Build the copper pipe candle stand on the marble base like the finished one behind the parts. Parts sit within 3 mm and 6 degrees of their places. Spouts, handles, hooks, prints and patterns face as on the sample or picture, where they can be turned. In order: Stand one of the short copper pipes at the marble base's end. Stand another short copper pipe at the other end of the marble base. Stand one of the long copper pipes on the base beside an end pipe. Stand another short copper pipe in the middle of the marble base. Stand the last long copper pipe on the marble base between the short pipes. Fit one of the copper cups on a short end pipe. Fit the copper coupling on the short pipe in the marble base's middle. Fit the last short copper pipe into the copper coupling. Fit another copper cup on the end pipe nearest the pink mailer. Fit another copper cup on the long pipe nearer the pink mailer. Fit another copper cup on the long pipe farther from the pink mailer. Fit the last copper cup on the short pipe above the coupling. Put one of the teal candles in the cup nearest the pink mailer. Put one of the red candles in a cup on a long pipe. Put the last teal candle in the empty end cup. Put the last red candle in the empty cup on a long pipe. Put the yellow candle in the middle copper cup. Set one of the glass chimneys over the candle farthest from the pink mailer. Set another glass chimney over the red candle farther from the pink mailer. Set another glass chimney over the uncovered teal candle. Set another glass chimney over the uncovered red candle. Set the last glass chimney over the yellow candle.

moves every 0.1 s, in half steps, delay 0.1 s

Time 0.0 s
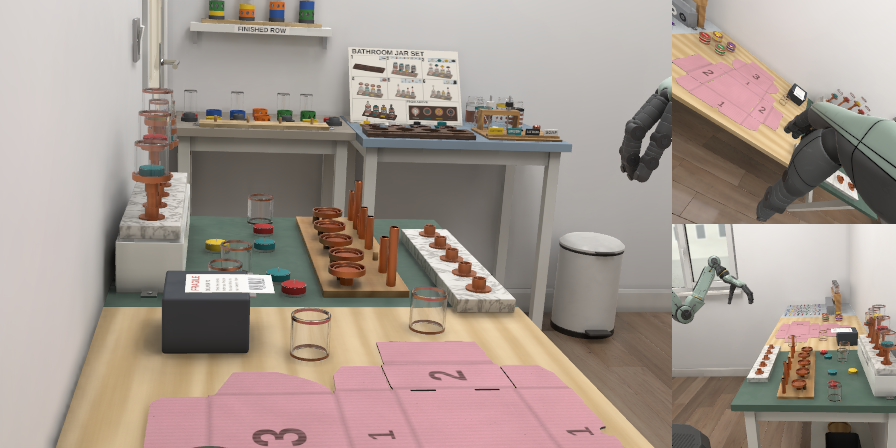C514 R616551538500600500400500491115t519487648i527625649m505626650r484626645e679557592

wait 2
Ri501500500m501500500r500488501
Ri502500500m502500500r500451492
Ri503500500m502500500r502429465
Rm502500500r503439437
Rr503470444
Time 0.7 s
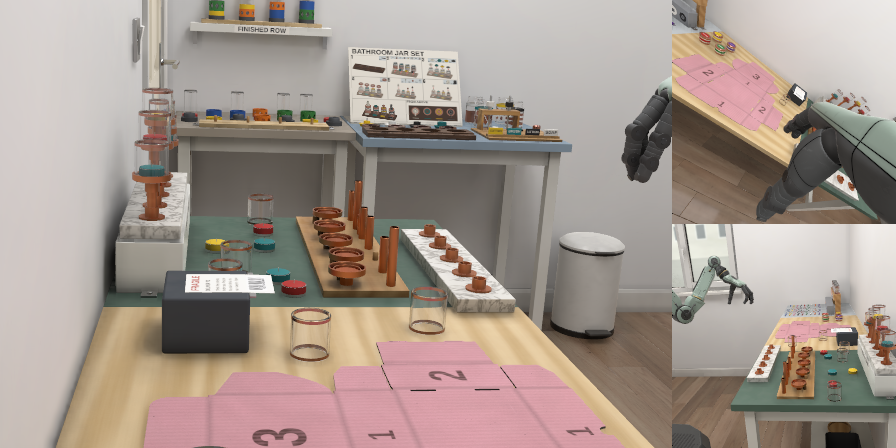C514 R617551538500600500400500491115t519487648i529625649m507626650r483578637e679557592

Rr501494468
hold
hold
B503500501
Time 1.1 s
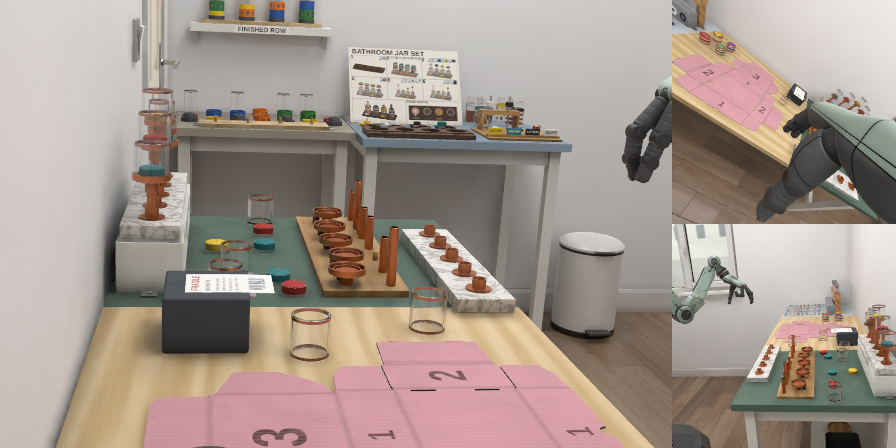C514 R617551538500600500400500491115t519487647i530625649m508626650r486549581e679557592

B511500503
B522500505
B533500508
B542500510
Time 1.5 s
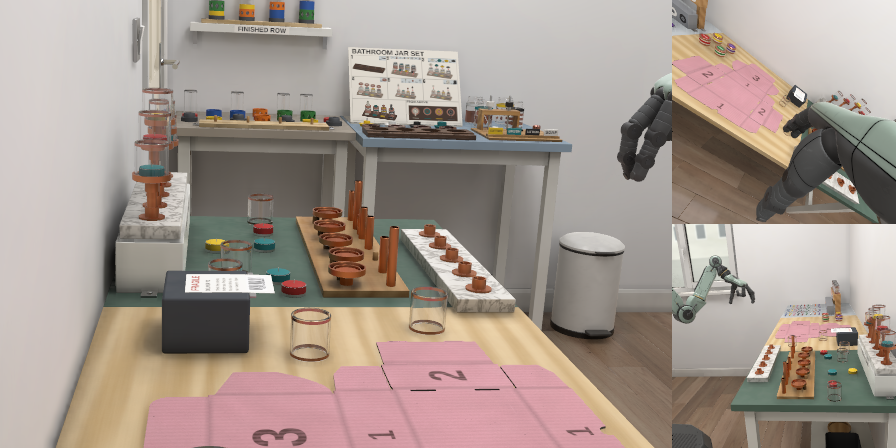C514 R613550537499600500400499491115t519487647i530625649m508626650r486549580e675557592

B549501512
B554501513
B556501512
B556501512
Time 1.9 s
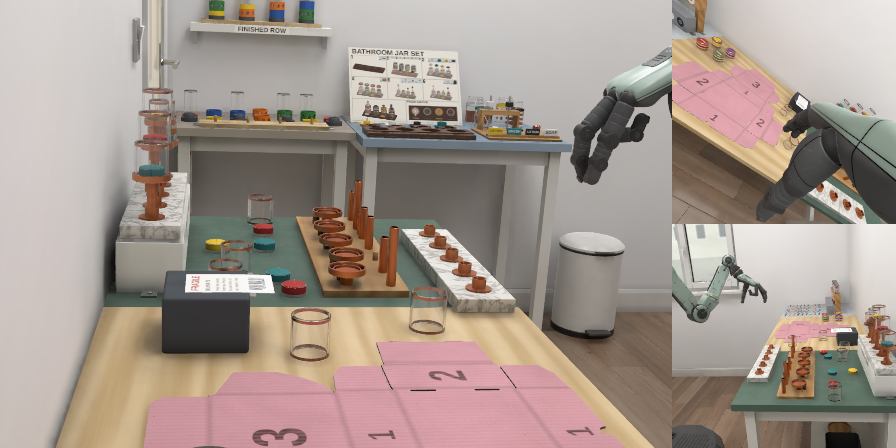C514 R595551530500600500401500487115t519487647i530625649m508626650r486549580e655557587

B554501512
B549500510
B543500509
B535500509
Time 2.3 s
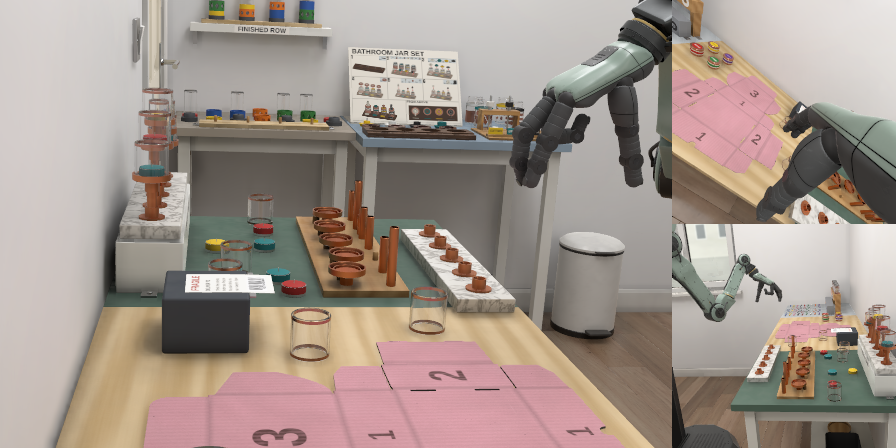C514 R575551523500600500401500483115t519487647i530625649m508626650r486549580e633557582

B525500507
B514500504
hold
hold
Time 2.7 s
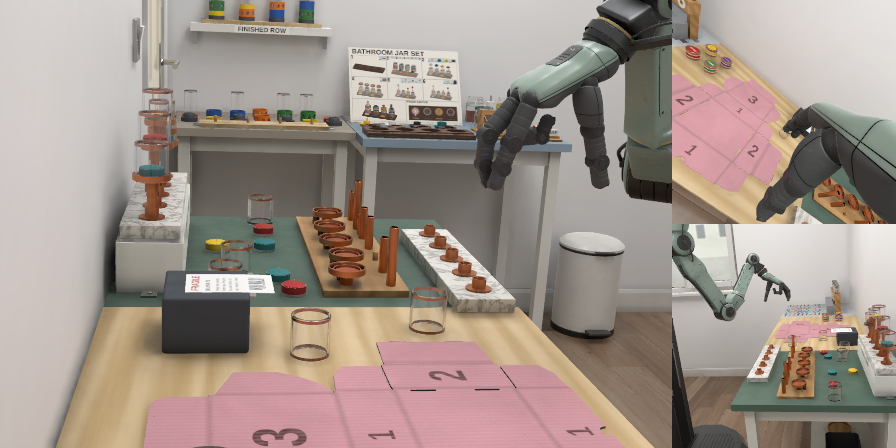C514 R565551519500600500402500481115t519487647i530625649m508626650r486549580e623557579

hold
hold
hold
hold
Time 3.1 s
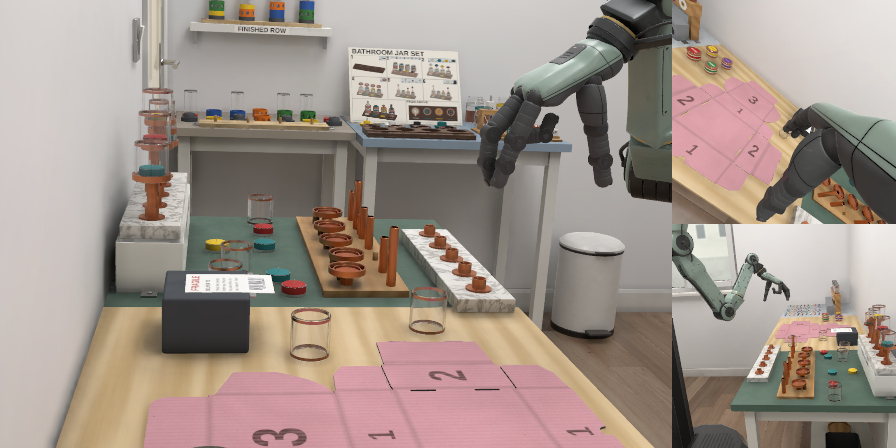C514 R566551519500600500402500481115t519487647i530625649m508626650r486549580e623557579

hold
hold
hold
hold
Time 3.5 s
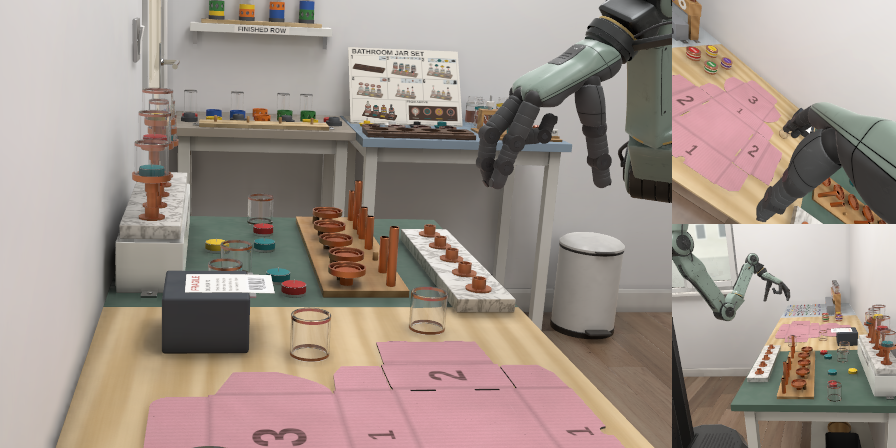C514 R566551519500600500402500481115t519487647i530625649m508626650r486549580e623557579

R491506518500502500500t500503501i500495501m500497500
R484514539500504500500t500506501i500491501m500494500
R473522562500506500500t500509501i500489500m500491500
R464528580500508500500t500510501i500489500m500489500
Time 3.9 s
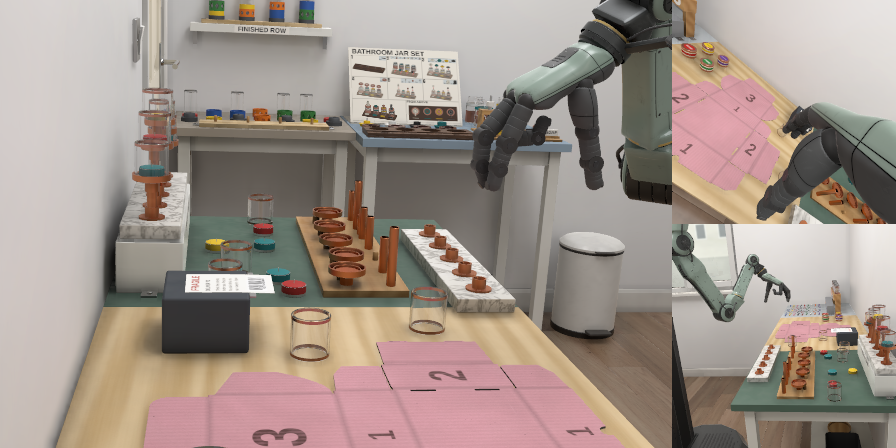C514 R564552523500600500401500483113t520490648i530620650m508623650r486549580e623558582

R458532589499508502500t500510500i500490500m500489500
R457534592499508502500t500511500i500490500m500489500
R458536595502510501500t500510500i500489500m500489500
R458534595502510501500t500510500i500489500m500489500
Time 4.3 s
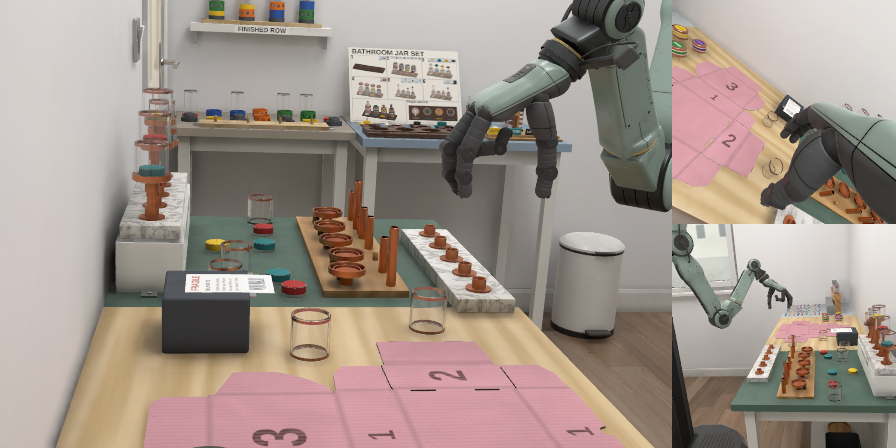C514 R555559542499600499401499489086t520503649i530606650m508610650r486549580e624564596

R458534593501510503500t500510500i500489500m500489500
R458534593501510503500t500510500i500489500m500489500
R458536593502510501500t500509500i500489500m500489500
R458534593502510501500t500509500i500489500m500489500
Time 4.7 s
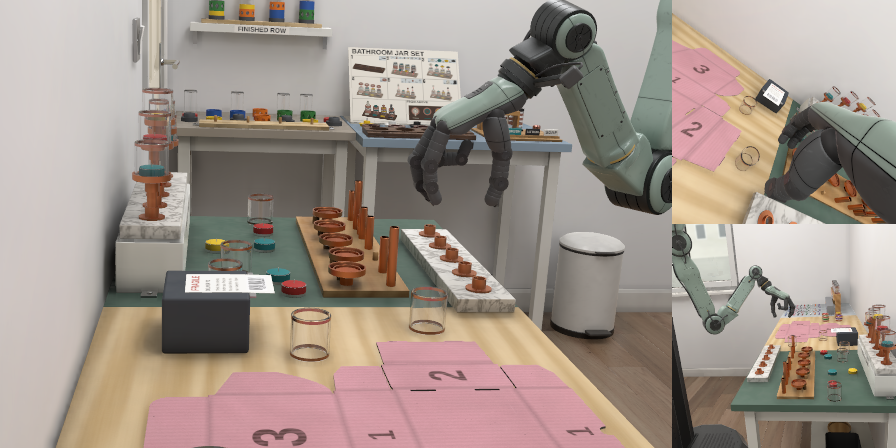C514 R545567563499600499400499496060t520515649i530592650m508596650r486549580e627567608

R458534595501510503500t500509500i500489500m500489500
R458536595501510503500t500510500i500494500m500489500
R458536593501510503500t500511500i500494500m500495500
R459536591501508503500t500510500m500495500
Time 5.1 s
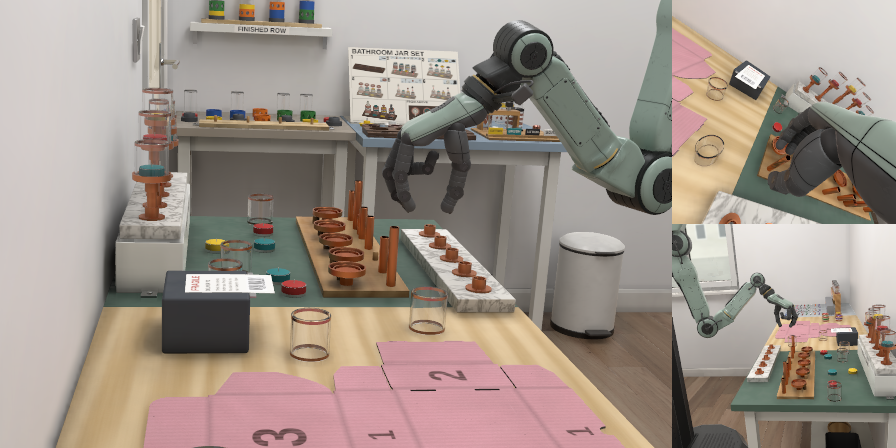C514 R536575584498600500400498503036t520525649i530580650m508582650r486549580e630569616

R462538586502508501500t500505499i500495499m500496499r500500499
R464536576502508501500t500501500i500499500m500499500
R474534554501506503500t500501500m501500500
R486528531501504503500t500508498i500498499m500497499r500500499
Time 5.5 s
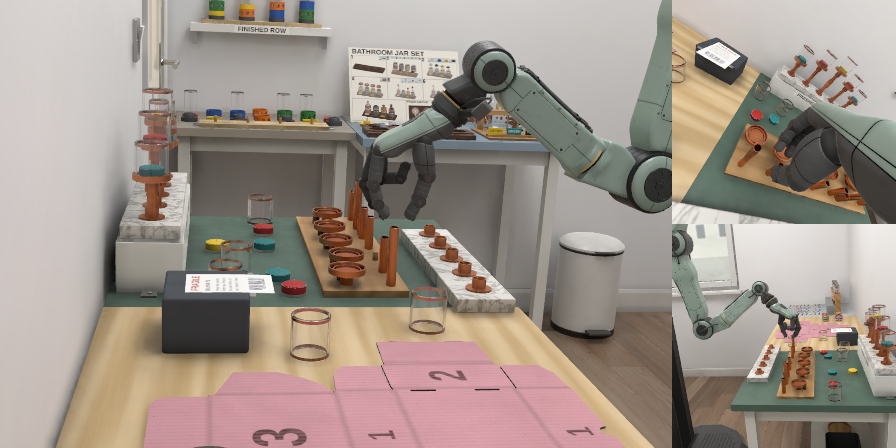C514 R527583603498600500400498510023t520534649i530575650m508577649r486549580e631569620

R494516513t500501500i500501500m500499500r500500501
Rt499500500r500500501
Rt500497501
hold
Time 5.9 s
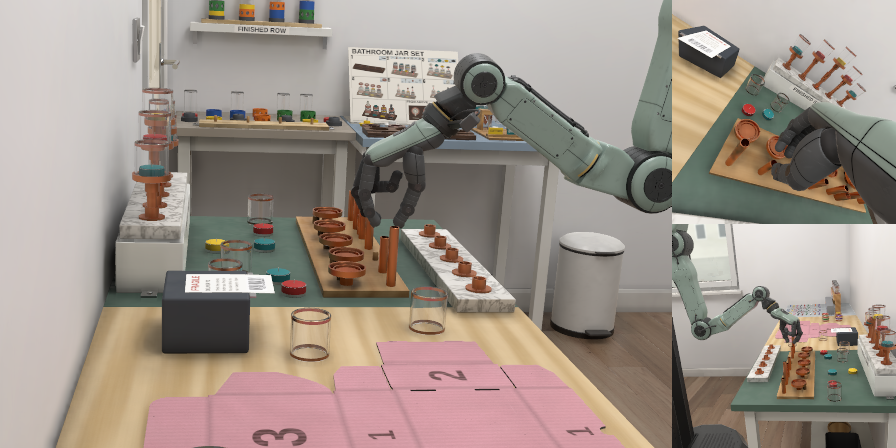C514 R525587607497600500401497511020t519537648i530576650m508576649r486548580e632570621

R500502500
R500510500
R500522500
R500534500
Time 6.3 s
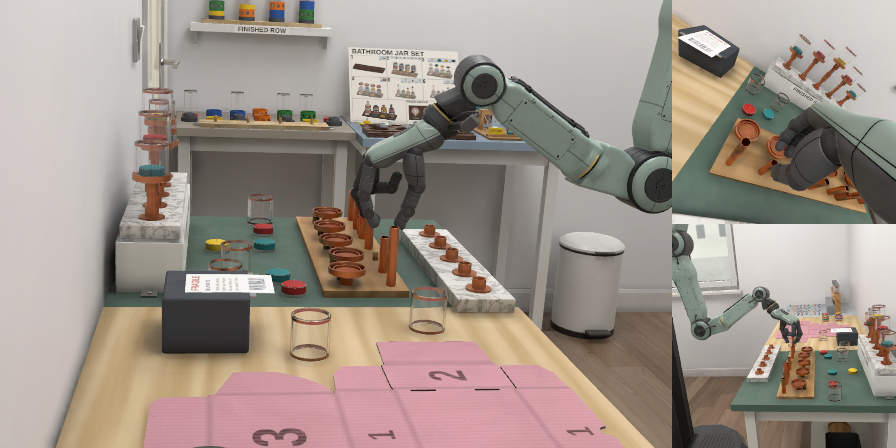C514 R525588607497600500401497511022t520536649i530577650m508576650r486549580e633570621

R500540500t500502500i500498500m500499500
R502534501t500506500i500495500m500495500
R502524501502500501500
R500514500t500505500i500495500m500495500
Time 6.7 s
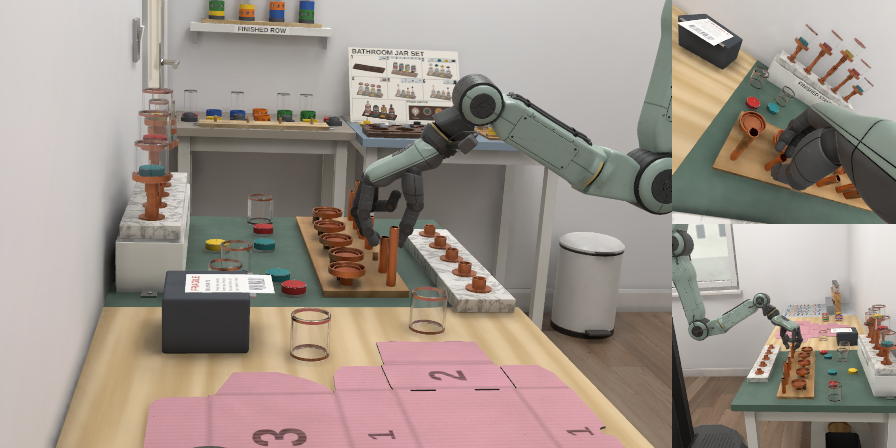C514 R525596608497600500401497511016t520539649i530574650m508574650r486549580e637570622

Rt500505500i500495500m500495500
Rt500504500i500495500m500495500
R500498500t500502500i500494500m500495500
Ri500499499m500499499
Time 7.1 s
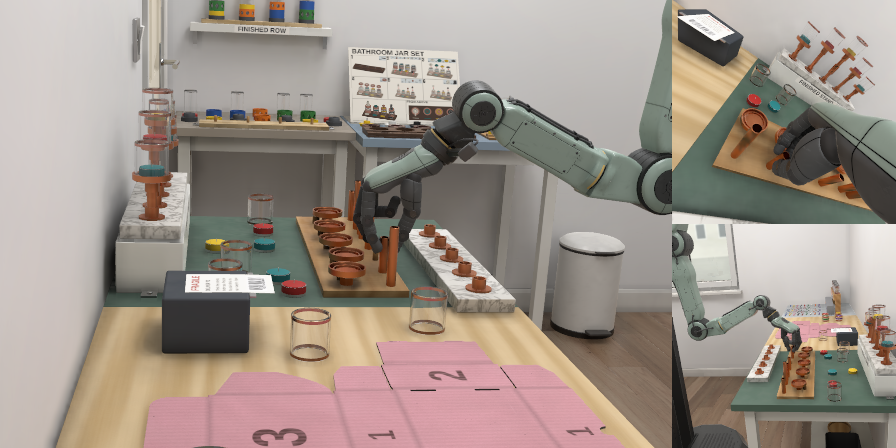C514 R525598608497600501401497511007t520543649i530569650m508569650r486549580e637570622

Rt500506498i500498499m500498499r500500499
R500490500t500511497i499498499m500497498r500500496
R500474500t501512496i499496499m500495498
R503460508r500500496
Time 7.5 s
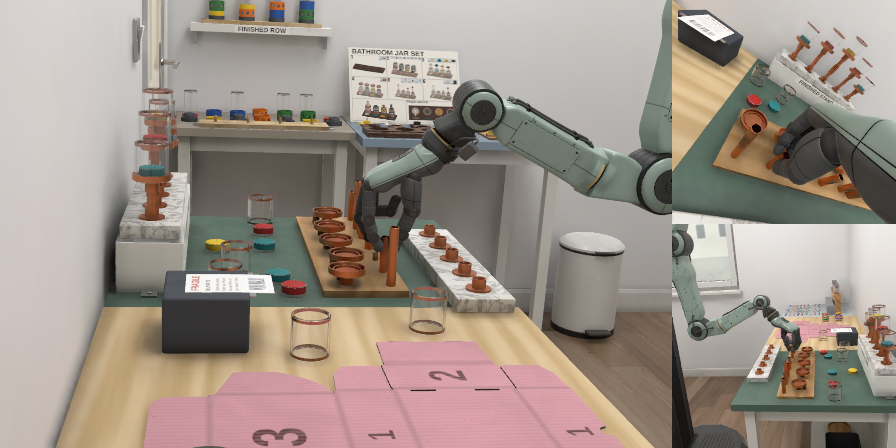C514 R525597608497600501401497511006t520544649i531568650m508569650r486549579e637570622

R509450519i499494498m500494497r500500497
R519450540r500500497
R530462563r500500497
R538474580t500510497i499495498r500501497
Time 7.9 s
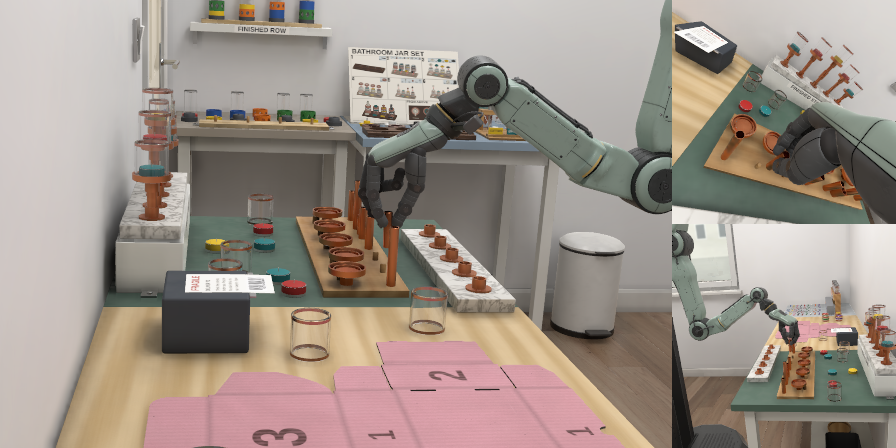C514 R528586614497600501401497511005t520544648i531567650m509569650r486549574e636570623

R541484588
R542492590r500501497
R541496588500500500500
R541500588r500501497
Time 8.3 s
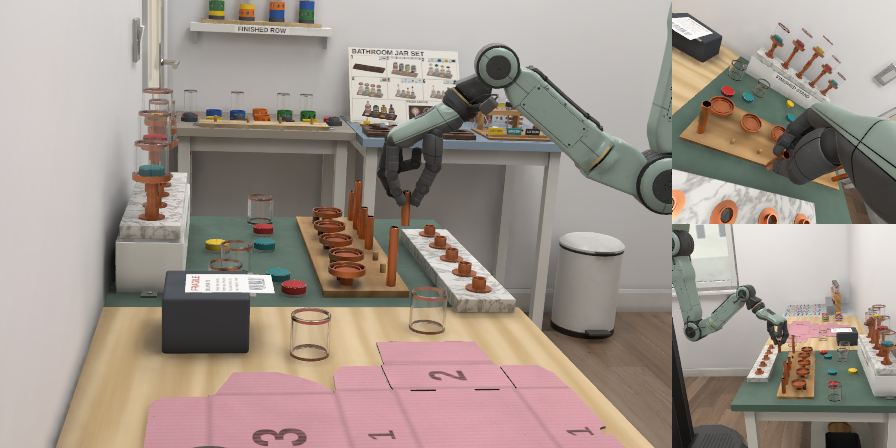C514 R536582631497600500401497511005t520544649i531567650m509569650r486550571e641571625

R541504588
R540508585
R537510577r500501499
R527514559
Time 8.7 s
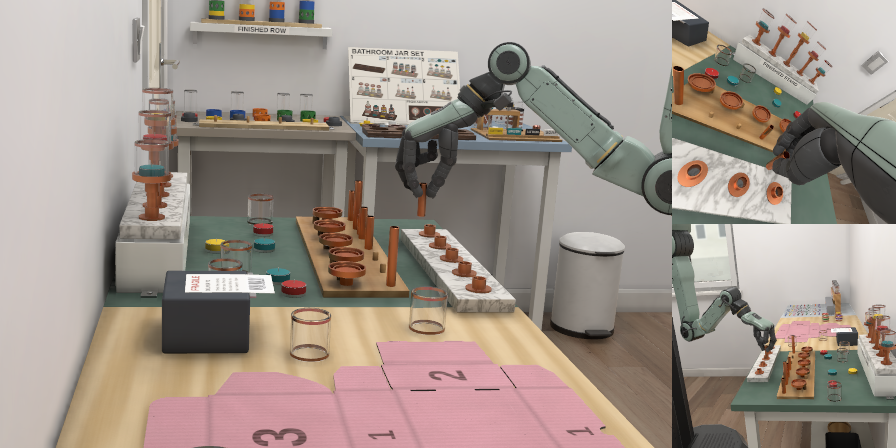C514 R545583651496600500401496511004t520544649i531567650m509569650r486551568e646571625

R517518539
R509516519
hold
hold
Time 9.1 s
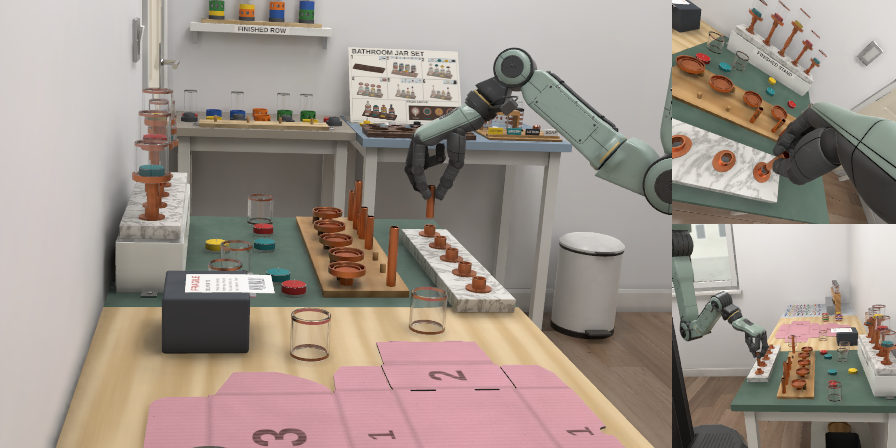C514 R549587660497600500401497511004t520544649i531567650m509569650r486551568e647571624

hold
R503510499
R505522498501500503500
R505526498
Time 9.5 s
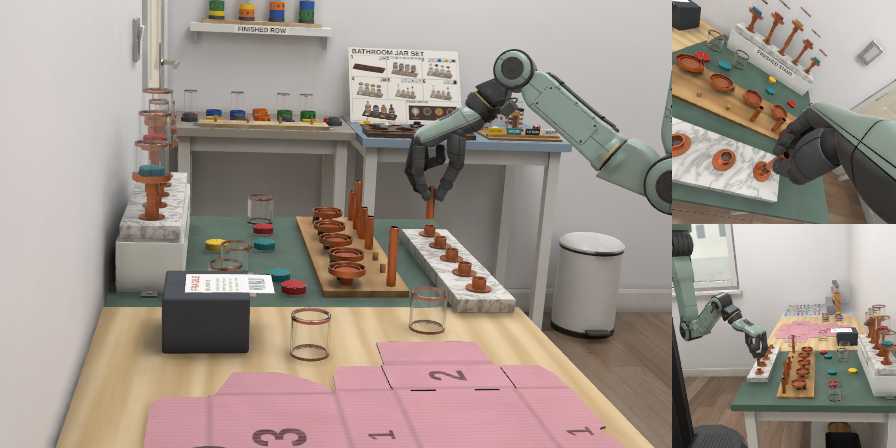C514 R549588660497600501401497511004t520544649i531567650m509569650r486551568e648571624

R503524499
R500524500
R499522502
R500512500
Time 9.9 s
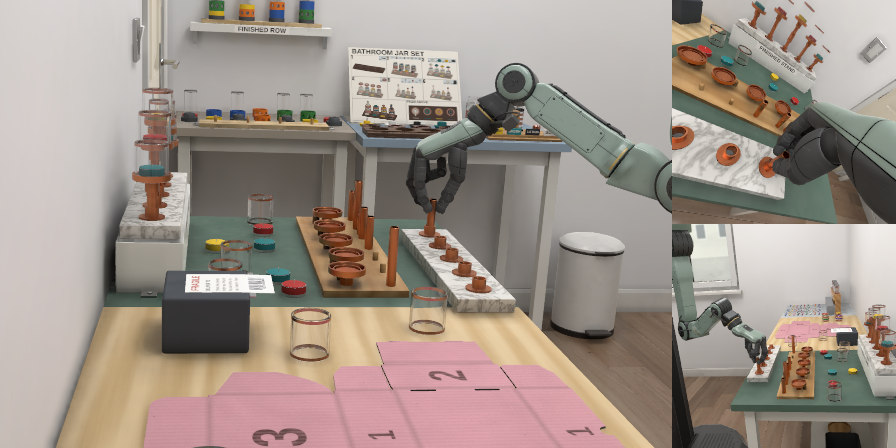C514 R550594660496600501401496511004t520544649i531567650m509568650r486551568e652571621

hold
R500500500
hold
Rt500508498i499497499m499496498
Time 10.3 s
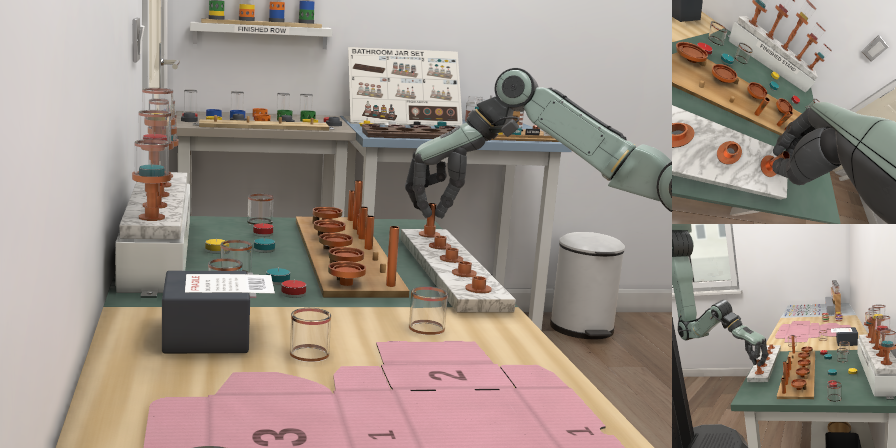C514 R550595660496600501401495511004t520544649i531567650m509568650r486551568e652571621

Rt500503500i500499500m500499500
R500498500t500499500i500501500m500501500
hold
Ri500501500m500501500
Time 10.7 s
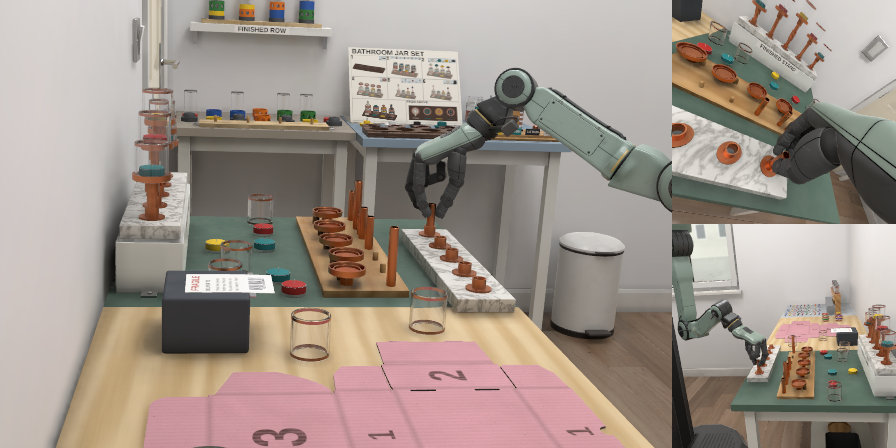C514 R550595660496600501401495511006t520543649i531568650m508569650r486551568e652571621

Rt500499500i500501500m500501500
Rt500497500i500503500m500503500
Rt500494500i500507500m500506500r500499503
R500496500t500495500i500506500r500497507
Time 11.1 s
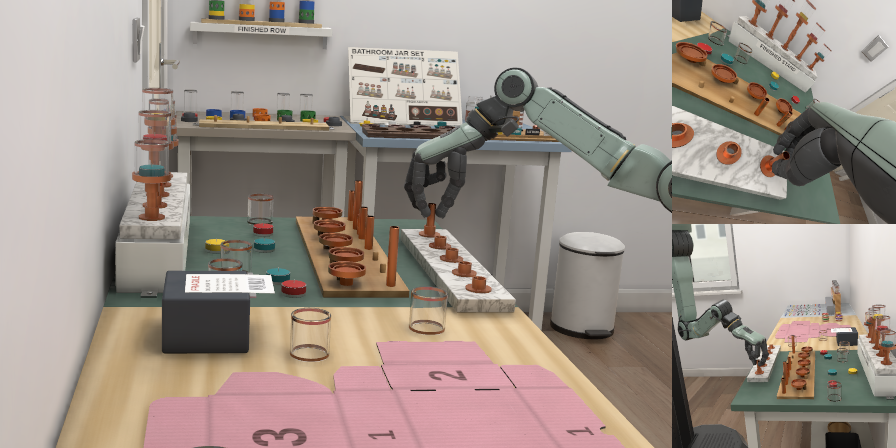C514 R550595660496600501401495511010t520541649i531569650m508571650r486551568e652571621

R500484500t500497500m500502500r500497508
R498468499i500501500r500498508
R488456492498496499500r500500505
R473452483498492499500t499499500i500501500m500501500r500500504
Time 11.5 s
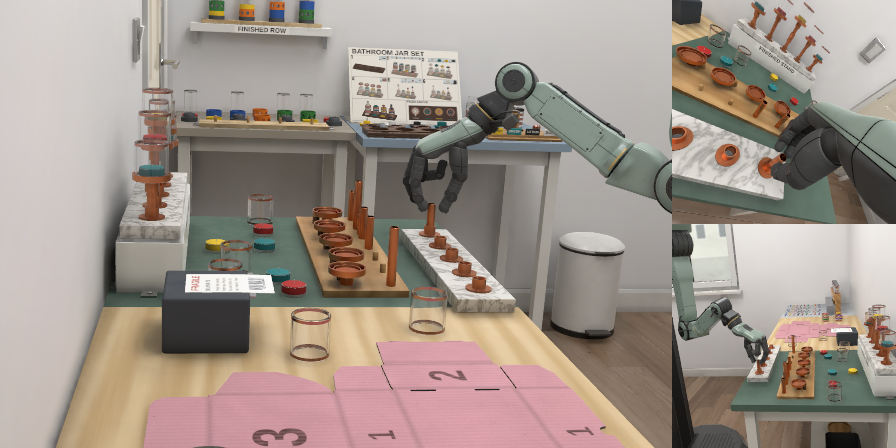C514 R550591660495600501401495511019t520537649i531575650m508575650r486548576e651571622

R450464470500486500500
R431480459501480498500
R422498454499478497500t500499500i500501500
R420510454498476499500
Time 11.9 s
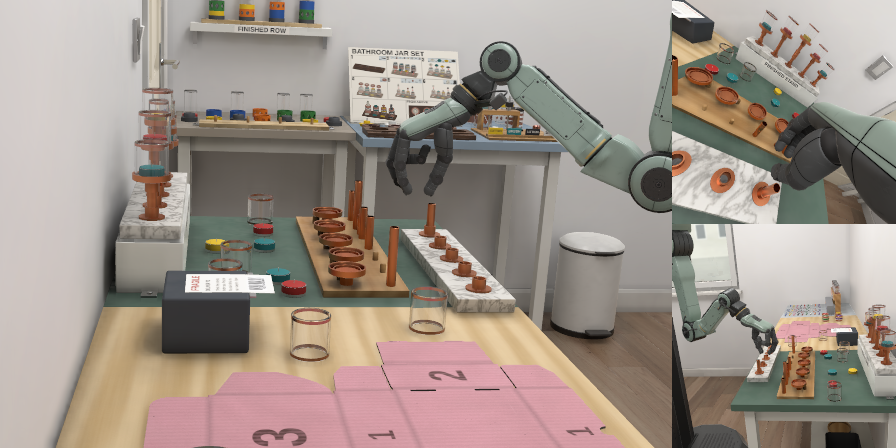C514 R537583653497600501400497499021t519536649i531576650m508576650r486548580e636570629

R427518457500478500500
R440522463500482500500
R459524474499488502500
R477522487499494502500
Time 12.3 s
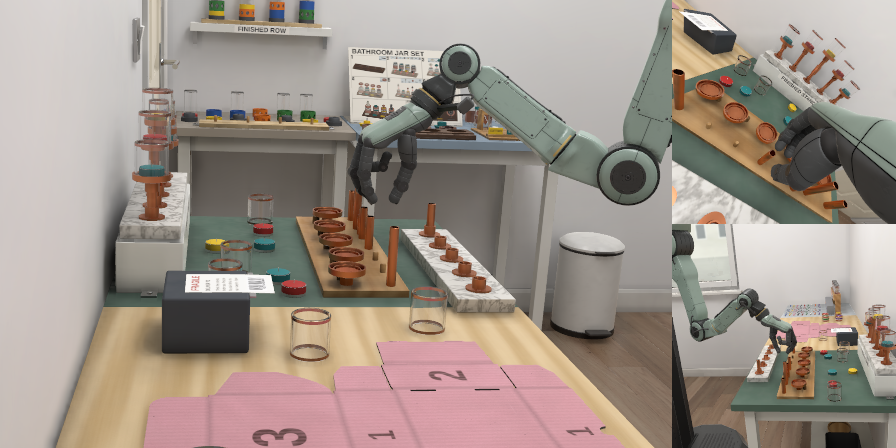C514 R524587644498600500401498484022t519535649i531577650m508576650r486548580e627568631

R491514496
R498504499
R502500501499500502500
hold
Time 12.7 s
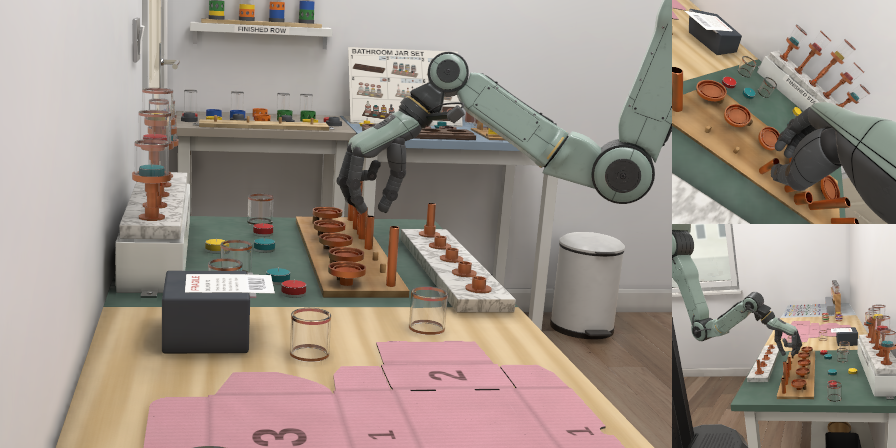C514 R520590642498600500402498482022t519535649i531577650m508576650r486548580e626568631

R500504500
R500518500
R502532501t500503500i500498500m500498500
R502538501t500506500i500495500m500495500
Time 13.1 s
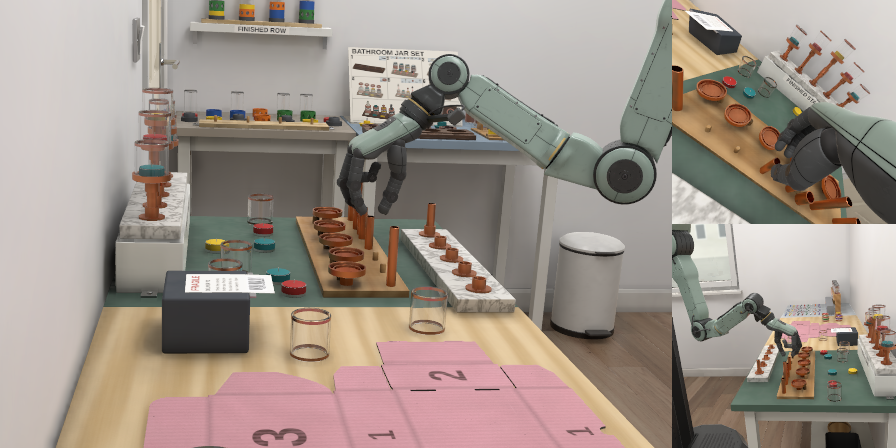C514 R520591642497600500402497482022t519535649i531577650m508576650r486548580e627568630

R500532500499500502500i500495500m500495500
R500518500t500505500i500495500m500495500
Rt500505500i500494500m500494500
Rt500505500i500494500
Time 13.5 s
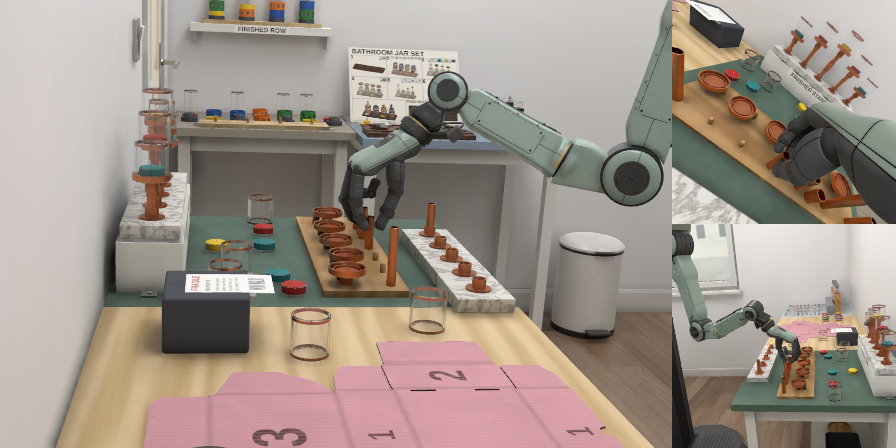C514 R521598643497600499402497482010t519542649i531571650m508571650r486548580e629569630

Rt500501500i500494500m500494500
R500498500t500504499i499498499m500498499
R500484500t501508497i499498498m499497498r500500498
R504464497t501513496i499497498m499497497r500500496
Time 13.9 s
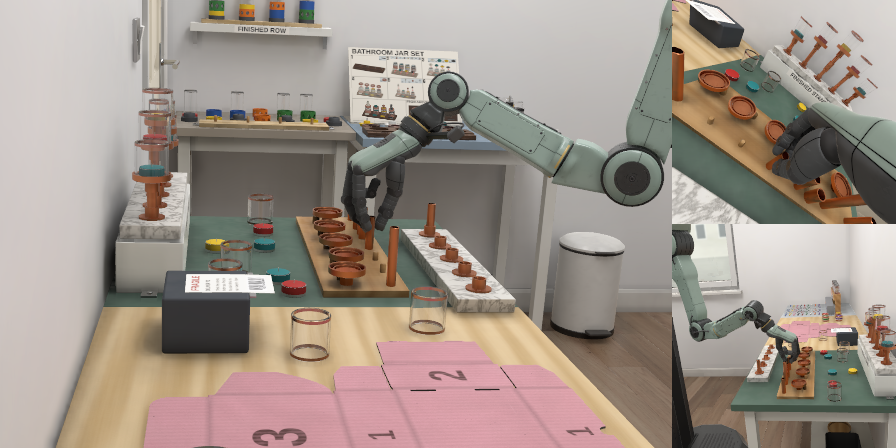C514 R521598643497600499402496482006t519541650i531567651m509567651r486548580e629569630

R509448486500494500500
R518442471500488500500i499494498m500495498r500500496
R534450447500480500500r500500497
R546462426501472498500r500500497
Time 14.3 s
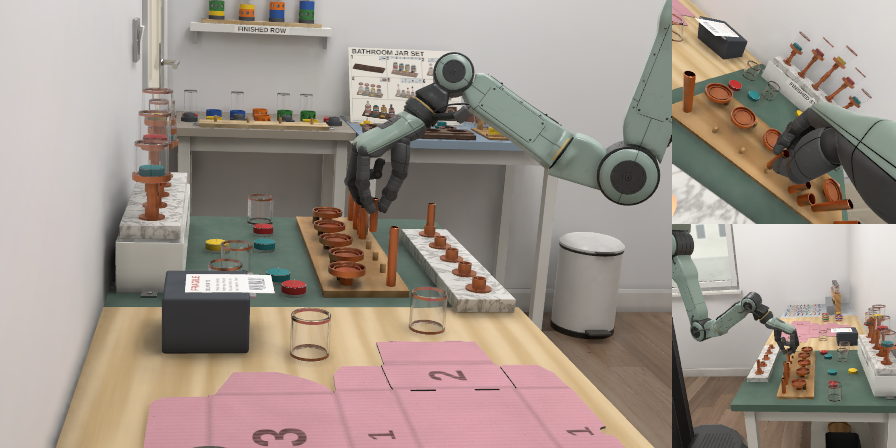C514 R523587639496600499403496477004t520545648i531569650m508568650r486548576e628569630

R553476416499470497500i498494498r500501497
R554488413498468499500
R554496413498466499500r500501497
R554500413499466497500
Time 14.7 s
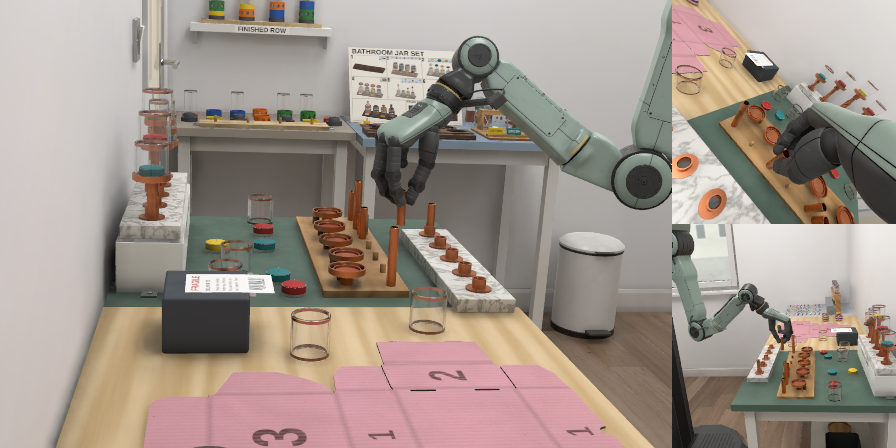C514 R534581622496600499410496456004t520545649i531568650m508567650r486549572e633570627

R554502413499468497500r500501497
R554504413498468499500
R556508414498466499500
R553510415498466499500r500502499
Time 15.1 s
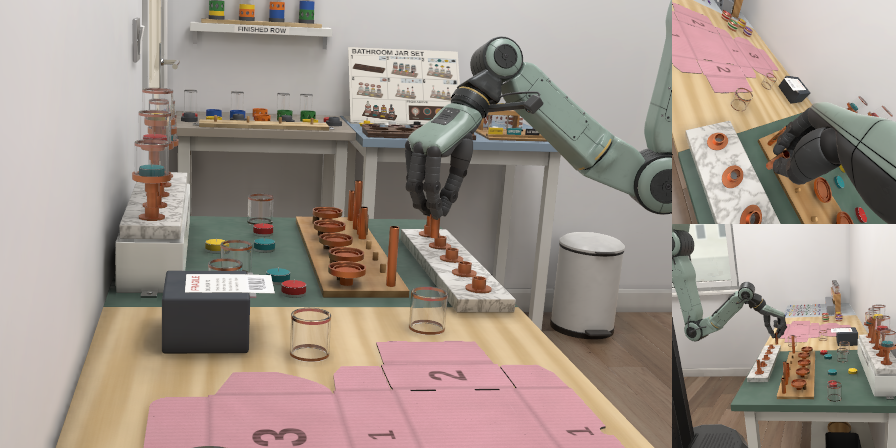C514 R546582603497600499424497436004t520545649i531568650m508567650r486550569e640570624

R551514420498470499500
R545518428498474499500
R531520448498480499500
R518520471498488499500
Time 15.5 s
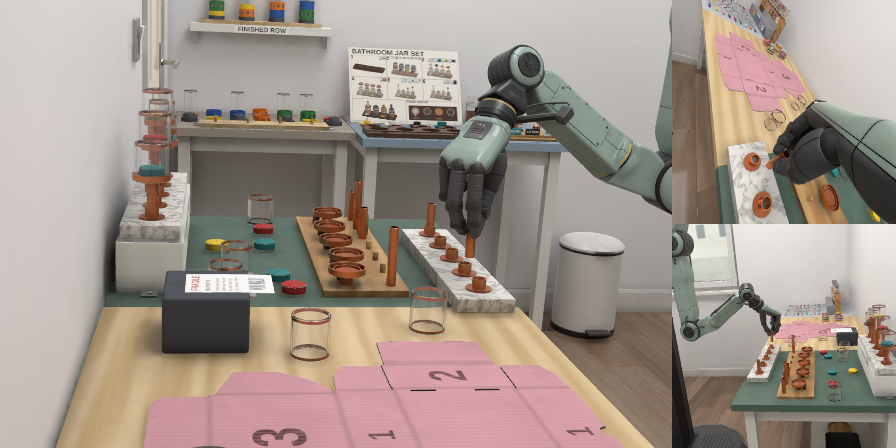C514 R557584585498600498440497420004t520545649i531568650m508567650r486552568e646571624

R509514486
hold
hold
hold
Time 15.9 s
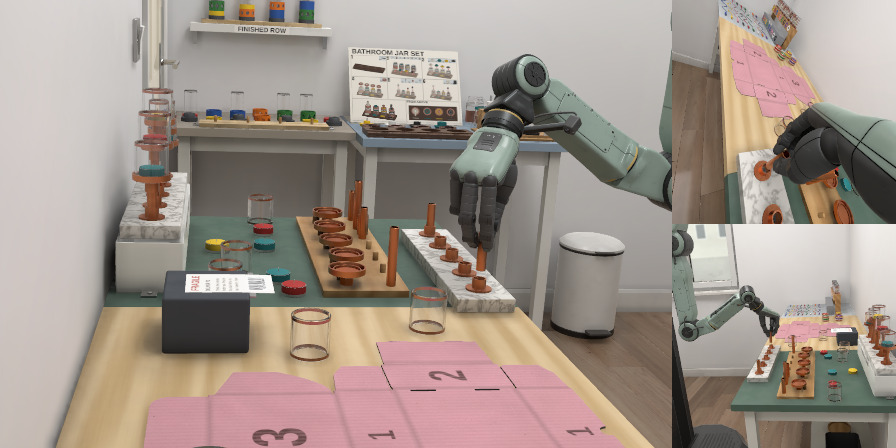C514 R560587581498600498445497417004t520545649i531568650m508567650r486552568e648571624

R501510503496500500500
R502520505493500501500
R502524505
R502524501t499509497
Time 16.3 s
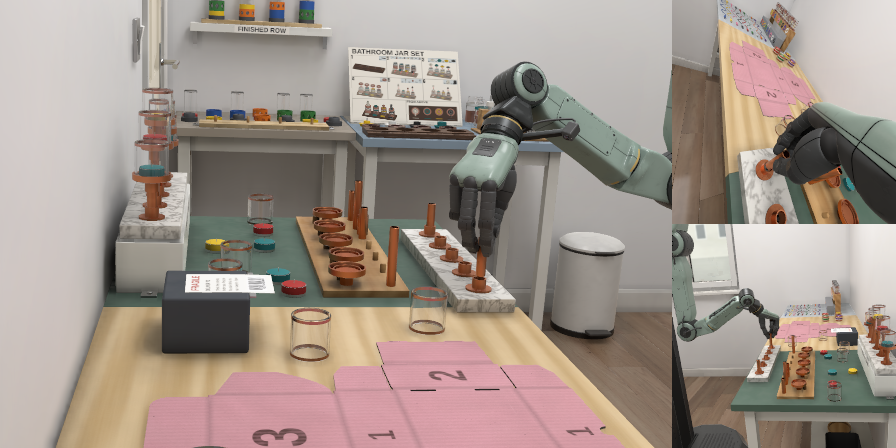C514 R560591582498600494445494417004t520545649i531568650m508567650r486552568e651571625

R500524500
R500520500
R500512500
hold
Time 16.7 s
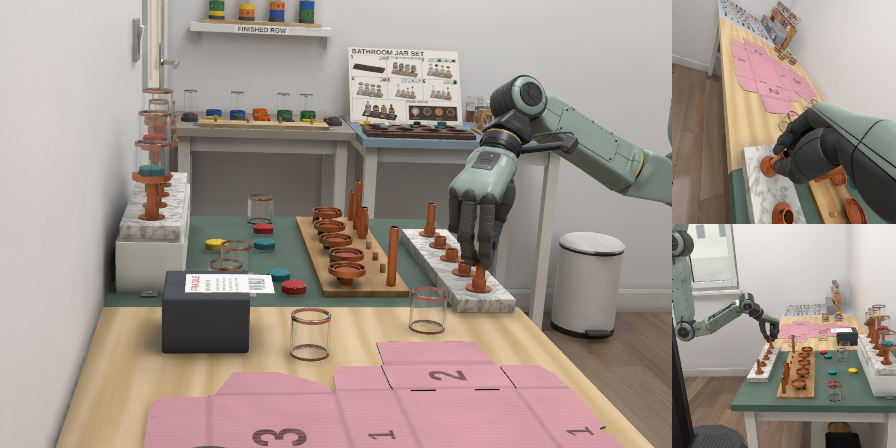C514 R560595582498600494445494417004t519545649i531568650m508567650r486552568e653571625

hold
Rt500507498i499496499m500497499
R500498500t500502499i500499499m500499499
Rt500499500i500501500m500501500
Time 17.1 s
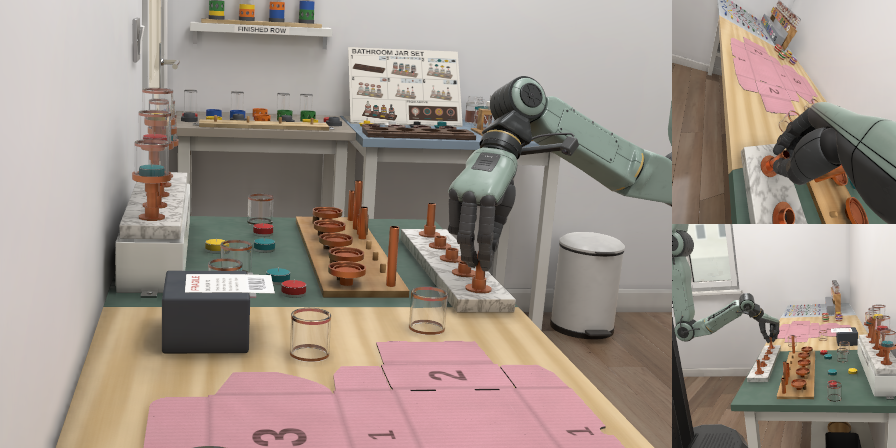C514 R560595582498600495445494417005t519544649i531569650m508568650r486552568e653571625

hold
Ri500501500m500501500
Rt500499500i500501500m500501500
Rt500497500i500503500m500503500
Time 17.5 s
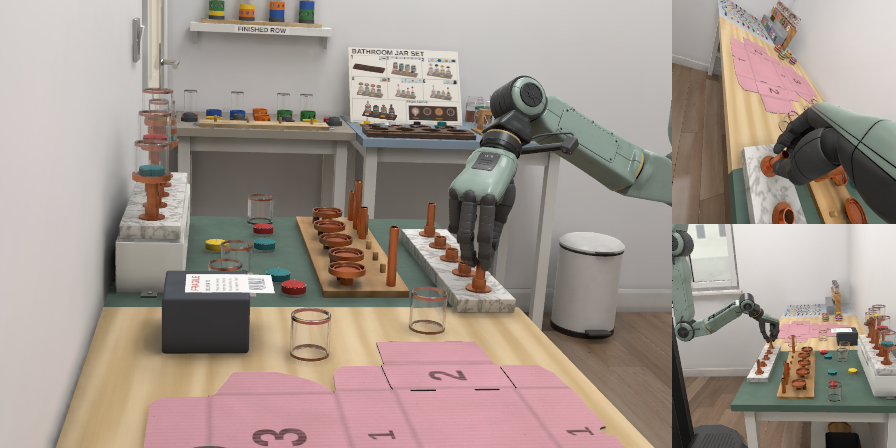C514 R560595582498600494445494417008t519543649i531570650m508569650r486552568e653571625

R500496500t500493500i499506500m500508500r500498503
R500480500t500495500r500497507
R498462499i500502500m500504500r500497508
R485446504500508500500r500498508
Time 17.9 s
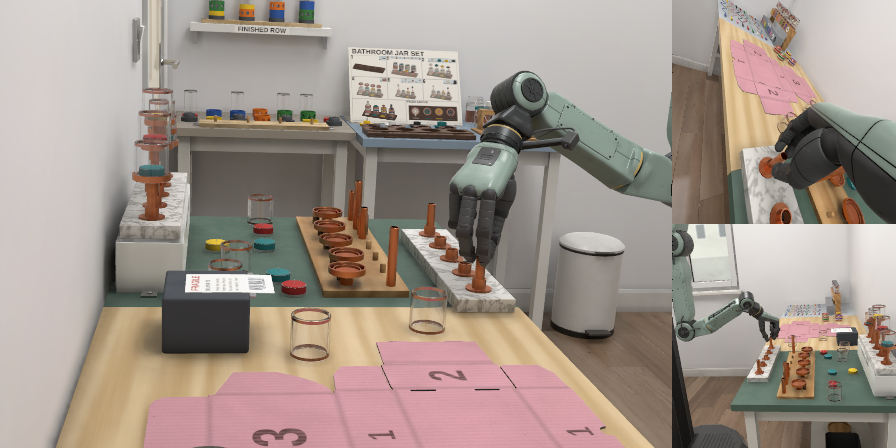C514 R560592582498600494445494417020t519537649i530576650m508576650r486549572e653571625

R470440508502518501500t500499500i500501500m500501500
R455452512503528499500m500501500r500500503
R445468514501534498500r500500502
R442480515501534498500
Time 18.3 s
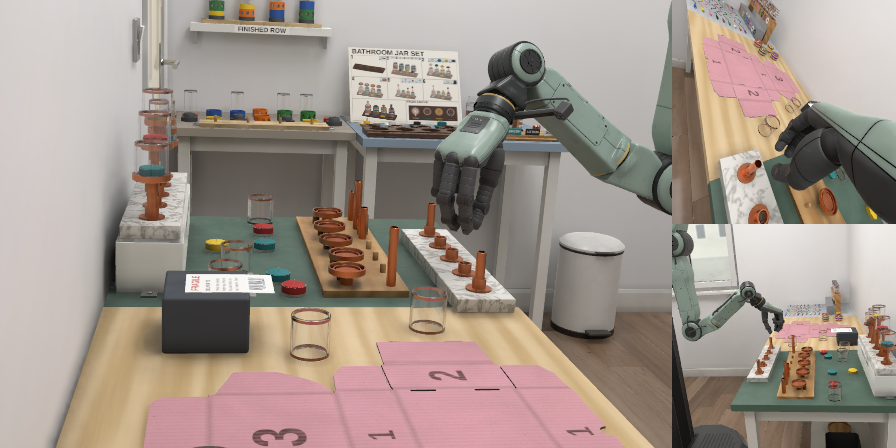C514 R552580584497600496432495427021t519537649i531576650m508577650r486548579e644571623

R442488515500536500500
R442492515502536501500
R445496514503534499500
R442500515502536501500
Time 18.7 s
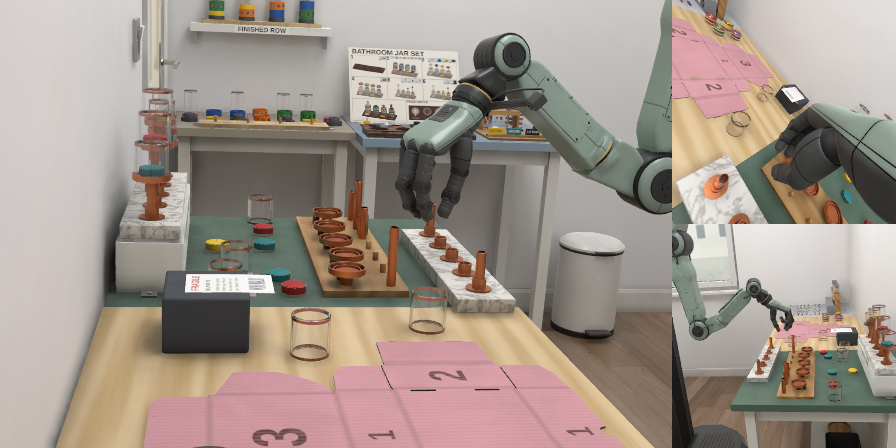C514 R539578587497600497414496448021t519536649i530577650m508577650r486548580e635570622

R445506514502534501500
R457514511500526500500
R470518508500518500500
R487514505502510501500
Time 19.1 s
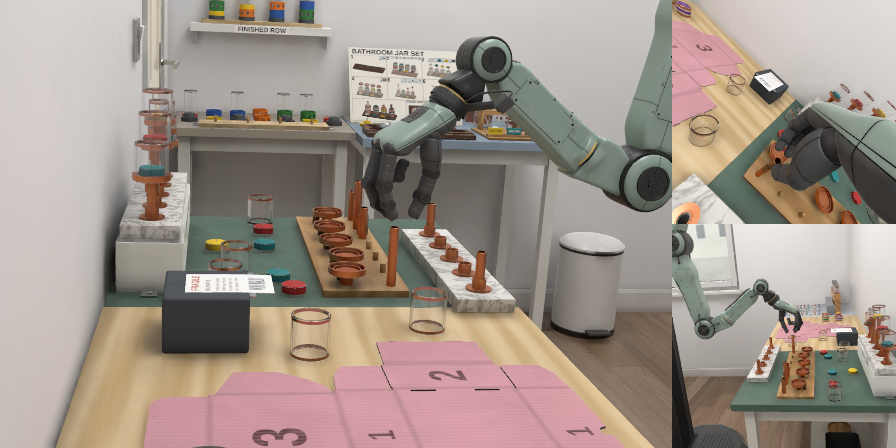C514 R528580590498600498405497469021t519536649i530577650m508577650r486548580e629569620

hold
hold
hold
R500518500
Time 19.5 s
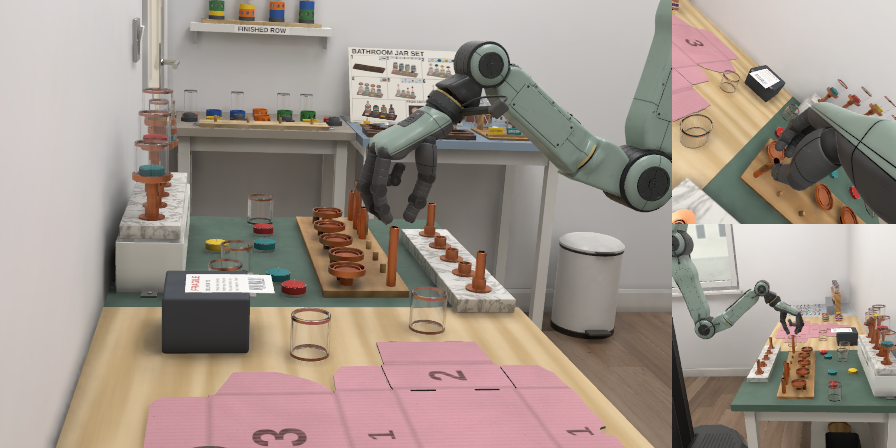C514 R527581591497600499404497472021t519536649i530577650m508577650r486548580e628569620

R500534500t500502500i500498500m500498500
R500538500t500505500i500495500m500495500
R500532500i500495500m500495500
R500518500t500505500i500494500m500495500
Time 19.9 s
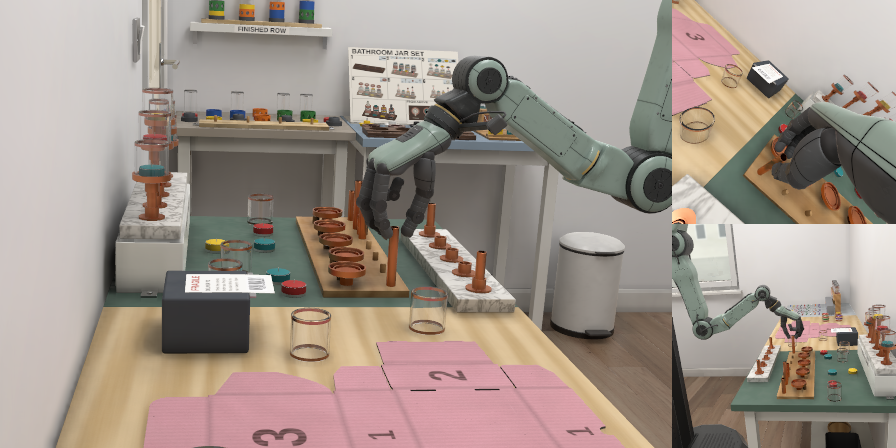C514 R527588591497600499404497472016t519539649i530574650m508574650r486548580e631569620

Rt500504500i500494500m500495500
Rt500504500i500494500m500495500
R500500500t501500500i500494500m500494500
R500498500t501503499i500498499m500499499
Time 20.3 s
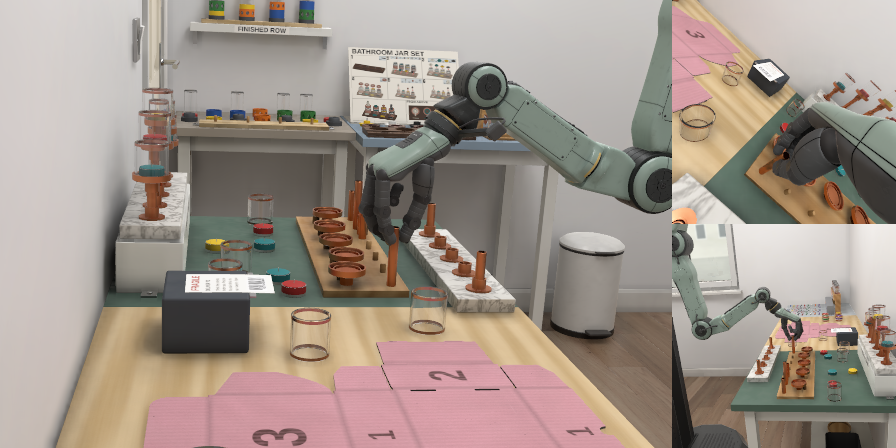C514 R527589590497600499404497472007t519542649i531568651m508569651r486548580e632570621

R500480500t501508497i499498498m500498498r500501498
R500460504t501513496i499498498m500498497r500500496
R510448520i499497499m500496498
R521446541500502500500t500509497i499495498r500500496
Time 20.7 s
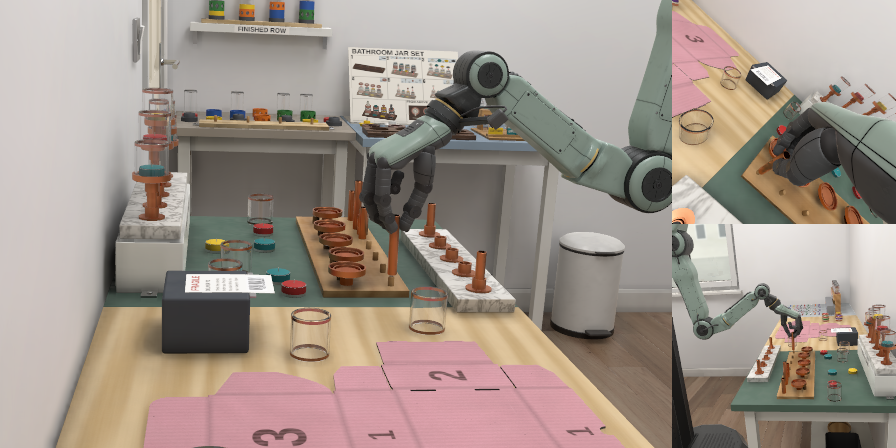C514 R528583591497600499404497472005t520544648i531568650m508569650r486549577e631569620

R533454566500504500500r500500497
R543470587501506498500r500500497
R548484595501506498500r500501497
R549492598501506498500
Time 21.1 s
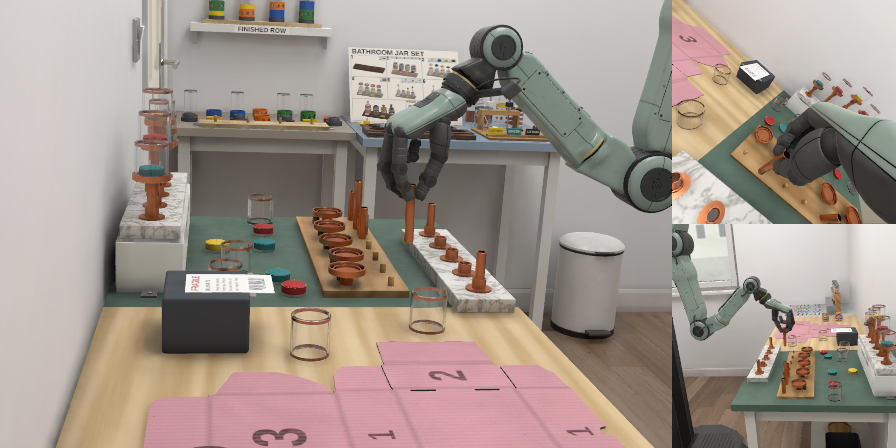C514 R535575607497600499403496475005t520544648i531567649m508569650r486548573e633570623

R549500598501506498500i499496499r500501497
R549504598501506498500
R547508593r500501497
R542514584503504499500
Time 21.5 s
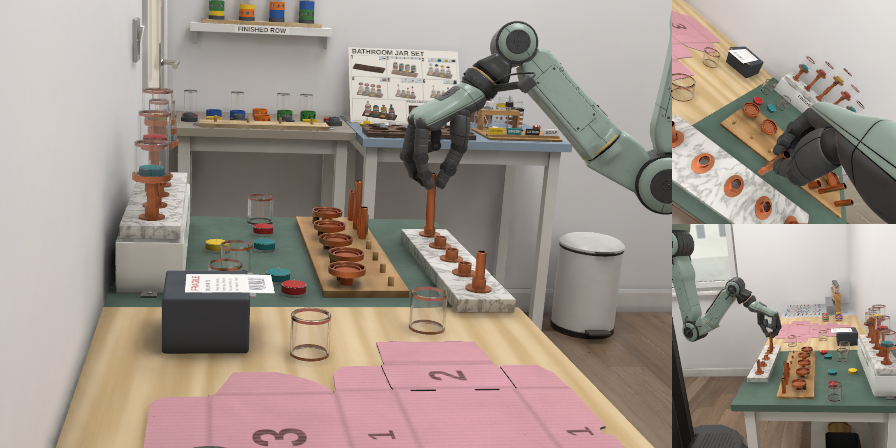C514 R547575631497600499402497479005t520545648i531568650m508569650r486550569e643571625

R531518561503504499500
R519520535t500508498r500501499
R508514517501502498500
hold
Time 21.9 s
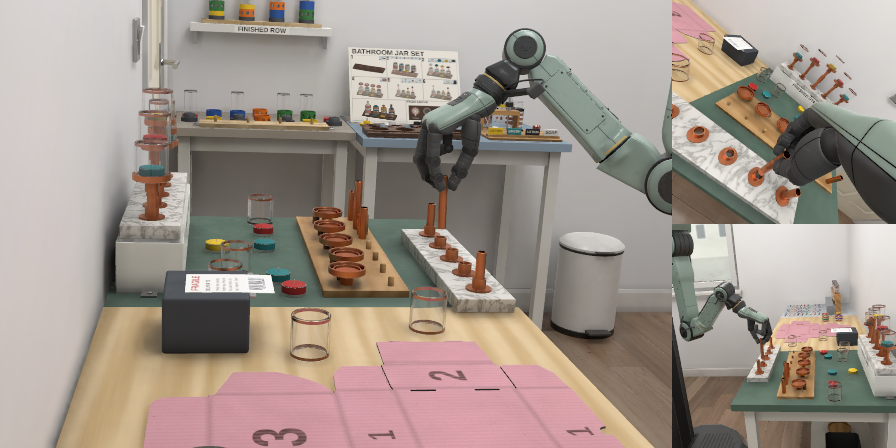C514 R552578640497600499402497481005t520544648i531568650m508569650r486551568e647571624

hold
hold
R504506500500500504500
R506514501501500507500
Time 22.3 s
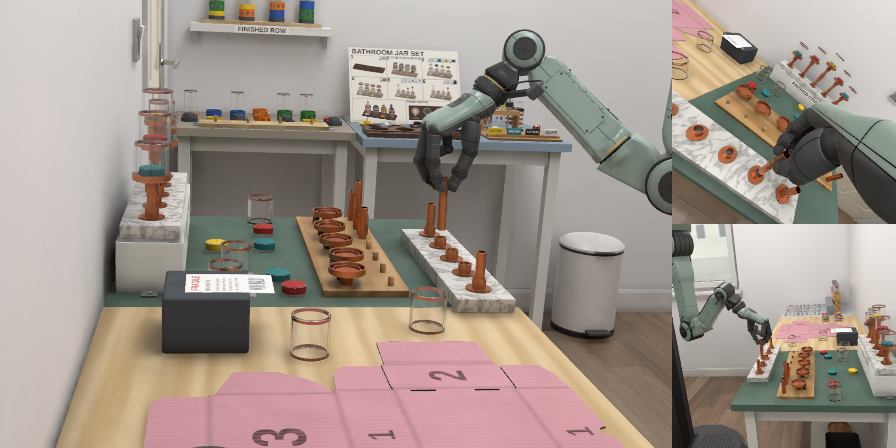C514 R552578641497600499402497481005t520544648i531568650m508569650r486551568e647571624

R506522501500500504500
R503526499
R500528500
R498524499
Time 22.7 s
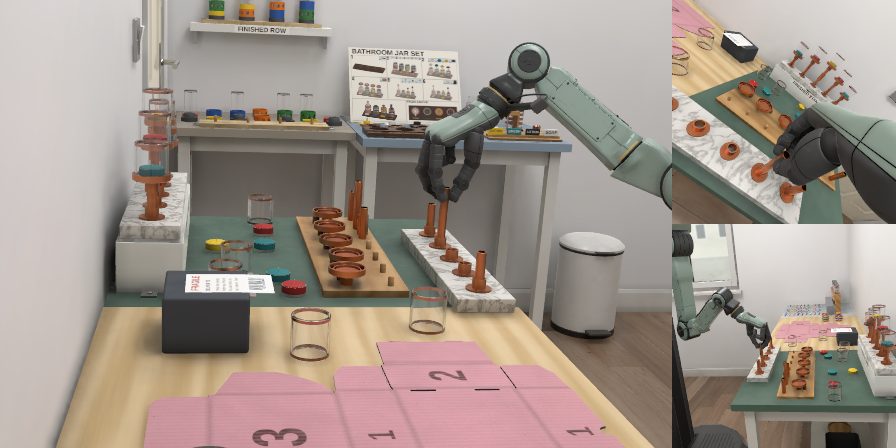C514 R553584641494600499402494481005t520544648i531568650m508569650r486551568e654571621

R500514500
hold
hold
hold
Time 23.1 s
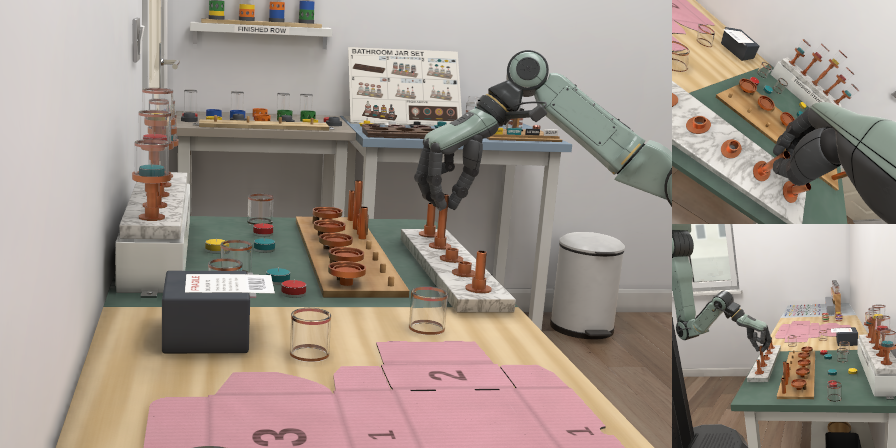C514 R553586641494600499402494481005t520544648i531568650m508569650r486551568e655570621

Rt499506498i499497499
R500498500t500502500i500499500m500499500
Rt500499500i500501500m500501500
hold
Rt500499500i500501500m500501500
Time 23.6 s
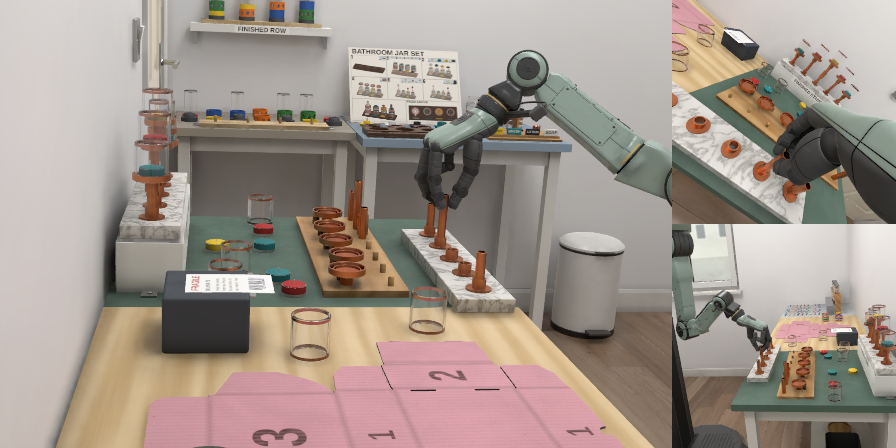C514 R553586641494600499402494481007t520543649i531568650m508570650r486551568e654570621

Ri500501500m500501500
Rt500497500i500503500m500503500
R500496500t500495500i500507500m500506500r500499503
R500480500i500505500m500504500r500498507
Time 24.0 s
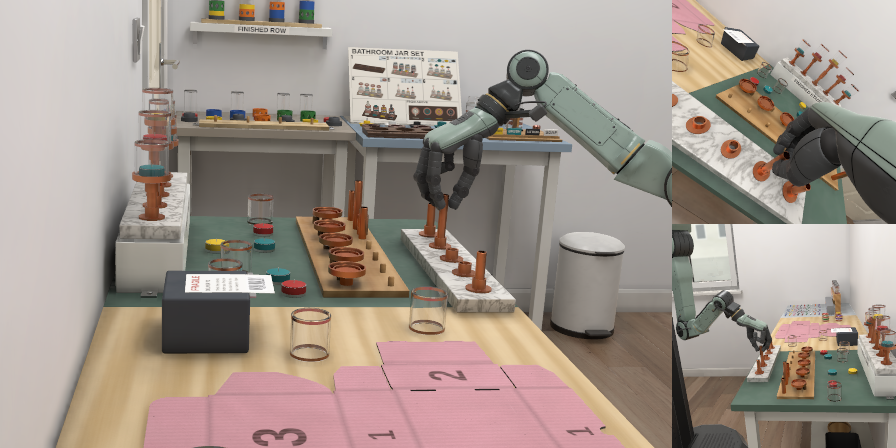C514 R553586641494600499402494481010t519542649i531570650m508572650r486551568e654570621

R497466501t500499500i500501500m500500499r500497508
R480466510500502500500t500498500i500502500m500501500r500498508
R461472522500504500500t500498500
R437490535499504497500r500500503
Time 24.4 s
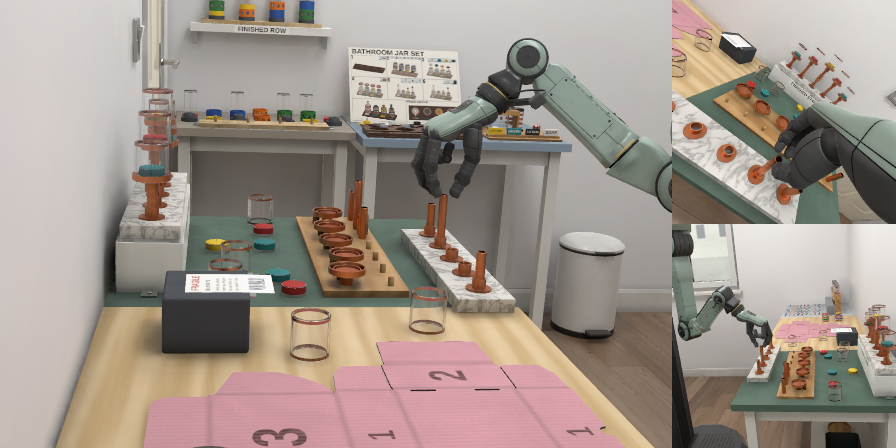C514 R551580642494600500402494482017t519538649i531574650m508575650r486548576e650571623

R419506546499506497500r500500502
R413518550501508498500
R414526550503508499500
R421530545503508499500
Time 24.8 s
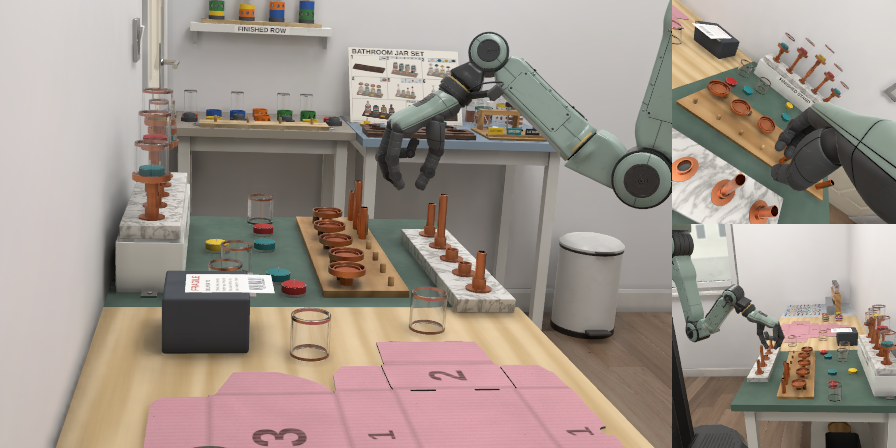C514 R534581651496600499401496486021t519536649i531576650m508576650r486548579e633569631

R430532540502506501500
R452532526502504501500
R473530514
R491518505501502503500
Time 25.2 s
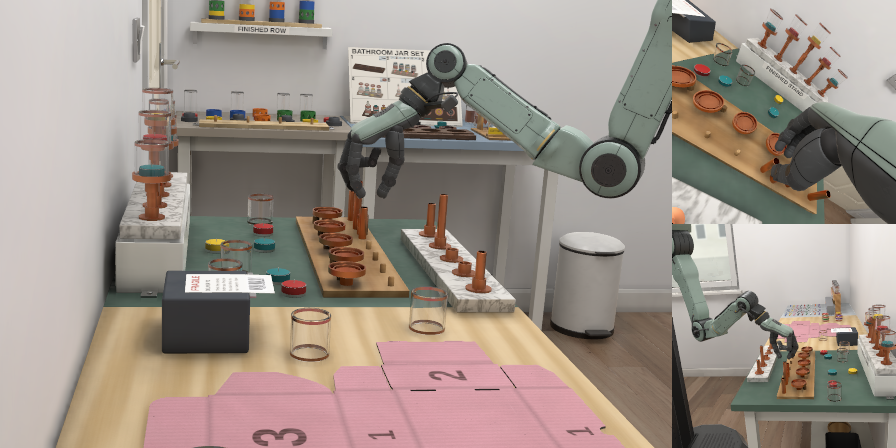C514 R519588660498600500400498491021t519536649i531576650m508576650r486548580e622567636

hold
hold
R500500500500500500500
hold
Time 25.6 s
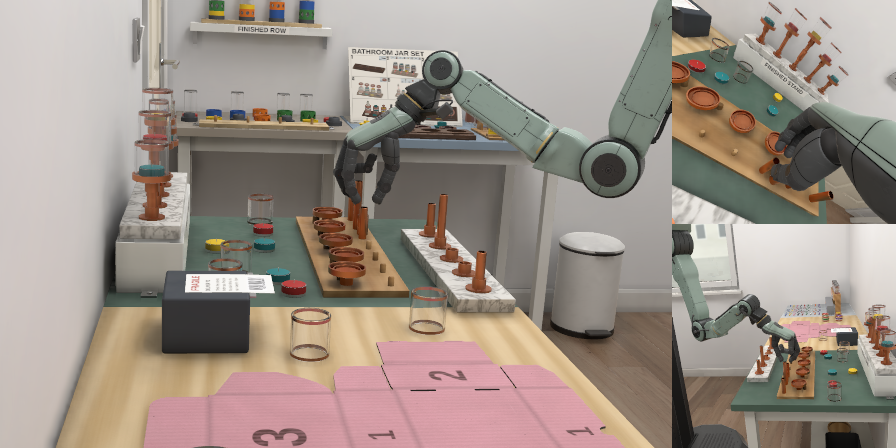C514 R518590660497600500400497491021t519536649i531576650m508576650r486548580e622567635

R500504500
R500518500
R499532502t500502500i500498500m500498500
R497536501t500505500i500495500m500494500
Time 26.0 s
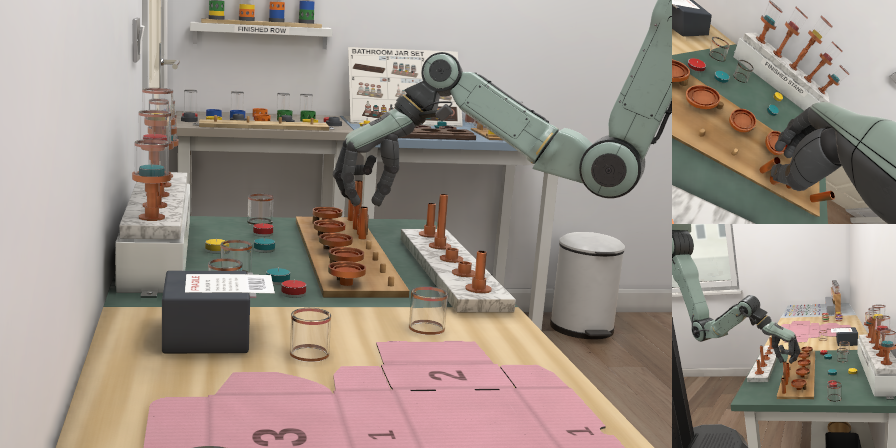C514 R518592660497600500400497491021t519536649i531576650m508576650r486548580e623567635

R498532499498500499500t500505500i500495500
R500518500t500505500i500494500m500494500
Rt500504500i500494500m500494500
Rt500504500i500494500m500494500
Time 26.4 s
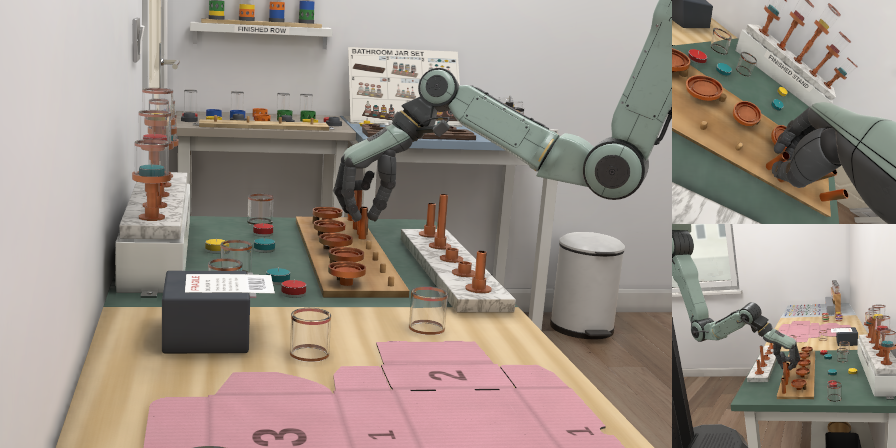C514 R518598660498600499400497491011t519541649i531571650m508570650r486548580e624567635

Rt500499500i500494500m500499500
R500496500t500504499i499498499m500498499
R500482500t501508497i499498498m499497497r500501498
R502462496t501511496m499496497r500500496
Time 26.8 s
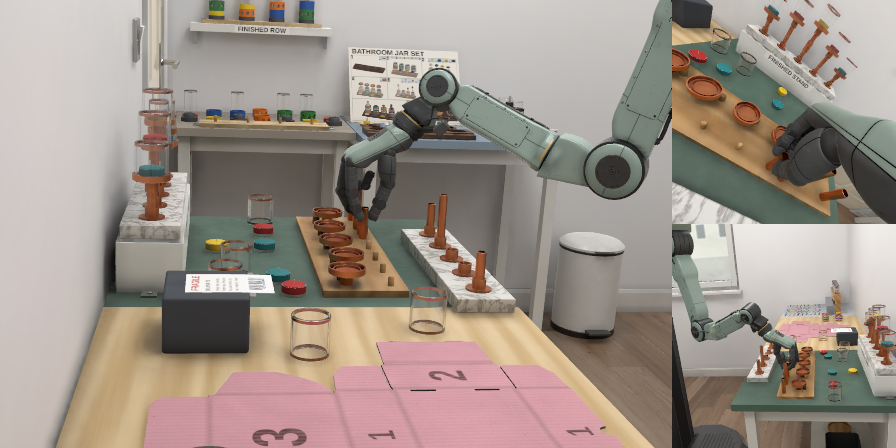C514 R518597660497600499400497491007t519541649i531566650m508567650r486548580e624567635

R510448483500494500500t501508498m500497499
R520444463500486500500i499496499m500497499r500500496
R535456439500478500500r500500497
R553470421500470500500t500507498i499495499m500496498r500500497
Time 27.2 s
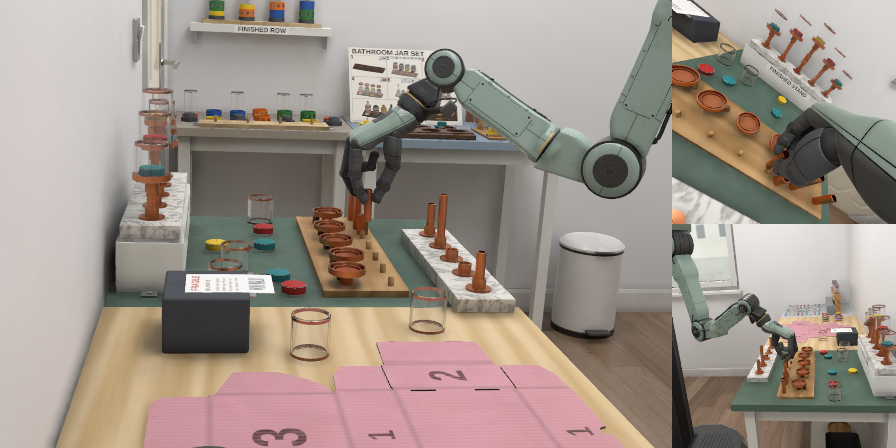C514 R520587656497600499401497486005t520543648i531568650m508567650r486548575e623567635

R562484414500466500500t501509497i499495498r500501497
R568492417498464499500m500496498r500501497
R574500422498464499500i499495498r500501497
R576504427498466499500t500509497r500501497
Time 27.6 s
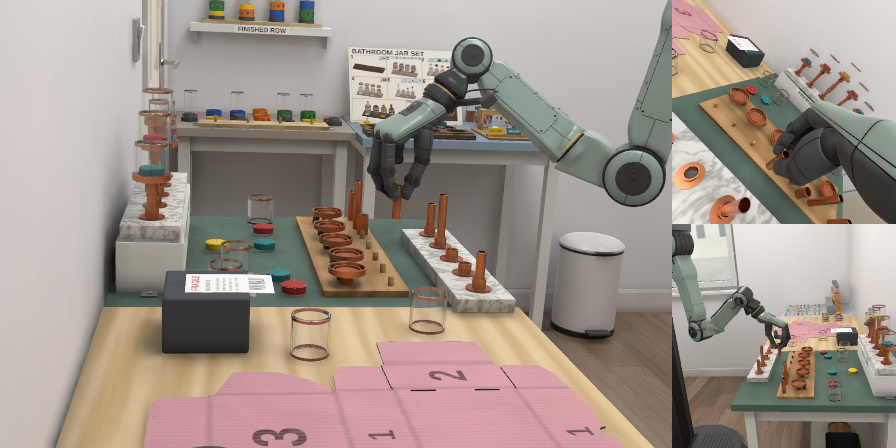C514 R536583636496600499409496460005t520544648i531568650m508567650r486549571e635570628

R577508435499468497500
R572514445499470497500
R553518463498478499500r500502498
R532520480498488499500
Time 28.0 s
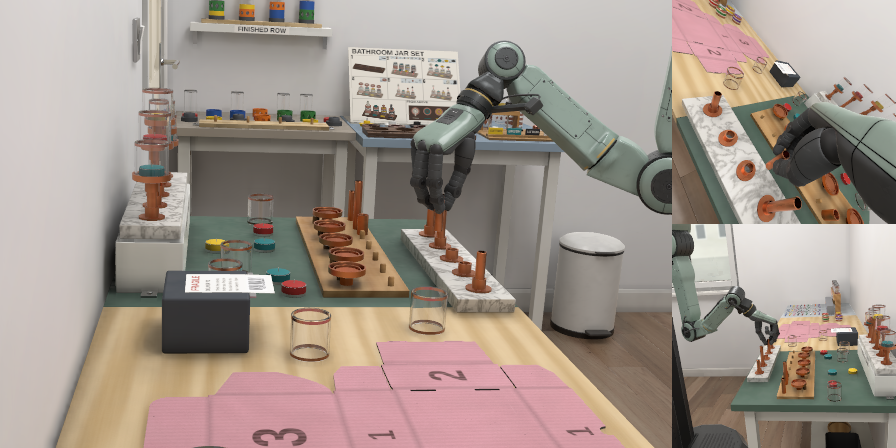C514 R550584624497600499419497441005t520544648i531568650m508567650r486550569e645571625

R513514491
R504506497499498497500
hold
R500500500
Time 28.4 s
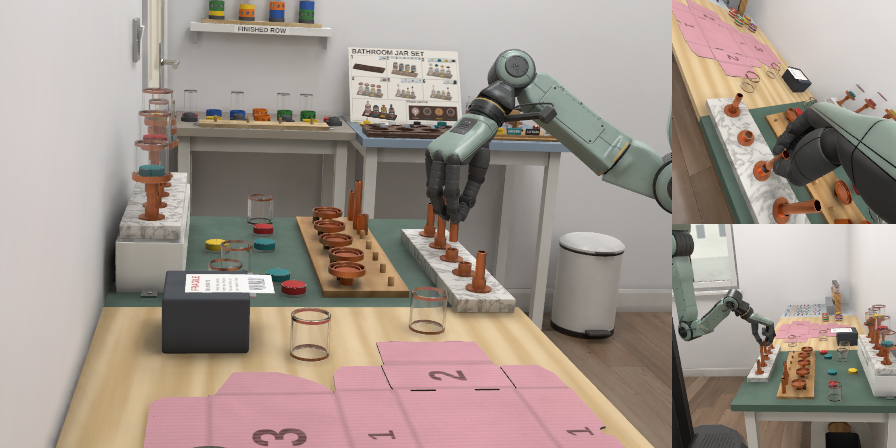C514 R555587621497600498423497437005t520544648i531568650m508567650r486552567e649571624

R500502500
R502510501496500503500
R505520503496500505500
R503524504496500503500
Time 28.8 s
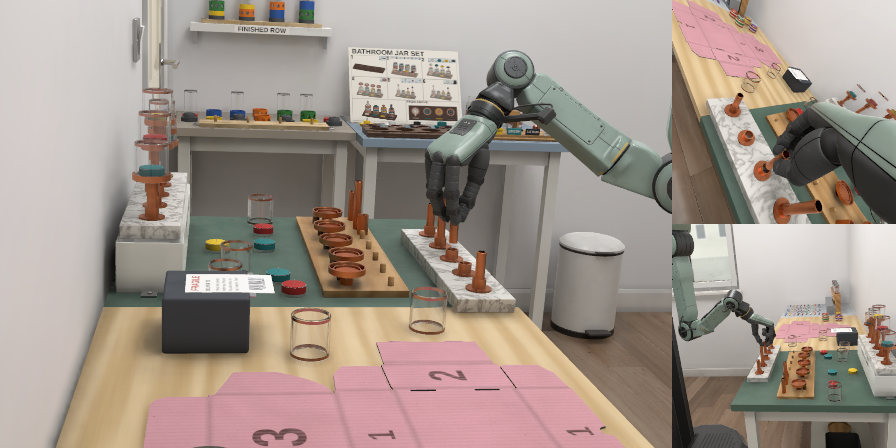C514 R555588621497600497423496437005t520544648i531568650m508567650r486552567e650571623

R502526501
R500524500
R500520500
R500512500
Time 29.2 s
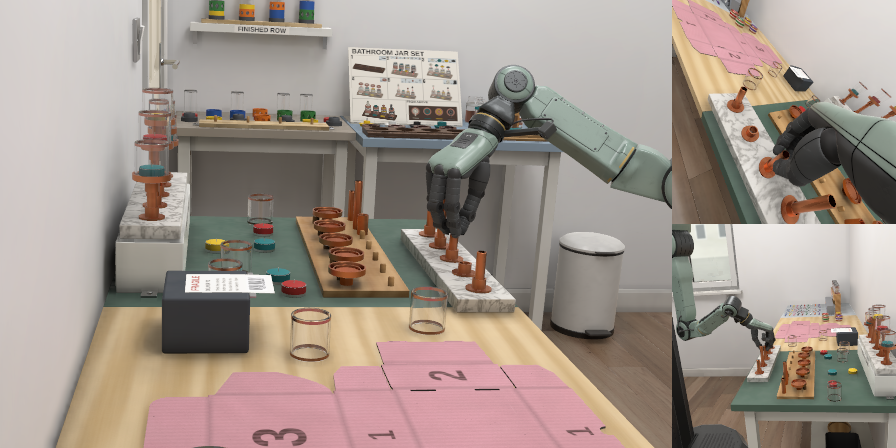C514 R555594621496600495423494437005t520544648i531568650m508567650r486552567e653571622

hold
hold
Rt500506498i499496499m500497499
R500498500t500502500i500499500m500499500
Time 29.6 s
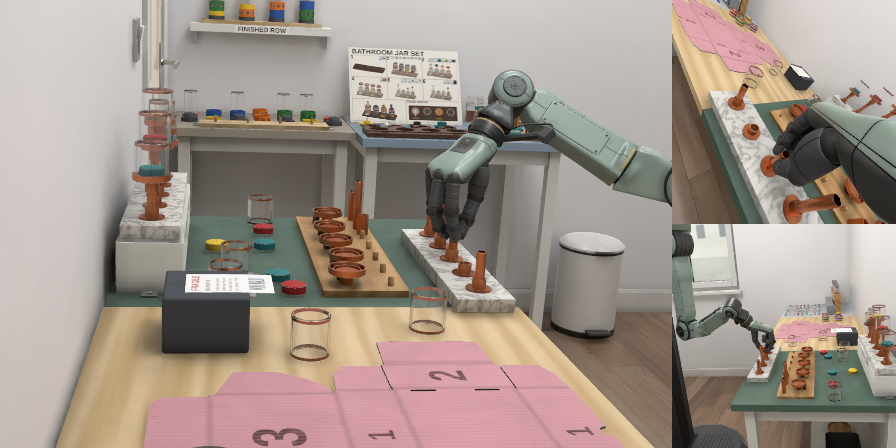C514 R555595621496600495423494437005t520544648i531568650m508567650r486552567e654571622

Rt500499500i500501500m500501500
hold
Ri500501500m500501500
Rt500499500i500501500m500501500
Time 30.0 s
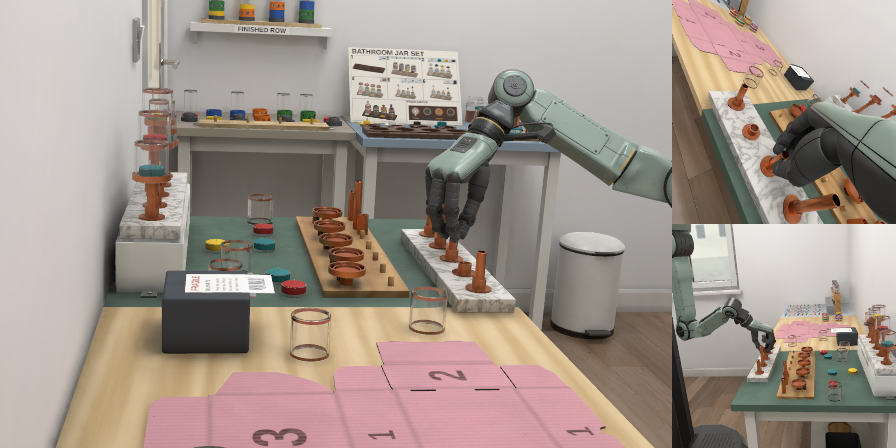C514 R555595621496600496423494437008t519542648i531569650m508568650r486552567e654571622

Rt500497500i500503500m500503500
R500496500t500494500i500506500m500508500r500498504
R500482500t500495500m500507500r500497507
R499466502t500498500i499503500m500504500r500497509
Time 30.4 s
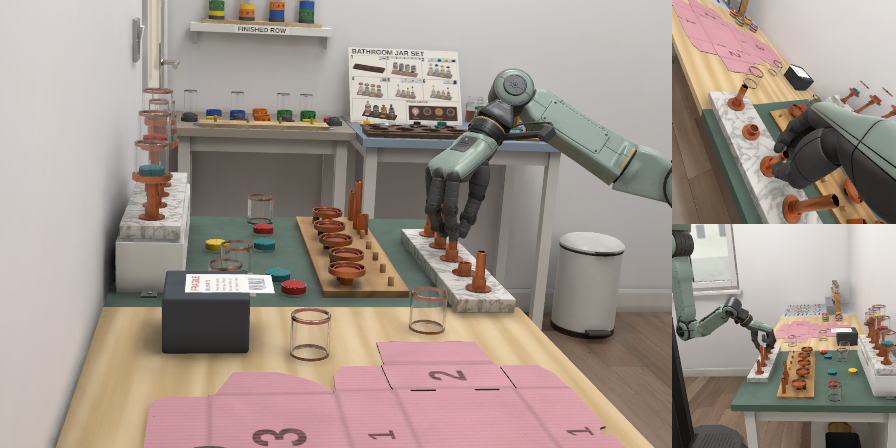C514 R555593621496600496423494437018t519537648i531574650m508575650r486550570e653571622

R489452508500504500500r500498508
R475442519500510500500t500499500i499501500m500501500
R457448540500516500500r500500503
R442460557501522498500i500501500r500500502
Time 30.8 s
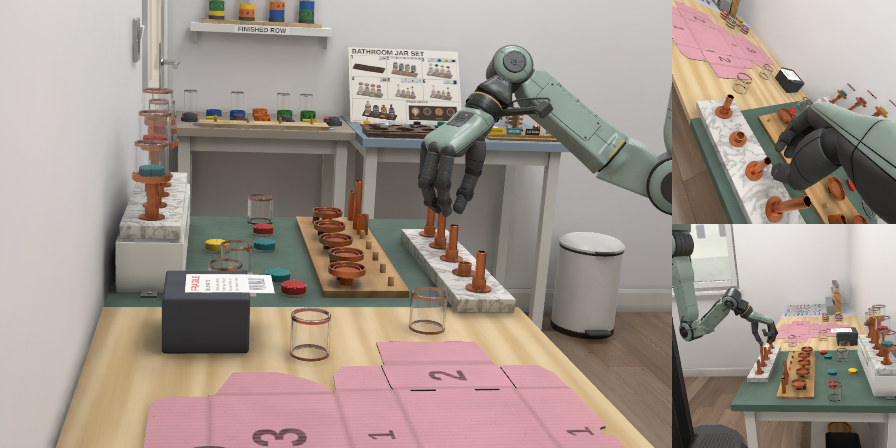C514 R550582626495600496419493442021t519536648i530576650m508576650r486548578e644571625

R436472565501528498500
R436482570501528498500
R438488575503528499500
R441492578502530501500
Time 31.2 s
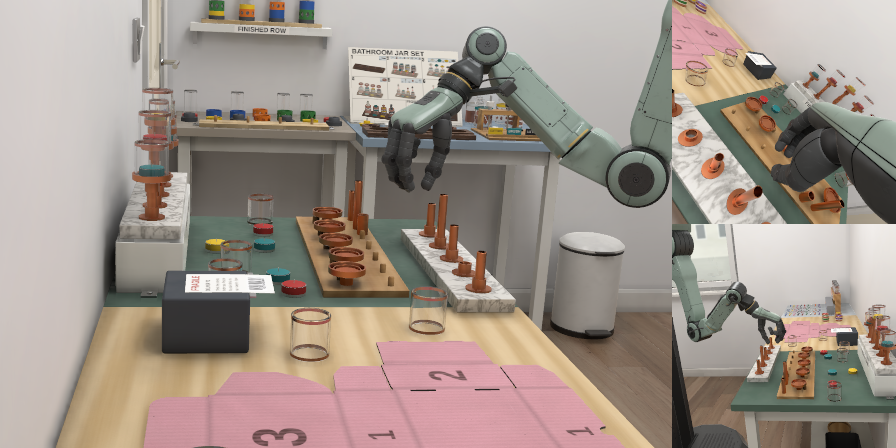C514 R537577640496600497409495458022t519536648i530576650m508577650r486548580e632569630

R445498580502530501500
R448502582503528499500
R451502585503530499500
R456504585502530501500
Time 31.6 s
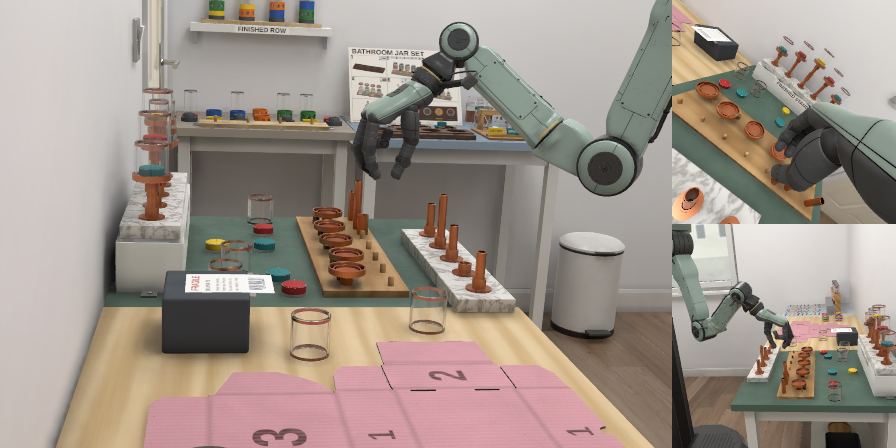C514 R525577658497600498402496480022t519536648i530576650m508577650r486548580e622567637

R464510580502526501500
R471514570502522501500
R481518551502516501500
R488518530502510501500
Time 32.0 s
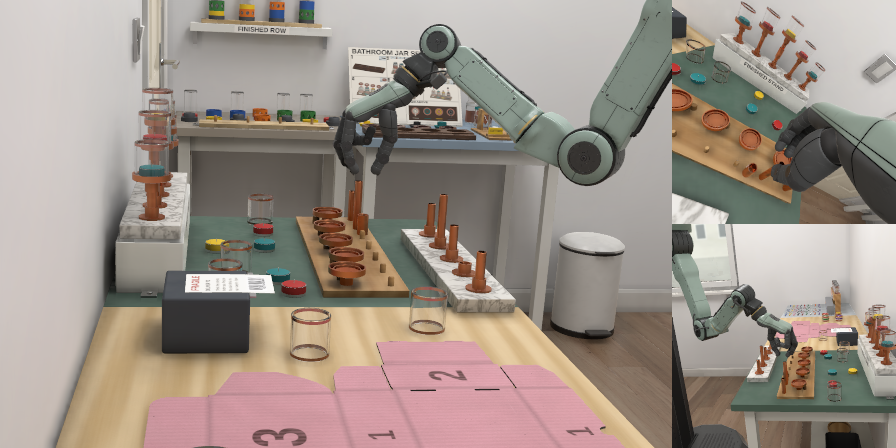C514 R517579675497600499400497498022t519536648i530576650m508577650r486548580e615564643

R496512514
hold
hold
hold
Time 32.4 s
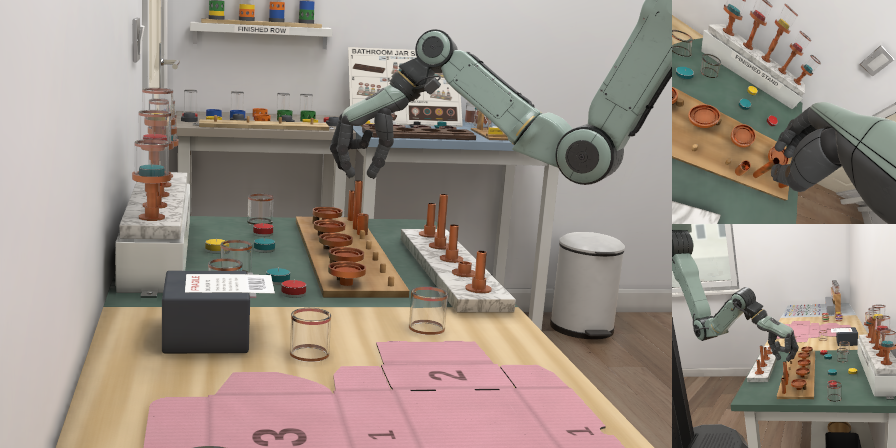C514 R516581677497600499400497501022t519536648i530576650m508577650r486548580e614563643

R500518500
R500534500t500501500i500498500m500498500
R501536498503500499500t500504500i500494500m500495500
R501530498m500495500
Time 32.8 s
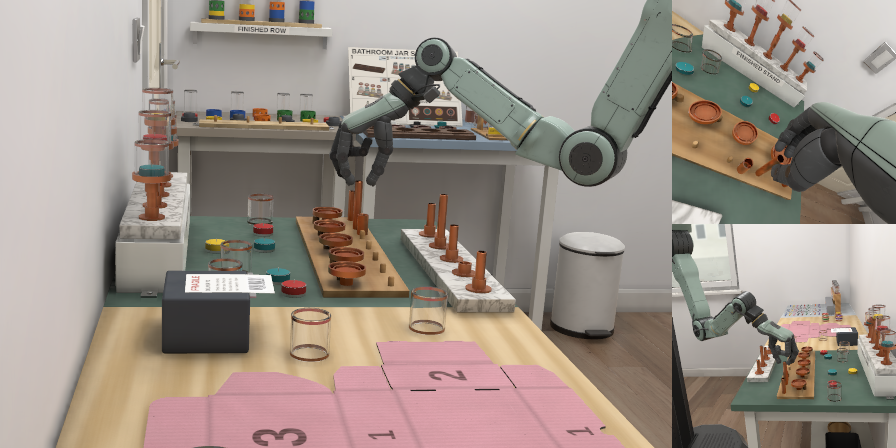C514 R516586677497600500400497501020t519536648i530575650m508576650r486548580e616564643

R501518498t500504500i500494500m500495500
R500506500t500504500i500494500m500495500
Ri500494500m500495500
Rt500504501i500494500m500495500
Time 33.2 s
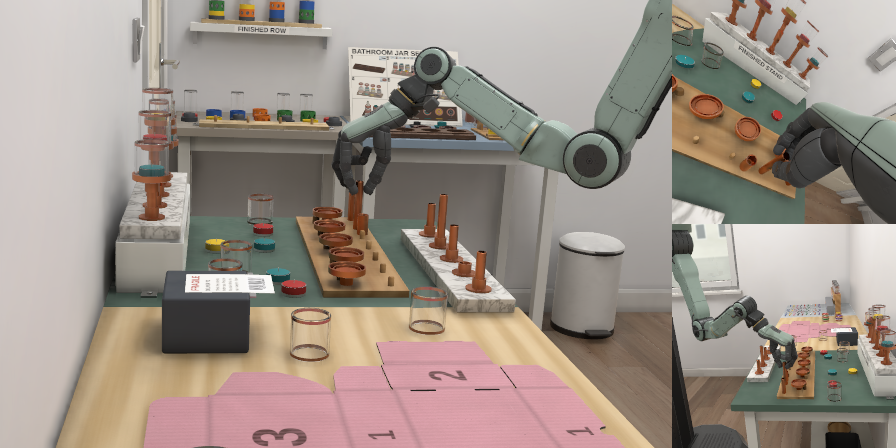C514 R516589677497600501400497501009t519541648i531568651m508569650r486548580e617565641

R500496500t500501499i500498499m500499499
R500482500t501506498i499498498m499498498r500500498
R502464496t501510496i499497498m499497497r500500496
R509446485500496500500t501510497m499496498
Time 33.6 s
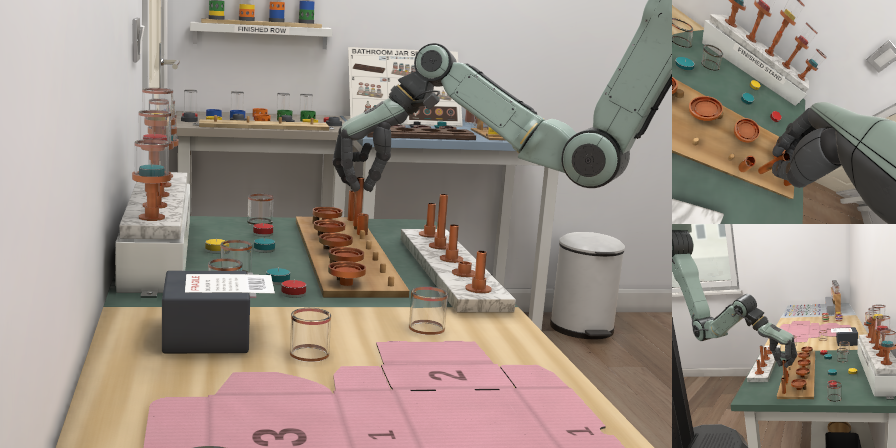C514 R516585677497600501400497501006t520542648i530566650m508568649r486548578e616564642

R518440466500490500500i499496499r500500496
R530450441500482500500m500495499r500500497
R541462422498476499500i499495498m500495498r500500497
R546476411498472499500r500501497
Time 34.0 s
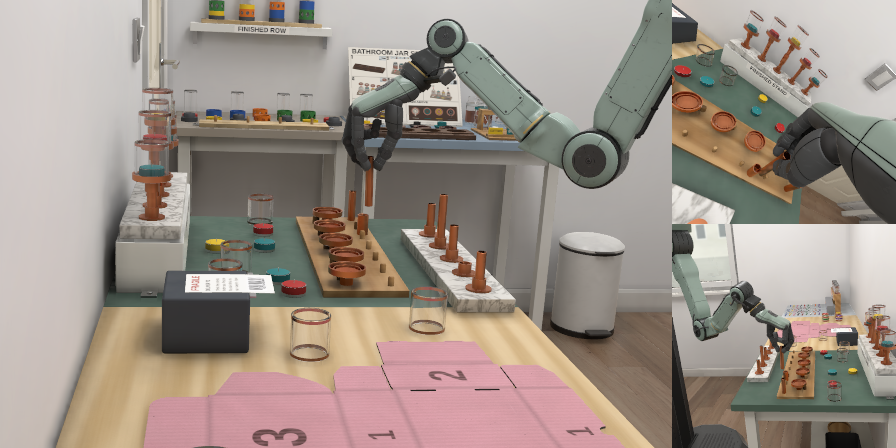C514 R521575667496600501400496491005t520543648i530566650m508568650r486548574e617564641

R548488408498472499500
R549494406498472499500i499496499r500501497
R551498407499472497500
R551502407499470497500r500501497
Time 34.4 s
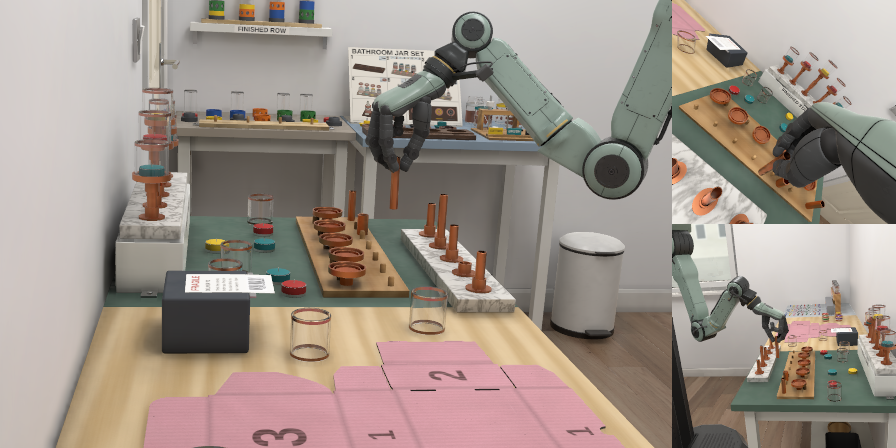C514 R532572647496600500404496471004t520543648i531565650m508568650r486549571e624567635

R548504408498470499500
R548506408496472498500
R548508408496472498500r500502499
R549508406498472499500
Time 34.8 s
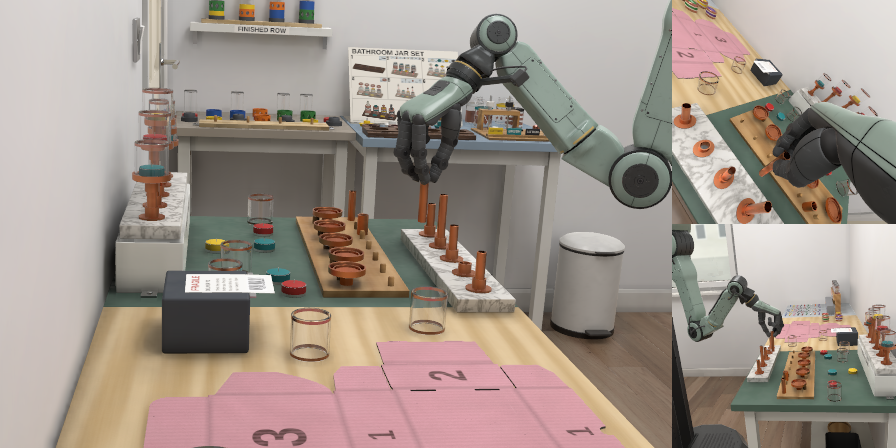C514 R543573627497600499413497451004t520543648i531565650m508568650r486550568e632569629

R550508408498472499500
R547512414498474499500
R540516424498476499500
R528520445498482499500
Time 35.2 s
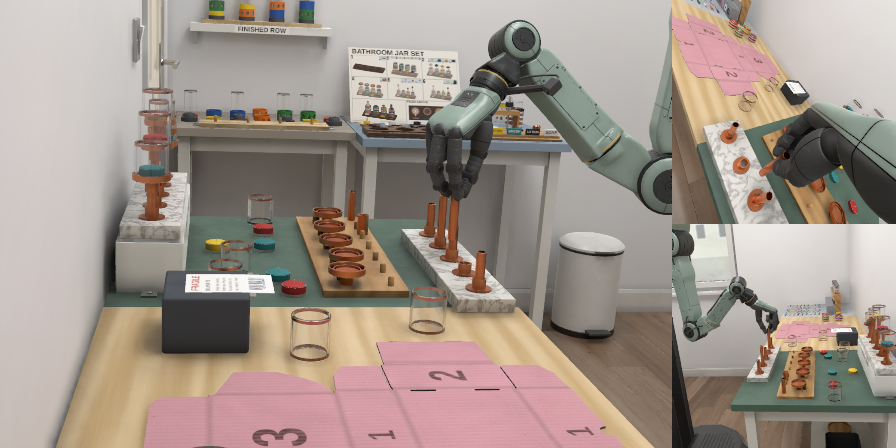C514 R554575607497600499425497434004t520543648i531565650m508568650r486552568e642571625

R515520467498490499500
R507512486
R504504497498498499500
hold
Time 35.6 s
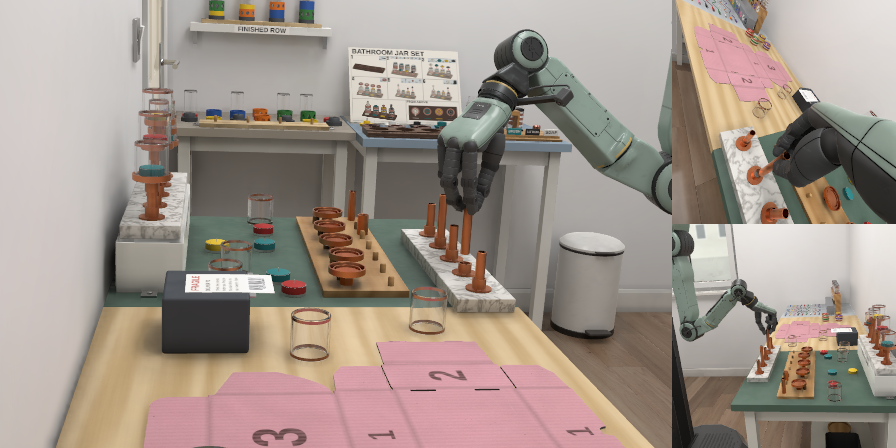C514 R557578601498600498429497430004t520543648i531565650m508568650r486552568e647571624

R500500500t499508497
R501502498498500499500
R503508499495500502500
R505514503492500503500
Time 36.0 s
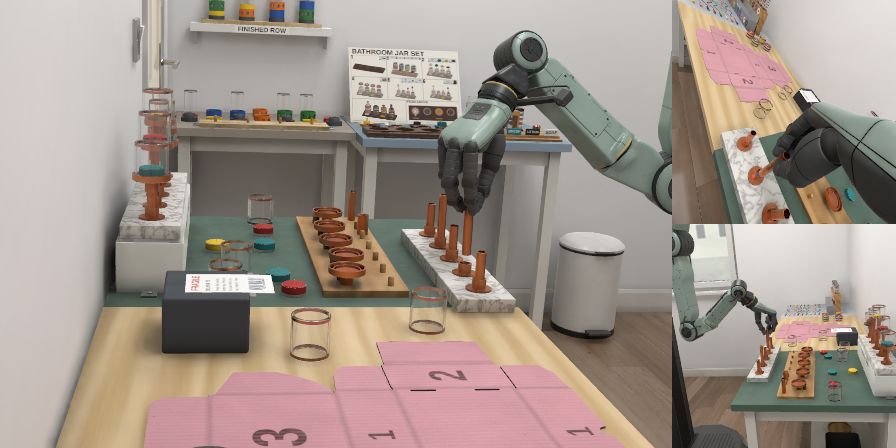C514 R557579601498600497429496429004t519543648i530565650m508568650r486552568e647571624

R505522503
R502526501
R500528500
R500528500
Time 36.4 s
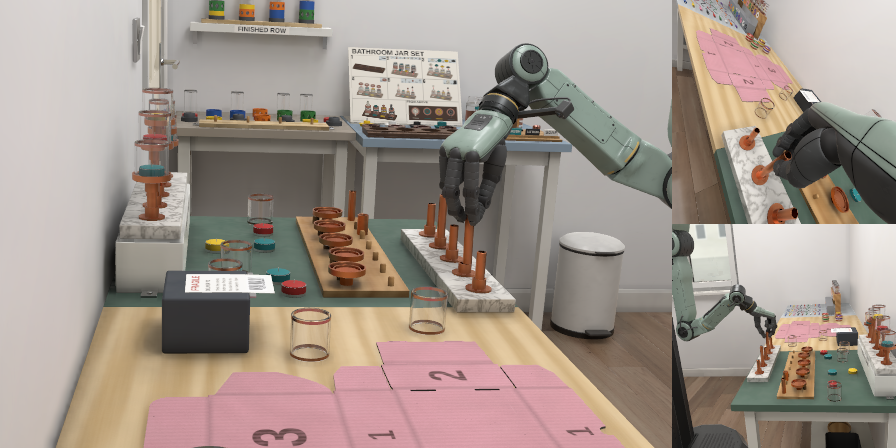C514 R558583601497600494430493429004t519543647i530564650m508568649r486552568e651571624

R500520500
R500508500
hold
hold
Rt500503499i500499499m500497499
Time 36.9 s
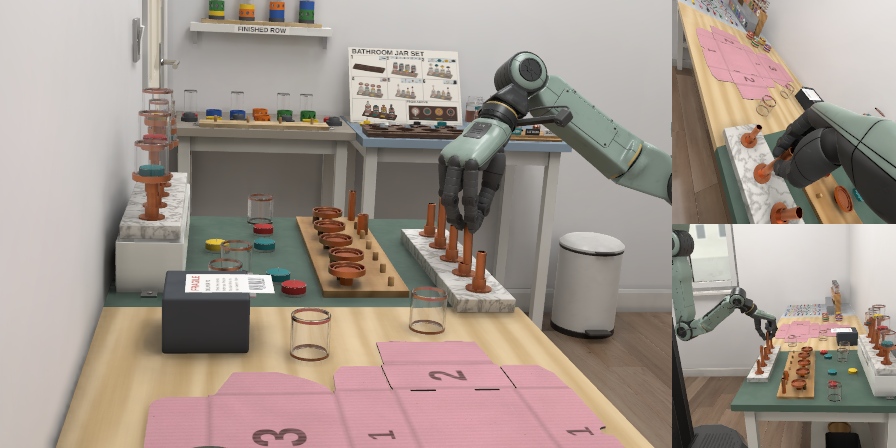C514 R558586601496600494430493429004t519543647i530564650m508568650r486552568e653571624

R500502500t500499500i500499500m500499500
Ri500501500m500501500
hold
Rt500500499i500502500m500502500
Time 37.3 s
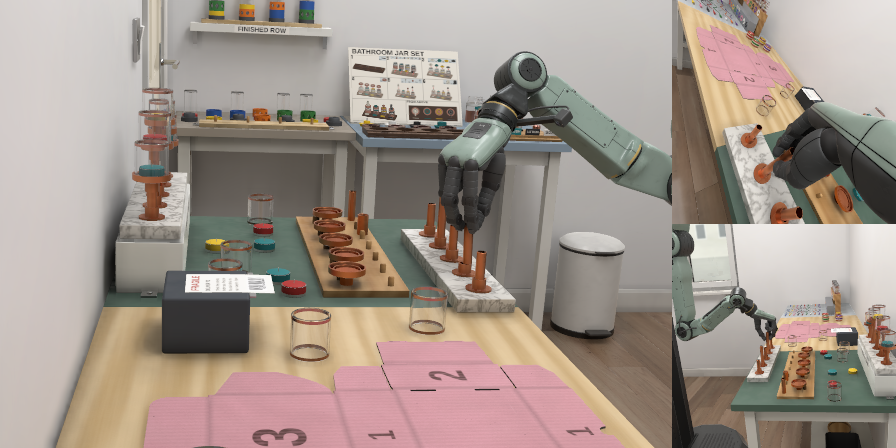C514 R558586601497600494430493429007t519541648i531565650m508569650r486552568e653571624

Rt500499500
Rt500496500i500505500m500504500
R500496500m500504500
R500480500r500499502
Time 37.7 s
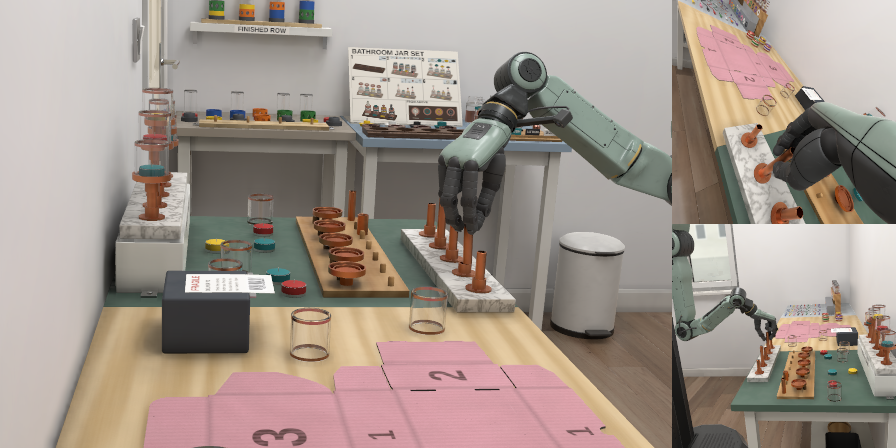C514 R558586601497600494430493429012t519539647i531568650m508572650r486552568e653571624

R498462504500502500500t500498501i500505500r500498506
R487454523500510500500t501495501i500508500m500504500
R475458544500516500500t501492501i500510500m500507500r500499507
R460474565502524501500t501494500r500499506
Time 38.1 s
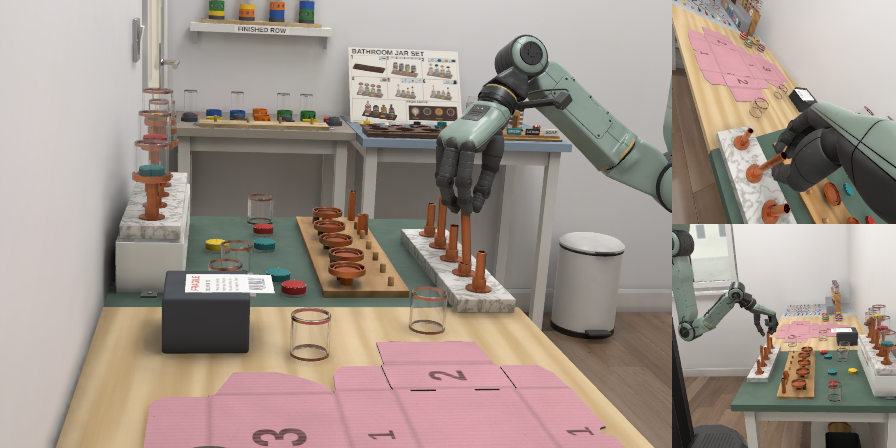C514 R556578605496600494426493433022t519535648i531575650m508576650r486550573e649571624

R449494584503532499500t500497500r500499505
R446508592501536498500r500499503
R446516592503536499500r500499502
R448522591503536499500
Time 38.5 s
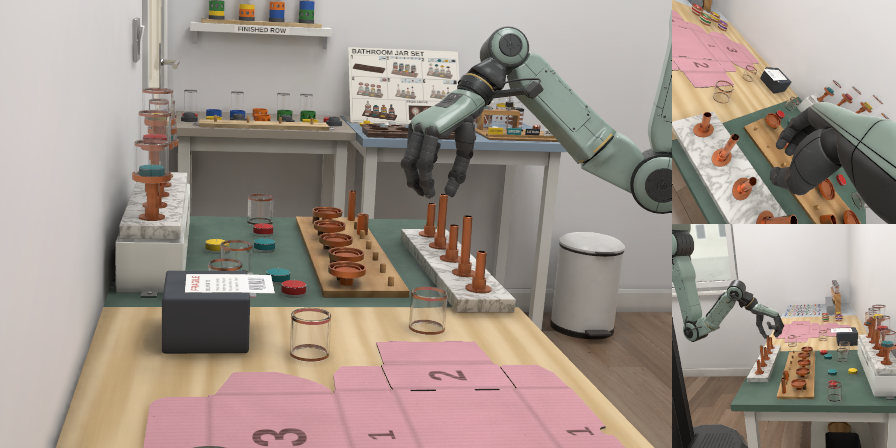C514 R545577623496600495412494453031t519531648i531581650m508581650r486549579e640570626

R448526591503536499500
R447530590504536500500
R447532590504536500500
R448532588503534499500
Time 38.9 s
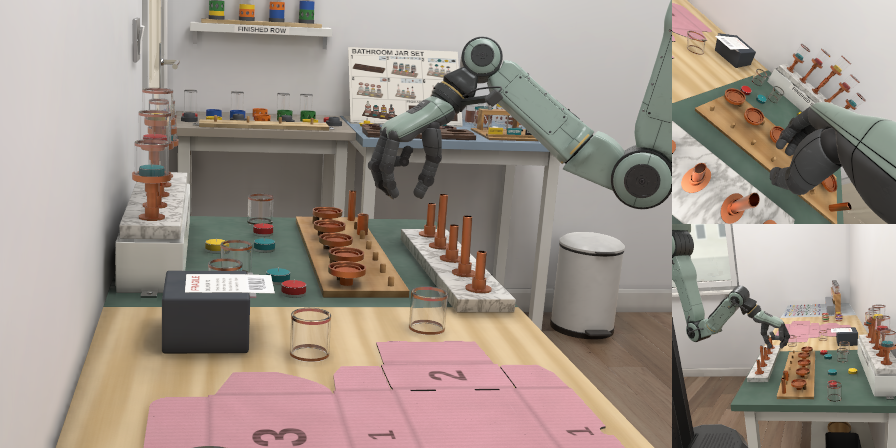C514 R533583643496600497402496478031t519531648i531581650m508582650r486548580e634570629

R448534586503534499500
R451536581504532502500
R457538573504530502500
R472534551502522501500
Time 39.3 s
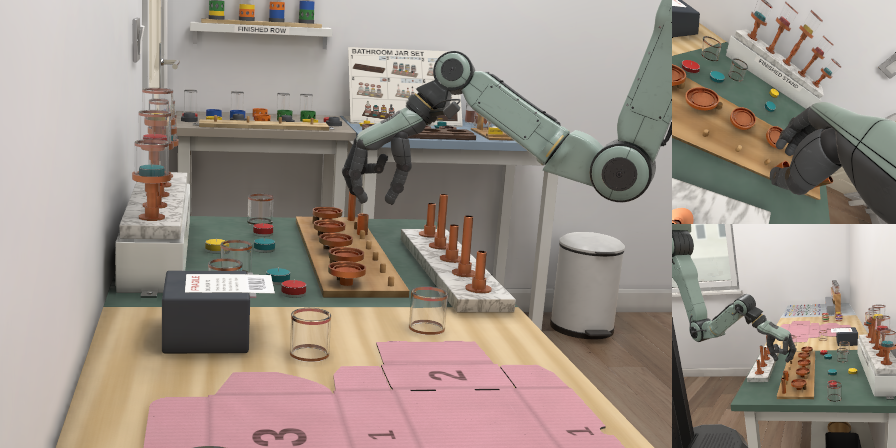C514 R522590662497600498400497503031t519531648i531581650m508582650r486548580e627568633

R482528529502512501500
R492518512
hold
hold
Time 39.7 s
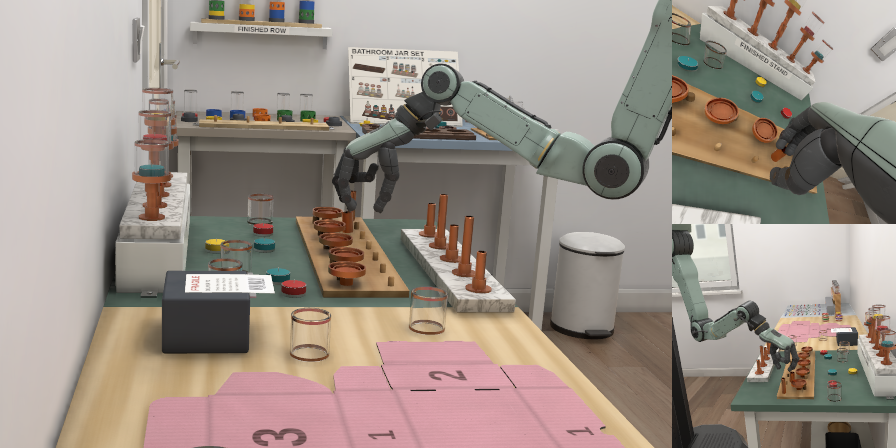C514 R518595668497600499401497511031t519531648i531581650m508582650r486548580e624567635

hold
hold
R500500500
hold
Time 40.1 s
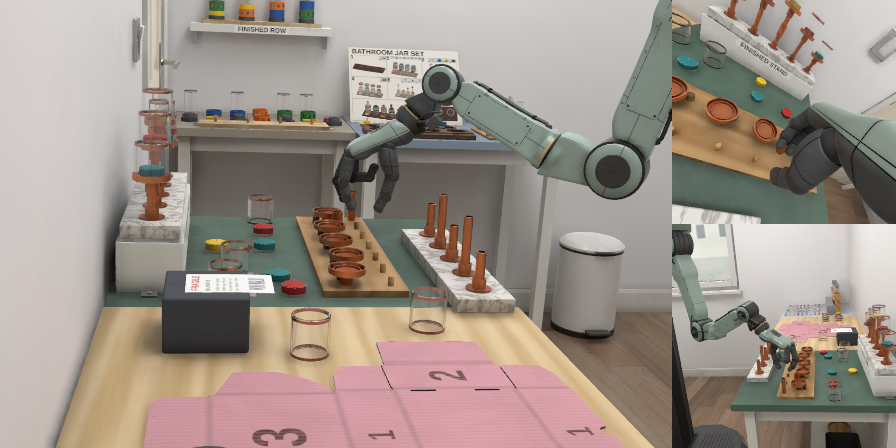C514 R518595668497600500401497511031t519531648i531581650m508582650r486548580e624567635

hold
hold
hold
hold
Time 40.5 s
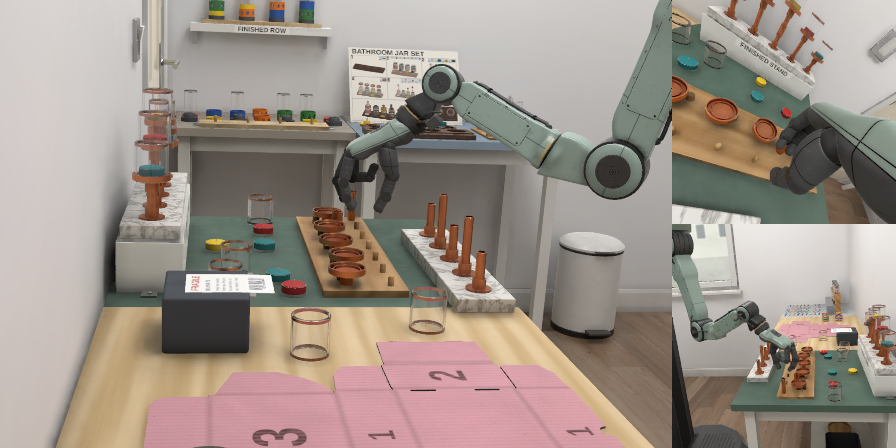C514 R518595668497600500401497511031t519531648i531581650m508582650r486548580e624567635

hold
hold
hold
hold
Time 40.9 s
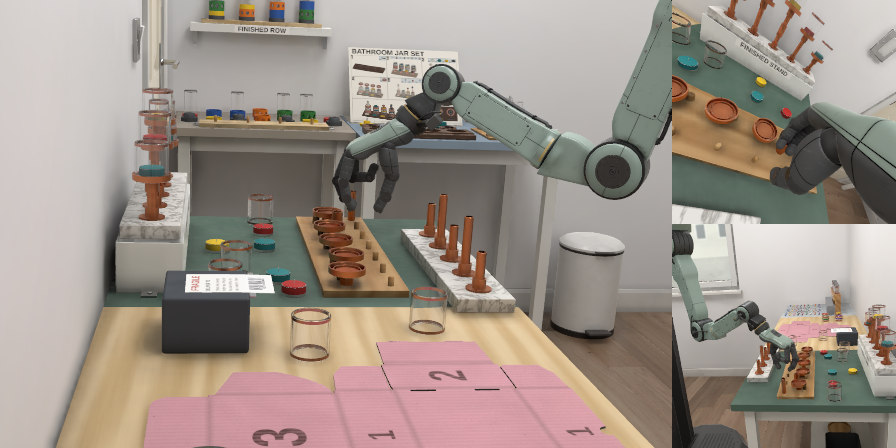C514 R518595668497600500401497511031t519531648i531581650m508582650r486548580e624567635

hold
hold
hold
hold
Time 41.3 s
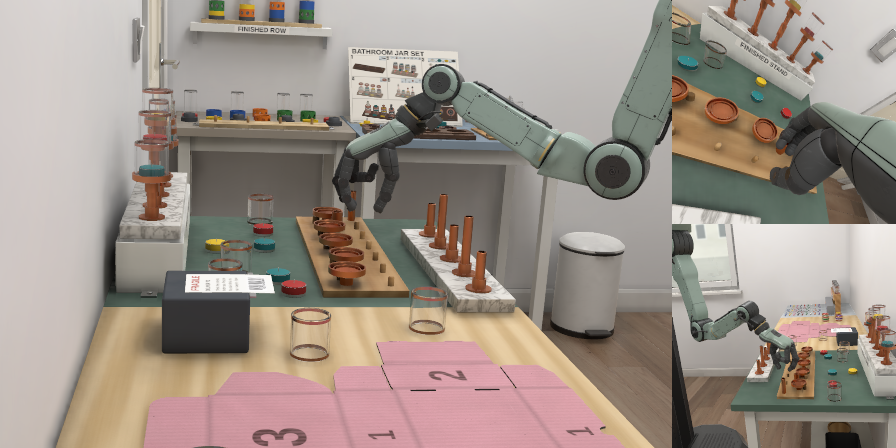C514 R518595668497600500401497511031t519531648i531581650m508582650r486548580e624567635

hold
hold
R488500512500506500500t500496500i500504500m500504500
R475498526502514501500t500493500i500508500m500507500
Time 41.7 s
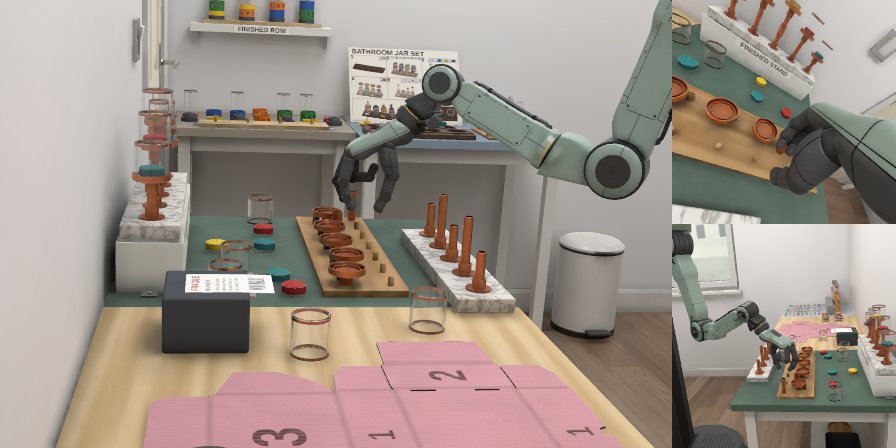C514 R518595668497600500401497512031t519531648i531581650m508582650r486548580e624567635

R460498539503520499500t500490500i500510500m500510500
R448498549501526498500t500489500i500511500m500511500
R446500554502528501500t500489500i500511500m500511500
R449504551502526501500t500491500i500508500m500508500
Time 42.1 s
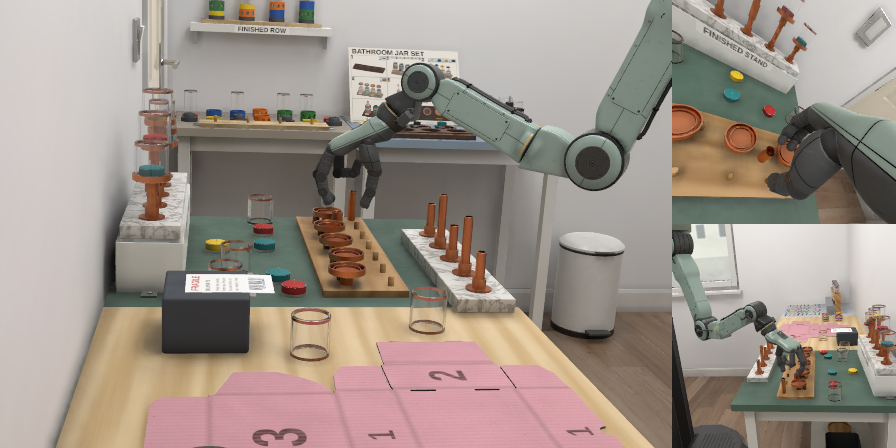C514 R509595677498600501404498528054t519520648i531593650m508593650r486548580e616565638

R462510538502518501500i500505500
R478514523502512501500
R491510509
hold
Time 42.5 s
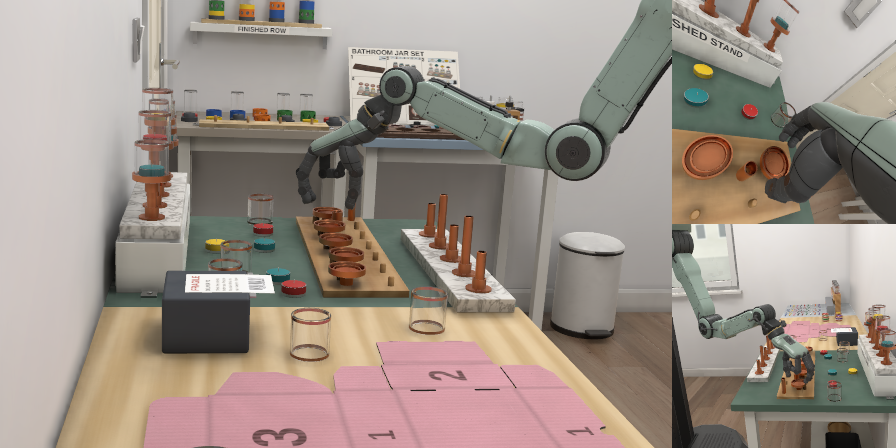C514 R501598685498600502408497540068t519513648i531599650m508599650r486548580e608561642

hold
hold
R500512500
R499522502t500504500i500498500m500498500
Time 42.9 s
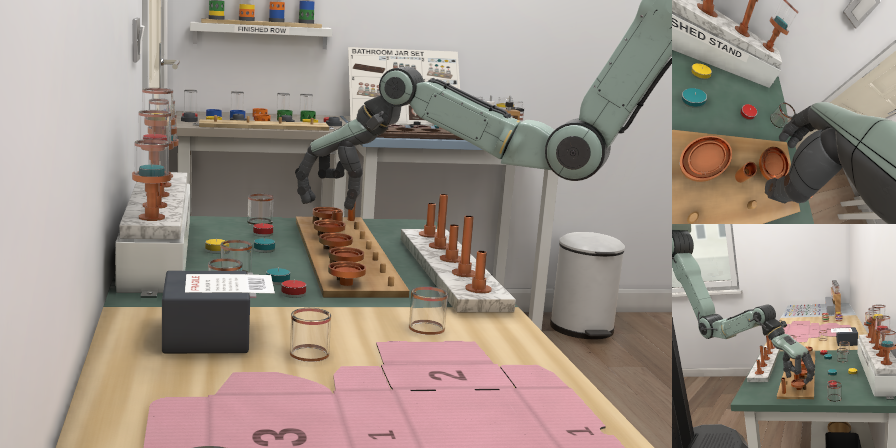C514 R501598685497600502408497540068t519513648i531599650m508599650r486548580e609561642

R501524503499500502500t500507500i500495500m500495500
R502520501
R500512500t500505500i500495500m500495500
Rt500504500i500495500m500495500
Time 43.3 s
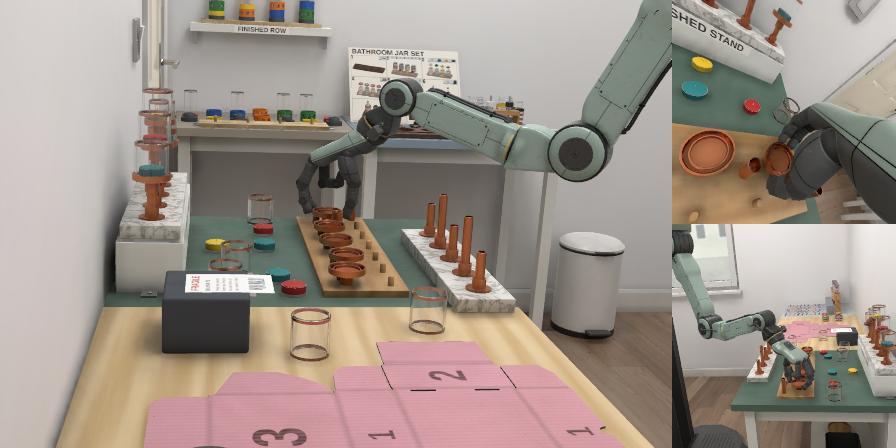C514 R501603685497600501408497540057t519519648i531595650m508595650r486548580e610562641

R500500500t500498500i500495500m500495500
Rt500498500i500499500m501500500
R500496500t501509499i500497500m500496499r500500499
R500480500t502521497i499494499m500493498r500500496
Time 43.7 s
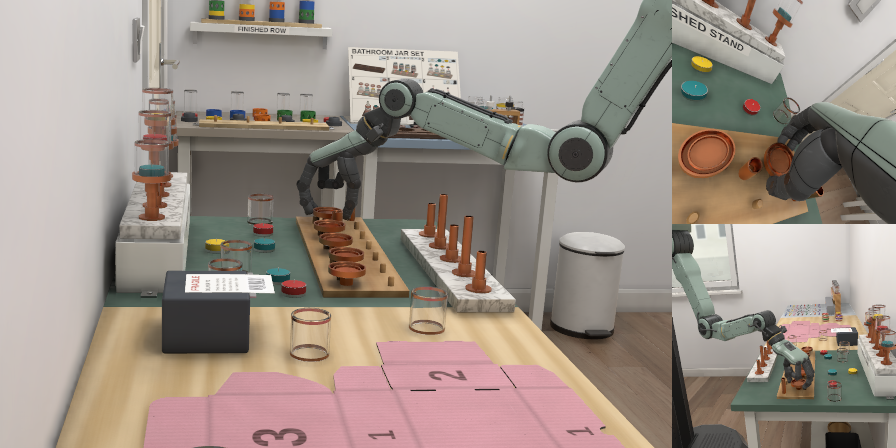C514 R501603685497600501408497540056t519517648i531592650m508592650r486548580e610562641

R503460499t502528495i499489498m499488496
R519442491t502525495r500500496
R541434479500498500500t501525495i499486498m500485496r500500497
R565440466500496500500i499487498m500486497r500500497
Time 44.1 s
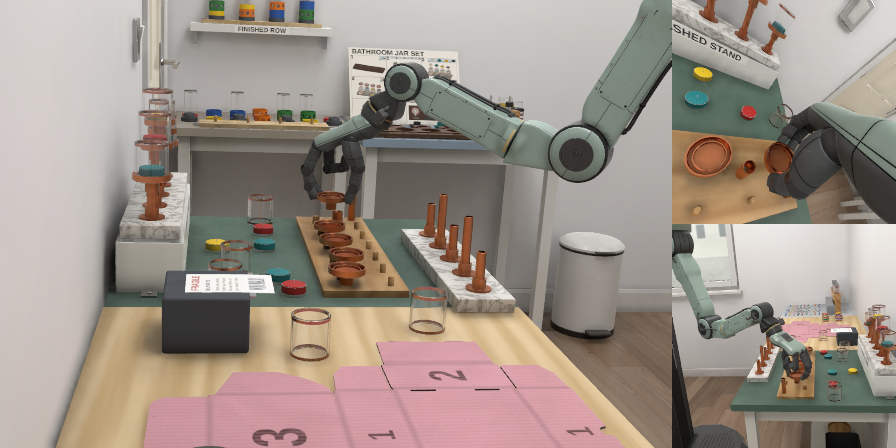C514 R504593684496600502408496540051t520521648i531591650m507591649r486548575e610562641

R581452459499494497500r500501497
R590464454499494497500t502526495r500501497
R593472453499494497500
R594478451499494497500r500501497
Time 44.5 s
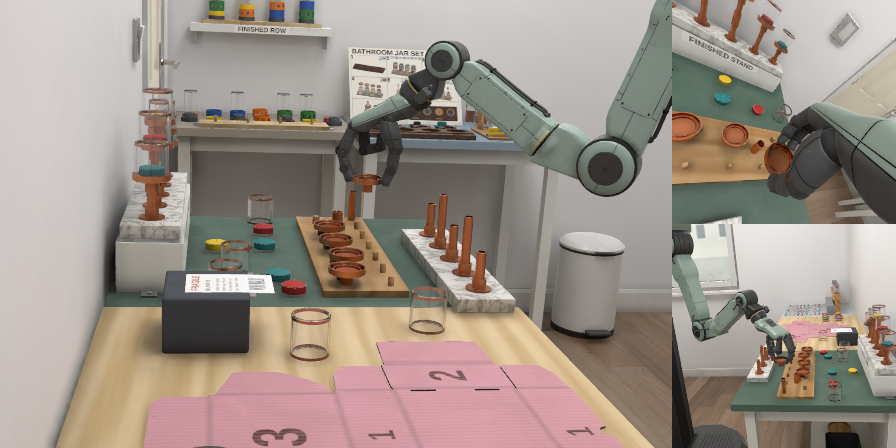C514 R522583674496600502407496536051t519521648i531591650m508591650r486549571e621567636

R594480451499494497500
R591486452499494497500
R582494457r500501498
R561506469497496496500
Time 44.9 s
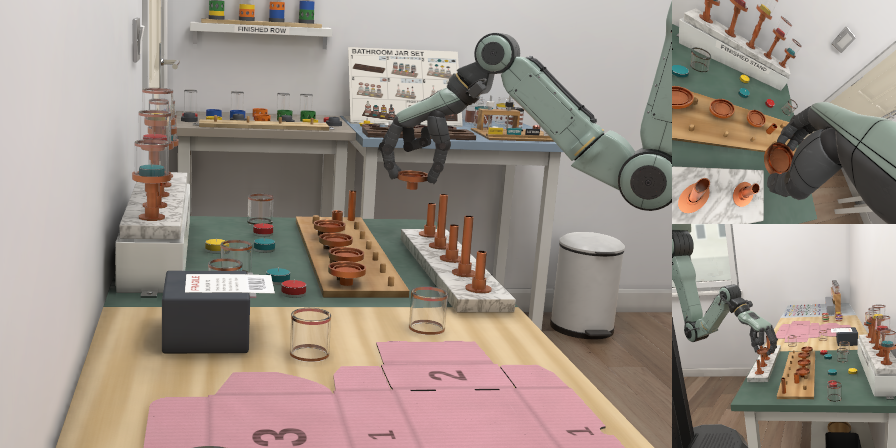C514 R542579664496600502406496533051t519521649i531591650m508591650r486550569e638570629

R537512482
R517510492498498499500
hold
hold
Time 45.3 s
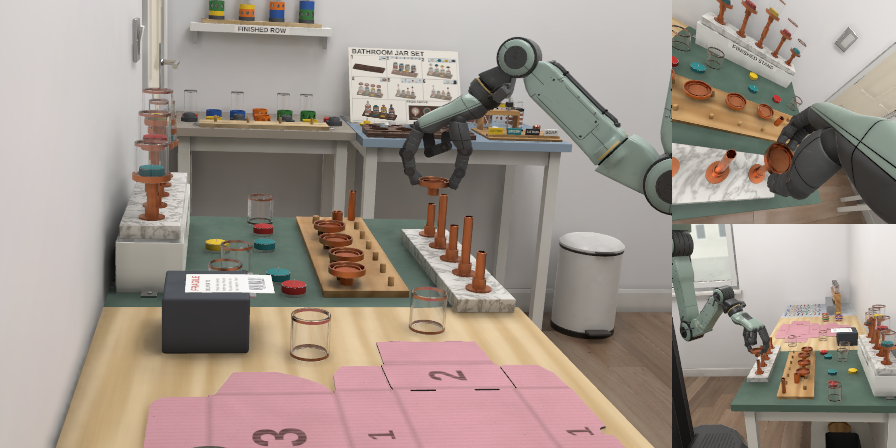C514 R549581661497600501405497531051t519521649i531591650m508591650r486551568e647571624

hold
R499512497t502527494i498487498r500501500
R499524497t502528494m500486496
R498524499
R500520500
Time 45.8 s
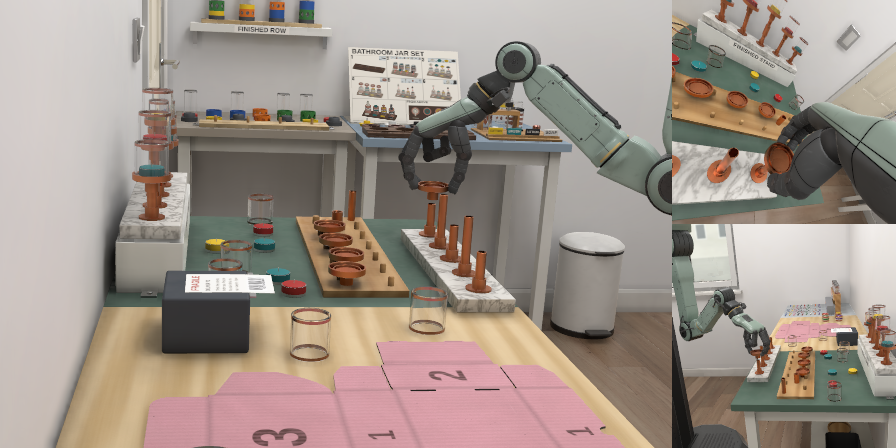C514 R549583660497600501405497531051t519521648i531591650m508591650r486552567e648571624

R500518500
R500514500
R500510500
hold
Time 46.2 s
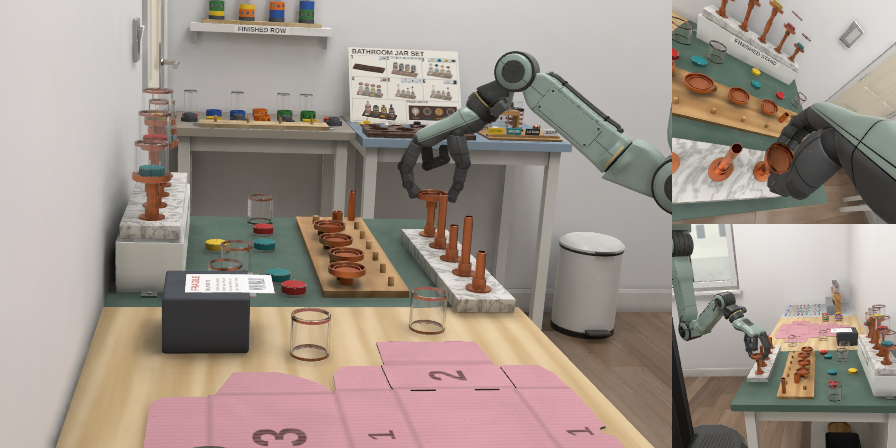C514 R549587660497600501405497531051t519521648i531590650m508591650r486552568e650571623

hold
hold
R500508500
R500514500
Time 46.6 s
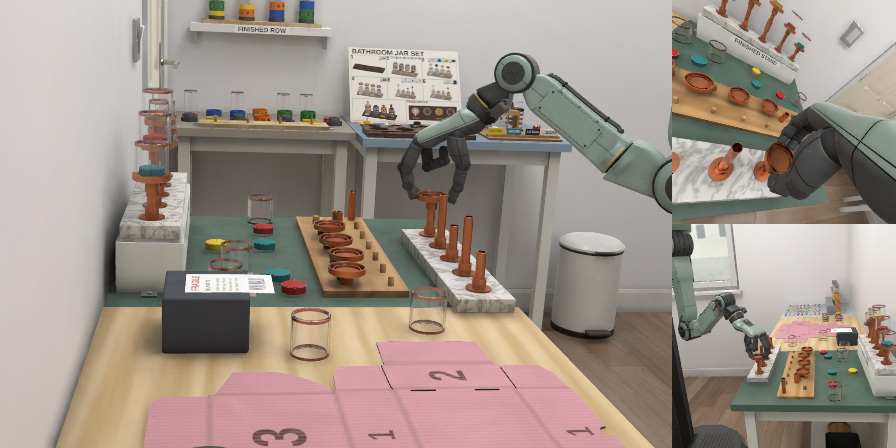C514 R549587660497600501405497531051t519521648i531590650m508591650r486552568e650571623

R501518498
R501516498
R502510501
hold
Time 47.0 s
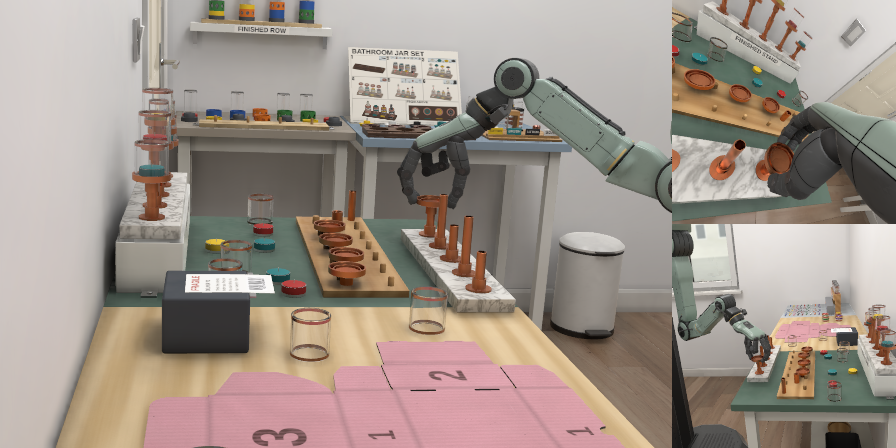C514 R549590660497600501405497531051t519521648i531590650m508591650r486552568e651571622

hold
R500504500t502522496i499490498m500489497
R500502500t501507499i500497499m500496499
Rt500499500i500501500m500501500
hold
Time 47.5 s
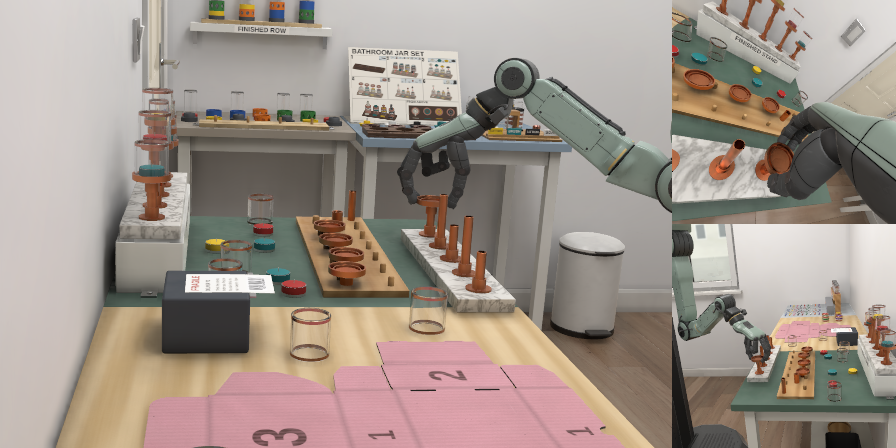C514 R549590660497600501405497531052t519520648i531591650m508591650r486552568e651571622

Ri500501500m500501500
R501498498t500499500i500501500m500501500
R501484498t500498500i500503500m500503500
R497468501t500494500i500506500m500507500r500499503
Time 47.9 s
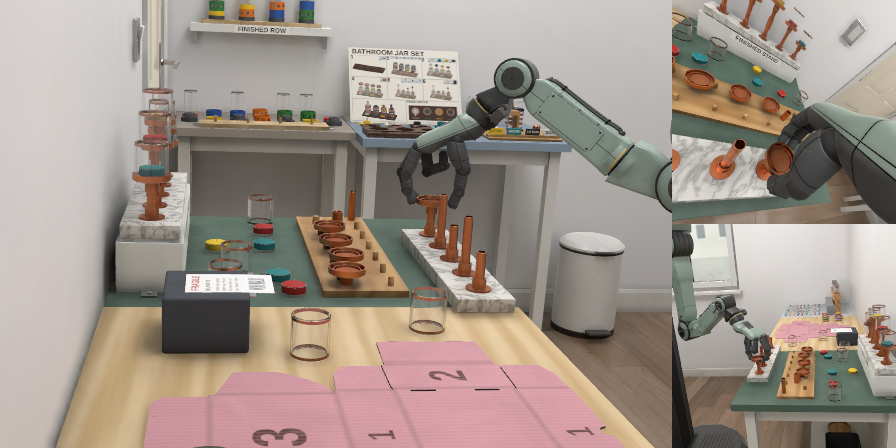C514 R549589660497600501405497531056t519518649i531593650m508593650r486552568e651571622

R484460506500498500500m500505500r500499506
R466462511501496498500t501503500i500497500m500497500r500497512
R441478517501492498500t501509500i500492500m500491500
R422498521500490500500t501513500i500488500m500488500
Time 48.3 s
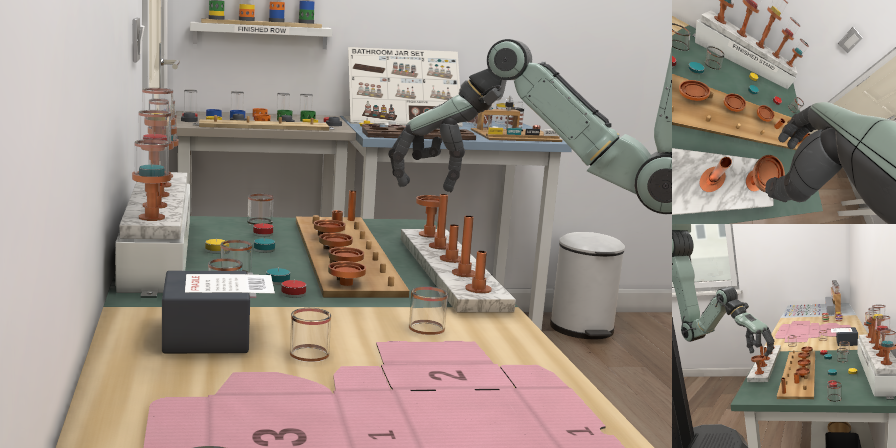C514 R542581662498600501404497528057t519518649i531593650m508594650r486549578e640570628

R414512524500488500500t500512500i500489500m500489500
R411522525500488500500t500509500i500495500m500495500
R411530525499488502500t500502500i500496500m500495500
R414534524501488503500t500502500i500497500
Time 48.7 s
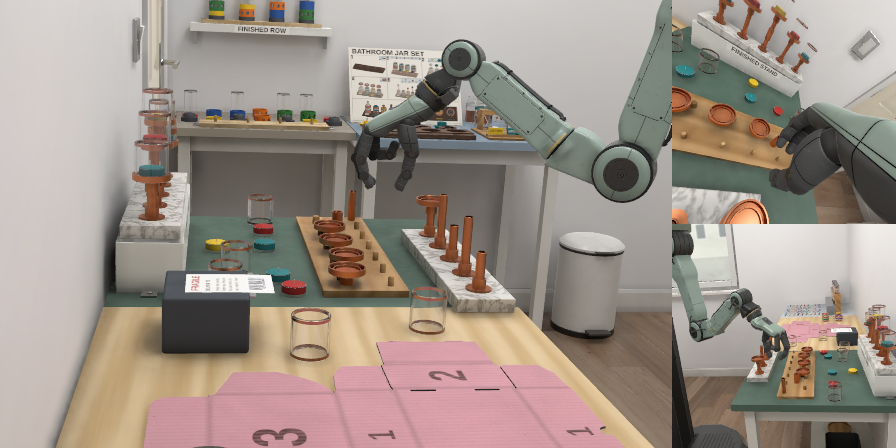C514 R524585667498600501402498520036t520529649i531584650m508584650r486549580e627568633

R423536523501490503500i499498500r500500499
R434536518501492503500t500508498i499496499m500496498r500500497
R456534513501494503500t500502500i500499500m501499500r501500500
R477528507t500503500i500498500m500498500r501500500
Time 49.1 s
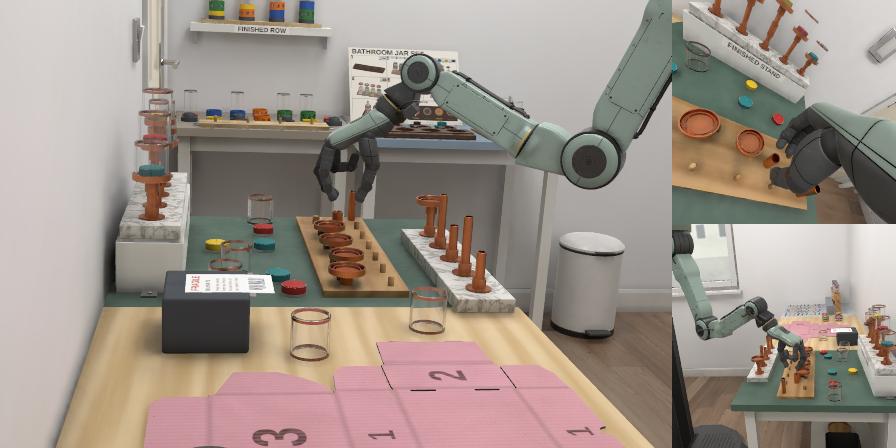C514 R508593671498600501401498512028t520533648i530580649m508580649r486549578e615564639

R492516503t500497501i500501501m500501501r500500502
hold
Ri500501500
R500500500
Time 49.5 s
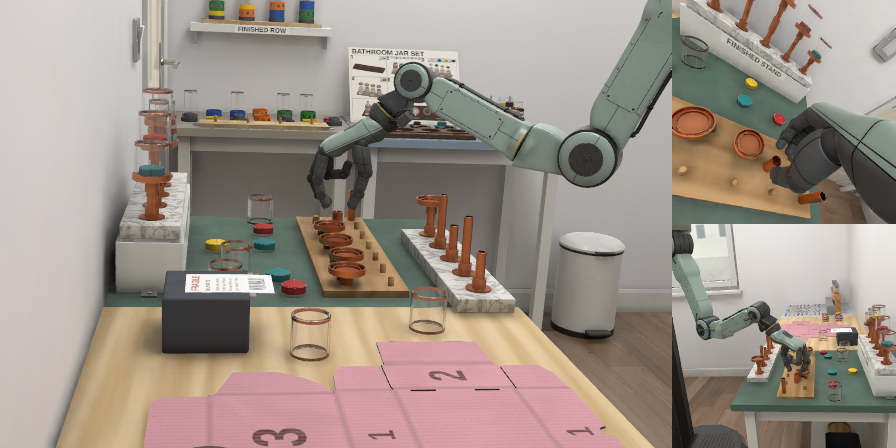C514 R506595672497600501401497512030t520532649i530581650m508580650r487549580e614564639

R500502500
R500514500
R500526500t500502500i500499500m500499500
R500530500t500505500i500496500m500495500
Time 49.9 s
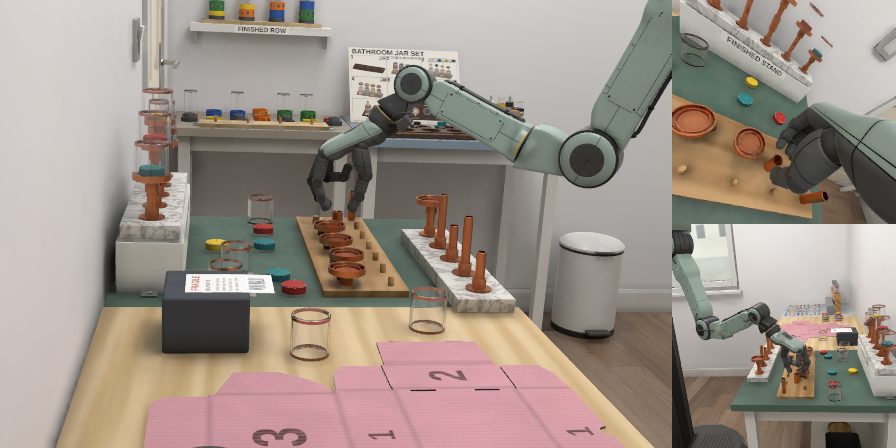C514 R506598672497600501401497512031t520531649i530581650m508581650r487549580e614564639

R500526500t500505500
R500514500499498502500t500505500i500495500m500495500
R500504500t500504500i500495500m500495500
R500500500500500500500t500504500i500495500m500495500
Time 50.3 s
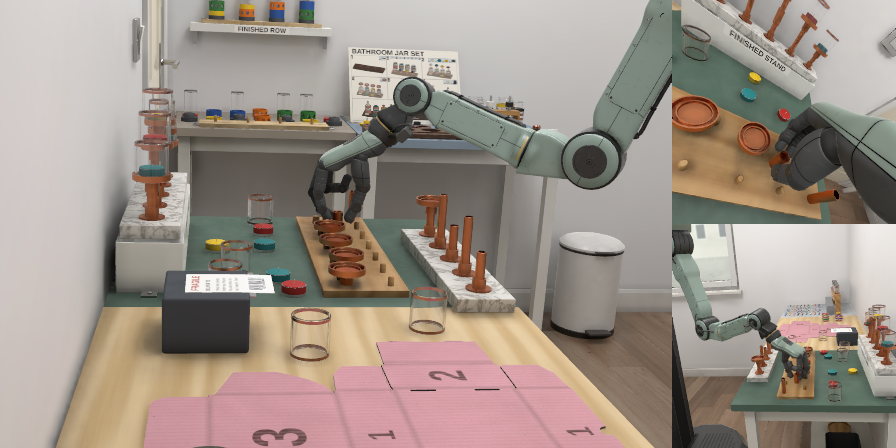C514 R506602672497600500401497511020t520537649i530576650m508575650r487549580e615564639

Rt500504500i500495500m500495500
R500496500t500501500i500495500m500498500
R500482500i500499500
R501464498t501510497i499497499m500496498r500500498
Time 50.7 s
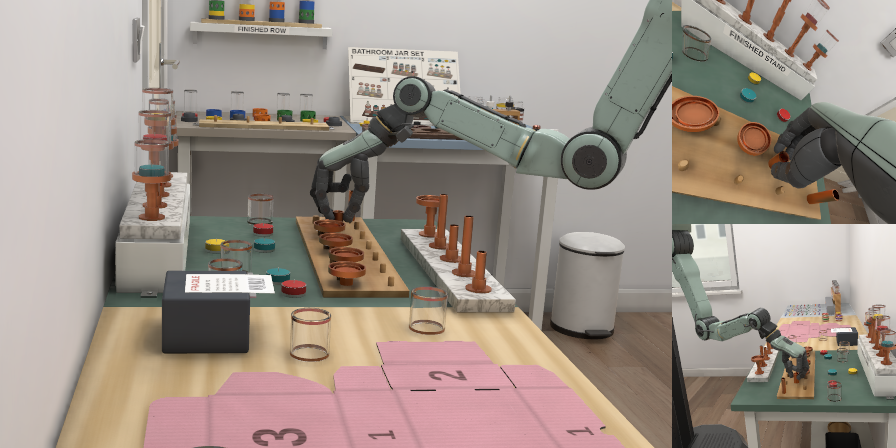C514 R506601672497600500401497511014t520538649i531571650m508572650r487549580e615564639

R511446490500496500500t502519494i499494497m500492496r500500496
R523434475500490500500t501517494
R540440457500484500500t501516495i499492497r500500496
R554452441498478499500t501517494i498492497m499491496r500500497
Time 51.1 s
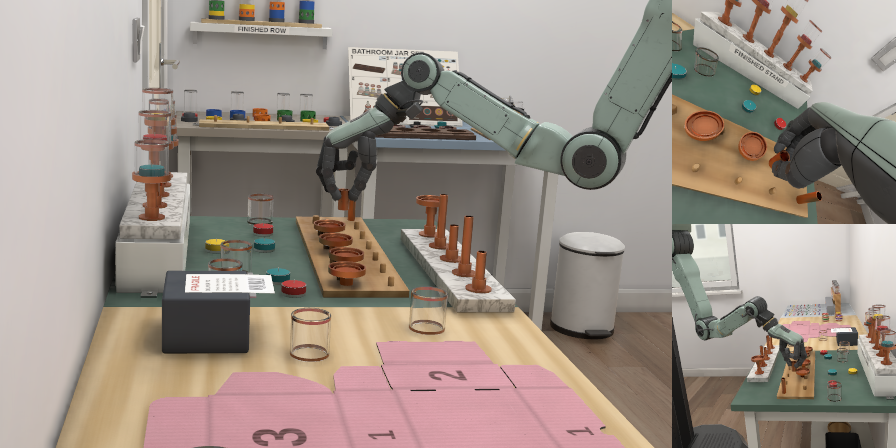C514 R511588667496600501400496504011t520541648i531571650m508571650r487549576e616565638

R563464432499474497500t501519494i498491497m499490496r500500497
R567470428499470497500t501520493i498490497m499489495r500500497
R568478426499470497500r500501497
R568484426499472497500r500501497
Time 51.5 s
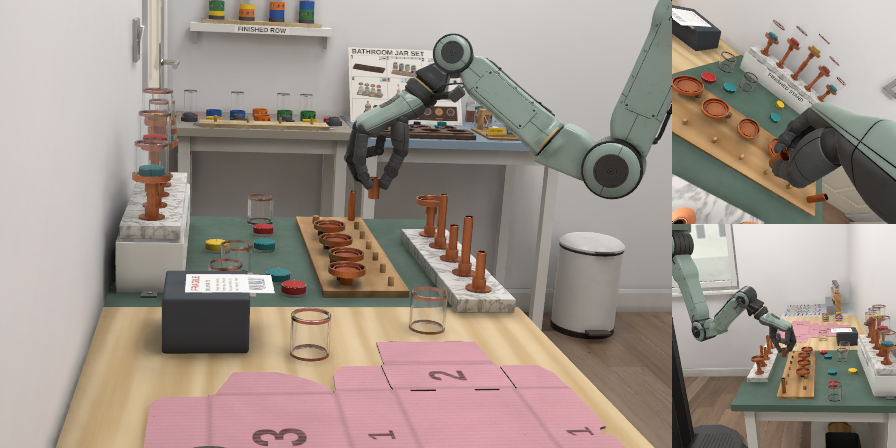C514 R524581653496600500401496486010t520542648i531571650m507571650r487549572e623567634

R568488426498472499500
R568490426498470499500r500501497
R570492427499470497500
R570494427497470496500
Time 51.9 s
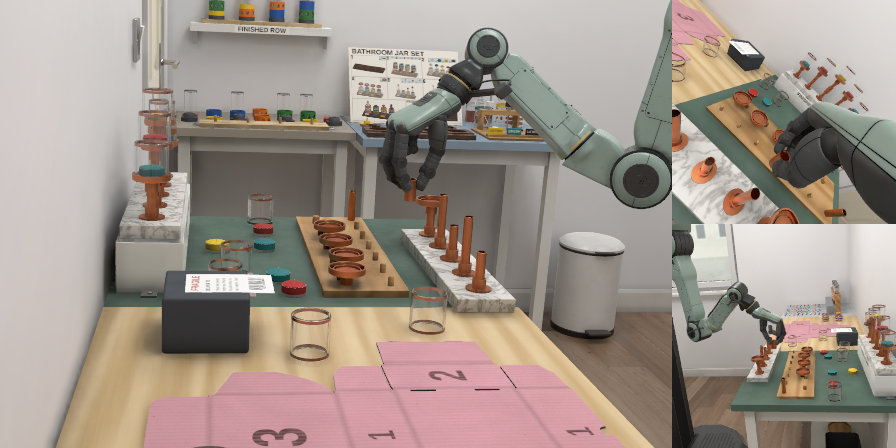C514 R539578637496600500406497465010t520542648i531571650m507571650r487550569e634570629

R564498430497472496500r500501499
R556504438498476499500
R541510455498482499500
R526514473499490497500
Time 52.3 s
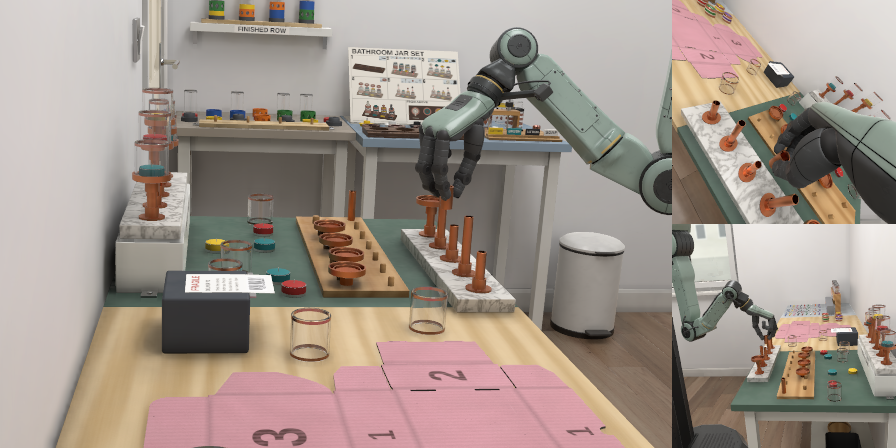C514 R552578623497600499415497448010t520542648i531571650m507571650r487551568e644571625

R510510487499496497500
R502504496498498499500
R500502500
hold
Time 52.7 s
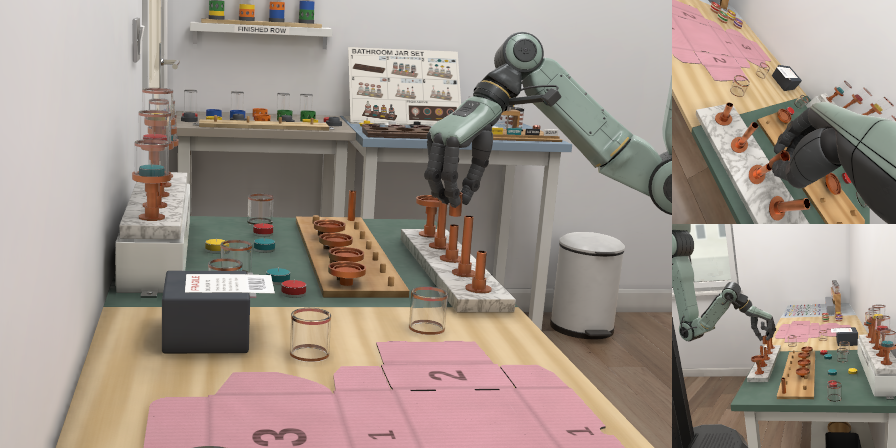C514 R555580621498600499417497445010t520542648i531571650m507571650r487551568e648571624

R502502501t501521493i498490496
R504512502496500505500t501521492i498489496m500488495
R503522504492500507500t501522492
R503522504
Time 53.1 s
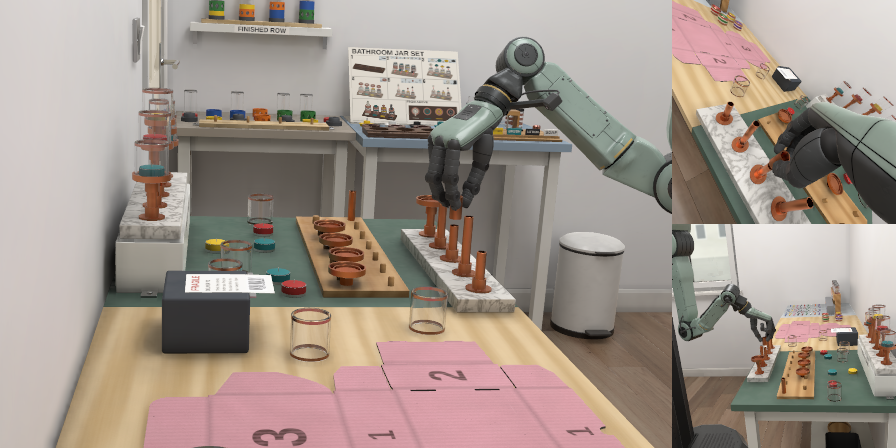C514 R555582621496600496417494445010t520542648i531570649m508571650r487551568e650571623

R502518501499500502500
R500516500
R500516500
hold
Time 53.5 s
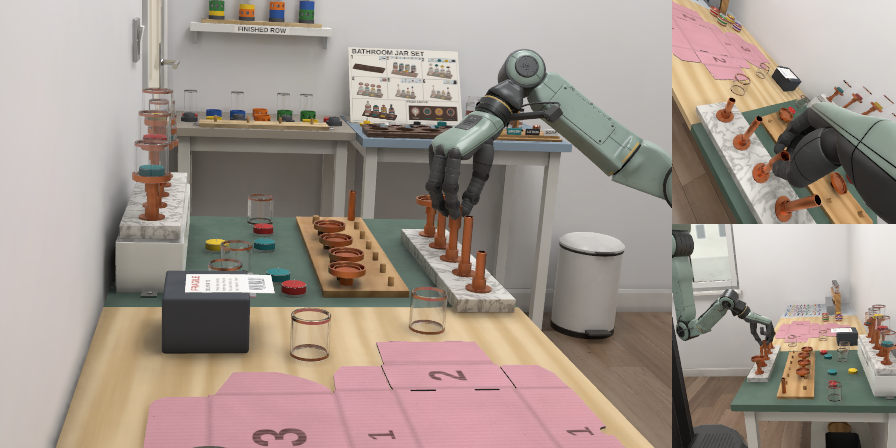C514 R555586621494600495417492445010t520542648i531570649m508571650r487551568e653571622

hold
hold
R500510500
R500516500
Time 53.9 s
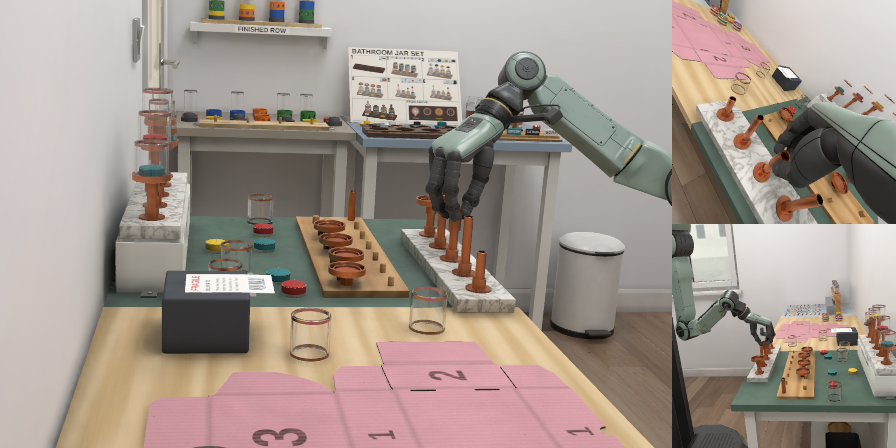C514 R555586621494600495417492445010t520542648i531570649m508571650r487551568e654571622

R500518500
R502518501
hold
R500508500
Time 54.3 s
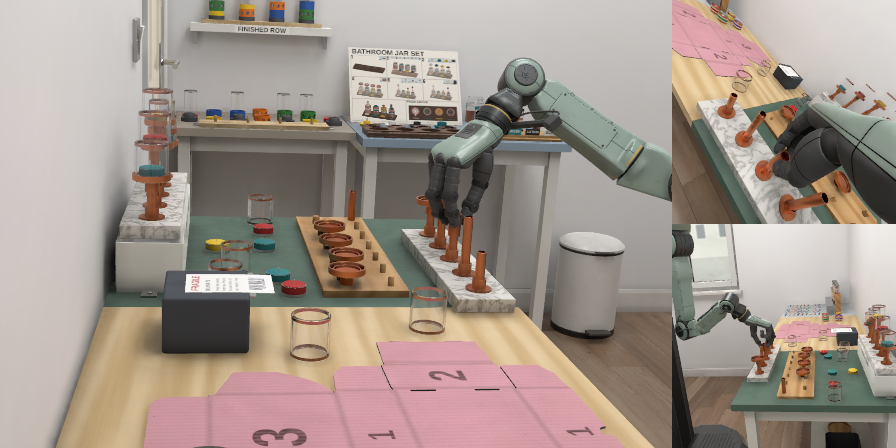C514 R555589621494600495417492445010t520542648i531570649m508571650r487551568e655570622

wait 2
R500504500t501516494i498492497m500491495
R500502500t500506498i499497499m500497498
Rt500499500i500501500m500501500
hold
Ri500501500m500501500
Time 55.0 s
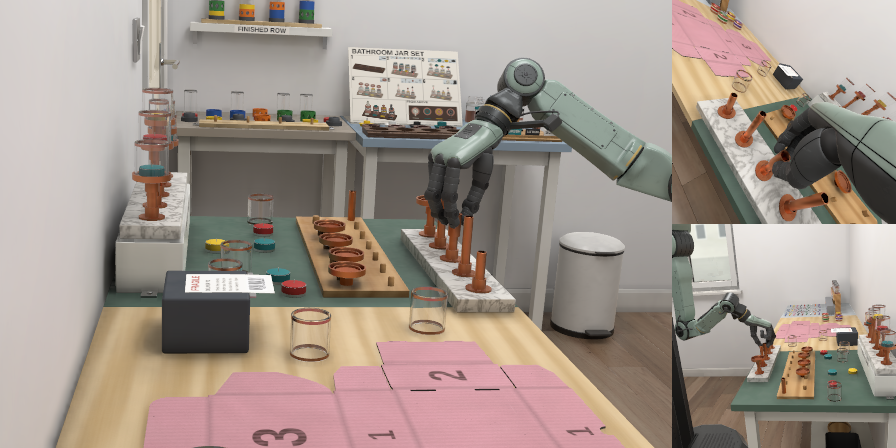C514 R555589621494600495417492445013t520540648i531572650m508573650r487551568e655570622

R500498500t500499500i500501500
R500482500t500498500i500503500m500503500
R499464502t500493500i500507500m500507500r500499503
R491448515500504500500t500493500m500507500r500498507
R482442534500510500500t500498500i500501500m500501500r500497508
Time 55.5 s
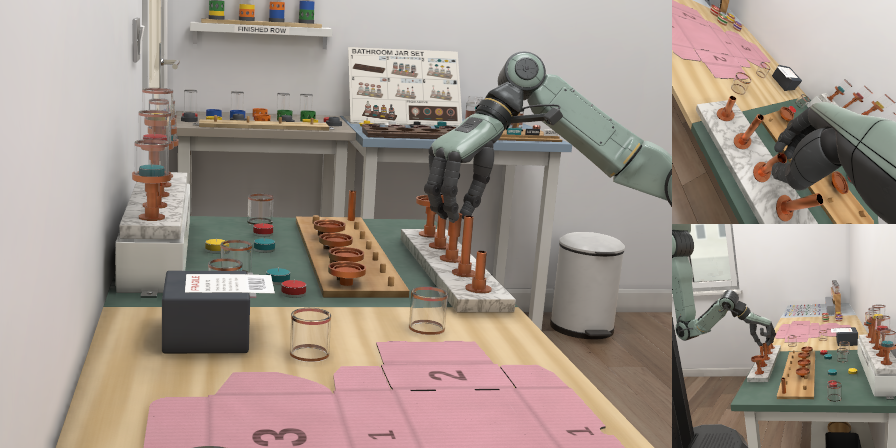C514 R555585621494600495417492445019t519537648i531575650m508576650r487551568e653571622

R468452558501516498500r500498508
R457470577501520498500i500498500
R450486587501524498500r500500503
R449498589501524498500r500500502
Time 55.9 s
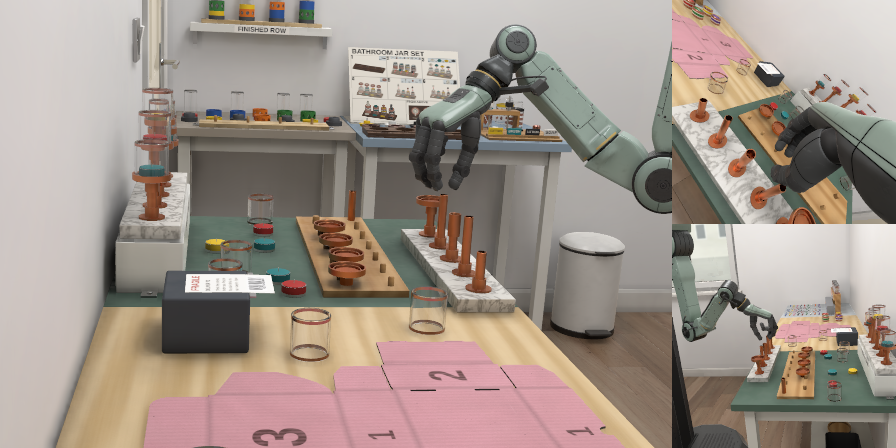C514 R548575633494600496411493455023t520535648i531577650m508577650r487548578e641570627

R449506589503524499500
R450512587503524499500
R452516588503524499500
R452520588503526499500
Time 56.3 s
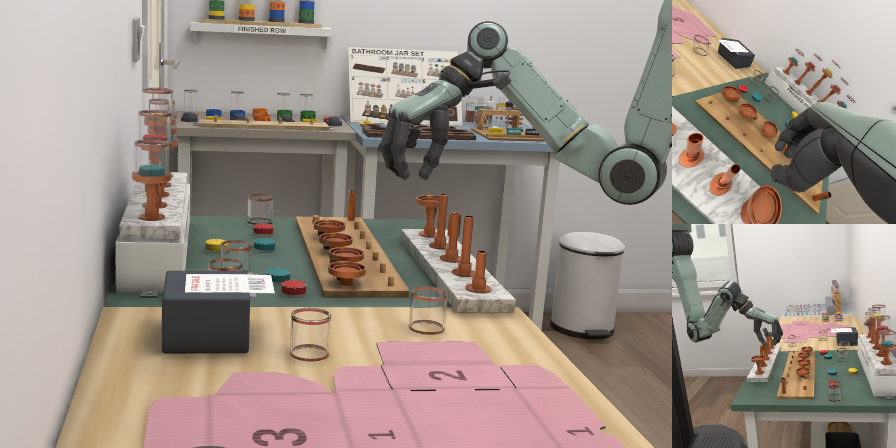C514 R537576653495600497404494472023t520535648i531577650m508577650r487548580e630569634

R450522587503526499500
R450522587503524499500
R450524587503524499500
R451528585503524499500
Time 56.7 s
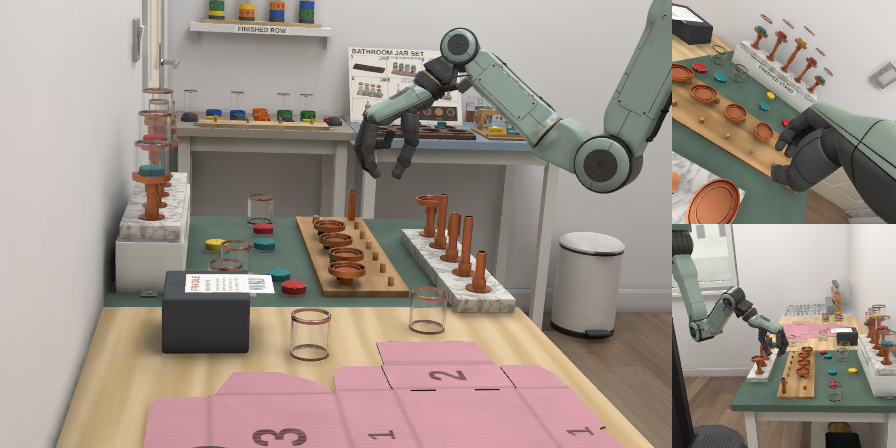C514 R526580673496600498400496491023t520535648i531577650m508577650r487548580e621566641

R456530579502522501500
R461530568504520502500
R473528547504514502500
R484526525502508501500
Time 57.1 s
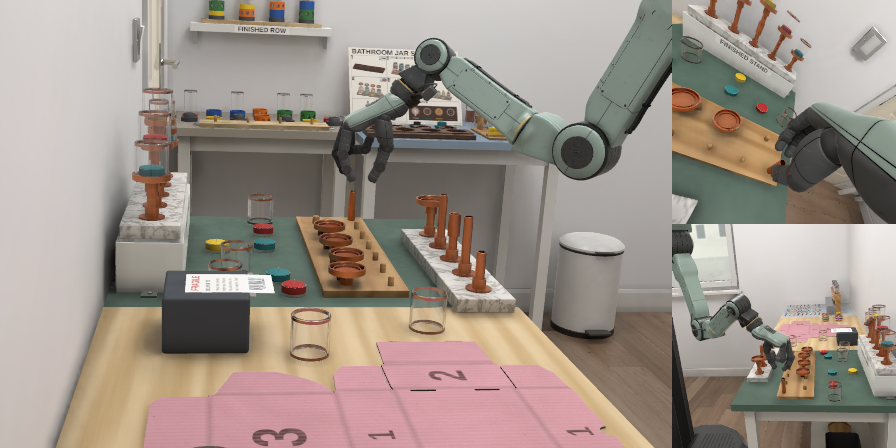C514 R516586691497600499400497508023t520535648i531577650m508577650r487548580e614562648

R492516512
hold
hold
hold
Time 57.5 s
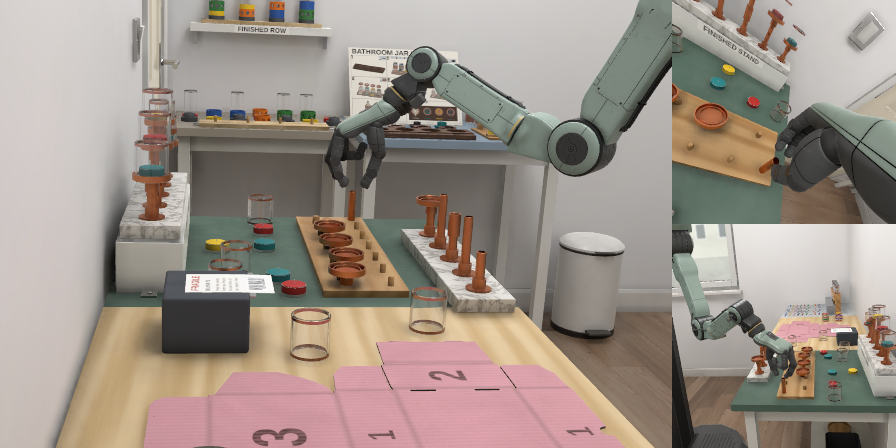C514 R514590695497600500401497511023t520535648i531577650m508577650r487548580e612561649

R501518498
R498534499i500499500m500498500
R498538499503500499500t500504500i500496500m500495500
R500532500
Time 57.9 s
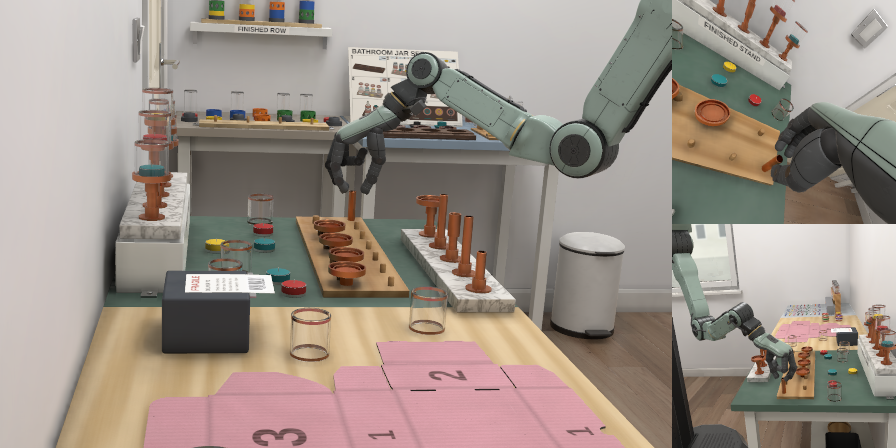C514 R514594695497600500401497511022t520535648i531577650m508577650r487548580e613562648

R500518500i500496500m500495500
Rt500503500i500496500m500495500
Rt500503500i500496500m500495500
Ri500495500m500495500
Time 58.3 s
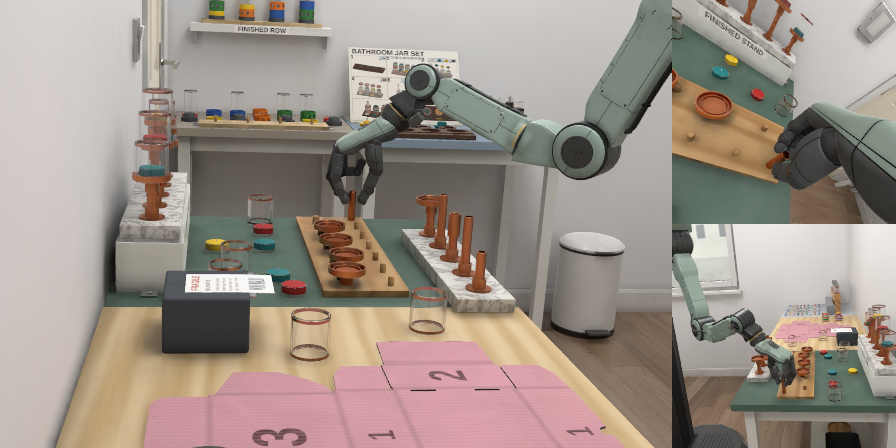C514 R514598695497600501401497511013t520539648i531572650m508571650r487548580e614562648

Rt500503500i500495500m500495500
R501496498t500499500i500495500m500495500
R501482498t500501500i499499500m500499500
R502464496t500506499i499499499m500499499r500501499
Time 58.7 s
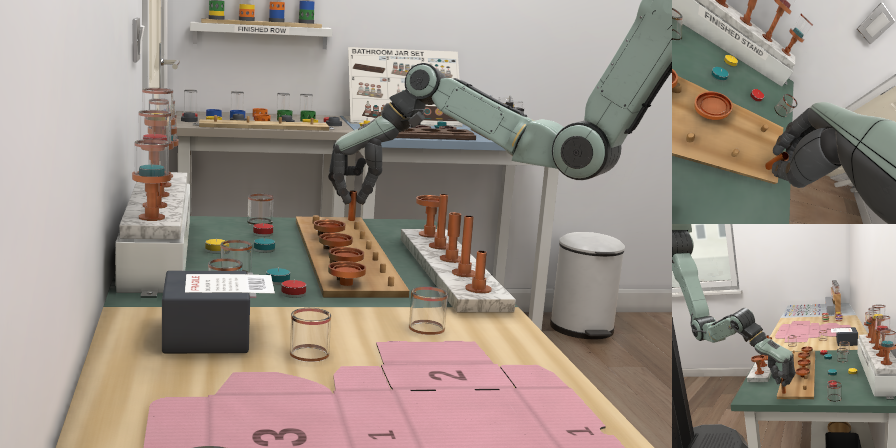C514 R514598695497600501401497511007t520540649i531567650m508565650r487548580e614562648

R509444486500496500500t501511497i499498498m500499498r500500496
R517434468500490500500t501511497i499496498m500497498
R528438445500484500500t501510497i499494498m500495498r500500496
R539448428498480499500i499493498r500500497
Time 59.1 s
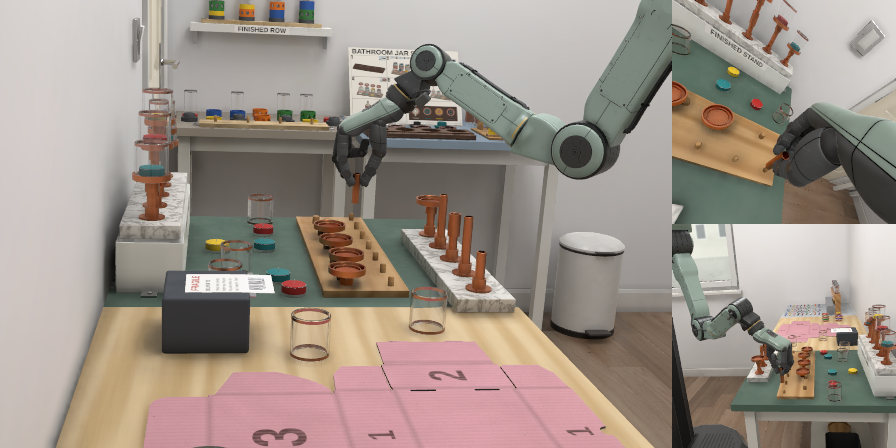C514 R516586691497600501400497508005t520543648i531568650m508566650r487548576e614562647

R545460417498478499500r500500497
R547468414498476499500r500501497
R549476410498474499500r500501497
R549480410498474499500
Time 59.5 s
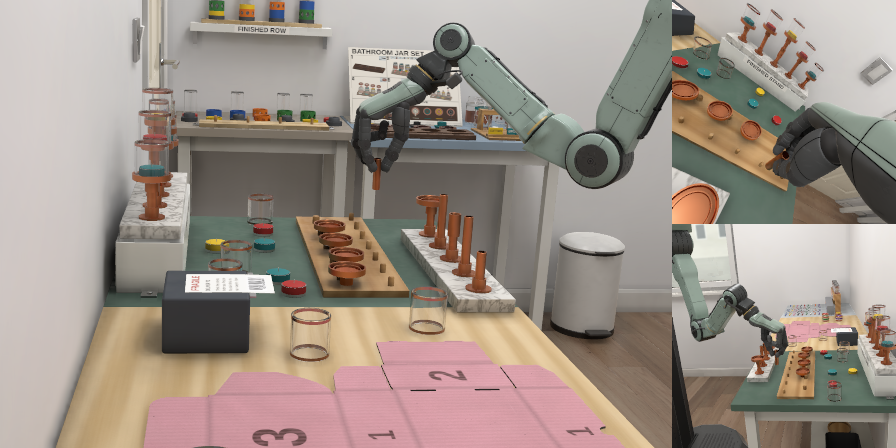C514 R525577674496600501400496492004t520543648i531567650m508565650r487549573e619565642

R549482410497476496500r500501497
R548484408497476496500
R547486409498474499500
R550488408498474499500r500501498
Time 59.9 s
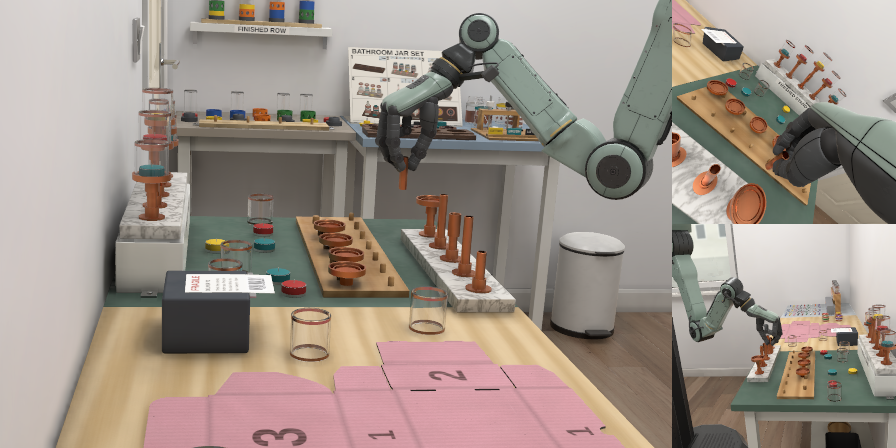C514 R538572652496600500404497471004t520543648i531567650m508565650r487550569e629569633

R550488408496474498500
R549490410496474498500
R546494416499476497500
R540500424498478499500
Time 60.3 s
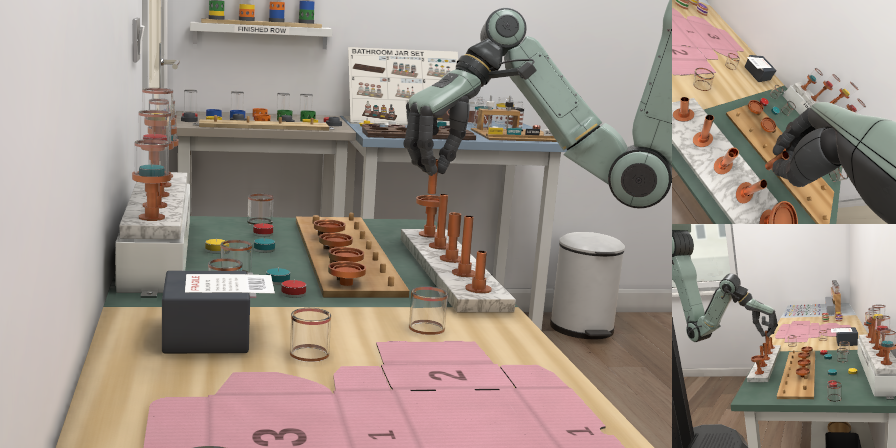C514 R547570634496600499410496456004t520543648i531567650m508565650r487551567e634570629

R531508444498484499500
R518514466498490499500
R508510484
hold
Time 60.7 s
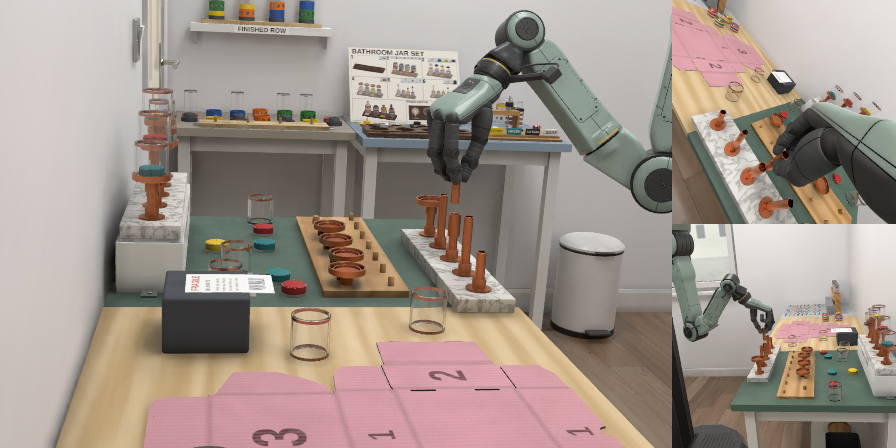C514 R554571622497600499417497445004t520543648i531567650m508565650r487551567e641571626

R500500500498500499500
hold
R500502500t502511497i498493498m499495498r500501500
R501510503498500499500t502516495i498491497m499492496
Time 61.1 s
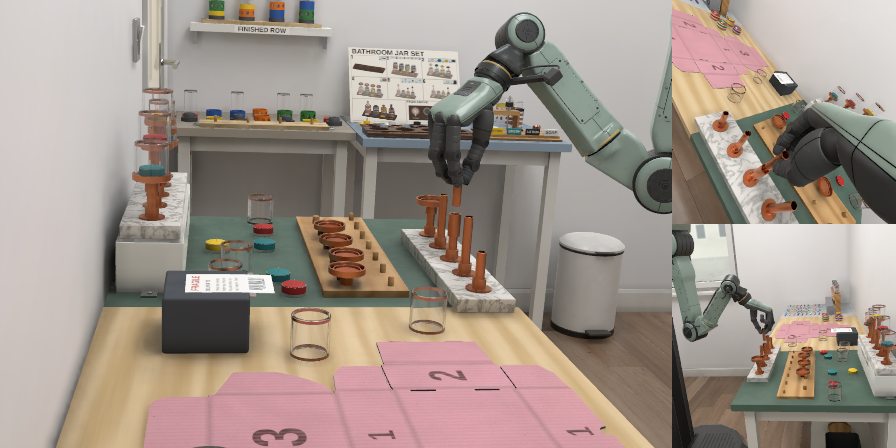C514 R554571621497600498417497445004t520543648i531567650m508565650r487551567e641571626

R501518503497500501500
R501518503t502516494i498490496
R502516501
R500516500
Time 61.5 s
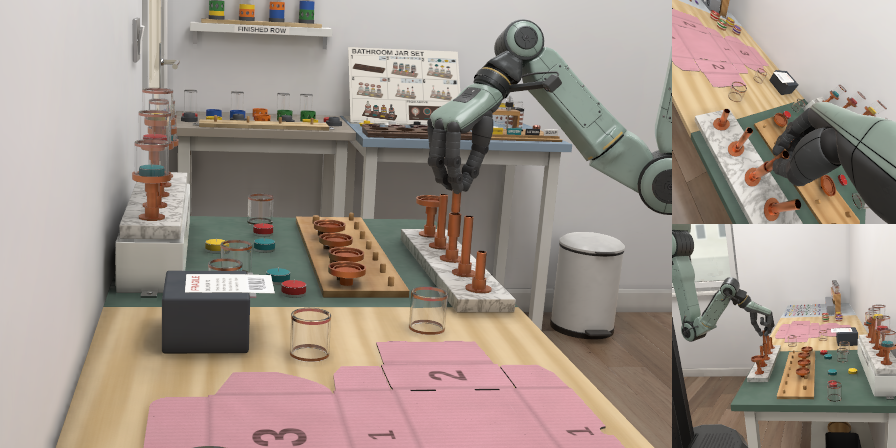C514 R555574622497600497417496445002t520544648i532567650m507564649r487552567e644571625

R500514500
R500510500
hold
hold
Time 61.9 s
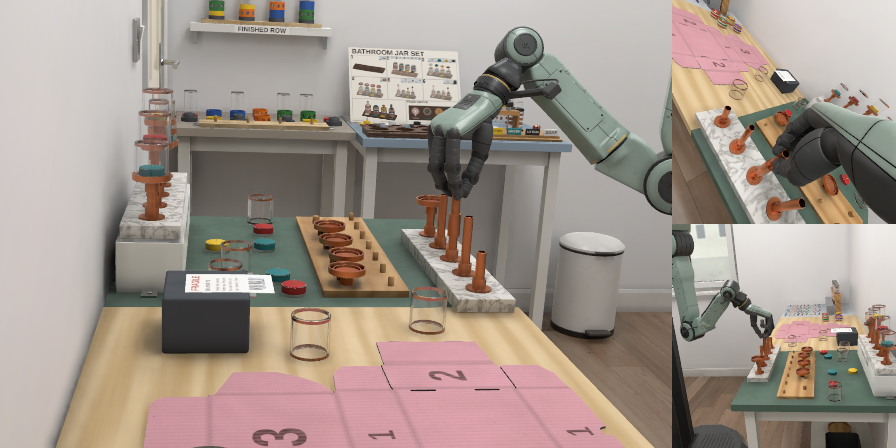C514 R555577622497600497417495445001t521545648i532566650m507563649r487552567e646571624

hold
R500506500t500515495
R500512500
R500516500
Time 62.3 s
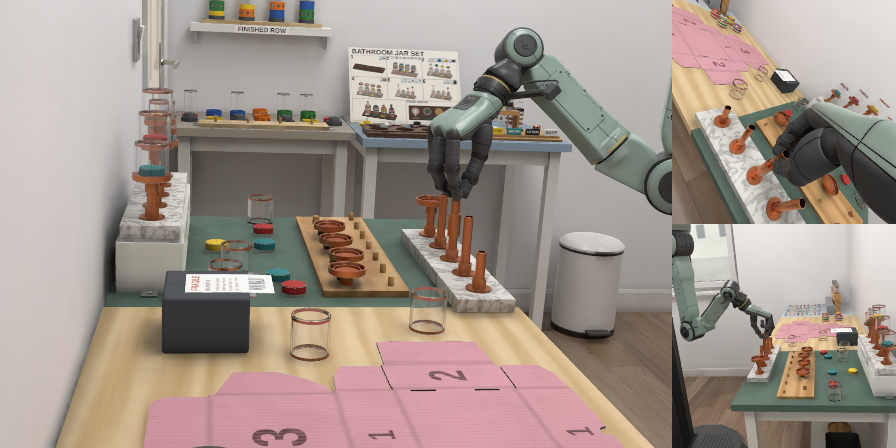C514 R555577622497600497417495445001t521545648i532566650m507563649r487552567e646571624

R500516500
hold
hold
hold
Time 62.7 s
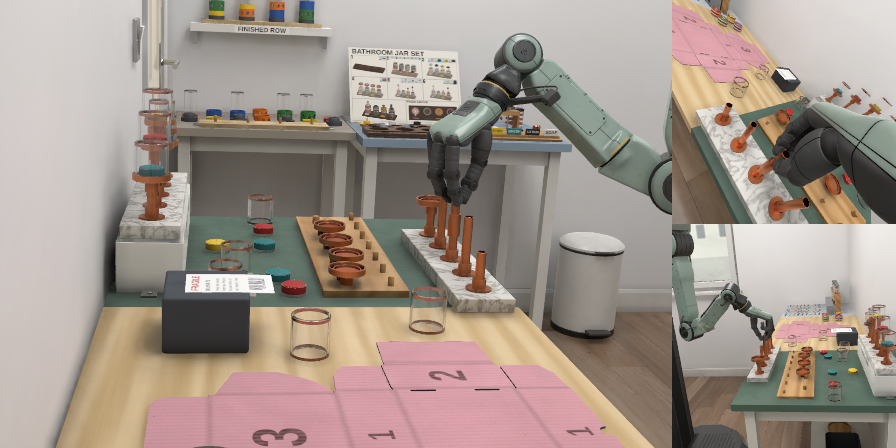C514 R555580622497600497417495445001t520544648i532566650m507563649r487552567e648571624

Rt500508498i498495499m500497499
Rt501500500i500499500m500499500
Rt500499500i500501500m500501500
R500502500
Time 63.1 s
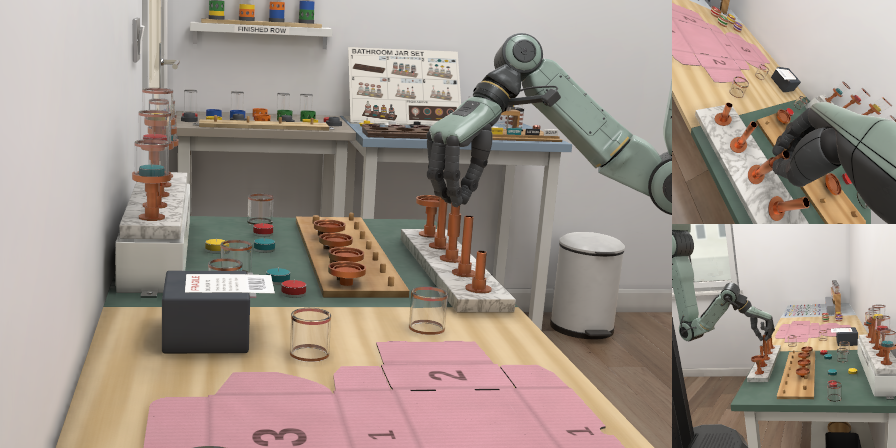C514 R555580622497600497417495445003t520544648i532567650m507564649r487552567e648571624

Rt499500500i500501500m500502500
R501498498t500499500i500501500m500502500
R501480498t500495499i500505499m500506500r500500501
R496460498t499493500i500508500m500511500r500498505
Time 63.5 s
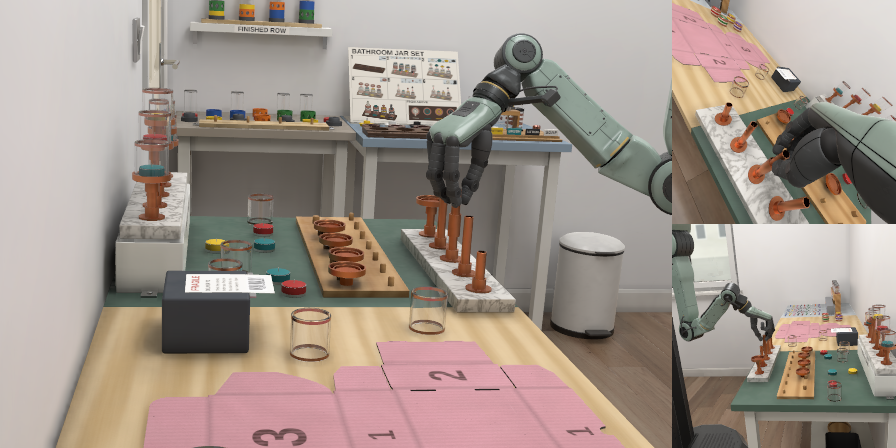C514 R555580621497600497417496445006t520542648i532569650m507565649r487552567e648571624

R486448491i499507499m501510500r500499506
R471448482500502500500t499497501i499503501m501505501r500499506
R451470468500504500500t500496501i499503500m501504501r500499506
R433498455501504498500t500494500i499506500m500506500r500498505
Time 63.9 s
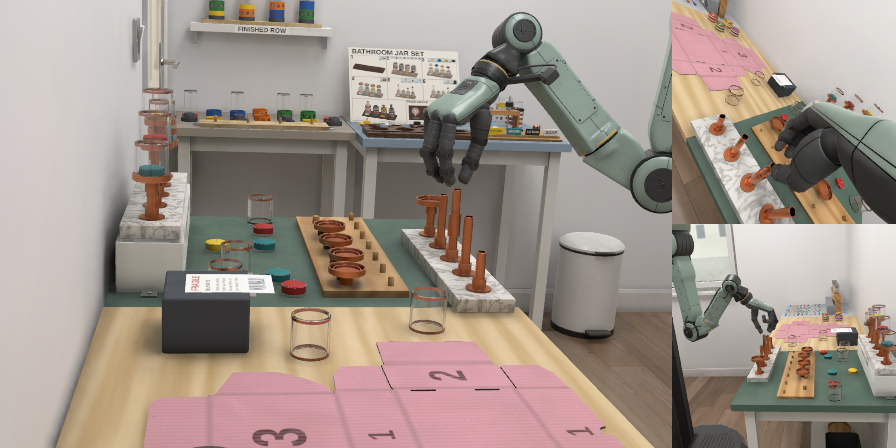C514 R551569619497600497416495445022t520535648i531576650m508576649r487551573e638570626

R424522446500504500500t500491500i500509500m500509500r500498505
R420540445500506500500t500489500i500511500m500511500
R423552448500506500500t500488500i500511500m500511500
R425556449499504502500t500488500i500511500m500511500
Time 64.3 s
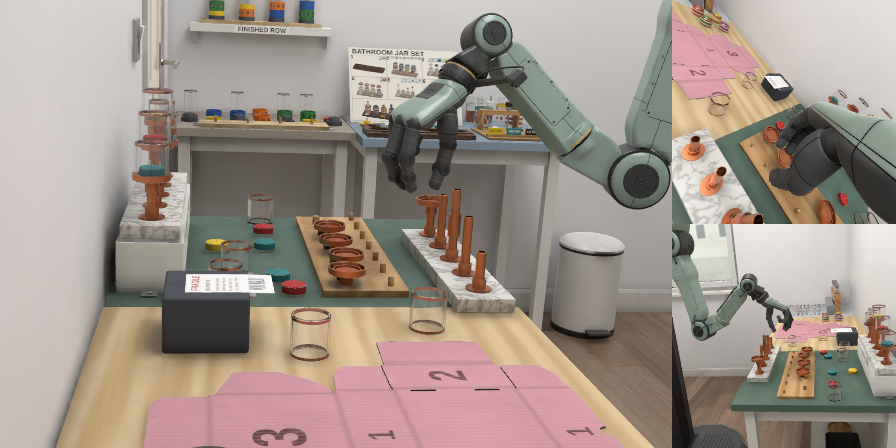C514 R535573608498600498414497448039t519527649i531585650m508585650r487548579e628569625

R426560450499504502500t500488500i500511500m500511500
R428564451501506503500t500492500i500508500m500508500
R435564456t500497500
R444560460500504504500
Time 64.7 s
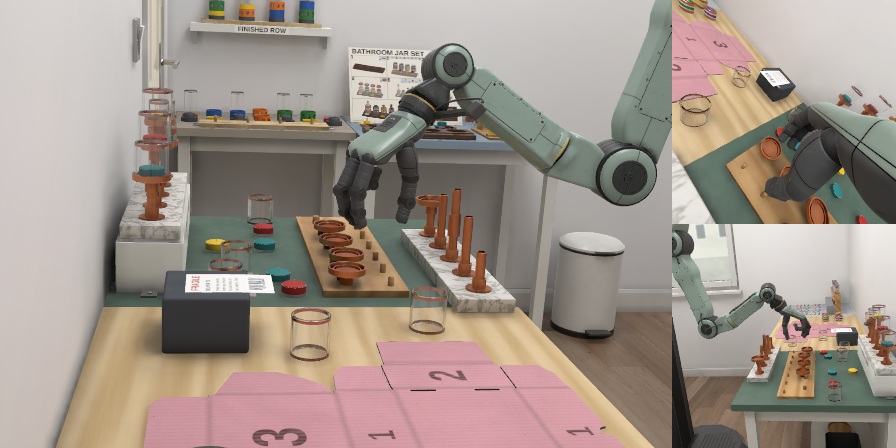C514 R519586597499600498413498451066t519513649i531598650m508598650r487548580e621567622

R460548472
R477536487499502502500
R491520496
hold
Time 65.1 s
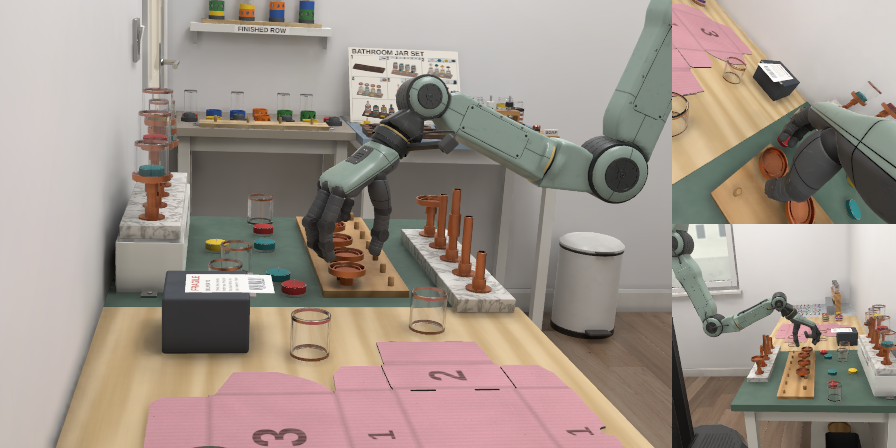C514 R509597590499600498412498453068t519513649i531599650m508599650r487548580e616566620

hold
R500512500
R500524500501500503500t500503500i500498500m500498500
R500526500t500506500i500495500m500495500
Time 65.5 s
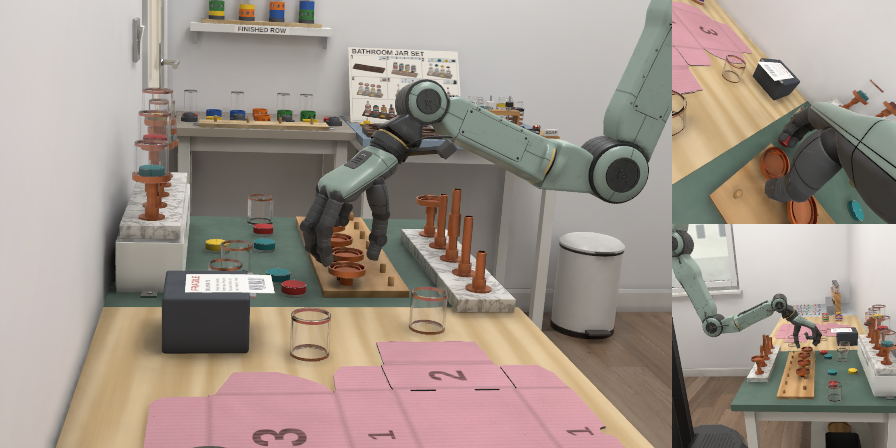C514 R509598590498600498412497453068t519513649i531599650m508600650r487548580e617566620

R499520502t500506500
R499510502t500505500i500495500m500495500
R500504500t500504500i500495500m500495500
Ri500495500m500495500
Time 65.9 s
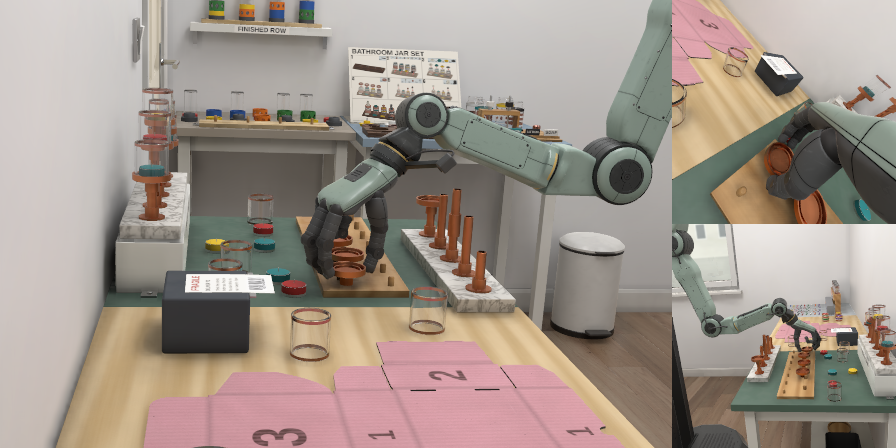C514 R509603590497600499412497453057t519518649i531594650m508595650r487548580e618566620

Rt500499500i500499500m500499500
R502498501t501509499i499497500m500497499r500500499
R500482500t501519497i499493499m500493498r500500496
R503462499t502527495i499488498m499489497
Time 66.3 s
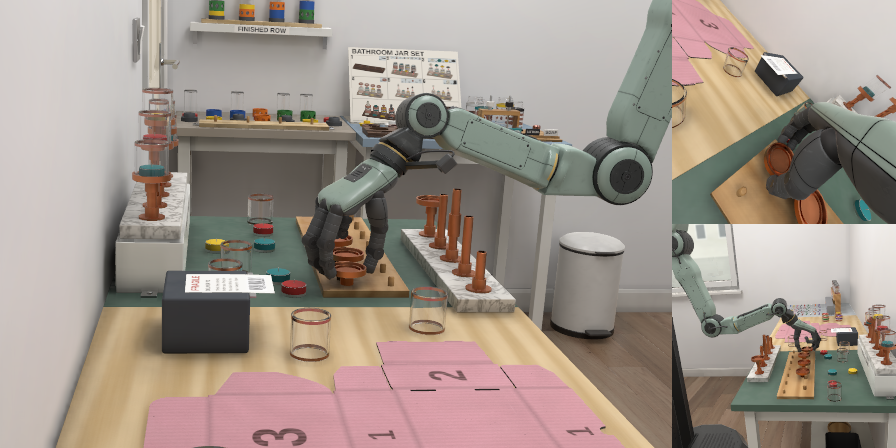C514 R509603590497600499412497453053t520519649i531592650m508592650r487548579e618566620

R517442497499496502500r500500496
R538434494500490500500t502526495i499486498m500486497r500500497
R565440489501484498500r500500497
R585450485501480498500r500500497
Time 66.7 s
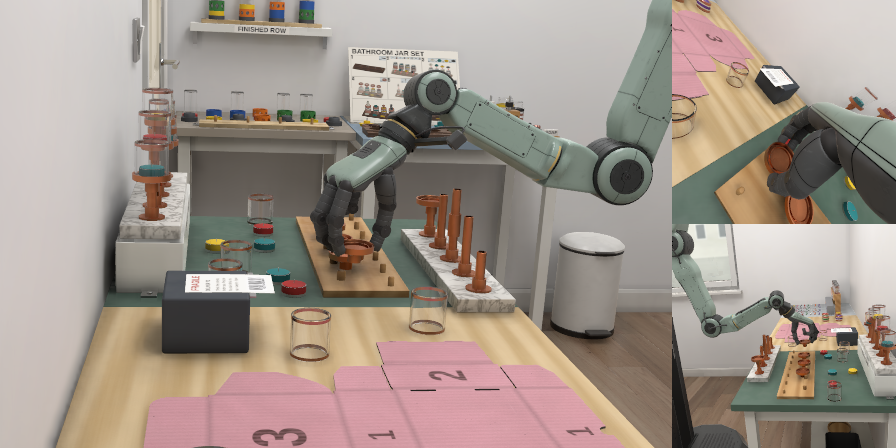C514 R513592590496600498413496450051t520521649i531592650m508592650r487548575e619567620

R594462483498478499500r500501497
R600470481499478497500
R602476481501478498500r500501497
R602480481501476498500
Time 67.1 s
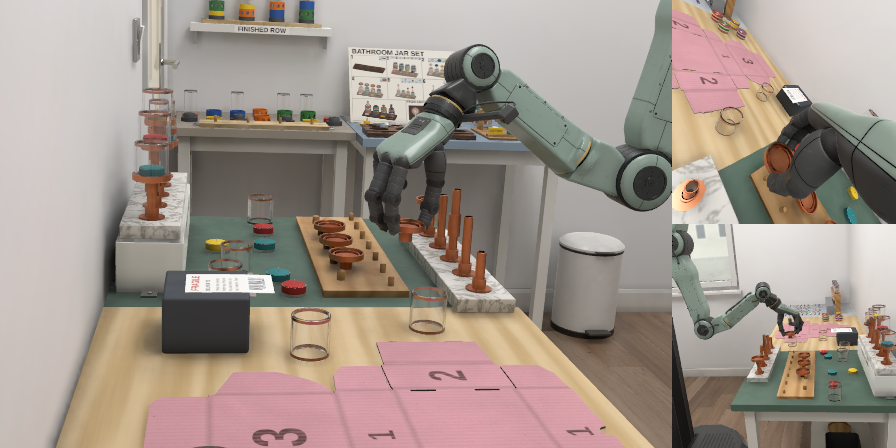C514 R534582586496600498422496437051t520521649i531591650m509591650r487549571e630569621

R596488483500476496500
R585494485500480496500r500501498
R563504488499486497500
R539512492499490497500
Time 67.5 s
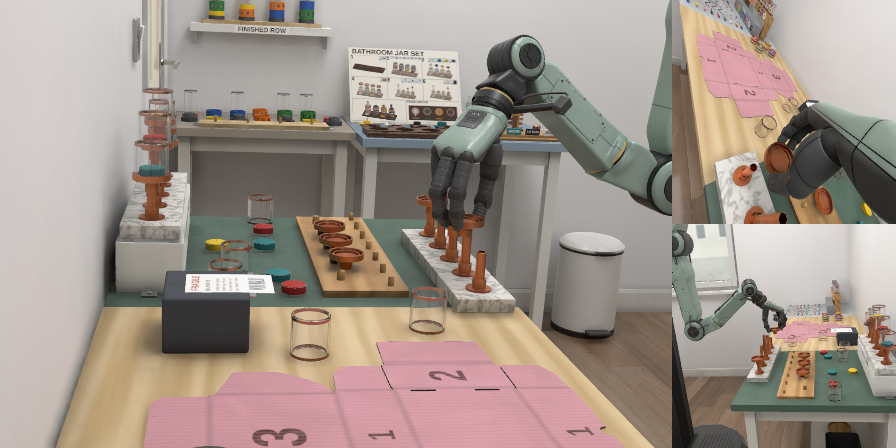C514 R556579582497600498434496425051t520521649i531591650m509591650r487550568e645571623

R517510497r500502499
R504504500
hold
hold
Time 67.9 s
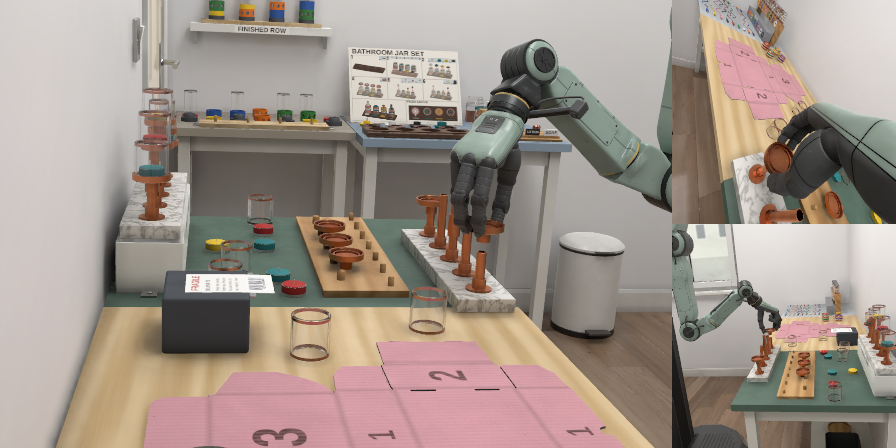C514 R560581582498600497437497423051t520521649i531591650m509591650r487552567e647571624

R500510500t502527494i498486497
R500522500t502528493m499486496
R500524500
R500522500
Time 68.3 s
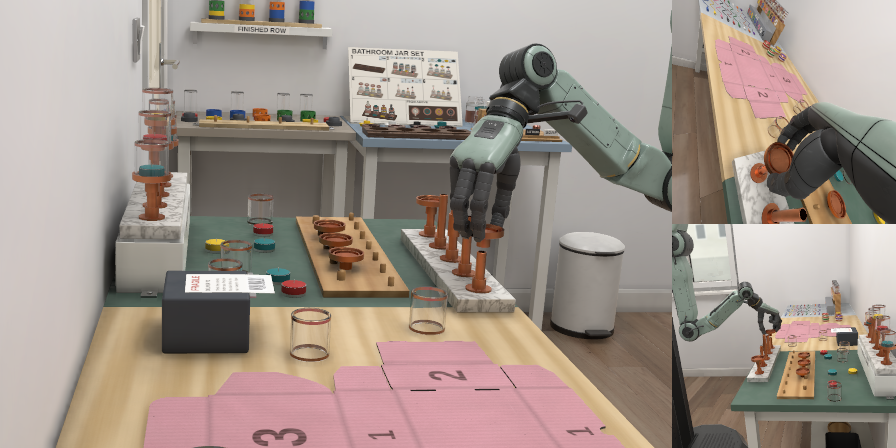C514 R560583582498600497437497423051t520521649i531591650m508591650r487552567e648571624

R500520500
R500520500
R502520501
R502520501
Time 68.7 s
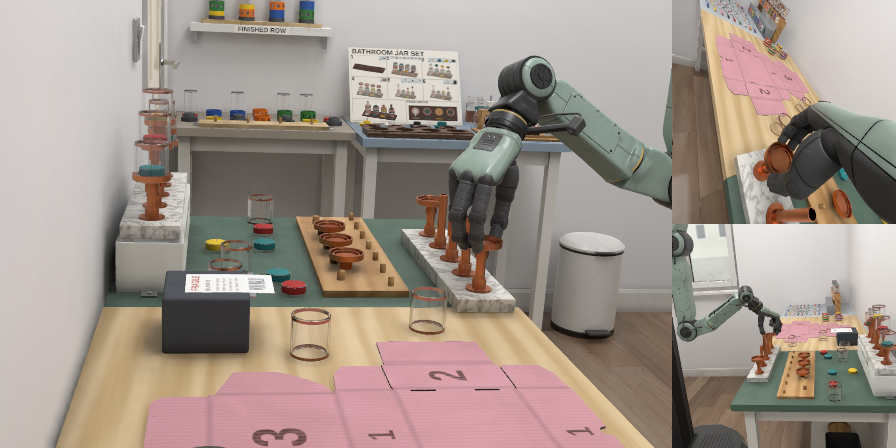C514 R560588581498600497437497423051t520521648i530591650m508591650r487552567e651571625

R500514500
R500508500
hold
hold
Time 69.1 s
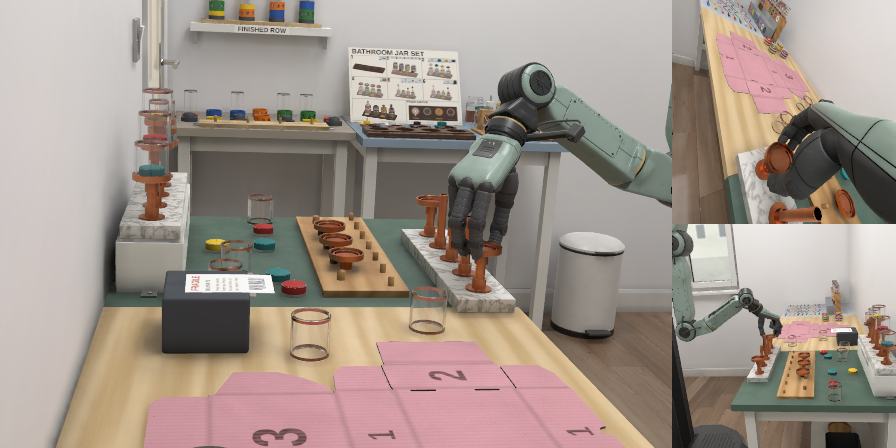C514 R560590582498600497437497423052t520521648i531591650m508591650r487552567e652571625

R500504500t500514498i500493499m500493498
R500502500t500501500i500499500m500499500
Rt500499500i500501500m500501500
R502502501
Rt500500499i500501500m500501500
R500496500t500499500i500501500m500501500
R500482500t500495500i500505500m500505500r500500501
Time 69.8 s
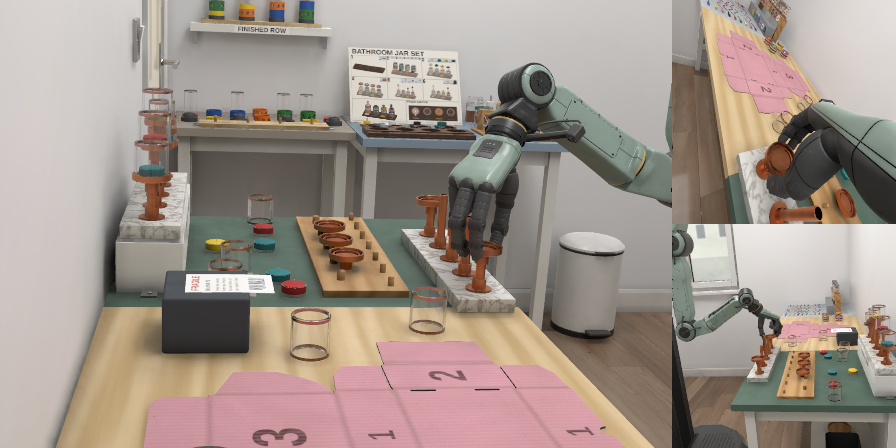C514 R560590582498600497437497423055t519518648i531593650m508593650r487552567e652571625

R496466500t500497500i500503500m500503500r500498504
R480462506500506500500t500495500i500506500m500505500r500497506
R461464513500512500500m500504500r500497508
R437480521500518500500i500503500r500498507
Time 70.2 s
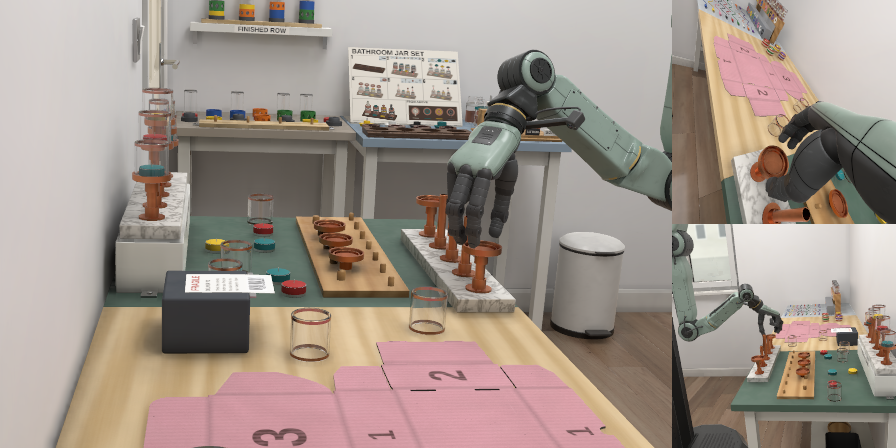C514 R558584582498600497435497424063t519515648i531597650m508596650r487550570e648571624

R418498530500524500500r500499506
R411510538500528500500r500500504
R413518543502530501500
R415524549502530501500
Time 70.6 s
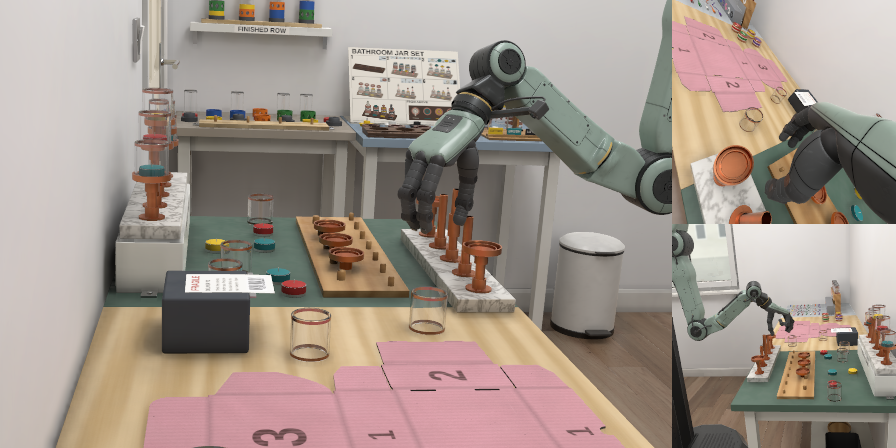C514 R539583590498600498421497438068t519512648i531600650m508600650r487548579e633570622

R419528550501528503500
R422532554501528503500
R424534557501528503500
R434534555501526503500
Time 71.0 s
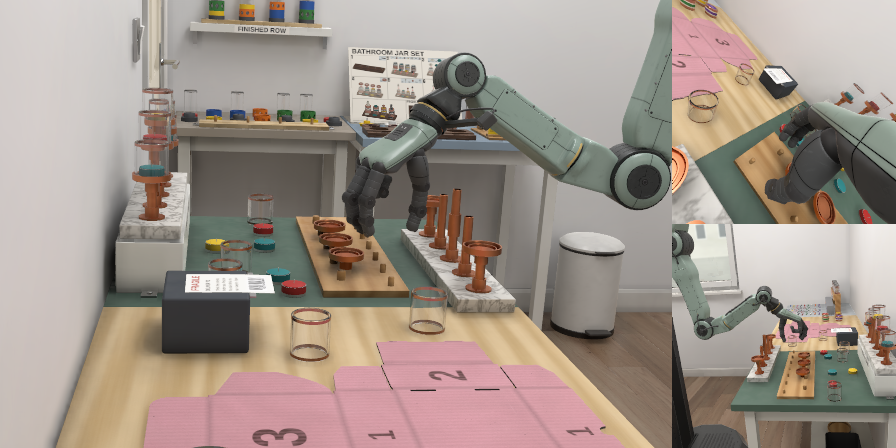C514 R521589601498600498410497457068t519512648i531600650m508600650r487549579e624568623

R448534550502522501500
R463532536502516501500
R479526521501510503500
R491514509
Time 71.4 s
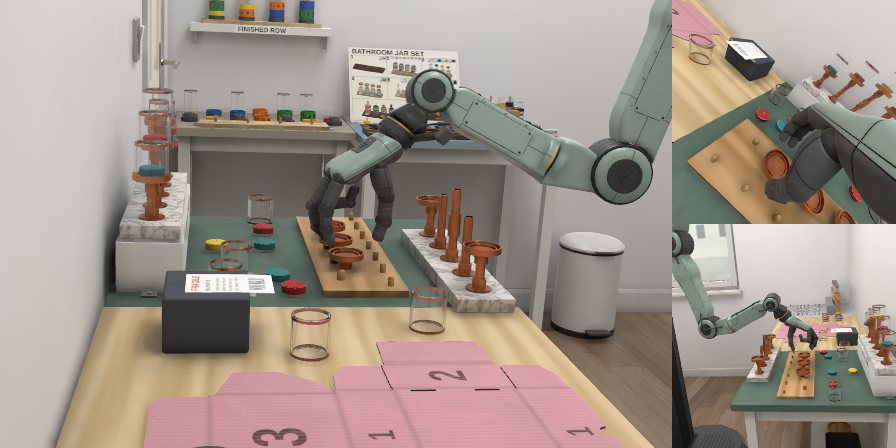C514 R511596610498600499405498470068t519512648i531600650m508600650r487549579e620567624

hold
hold
R500512500
R500524500t500503500i500498500m500498500
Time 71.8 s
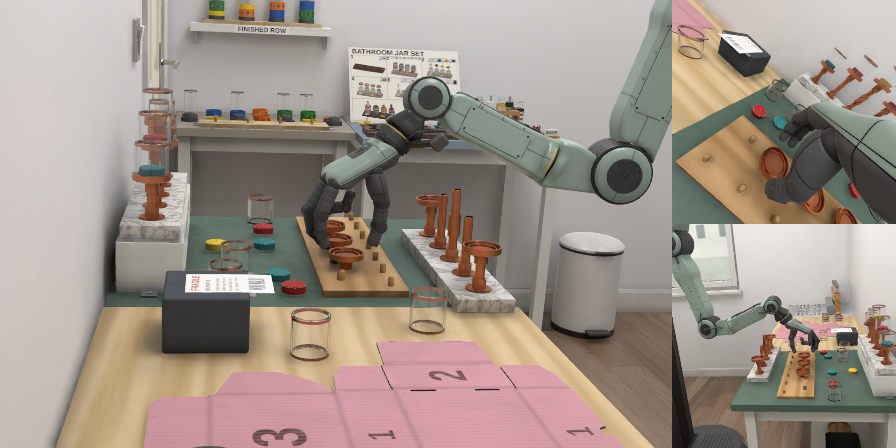C514 R509597611497600499404497472068t519512648i531600650m508600650r487549579e621567624

R500526500t500506500i500495500m500495500
R500520500
R502512501t500505500i500495500m500495500
Rt500504500i500495500m500495500
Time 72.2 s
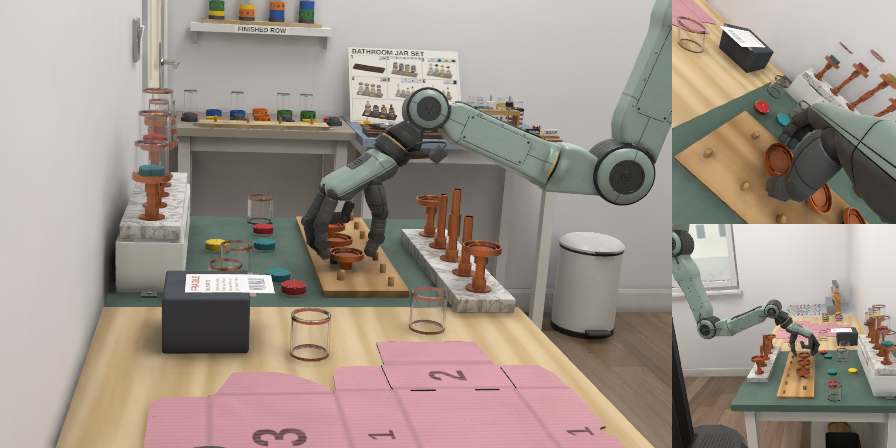C514 R509602611497600499404497471060t519517648i531596650m508596650r487549579e622567624

Rt500504500i500495500m500495500
Ri500499500m500495500
R500498500i500499500m500499500
R500482500t501513499i499494500m500495499r500500498
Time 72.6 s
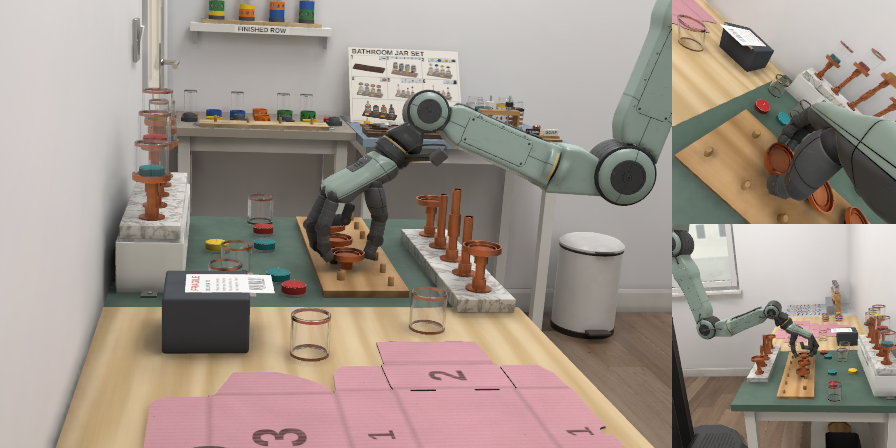C514 R509603611497600499404497471054t519519648i531592650m508591650r487549579e622567624

R503462499t502523496i499489498m500491497r500500496
R518440495500494500500t502525495i499488498m500488496
R537426491500488500500t501526495i499486498m500486497r500500497
R560428486500482500500m500487497r500500497
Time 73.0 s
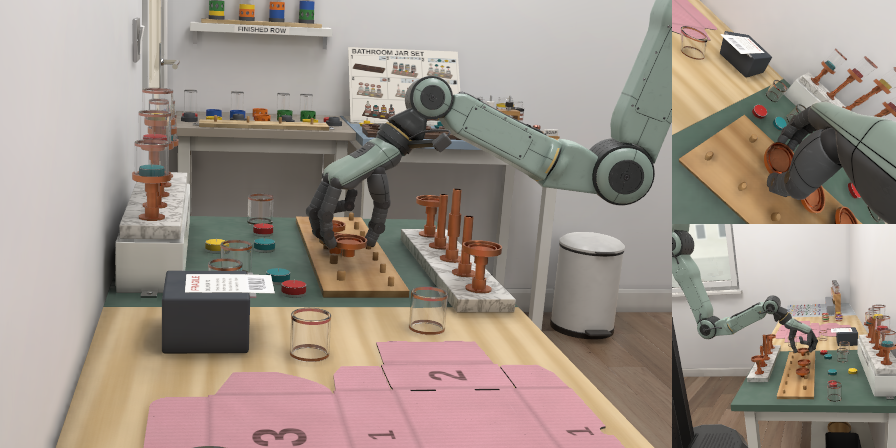C514 R512593611497600499405497468051t520521648i531591650m508591649r487549576e622567624

R578438484501476498500r500500497
R588446482501474498500r500501497
R592452479499472497500r500501497
R593458480499472497500
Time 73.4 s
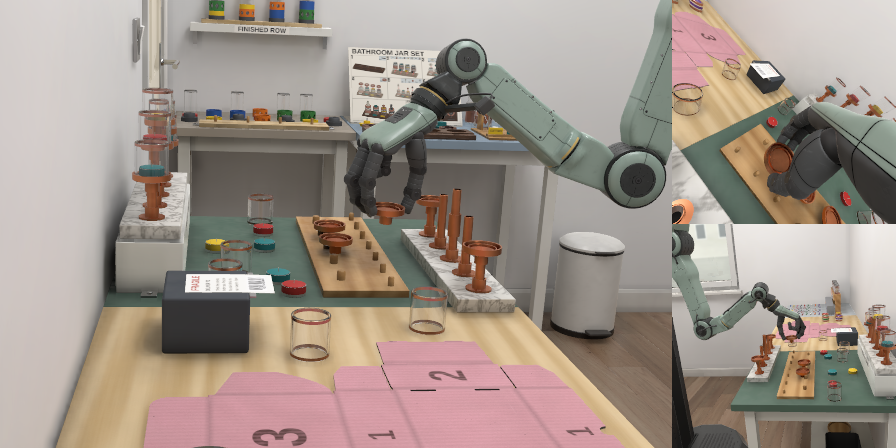C514 R527581608496600499411496455050t519521649i531591650m508590650r487549572e628569624

R595464481499472497500t502526495r500501497
R591470481499472497500
R582478481499474497500
R560492486500480496500r500501498
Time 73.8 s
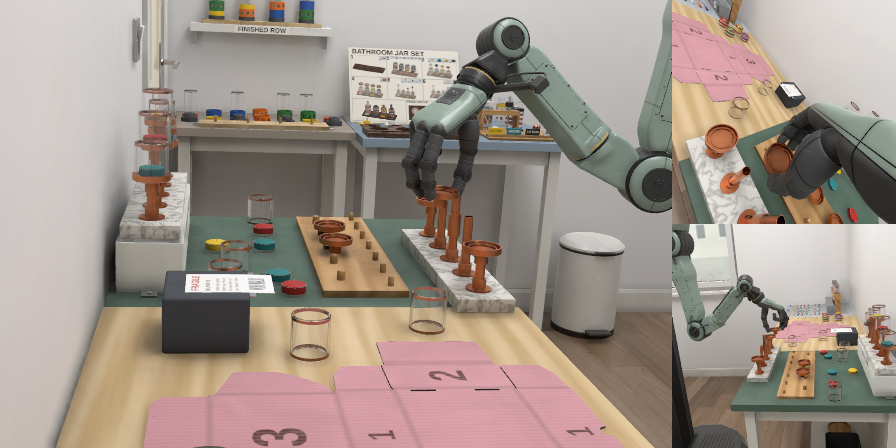C514 R548572603496600498422496437050t519521649i531591650m508590650r487550569e637570624

R537506493502488496500
R517506497
R505502498498498499500
hold
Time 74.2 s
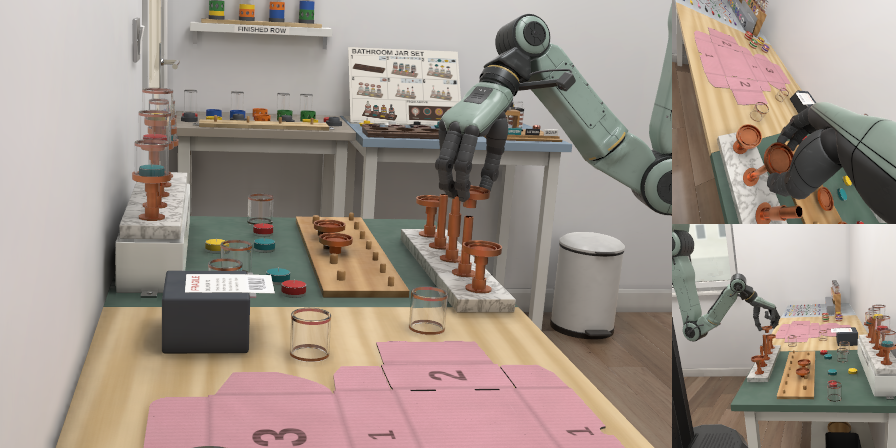C514 R557572601498600499429497430050t519521649i531591650m508590650r487551567e642571624

hold
R499512502499500497500t502527494i498486497m500487496
R497524501498500495500
R498524499t502528494i498485497m500486496
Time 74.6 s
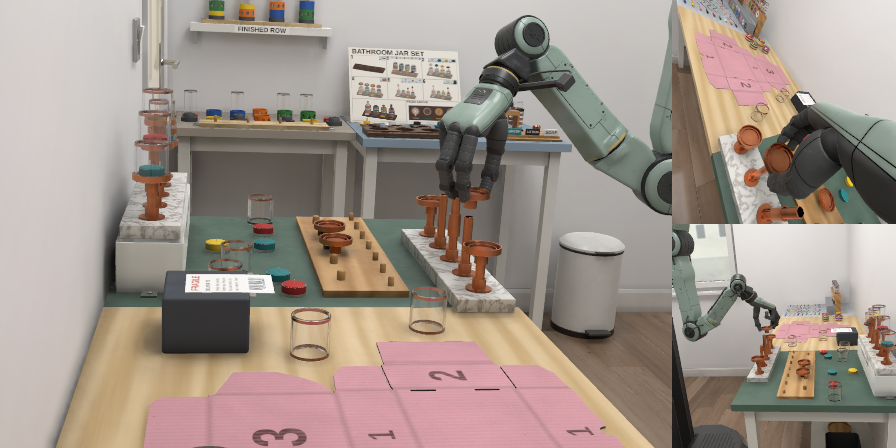C514 R557573601498600498429497429050t519521649i531591650m508590650r487551567e643571624

R500520500
R500520500
R502520501
R500520500
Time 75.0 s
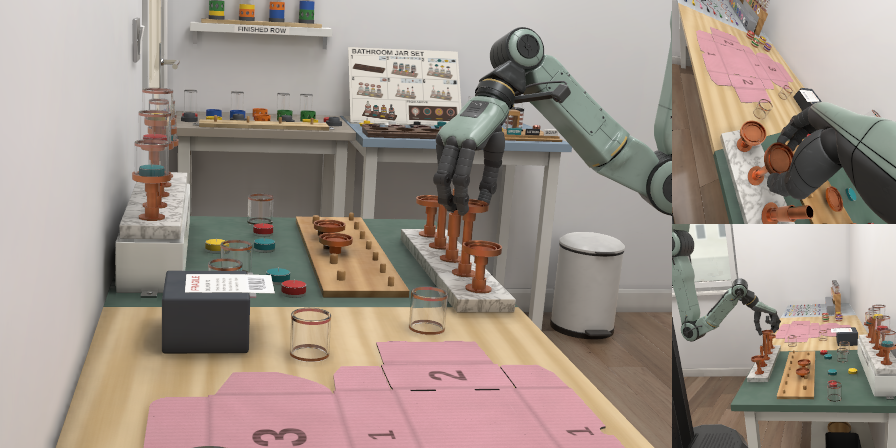C514 R557578601500600497429498429050t519521649i531590650m508590650r487551567e646571624

R500520500
R500514500
hold
hold
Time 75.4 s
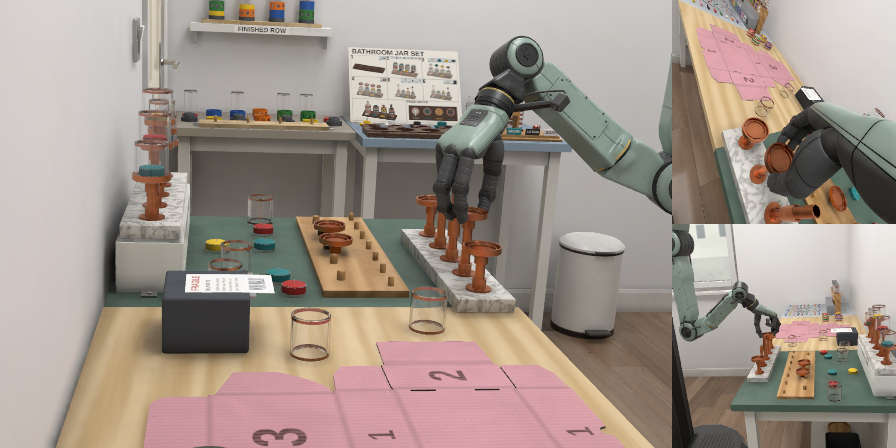C514 R557581601500600497429498429050t519521649i531590650m508590650r487551567e647571624

R500504500t501515498i499493499m500493499
R500502500t499500500i500499500m500499500
Rt500499500i500501500m500501500
hold
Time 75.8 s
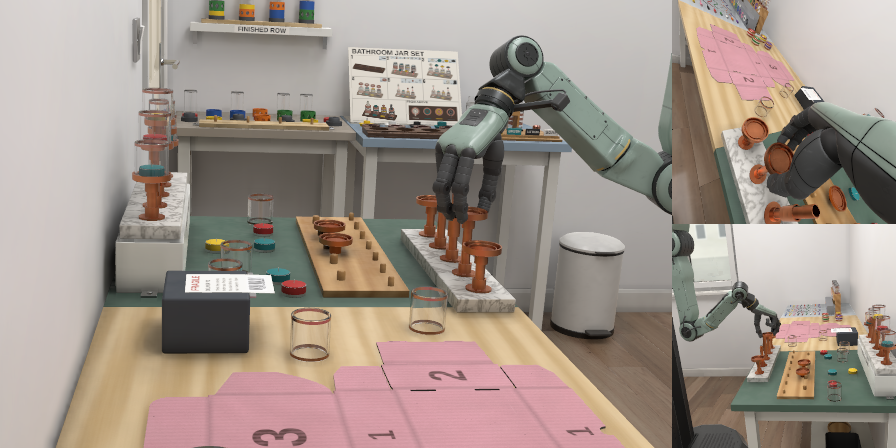C514 R557581601500600497429498429052t519519649i531591650m508591650r487551567e647571624

Rt501500500i500501500m500501500
R500496500i500501500m500501500
R500480500t500496500i500505500m500505500r500500501
R497464501t500494500i499508500m500507500r500498506
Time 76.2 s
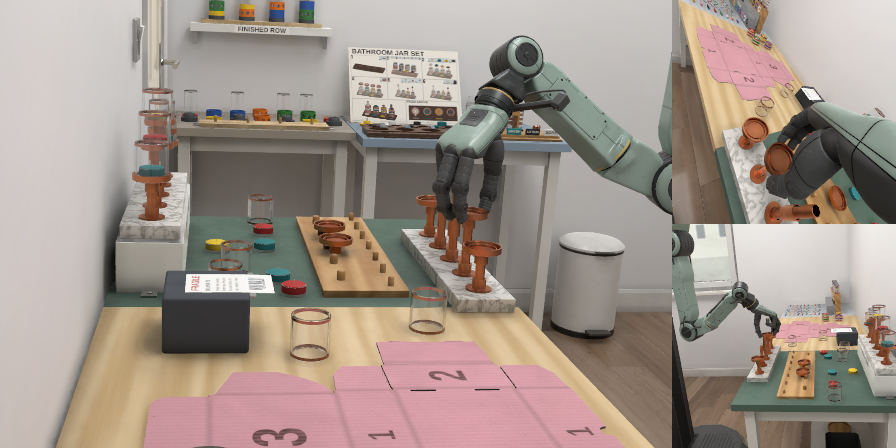C514 R557580601500600497429498429055t520518649i531593650m508592650r487551567e647571624

R488450512500506500500t500495500i500505500m500505500
R476444527500512500500t500499500i499500500m500501500r500499506
R456460546500520500500t500499500i500501500m500502500r500499507
R439482564500528500500r500499506
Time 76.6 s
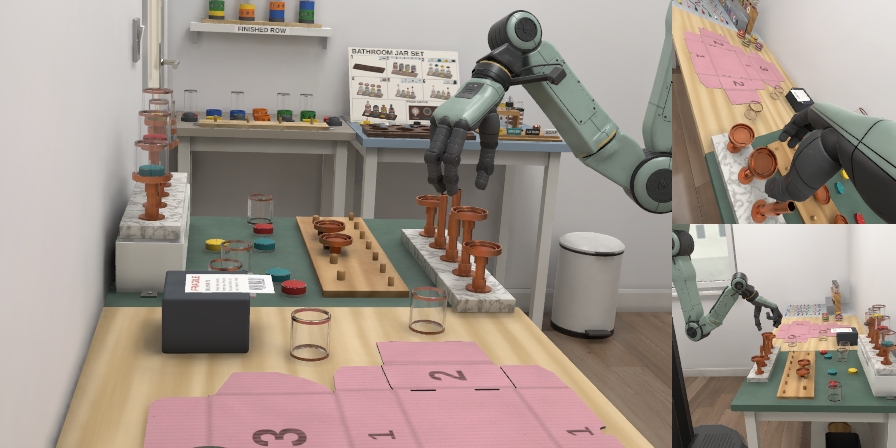C514 R553569605499600497425497434065t519514649i531598650m508598650r487549574e638570625

R433502572500532500500
R431516571502534501500r500500502
R431526571504534502500
R433532572504534502500
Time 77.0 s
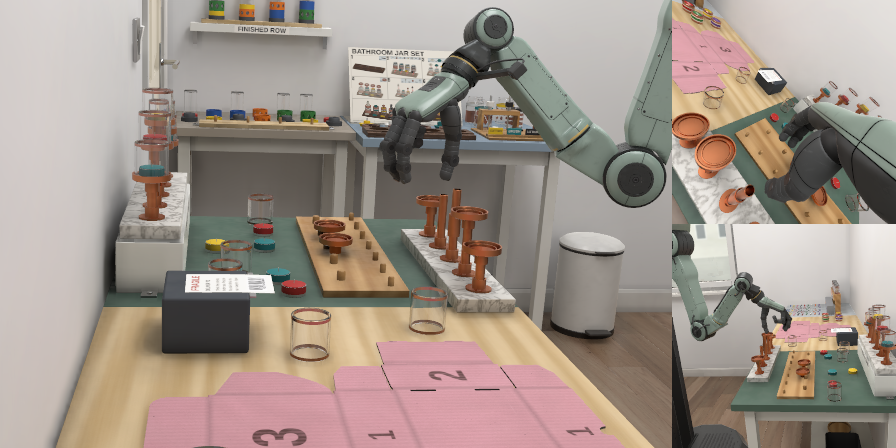C514 R536572623499600497409498458068t519513649i531600650m508600650r487548579e627569628

R434536570502532501500
R434538570502532501500
R434540570503532504500
R435544569503532504500
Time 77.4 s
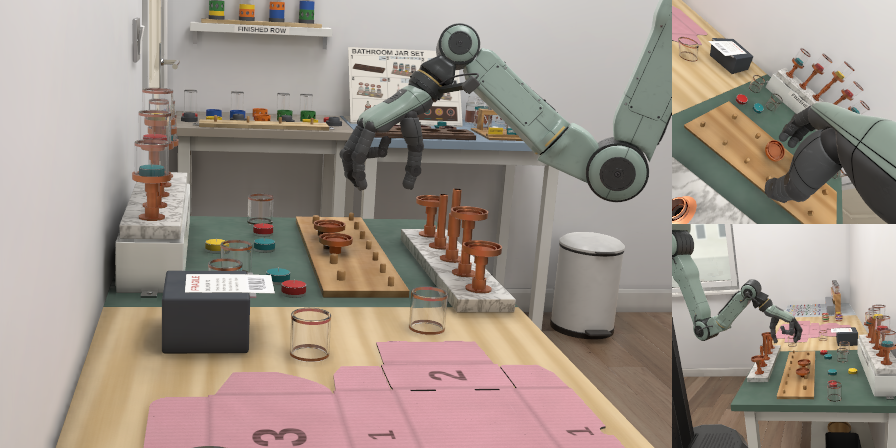C514 R523578637499600498402498478068t519513649i531600650m508600650r487549580e623567631

R435546567504532502500
R438548566504530502500
R443552560503526504500
R453552549503524504500
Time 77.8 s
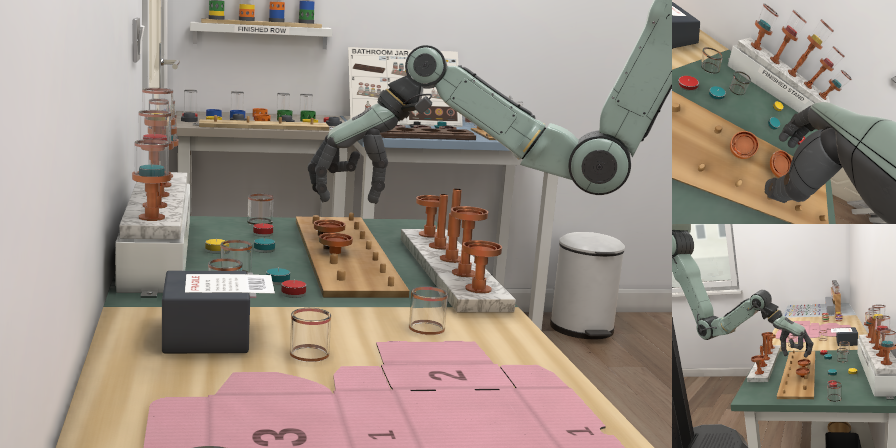C514 R507590653498600499400498503068t519513649i531600650m508600650r487549580e615565634

R469544532504516502500
R484534515502508501500
R495520506
hold
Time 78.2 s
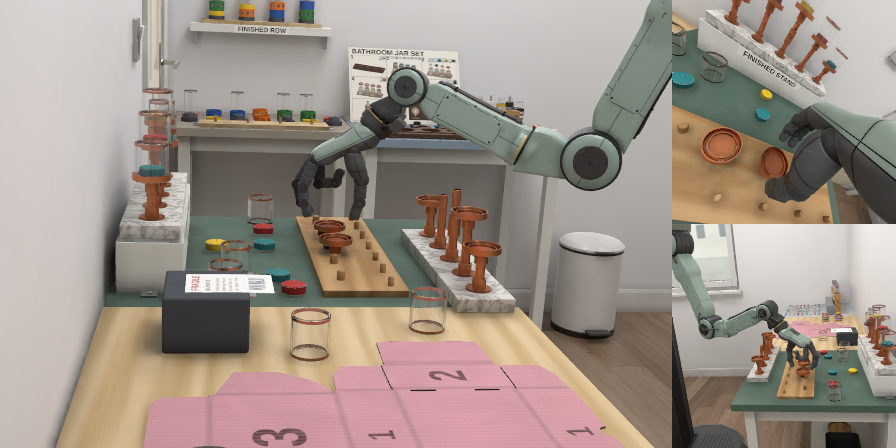C514 R502598658498600500401498511068t519513649i531600650m508600650r487549580e613564635

hold
hold
R499512497502500501500
R499522497t500502500i500498500m500498500
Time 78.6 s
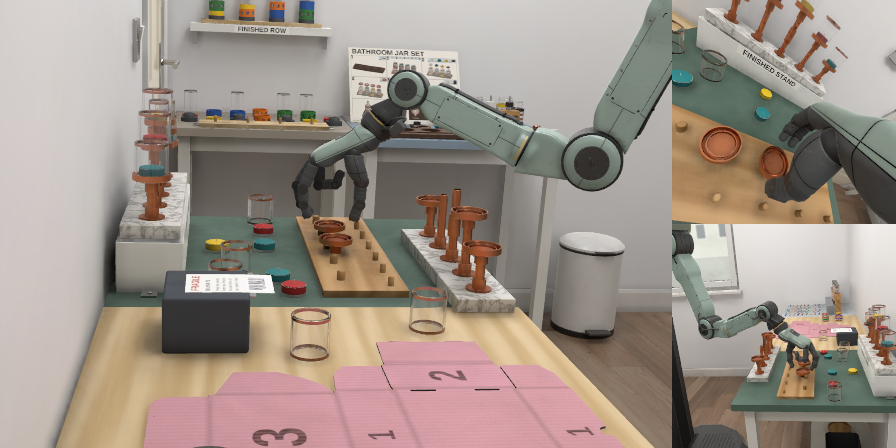C514 R502598658498600500401498511068t519513649i531600650m508600650r487549580e613564635

R500524500501500503500t500505500i500495500m500495500
R500520500
R500512500t500504500i500495500m500495500
Rt500504500i500495500m500495500
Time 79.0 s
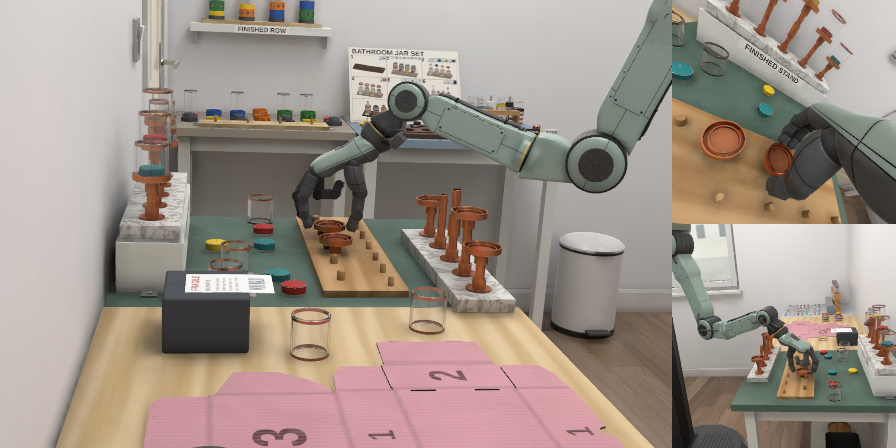C514 R502603658496600501401496511058t520517649i531595650m508595650r487549580e615565634

Rt500504500i500495500m500495500
Rt500504500i500495500m500495500
R500496500i500498500m500498500
R501480498t501514498i499494499m500495498r500500497
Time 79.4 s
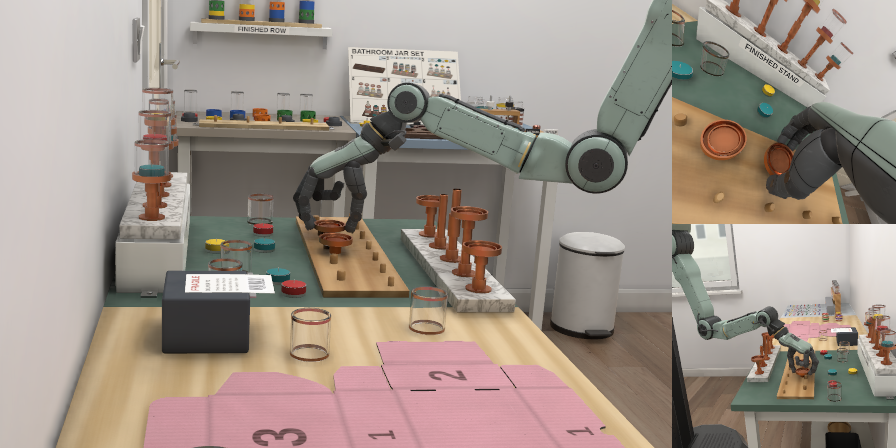C514 R502603658496600501401496511054t519518649i531591650m508591650r487549580e615565634

R504460497t502524496i499490498m500491497r500500496
R521438492500496500500t502526495i499488498m500489497
R542426486500492500500t502527495i499486498m500487497r500500497
R566430478498490499500r500500497
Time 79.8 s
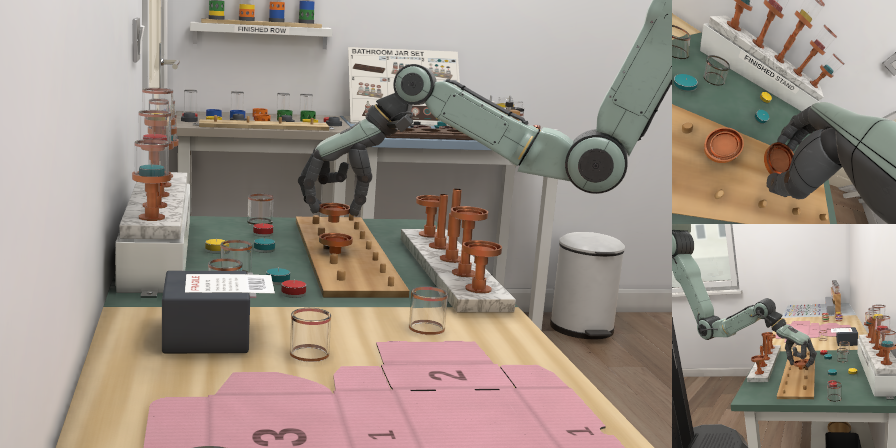C514 R507590656496600501400496508051t520521649i531591650m508590649r487549576e616565634

R582438472499486497500r500500497
R590448467499484497500r500501497
R593454466499484497500t501527494r500501497
R596460465499482497500
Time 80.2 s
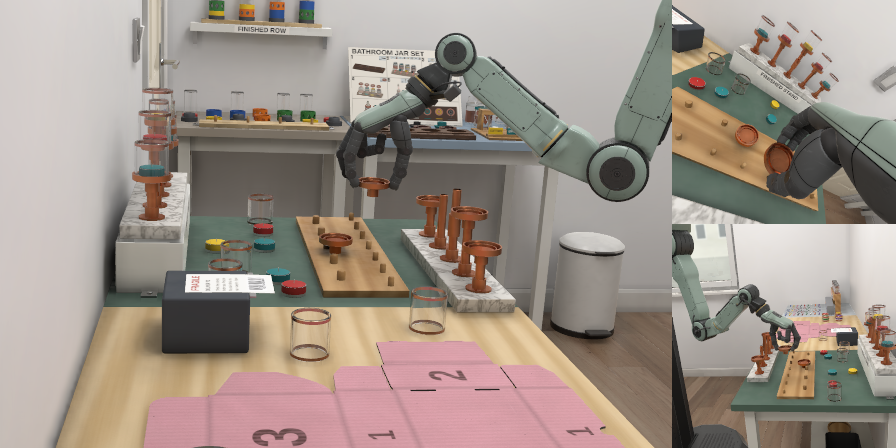C514 R524579650496600500400496499051t520520649i531591650m508590650r487549572e624568632

R596464465499482497500r500501497
R592470468499484497500
R585478469499484497500
R564492477499488497500i498486497r500501498
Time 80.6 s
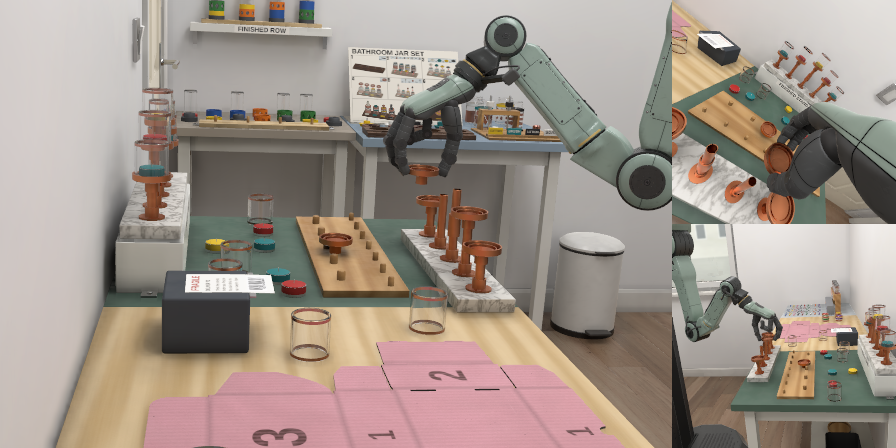C514 R544572643496600500401496486051t520521649i531591650m508590650r487550569e636570628

R540504486499492497500
R519506493
hold
R500502500499500497500
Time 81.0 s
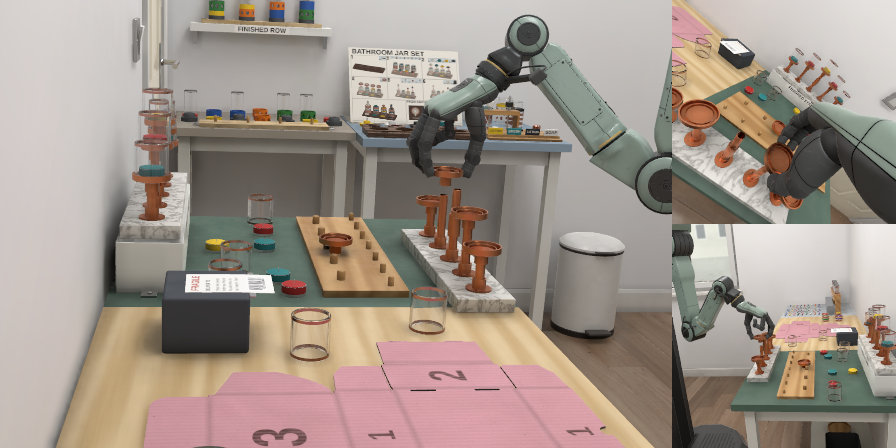C514 R552572641496600500402496481051t520521649i531591650m508590650r487551567e644571626

hold
R500502500
R500510500t502529493i499485497m500486496
R499522502501500498500
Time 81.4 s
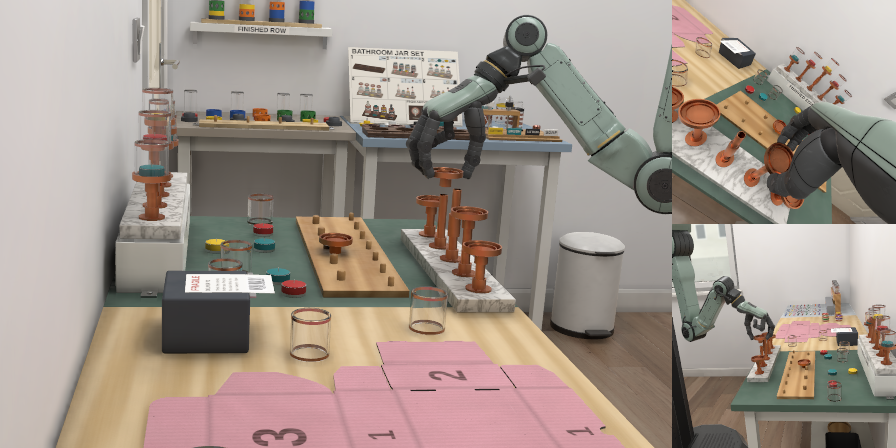C514 R552572641497600499402497482051t520521649i531591650m508590650r487551567e643571626

R499524502
R500522500
R501520498
R501520498
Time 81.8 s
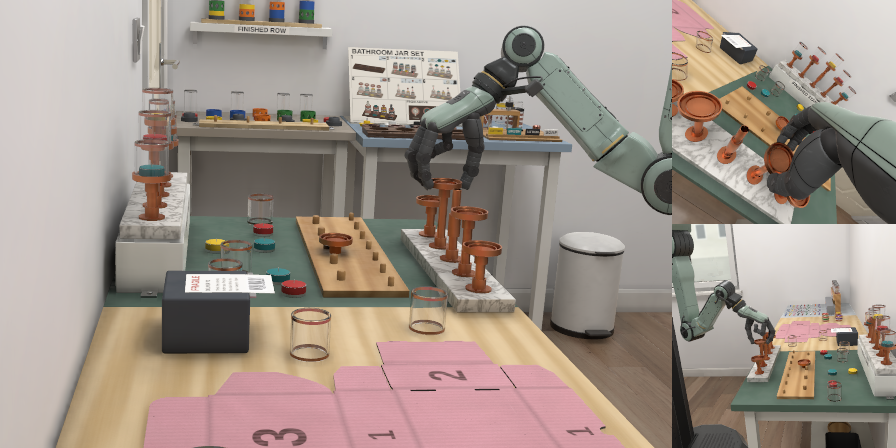C514 R552578641498600500402498482050t520521649i532590650m508590650r487551567e646571625

R500522500
R500522500
hold
hold
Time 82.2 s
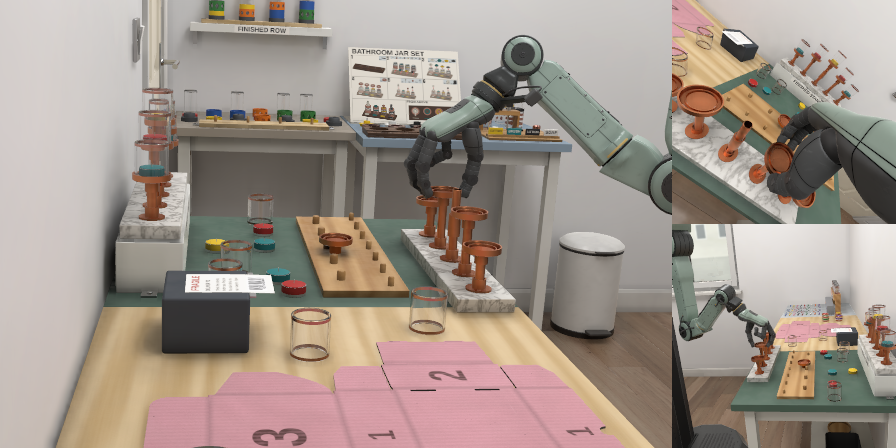C514 R552581641498600500402498481050t520521648i532590650m508590649r487551567e648571624

Rt502522496i498489498m500490498
R500502500t500507499i499496499m500496499
Rt500499500i500501500m500501500
hold
Ri500501500m500501500
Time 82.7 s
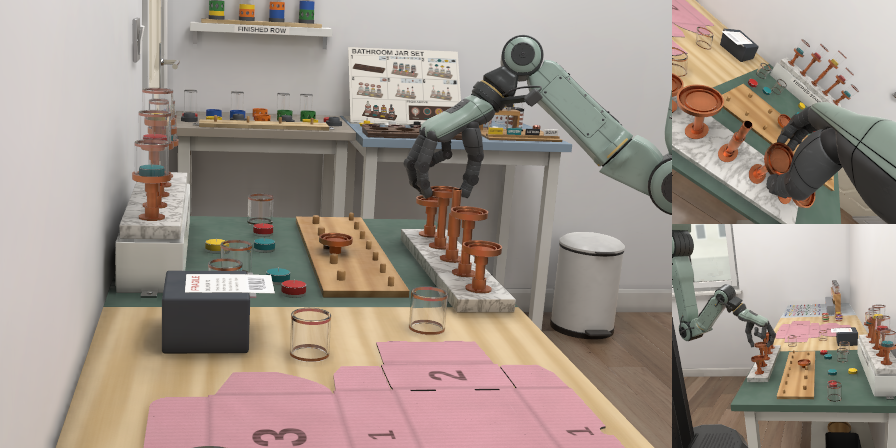C514 R552581641498600500402498482054t519519649i532591650m508591650r487551567e648571624

R500498500t501500500i500501500m500501500
R500482500t500498500i500503500m500503500
R498464499t500494500i500507500m500507500r500499504
R489452499i499506500r500497507
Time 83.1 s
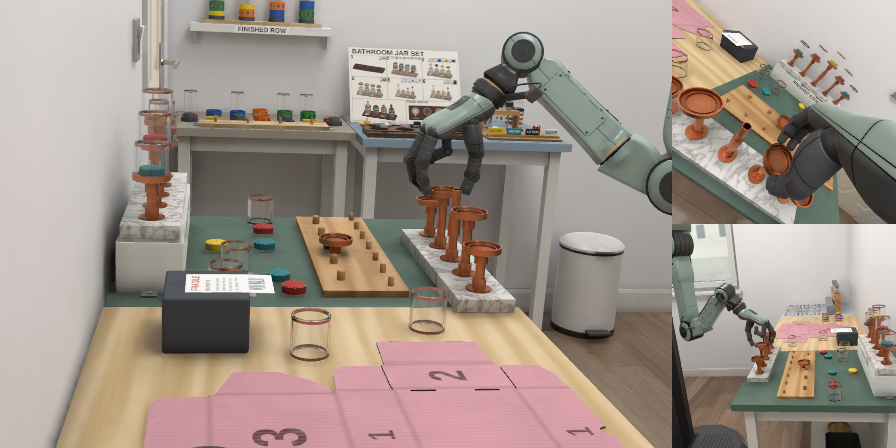C514 R552578641498600500402498482057t520517649i532594650m508593650r487551567e648571624

R475448497500502500500t500499500i499501500m500501500r500498509
R451468492498504499500t500499500i499501500m500502500r500499507
R429494491498504499500t500499500i500501500r500500505
R417516489500504500500r500500503
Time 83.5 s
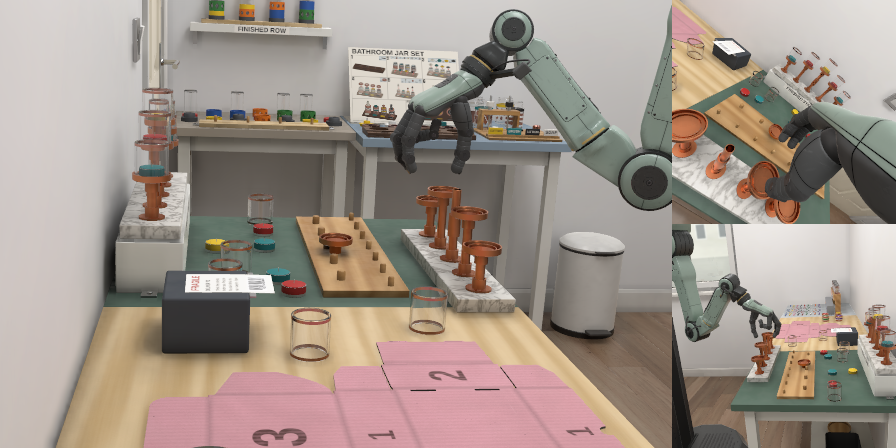C514 R544570640498600499401498484065t520514649i531598650m508598650r487549577e637570628

R411532487500506500500r500500502
R413544488501506503500
R415552489501504503500
R418556490501504503500
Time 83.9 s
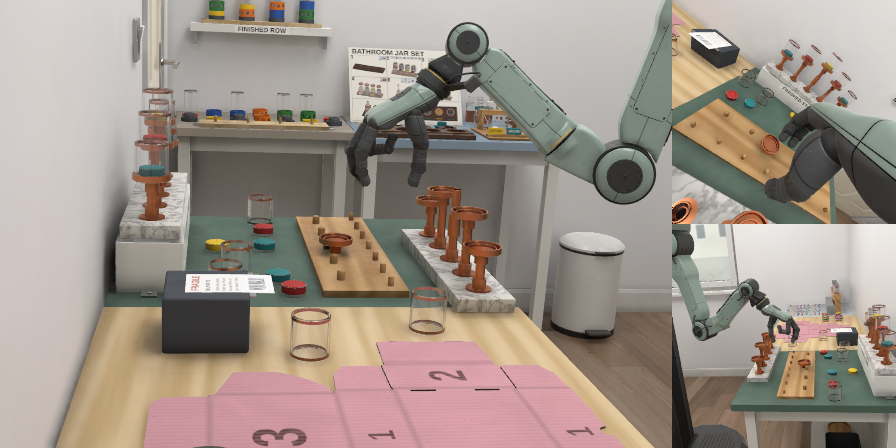C514 R524578637499600500401499487068t519513649i531599650m508599650r487549579e625568629

R421558489500506504500
R434562491
R451562492499504502500
R470550497
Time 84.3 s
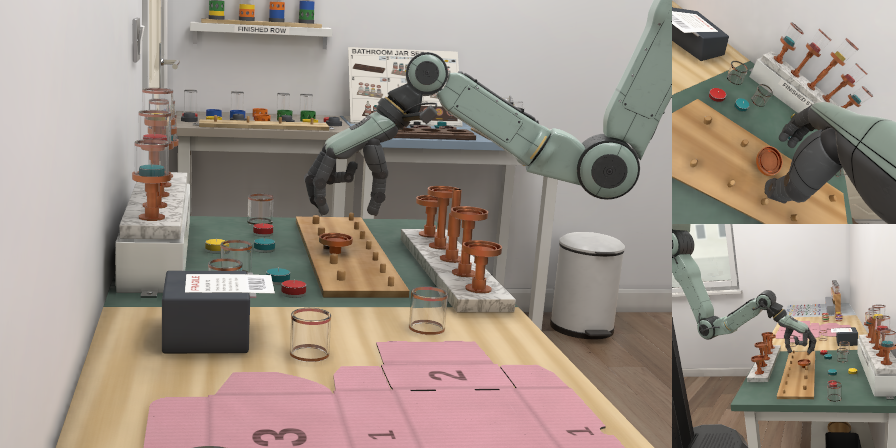C514 R508591634499600499400499490068t519512649i531599650m508599650r487549579e618566629

R487538499
R498522499501500503500
hold
R500500500
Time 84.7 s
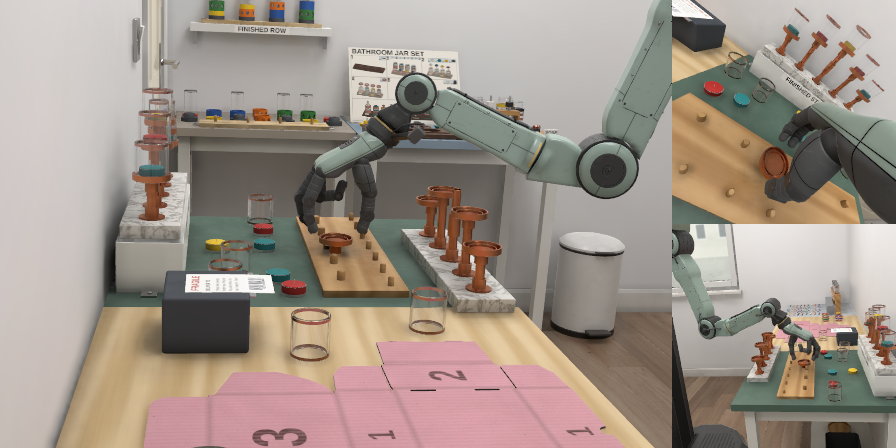C514 R505598634498600499400498491068t519512649i531599650m508599650r487549579e617566629

hold
R500502500
R500510500
R500520500t500502500i500498500m500499500
R499524502501500503500t500506500i500495500m500495500
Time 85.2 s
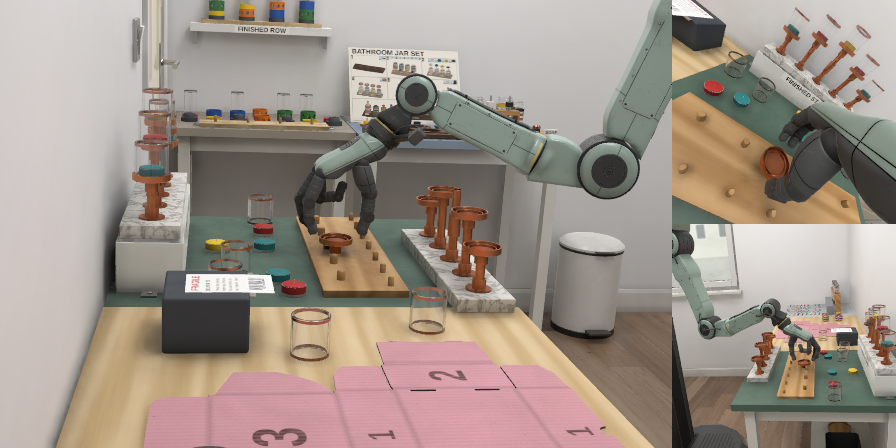C514 R505599634498600500400498491068t519512649i531599650m508599650r487549579e618566629

R499520502i500495500
R500512500t500505500i500495500m500495500
Rt500504500i500495500m500495500
Rt500504500i500495500m500495500
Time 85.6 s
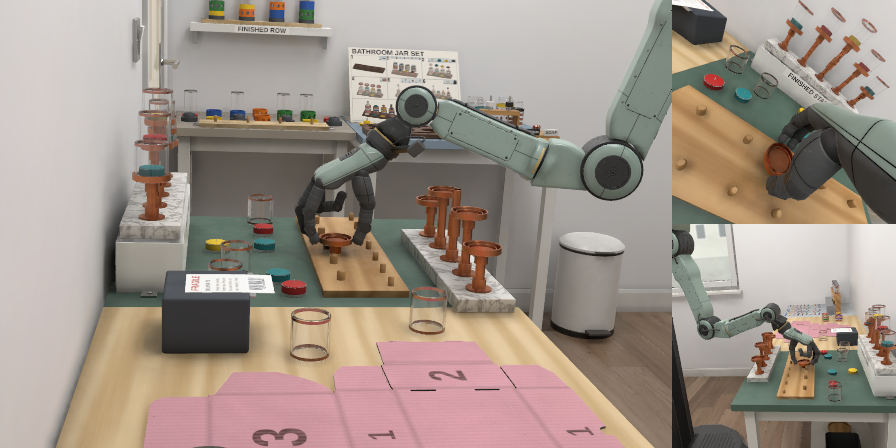C514 R505603634497600500400497491058t520518649i531594650m508595650r487549579e619567629

Ri500495500m500495500
R502496501i500499500m500499500
R502482501t501514498i499495499m500495498r500500498
R503464499t502524495i499490498m500491497r500500496
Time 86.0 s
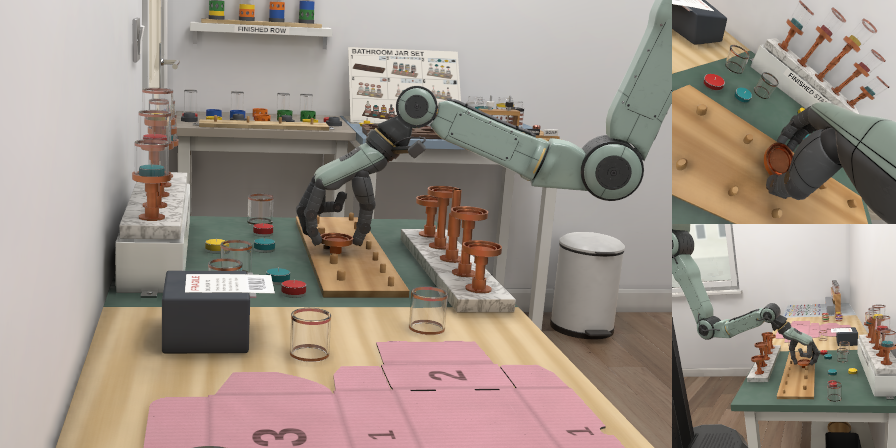C514 R505602634497600500400497491053t519519649i531591650m508591650r487549579e619567629

R512444497500496500500t502526495i499488498m500489497
R526432492500494500500t502526495i499486498m500487497r500500497
R546430486500490500500r500500497
R566434482501484498500r500500497
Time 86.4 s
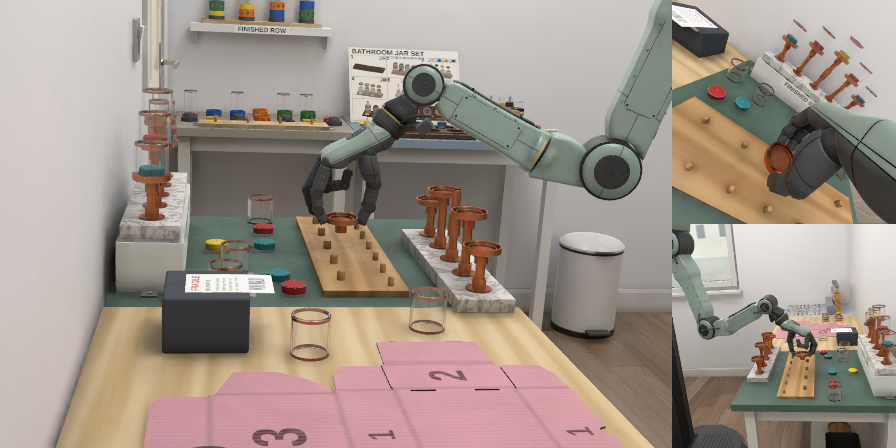C514 R508591634496600500401496489050t520521648i531591650m508591649r487549575e619566629

R576440480499482497500r500500497
R578444479499482497500r500501497
R581450478499480497500
R584454477499480497500r500501497
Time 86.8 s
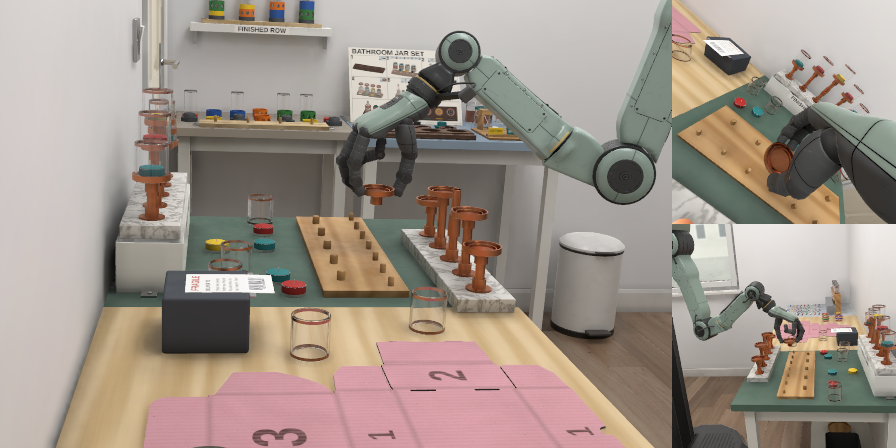C514 R526576629496600500403496475050t520521649i532590650m508590649r487549571e627569628

R586456476499480497500
R584458476499480497500
R578466479499482497500r500501498
R568476481499484497500
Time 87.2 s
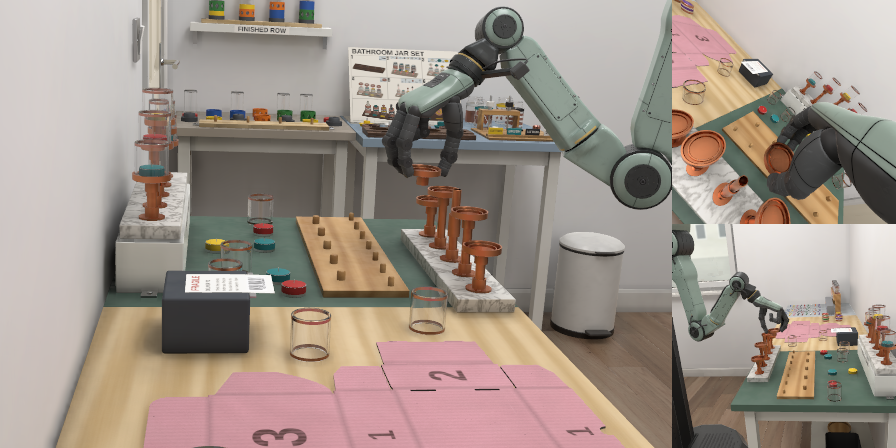C514 R542568624496600499408496462050t520521649i532590650m508590649r487550569e633570627

R551490486499488497500
R533502491499492497500
R515504496
hold
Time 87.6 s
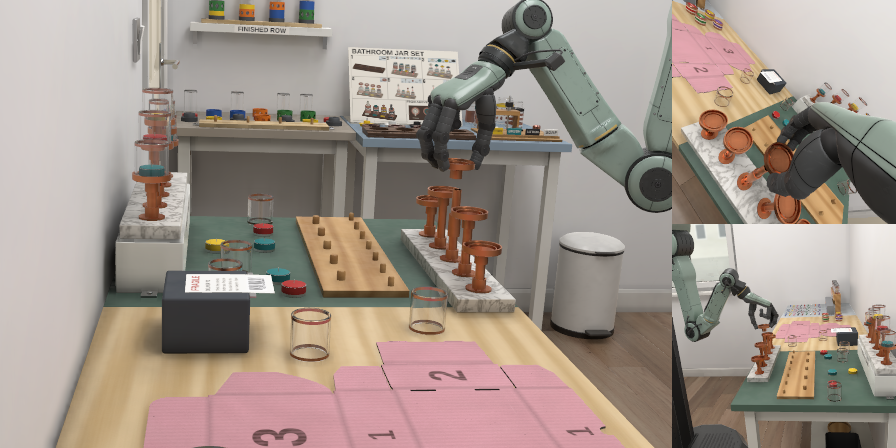C514 R554565621496600499411496454050t520521649i532590650m508590649r487551567e639570626

hold
hold
R499512502499500497500t502528494i498486497m500487497r500501500
R499524502500500496500
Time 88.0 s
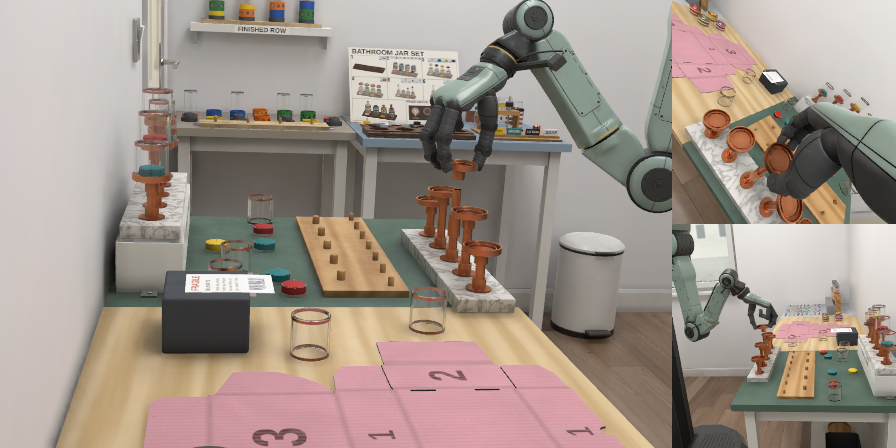C514 R554565621497600498412497454050t520521649i532590650m508590649r487551567e639570626

R500524500
R500522500
R500520500
R500520500
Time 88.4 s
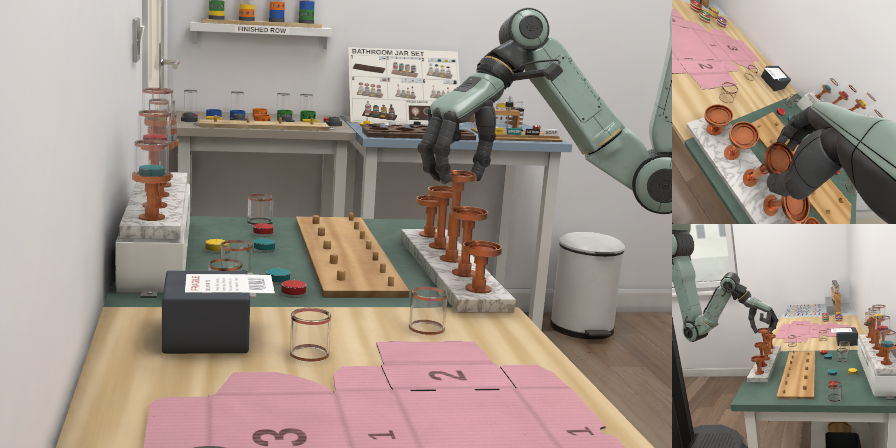C514 R554571621499600498412498453050t520521649i531590650m508590650r487552567e643571625

R500522500
R500522500
hold
hold
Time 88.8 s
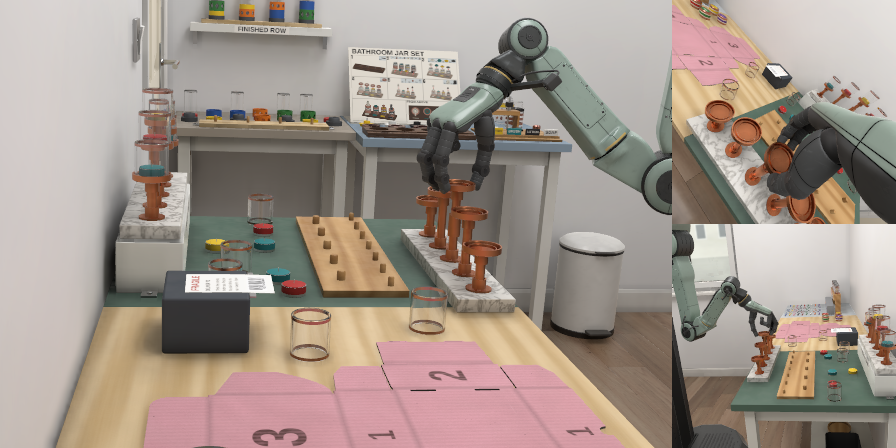C514 R554574621499600498411498454050t520521649i531590650m508590650r487552567e645571625

Rt502522496i498489498m500490497
R500502500t500507499i499496499m500496499
Rt500499500i500501500m500501500
hold
Ri500501500m500501500
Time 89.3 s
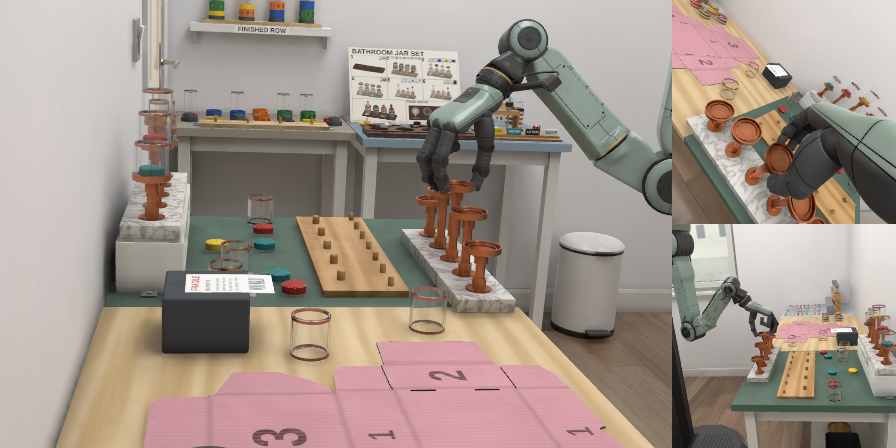C514 R554574621499600498411498454053t519519649i531591650m508591650r487552567e645571625

R502498501t501500500i500501500m500501500
R500482500t500498500i500503500m500503500
R496464498500498500500t500504500i499499500m500499500r500497512
R483456494500494500500t500512499i499494500m500494499r500497510
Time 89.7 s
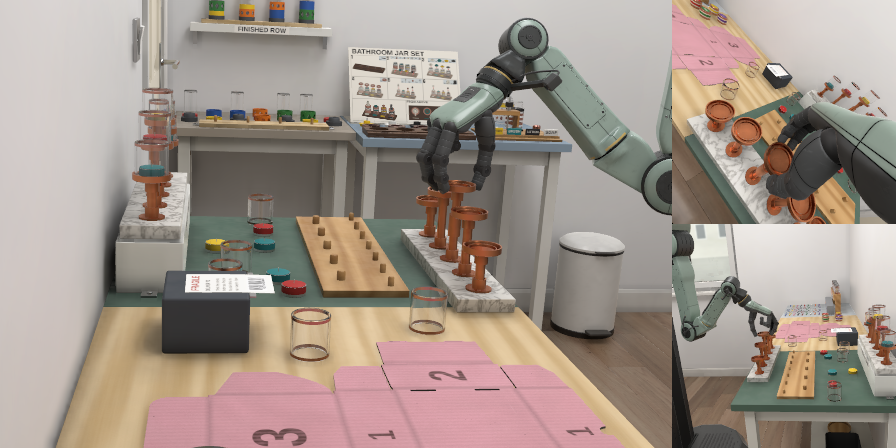C514 R554573621499600498411498454056t520518649i532593650m508593650r487552567e644571625

R463460489500488500500t501521497i499489499m500490498r500498505
R436480481500480500500t500499500i500500501m500500501r500499504
R417504474500474500500t500497501i500500501m500500501
R409522473500472500500t499490501i500504500m500503501r500500504
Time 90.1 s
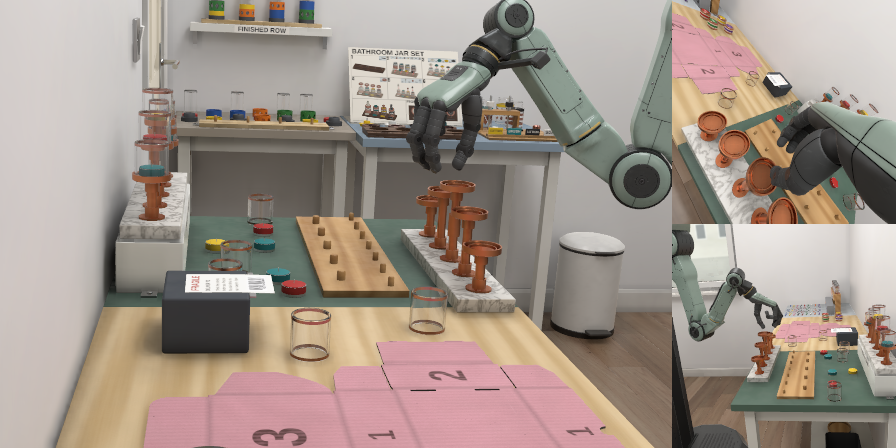C514 R546565619499600498416498445034t520533647i530586649m508586649r487549576e629569628

R408534470499472502500
R410542471499472502500t500498500i500501500
R411546474499472502500
R413548474499472502500
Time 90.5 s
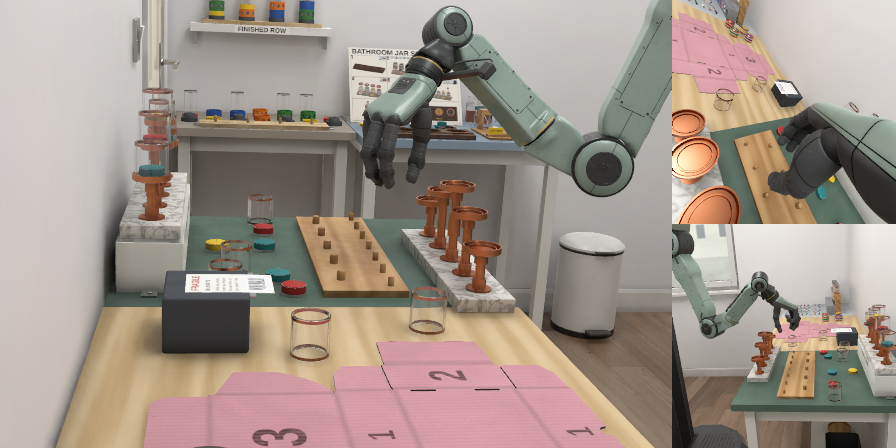C514 R526572612500600499430499428047t519523648i531589650m508589650r487548580e613565629

R415548473498474504500
R421548476498476504500
R424548478498476504500
R431544478500478504500
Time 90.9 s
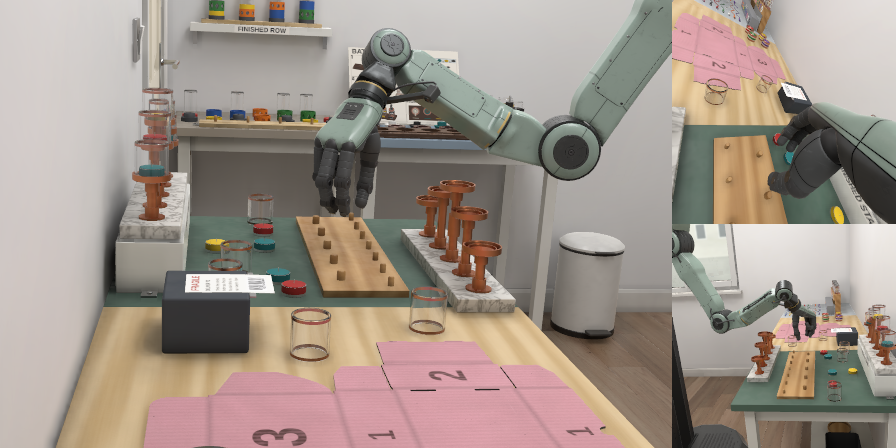C514 R507583606501600498447499415047t520523648i531590650m508589650r487549580e598558629

R438540482501482503500
R441538484499482502500
R448538484498484504500
R456536486500486504500
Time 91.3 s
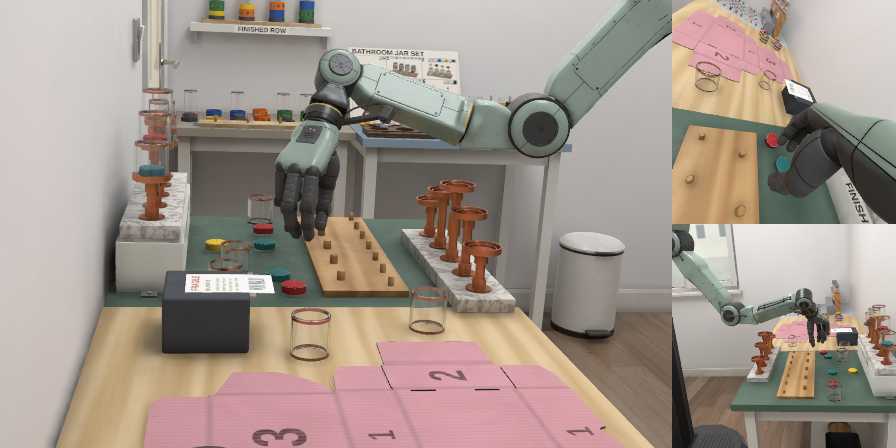C514 R491593601501600498463498407047t520523648i531590650m508589650r487549580e581546628

R459534488501488503500
R465534490499490502500
R477534493499494502500
R486524498501496503500
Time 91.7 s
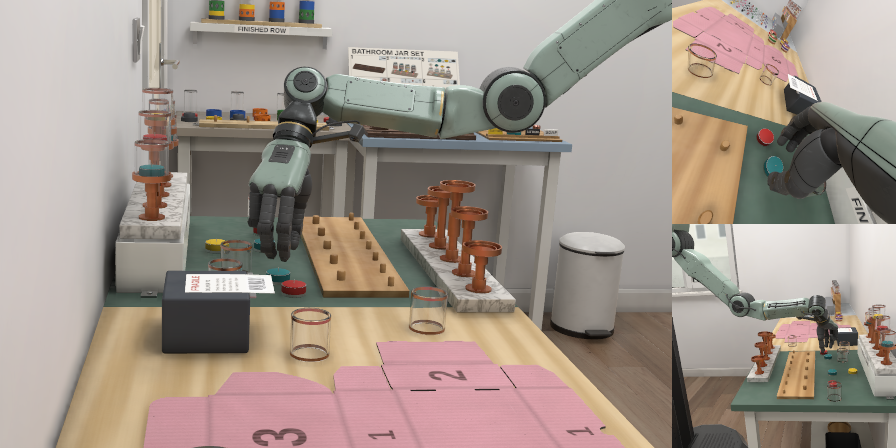C514 R484599599500600497471498404047t520523648i531590650m508589650r487549580e573538627

R496510500
hold
hold
hold
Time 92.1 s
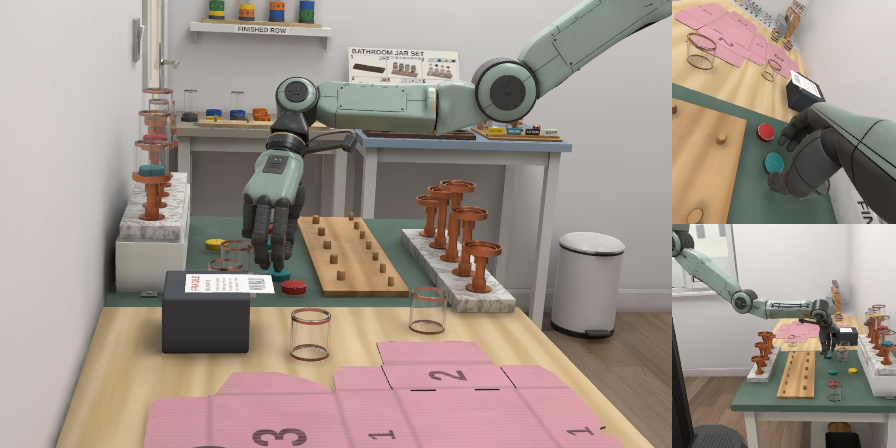C514 R482603598499600498472498404047t520523648i531590650m508589650r487549580e571536627

R500512500
R500524500t500501500i500497500m500499500
R500526500t500505500i500494500m500495500
R500520500i500494500
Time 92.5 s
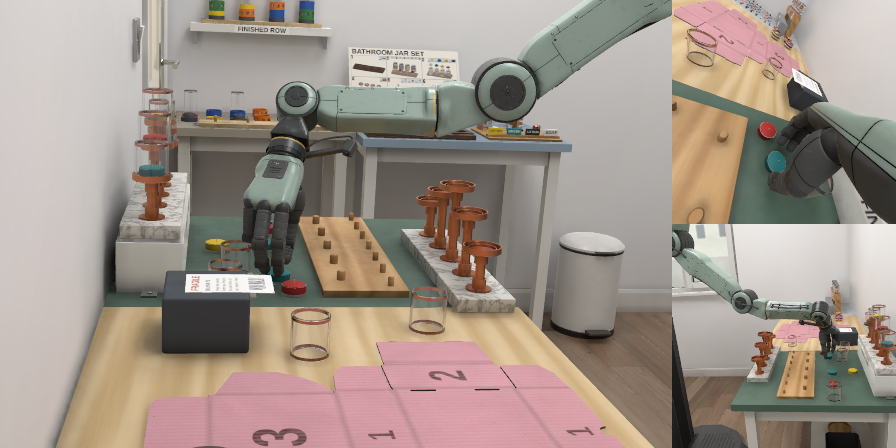C514 R482606598499600498472498404046t520524648i531588650m508589650r487549580e570535627

R500510500t500504500i500494500m500495500
Rt500503500i500494500m500495500
R500500500t500503500i500494500m500495500
Rt500503500i500494499m500495500
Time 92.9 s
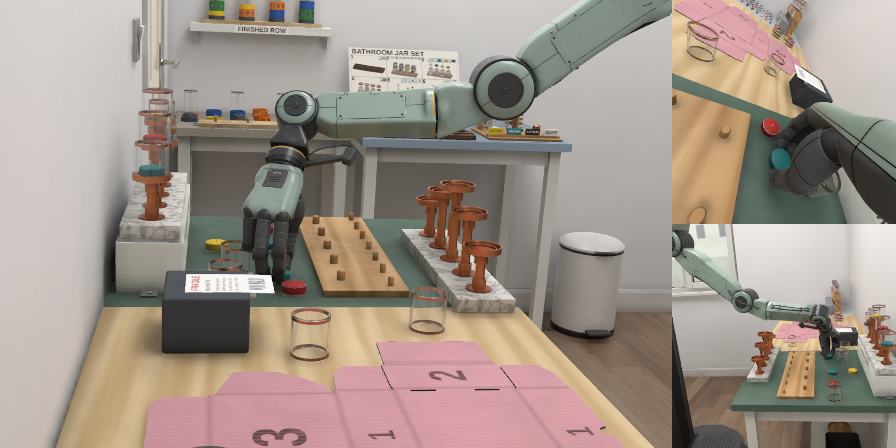C514 R482608598499600498472498404035t520528648i531581650m508583650r487549580e570535627

R500496500t499500500i500498499m501500500
R501480498t500504499i500497499m500499499r500500499
R504462497498502499500t501509498i499497499m500498499r500500496
R518456491t501511498i499495499m499496499
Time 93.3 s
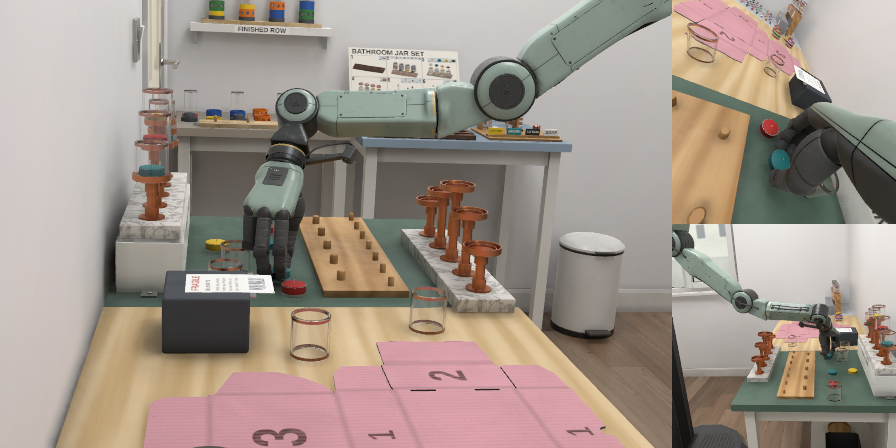C514 R482606598499600498472498404033t519527649i531579650m508581650r487549580e571536627

R531458486500504500500t501510498r500500496
R537458482500506500500i499494499m500495499r500500497
R546460477500508500500t501510498r500500497
R556466475501508498500r500500497
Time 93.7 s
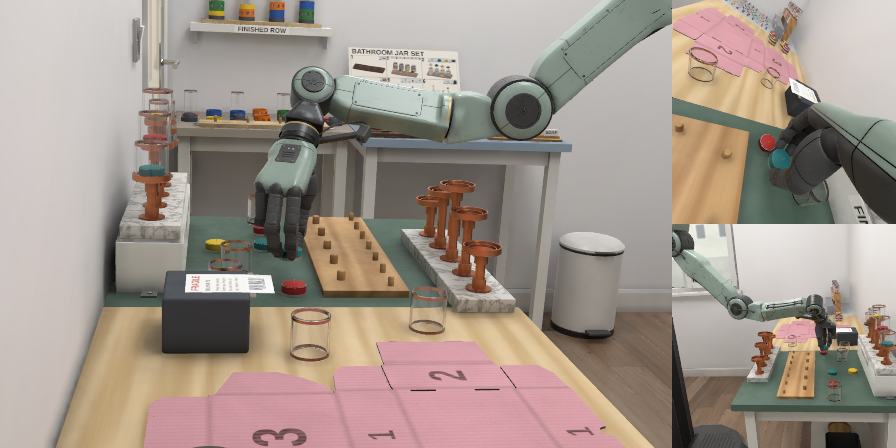C514 R488596596499600497469497405031t520529648i531579650m508580650r487549575e579544626

R564470473499508497500r500501497
R571472471498510499500
R580476471498512499500m500496498r500501497
R586476472501512498500
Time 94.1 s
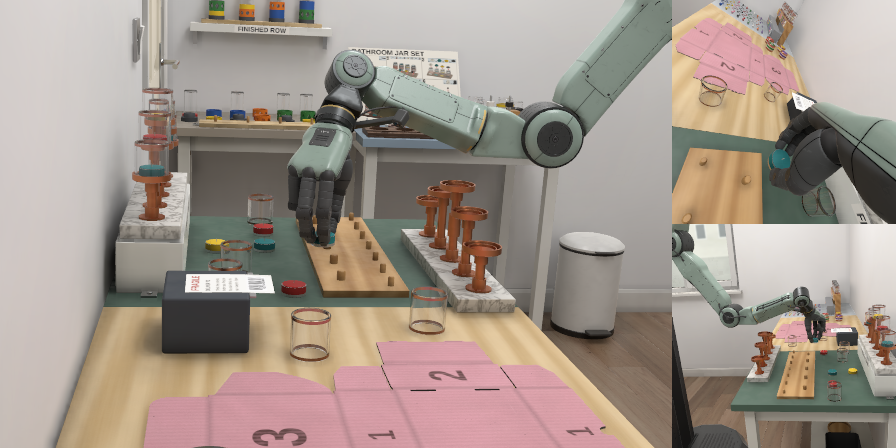C514 R503588589498600497461496408031t520529648i531578650m508580650r487550571e597557623

R592478473501514498500r500501497
R598480475499514497500
R605482479499514497500
R608482482499516497500r500501499
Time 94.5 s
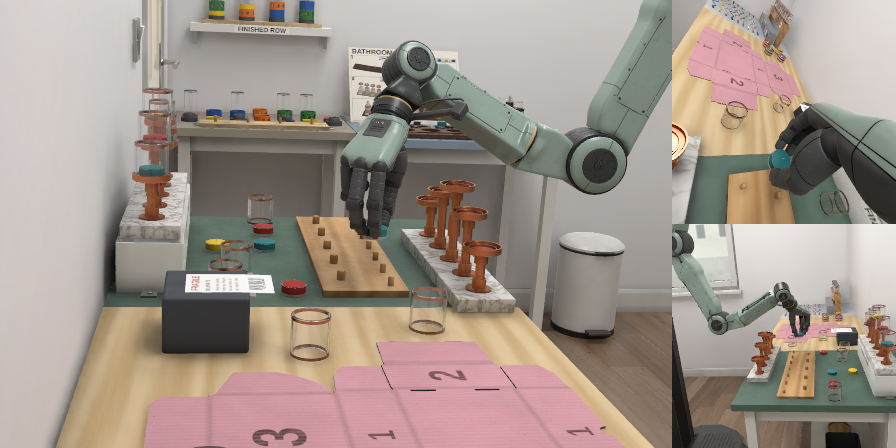C514 R522584584498600497453496412031t520529648i531578650m508580649r487551568e610564621

R608484487499516497500
R606488490501514498500
R602492495501514498500
R587498499499512497500
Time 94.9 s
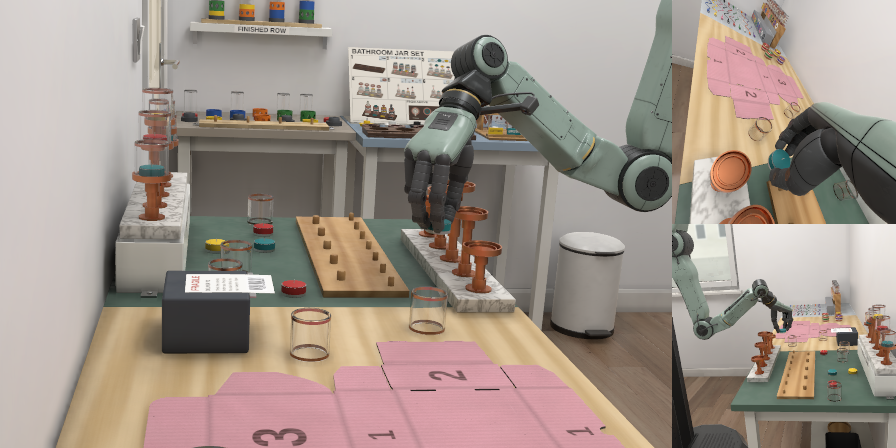C514 R545580581497600497442496418031t520529648i531578650m508580649r487551567e632569622

R561508502499508497500
R535512501
R513508500500502500500
hold
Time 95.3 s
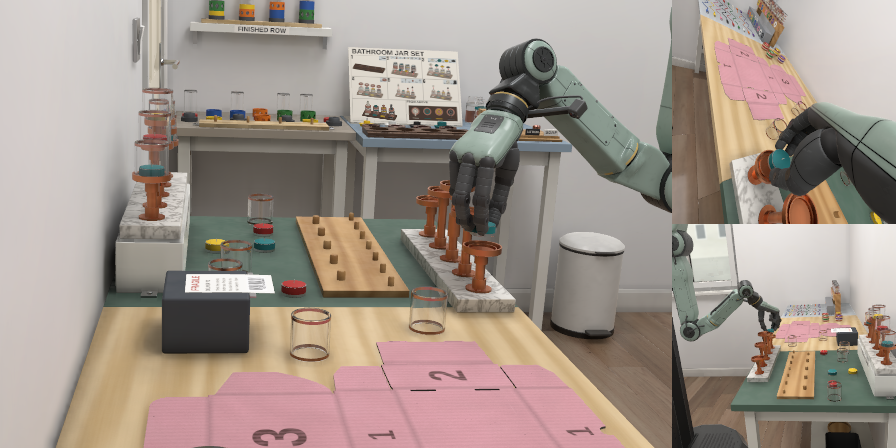C514 R560581581498600497437496422031t520529648i531578650m508580649r487551567e647571624

R500502500501500498500
R500500500
hold
R500504500
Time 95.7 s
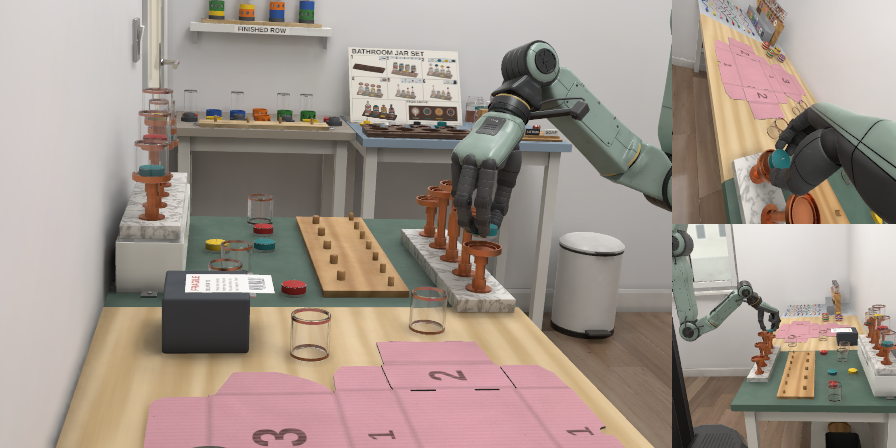C514 R560581581498600498437497423031t520529648i531578650m508580649r487551567e648571624

R500512500502500496500
R498520499504500495500t501506499i500497499m500497499
R498520499t500501500i500499500m500499500
R500516500t500499500i500501500m500501500
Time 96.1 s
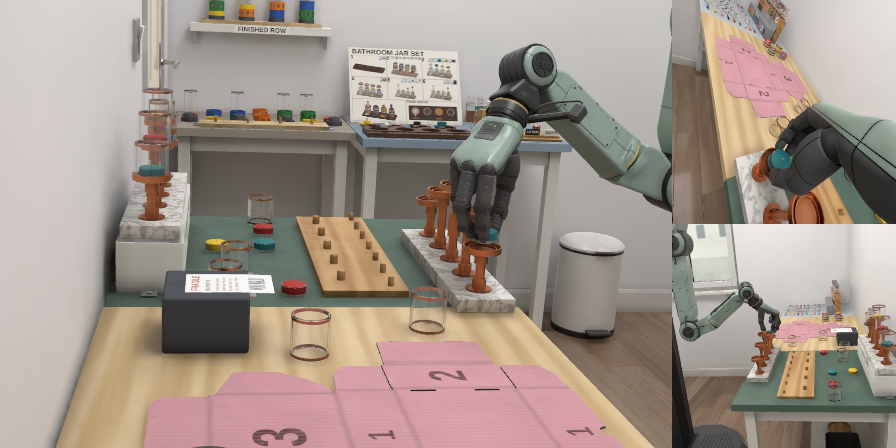C514 R560584581500600499437499423031t520529648i531579650m508580649r487551567e647571624

hold
Rt500499500i500501500m500501500
Ri500501500m500501500
Rt500496500i500505500m500505500
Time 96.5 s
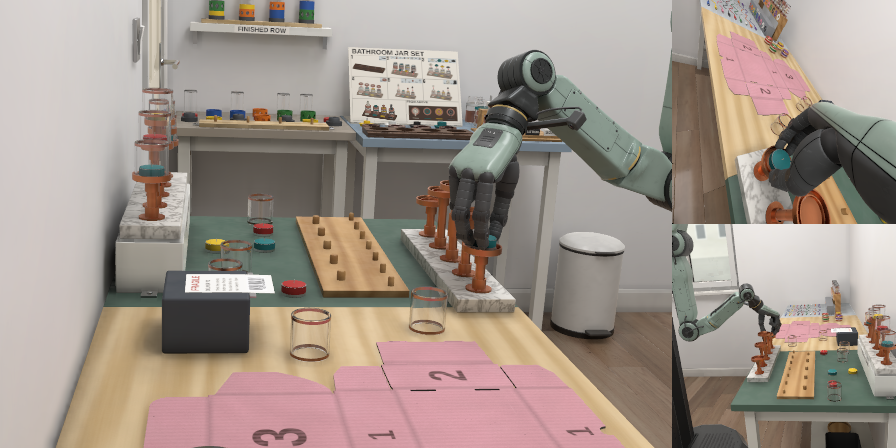C514 R560586581500600499437500423034t520527649i531580650m508581650r487551567e648571624

R500496500m500504500
R500482500t500498500i500503500
R496466500i500503500r500498505
R478464501t500498500i500505500m500504500r500499506
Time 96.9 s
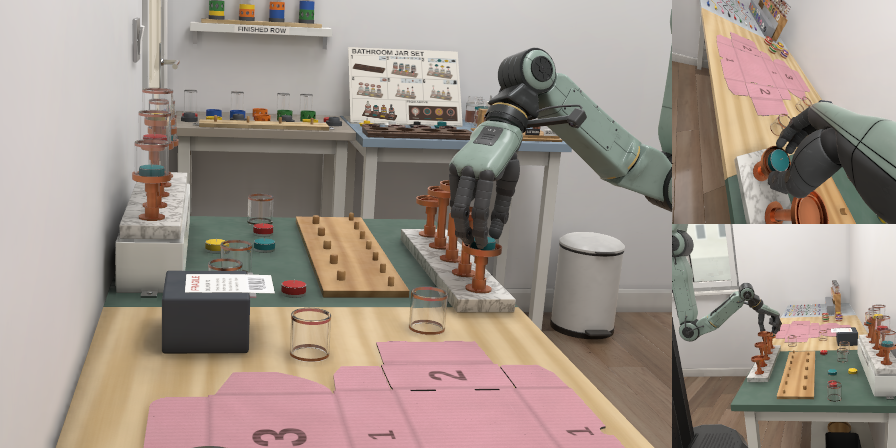C514 R560584581500600499437499423042t519524649i531584650m508585650r487551567e647571624

R455470501t500499500r500499506
R428486502r500499507
R410506504r500499506
R403520505497500501500r500499505
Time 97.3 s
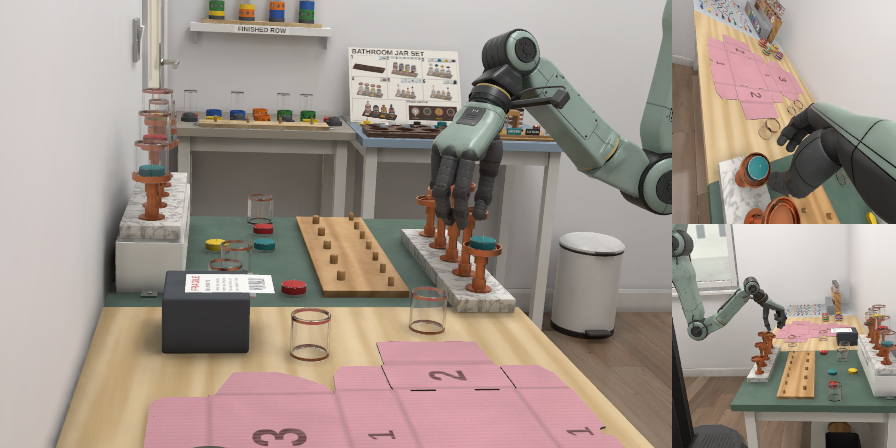C514 R550578581500600499437500423047t519523649i531589650m508589650r487550574e635570622

R401526504
R403530505
R403534503
R403538503500500504500
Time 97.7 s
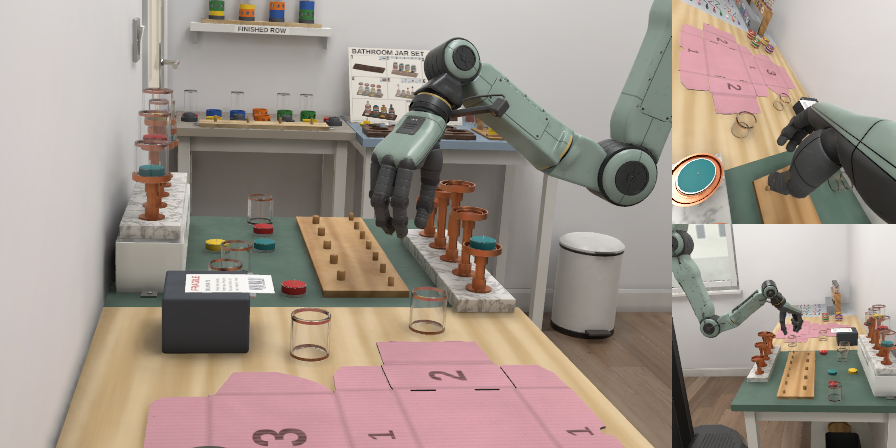C514 R528583582501600498437499423047t519523649i531589650m508589650r487549579e619566620

R403538503
R405540504498500504500
R407540505
R413542506
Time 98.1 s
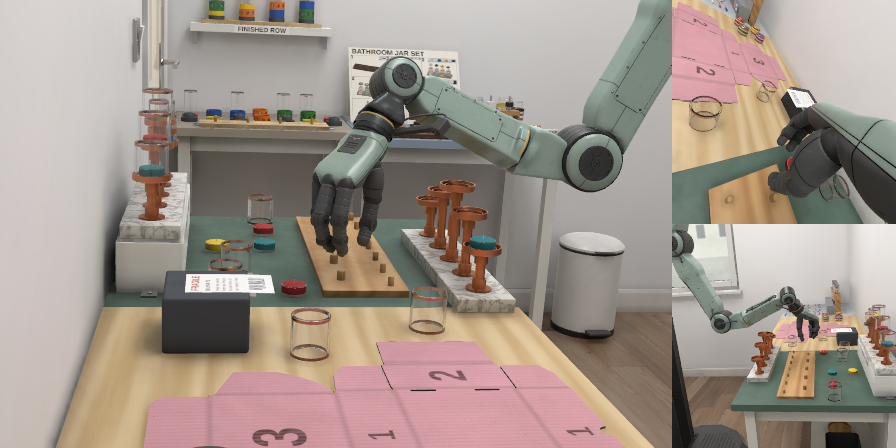C514 R507592583500600498437498422047t519523649i531589650m508589650r487549579e604561619

R424540502
R447536499
R471528502500500504500
R488516501
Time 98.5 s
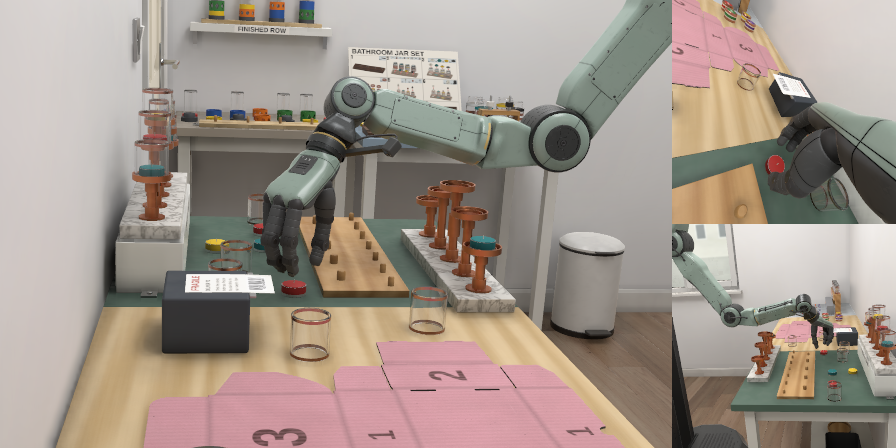C514 R490601583500600498437498422047t519523649i531589650m508589650r487549579e591553619

hold
hold
R500514500
R500524500499500502500t500502500i500497499m500498500
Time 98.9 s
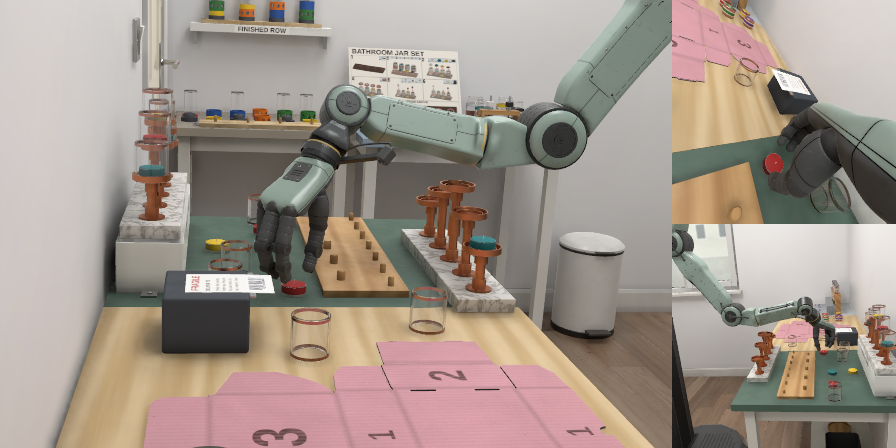C514 R489602584498600498437497422047t519523649i531589650m508589650r487549579e590553619

R502526501t500505500i500493499m500495500
R502522501i500494500
R500514500t500504500i500496500m500495500
Rt500504500i500496500m500495500
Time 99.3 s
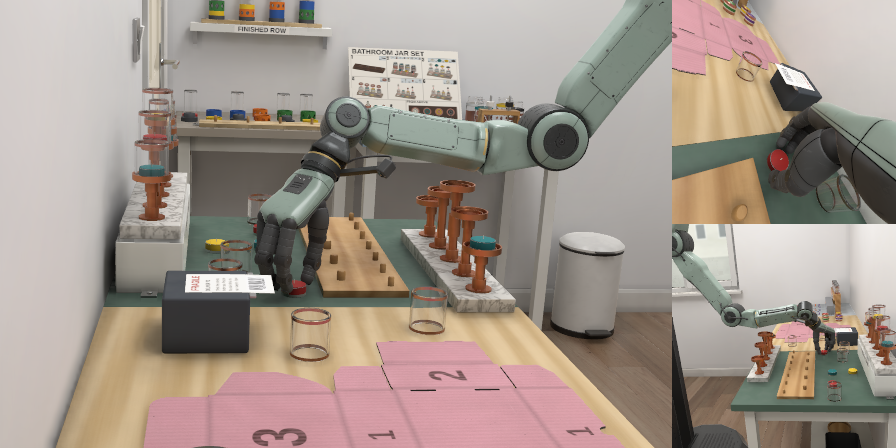C514 R489608584498600497437496422038t519527649i531584650m508585650r487549579e591553619

Ri500495500m500495500
R500498500t500504500m500495500
Rt500501500i499500500m500499500
Rt500506499i499499499m500499499r500500499
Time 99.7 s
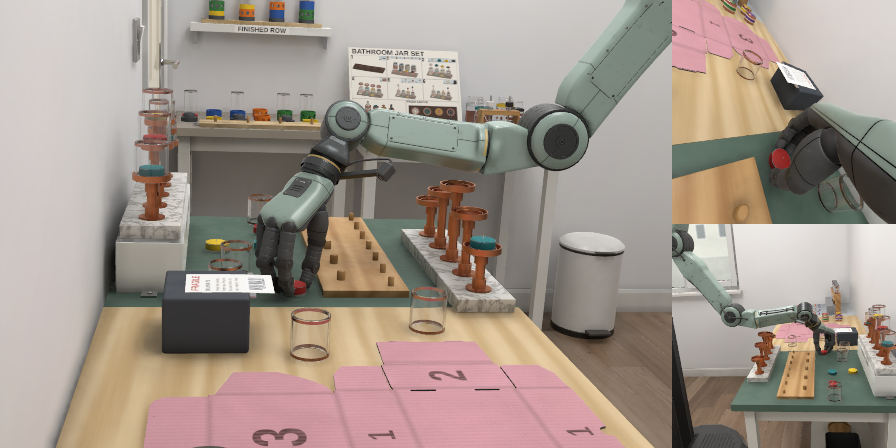C514 R489608584498600497437496422033t519529649i531580650m508581650r487549579e591553619

R500490500t501510498i499497499m500498499r500500496
R502472501t501511498i500496499m500496499
R511452510500504500500i500494499m500494498r500500496
R527438524500508500500t501510498r500500497
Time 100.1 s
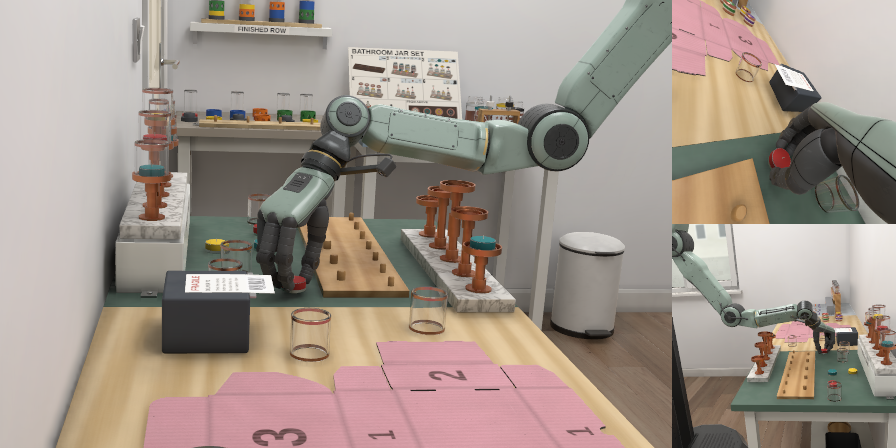C514 R489605584497600497437496422031t520531649i531581650m508581650r487549576e591553619

R544434538500512500500r500500497
R558440551501516498500r500500497
R567448560501518498500r500501497
R570456564501518498500
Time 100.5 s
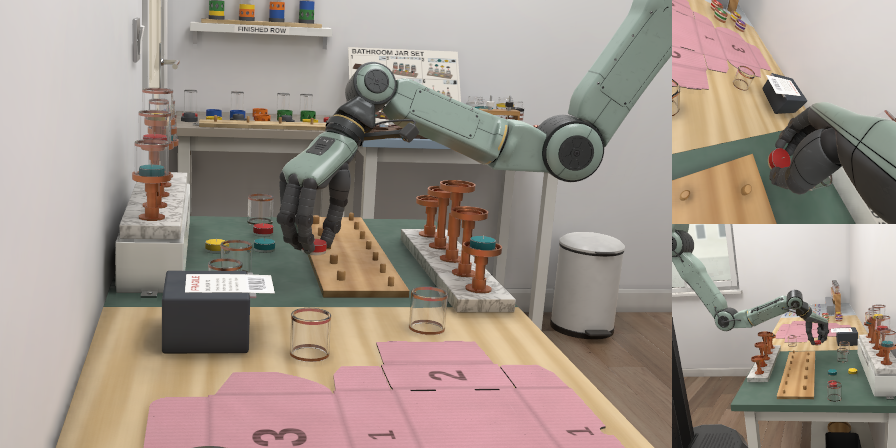C514 R498591592497600498430496428031t520531649i531580650m508580650r487549573e600559622

R574462564501518498500r500501497
R573466565501520498500
R574470568499520497500
R574472568500520496500r500501498
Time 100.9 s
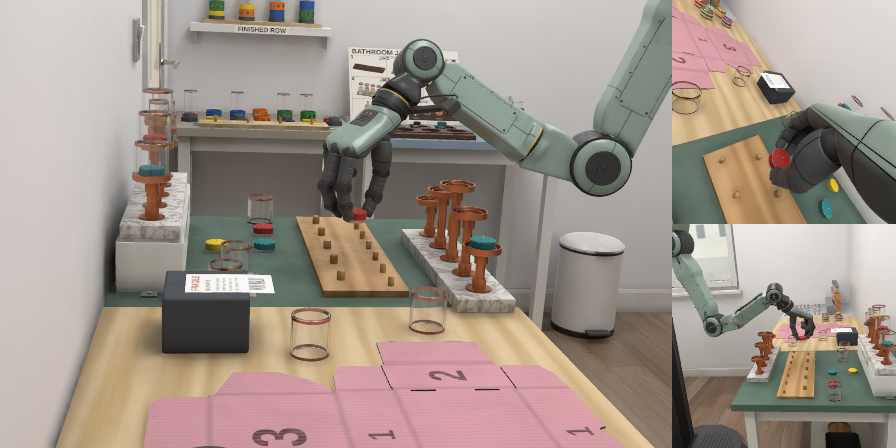C514 R514582606496600498421495439031t520531649i531580650m508580650r487550569e614565626

R575474566502520496500
R577476567501520498500
R576476569501522498500
R576476569502522496500
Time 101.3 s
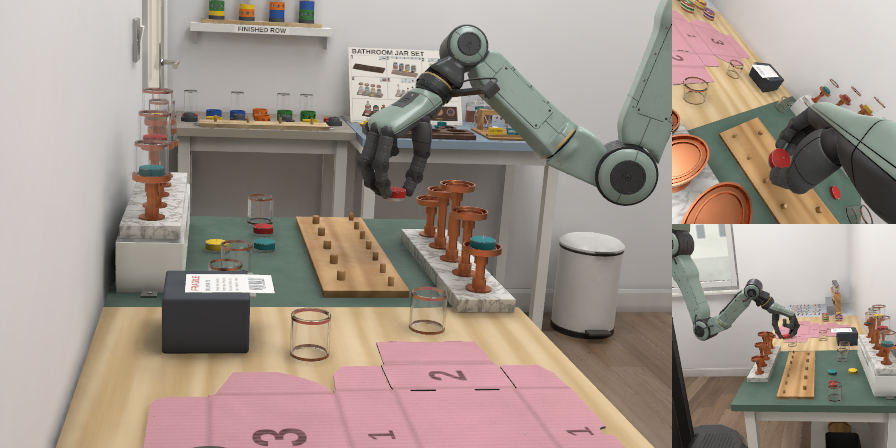C514 R532575623496600498411495454031t520531649i531580650m508580650r487551567e630569628

R575480566502520496500
R569486561501518498500
R556494551501514498500
R538506536502510496500
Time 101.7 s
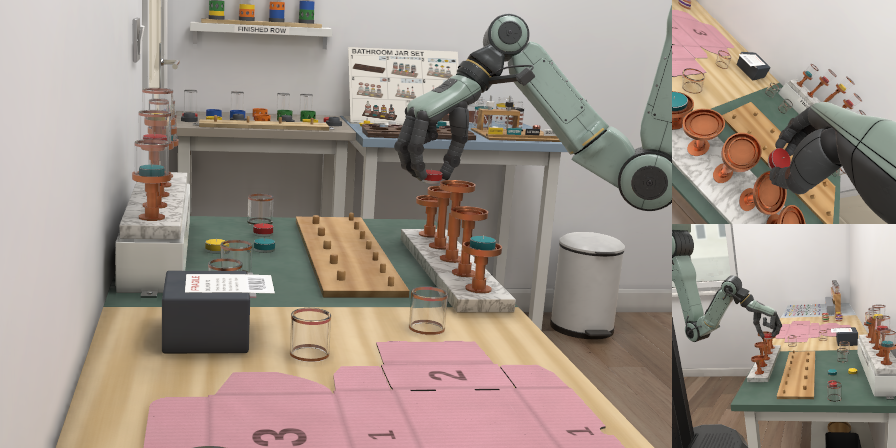C514 R546571635496600499406495467031t520531649i531580650m508580650r487551567e638570628

R520510518502506496500
R506506507
R501502503
hold
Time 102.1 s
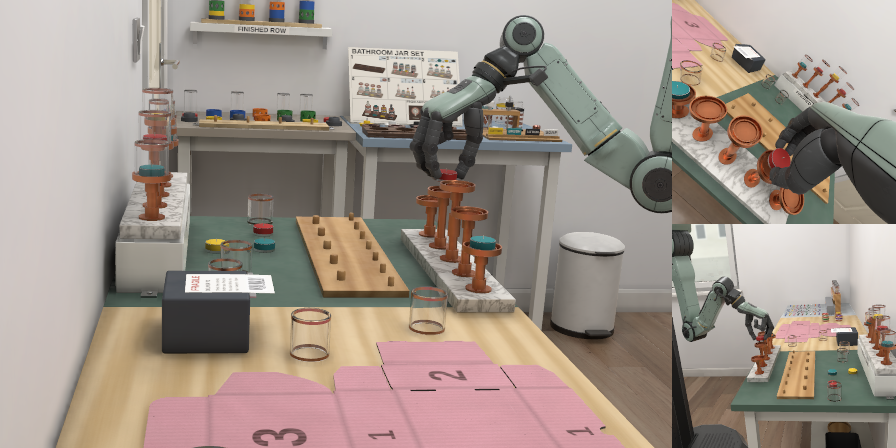C514 R552572640497600499404497472031t520531649i531580650m508580650r487551567e642571627

hold
R500510500501500498500
R499520502t501508498i499496499m500496499r500501500
R499520502501500498500t500503500i500499500m500499500r500501500
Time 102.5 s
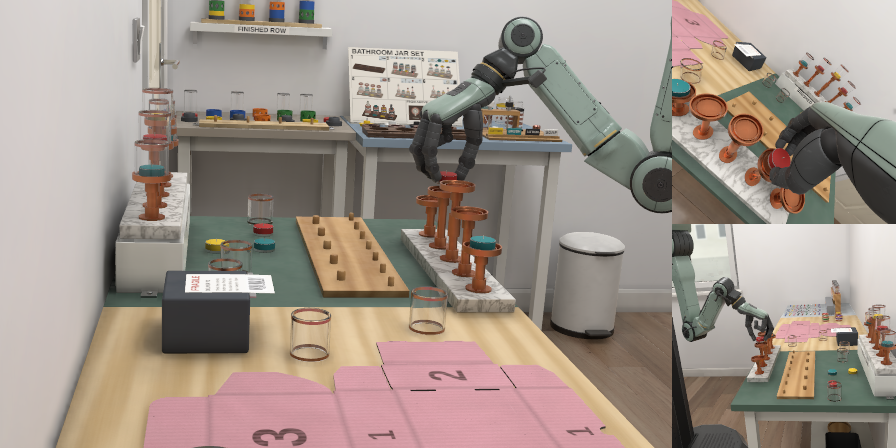C514 R552574641498600500404498471031t520531649i531580650m508580650r487551567e642571627

R500516500t500499500i500501500m500501500r500499500
R500510500r500499500
Rt500499500i500501500m500501500
R500500500i500501500m500501500
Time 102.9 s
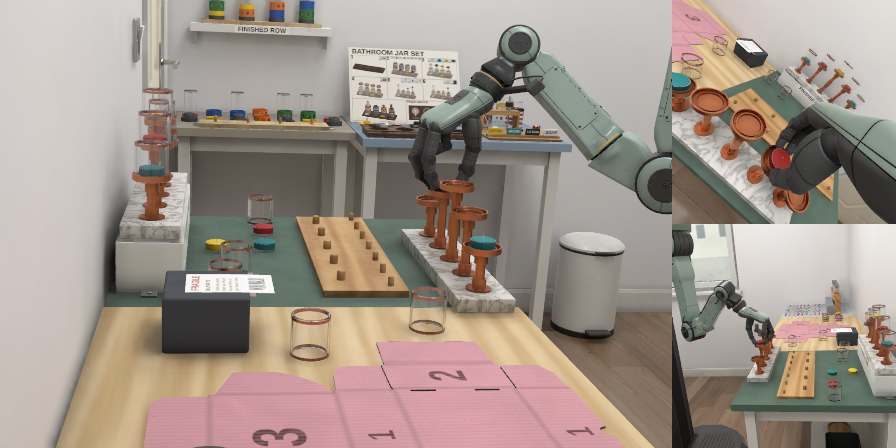C514 R552577641498600500404499471034t519529649i531582650m508582650r487551567e644571626

Rt500497500i500503500m500503500
Rt500496500i500505500m500504500
R500486500t500497500i500505500
R500468500t500501500i500501500m499500500r500499505
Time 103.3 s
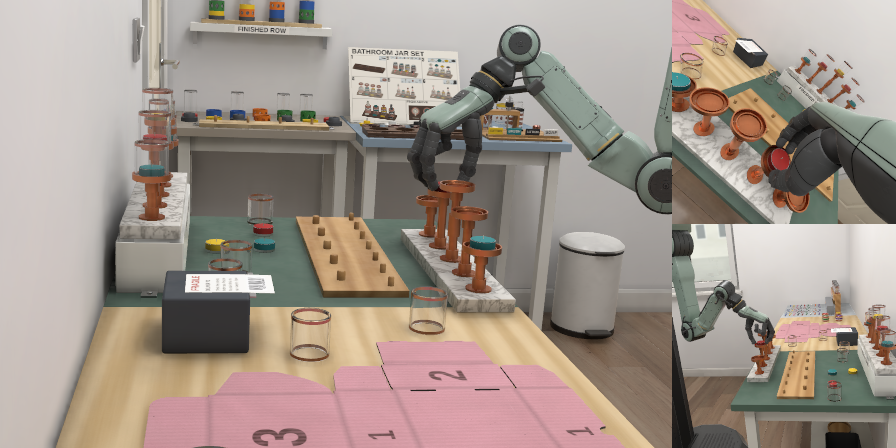C514 R552577641498600500404499471040t519526649i531585650m509585650r487551567e644571626

R486462502500504500500t500499500i500502500m500502500r500498509
R466464502500506500500t500497500i500502500m500503500r500498509
R439478502498510499500t500497500m500504500r500499507
R417500503500516500500r500500504
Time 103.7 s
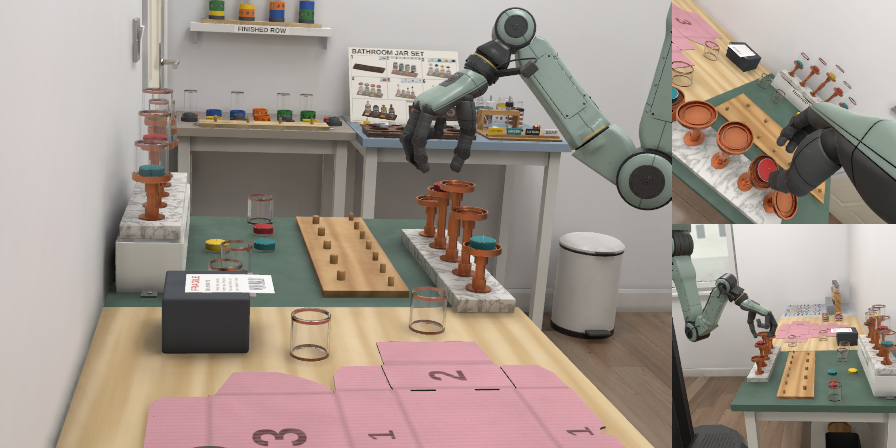C514 R547569641498600500403498475045t519524649i531588650m508588650r487548576e636570629

R406518502500518500500
R402528502499518502500
R403536503501518503500r500500501
R405540504501518503500
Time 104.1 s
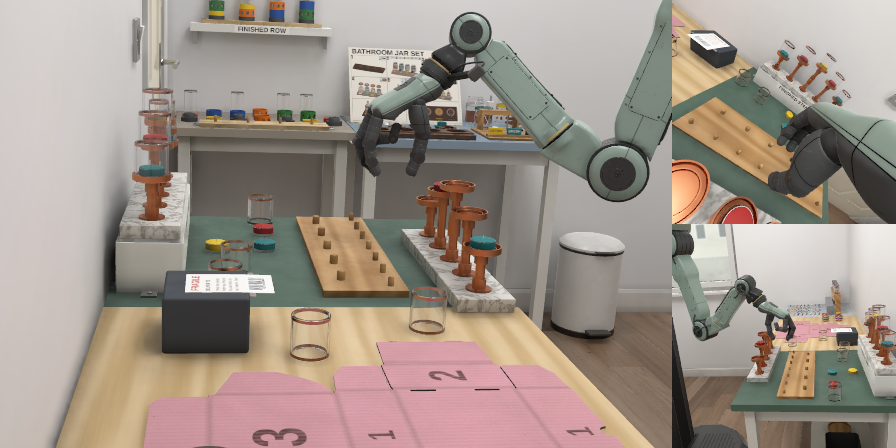C514 R526573642499600500401499488047t519523649i531589650m508589650r487549579e624568631

R405542504501518503500i499500500
R406544502500516504500
R408548503500516504500
R410548504501518503500
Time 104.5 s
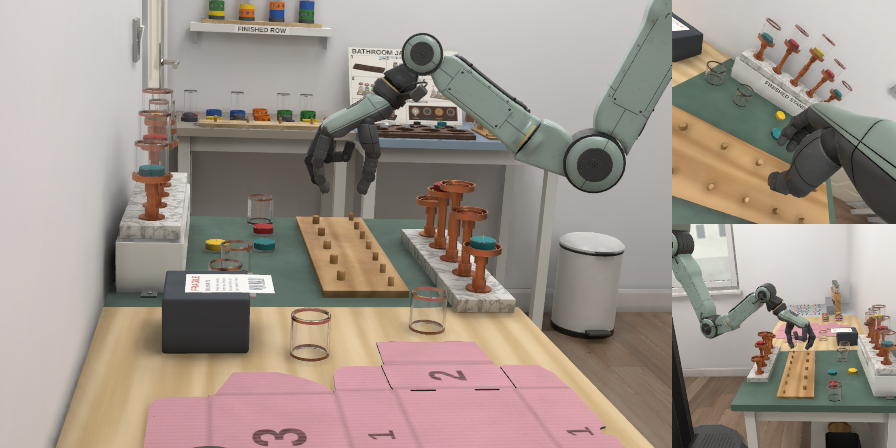C514 R505583642499600500400499501047t519523649i530589650m508589650r487548580e613564631

R410548504503518504500
R410550504503516504500
R415552502501516503500
R424550502500514504500
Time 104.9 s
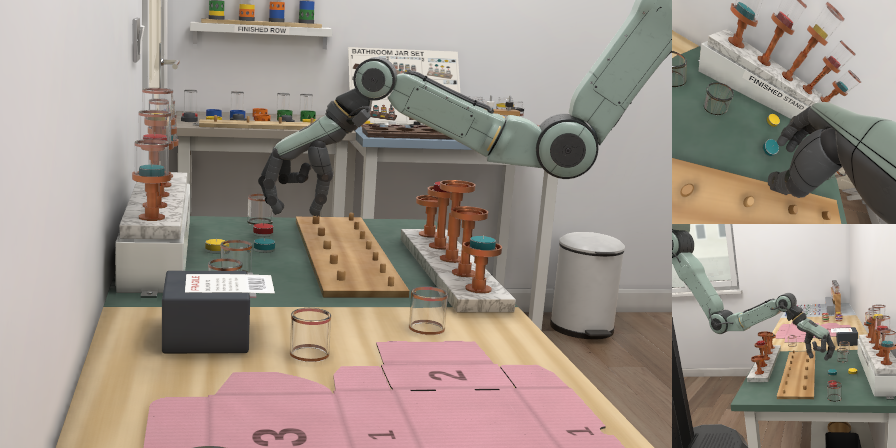C514 R484594643499600500401499514047t519523649i530589650m508589650r487548580e600559631

R444542502500510504500
R466534502501508503500
R486522502
hold
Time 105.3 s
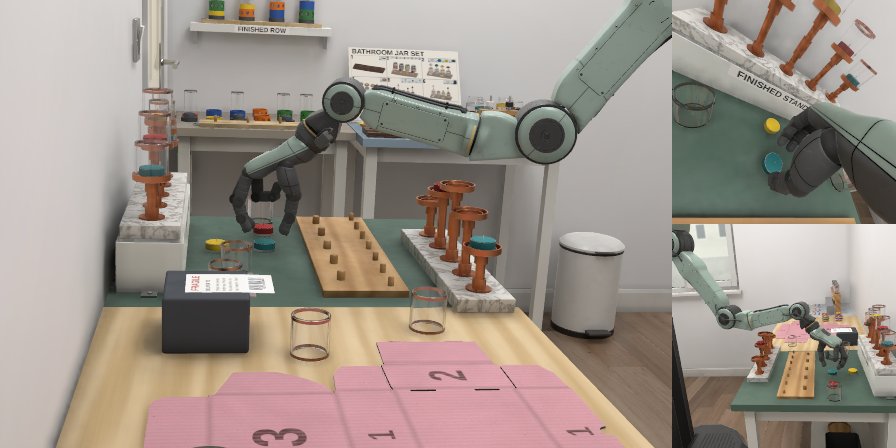C514 R473602643498600501402498521047t519523649i530589650m508589650r487548580e590553631

hold
R500512500
R500524500t500503500i500498500m500498500
R502526501499500502500t500506500i500495500m500495500
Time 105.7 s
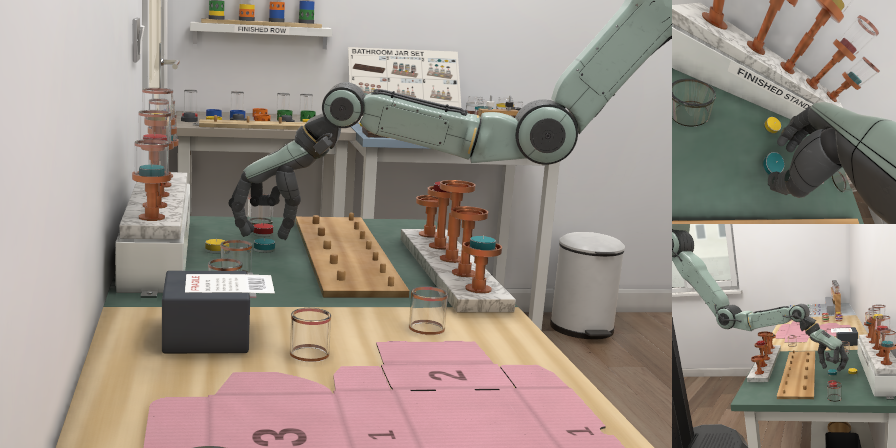C514 R473604643497600501402497521047t519523649i530589650m508589650r487548580e590553631

R502522501i500495500m500495500
R502512501t500505500i500495500m500495500
R500504500t500505500i500495500m500495500
Rt500505500i500495500m500495500
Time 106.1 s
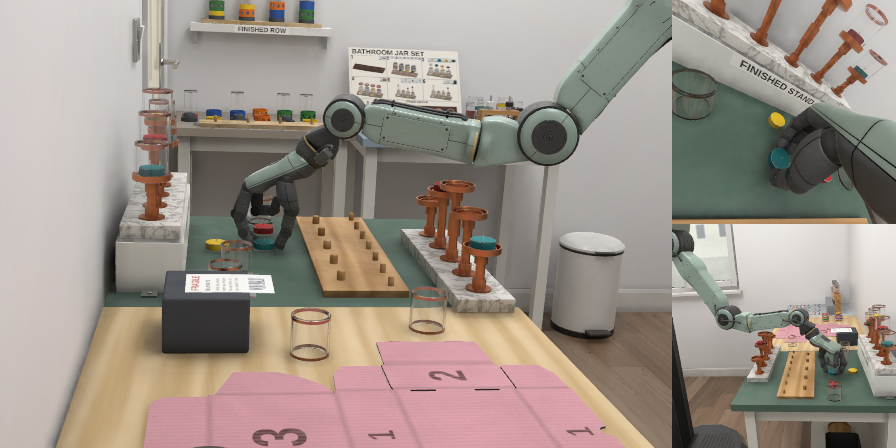C514 R473608644497600500402497522035t519529649i530583650m508584650r487548580e591554631

Rt500500499i500499500m500495500
R500496500t500503499i500498499m500499499
R503482499t501507498i500496499m500498499r500500498
R506462501t501512498i500495499m500498499r500500496
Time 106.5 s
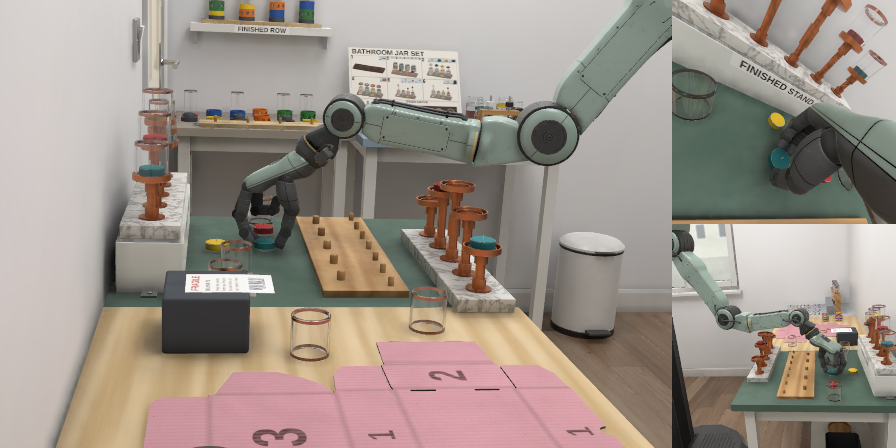C514 R473607644497600500402497522032t519529649i531581650m508581650r487548580e591553631

R526444506t501509498i500496499
R552434511500502500500m500497499r500500496
R575440515t501508499i499495499m500496499r500500497
R588450519501504498500t501509498i499494499m500496498r500500497
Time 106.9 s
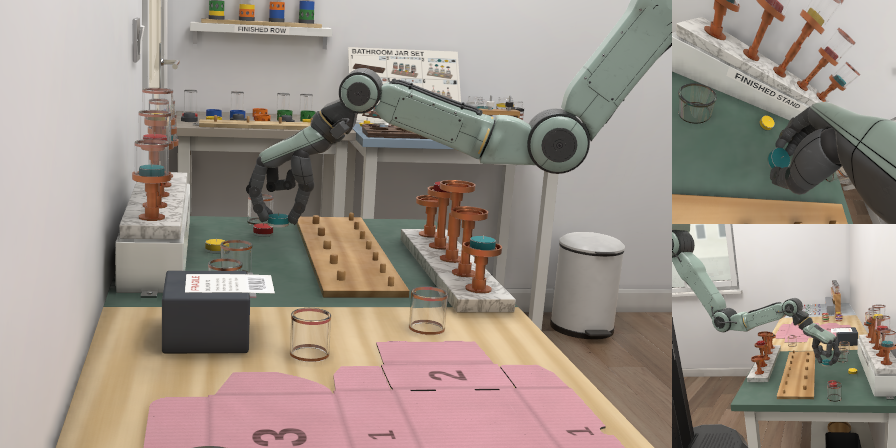C514 R481595645496600500403496522031t519531648i531581650m508581650r487549575e596557631

R595462523t501510498m500495498r500501497
R600468523501504498500r500501497
R601474521m500496499r500501497
R603476522499504497500r500501497
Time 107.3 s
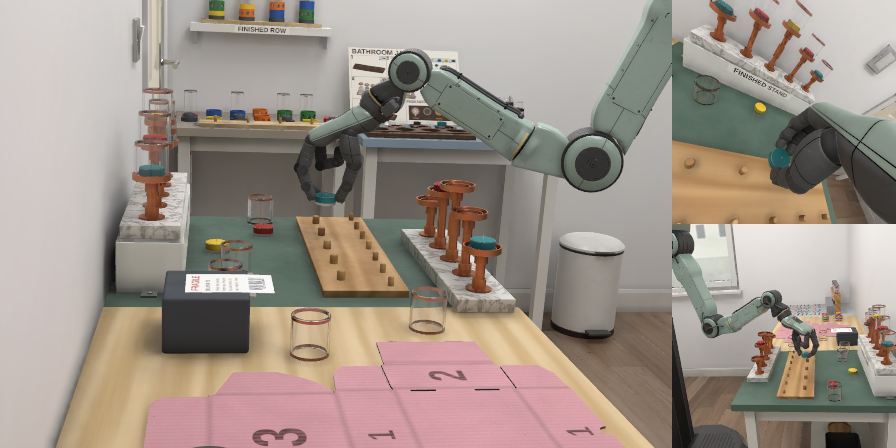C514 R503586650495600501403495525030t519531649i531581650m508581649r487550571e611564631

R602480524
R602482524500504496500
R603484524t502510498r500501498
R604486523501504498500
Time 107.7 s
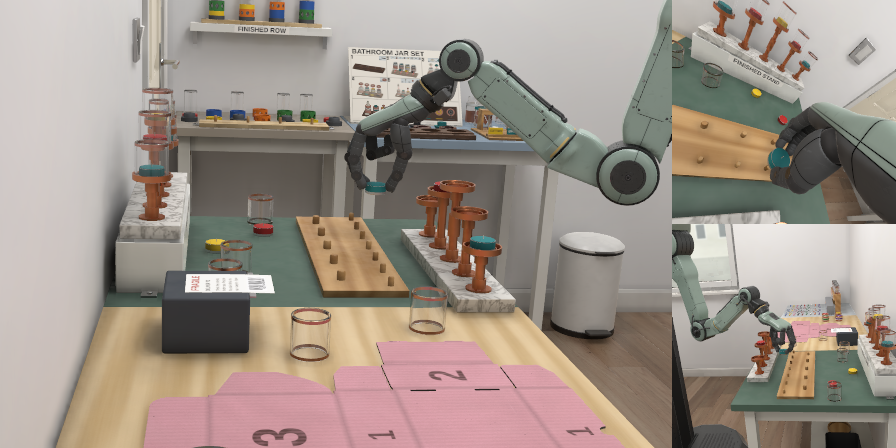C514 R526581655496600501404496528030t519531649i531581650m508581650r487550569e627569630

R598490522501504498500
R588496519499504497500
R564506515
R538512509
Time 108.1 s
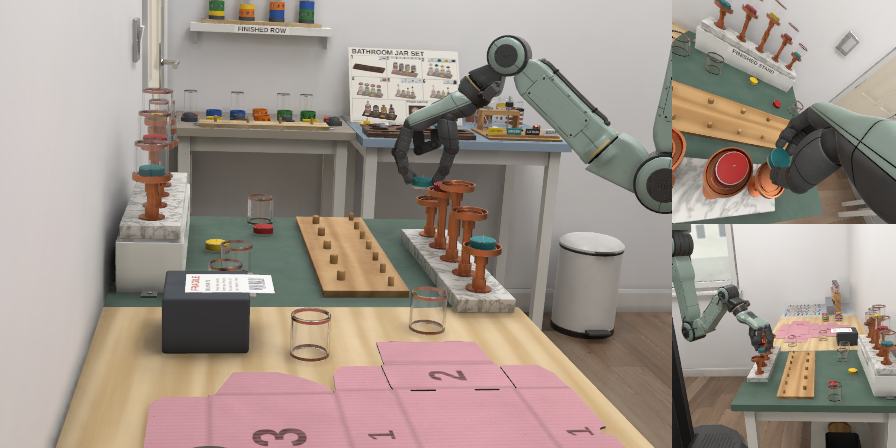C514 R546580660496600501405496531030t520531649i531581650m508581650r487551567e643571626

R518510504
hold
R500500500501500498500
hold
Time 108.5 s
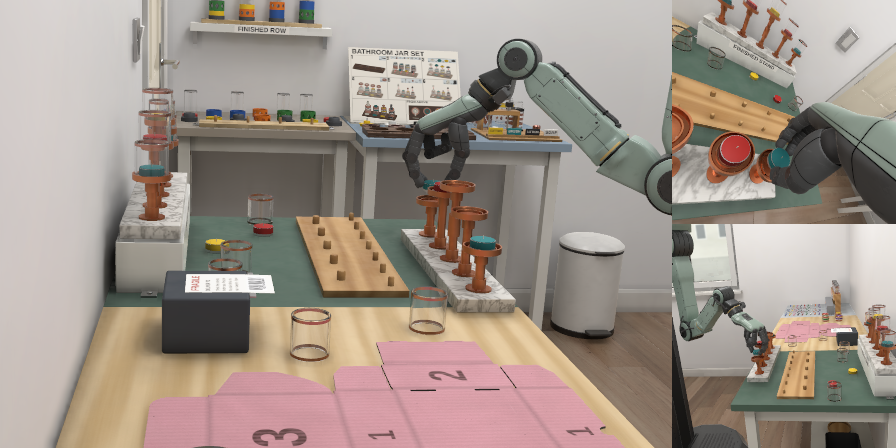C514 R549581660497600501405497531030t520531649i531581650m508581650r487551567e647571624

R500502500
R502510501
R502518501501500503500t501508499i499495499m500497499
R502520501t500503500i500498500m500499500
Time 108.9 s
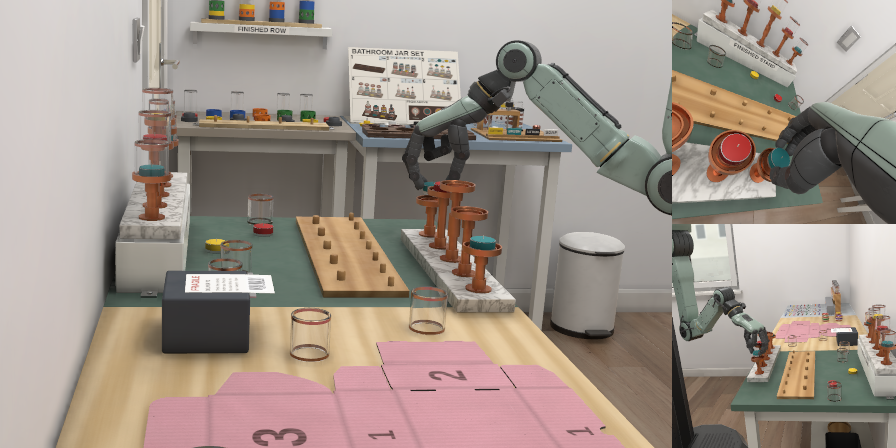C514 R549583661497600501405497530030t520531649i531581650m508581650r487551567e648571624

R500518500t500499500i500501500m500501500
R500512500
R500504500t500499500i500501500m500501500
Ri500501500m500501500
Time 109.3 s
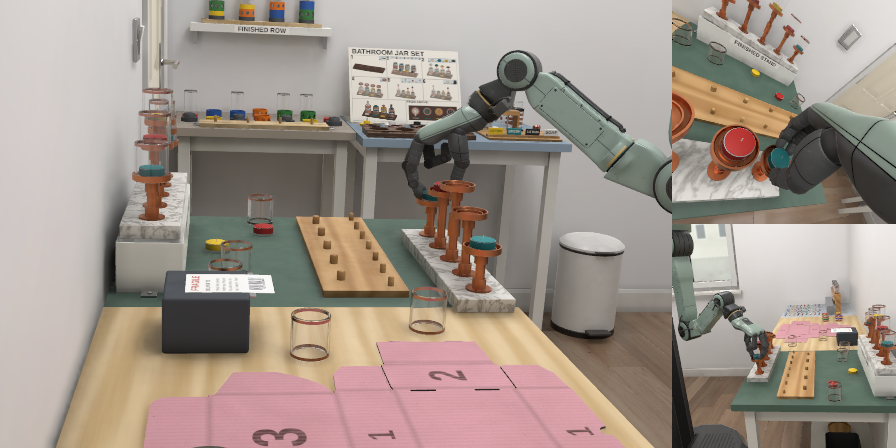C514 R550586661496600502405496530033t519530649i531583650m508582650r487551567e650571623

Rt500497500i500503500m500503500
Rt500495500i500504500m500504500
R500488500t500496500
R500470500t500501500i500499500m500499500r500499504
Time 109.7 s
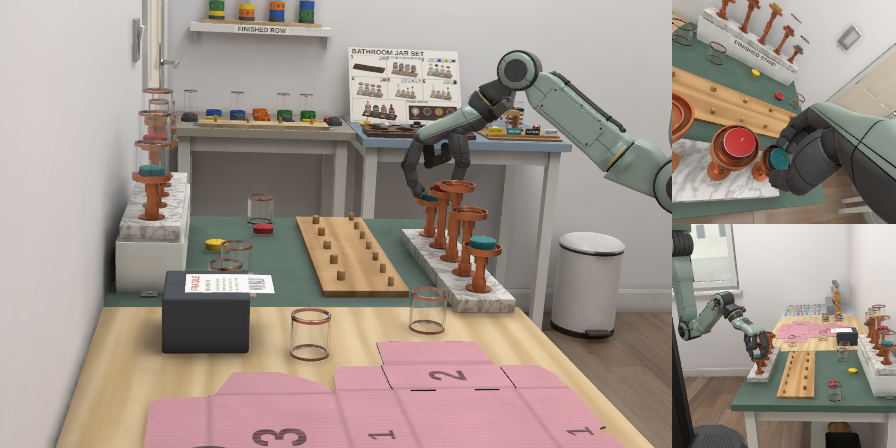C514 R550586661496600502405496530040t519526649i531586650m508585650r487551567e650571623

R486460502500498500500t500499500i500502500m500502500r500498506
R467458504500496500500t500498500i499503500m500504500r500500508
R441472508498492499500r500499507
R417490512498488499500t500498500r500499506
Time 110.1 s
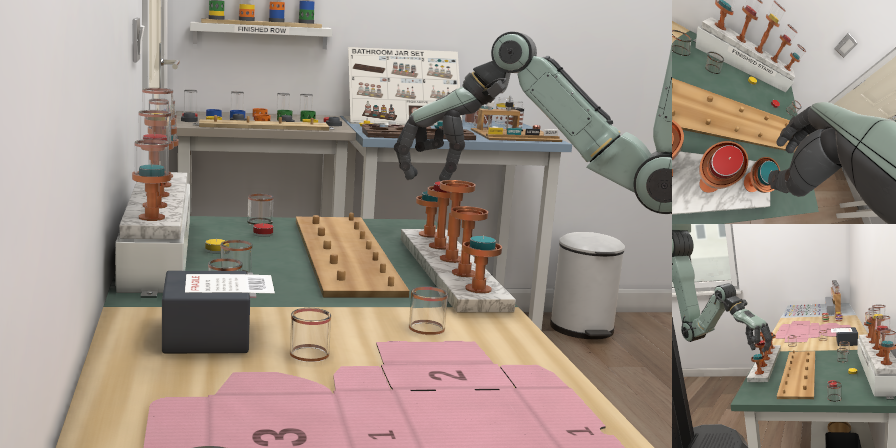C514 R545577661496600502404495528044t519525649i531588650m508588650r487550574e643571626

R405506513501486498500r500498504
R404516512500486500500r500499503
R404524512499486502500
R405528513500486500500
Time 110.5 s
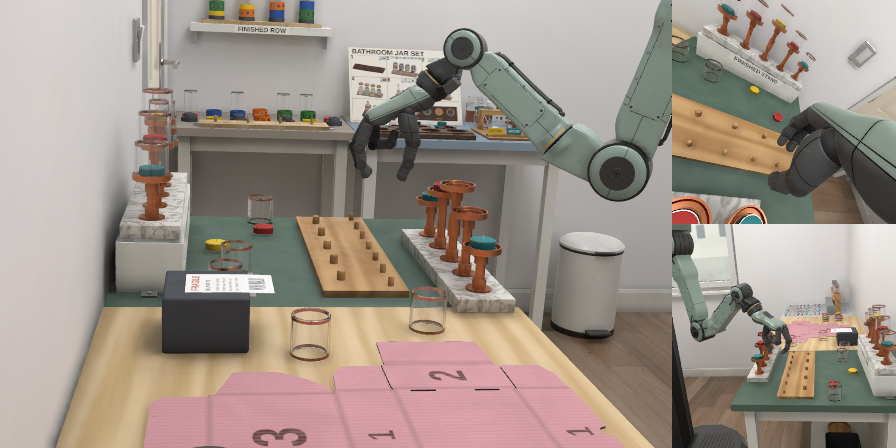C514 R524579664497600500402497518047t519524649i530589650m508589650r487548579e626568633

R405532513502486501500
R405534513501486503500
R405536513501488503500
R408536512501488503500
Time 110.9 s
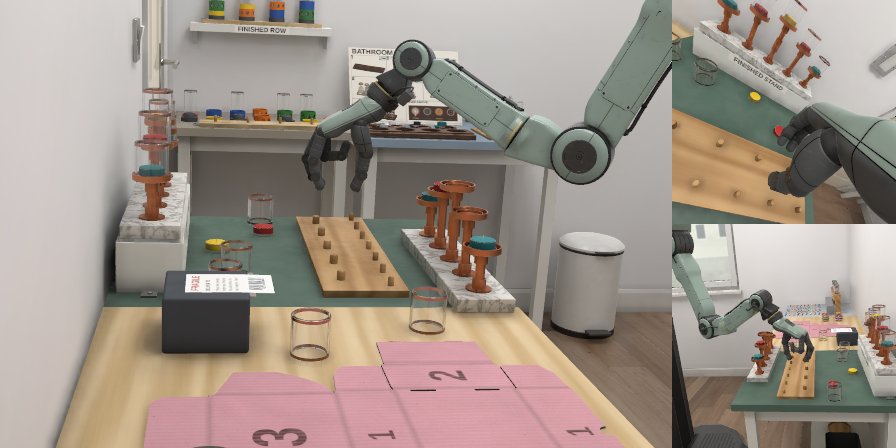C514 R500587667498600500400498506047t519524649i530589650m508589650r487548580e606561640

R413538512499488502500
R417536512501488503500
R422534510501488503500
R434536509501490503500
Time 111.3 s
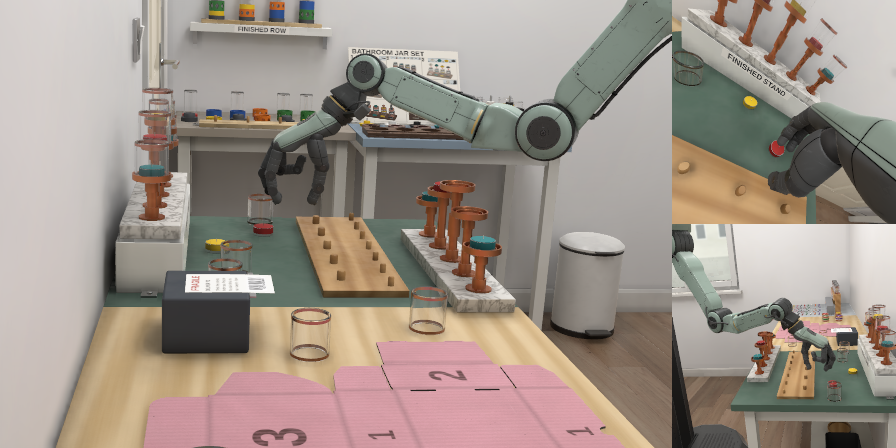C514 R483594669499600500400499497047t519524649i530589650m508589650r487548580e595554644

R441534508501492503500
R457532506501494503500
R474526503
R490516502
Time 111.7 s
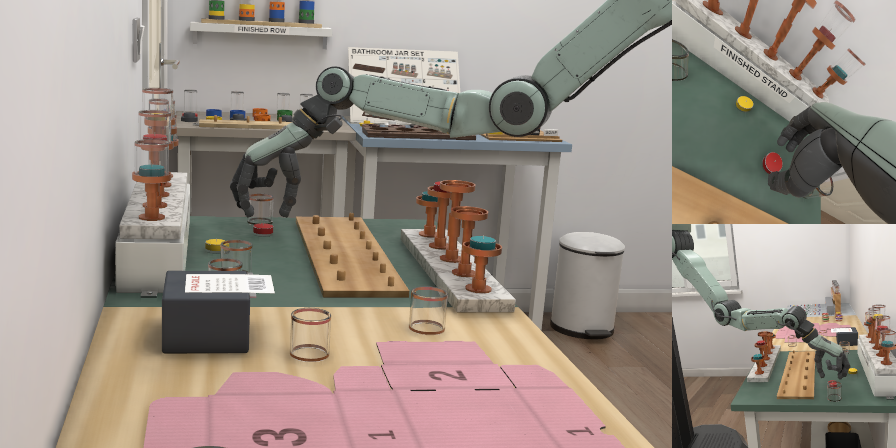C514 R472601670499600500400499492047t519524649i530589650m508590650r487548580e583544648

hold
R502502501
hold
R500504500
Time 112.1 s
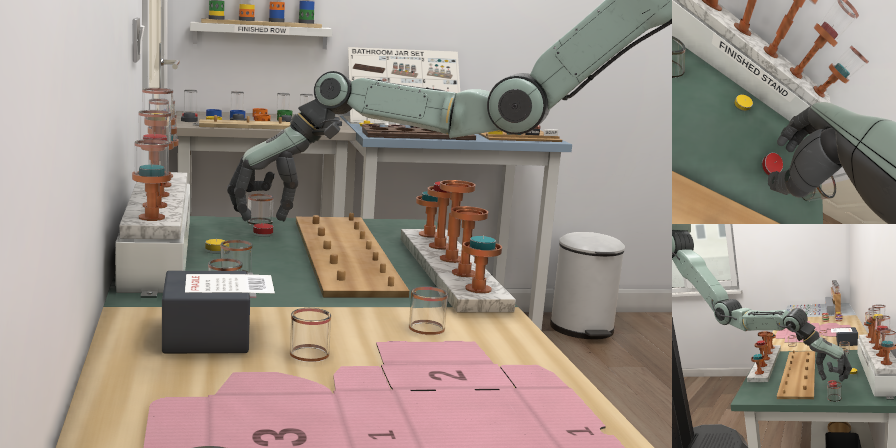C514 R471603671498600500400498492047t519524649i530589650m508589650r487548580e582543648

R500512500
R501522498t500503500i500497500m500498500
R501526498499500502500t500506500i500493500m500495500
R502522501m500495500
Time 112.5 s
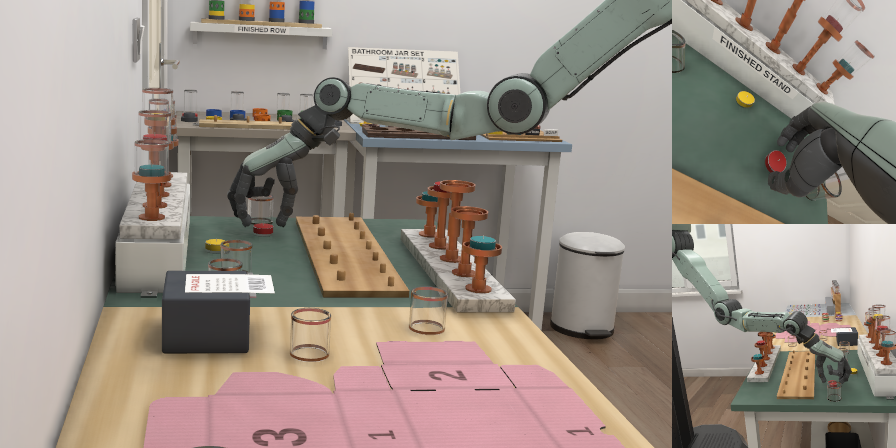C514 R471606670497600500400497492044t519525649i530588650m508589650r487548580e582543648

R502512501t500505500i500493500m500495500
Rt500505500i500493500m500495500
R500500500t500500499i500496500m500495500
Ri500499499m500495500
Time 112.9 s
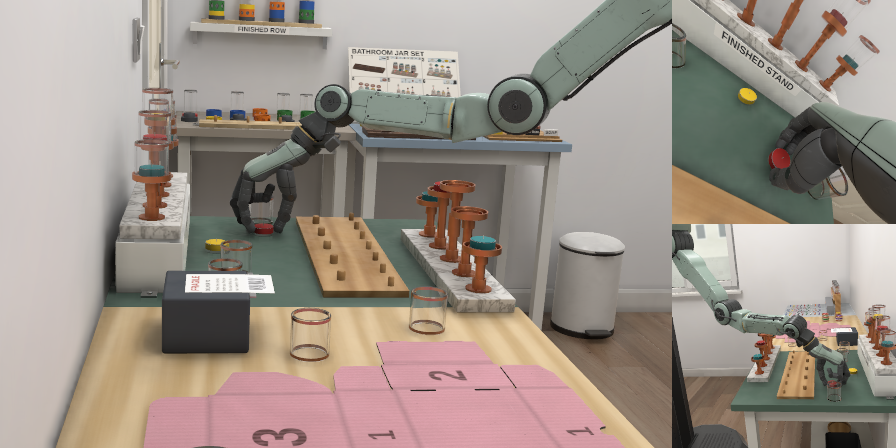C514 R471608671497600500400497492033t519530649i531581651m508582650r487548580e583544648

R500498500t501502500i500496499m500499500
R500482500t501508499i500495499r500500499
R503462499500498500500t501512498i500493499m500498499r500500497
R511440492500496500500t501512498r500500496
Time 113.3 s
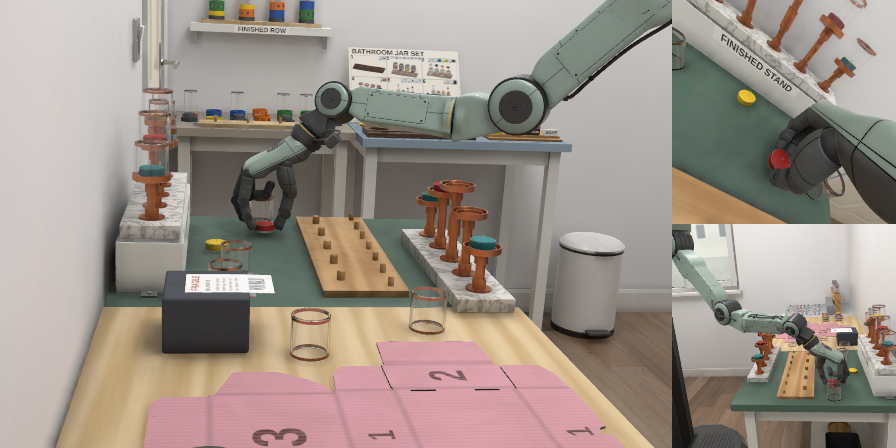C514 R471606671497600500400497492032t519529649i531579651m508581650r487548579e583544648

R522424482500496500500i499493498m500496498
R537424469500492500500t502512498i498492498r500500496
R548432459498488499500m500496498
R559440450499486497500r500500497
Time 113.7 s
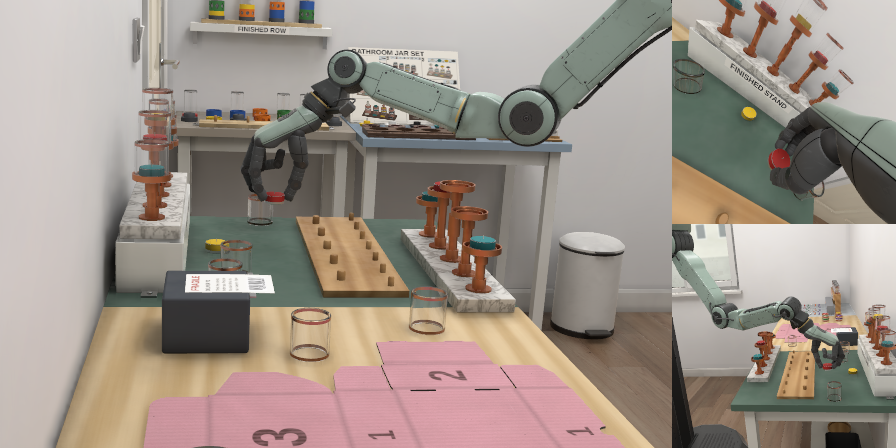C514 R477590666496600500401496487030t519530649i531579650m508580649r487548575e587548646

R566448445499484497500r500501497
R572456441499482497500
R575462440499482497500r500501497
R575468438499482497500
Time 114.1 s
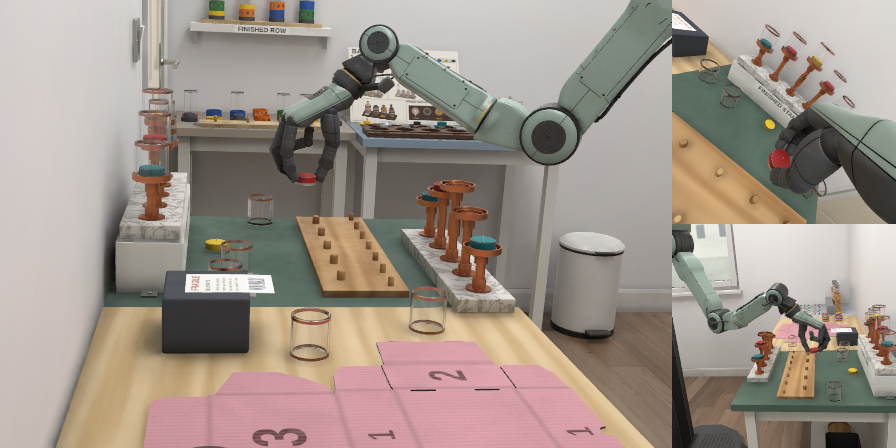C514 R492579654496600500403496475030t519530649i531579650m508580649r487549571e596555642

R576472436499480497500r500501497
R577476435499480497500
R577478435497480496500
R579480435497480496500r499502499
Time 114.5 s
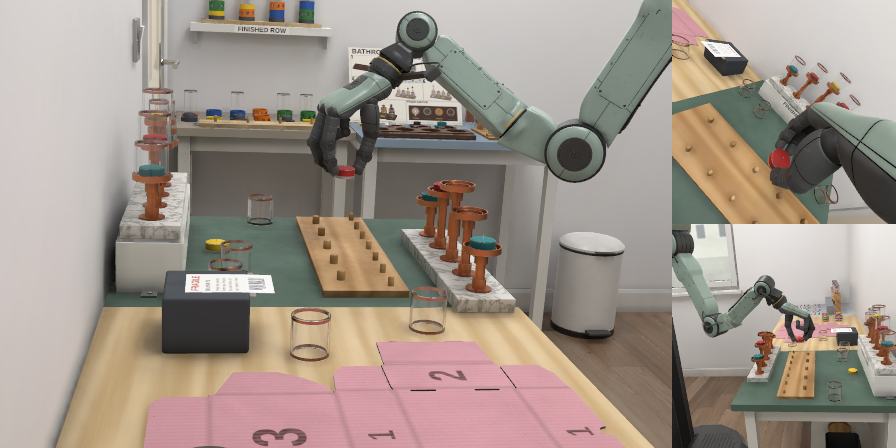C514 R512572638496600499409496460030t519530649i531579650m508580649r487550568e609562635

R579484435499482497500
R579486435499482497500
R578486433498480499500
R579488435498480499500
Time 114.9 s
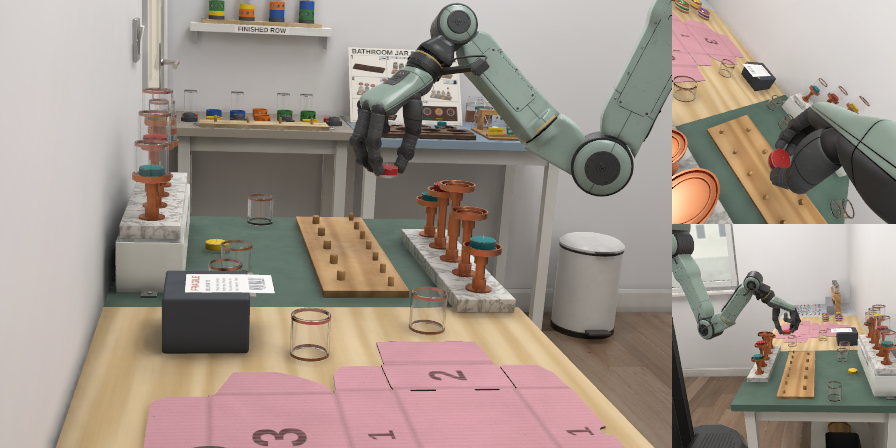C514 R529568624496600499415496447030t519530649i531579650m508580649r486552567e619566630

R579492435499480497500
R580496434499480497500
R579500435499480497500
R573510439499482497500
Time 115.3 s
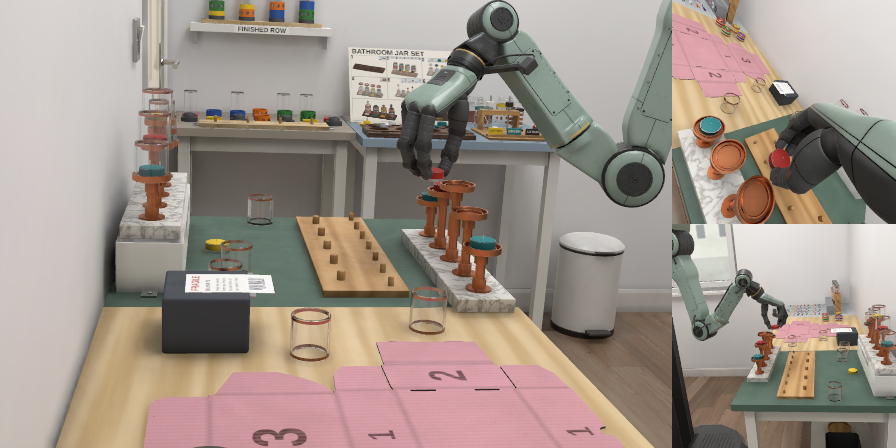C514 R545567611496600499423497437030t519530649i531579650m508580649r486552567e628569627

R563518446499484497500
R544526463498488499500
R522528482
R510518494
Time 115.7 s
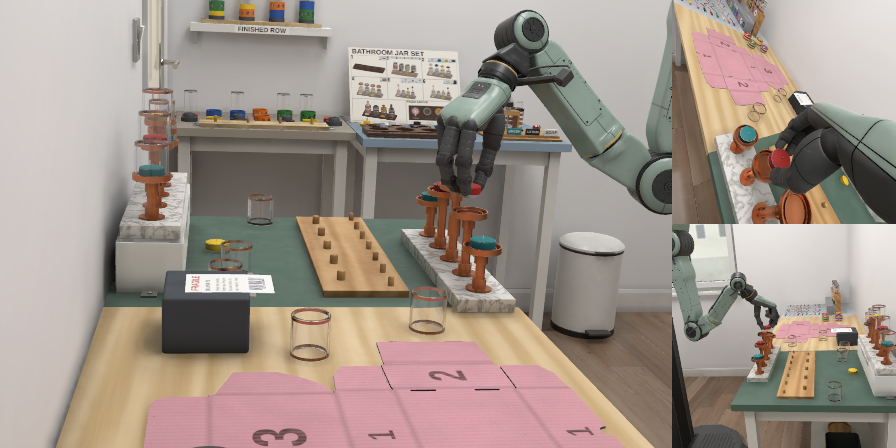C514 R557572601497600498429497429030t519530649i531579650m508580649r486552567e642571624

R503506499499498497500
hold
R498500499498500499500
hold
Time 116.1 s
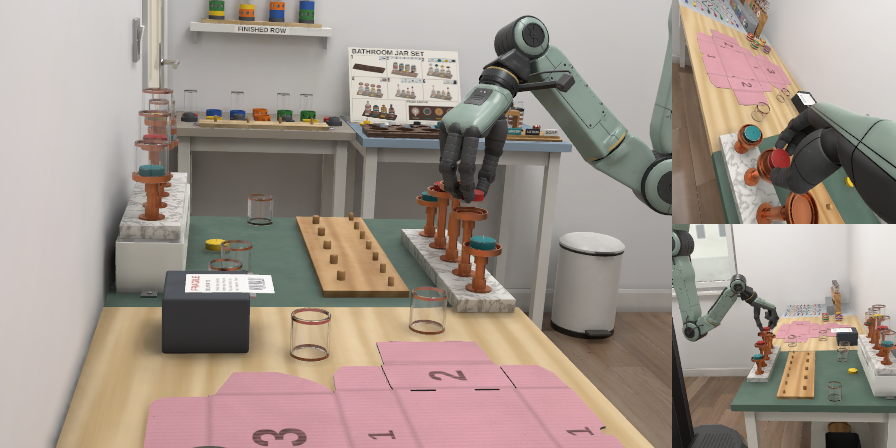C514 R557573601498600498430497429030t519530649i531579650m508580649r486552567e642571624

R500502500t503512497m500497499
R500508500501500498500
R498518499502500496500t503509498i499494498
R499520497t501503500i500497500m500499500
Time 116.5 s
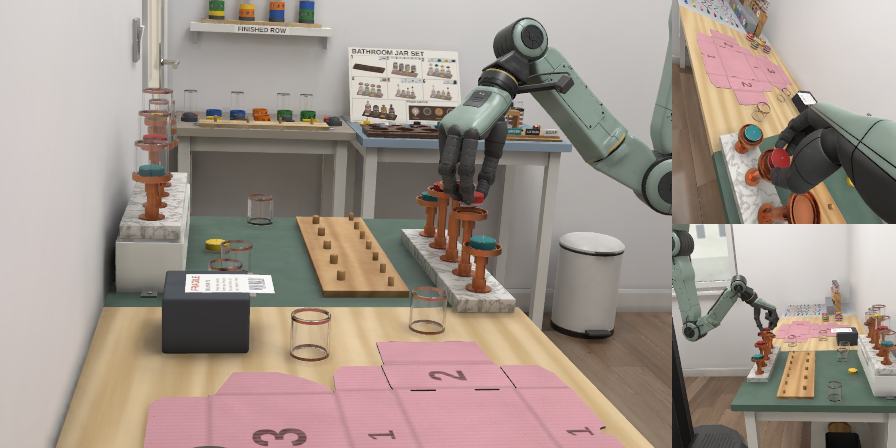C514 R557574601499600498430498429030t519530649i531579651m508580649r486552567e643571624

R501518498t499500500i499500500m500501500
R500510500t499499500i500501500
Rm500501500
Rt500499500i500501500m500501500
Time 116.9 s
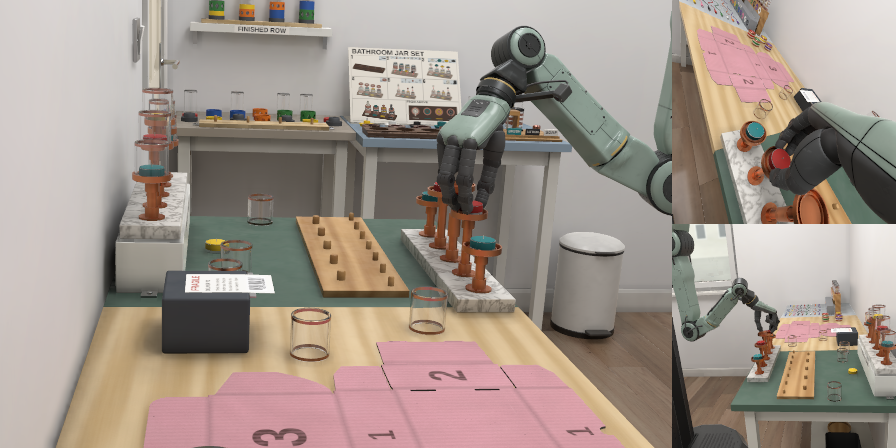C514 R557577601500600498430498429034t519528649i531581651m508581649r486552567e644571624

Rt500498500i500503500m500503500
Rt500495500i500507500m500506500r500499503
R500490500t501496500i500507499r500499506
R500472500t501499500i500504499m500502500r500499506
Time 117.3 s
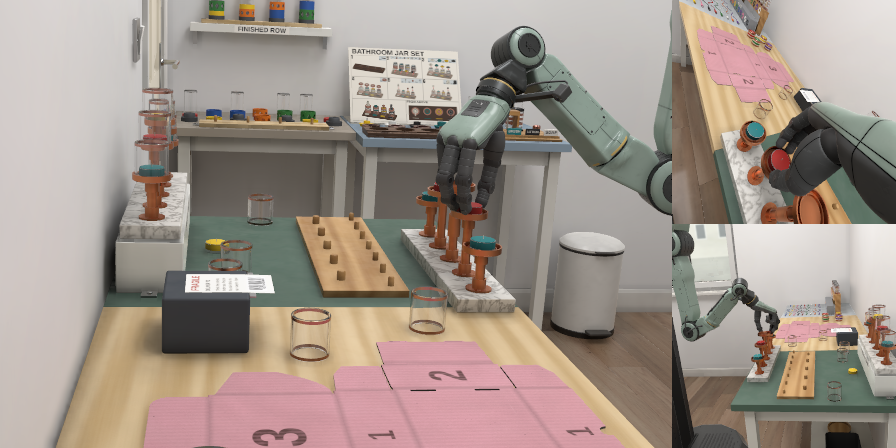C514 R557577601500600498430498429041t519525649i531585651m508585650r486551569e644571624

R489456510500502500500i500500499r500499506
R468448527500506500500i500499500r501499505
R446450543501508498500r501498505
R430460555501508498500r501498504
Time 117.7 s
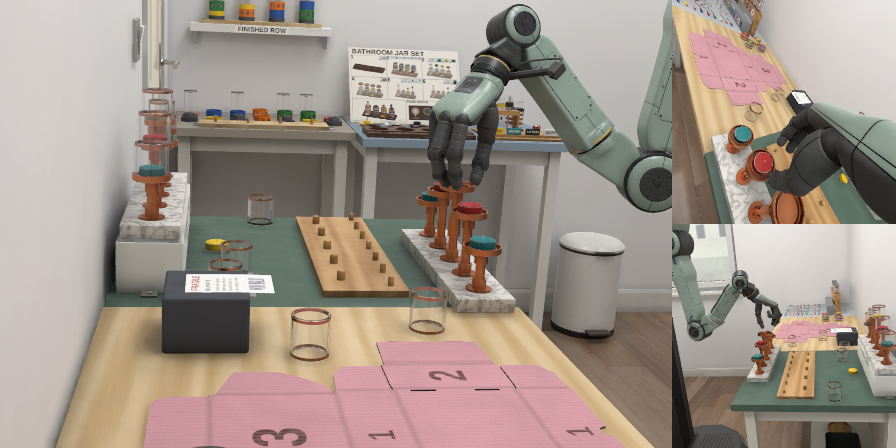C514 R552567605499600498428498431042t519525649i531587650m508586649r486550576e635570625

R422468563500510500500
R420474566499512502500m500501500
R420478566501512503500
R418480565502512501500
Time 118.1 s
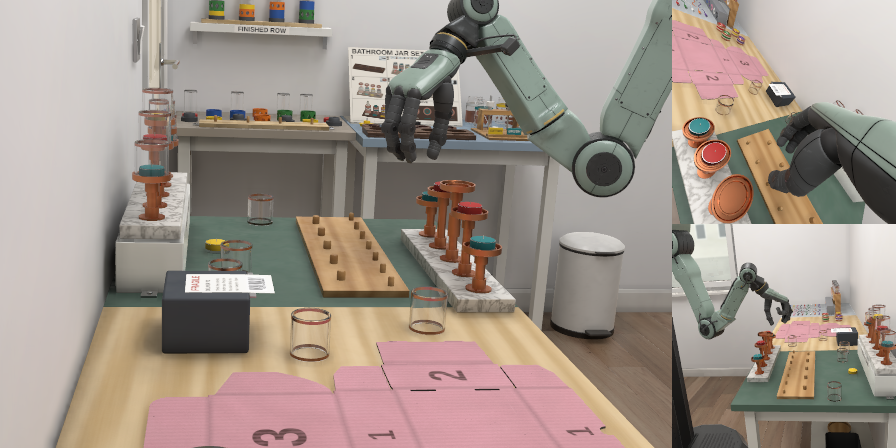C514 R532560621499600498422498438042t519525649i531587650m508587650r487548579e612564632

R418482565502512501500
R418482565501512503500
R418482565501512503500
R418482565501512503500
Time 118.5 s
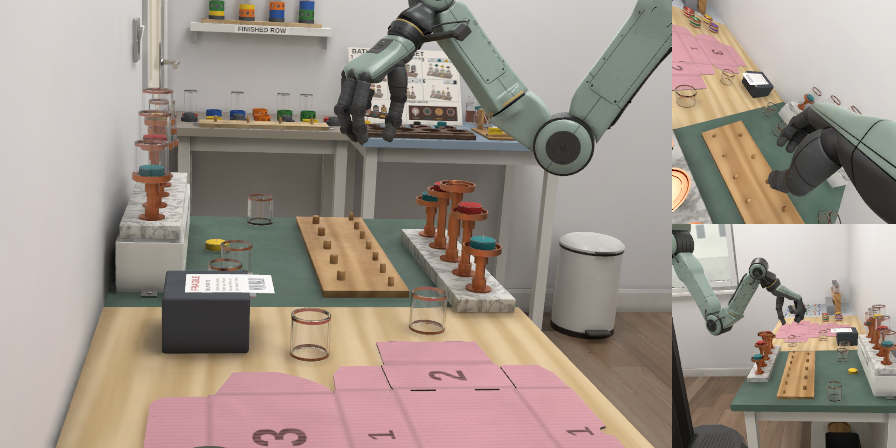C514 R516556634499600498417498444043t519525649i531587650m508587650r487548579e601559637

R418482565503512504500
R418482565503512504500
R419482564501512503500
R418482565501512503500
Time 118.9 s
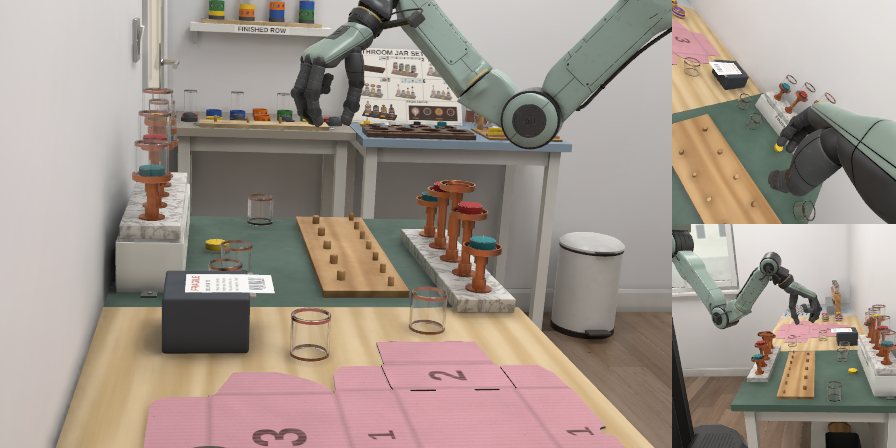C514 R496551650499600498412498453043t519525649i531587650m508587650r487548580e585546647

R420484562501512503500
R426484558503510504500
R439488549503508504500
R455490534501508503500
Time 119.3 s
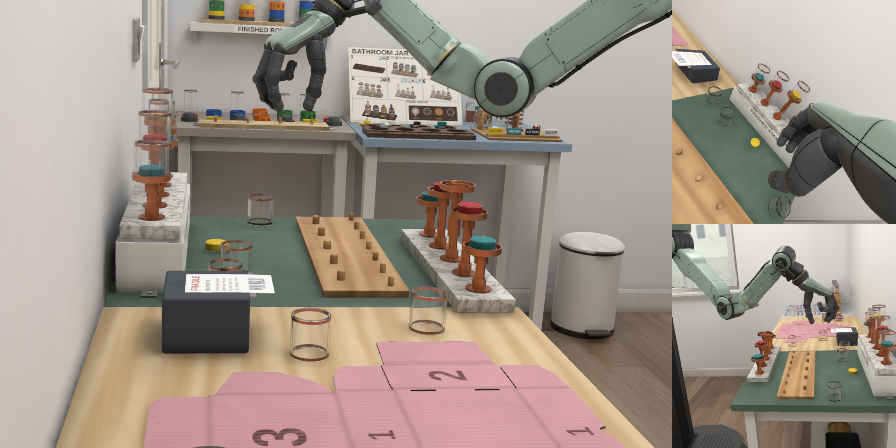C514 R481548662498600499409498459043t519525649i531587650m508587650r487548580e577537652

R474494519
hold
hold
R501502498501500503500
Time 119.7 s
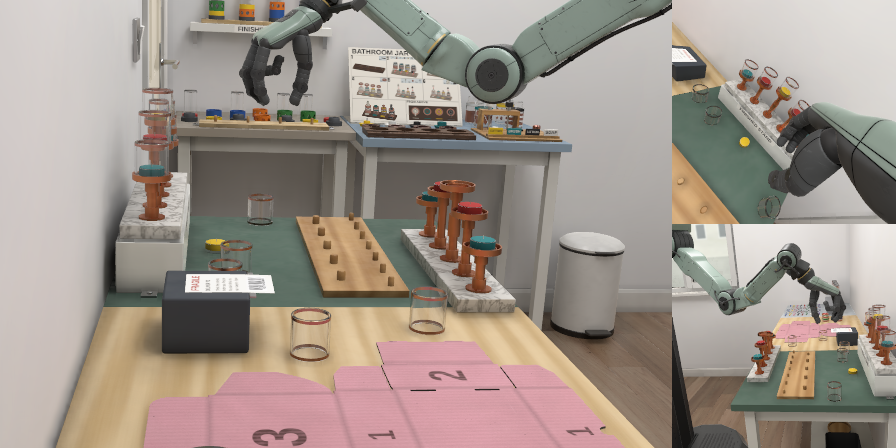C514 R476547666498600499408498461043t519525649i531587650m508587650r487548580e573531655

hold
hold
R500502500
R500512500e500512500
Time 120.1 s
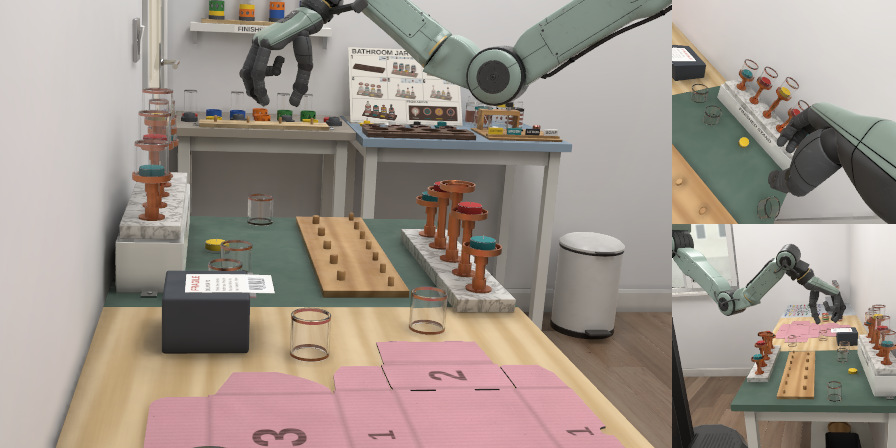C514 R476547666497600499408497461043t519525649i531587650m508587650r487548580e574532654

R500524500e500524500
R500534500e500534500
R498542499e501540498
R501550498e503544499
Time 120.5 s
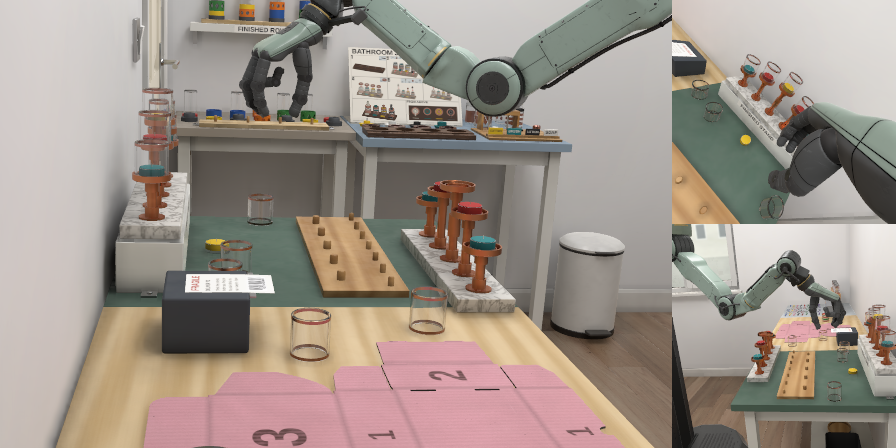C514 R476554666497600499408497461043t519525649i531587650m508587650r487548580e574537654

R501544498e503542499
R500538500e500538500
R500538500e500538500
R500536500e500538500
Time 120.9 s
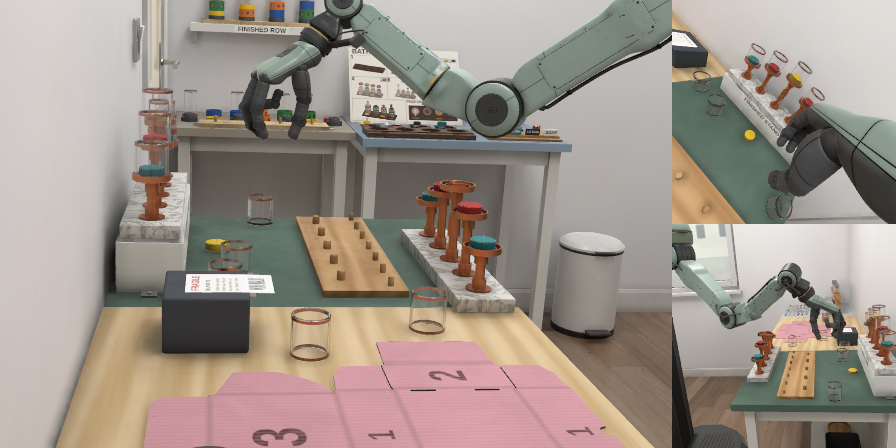C514 R476563666497600499408497461043t519525649i531587650m508587650r487548580e574546654

R500538500e500538500
R500536500e500538500
R500538500e500538500
R500538500e500538500
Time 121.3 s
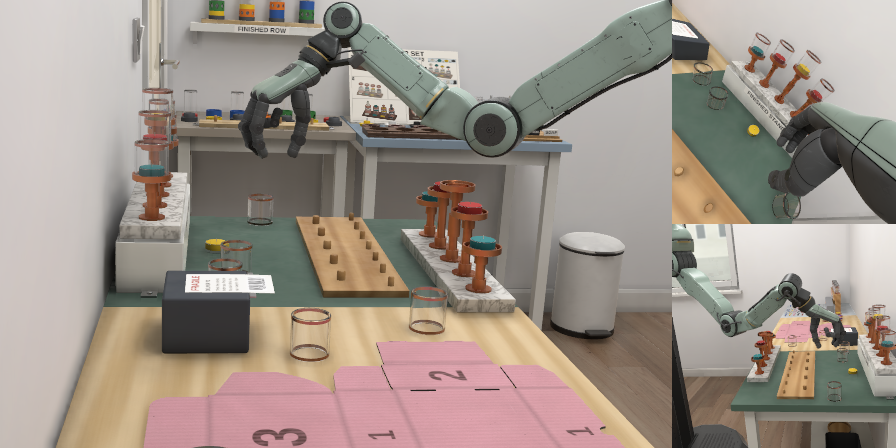C514 R476572666497600499408497461043t519525649i531587650m508587650r487548580e574555654

R500538500e500538500
R500536500e500538500
R500536500e500538500
R500538500e500540500
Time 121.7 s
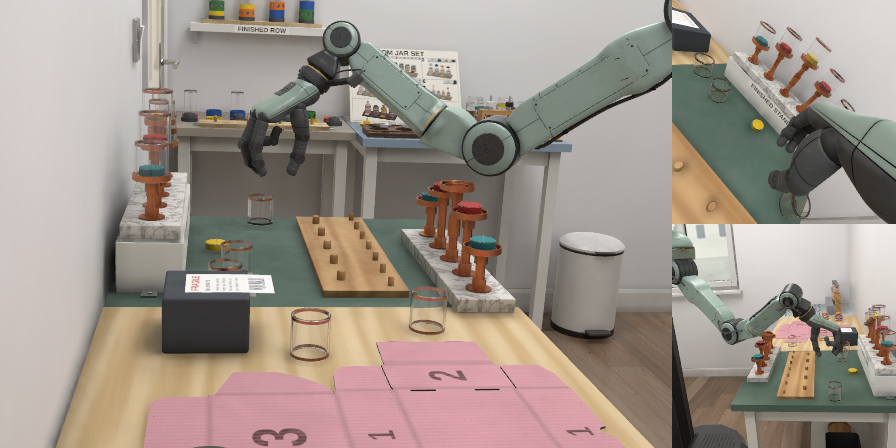C514 R476581666497600499408497461043t519525649i531587650m508587650r487548580e574563654

R500540500e500540500
R500536500e500538500
R500526500e497534501
R501512498e497522501
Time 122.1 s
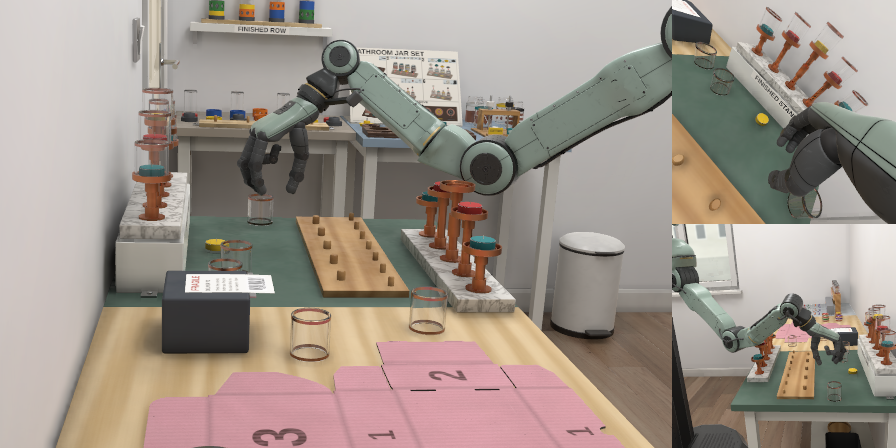C514 R476589666497600499408497461043t519525649i531587650m508587650r487548580e574572654

hold
hold
hold
hold
R499482502
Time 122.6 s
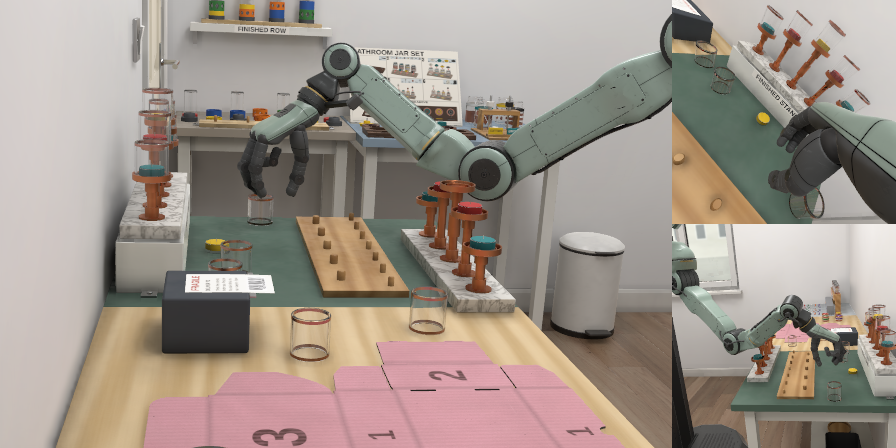C514 R476590666497600499408497461043t519525649i531587650m508587650r487548580e574575654

R497458501500504500500
R488434497500512500500
R482424491500520500500t500498500i500502500m500501500
R475432488500528500500m500502500
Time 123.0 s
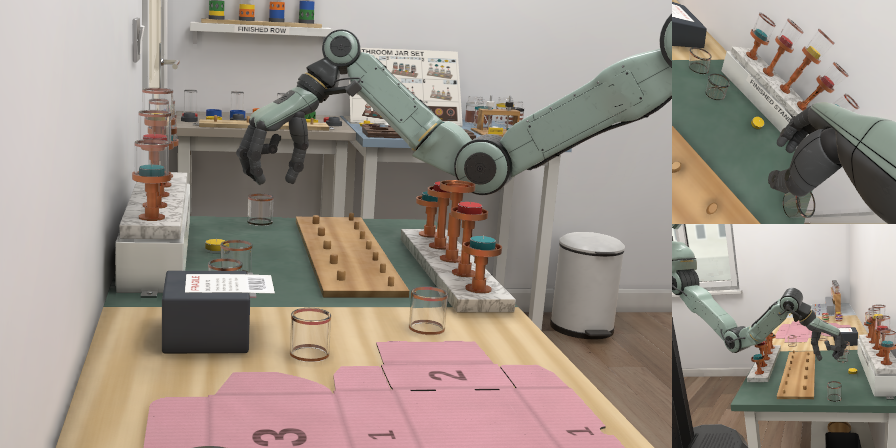C514 R475581666497600499406497465043t519525649i531587650m508587650r487548580e571571655

R470452488501534498500t500498500
R471466486500536500500
R472476485500536500500
R473484483502536501500
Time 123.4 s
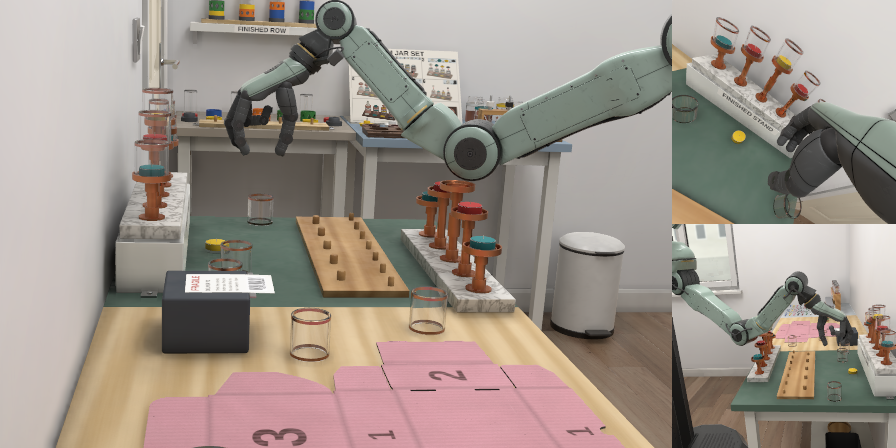C514 R469569663497600499401497489046t519524649i531589650m508589650r487548580e565565651

R473488483502536501500
R476492480500536500500
R477496478500536500500
R477498478502536501500
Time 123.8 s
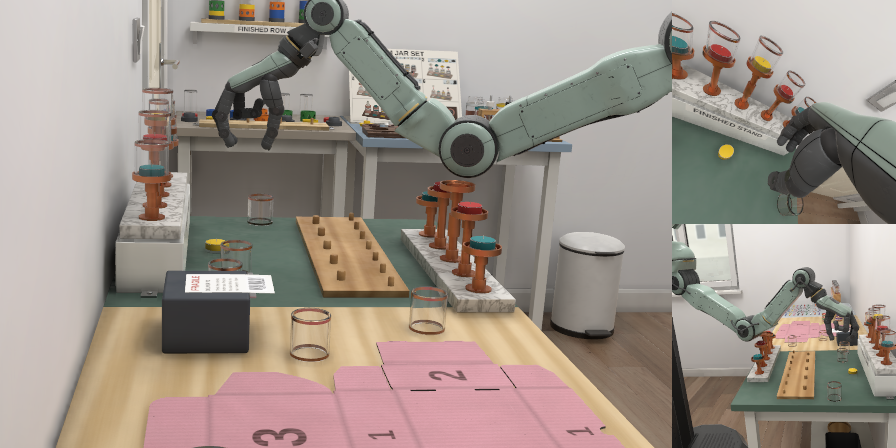C514 R462566658497600500402498521046t519524649i531589650m508589650r487548580e561562642

R477498478502536501500
R481502475502536501500
R483504474502536501500
R484506473500536500500
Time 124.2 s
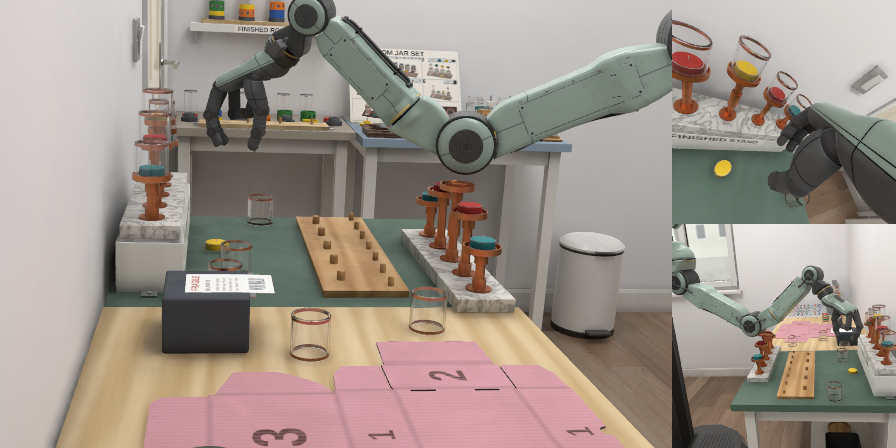C514 R458566654497600501410497544046t519524649i531589650m508589650r487548580e558560635

R484510473500536500500
R487518472503536499500
R488524470503536499500
R488536470500536500500
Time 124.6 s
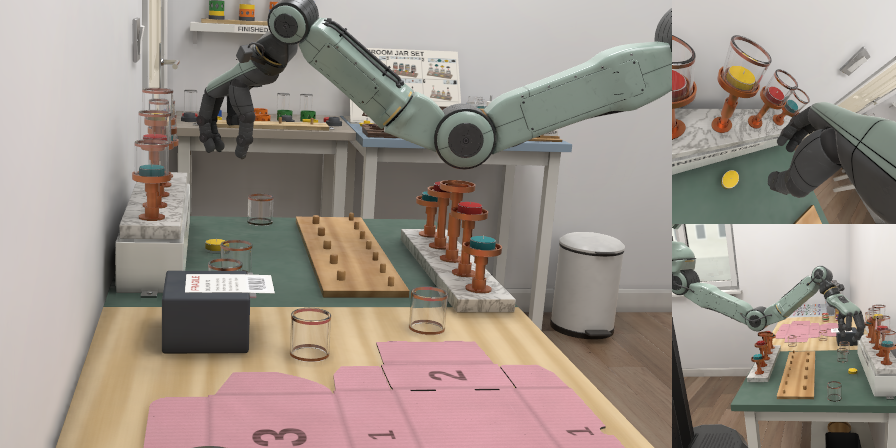C514 R455569648498600502427497568046t519524649i531589650m508589650r487548580e556555627

R490554469500534500500
R491576472500530500500
R494592475500526500500
R497598483500518500500
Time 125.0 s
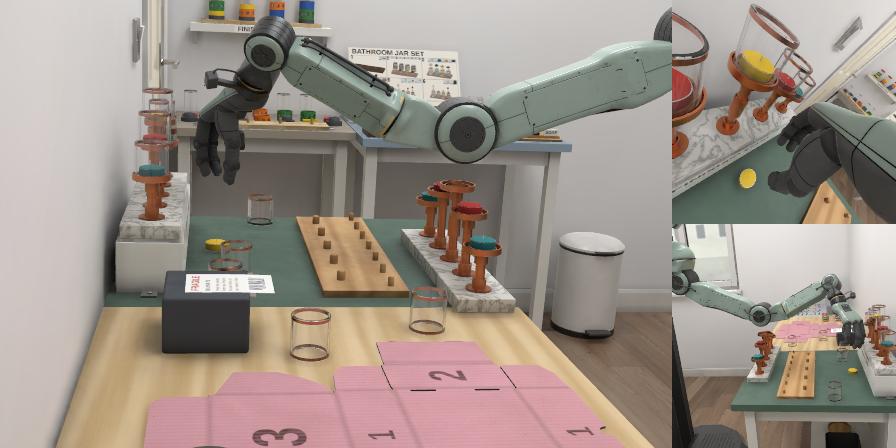C514 R453581641499600502447498585046t519524649i531589650m508589650r487548580e554552620

R498592490501510503500
R500570496501506503500
R501544498500502500500
R500522500
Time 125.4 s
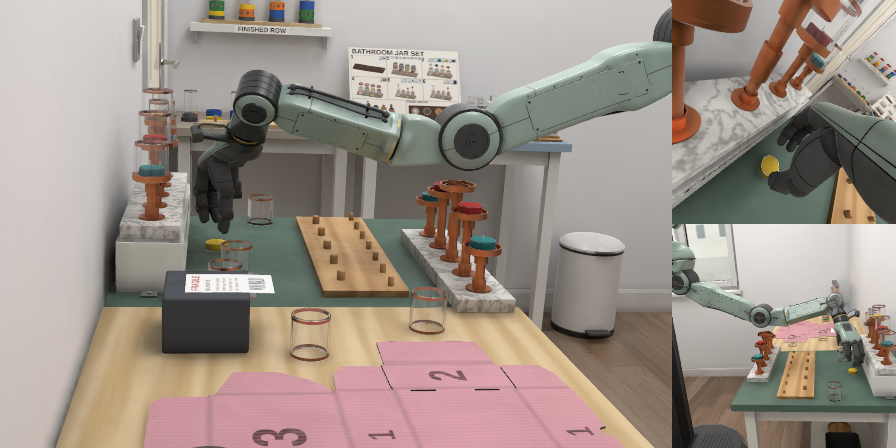C514 R452600639499600503456497590046t519523649i531589650m508589650r487548580e555555618

hold
hold
hold
R500510500
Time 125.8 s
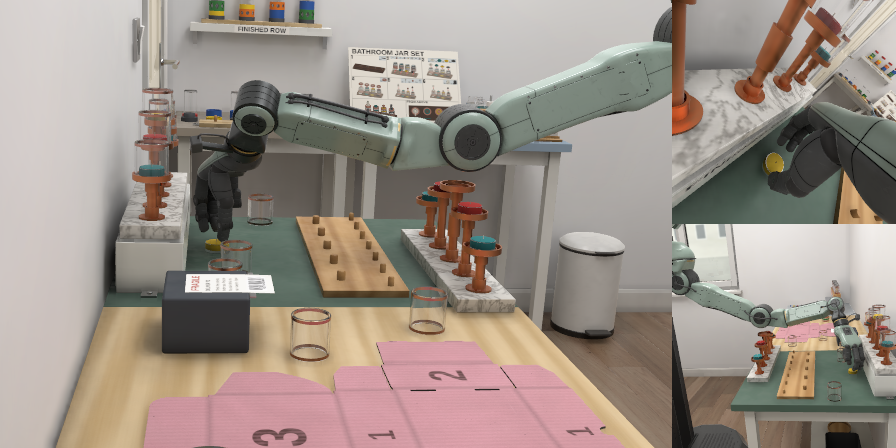C514 R452603639499600503456497590046t519523649i531589650m508589650r487548580e556555618

R500520500t500503500i500498500m500499500
R503524499t500506500i500495500m500495500
R501520498t500506500
R500510500t500505500i500495500m500495500
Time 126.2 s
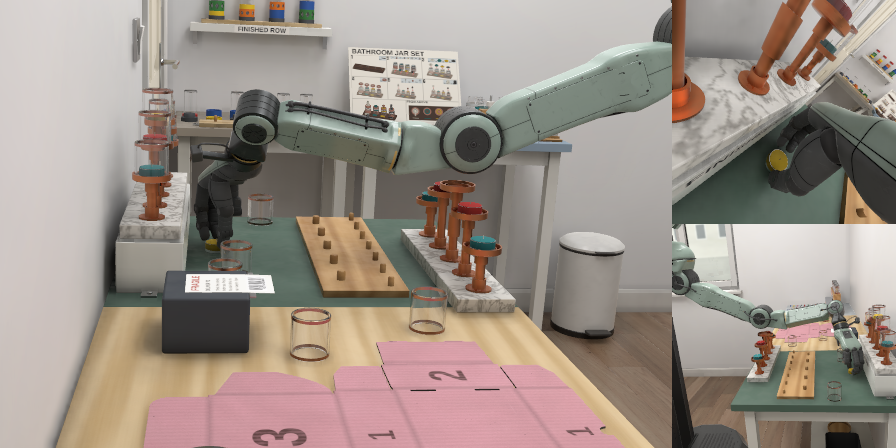C514 R452608639499600503456497590038t519528649i531585650m508585650r487548580e556556618

Rt500505500i500495500m500495500
Rt500504500i500495500
Rt500500499i499500500m500495500
R500498500t500503499i499499500m500499500
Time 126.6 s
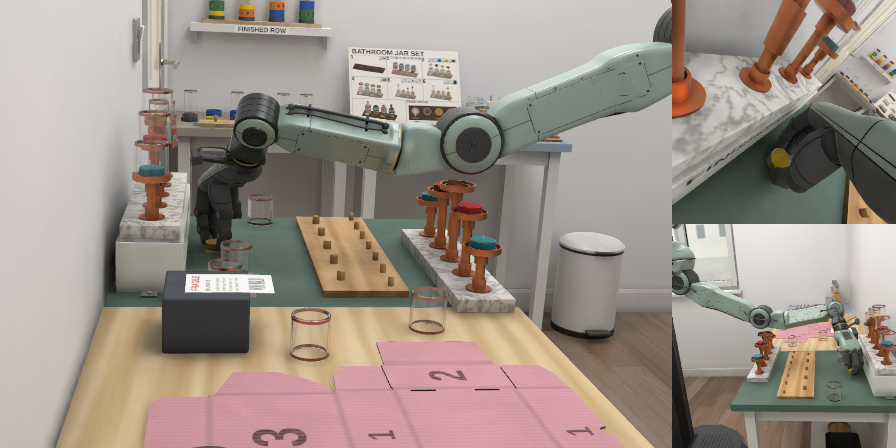C514 R452608639499600503456497590032t519530649i531581650m508582650r487548580e556556618

R500488500t501508498i499497499m500499499r500500498
R500474500t501512498i500495499m500498499r500500496
R500462500m500496498
R500456500r500500496
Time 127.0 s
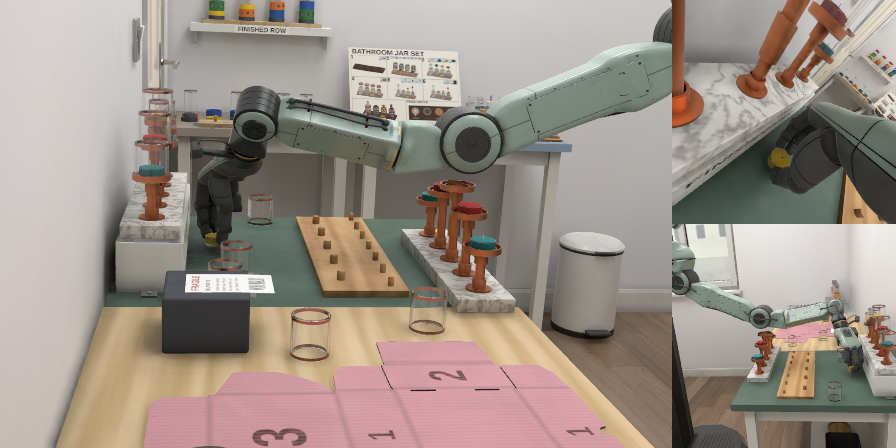C514 R452603639499600503456497590031t519532648i531582650m508582650r487548576e556556618

R500462500i499494499r500500497
R500474500500500500500r500500497
R500488500r500500497
R500496500r500501497
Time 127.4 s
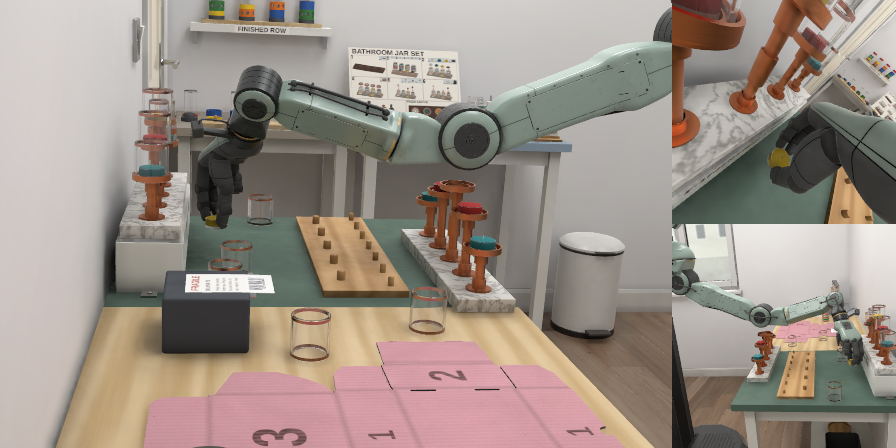C514 R452597639498600502456497590030t519532649i531582650m508582649r487548573e555554618

hold
Rr500501497
hold
R500494500
R500484500r499502499e501486498
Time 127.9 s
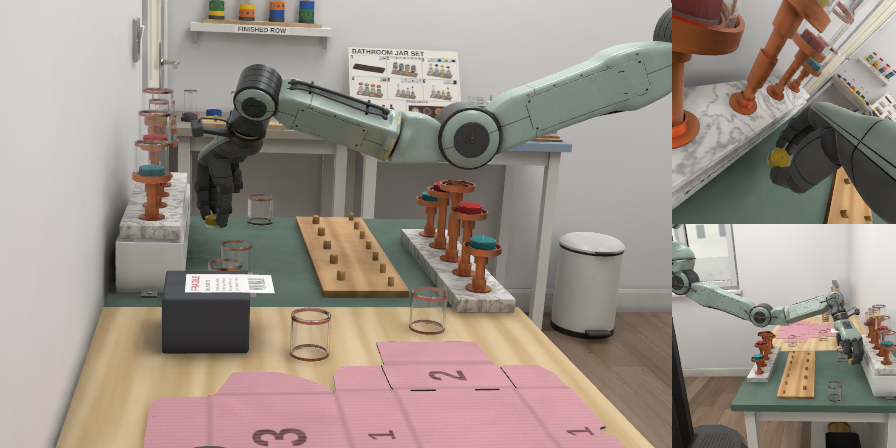C514 R452597639499600503456497590030t519532649i531582650m508582649r487549569e555554618

R500472500e503472499
R500464500e503464499
R503456499e500462500
R500450500e500460500
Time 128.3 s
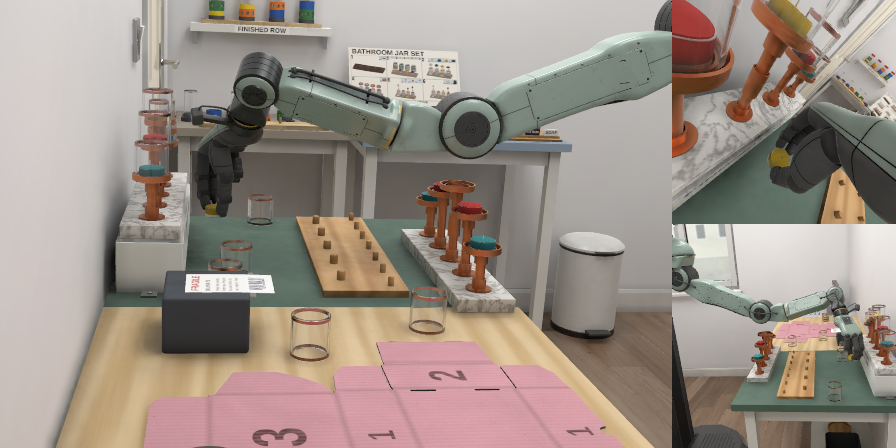C514 R452591639499600503456497590030t519532649i531582650m508582649r486551568e555549618

R500458500e500462500
R500464500e500464500
R500466500e500466500
R500466500e500466500
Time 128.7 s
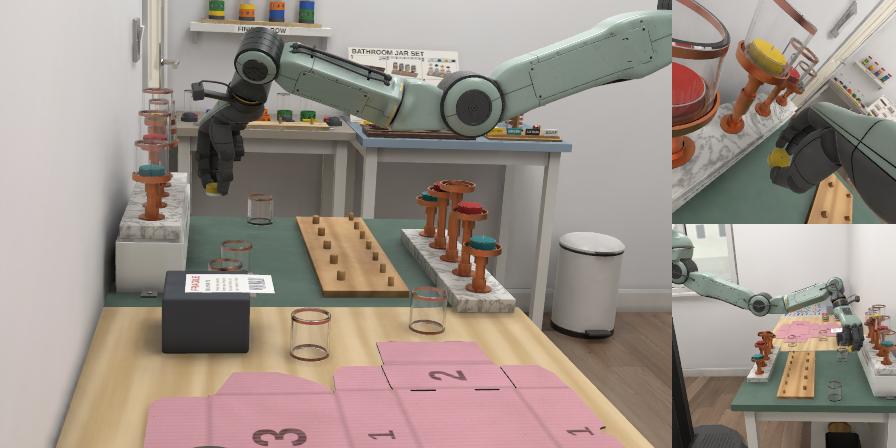C514 R452581639499600503456497590030t519532649i531582650m508582649r486551568e555540618

R500466500e500466500
R500464500e500466500
R500468500e500466500
R500468500e502466501
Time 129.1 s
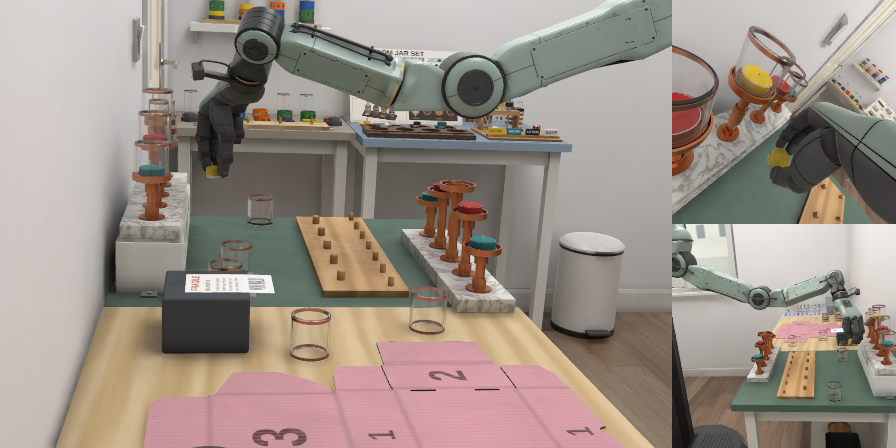C514 R452574639499600503456497590030t519532649i531582650m508582649r486551568e555533618

R500466500e502466501
R500464500e500466500
R500466500e500466500
R500466500e500466500
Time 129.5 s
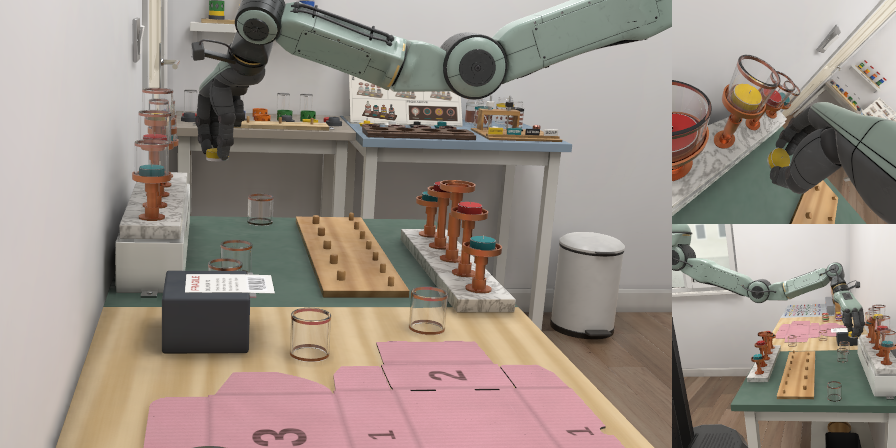C514 R452566639499600503456497590030t519532649i531582650m508582649r486551568e555525618

R500468500e503466499
R500464500e500464500
R500466500e500466500
R500468500e500468500
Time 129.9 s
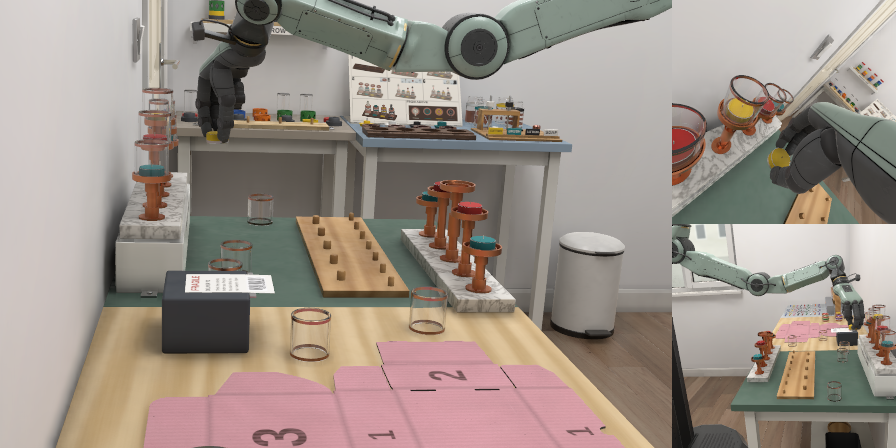C514 R452558639499600503456497590030t519532649i531582650m508582649r486551568e555517618

R500468500e503468499
R500464500e503466499
R500466500e503466499
R500472500e503468499
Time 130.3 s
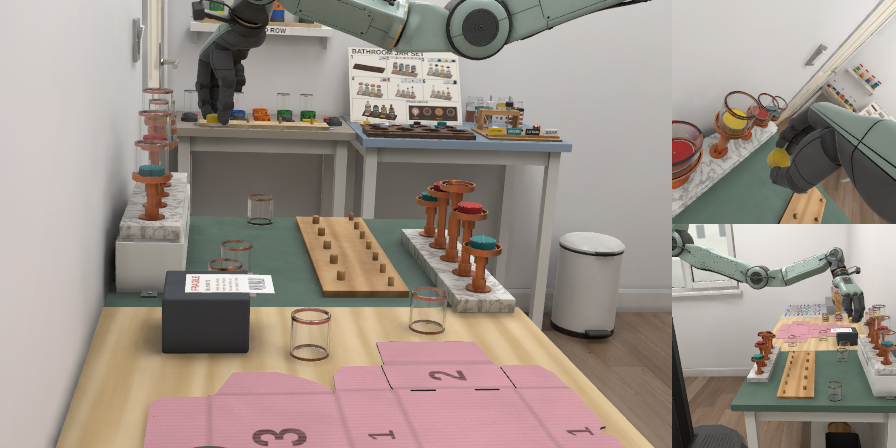C514 R452550639499600503456497590030t519532649i531582650m508582649r486551568e555508618

R500482500e503474499
Re504486497
hold
hold
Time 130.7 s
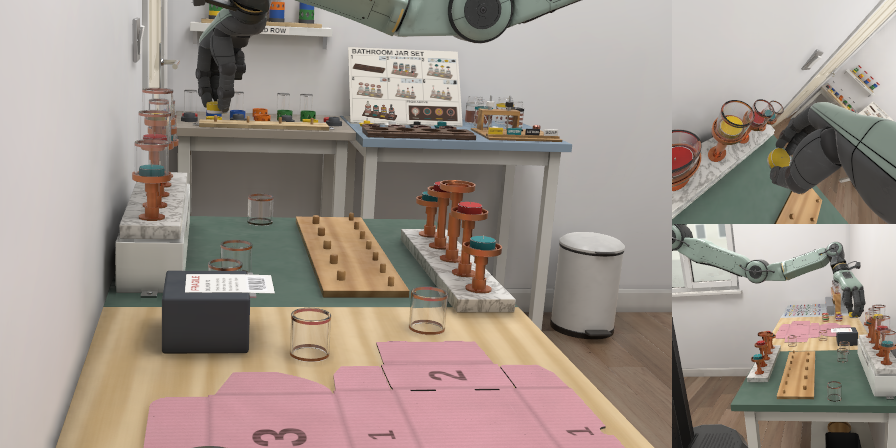C514 R452547639499600503456497590030t519532649i531582650m508582649r486551568e555504618

hold
hold
R517500497500498500500
R537504493500496500500
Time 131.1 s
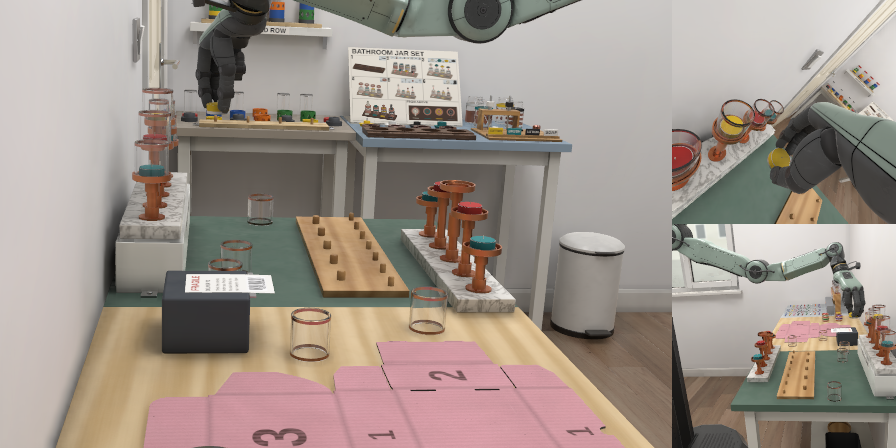C514 R452547639499600503456497590030t519532649i531582650m508582649r486551568e555504618

R551508491500494500500
R560508491500492500500
R565510489500490500500
R573510486501490498500
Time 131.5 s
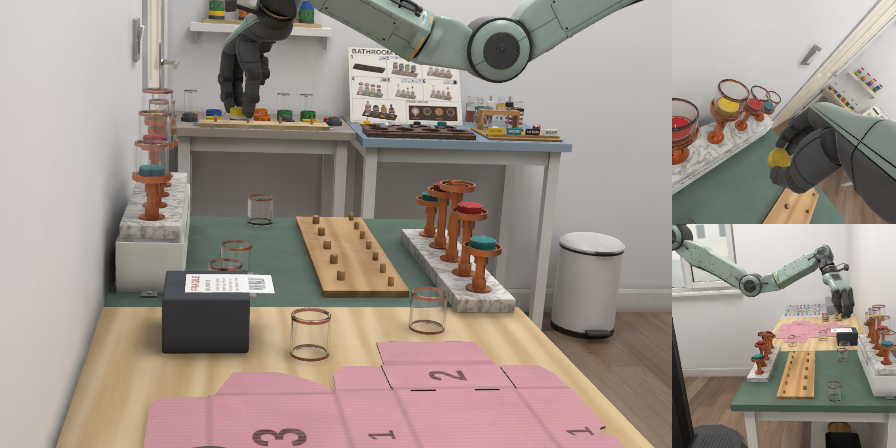C514 R464548637498600503451497587030t519532649i531582650m508582649r486551568e564519617

R580512485501488498500
R588514482501488498500
R595514481499488497500
R599514482499486497500
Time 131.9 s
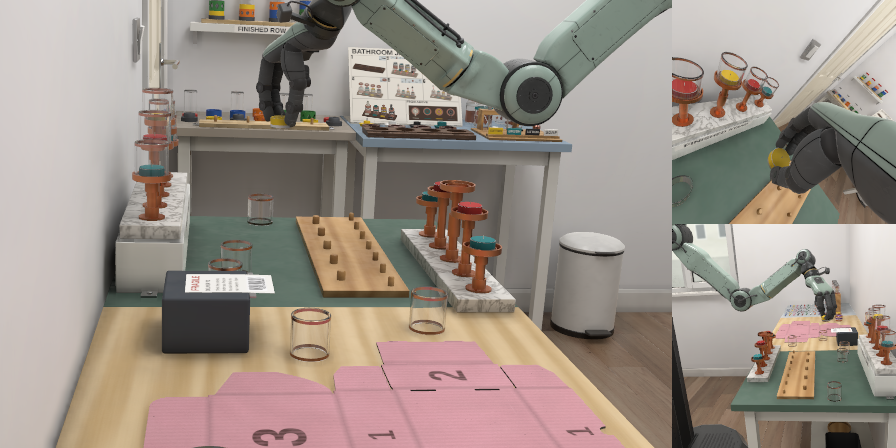C514 R483551633497600503443496582030t519532649i531581650m508581649r486551568e578535617

R599516482499486497500
R600516481499486497500
R600514481501486498500
R600514481501486498500
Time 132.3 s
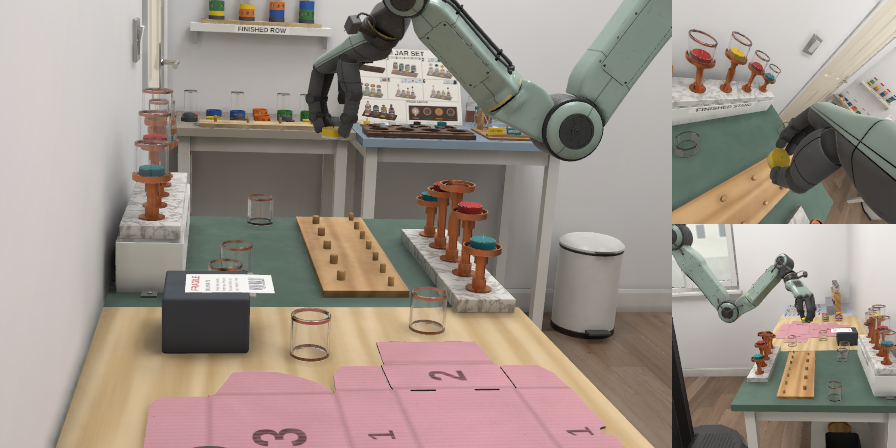C514 R505554629497600502435496576030t519532649i531581650m508582649r486551568e595549617

R599516482499486497500
R599516482499486497500
R599516482499486497500
R600516481499486497500
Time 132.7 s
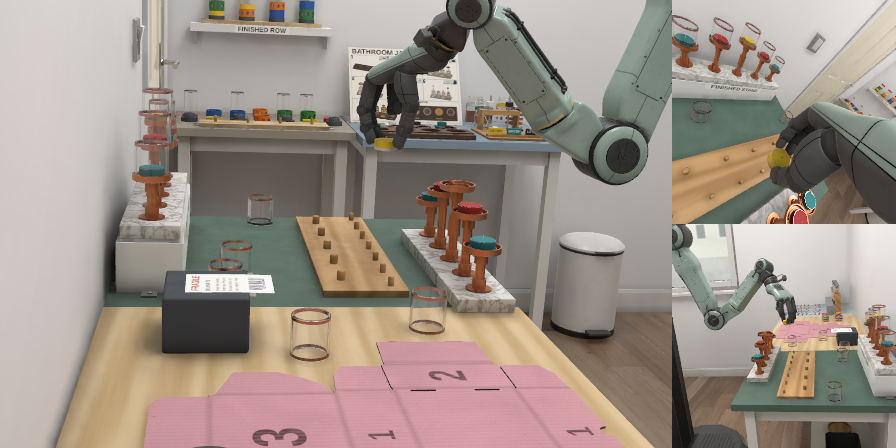C514 R527557626496600502427496568030t519532649i531581650m508582649r486551568e615558618

R598516480501486498500
R590518483501488498500
R582522486499490497500
R561524489499492497500
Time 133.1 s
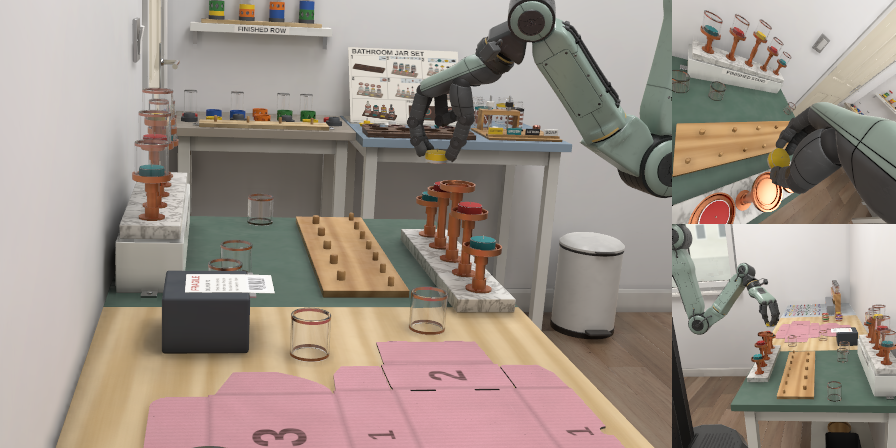C514 R548561622496600502421495561030t519532649i531581650m508581649r486551568e636563621

R537524493499494497500t502509498i499494498r500500499
R517516497
hold
hold
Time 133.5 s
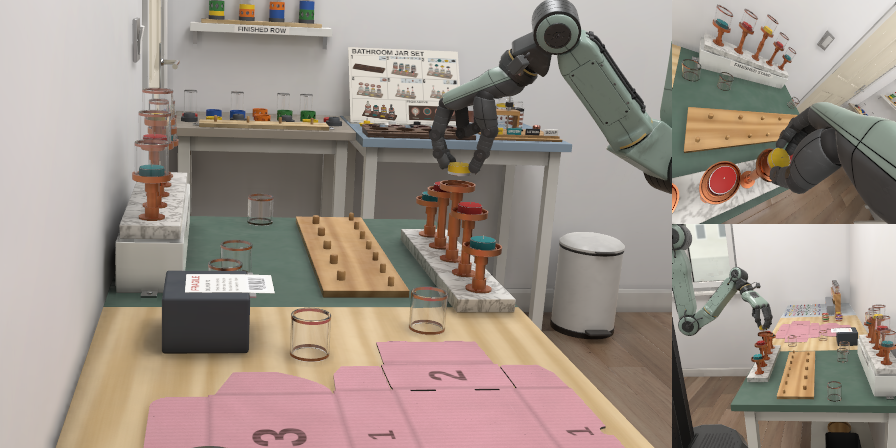C514 R555565621497600502418497558031t520532649i531581650m508581649r486551567e648563624

hold
R500510500
R500520500502500501500t501507498i499495499m500497499
R498522499t500502500i500498500m500499500
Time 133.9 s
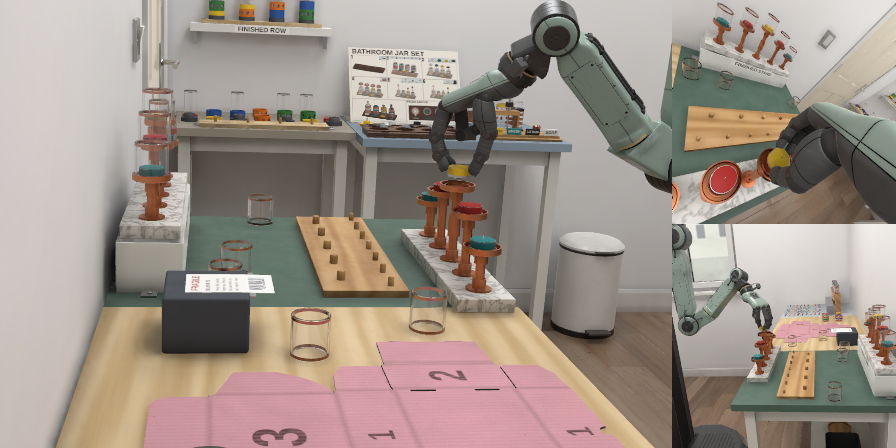C514 R555567621497600502418497558031t520532649i531581650m508581649r486551567e648563624

R498518499t500499500i500501500m500501500
R500510500
Ri500501500m500501500
R500500500t500499500i500501500m500501500
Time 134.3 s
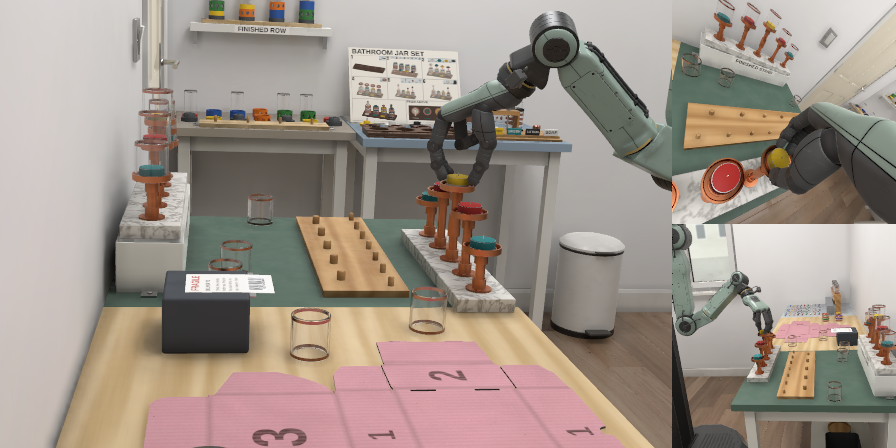C514 R555570621497600503418496558034t520530649i531583650m508582649r486551567e651563625

Rt500497500i500503500m500503500
Rt500496500i500504500m500504500
R500486500i500503500m500503500r500499504
R499466502t500499500i500499500m499500500r501497507
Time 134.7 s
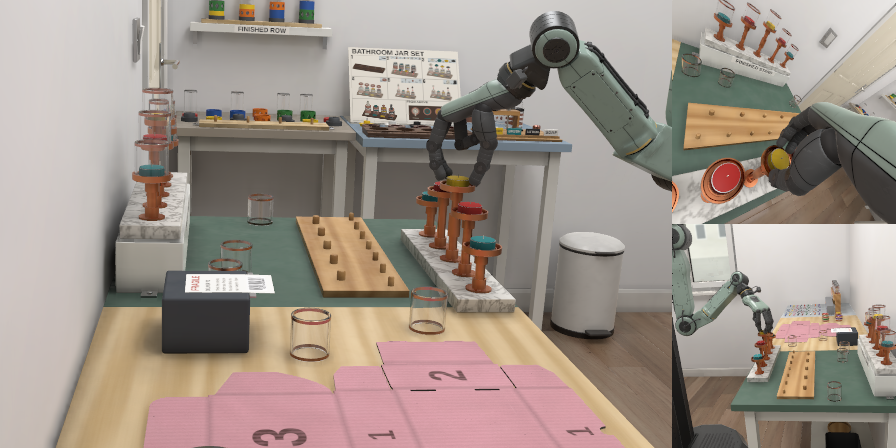C514 R555570621497600503418496558040t520527649i531586650m509586649r486551567e651563625

R485460513500498500500t500497500i500502500m500503500r501497508
R465462528500496500500t500494500i500506500m500506500r500498508
R445478547500494500500t500491500i500510500m500510500r500500506
R426498563500494500500
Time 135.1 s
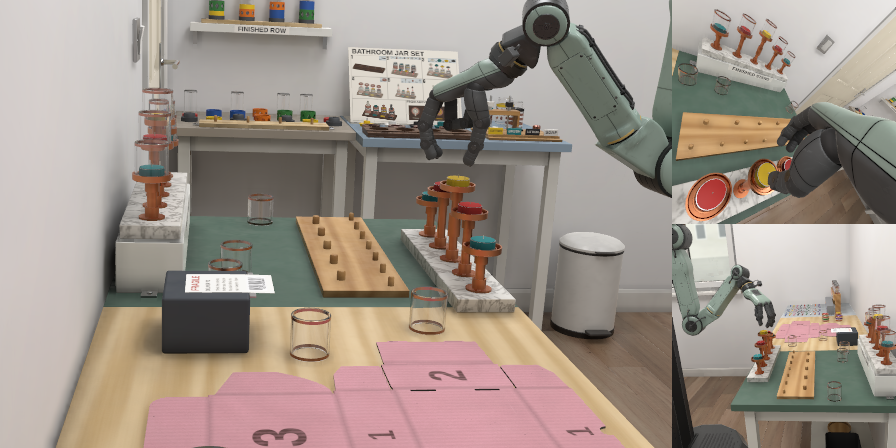C514 R549562625497600502417496556048t520523649i531590650m508590649r487548577e643563623

R419512568500492500500t500495500
R419520568502492501500t500498500
R419526568502492501500
R420530566501492503500
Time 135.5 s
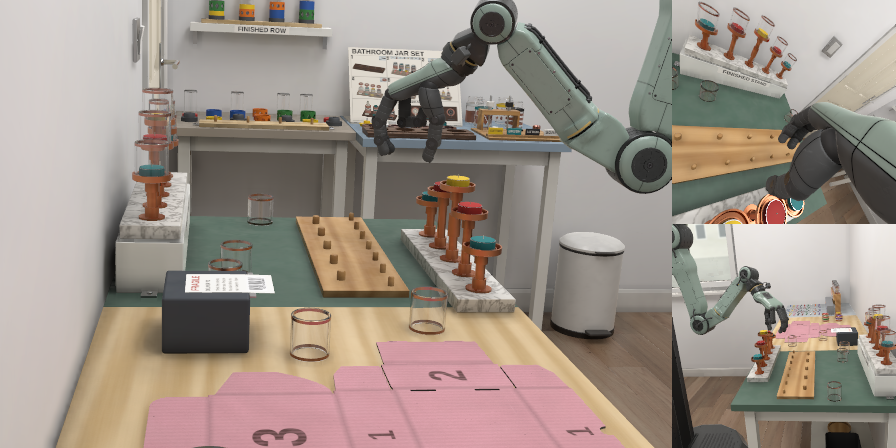C514 R532565640498600502414497551060t519517649i531595650m508596649r487549579e630562624

R420532566501492503500
R420534566501492503500
R420534566501494503500
R420534566501494503500
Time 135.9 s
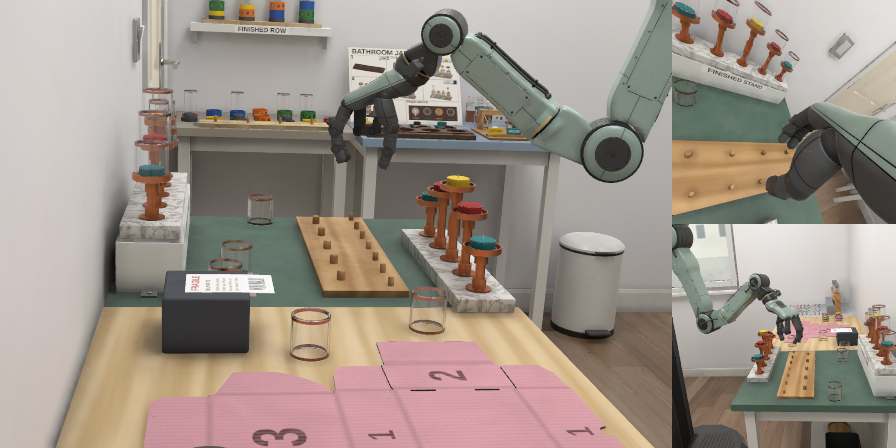C514 R511573656498600502411497545060t519517649i531595650m508596649r487549579e615558631

R420532566501492503500
R421532565499492502500
R421534565499492502500
R420534566501492503500
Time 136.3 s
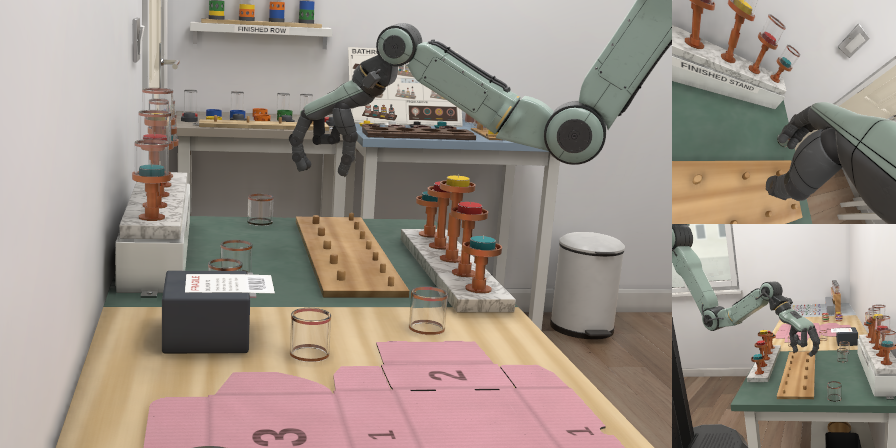C514 R496579669498600501408498540060t519517649i531595650m508596649r487549579e605553637

R425532562501494503500
R432530556501494503500
R438530552502494501500
R444528544501494503500
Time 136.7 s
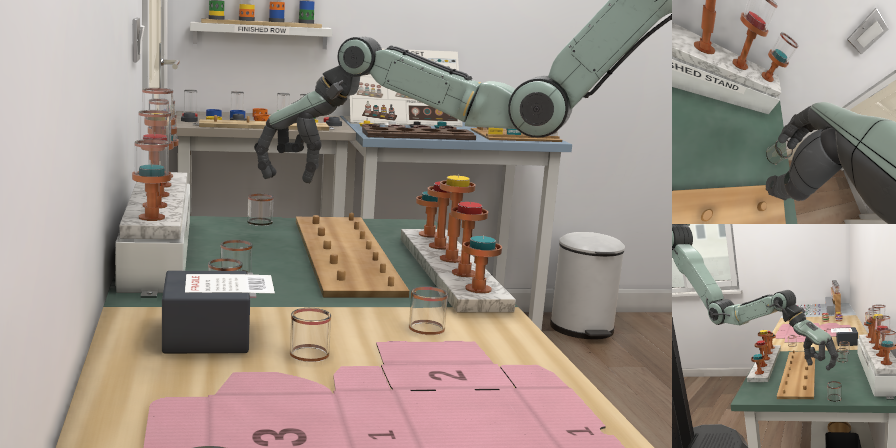C514 R480586683498600500406498534060t519517649i531595650m508596649r487549579e591544645

R448528540503494504500
R459530531
R472528522501498503500
R486522511
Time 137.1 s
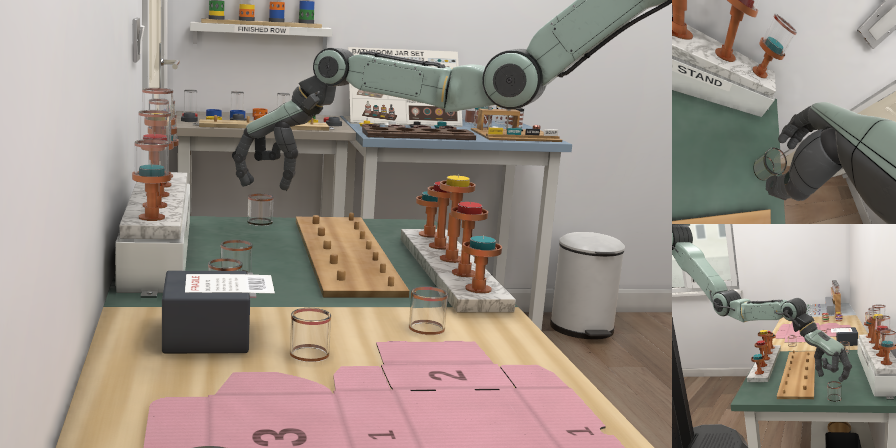C514 R469592692498600501405498531060t519517649i531595650m508596649r487549579e581533652

R495510502
hold
hold
hold
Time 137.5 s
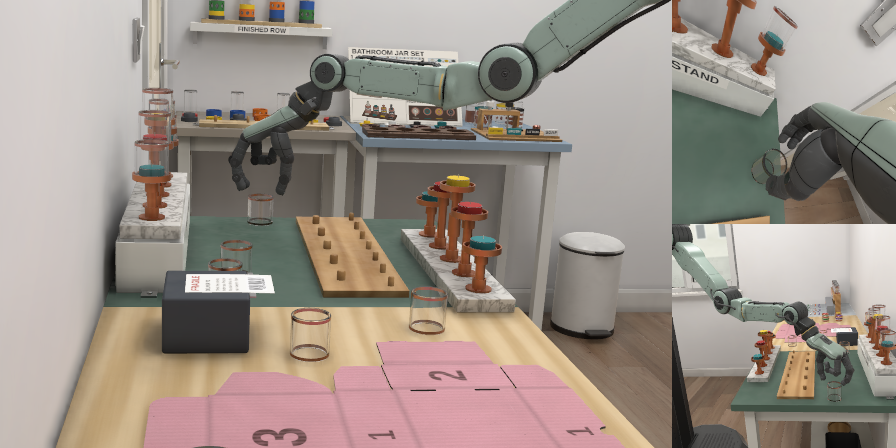C514 R468594692497600501405497531060t519517649i531595650m508596649r487549579e579531654

hold
R499516502
R499532502t500502500i500498500m500499500
R499534502t500506500i500495500m500495500
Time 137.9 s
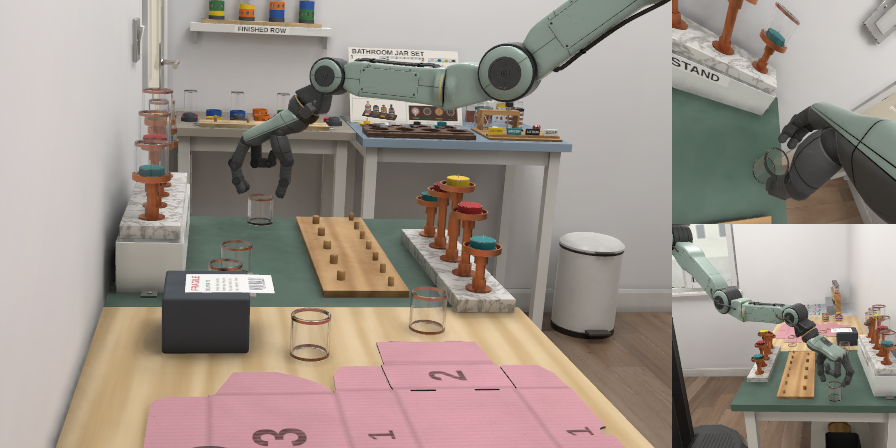C514 R468597693497600501405497531060t519517649i531595650m508596649r487549579e578530654

R497528501500500500500
R500516500i500495500m500496500
R501506498t500504500i500495500m500496500
Rt500504500i500495500m500496500
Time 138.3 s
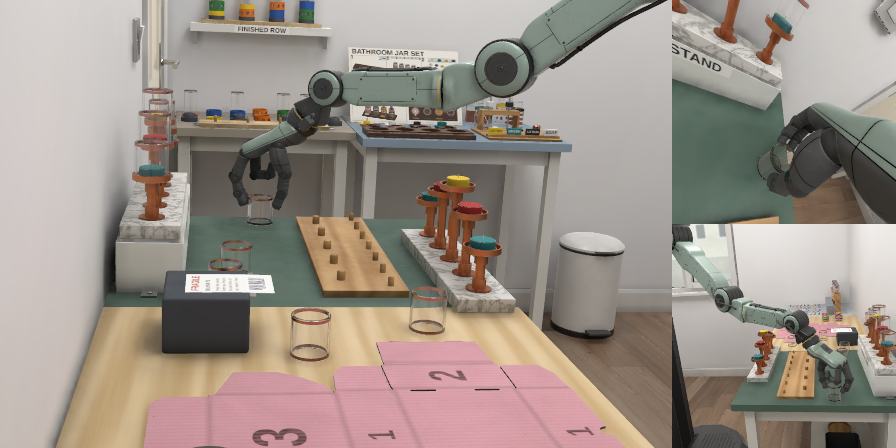C514 R468602693497600501405497531049t520522649i531590650m508591649r487549579e577529654

Rt500504500i500495500m500496500
R500496500t500499500i500501500m500496500
R502482501t500504499i500499500m500499500
R505464498t501508498i499497499m500499499r500500498
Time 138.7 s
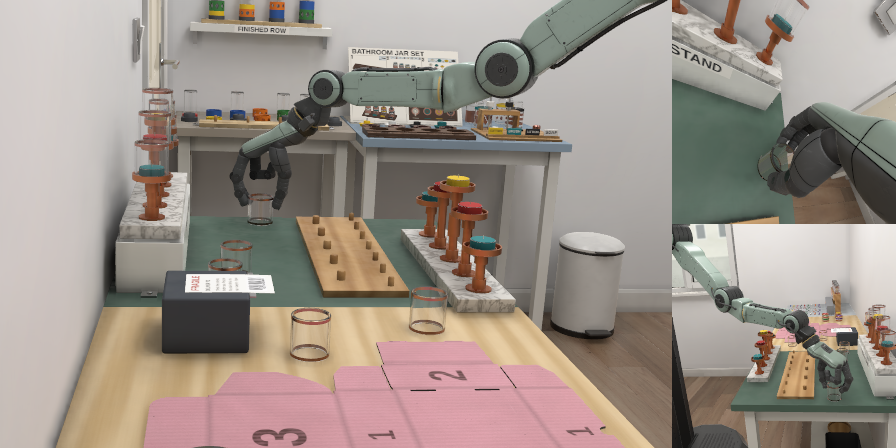C514 R468601693497600501405497531047t519522649i531588650m508588650r487549579e577529654

R517454492t501513498i499494499m500497499r500500496
R530450488t501510499
R541452484m500495499r500500496
R549458481r500500497
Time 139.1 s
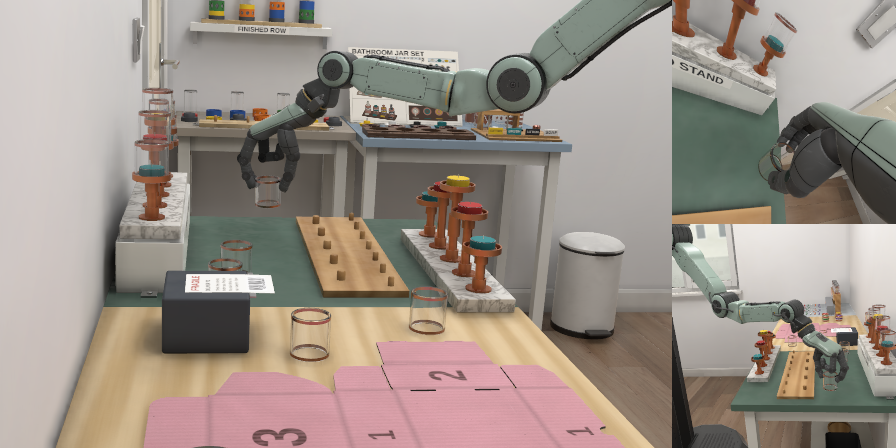C514 R472591691497600501405497531044t520524649i531588650m508588650r487549576e582535652

R558466476r500500497
R566468473t501510498r500501497
R574470469
R582472466r500501497
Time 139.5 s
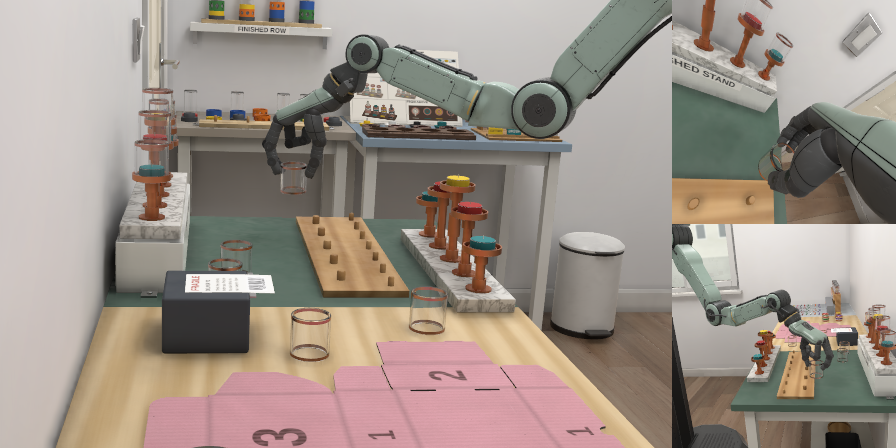C514 R486583686496600502405496531044t520524649i531587650m508588650r487549572e593545647

R590474465
R593476462r500501497
R596480461
R596482461
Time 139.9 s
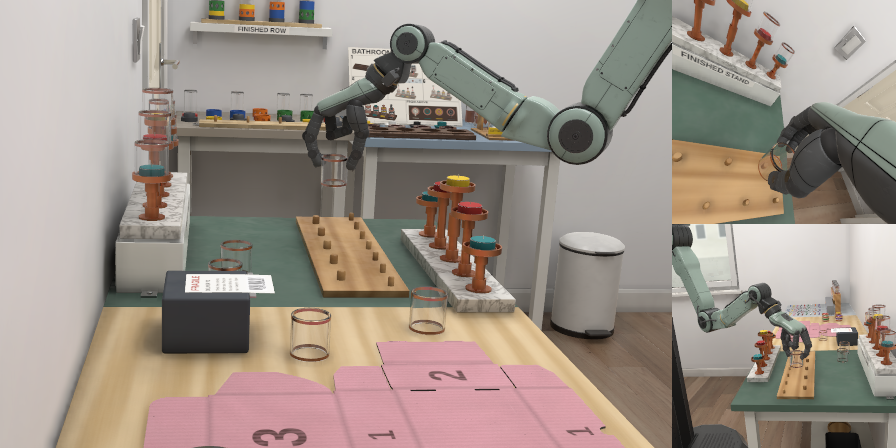C514 R509576677496600502405496531044t520524648i531587650m508588650r487550568e613556639

R596484461t500510499r499501499
R596484461
R596484461
R596486461
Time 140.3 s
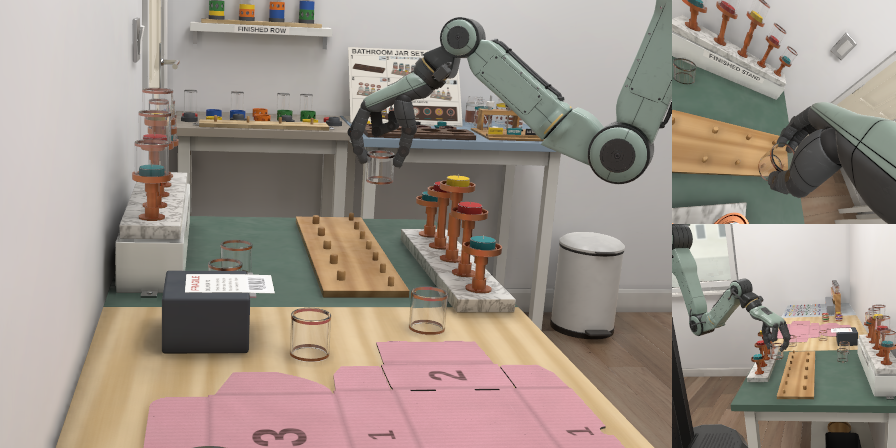C514 R528573669496600502405496531044t519524649i531587650m508588650r486551567e625560634

R590492465
R579498469
R555506477
R533512487
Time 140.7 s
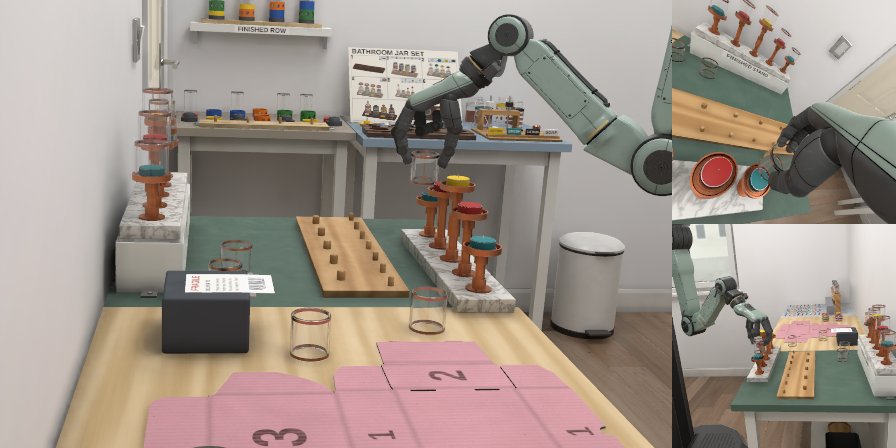C514 R546571662496600501405496531044t519524649i531587650m508588650r486551567e641563627

R513510495
R503504499
hold
hold
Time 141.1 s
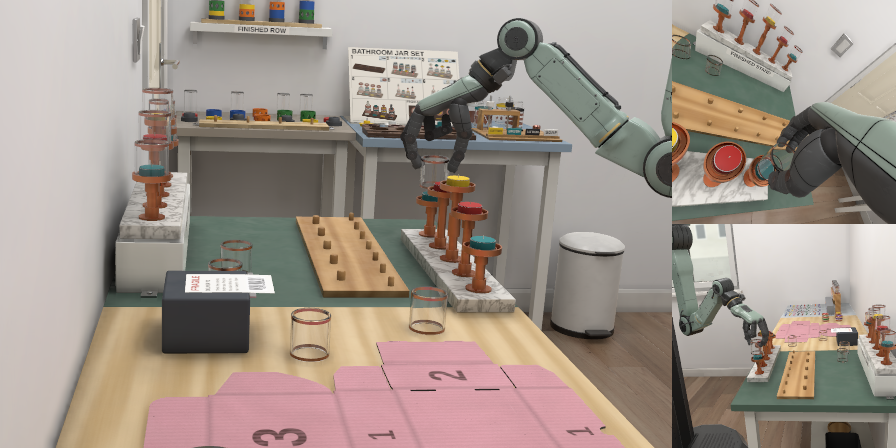C514 R549573661497600501405497531044t519524649i531587650m508588650r486551567e646563625

R500510500498500499500
R500520500
R500522500
R500522500t501508499i500496499m500497499
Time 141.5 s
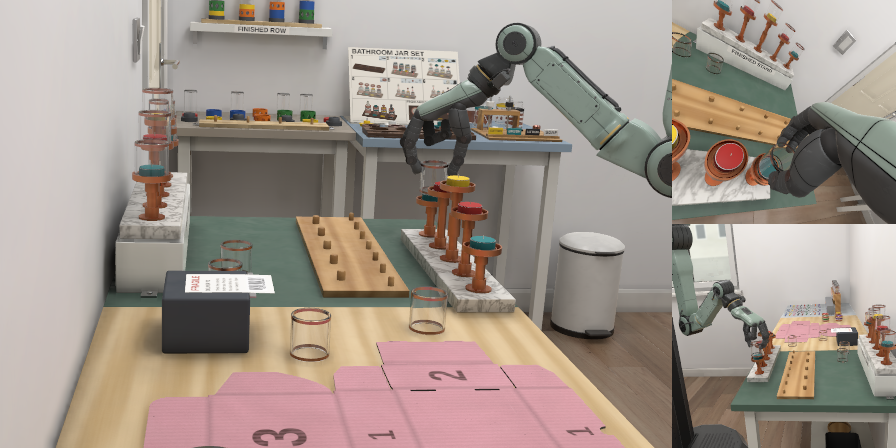C514 R549576661498600500405498531044t519524649i531587650m508588650r486551567e647563624

R501522498t500503500i500499500m500499500
R501518498t500499500i500501500m500501500
R500510500
Rt500499500i500501500m500501500
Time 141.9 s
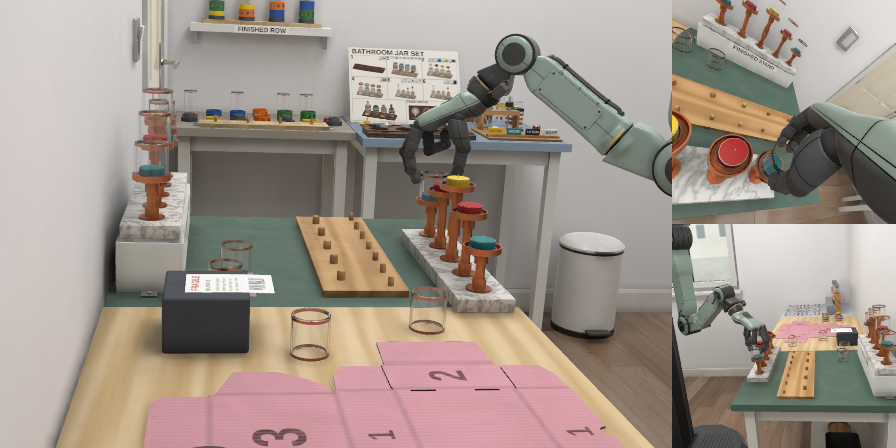C514 R549580661498600500405498531047t519523649i531588650m508589650r486551567e649563623

Rt500499500i500501500m500501500
Rt500497500i500503500m500503500
Rt500495500i500505500m500505500r500499503
R500488500t501496500m500504500r500499506
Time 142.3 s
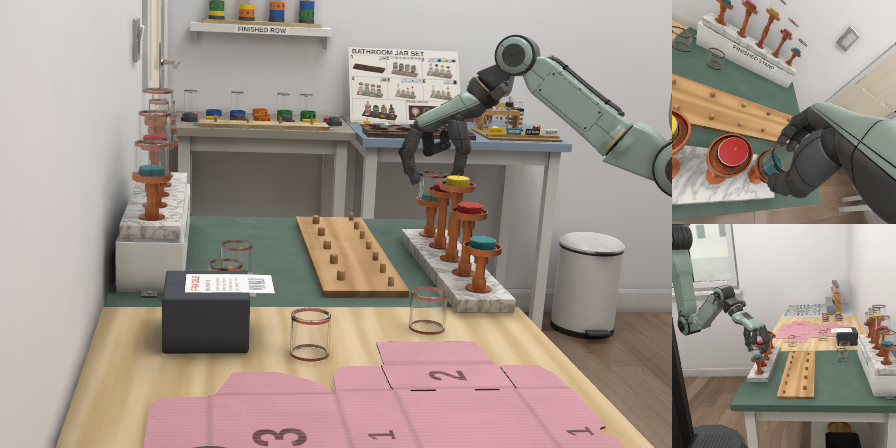C514 R549580661498600500405498531051t519521649i531590650m508591650r486551567e649563623

R500470500t501498500m500502500r500499507
R492454494r501499507
R480448486r501499506
R458458471500496500500t500498500i500502500m500502500r501498505
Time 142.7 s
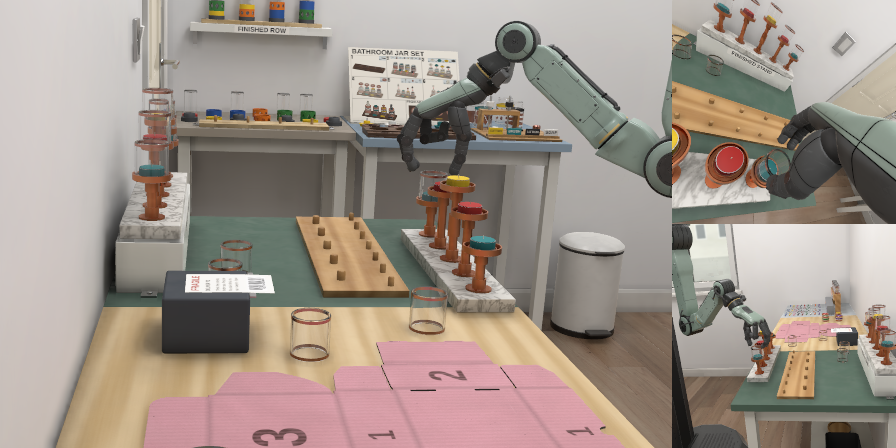C514 R547571659497600500405497531057t520518649i531594650m508594650r487549577e644563626

R435476456500494500500r500499503
R421494447498494499500
R418506444498494499500
R418514444500494500500
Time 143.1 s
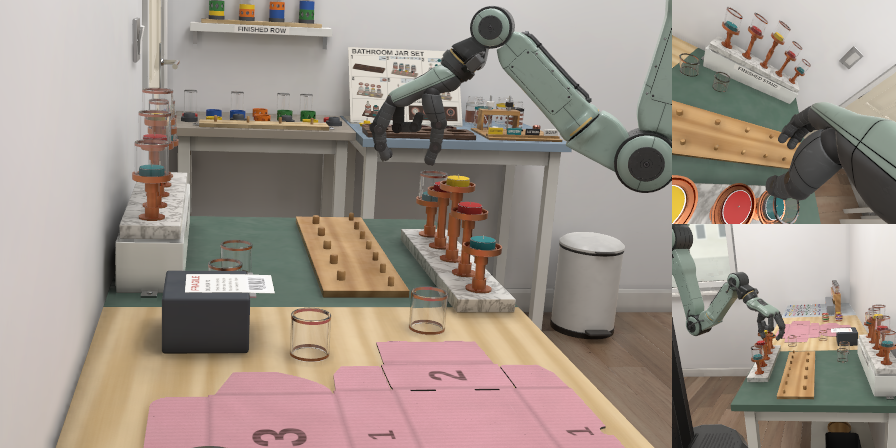C514 R533568650498600500404498527060t519516649i531595650m508596650r487548579e634562628

R417518446
R417522446499494502500
R420524445
R420528445499494502500
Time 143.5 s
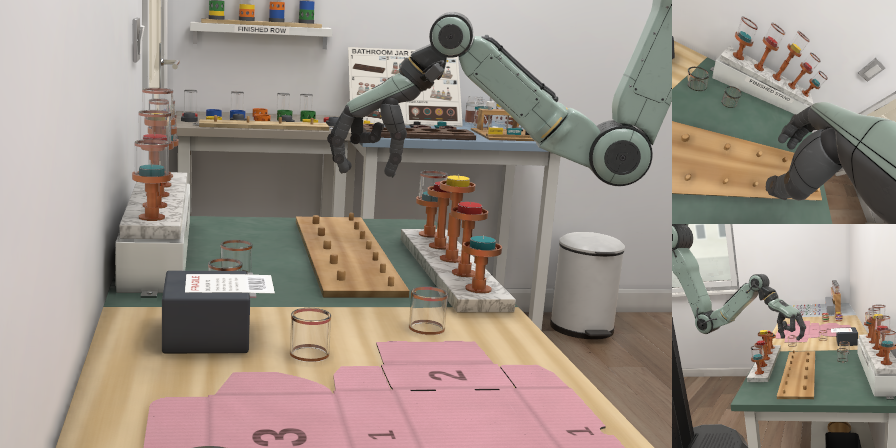C514 R515573637499600500403499523060t519516649i531595650m508596650r487548579e621560627

R421530447501494503500
R421530447501494503500
R419528446499494502500
R419528446498494504500
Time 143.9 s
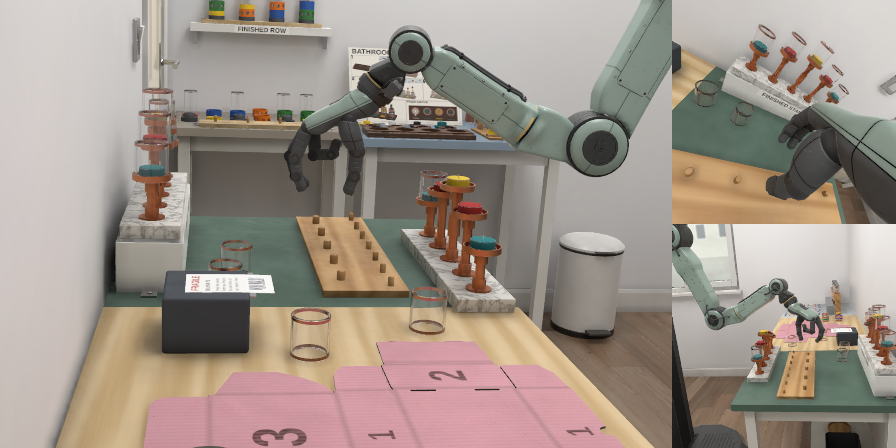C514 R497579625499600501402499519060t519516649i531595650m508596650r487548579e609556624

R419530446498496504500
R421532447499496502500
R421532447501494503500
R425532452501494503500
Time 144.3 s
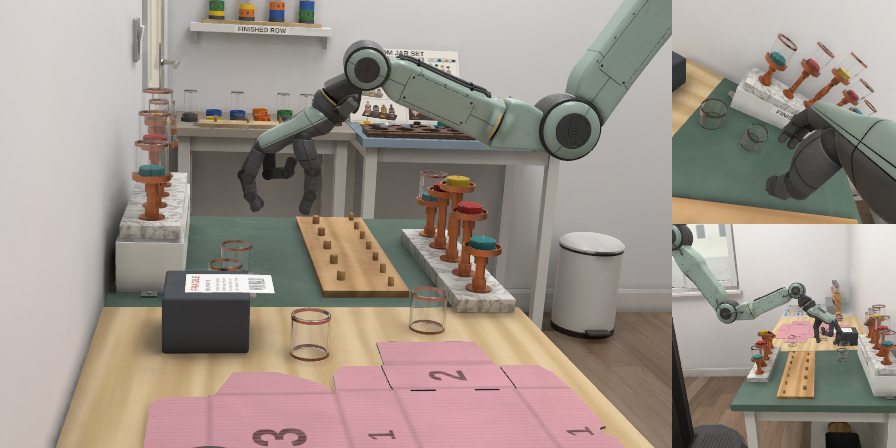C514 R477586611499600500401499514060t519516649i531595650m508596650r487548579e592547619

R433532455498496504500
R451532468498498504500
R471528482499498502500
R486518493
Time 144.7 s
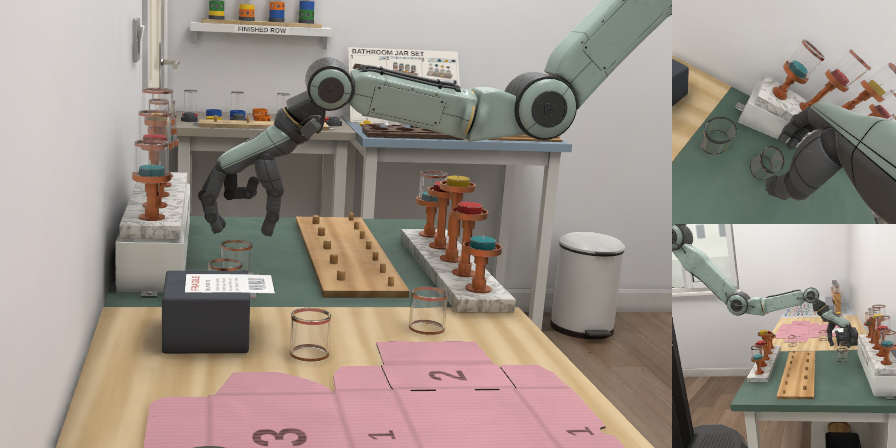C514 R466593603499600500401499512060t519516649i531595650m508596650r487548579e583540616

R496508500
hold
hold
hold
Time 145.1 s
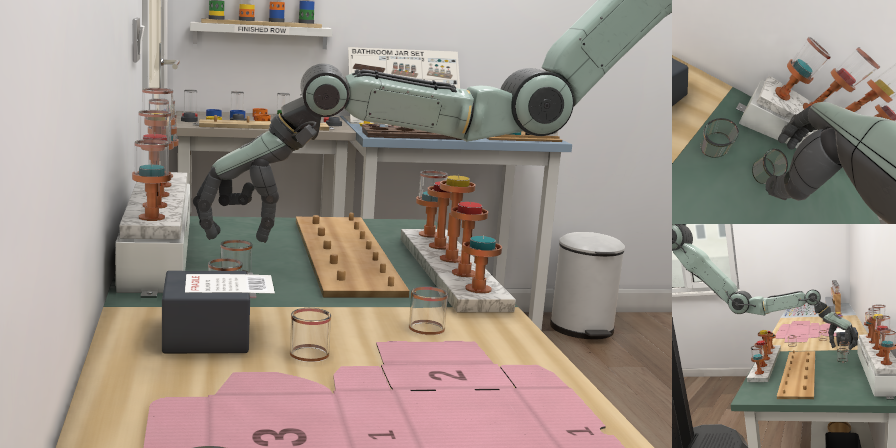C514 R465594603498600500401498512060t519516649i531595650m508596650r487548579e582539615

R499516502
R499532502501500503500t500503500i500498500m500498500
R501534503t500506500i500495500m500495500
R502528501
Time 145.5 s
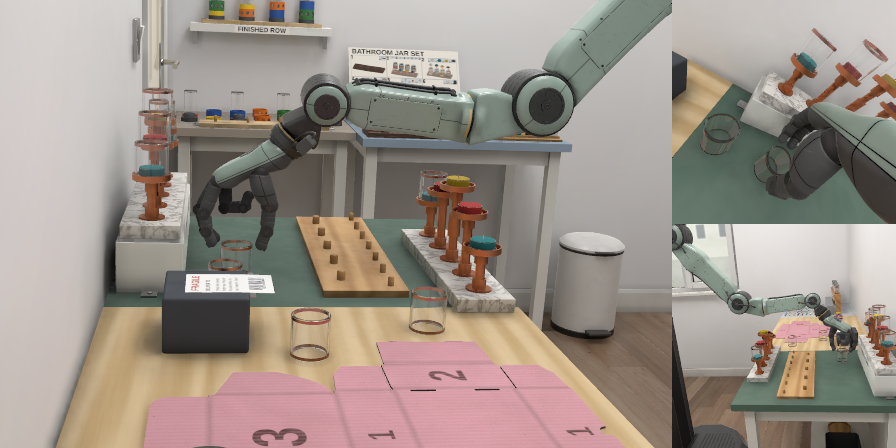C514 R465599603497600500401497512058t519517649i531595650m508595650r487548579e582539615

R500516500t500505500i500495500m500495500
Rt500504500i500495500m500495500
Rt500504500i500495500m500495500
Rt500499500i500495500m500495500
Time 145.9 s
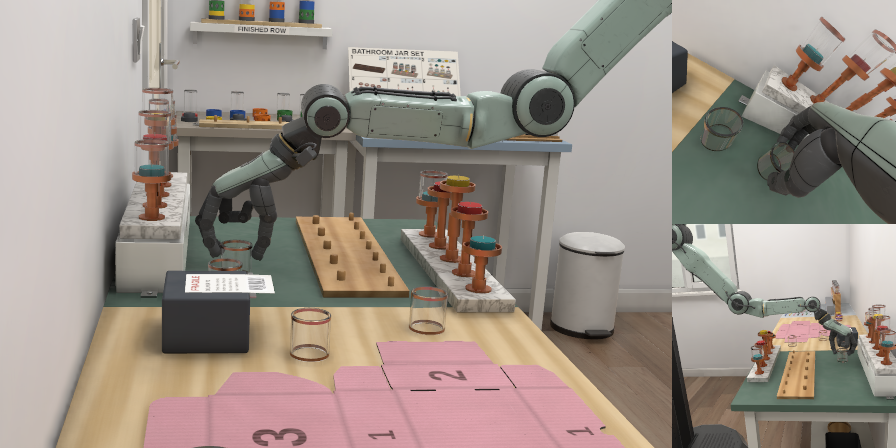C514 R465602603497600500401497512047t519523649i531588650m508589650r487548579e582539615

R500496500t500501500i500499500m500499500
R502482501t500506499i499498500r500500499
R505464503t501512498i499498499m500499499r500500497
R520446509500496500500t501513498i499496499m500496499r500500496
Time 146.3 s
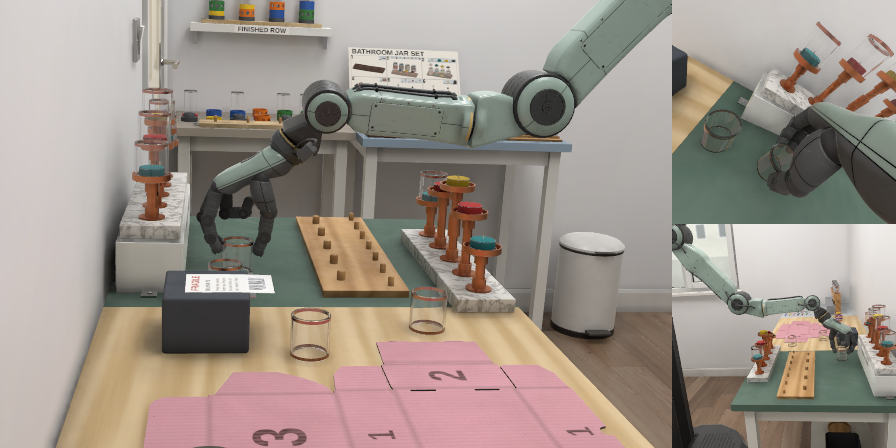C514 R465599603497600500401497512045t519523649i531587650m508587650r487548579e583540615

R539436516500494500500t501510498i500494498
R557440525500492500500t501510498i500493499m500494498r500500497
R570448529501490498500r500500497
R580454533501490498500r500500497
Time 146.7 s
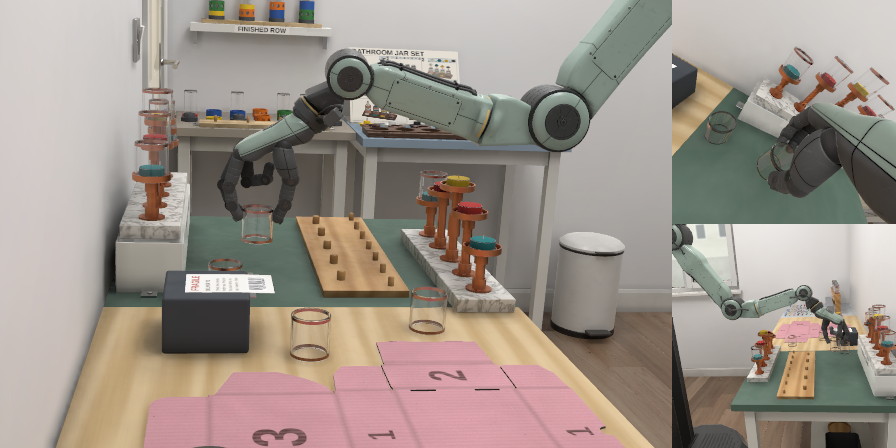C514 R475586607496600500400496507044t519524649i531587650m508587650r487549575e590545618

R584458537501490498500t501511498m500495499r500501497
R588464539499488497500r500501497
R590468538499488497500
R590472538501488498500i499494499r500501497
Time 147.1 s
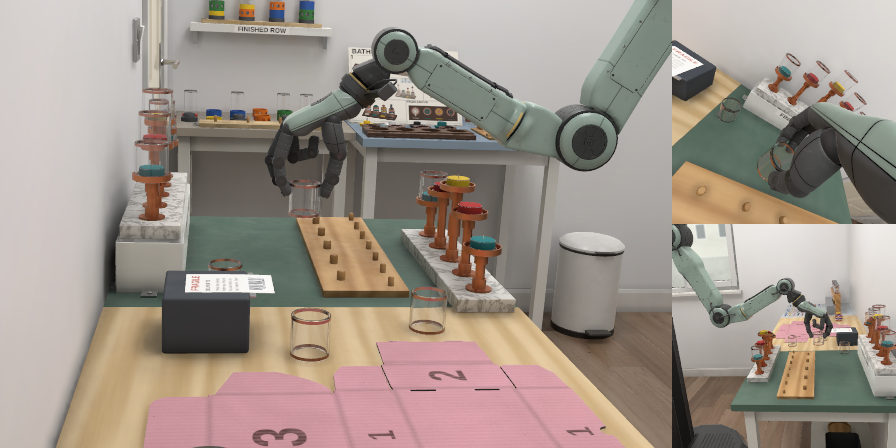C514 R493577616495600500400495498043t519524648i531587650m508587650r487549571e604553622

R590474538502488496500
R592474539500486496500
R591476541499486497500r500502498
R591476541499488497500
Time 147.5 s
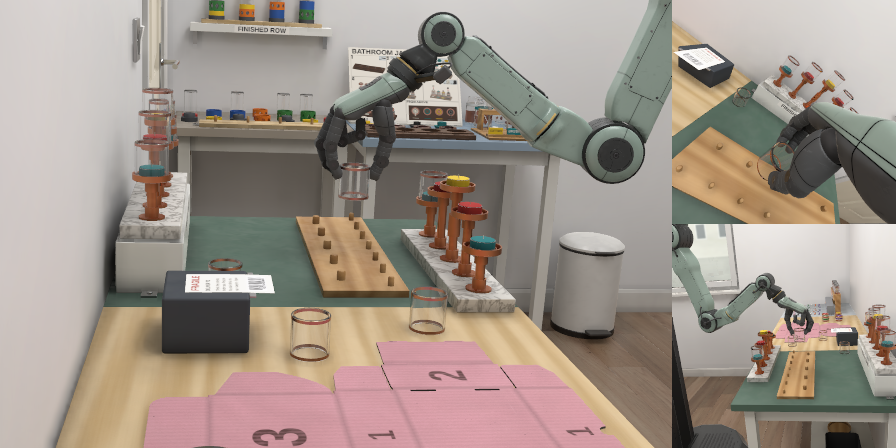C514 R516570625495600500401495487043t519524648i531587650m508587650r487551568e620560627

R594476540500488496500
R594478540502488496500
R591478541501488498500
R588482539499488497500
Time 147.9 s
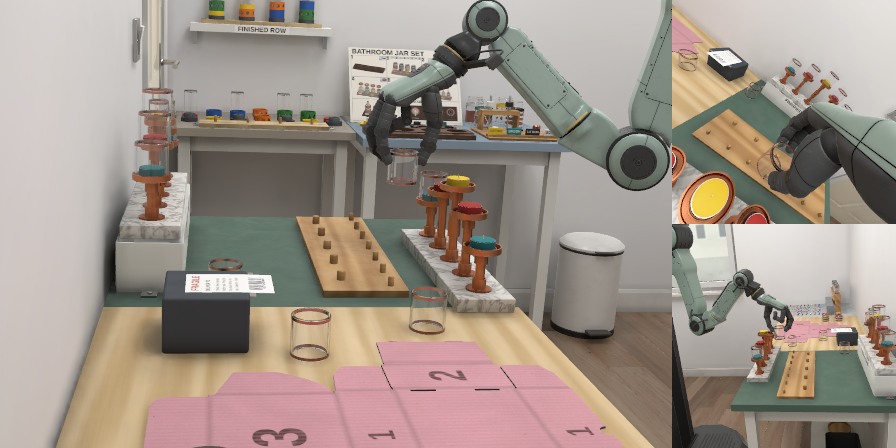C514 R534565633496600500402496480043t519524648i531587650m508587650r487552567e629562628

R582488536499488497500
R562496527501492498500
R541506517502494496500
R523510508
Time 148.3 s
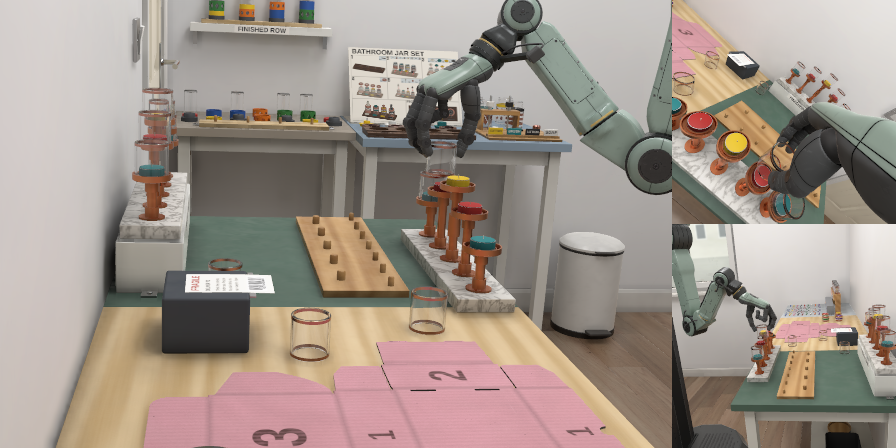C514 R550563640496600499404495473043t519524648i531587650m508587650r487552567e639563628

hold
hold
R499508502498500499500
R501518503497500501500
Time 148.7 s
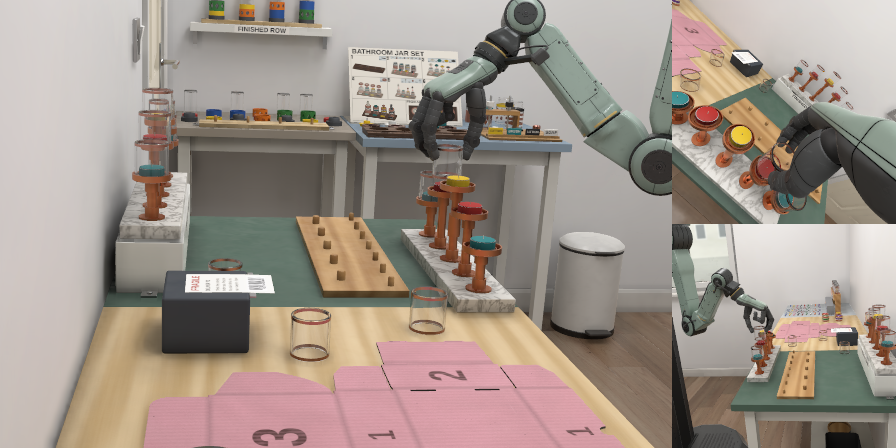C514 R552564641497600499404497471043t519524648i531587650m508587650r487552567e641563627

R501522503
R502522501t501508499i499495499m500496499
R500522500t500503500i500498500m500499500
R500518500t500499500i500501500m500501500
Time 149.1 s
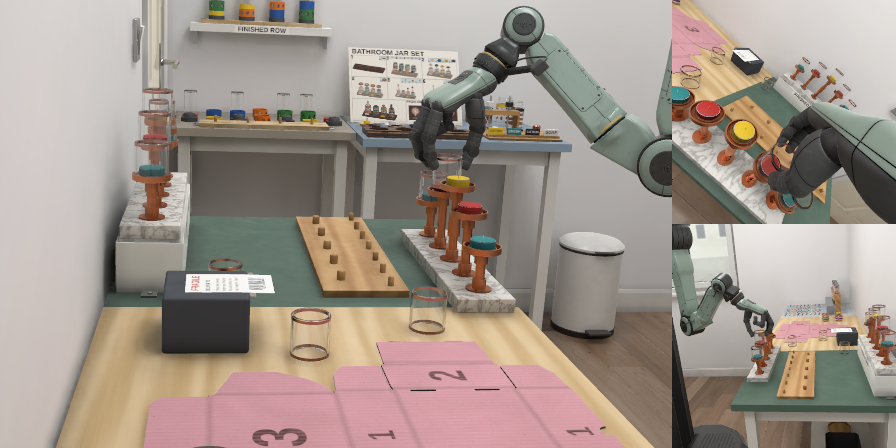C514 R552569641497600498404496471044t520524649i531587650m508587650r487552567e644563626

R500510500
Rt500499500i500501500m500501500
R500500500i500501500m500501500
Rt500497500i500503500m500503500
Rt500496500i500506500m500505500r500498504
R500486500i500505500r500497507
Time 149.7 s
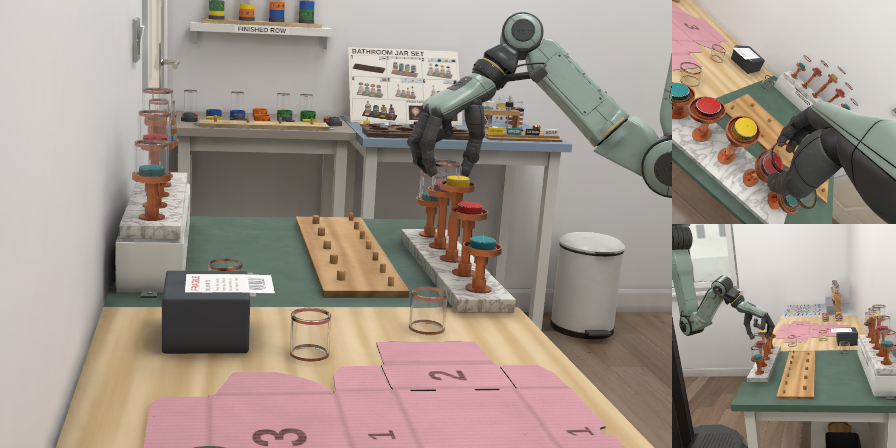C514 R552571641497600498404496471048t519522649i531589650m508589650r487552567e646563625

R501468498t500501500i499500500m500501500r500497509
R493460486500496500500t500499500i500501500m500502500r500498508
R483462466500492500500t500498500i500502500m500503500
R470474442500486500500i500503500r500500503
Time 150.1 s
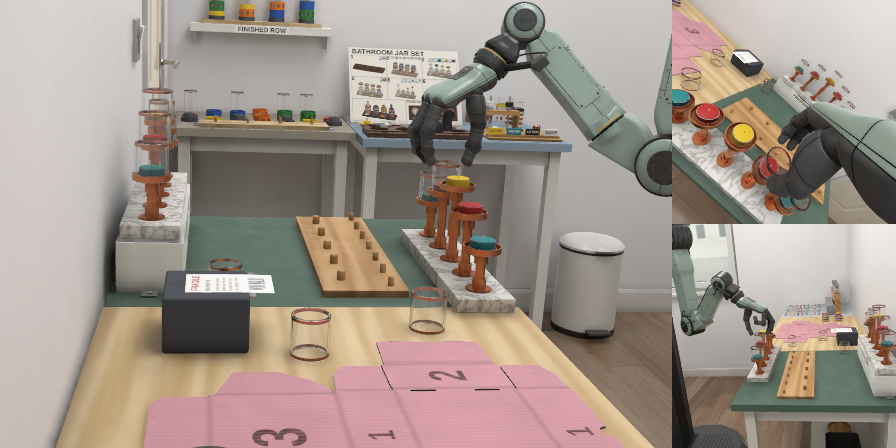C514 R552565640496600498405496470054t519520649i531593650m508593650r487549576e642563627

R460490420500480500500r500500502
R457504409500478500500
R455512408498478499500
R457518409498478499500
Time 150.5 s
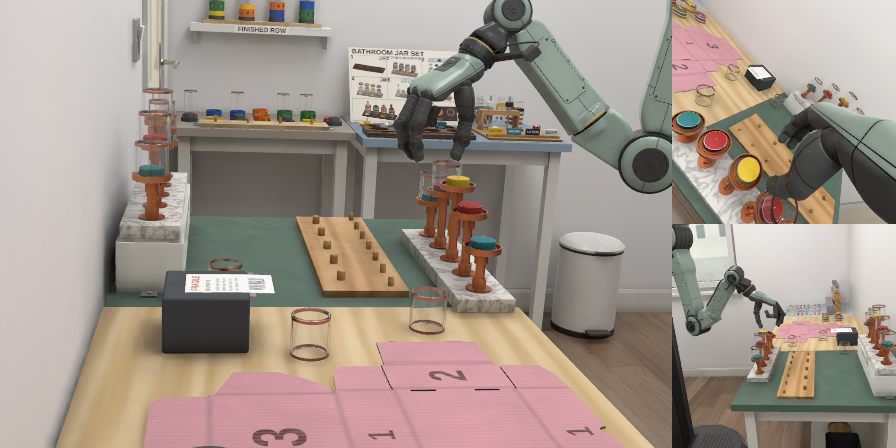C514 R544563624497600499409497458059t519517649i531595650m508596650r487548579e634563627

R456522411499478502500
R456526411499476502500
R456526411497478501500
R457526409497478501500
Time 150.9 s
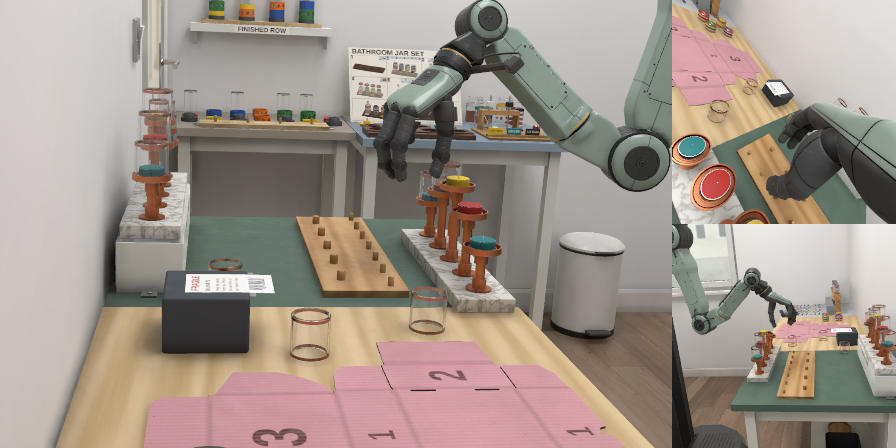C514 R534567603498600499418498442059t519517649i531595650m508596650r487548580e626561624

R457528409497478501500
R456528411497478501500
R456526411499478502500
R456526411498478504500
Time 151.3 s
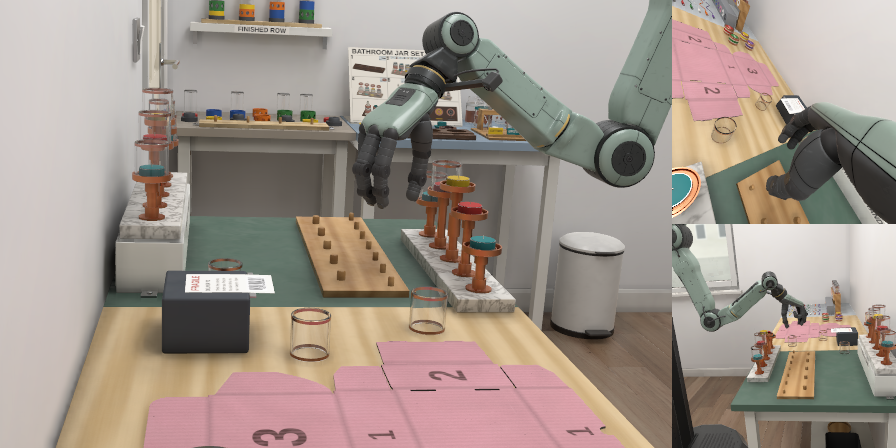C514 R524573583499600498429498429059t519517649i531595650m508596650r487548580e617559620

R456528411497478501500
R455528413497478501500
R455528413499478502500
R456528411499478502500
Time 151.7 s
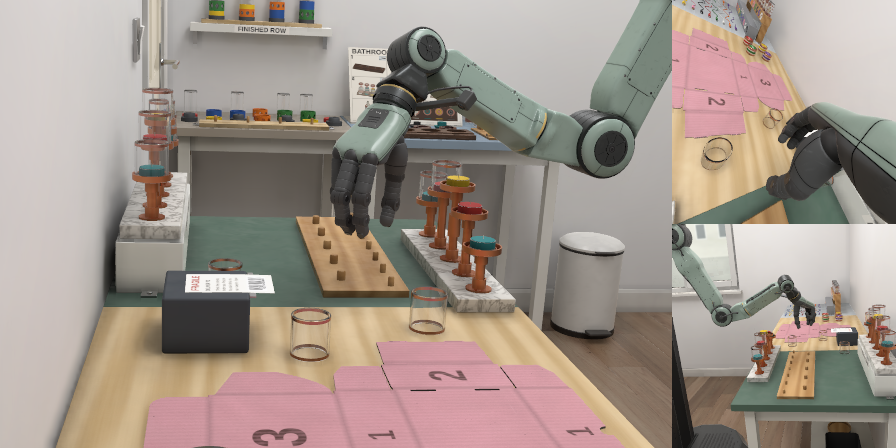C514 R515579563499600498442498418059t519517649i531595650m508596650r487548580e606554613

R456526411499478502500
R457526413498480504500
R460524420496480503500
R464524430497482501500
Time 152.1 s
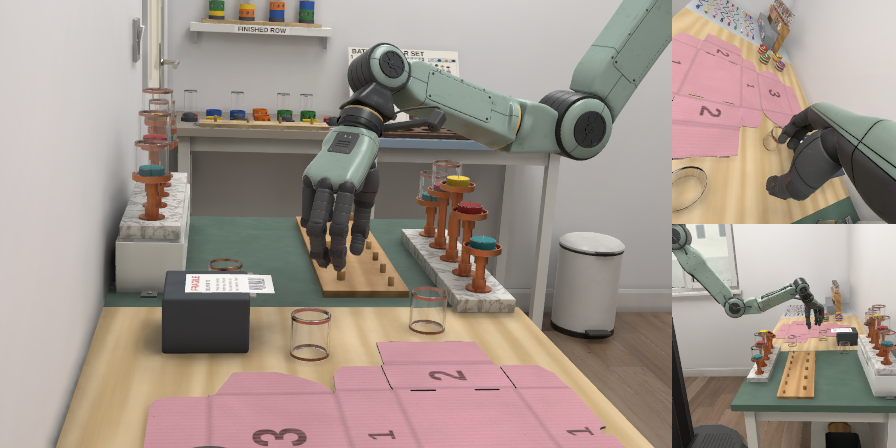C514 R505585543500600498457498410059t519517649i531595650m508596650r487548580e593545603

R467524438499486502500
R471526444499488502500
R478526458499490502500
R483524474499492502500
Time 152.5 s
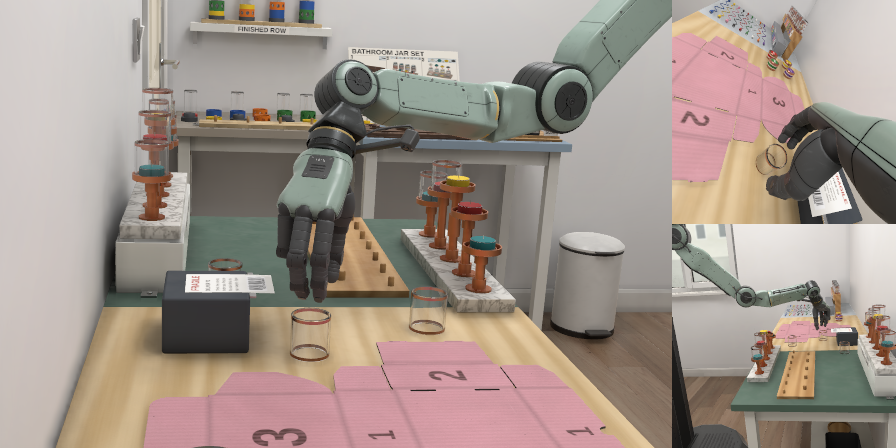C514 R498591528500600498469498405059t519517649i531595650m508596650r487548580e581533594

R493518488
hold
hold
hold
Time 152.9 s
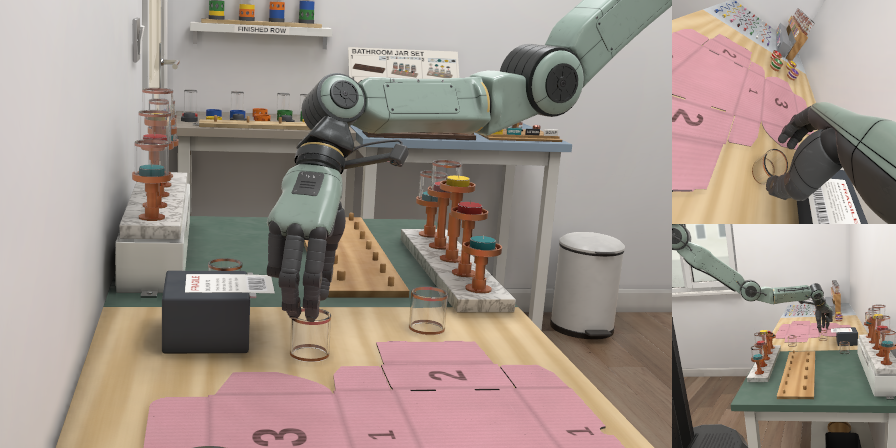C514 R496594524500600498472498404059t519517649i531595650m508596650r487548580e578528592

R497516501497500501500
R497532501t500502500i500498500m500498500
R499534502t500506500i500495500m500495500
R499528502i500495500m500495500
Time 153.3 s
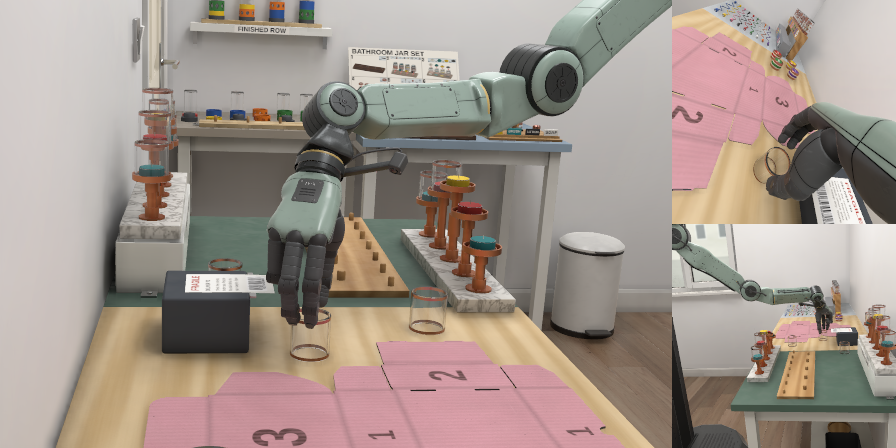C514 R496599524500600497472497404058t519518649i531595650m508595650r487548580e577528592

R500516500i500495500m500495500
Rt500504500i500494500m500495500
Rt500504500i500494500m500495500
Rt500499500i500498500m500495500
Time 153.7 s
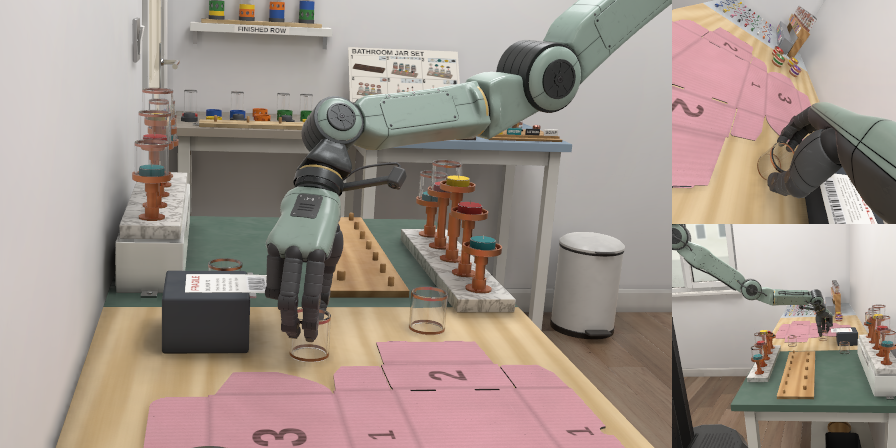C514 R496602524499600497472497404047t519523649i531589650m508589650r487548580e576527591

R500498500t500501500i500498500m500499500
R501482503t501506499i500497499m500499499r500500499
R503464504t501511498i499496499m500498499r500500496
R513456510499502502500t501512498i499495499m500496499
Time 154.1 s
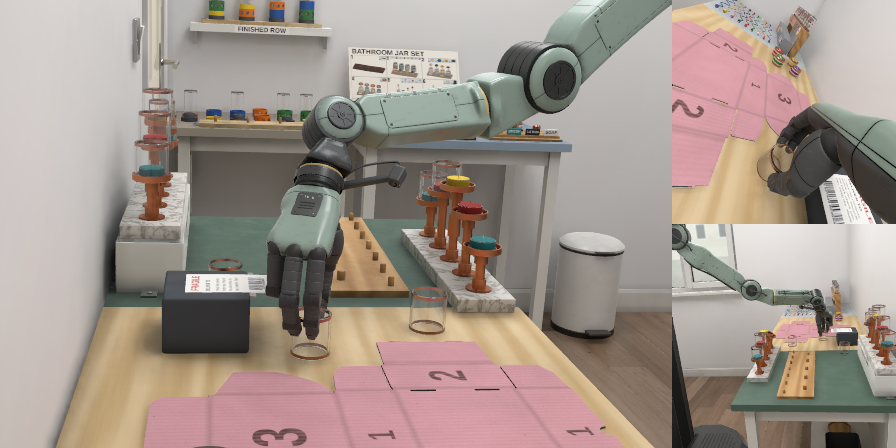C514 R496600524499600497472497404046t519522649i531587650m508587650r487548580e577528592

R524454520500504500500i499494499m500495499r500500496
R529456527501506498500r500500497
R534460531500506500500r500500497
R542468537500508500500r500500497
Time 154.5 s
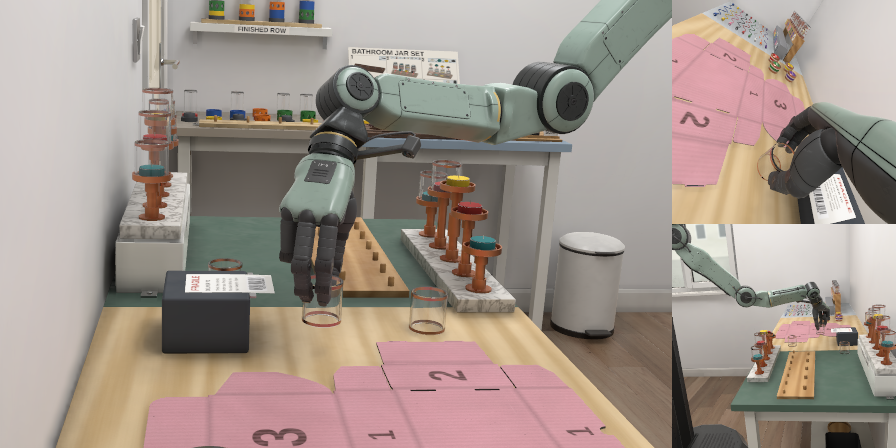C514 R500590528498600497469496405044t519524648i531587650m508587650r487548575e584536596

R548468543499508497500r500501497
R554470550501510498500
R560472555501512498500r500501497
R567474560501512498500
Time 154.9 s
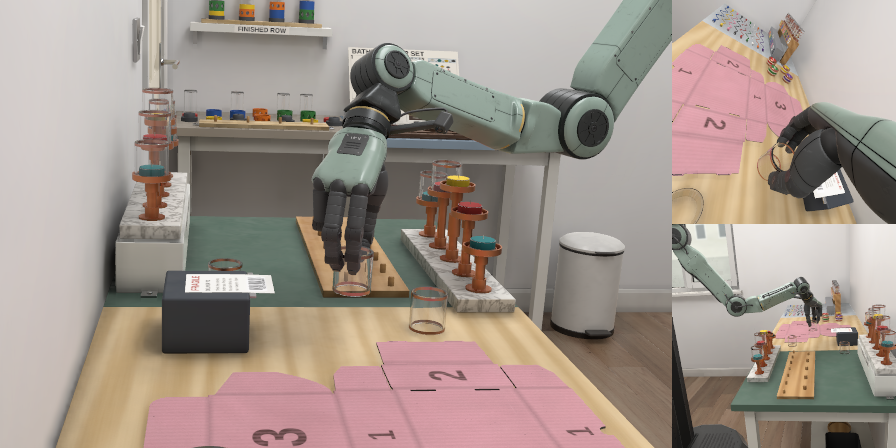C514 R511582537498600496463496407044t519524648i531587650m508587650r487549571e596547602

R571476564501512498500
R575478566501512498500r500501498
R577480567502512496500
R576482569502514496500
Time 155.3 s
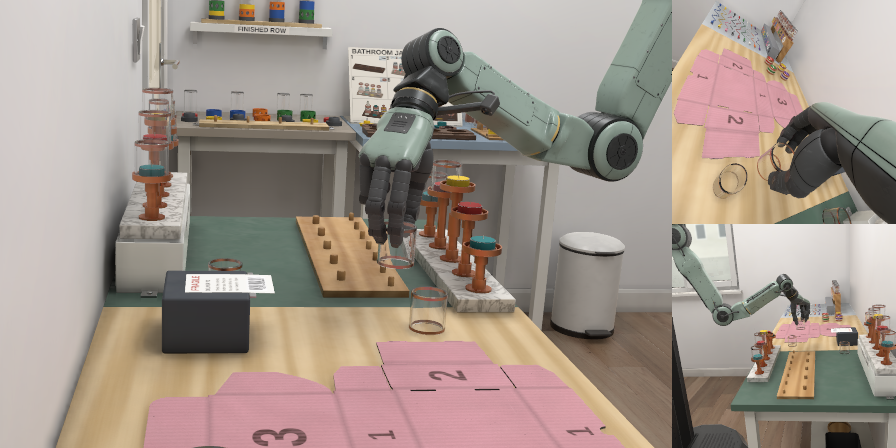C514 R526577551497600496454495411044t519524648i531587650m508587650r487550569e611556610

R576484569501514498500r500502499
R576486569501514498500
R576486569502512496500
R571488564502512496500
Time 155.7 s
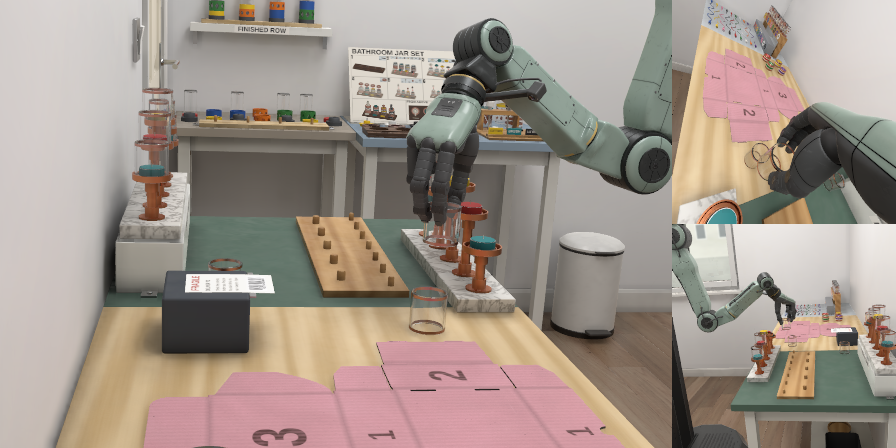C514 R543573567497600496445495417044t519524648i531587650m508587650r487552567e628561618

R566494557503512499500
R551504546503510499500
R532510531501506498500
R516510514
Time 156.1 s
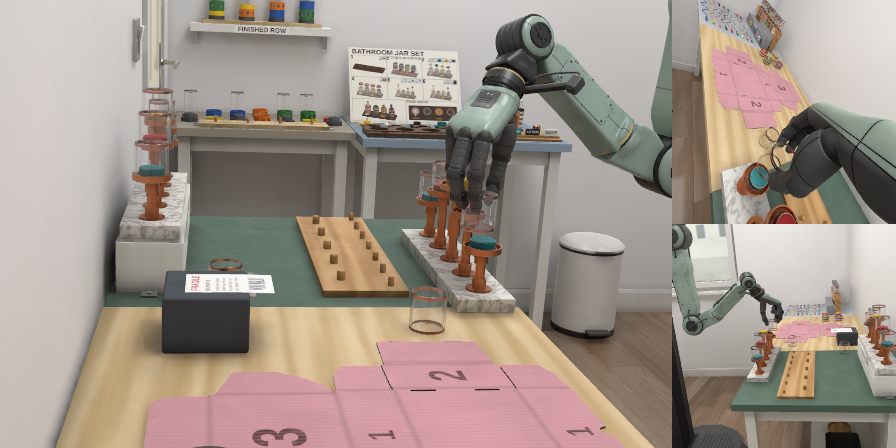C514 R558571580497600497438496422044t519524648i531587650m508587650r487552567e644563623

R505506504
hold
hold
R502510501
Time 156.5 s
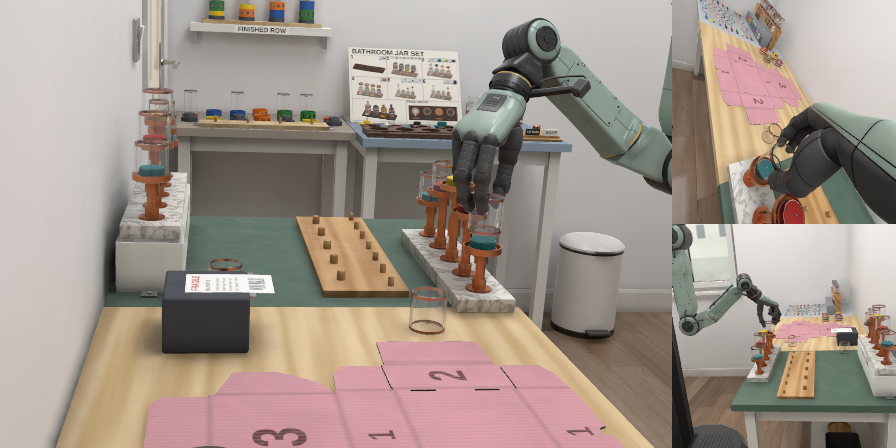C514 R559573581497600497437496422044t519524648i531587650m508587650r487552567e647563624

R502518501
R499522502
R499524502t500508499i500495499m500496499
R500522500t500503500i500498500m500499500
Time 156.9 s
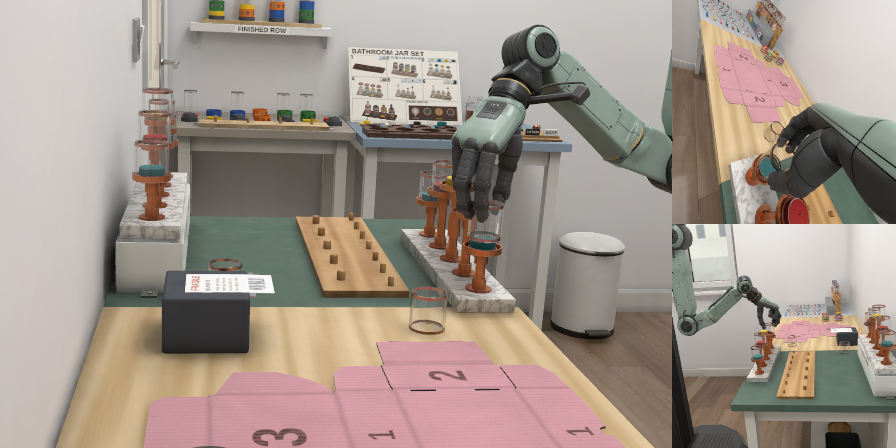C514 R560576582498600497437496422044t519524648i531587650m508587650r487552567e649563624

R501518498t500499500i500501500m500501500
hold
R500502500t500499500i500501500m500501500
Ri500501500m500501500
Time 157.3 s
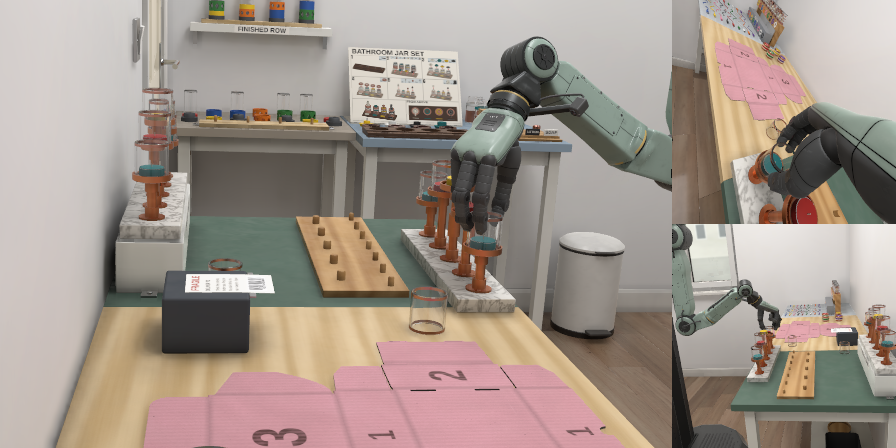C514 R560580582498600497437496422047t519522649i531588650m508588650r487552567e651563625

Rt500497500i500503500m500503500
Rt501495500i500506500m500506500r500498504
R500486500t501496500i500505500m500505500r500498506
R500466500t500499500r500499506
R494450493500502500500r500499507
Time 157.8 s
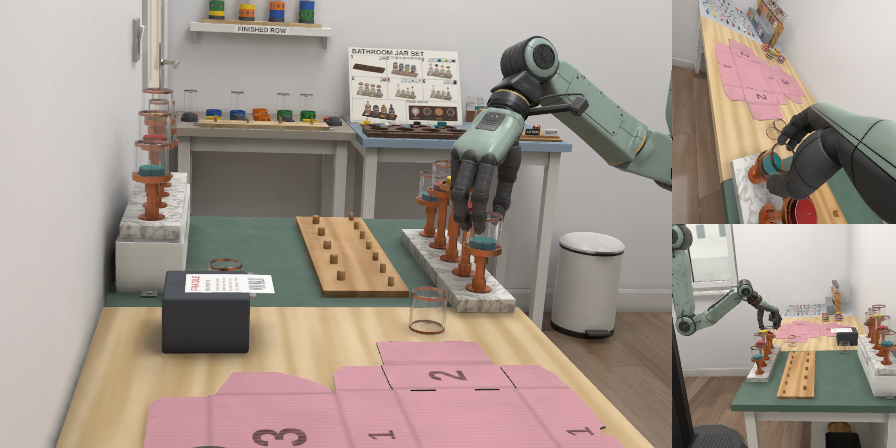C514 R560579582498600497437496422056t519518649i531593650m508593650r487550570e650563624

R486444482500504500500r500499506
R473460463501508498500t500498500i500502500m500502500r500498505
R457486442501512498500r500499503
R445512428500512500500
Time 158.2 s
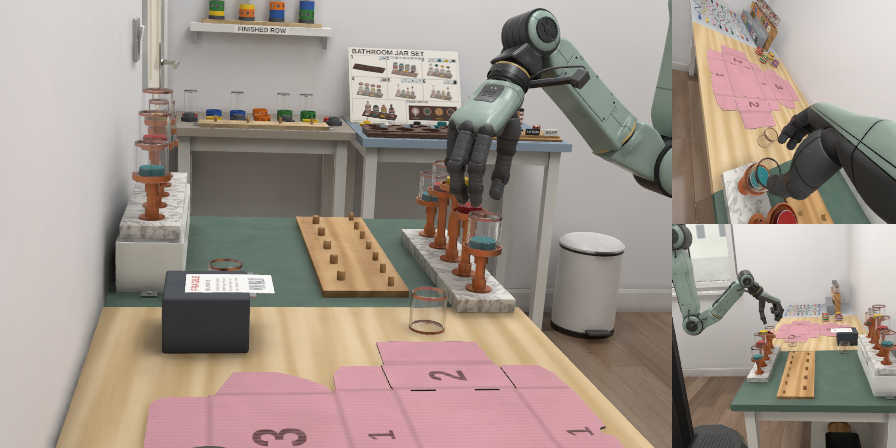C514 R556568577498600498434497425057t519518649i531594650m508594650r487549578e641563622

R443532424500514500500r500500501
R444548427500514500500
R448560431499514502500
R460572448499512502500
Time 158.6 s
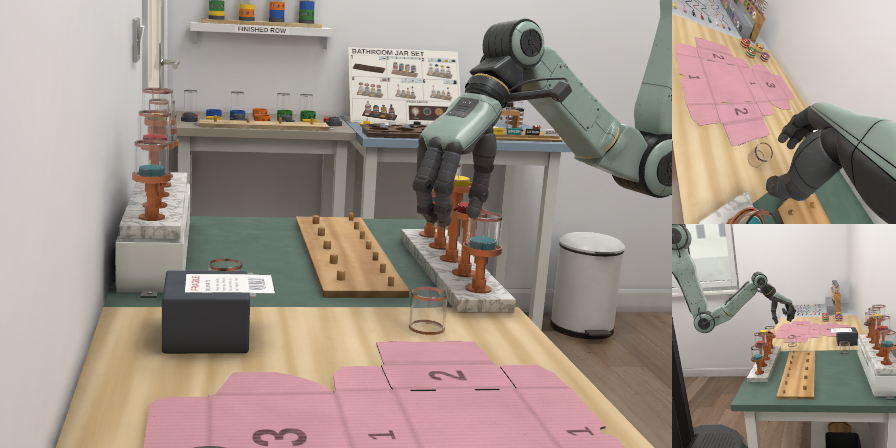C514 R544574561499600499427498432060t519517649i531596650m508596650r487548579e631562616

R474580466499508502500
R485570480
R494552493
R500530500
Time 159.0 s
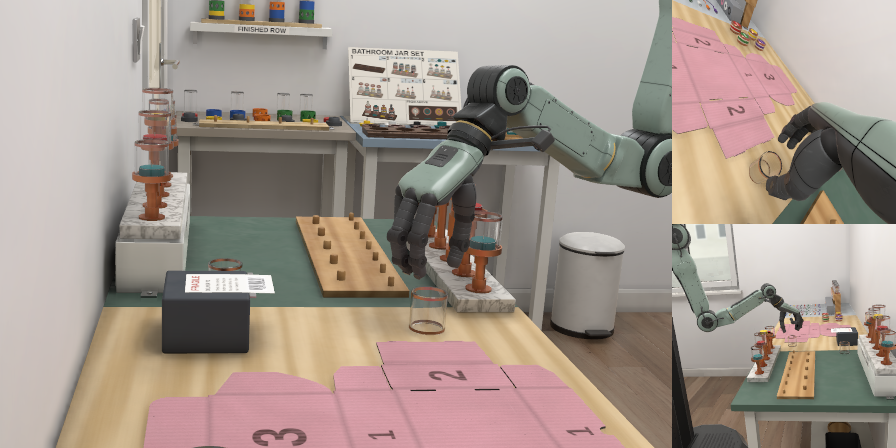C514 R538590552499600499423499437060t519517649i531596650m508596650r487548579e630561614

R501514503
hold
R500500500
R500500500
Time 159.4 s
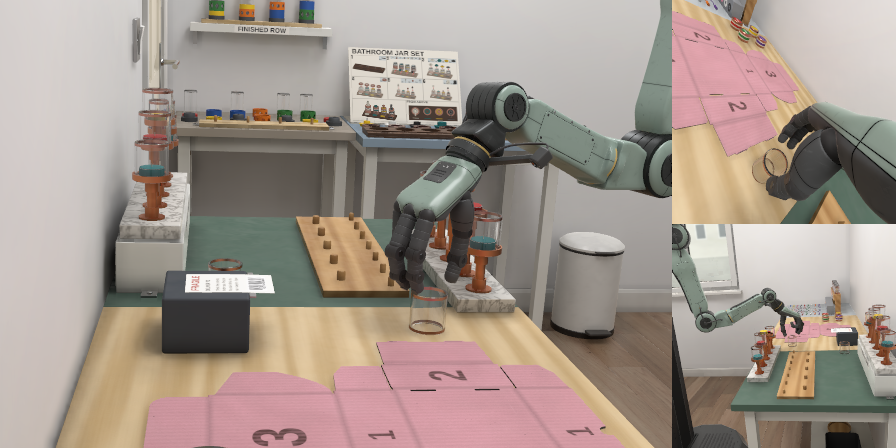C514 R537594552498600499423498437060t519517649i531596650m508596650r487548579e631562615

R500510500
R500526500t500501500i500499500m500499500
R500534500t500505500i500495500m500495500
R499532502497500501500
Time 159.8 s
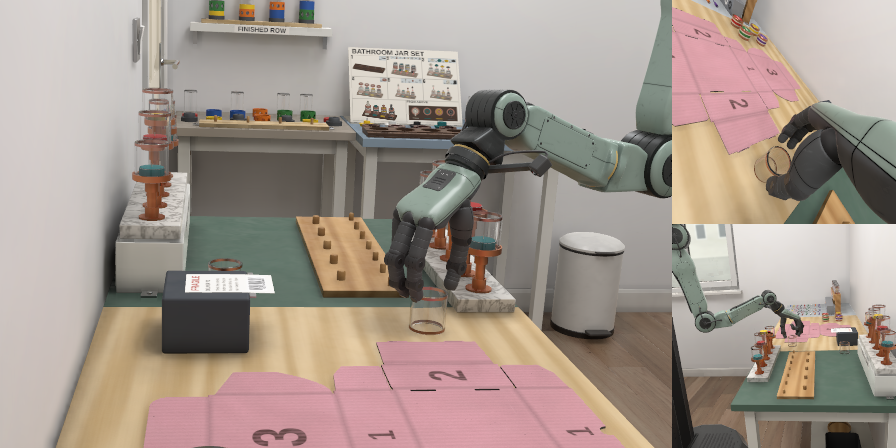C514 R537599552498600499423498437058t519518649i531594650m508595650r487548579e632562616

R499520502t500505500i500495500m500494500
Rt500504500i500494500m500494500
R500500500t500504500i500494500m500494500
Rt500504500i500494500m500494500
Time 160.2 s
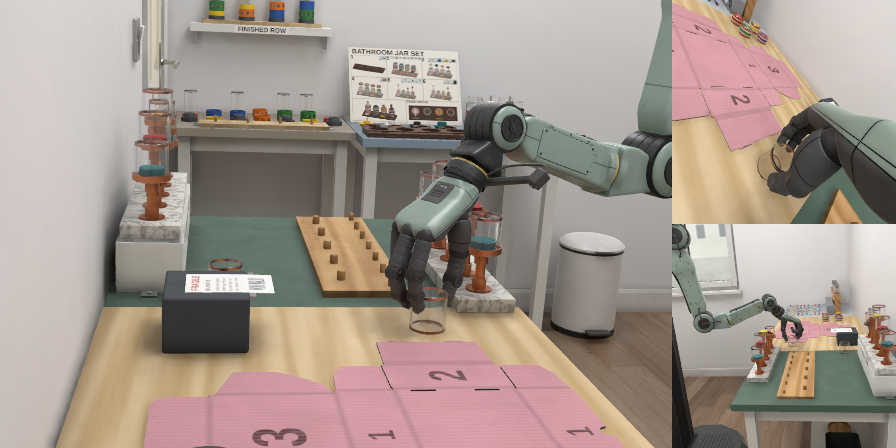C514 R537601552498600498423497437046t519522649i531587650m508588650r487548579e633562616

Rt500501500i499499500m500499500
R500486500t501505499i499498499m500498499r500500499
R500468500t501510498i499497499m500497498r500500496
R500440504t501511498i500495499m500495498
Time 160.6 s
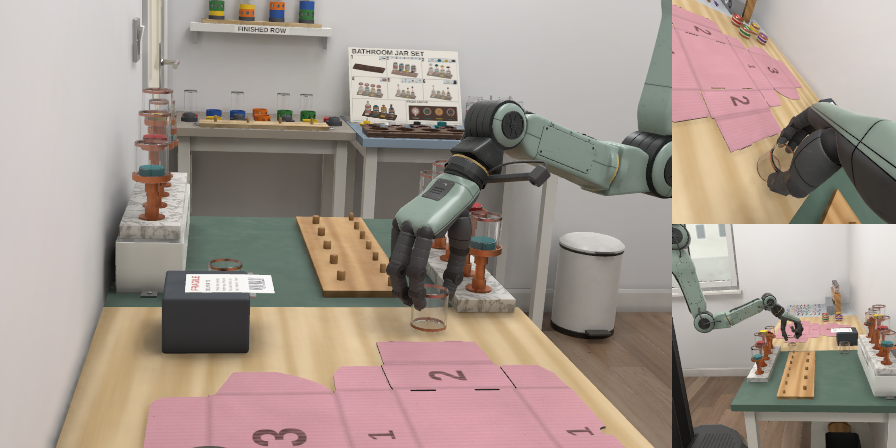C514 R537599552498600498423497437046t519522649i531587650m508587650r487548579e633562616

R504416511r500500496
R508404521t500510499i499494499m500494499r500500497
R515402534500498500500i499494499r500500497
R520410551503496499500r500500497
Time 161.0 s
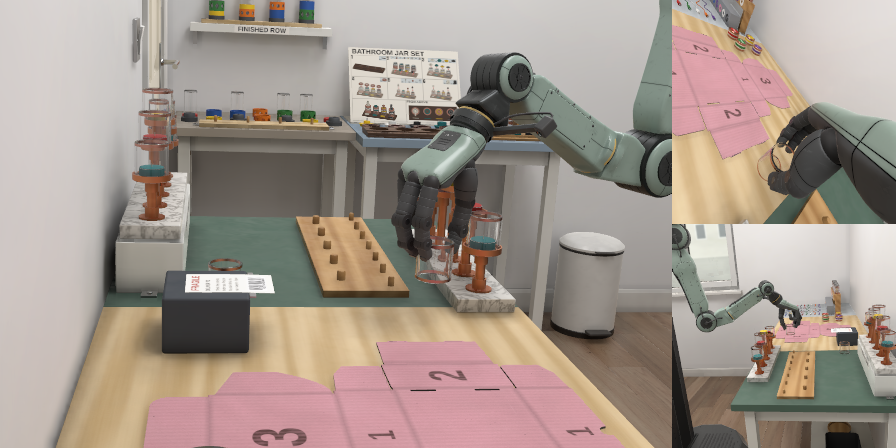C514 R539581556497600497423496437044t519523649i531586650m509587650r487549574e630562615

R526422567503496499500r500501497
R533438580501494498500
R537456590501494498500t501511498r500501497
R539472596501494498500
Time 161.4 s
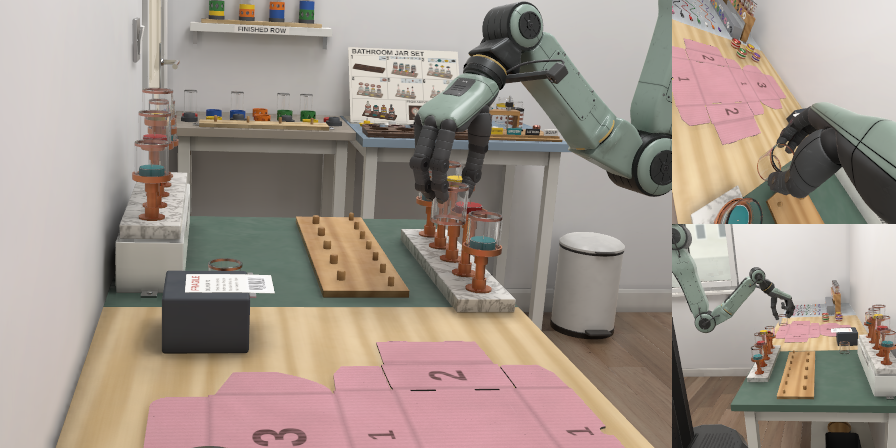C514 R545565571497600497425496434044t519523649i531586650m509586650r487549571e630562617

R540482598501494498500
R541492597504494497500r500501498
R537498590504494497500
R529506569
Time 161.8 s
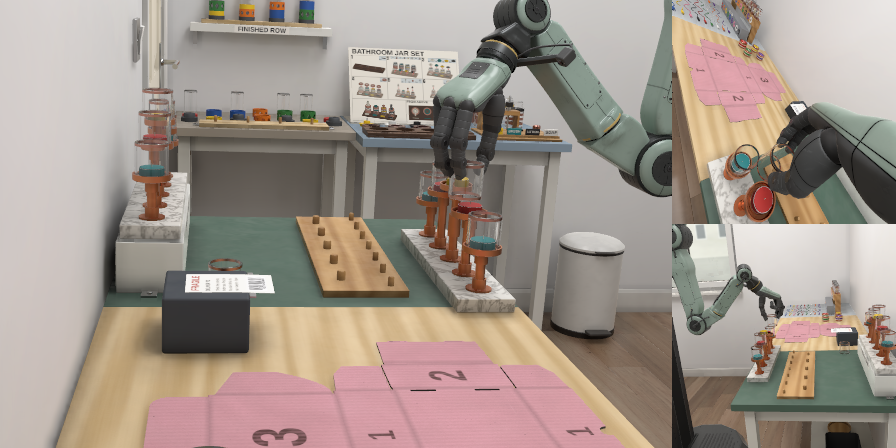C514 R554562592497600498428496430044t519523649i531586650m509587650r487550568e636563623

R519514544501498498500
R509514524
hold
hold
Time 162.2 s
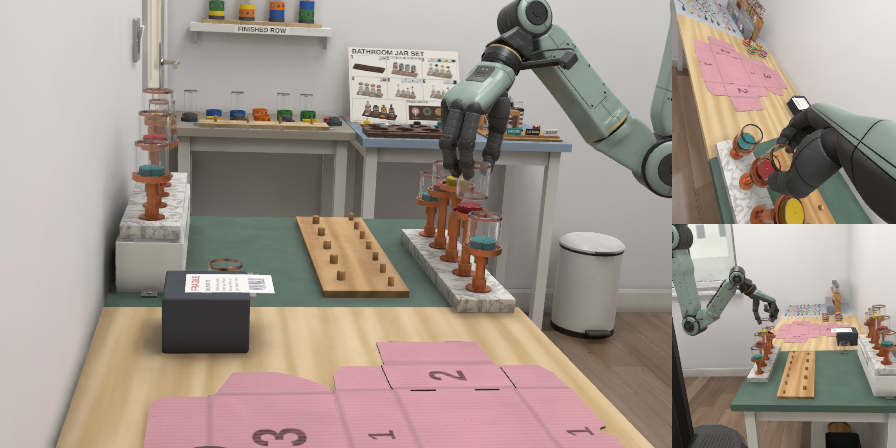C514 R557564601498600498429497429044t519523649i531586650m509587650r487551567e641563624

hold
R500508500
R499518502
R499522502
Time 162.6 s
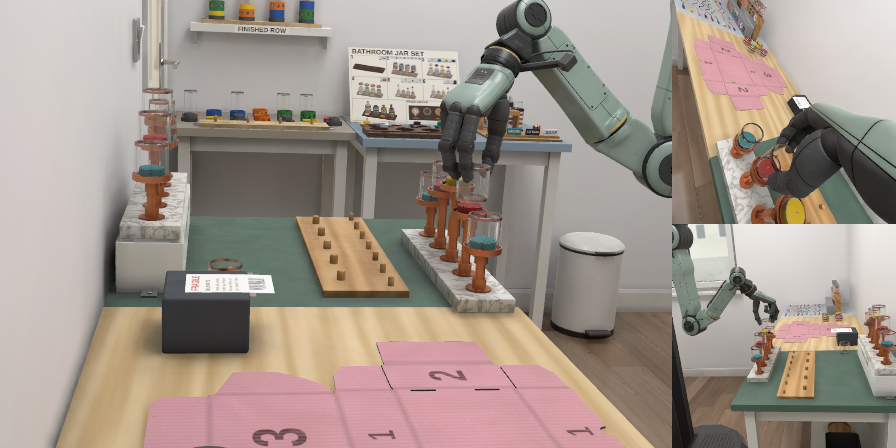C514 R557565601498600498429497430044t519523649i531586650m509587650r487551567e642563624

R500522500t501508499i500496500m499496499r500501500
R500520500t500503500i500499500m500499500
R500518500t500499500i500501500m500501500r500499500
R500510500r500499500
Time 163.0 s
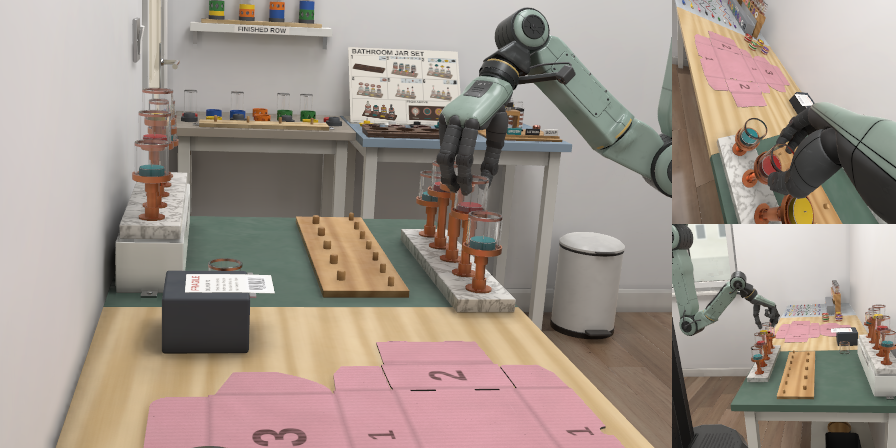C514 R557570601498600498429497429045t519522649i531586650m508587650r487552567e645563624

Rt500499500i500501500m500501500
R500500500t500499500i500501500m500501500
Rt500497500i500503500m500503500
Rt500495500i500506500m500506500r500499504
R500486500t500497500r500499506
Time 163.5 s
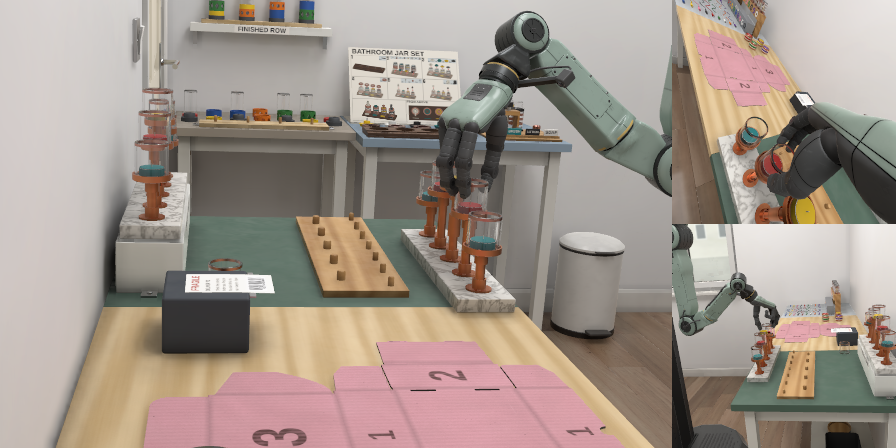C514 R557571601498600498429497429051t519520649i531589650m508590650r487550567e646563624

R500466500t500499500r500500508
R488454497r500499507
R470452493500504500500t501501500r500499506
R441466485500508500500t501499500i500502500m500502500r500499504
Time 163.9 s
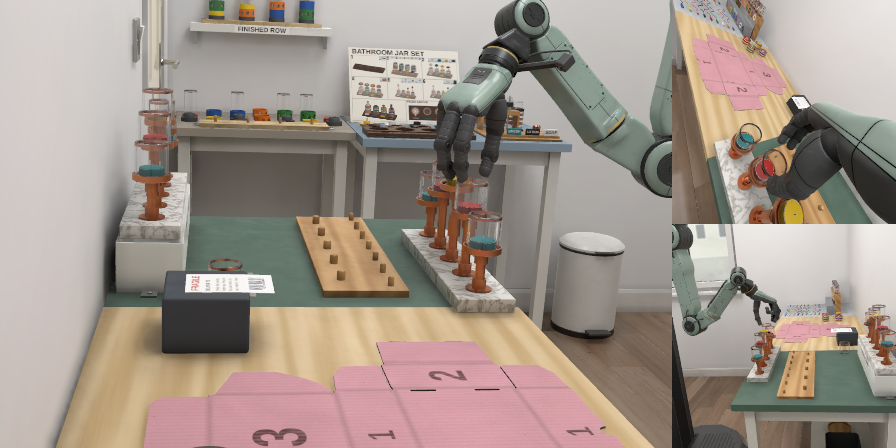C514 R555563601498600498429497430057t519518649i531593650m508594650r487549576e641563624

R415488478500510500500
R402508474500510500500
R398520472500512500500t500499500
R400528473499512502500
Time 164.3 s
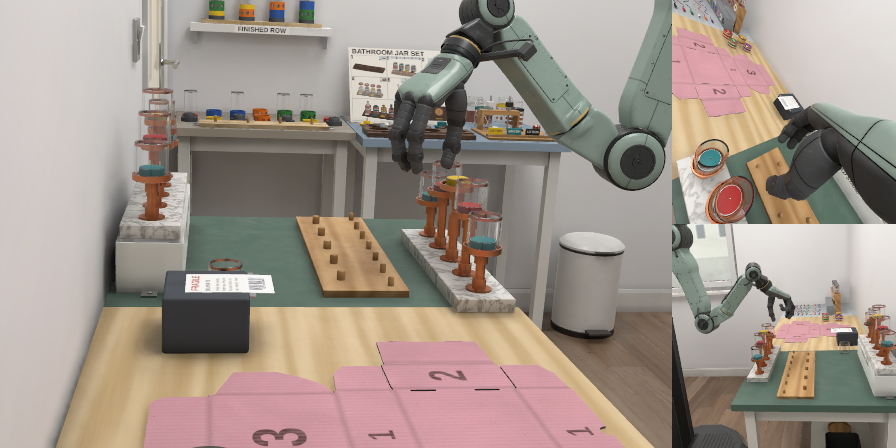C514 R536562596498600498424498436059t520517649i531595650m508596650r487548579e624561623

R400534473501512503500
R402538474501514503500
R400540473499514502500
R401540476498512504500
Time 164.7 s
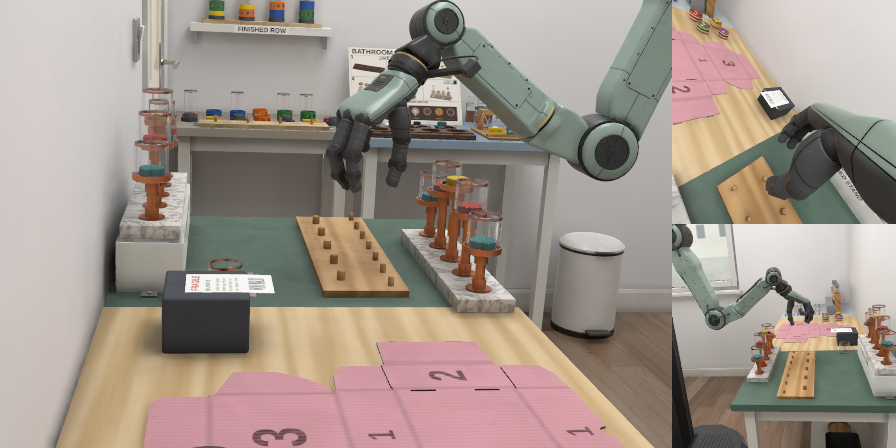C514 R514569589499600499418499443060t520517649i531595650m508596650r487548579e611557620

R403540476500512504500
R404542475500512504500
R402544474500512504500
R405542475501512503500
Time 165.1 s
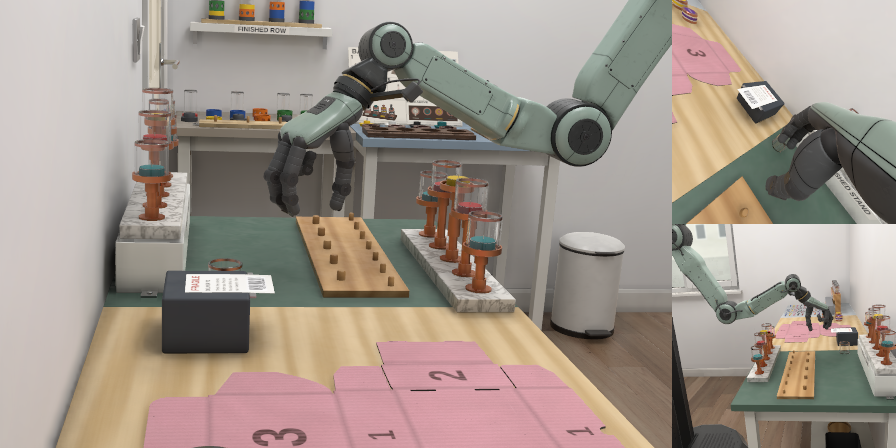C514 R492578584499600499413498451060t520517649i531595650m508596650r487548579e599551617

R414540477499512502500
R421538480498510504500
R431536483500508504500
R439534484500508504500
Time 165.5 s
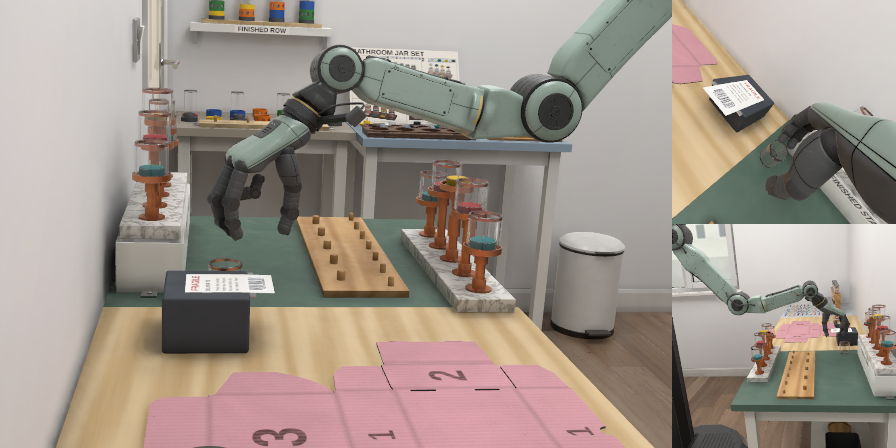C514 R473587579499600499409499458060t520517649i531595650m508596650r487549579e585541612

R450534488500508504500
R467532491
R484522497499502502500
hold
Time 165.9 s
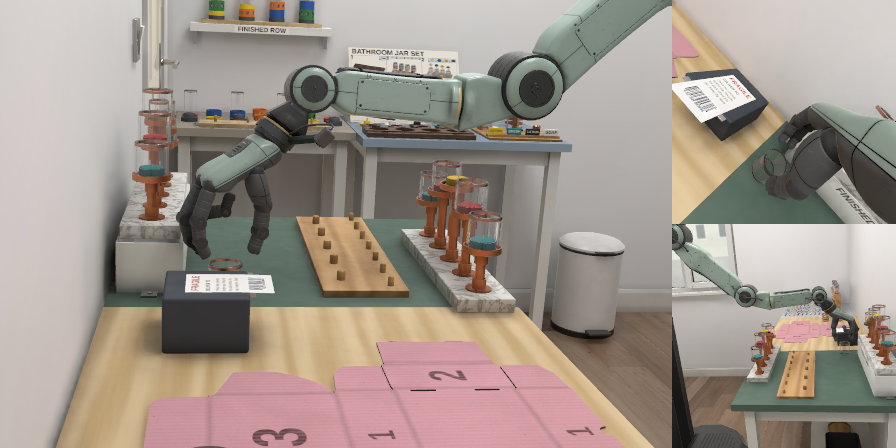C514 R464594576498600499408498462060t520517649i531595650m508596650r487549579e575532609

hold
hold
hold
hold
R500516500
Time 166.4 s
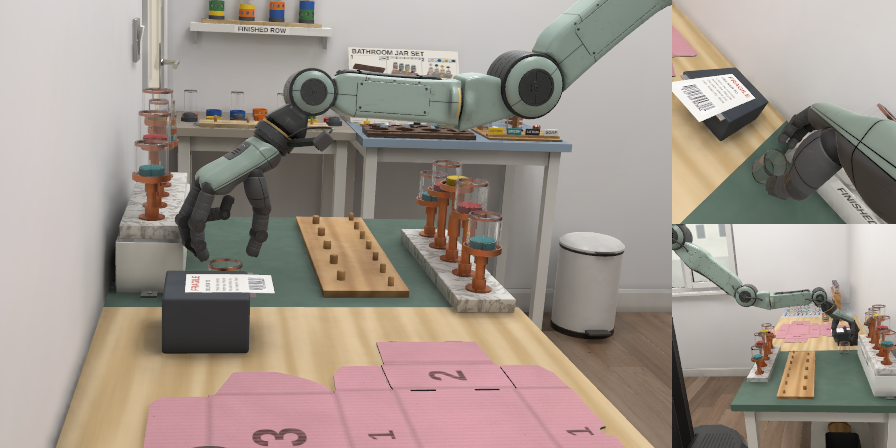C514 R463594576498600499408497462060t520517649i531595650m508596650r487549579e575532609

R500532500t500502500i500498500m500497500
R500536500t500505500i500495500m500494500
R498530499t500505500i500495500
R500516500t500505500i500494500m500494500
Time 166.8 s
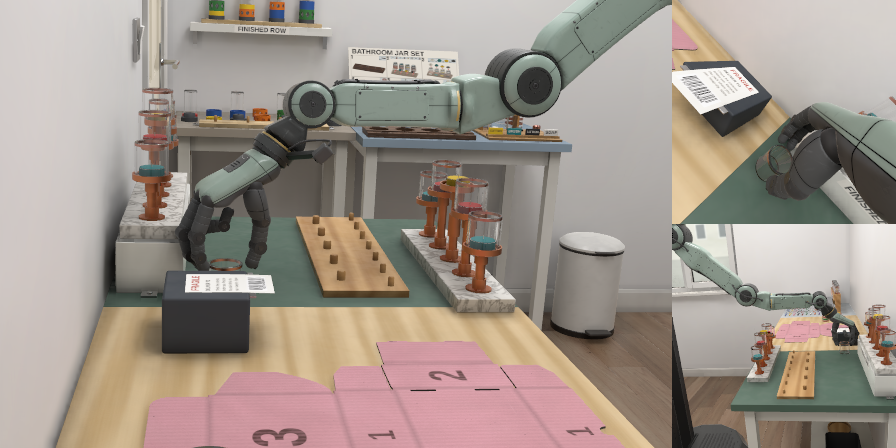C514 R463600576498600499408498462056t520518649i531593650m508593650r487549579e574531609

R500504500t500504500i500494500m500494500
Rt500504500i500494500m500494500
Rt500499500i500494500m500499500
R500496500t500503500i499499500m500498499
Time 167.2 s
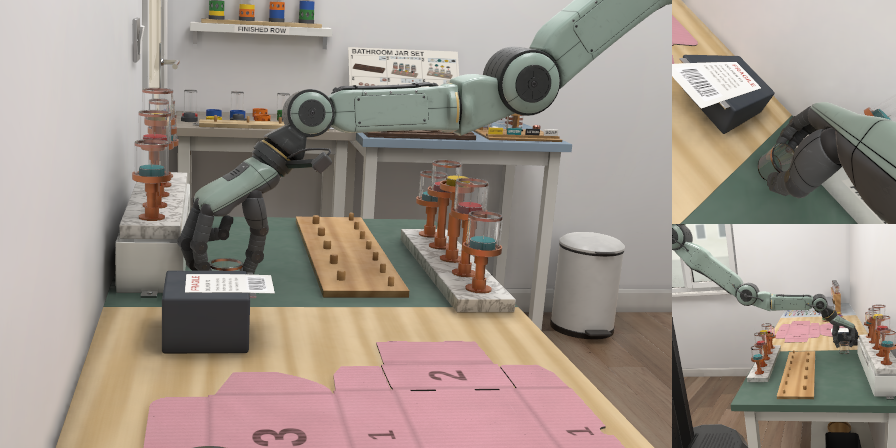C514 R463602576498600499408497462046t520522649i531587650m508587651r487549579e574530609

R500482500t500507499i499498499m500497498r500500498
R504464502t501513498i499497499m500495498r500500496
R514450507
R524442514i500494499m500494499r500500496
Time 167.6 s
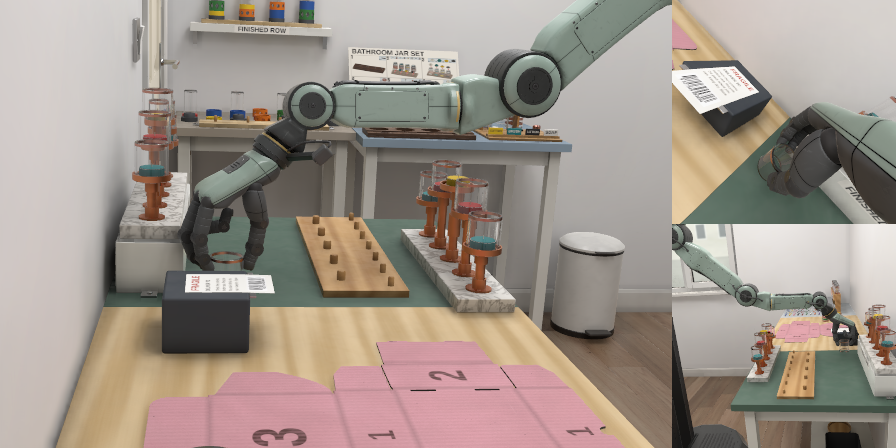C514 R463598576497600499408497462044t520523649i531586650m508586650r487549577e575532609

R535440519500498500500t500511498r500500497
R547446522r500500497
R556452526r500501497
R565454531501498498500
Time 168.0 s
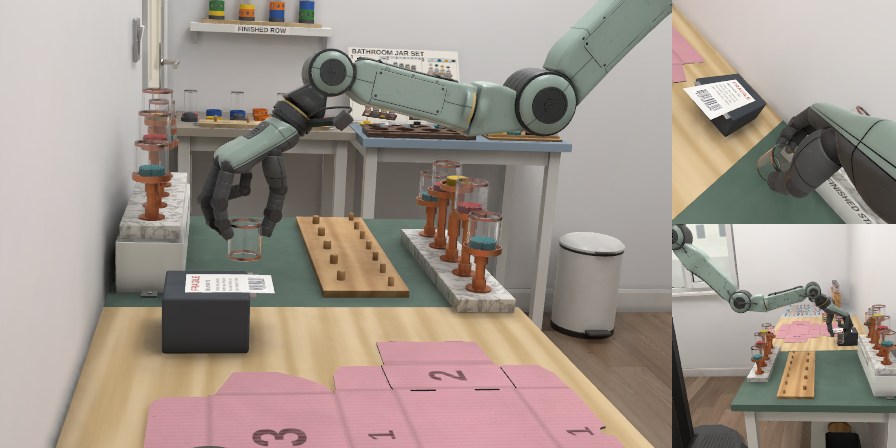C514 R471585580497600499408496461044t520523649i531586650m509586650r487549573e583540612

R572456536r500501497
R579460539501496498500
R585462540r500501497
R587464541
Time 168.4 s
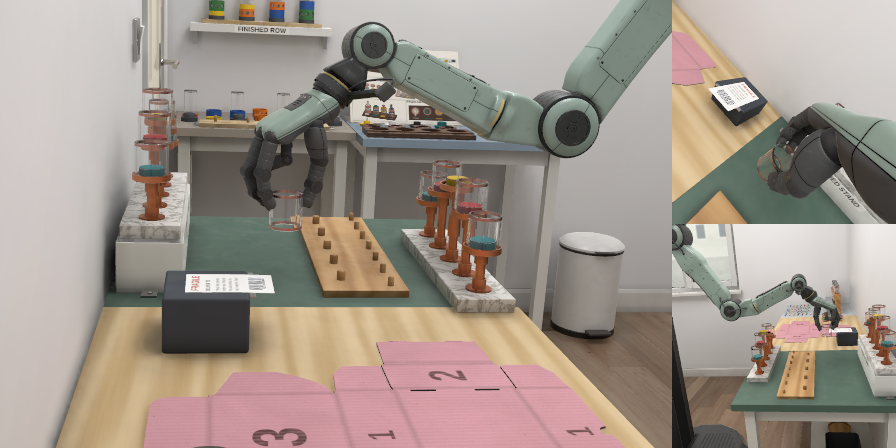C514 R487575588496600499408496460044t520523649i531586650m509586650r487550570e595548616

R586466543499498497500
R586470543499496497500r499501499
R586472543501496498500
R589474542502496496500
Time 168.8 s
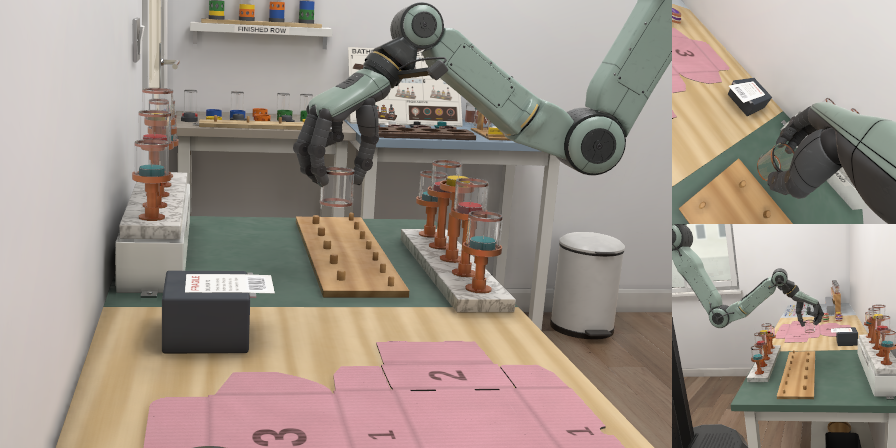C514 R506567597496600498409495458044t520523649i531586650m509586650r487551568e608555621

R589474542
R588476544499496497500
R590476544
R590478544502496496500
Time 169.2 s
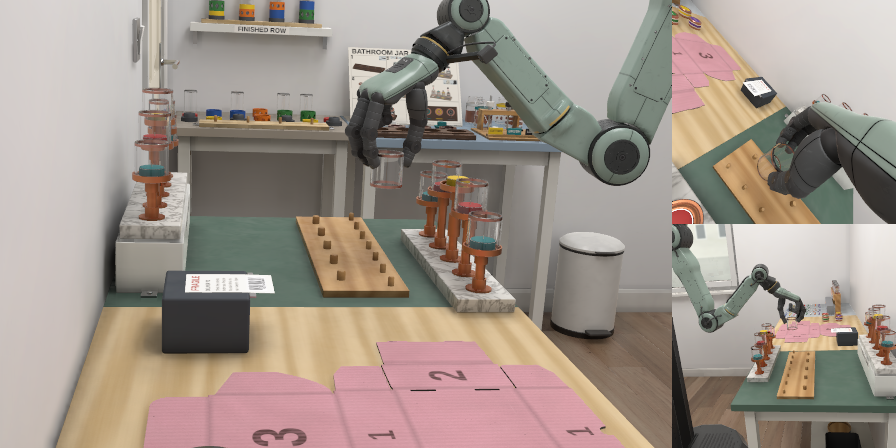C514 R528561608496600498410495456043t520523649i531586650m509586650r486551567e623560625

R589478542
R583482539501498498500
R577488538501498498500
R559498530
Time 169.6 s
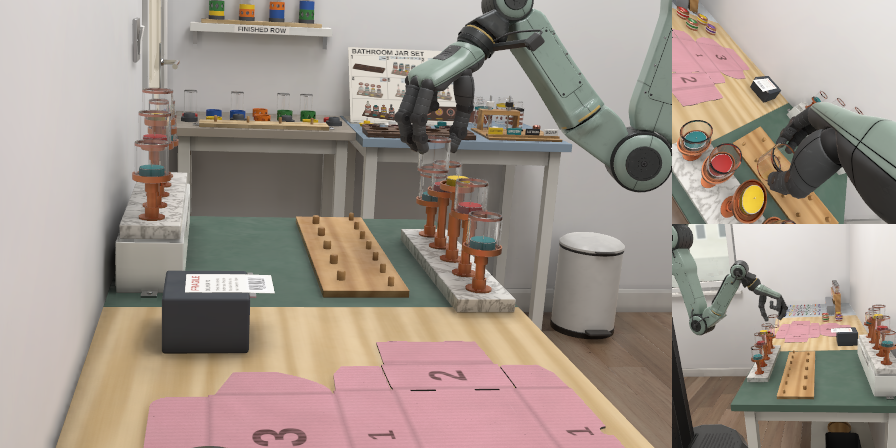C514 R545557616496600499411495454044t520523649i531586650m509586650r486551567e631562626

R537508520499498497500
R518510509
hold
hold
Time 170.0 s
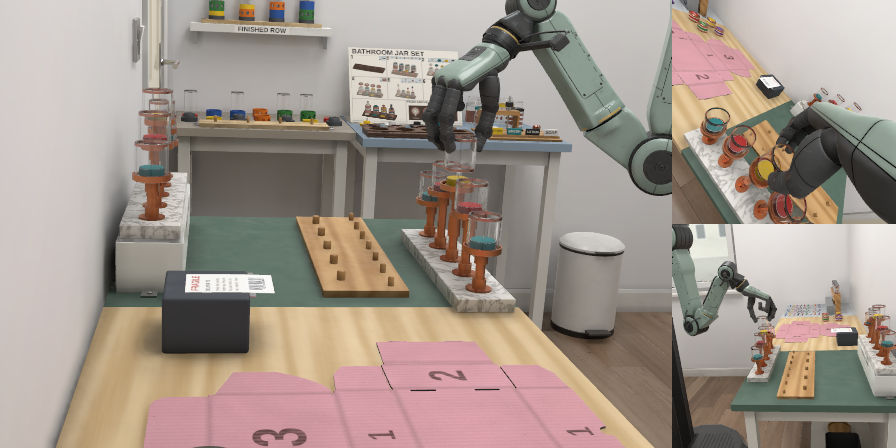C514 R554557621496600498412496453044t520523649i531586650m509586650r486551567e639563626

R500500500501500498500
hold
hold
R500506500502500501500
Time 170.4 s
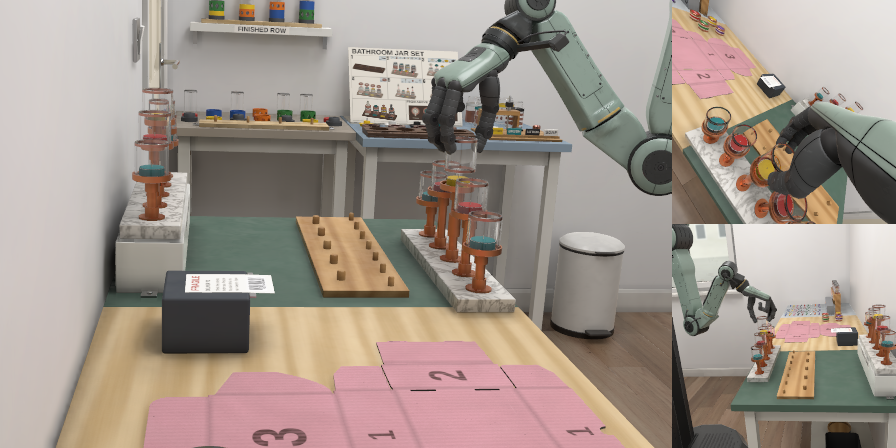C514 R555557621497600499412497453044t520523649i531586650m509586650r486551567e638563626

R500516500504500500500
R500522500504500500500
R500522500t501509499i499495499
R500522500t500504500i500498500m500498500
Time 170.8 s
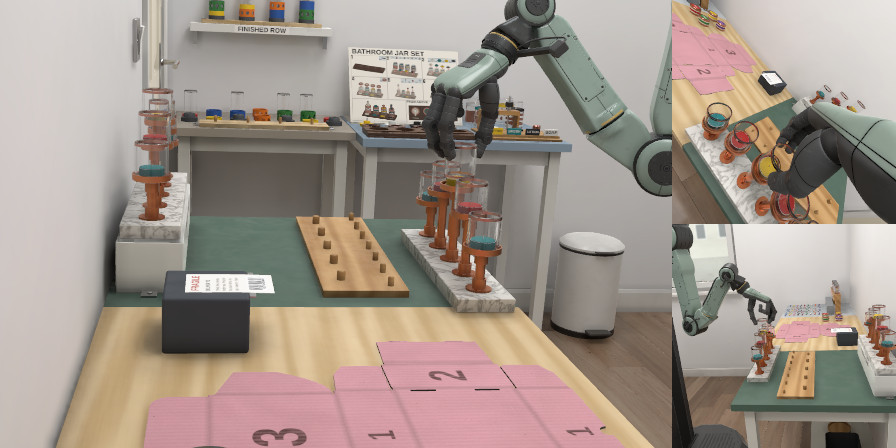C514 R554560621497600501412498453044t520523649i531586650m509586650r486551567e641563626

R500520500t500499500i500501500m500501500
R500512500
Ri500501500m500501500
Rt500499500i500501500m500501500
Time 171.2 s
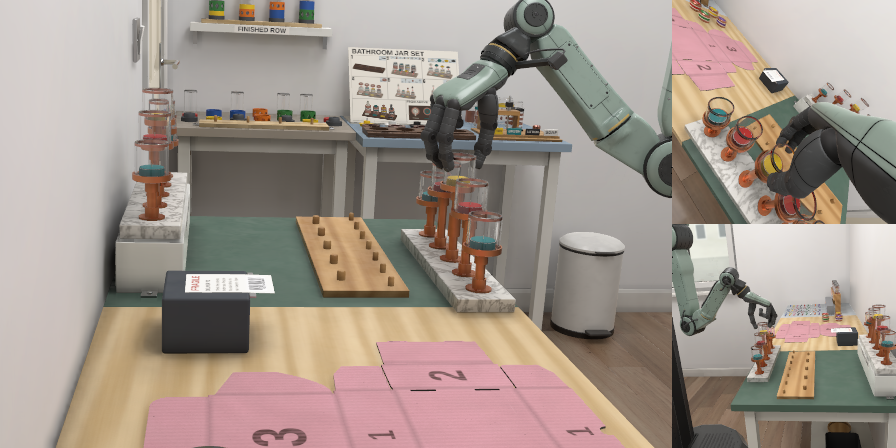C514 R554565621497600501412498453046t520521649i532587650m509587650r486551567e644563625

Rt500498500i500503500m500503500
Rt500494500i500507500m500508500r500499502
R500490500t500496500m500506500r500499506
R500472500t500498500i499504500r500499507
R487456509r501499507
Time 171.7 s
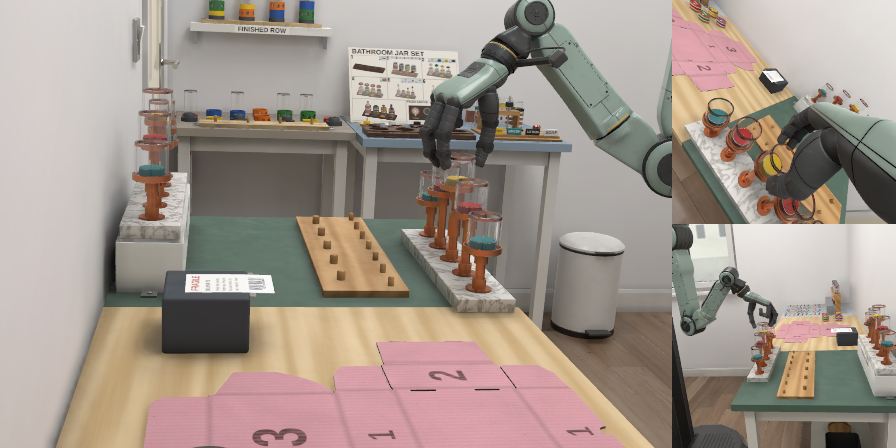C514 R554562621497600501412498453058t519517649i531594650m509594650r486550572e642563625

R467448524t500497500i499504500m500503500r501499506
R446452539498500499500t500494500i500507500m500506500r501498505
R427466552
R417478558498500499500t500497500
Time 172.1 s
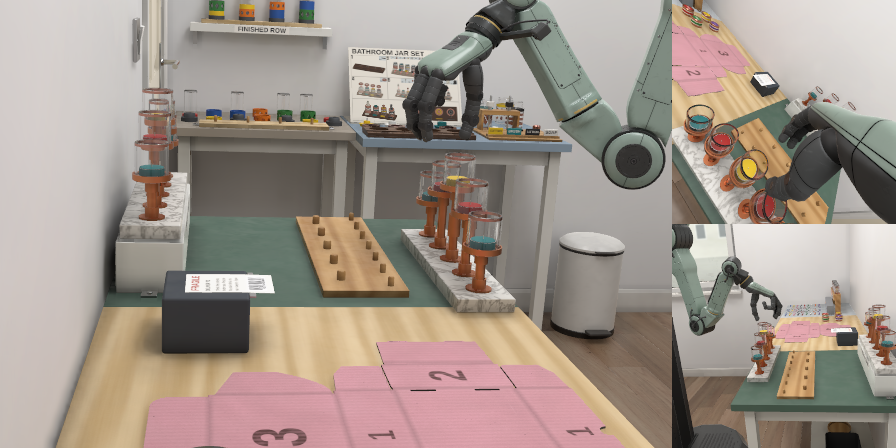C514 R546553627497600500412497453066t519514649i531599650m509598650r487548579e628562629

R416484562
R418490561
R423496556499500502500
R437498545
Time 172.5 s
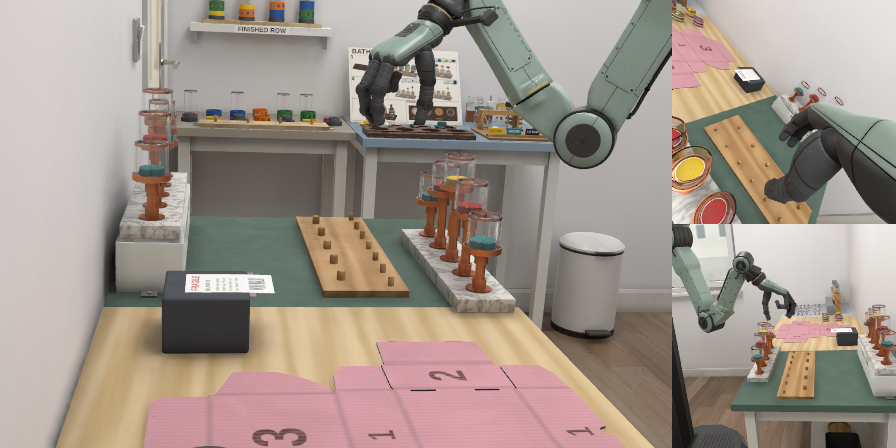C514 R527550641498600499412498453070t519512649i531601650m509600650r487548579e610555638

R456500532
R474500517
R491500505
hold
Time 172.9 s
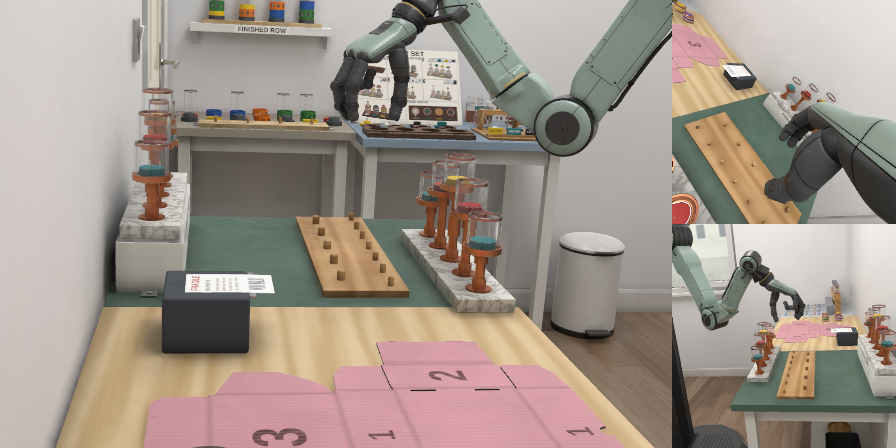C514 R518549647497600499412497453070t519512649i531601650m509600650r487548579e603551642

R500500500500500500500
R500500500
hold
hold
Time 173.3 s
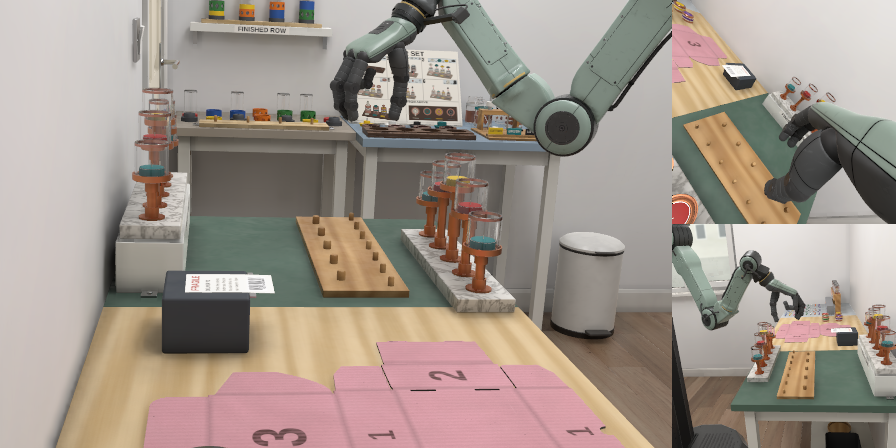C514 R518549647497600499412497453070t519512649i531601650m509600650r487548579e603551642

hold
hold
hold
hold
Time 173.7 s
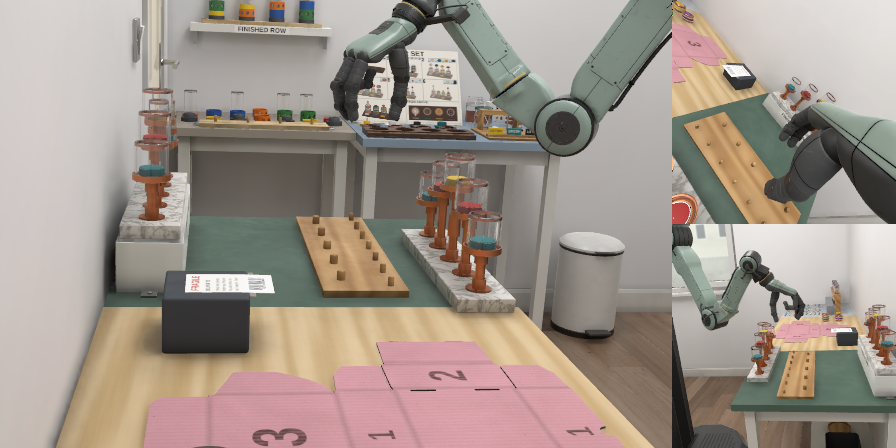C514 R518549647497600499412497453070t519512649i531601650m509600650r487548579e603551642

hold
hold
hold
hold
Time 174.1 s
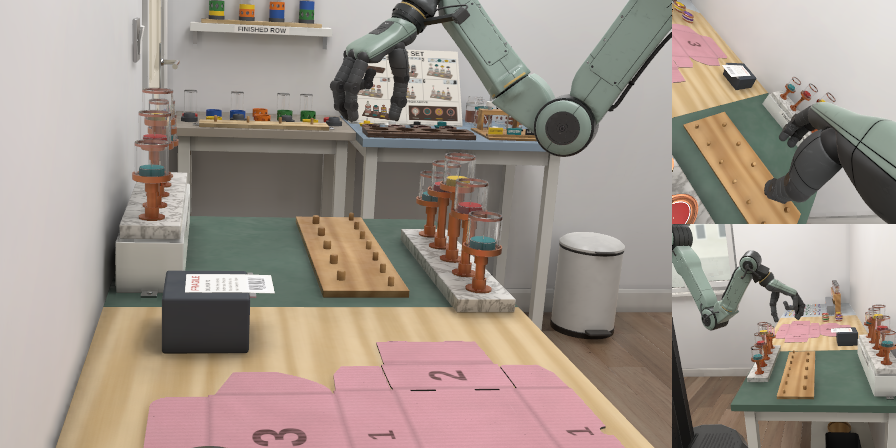C514 R518549647497600499412497453070t519512649i531601650m509600650r487548579e603551642

done
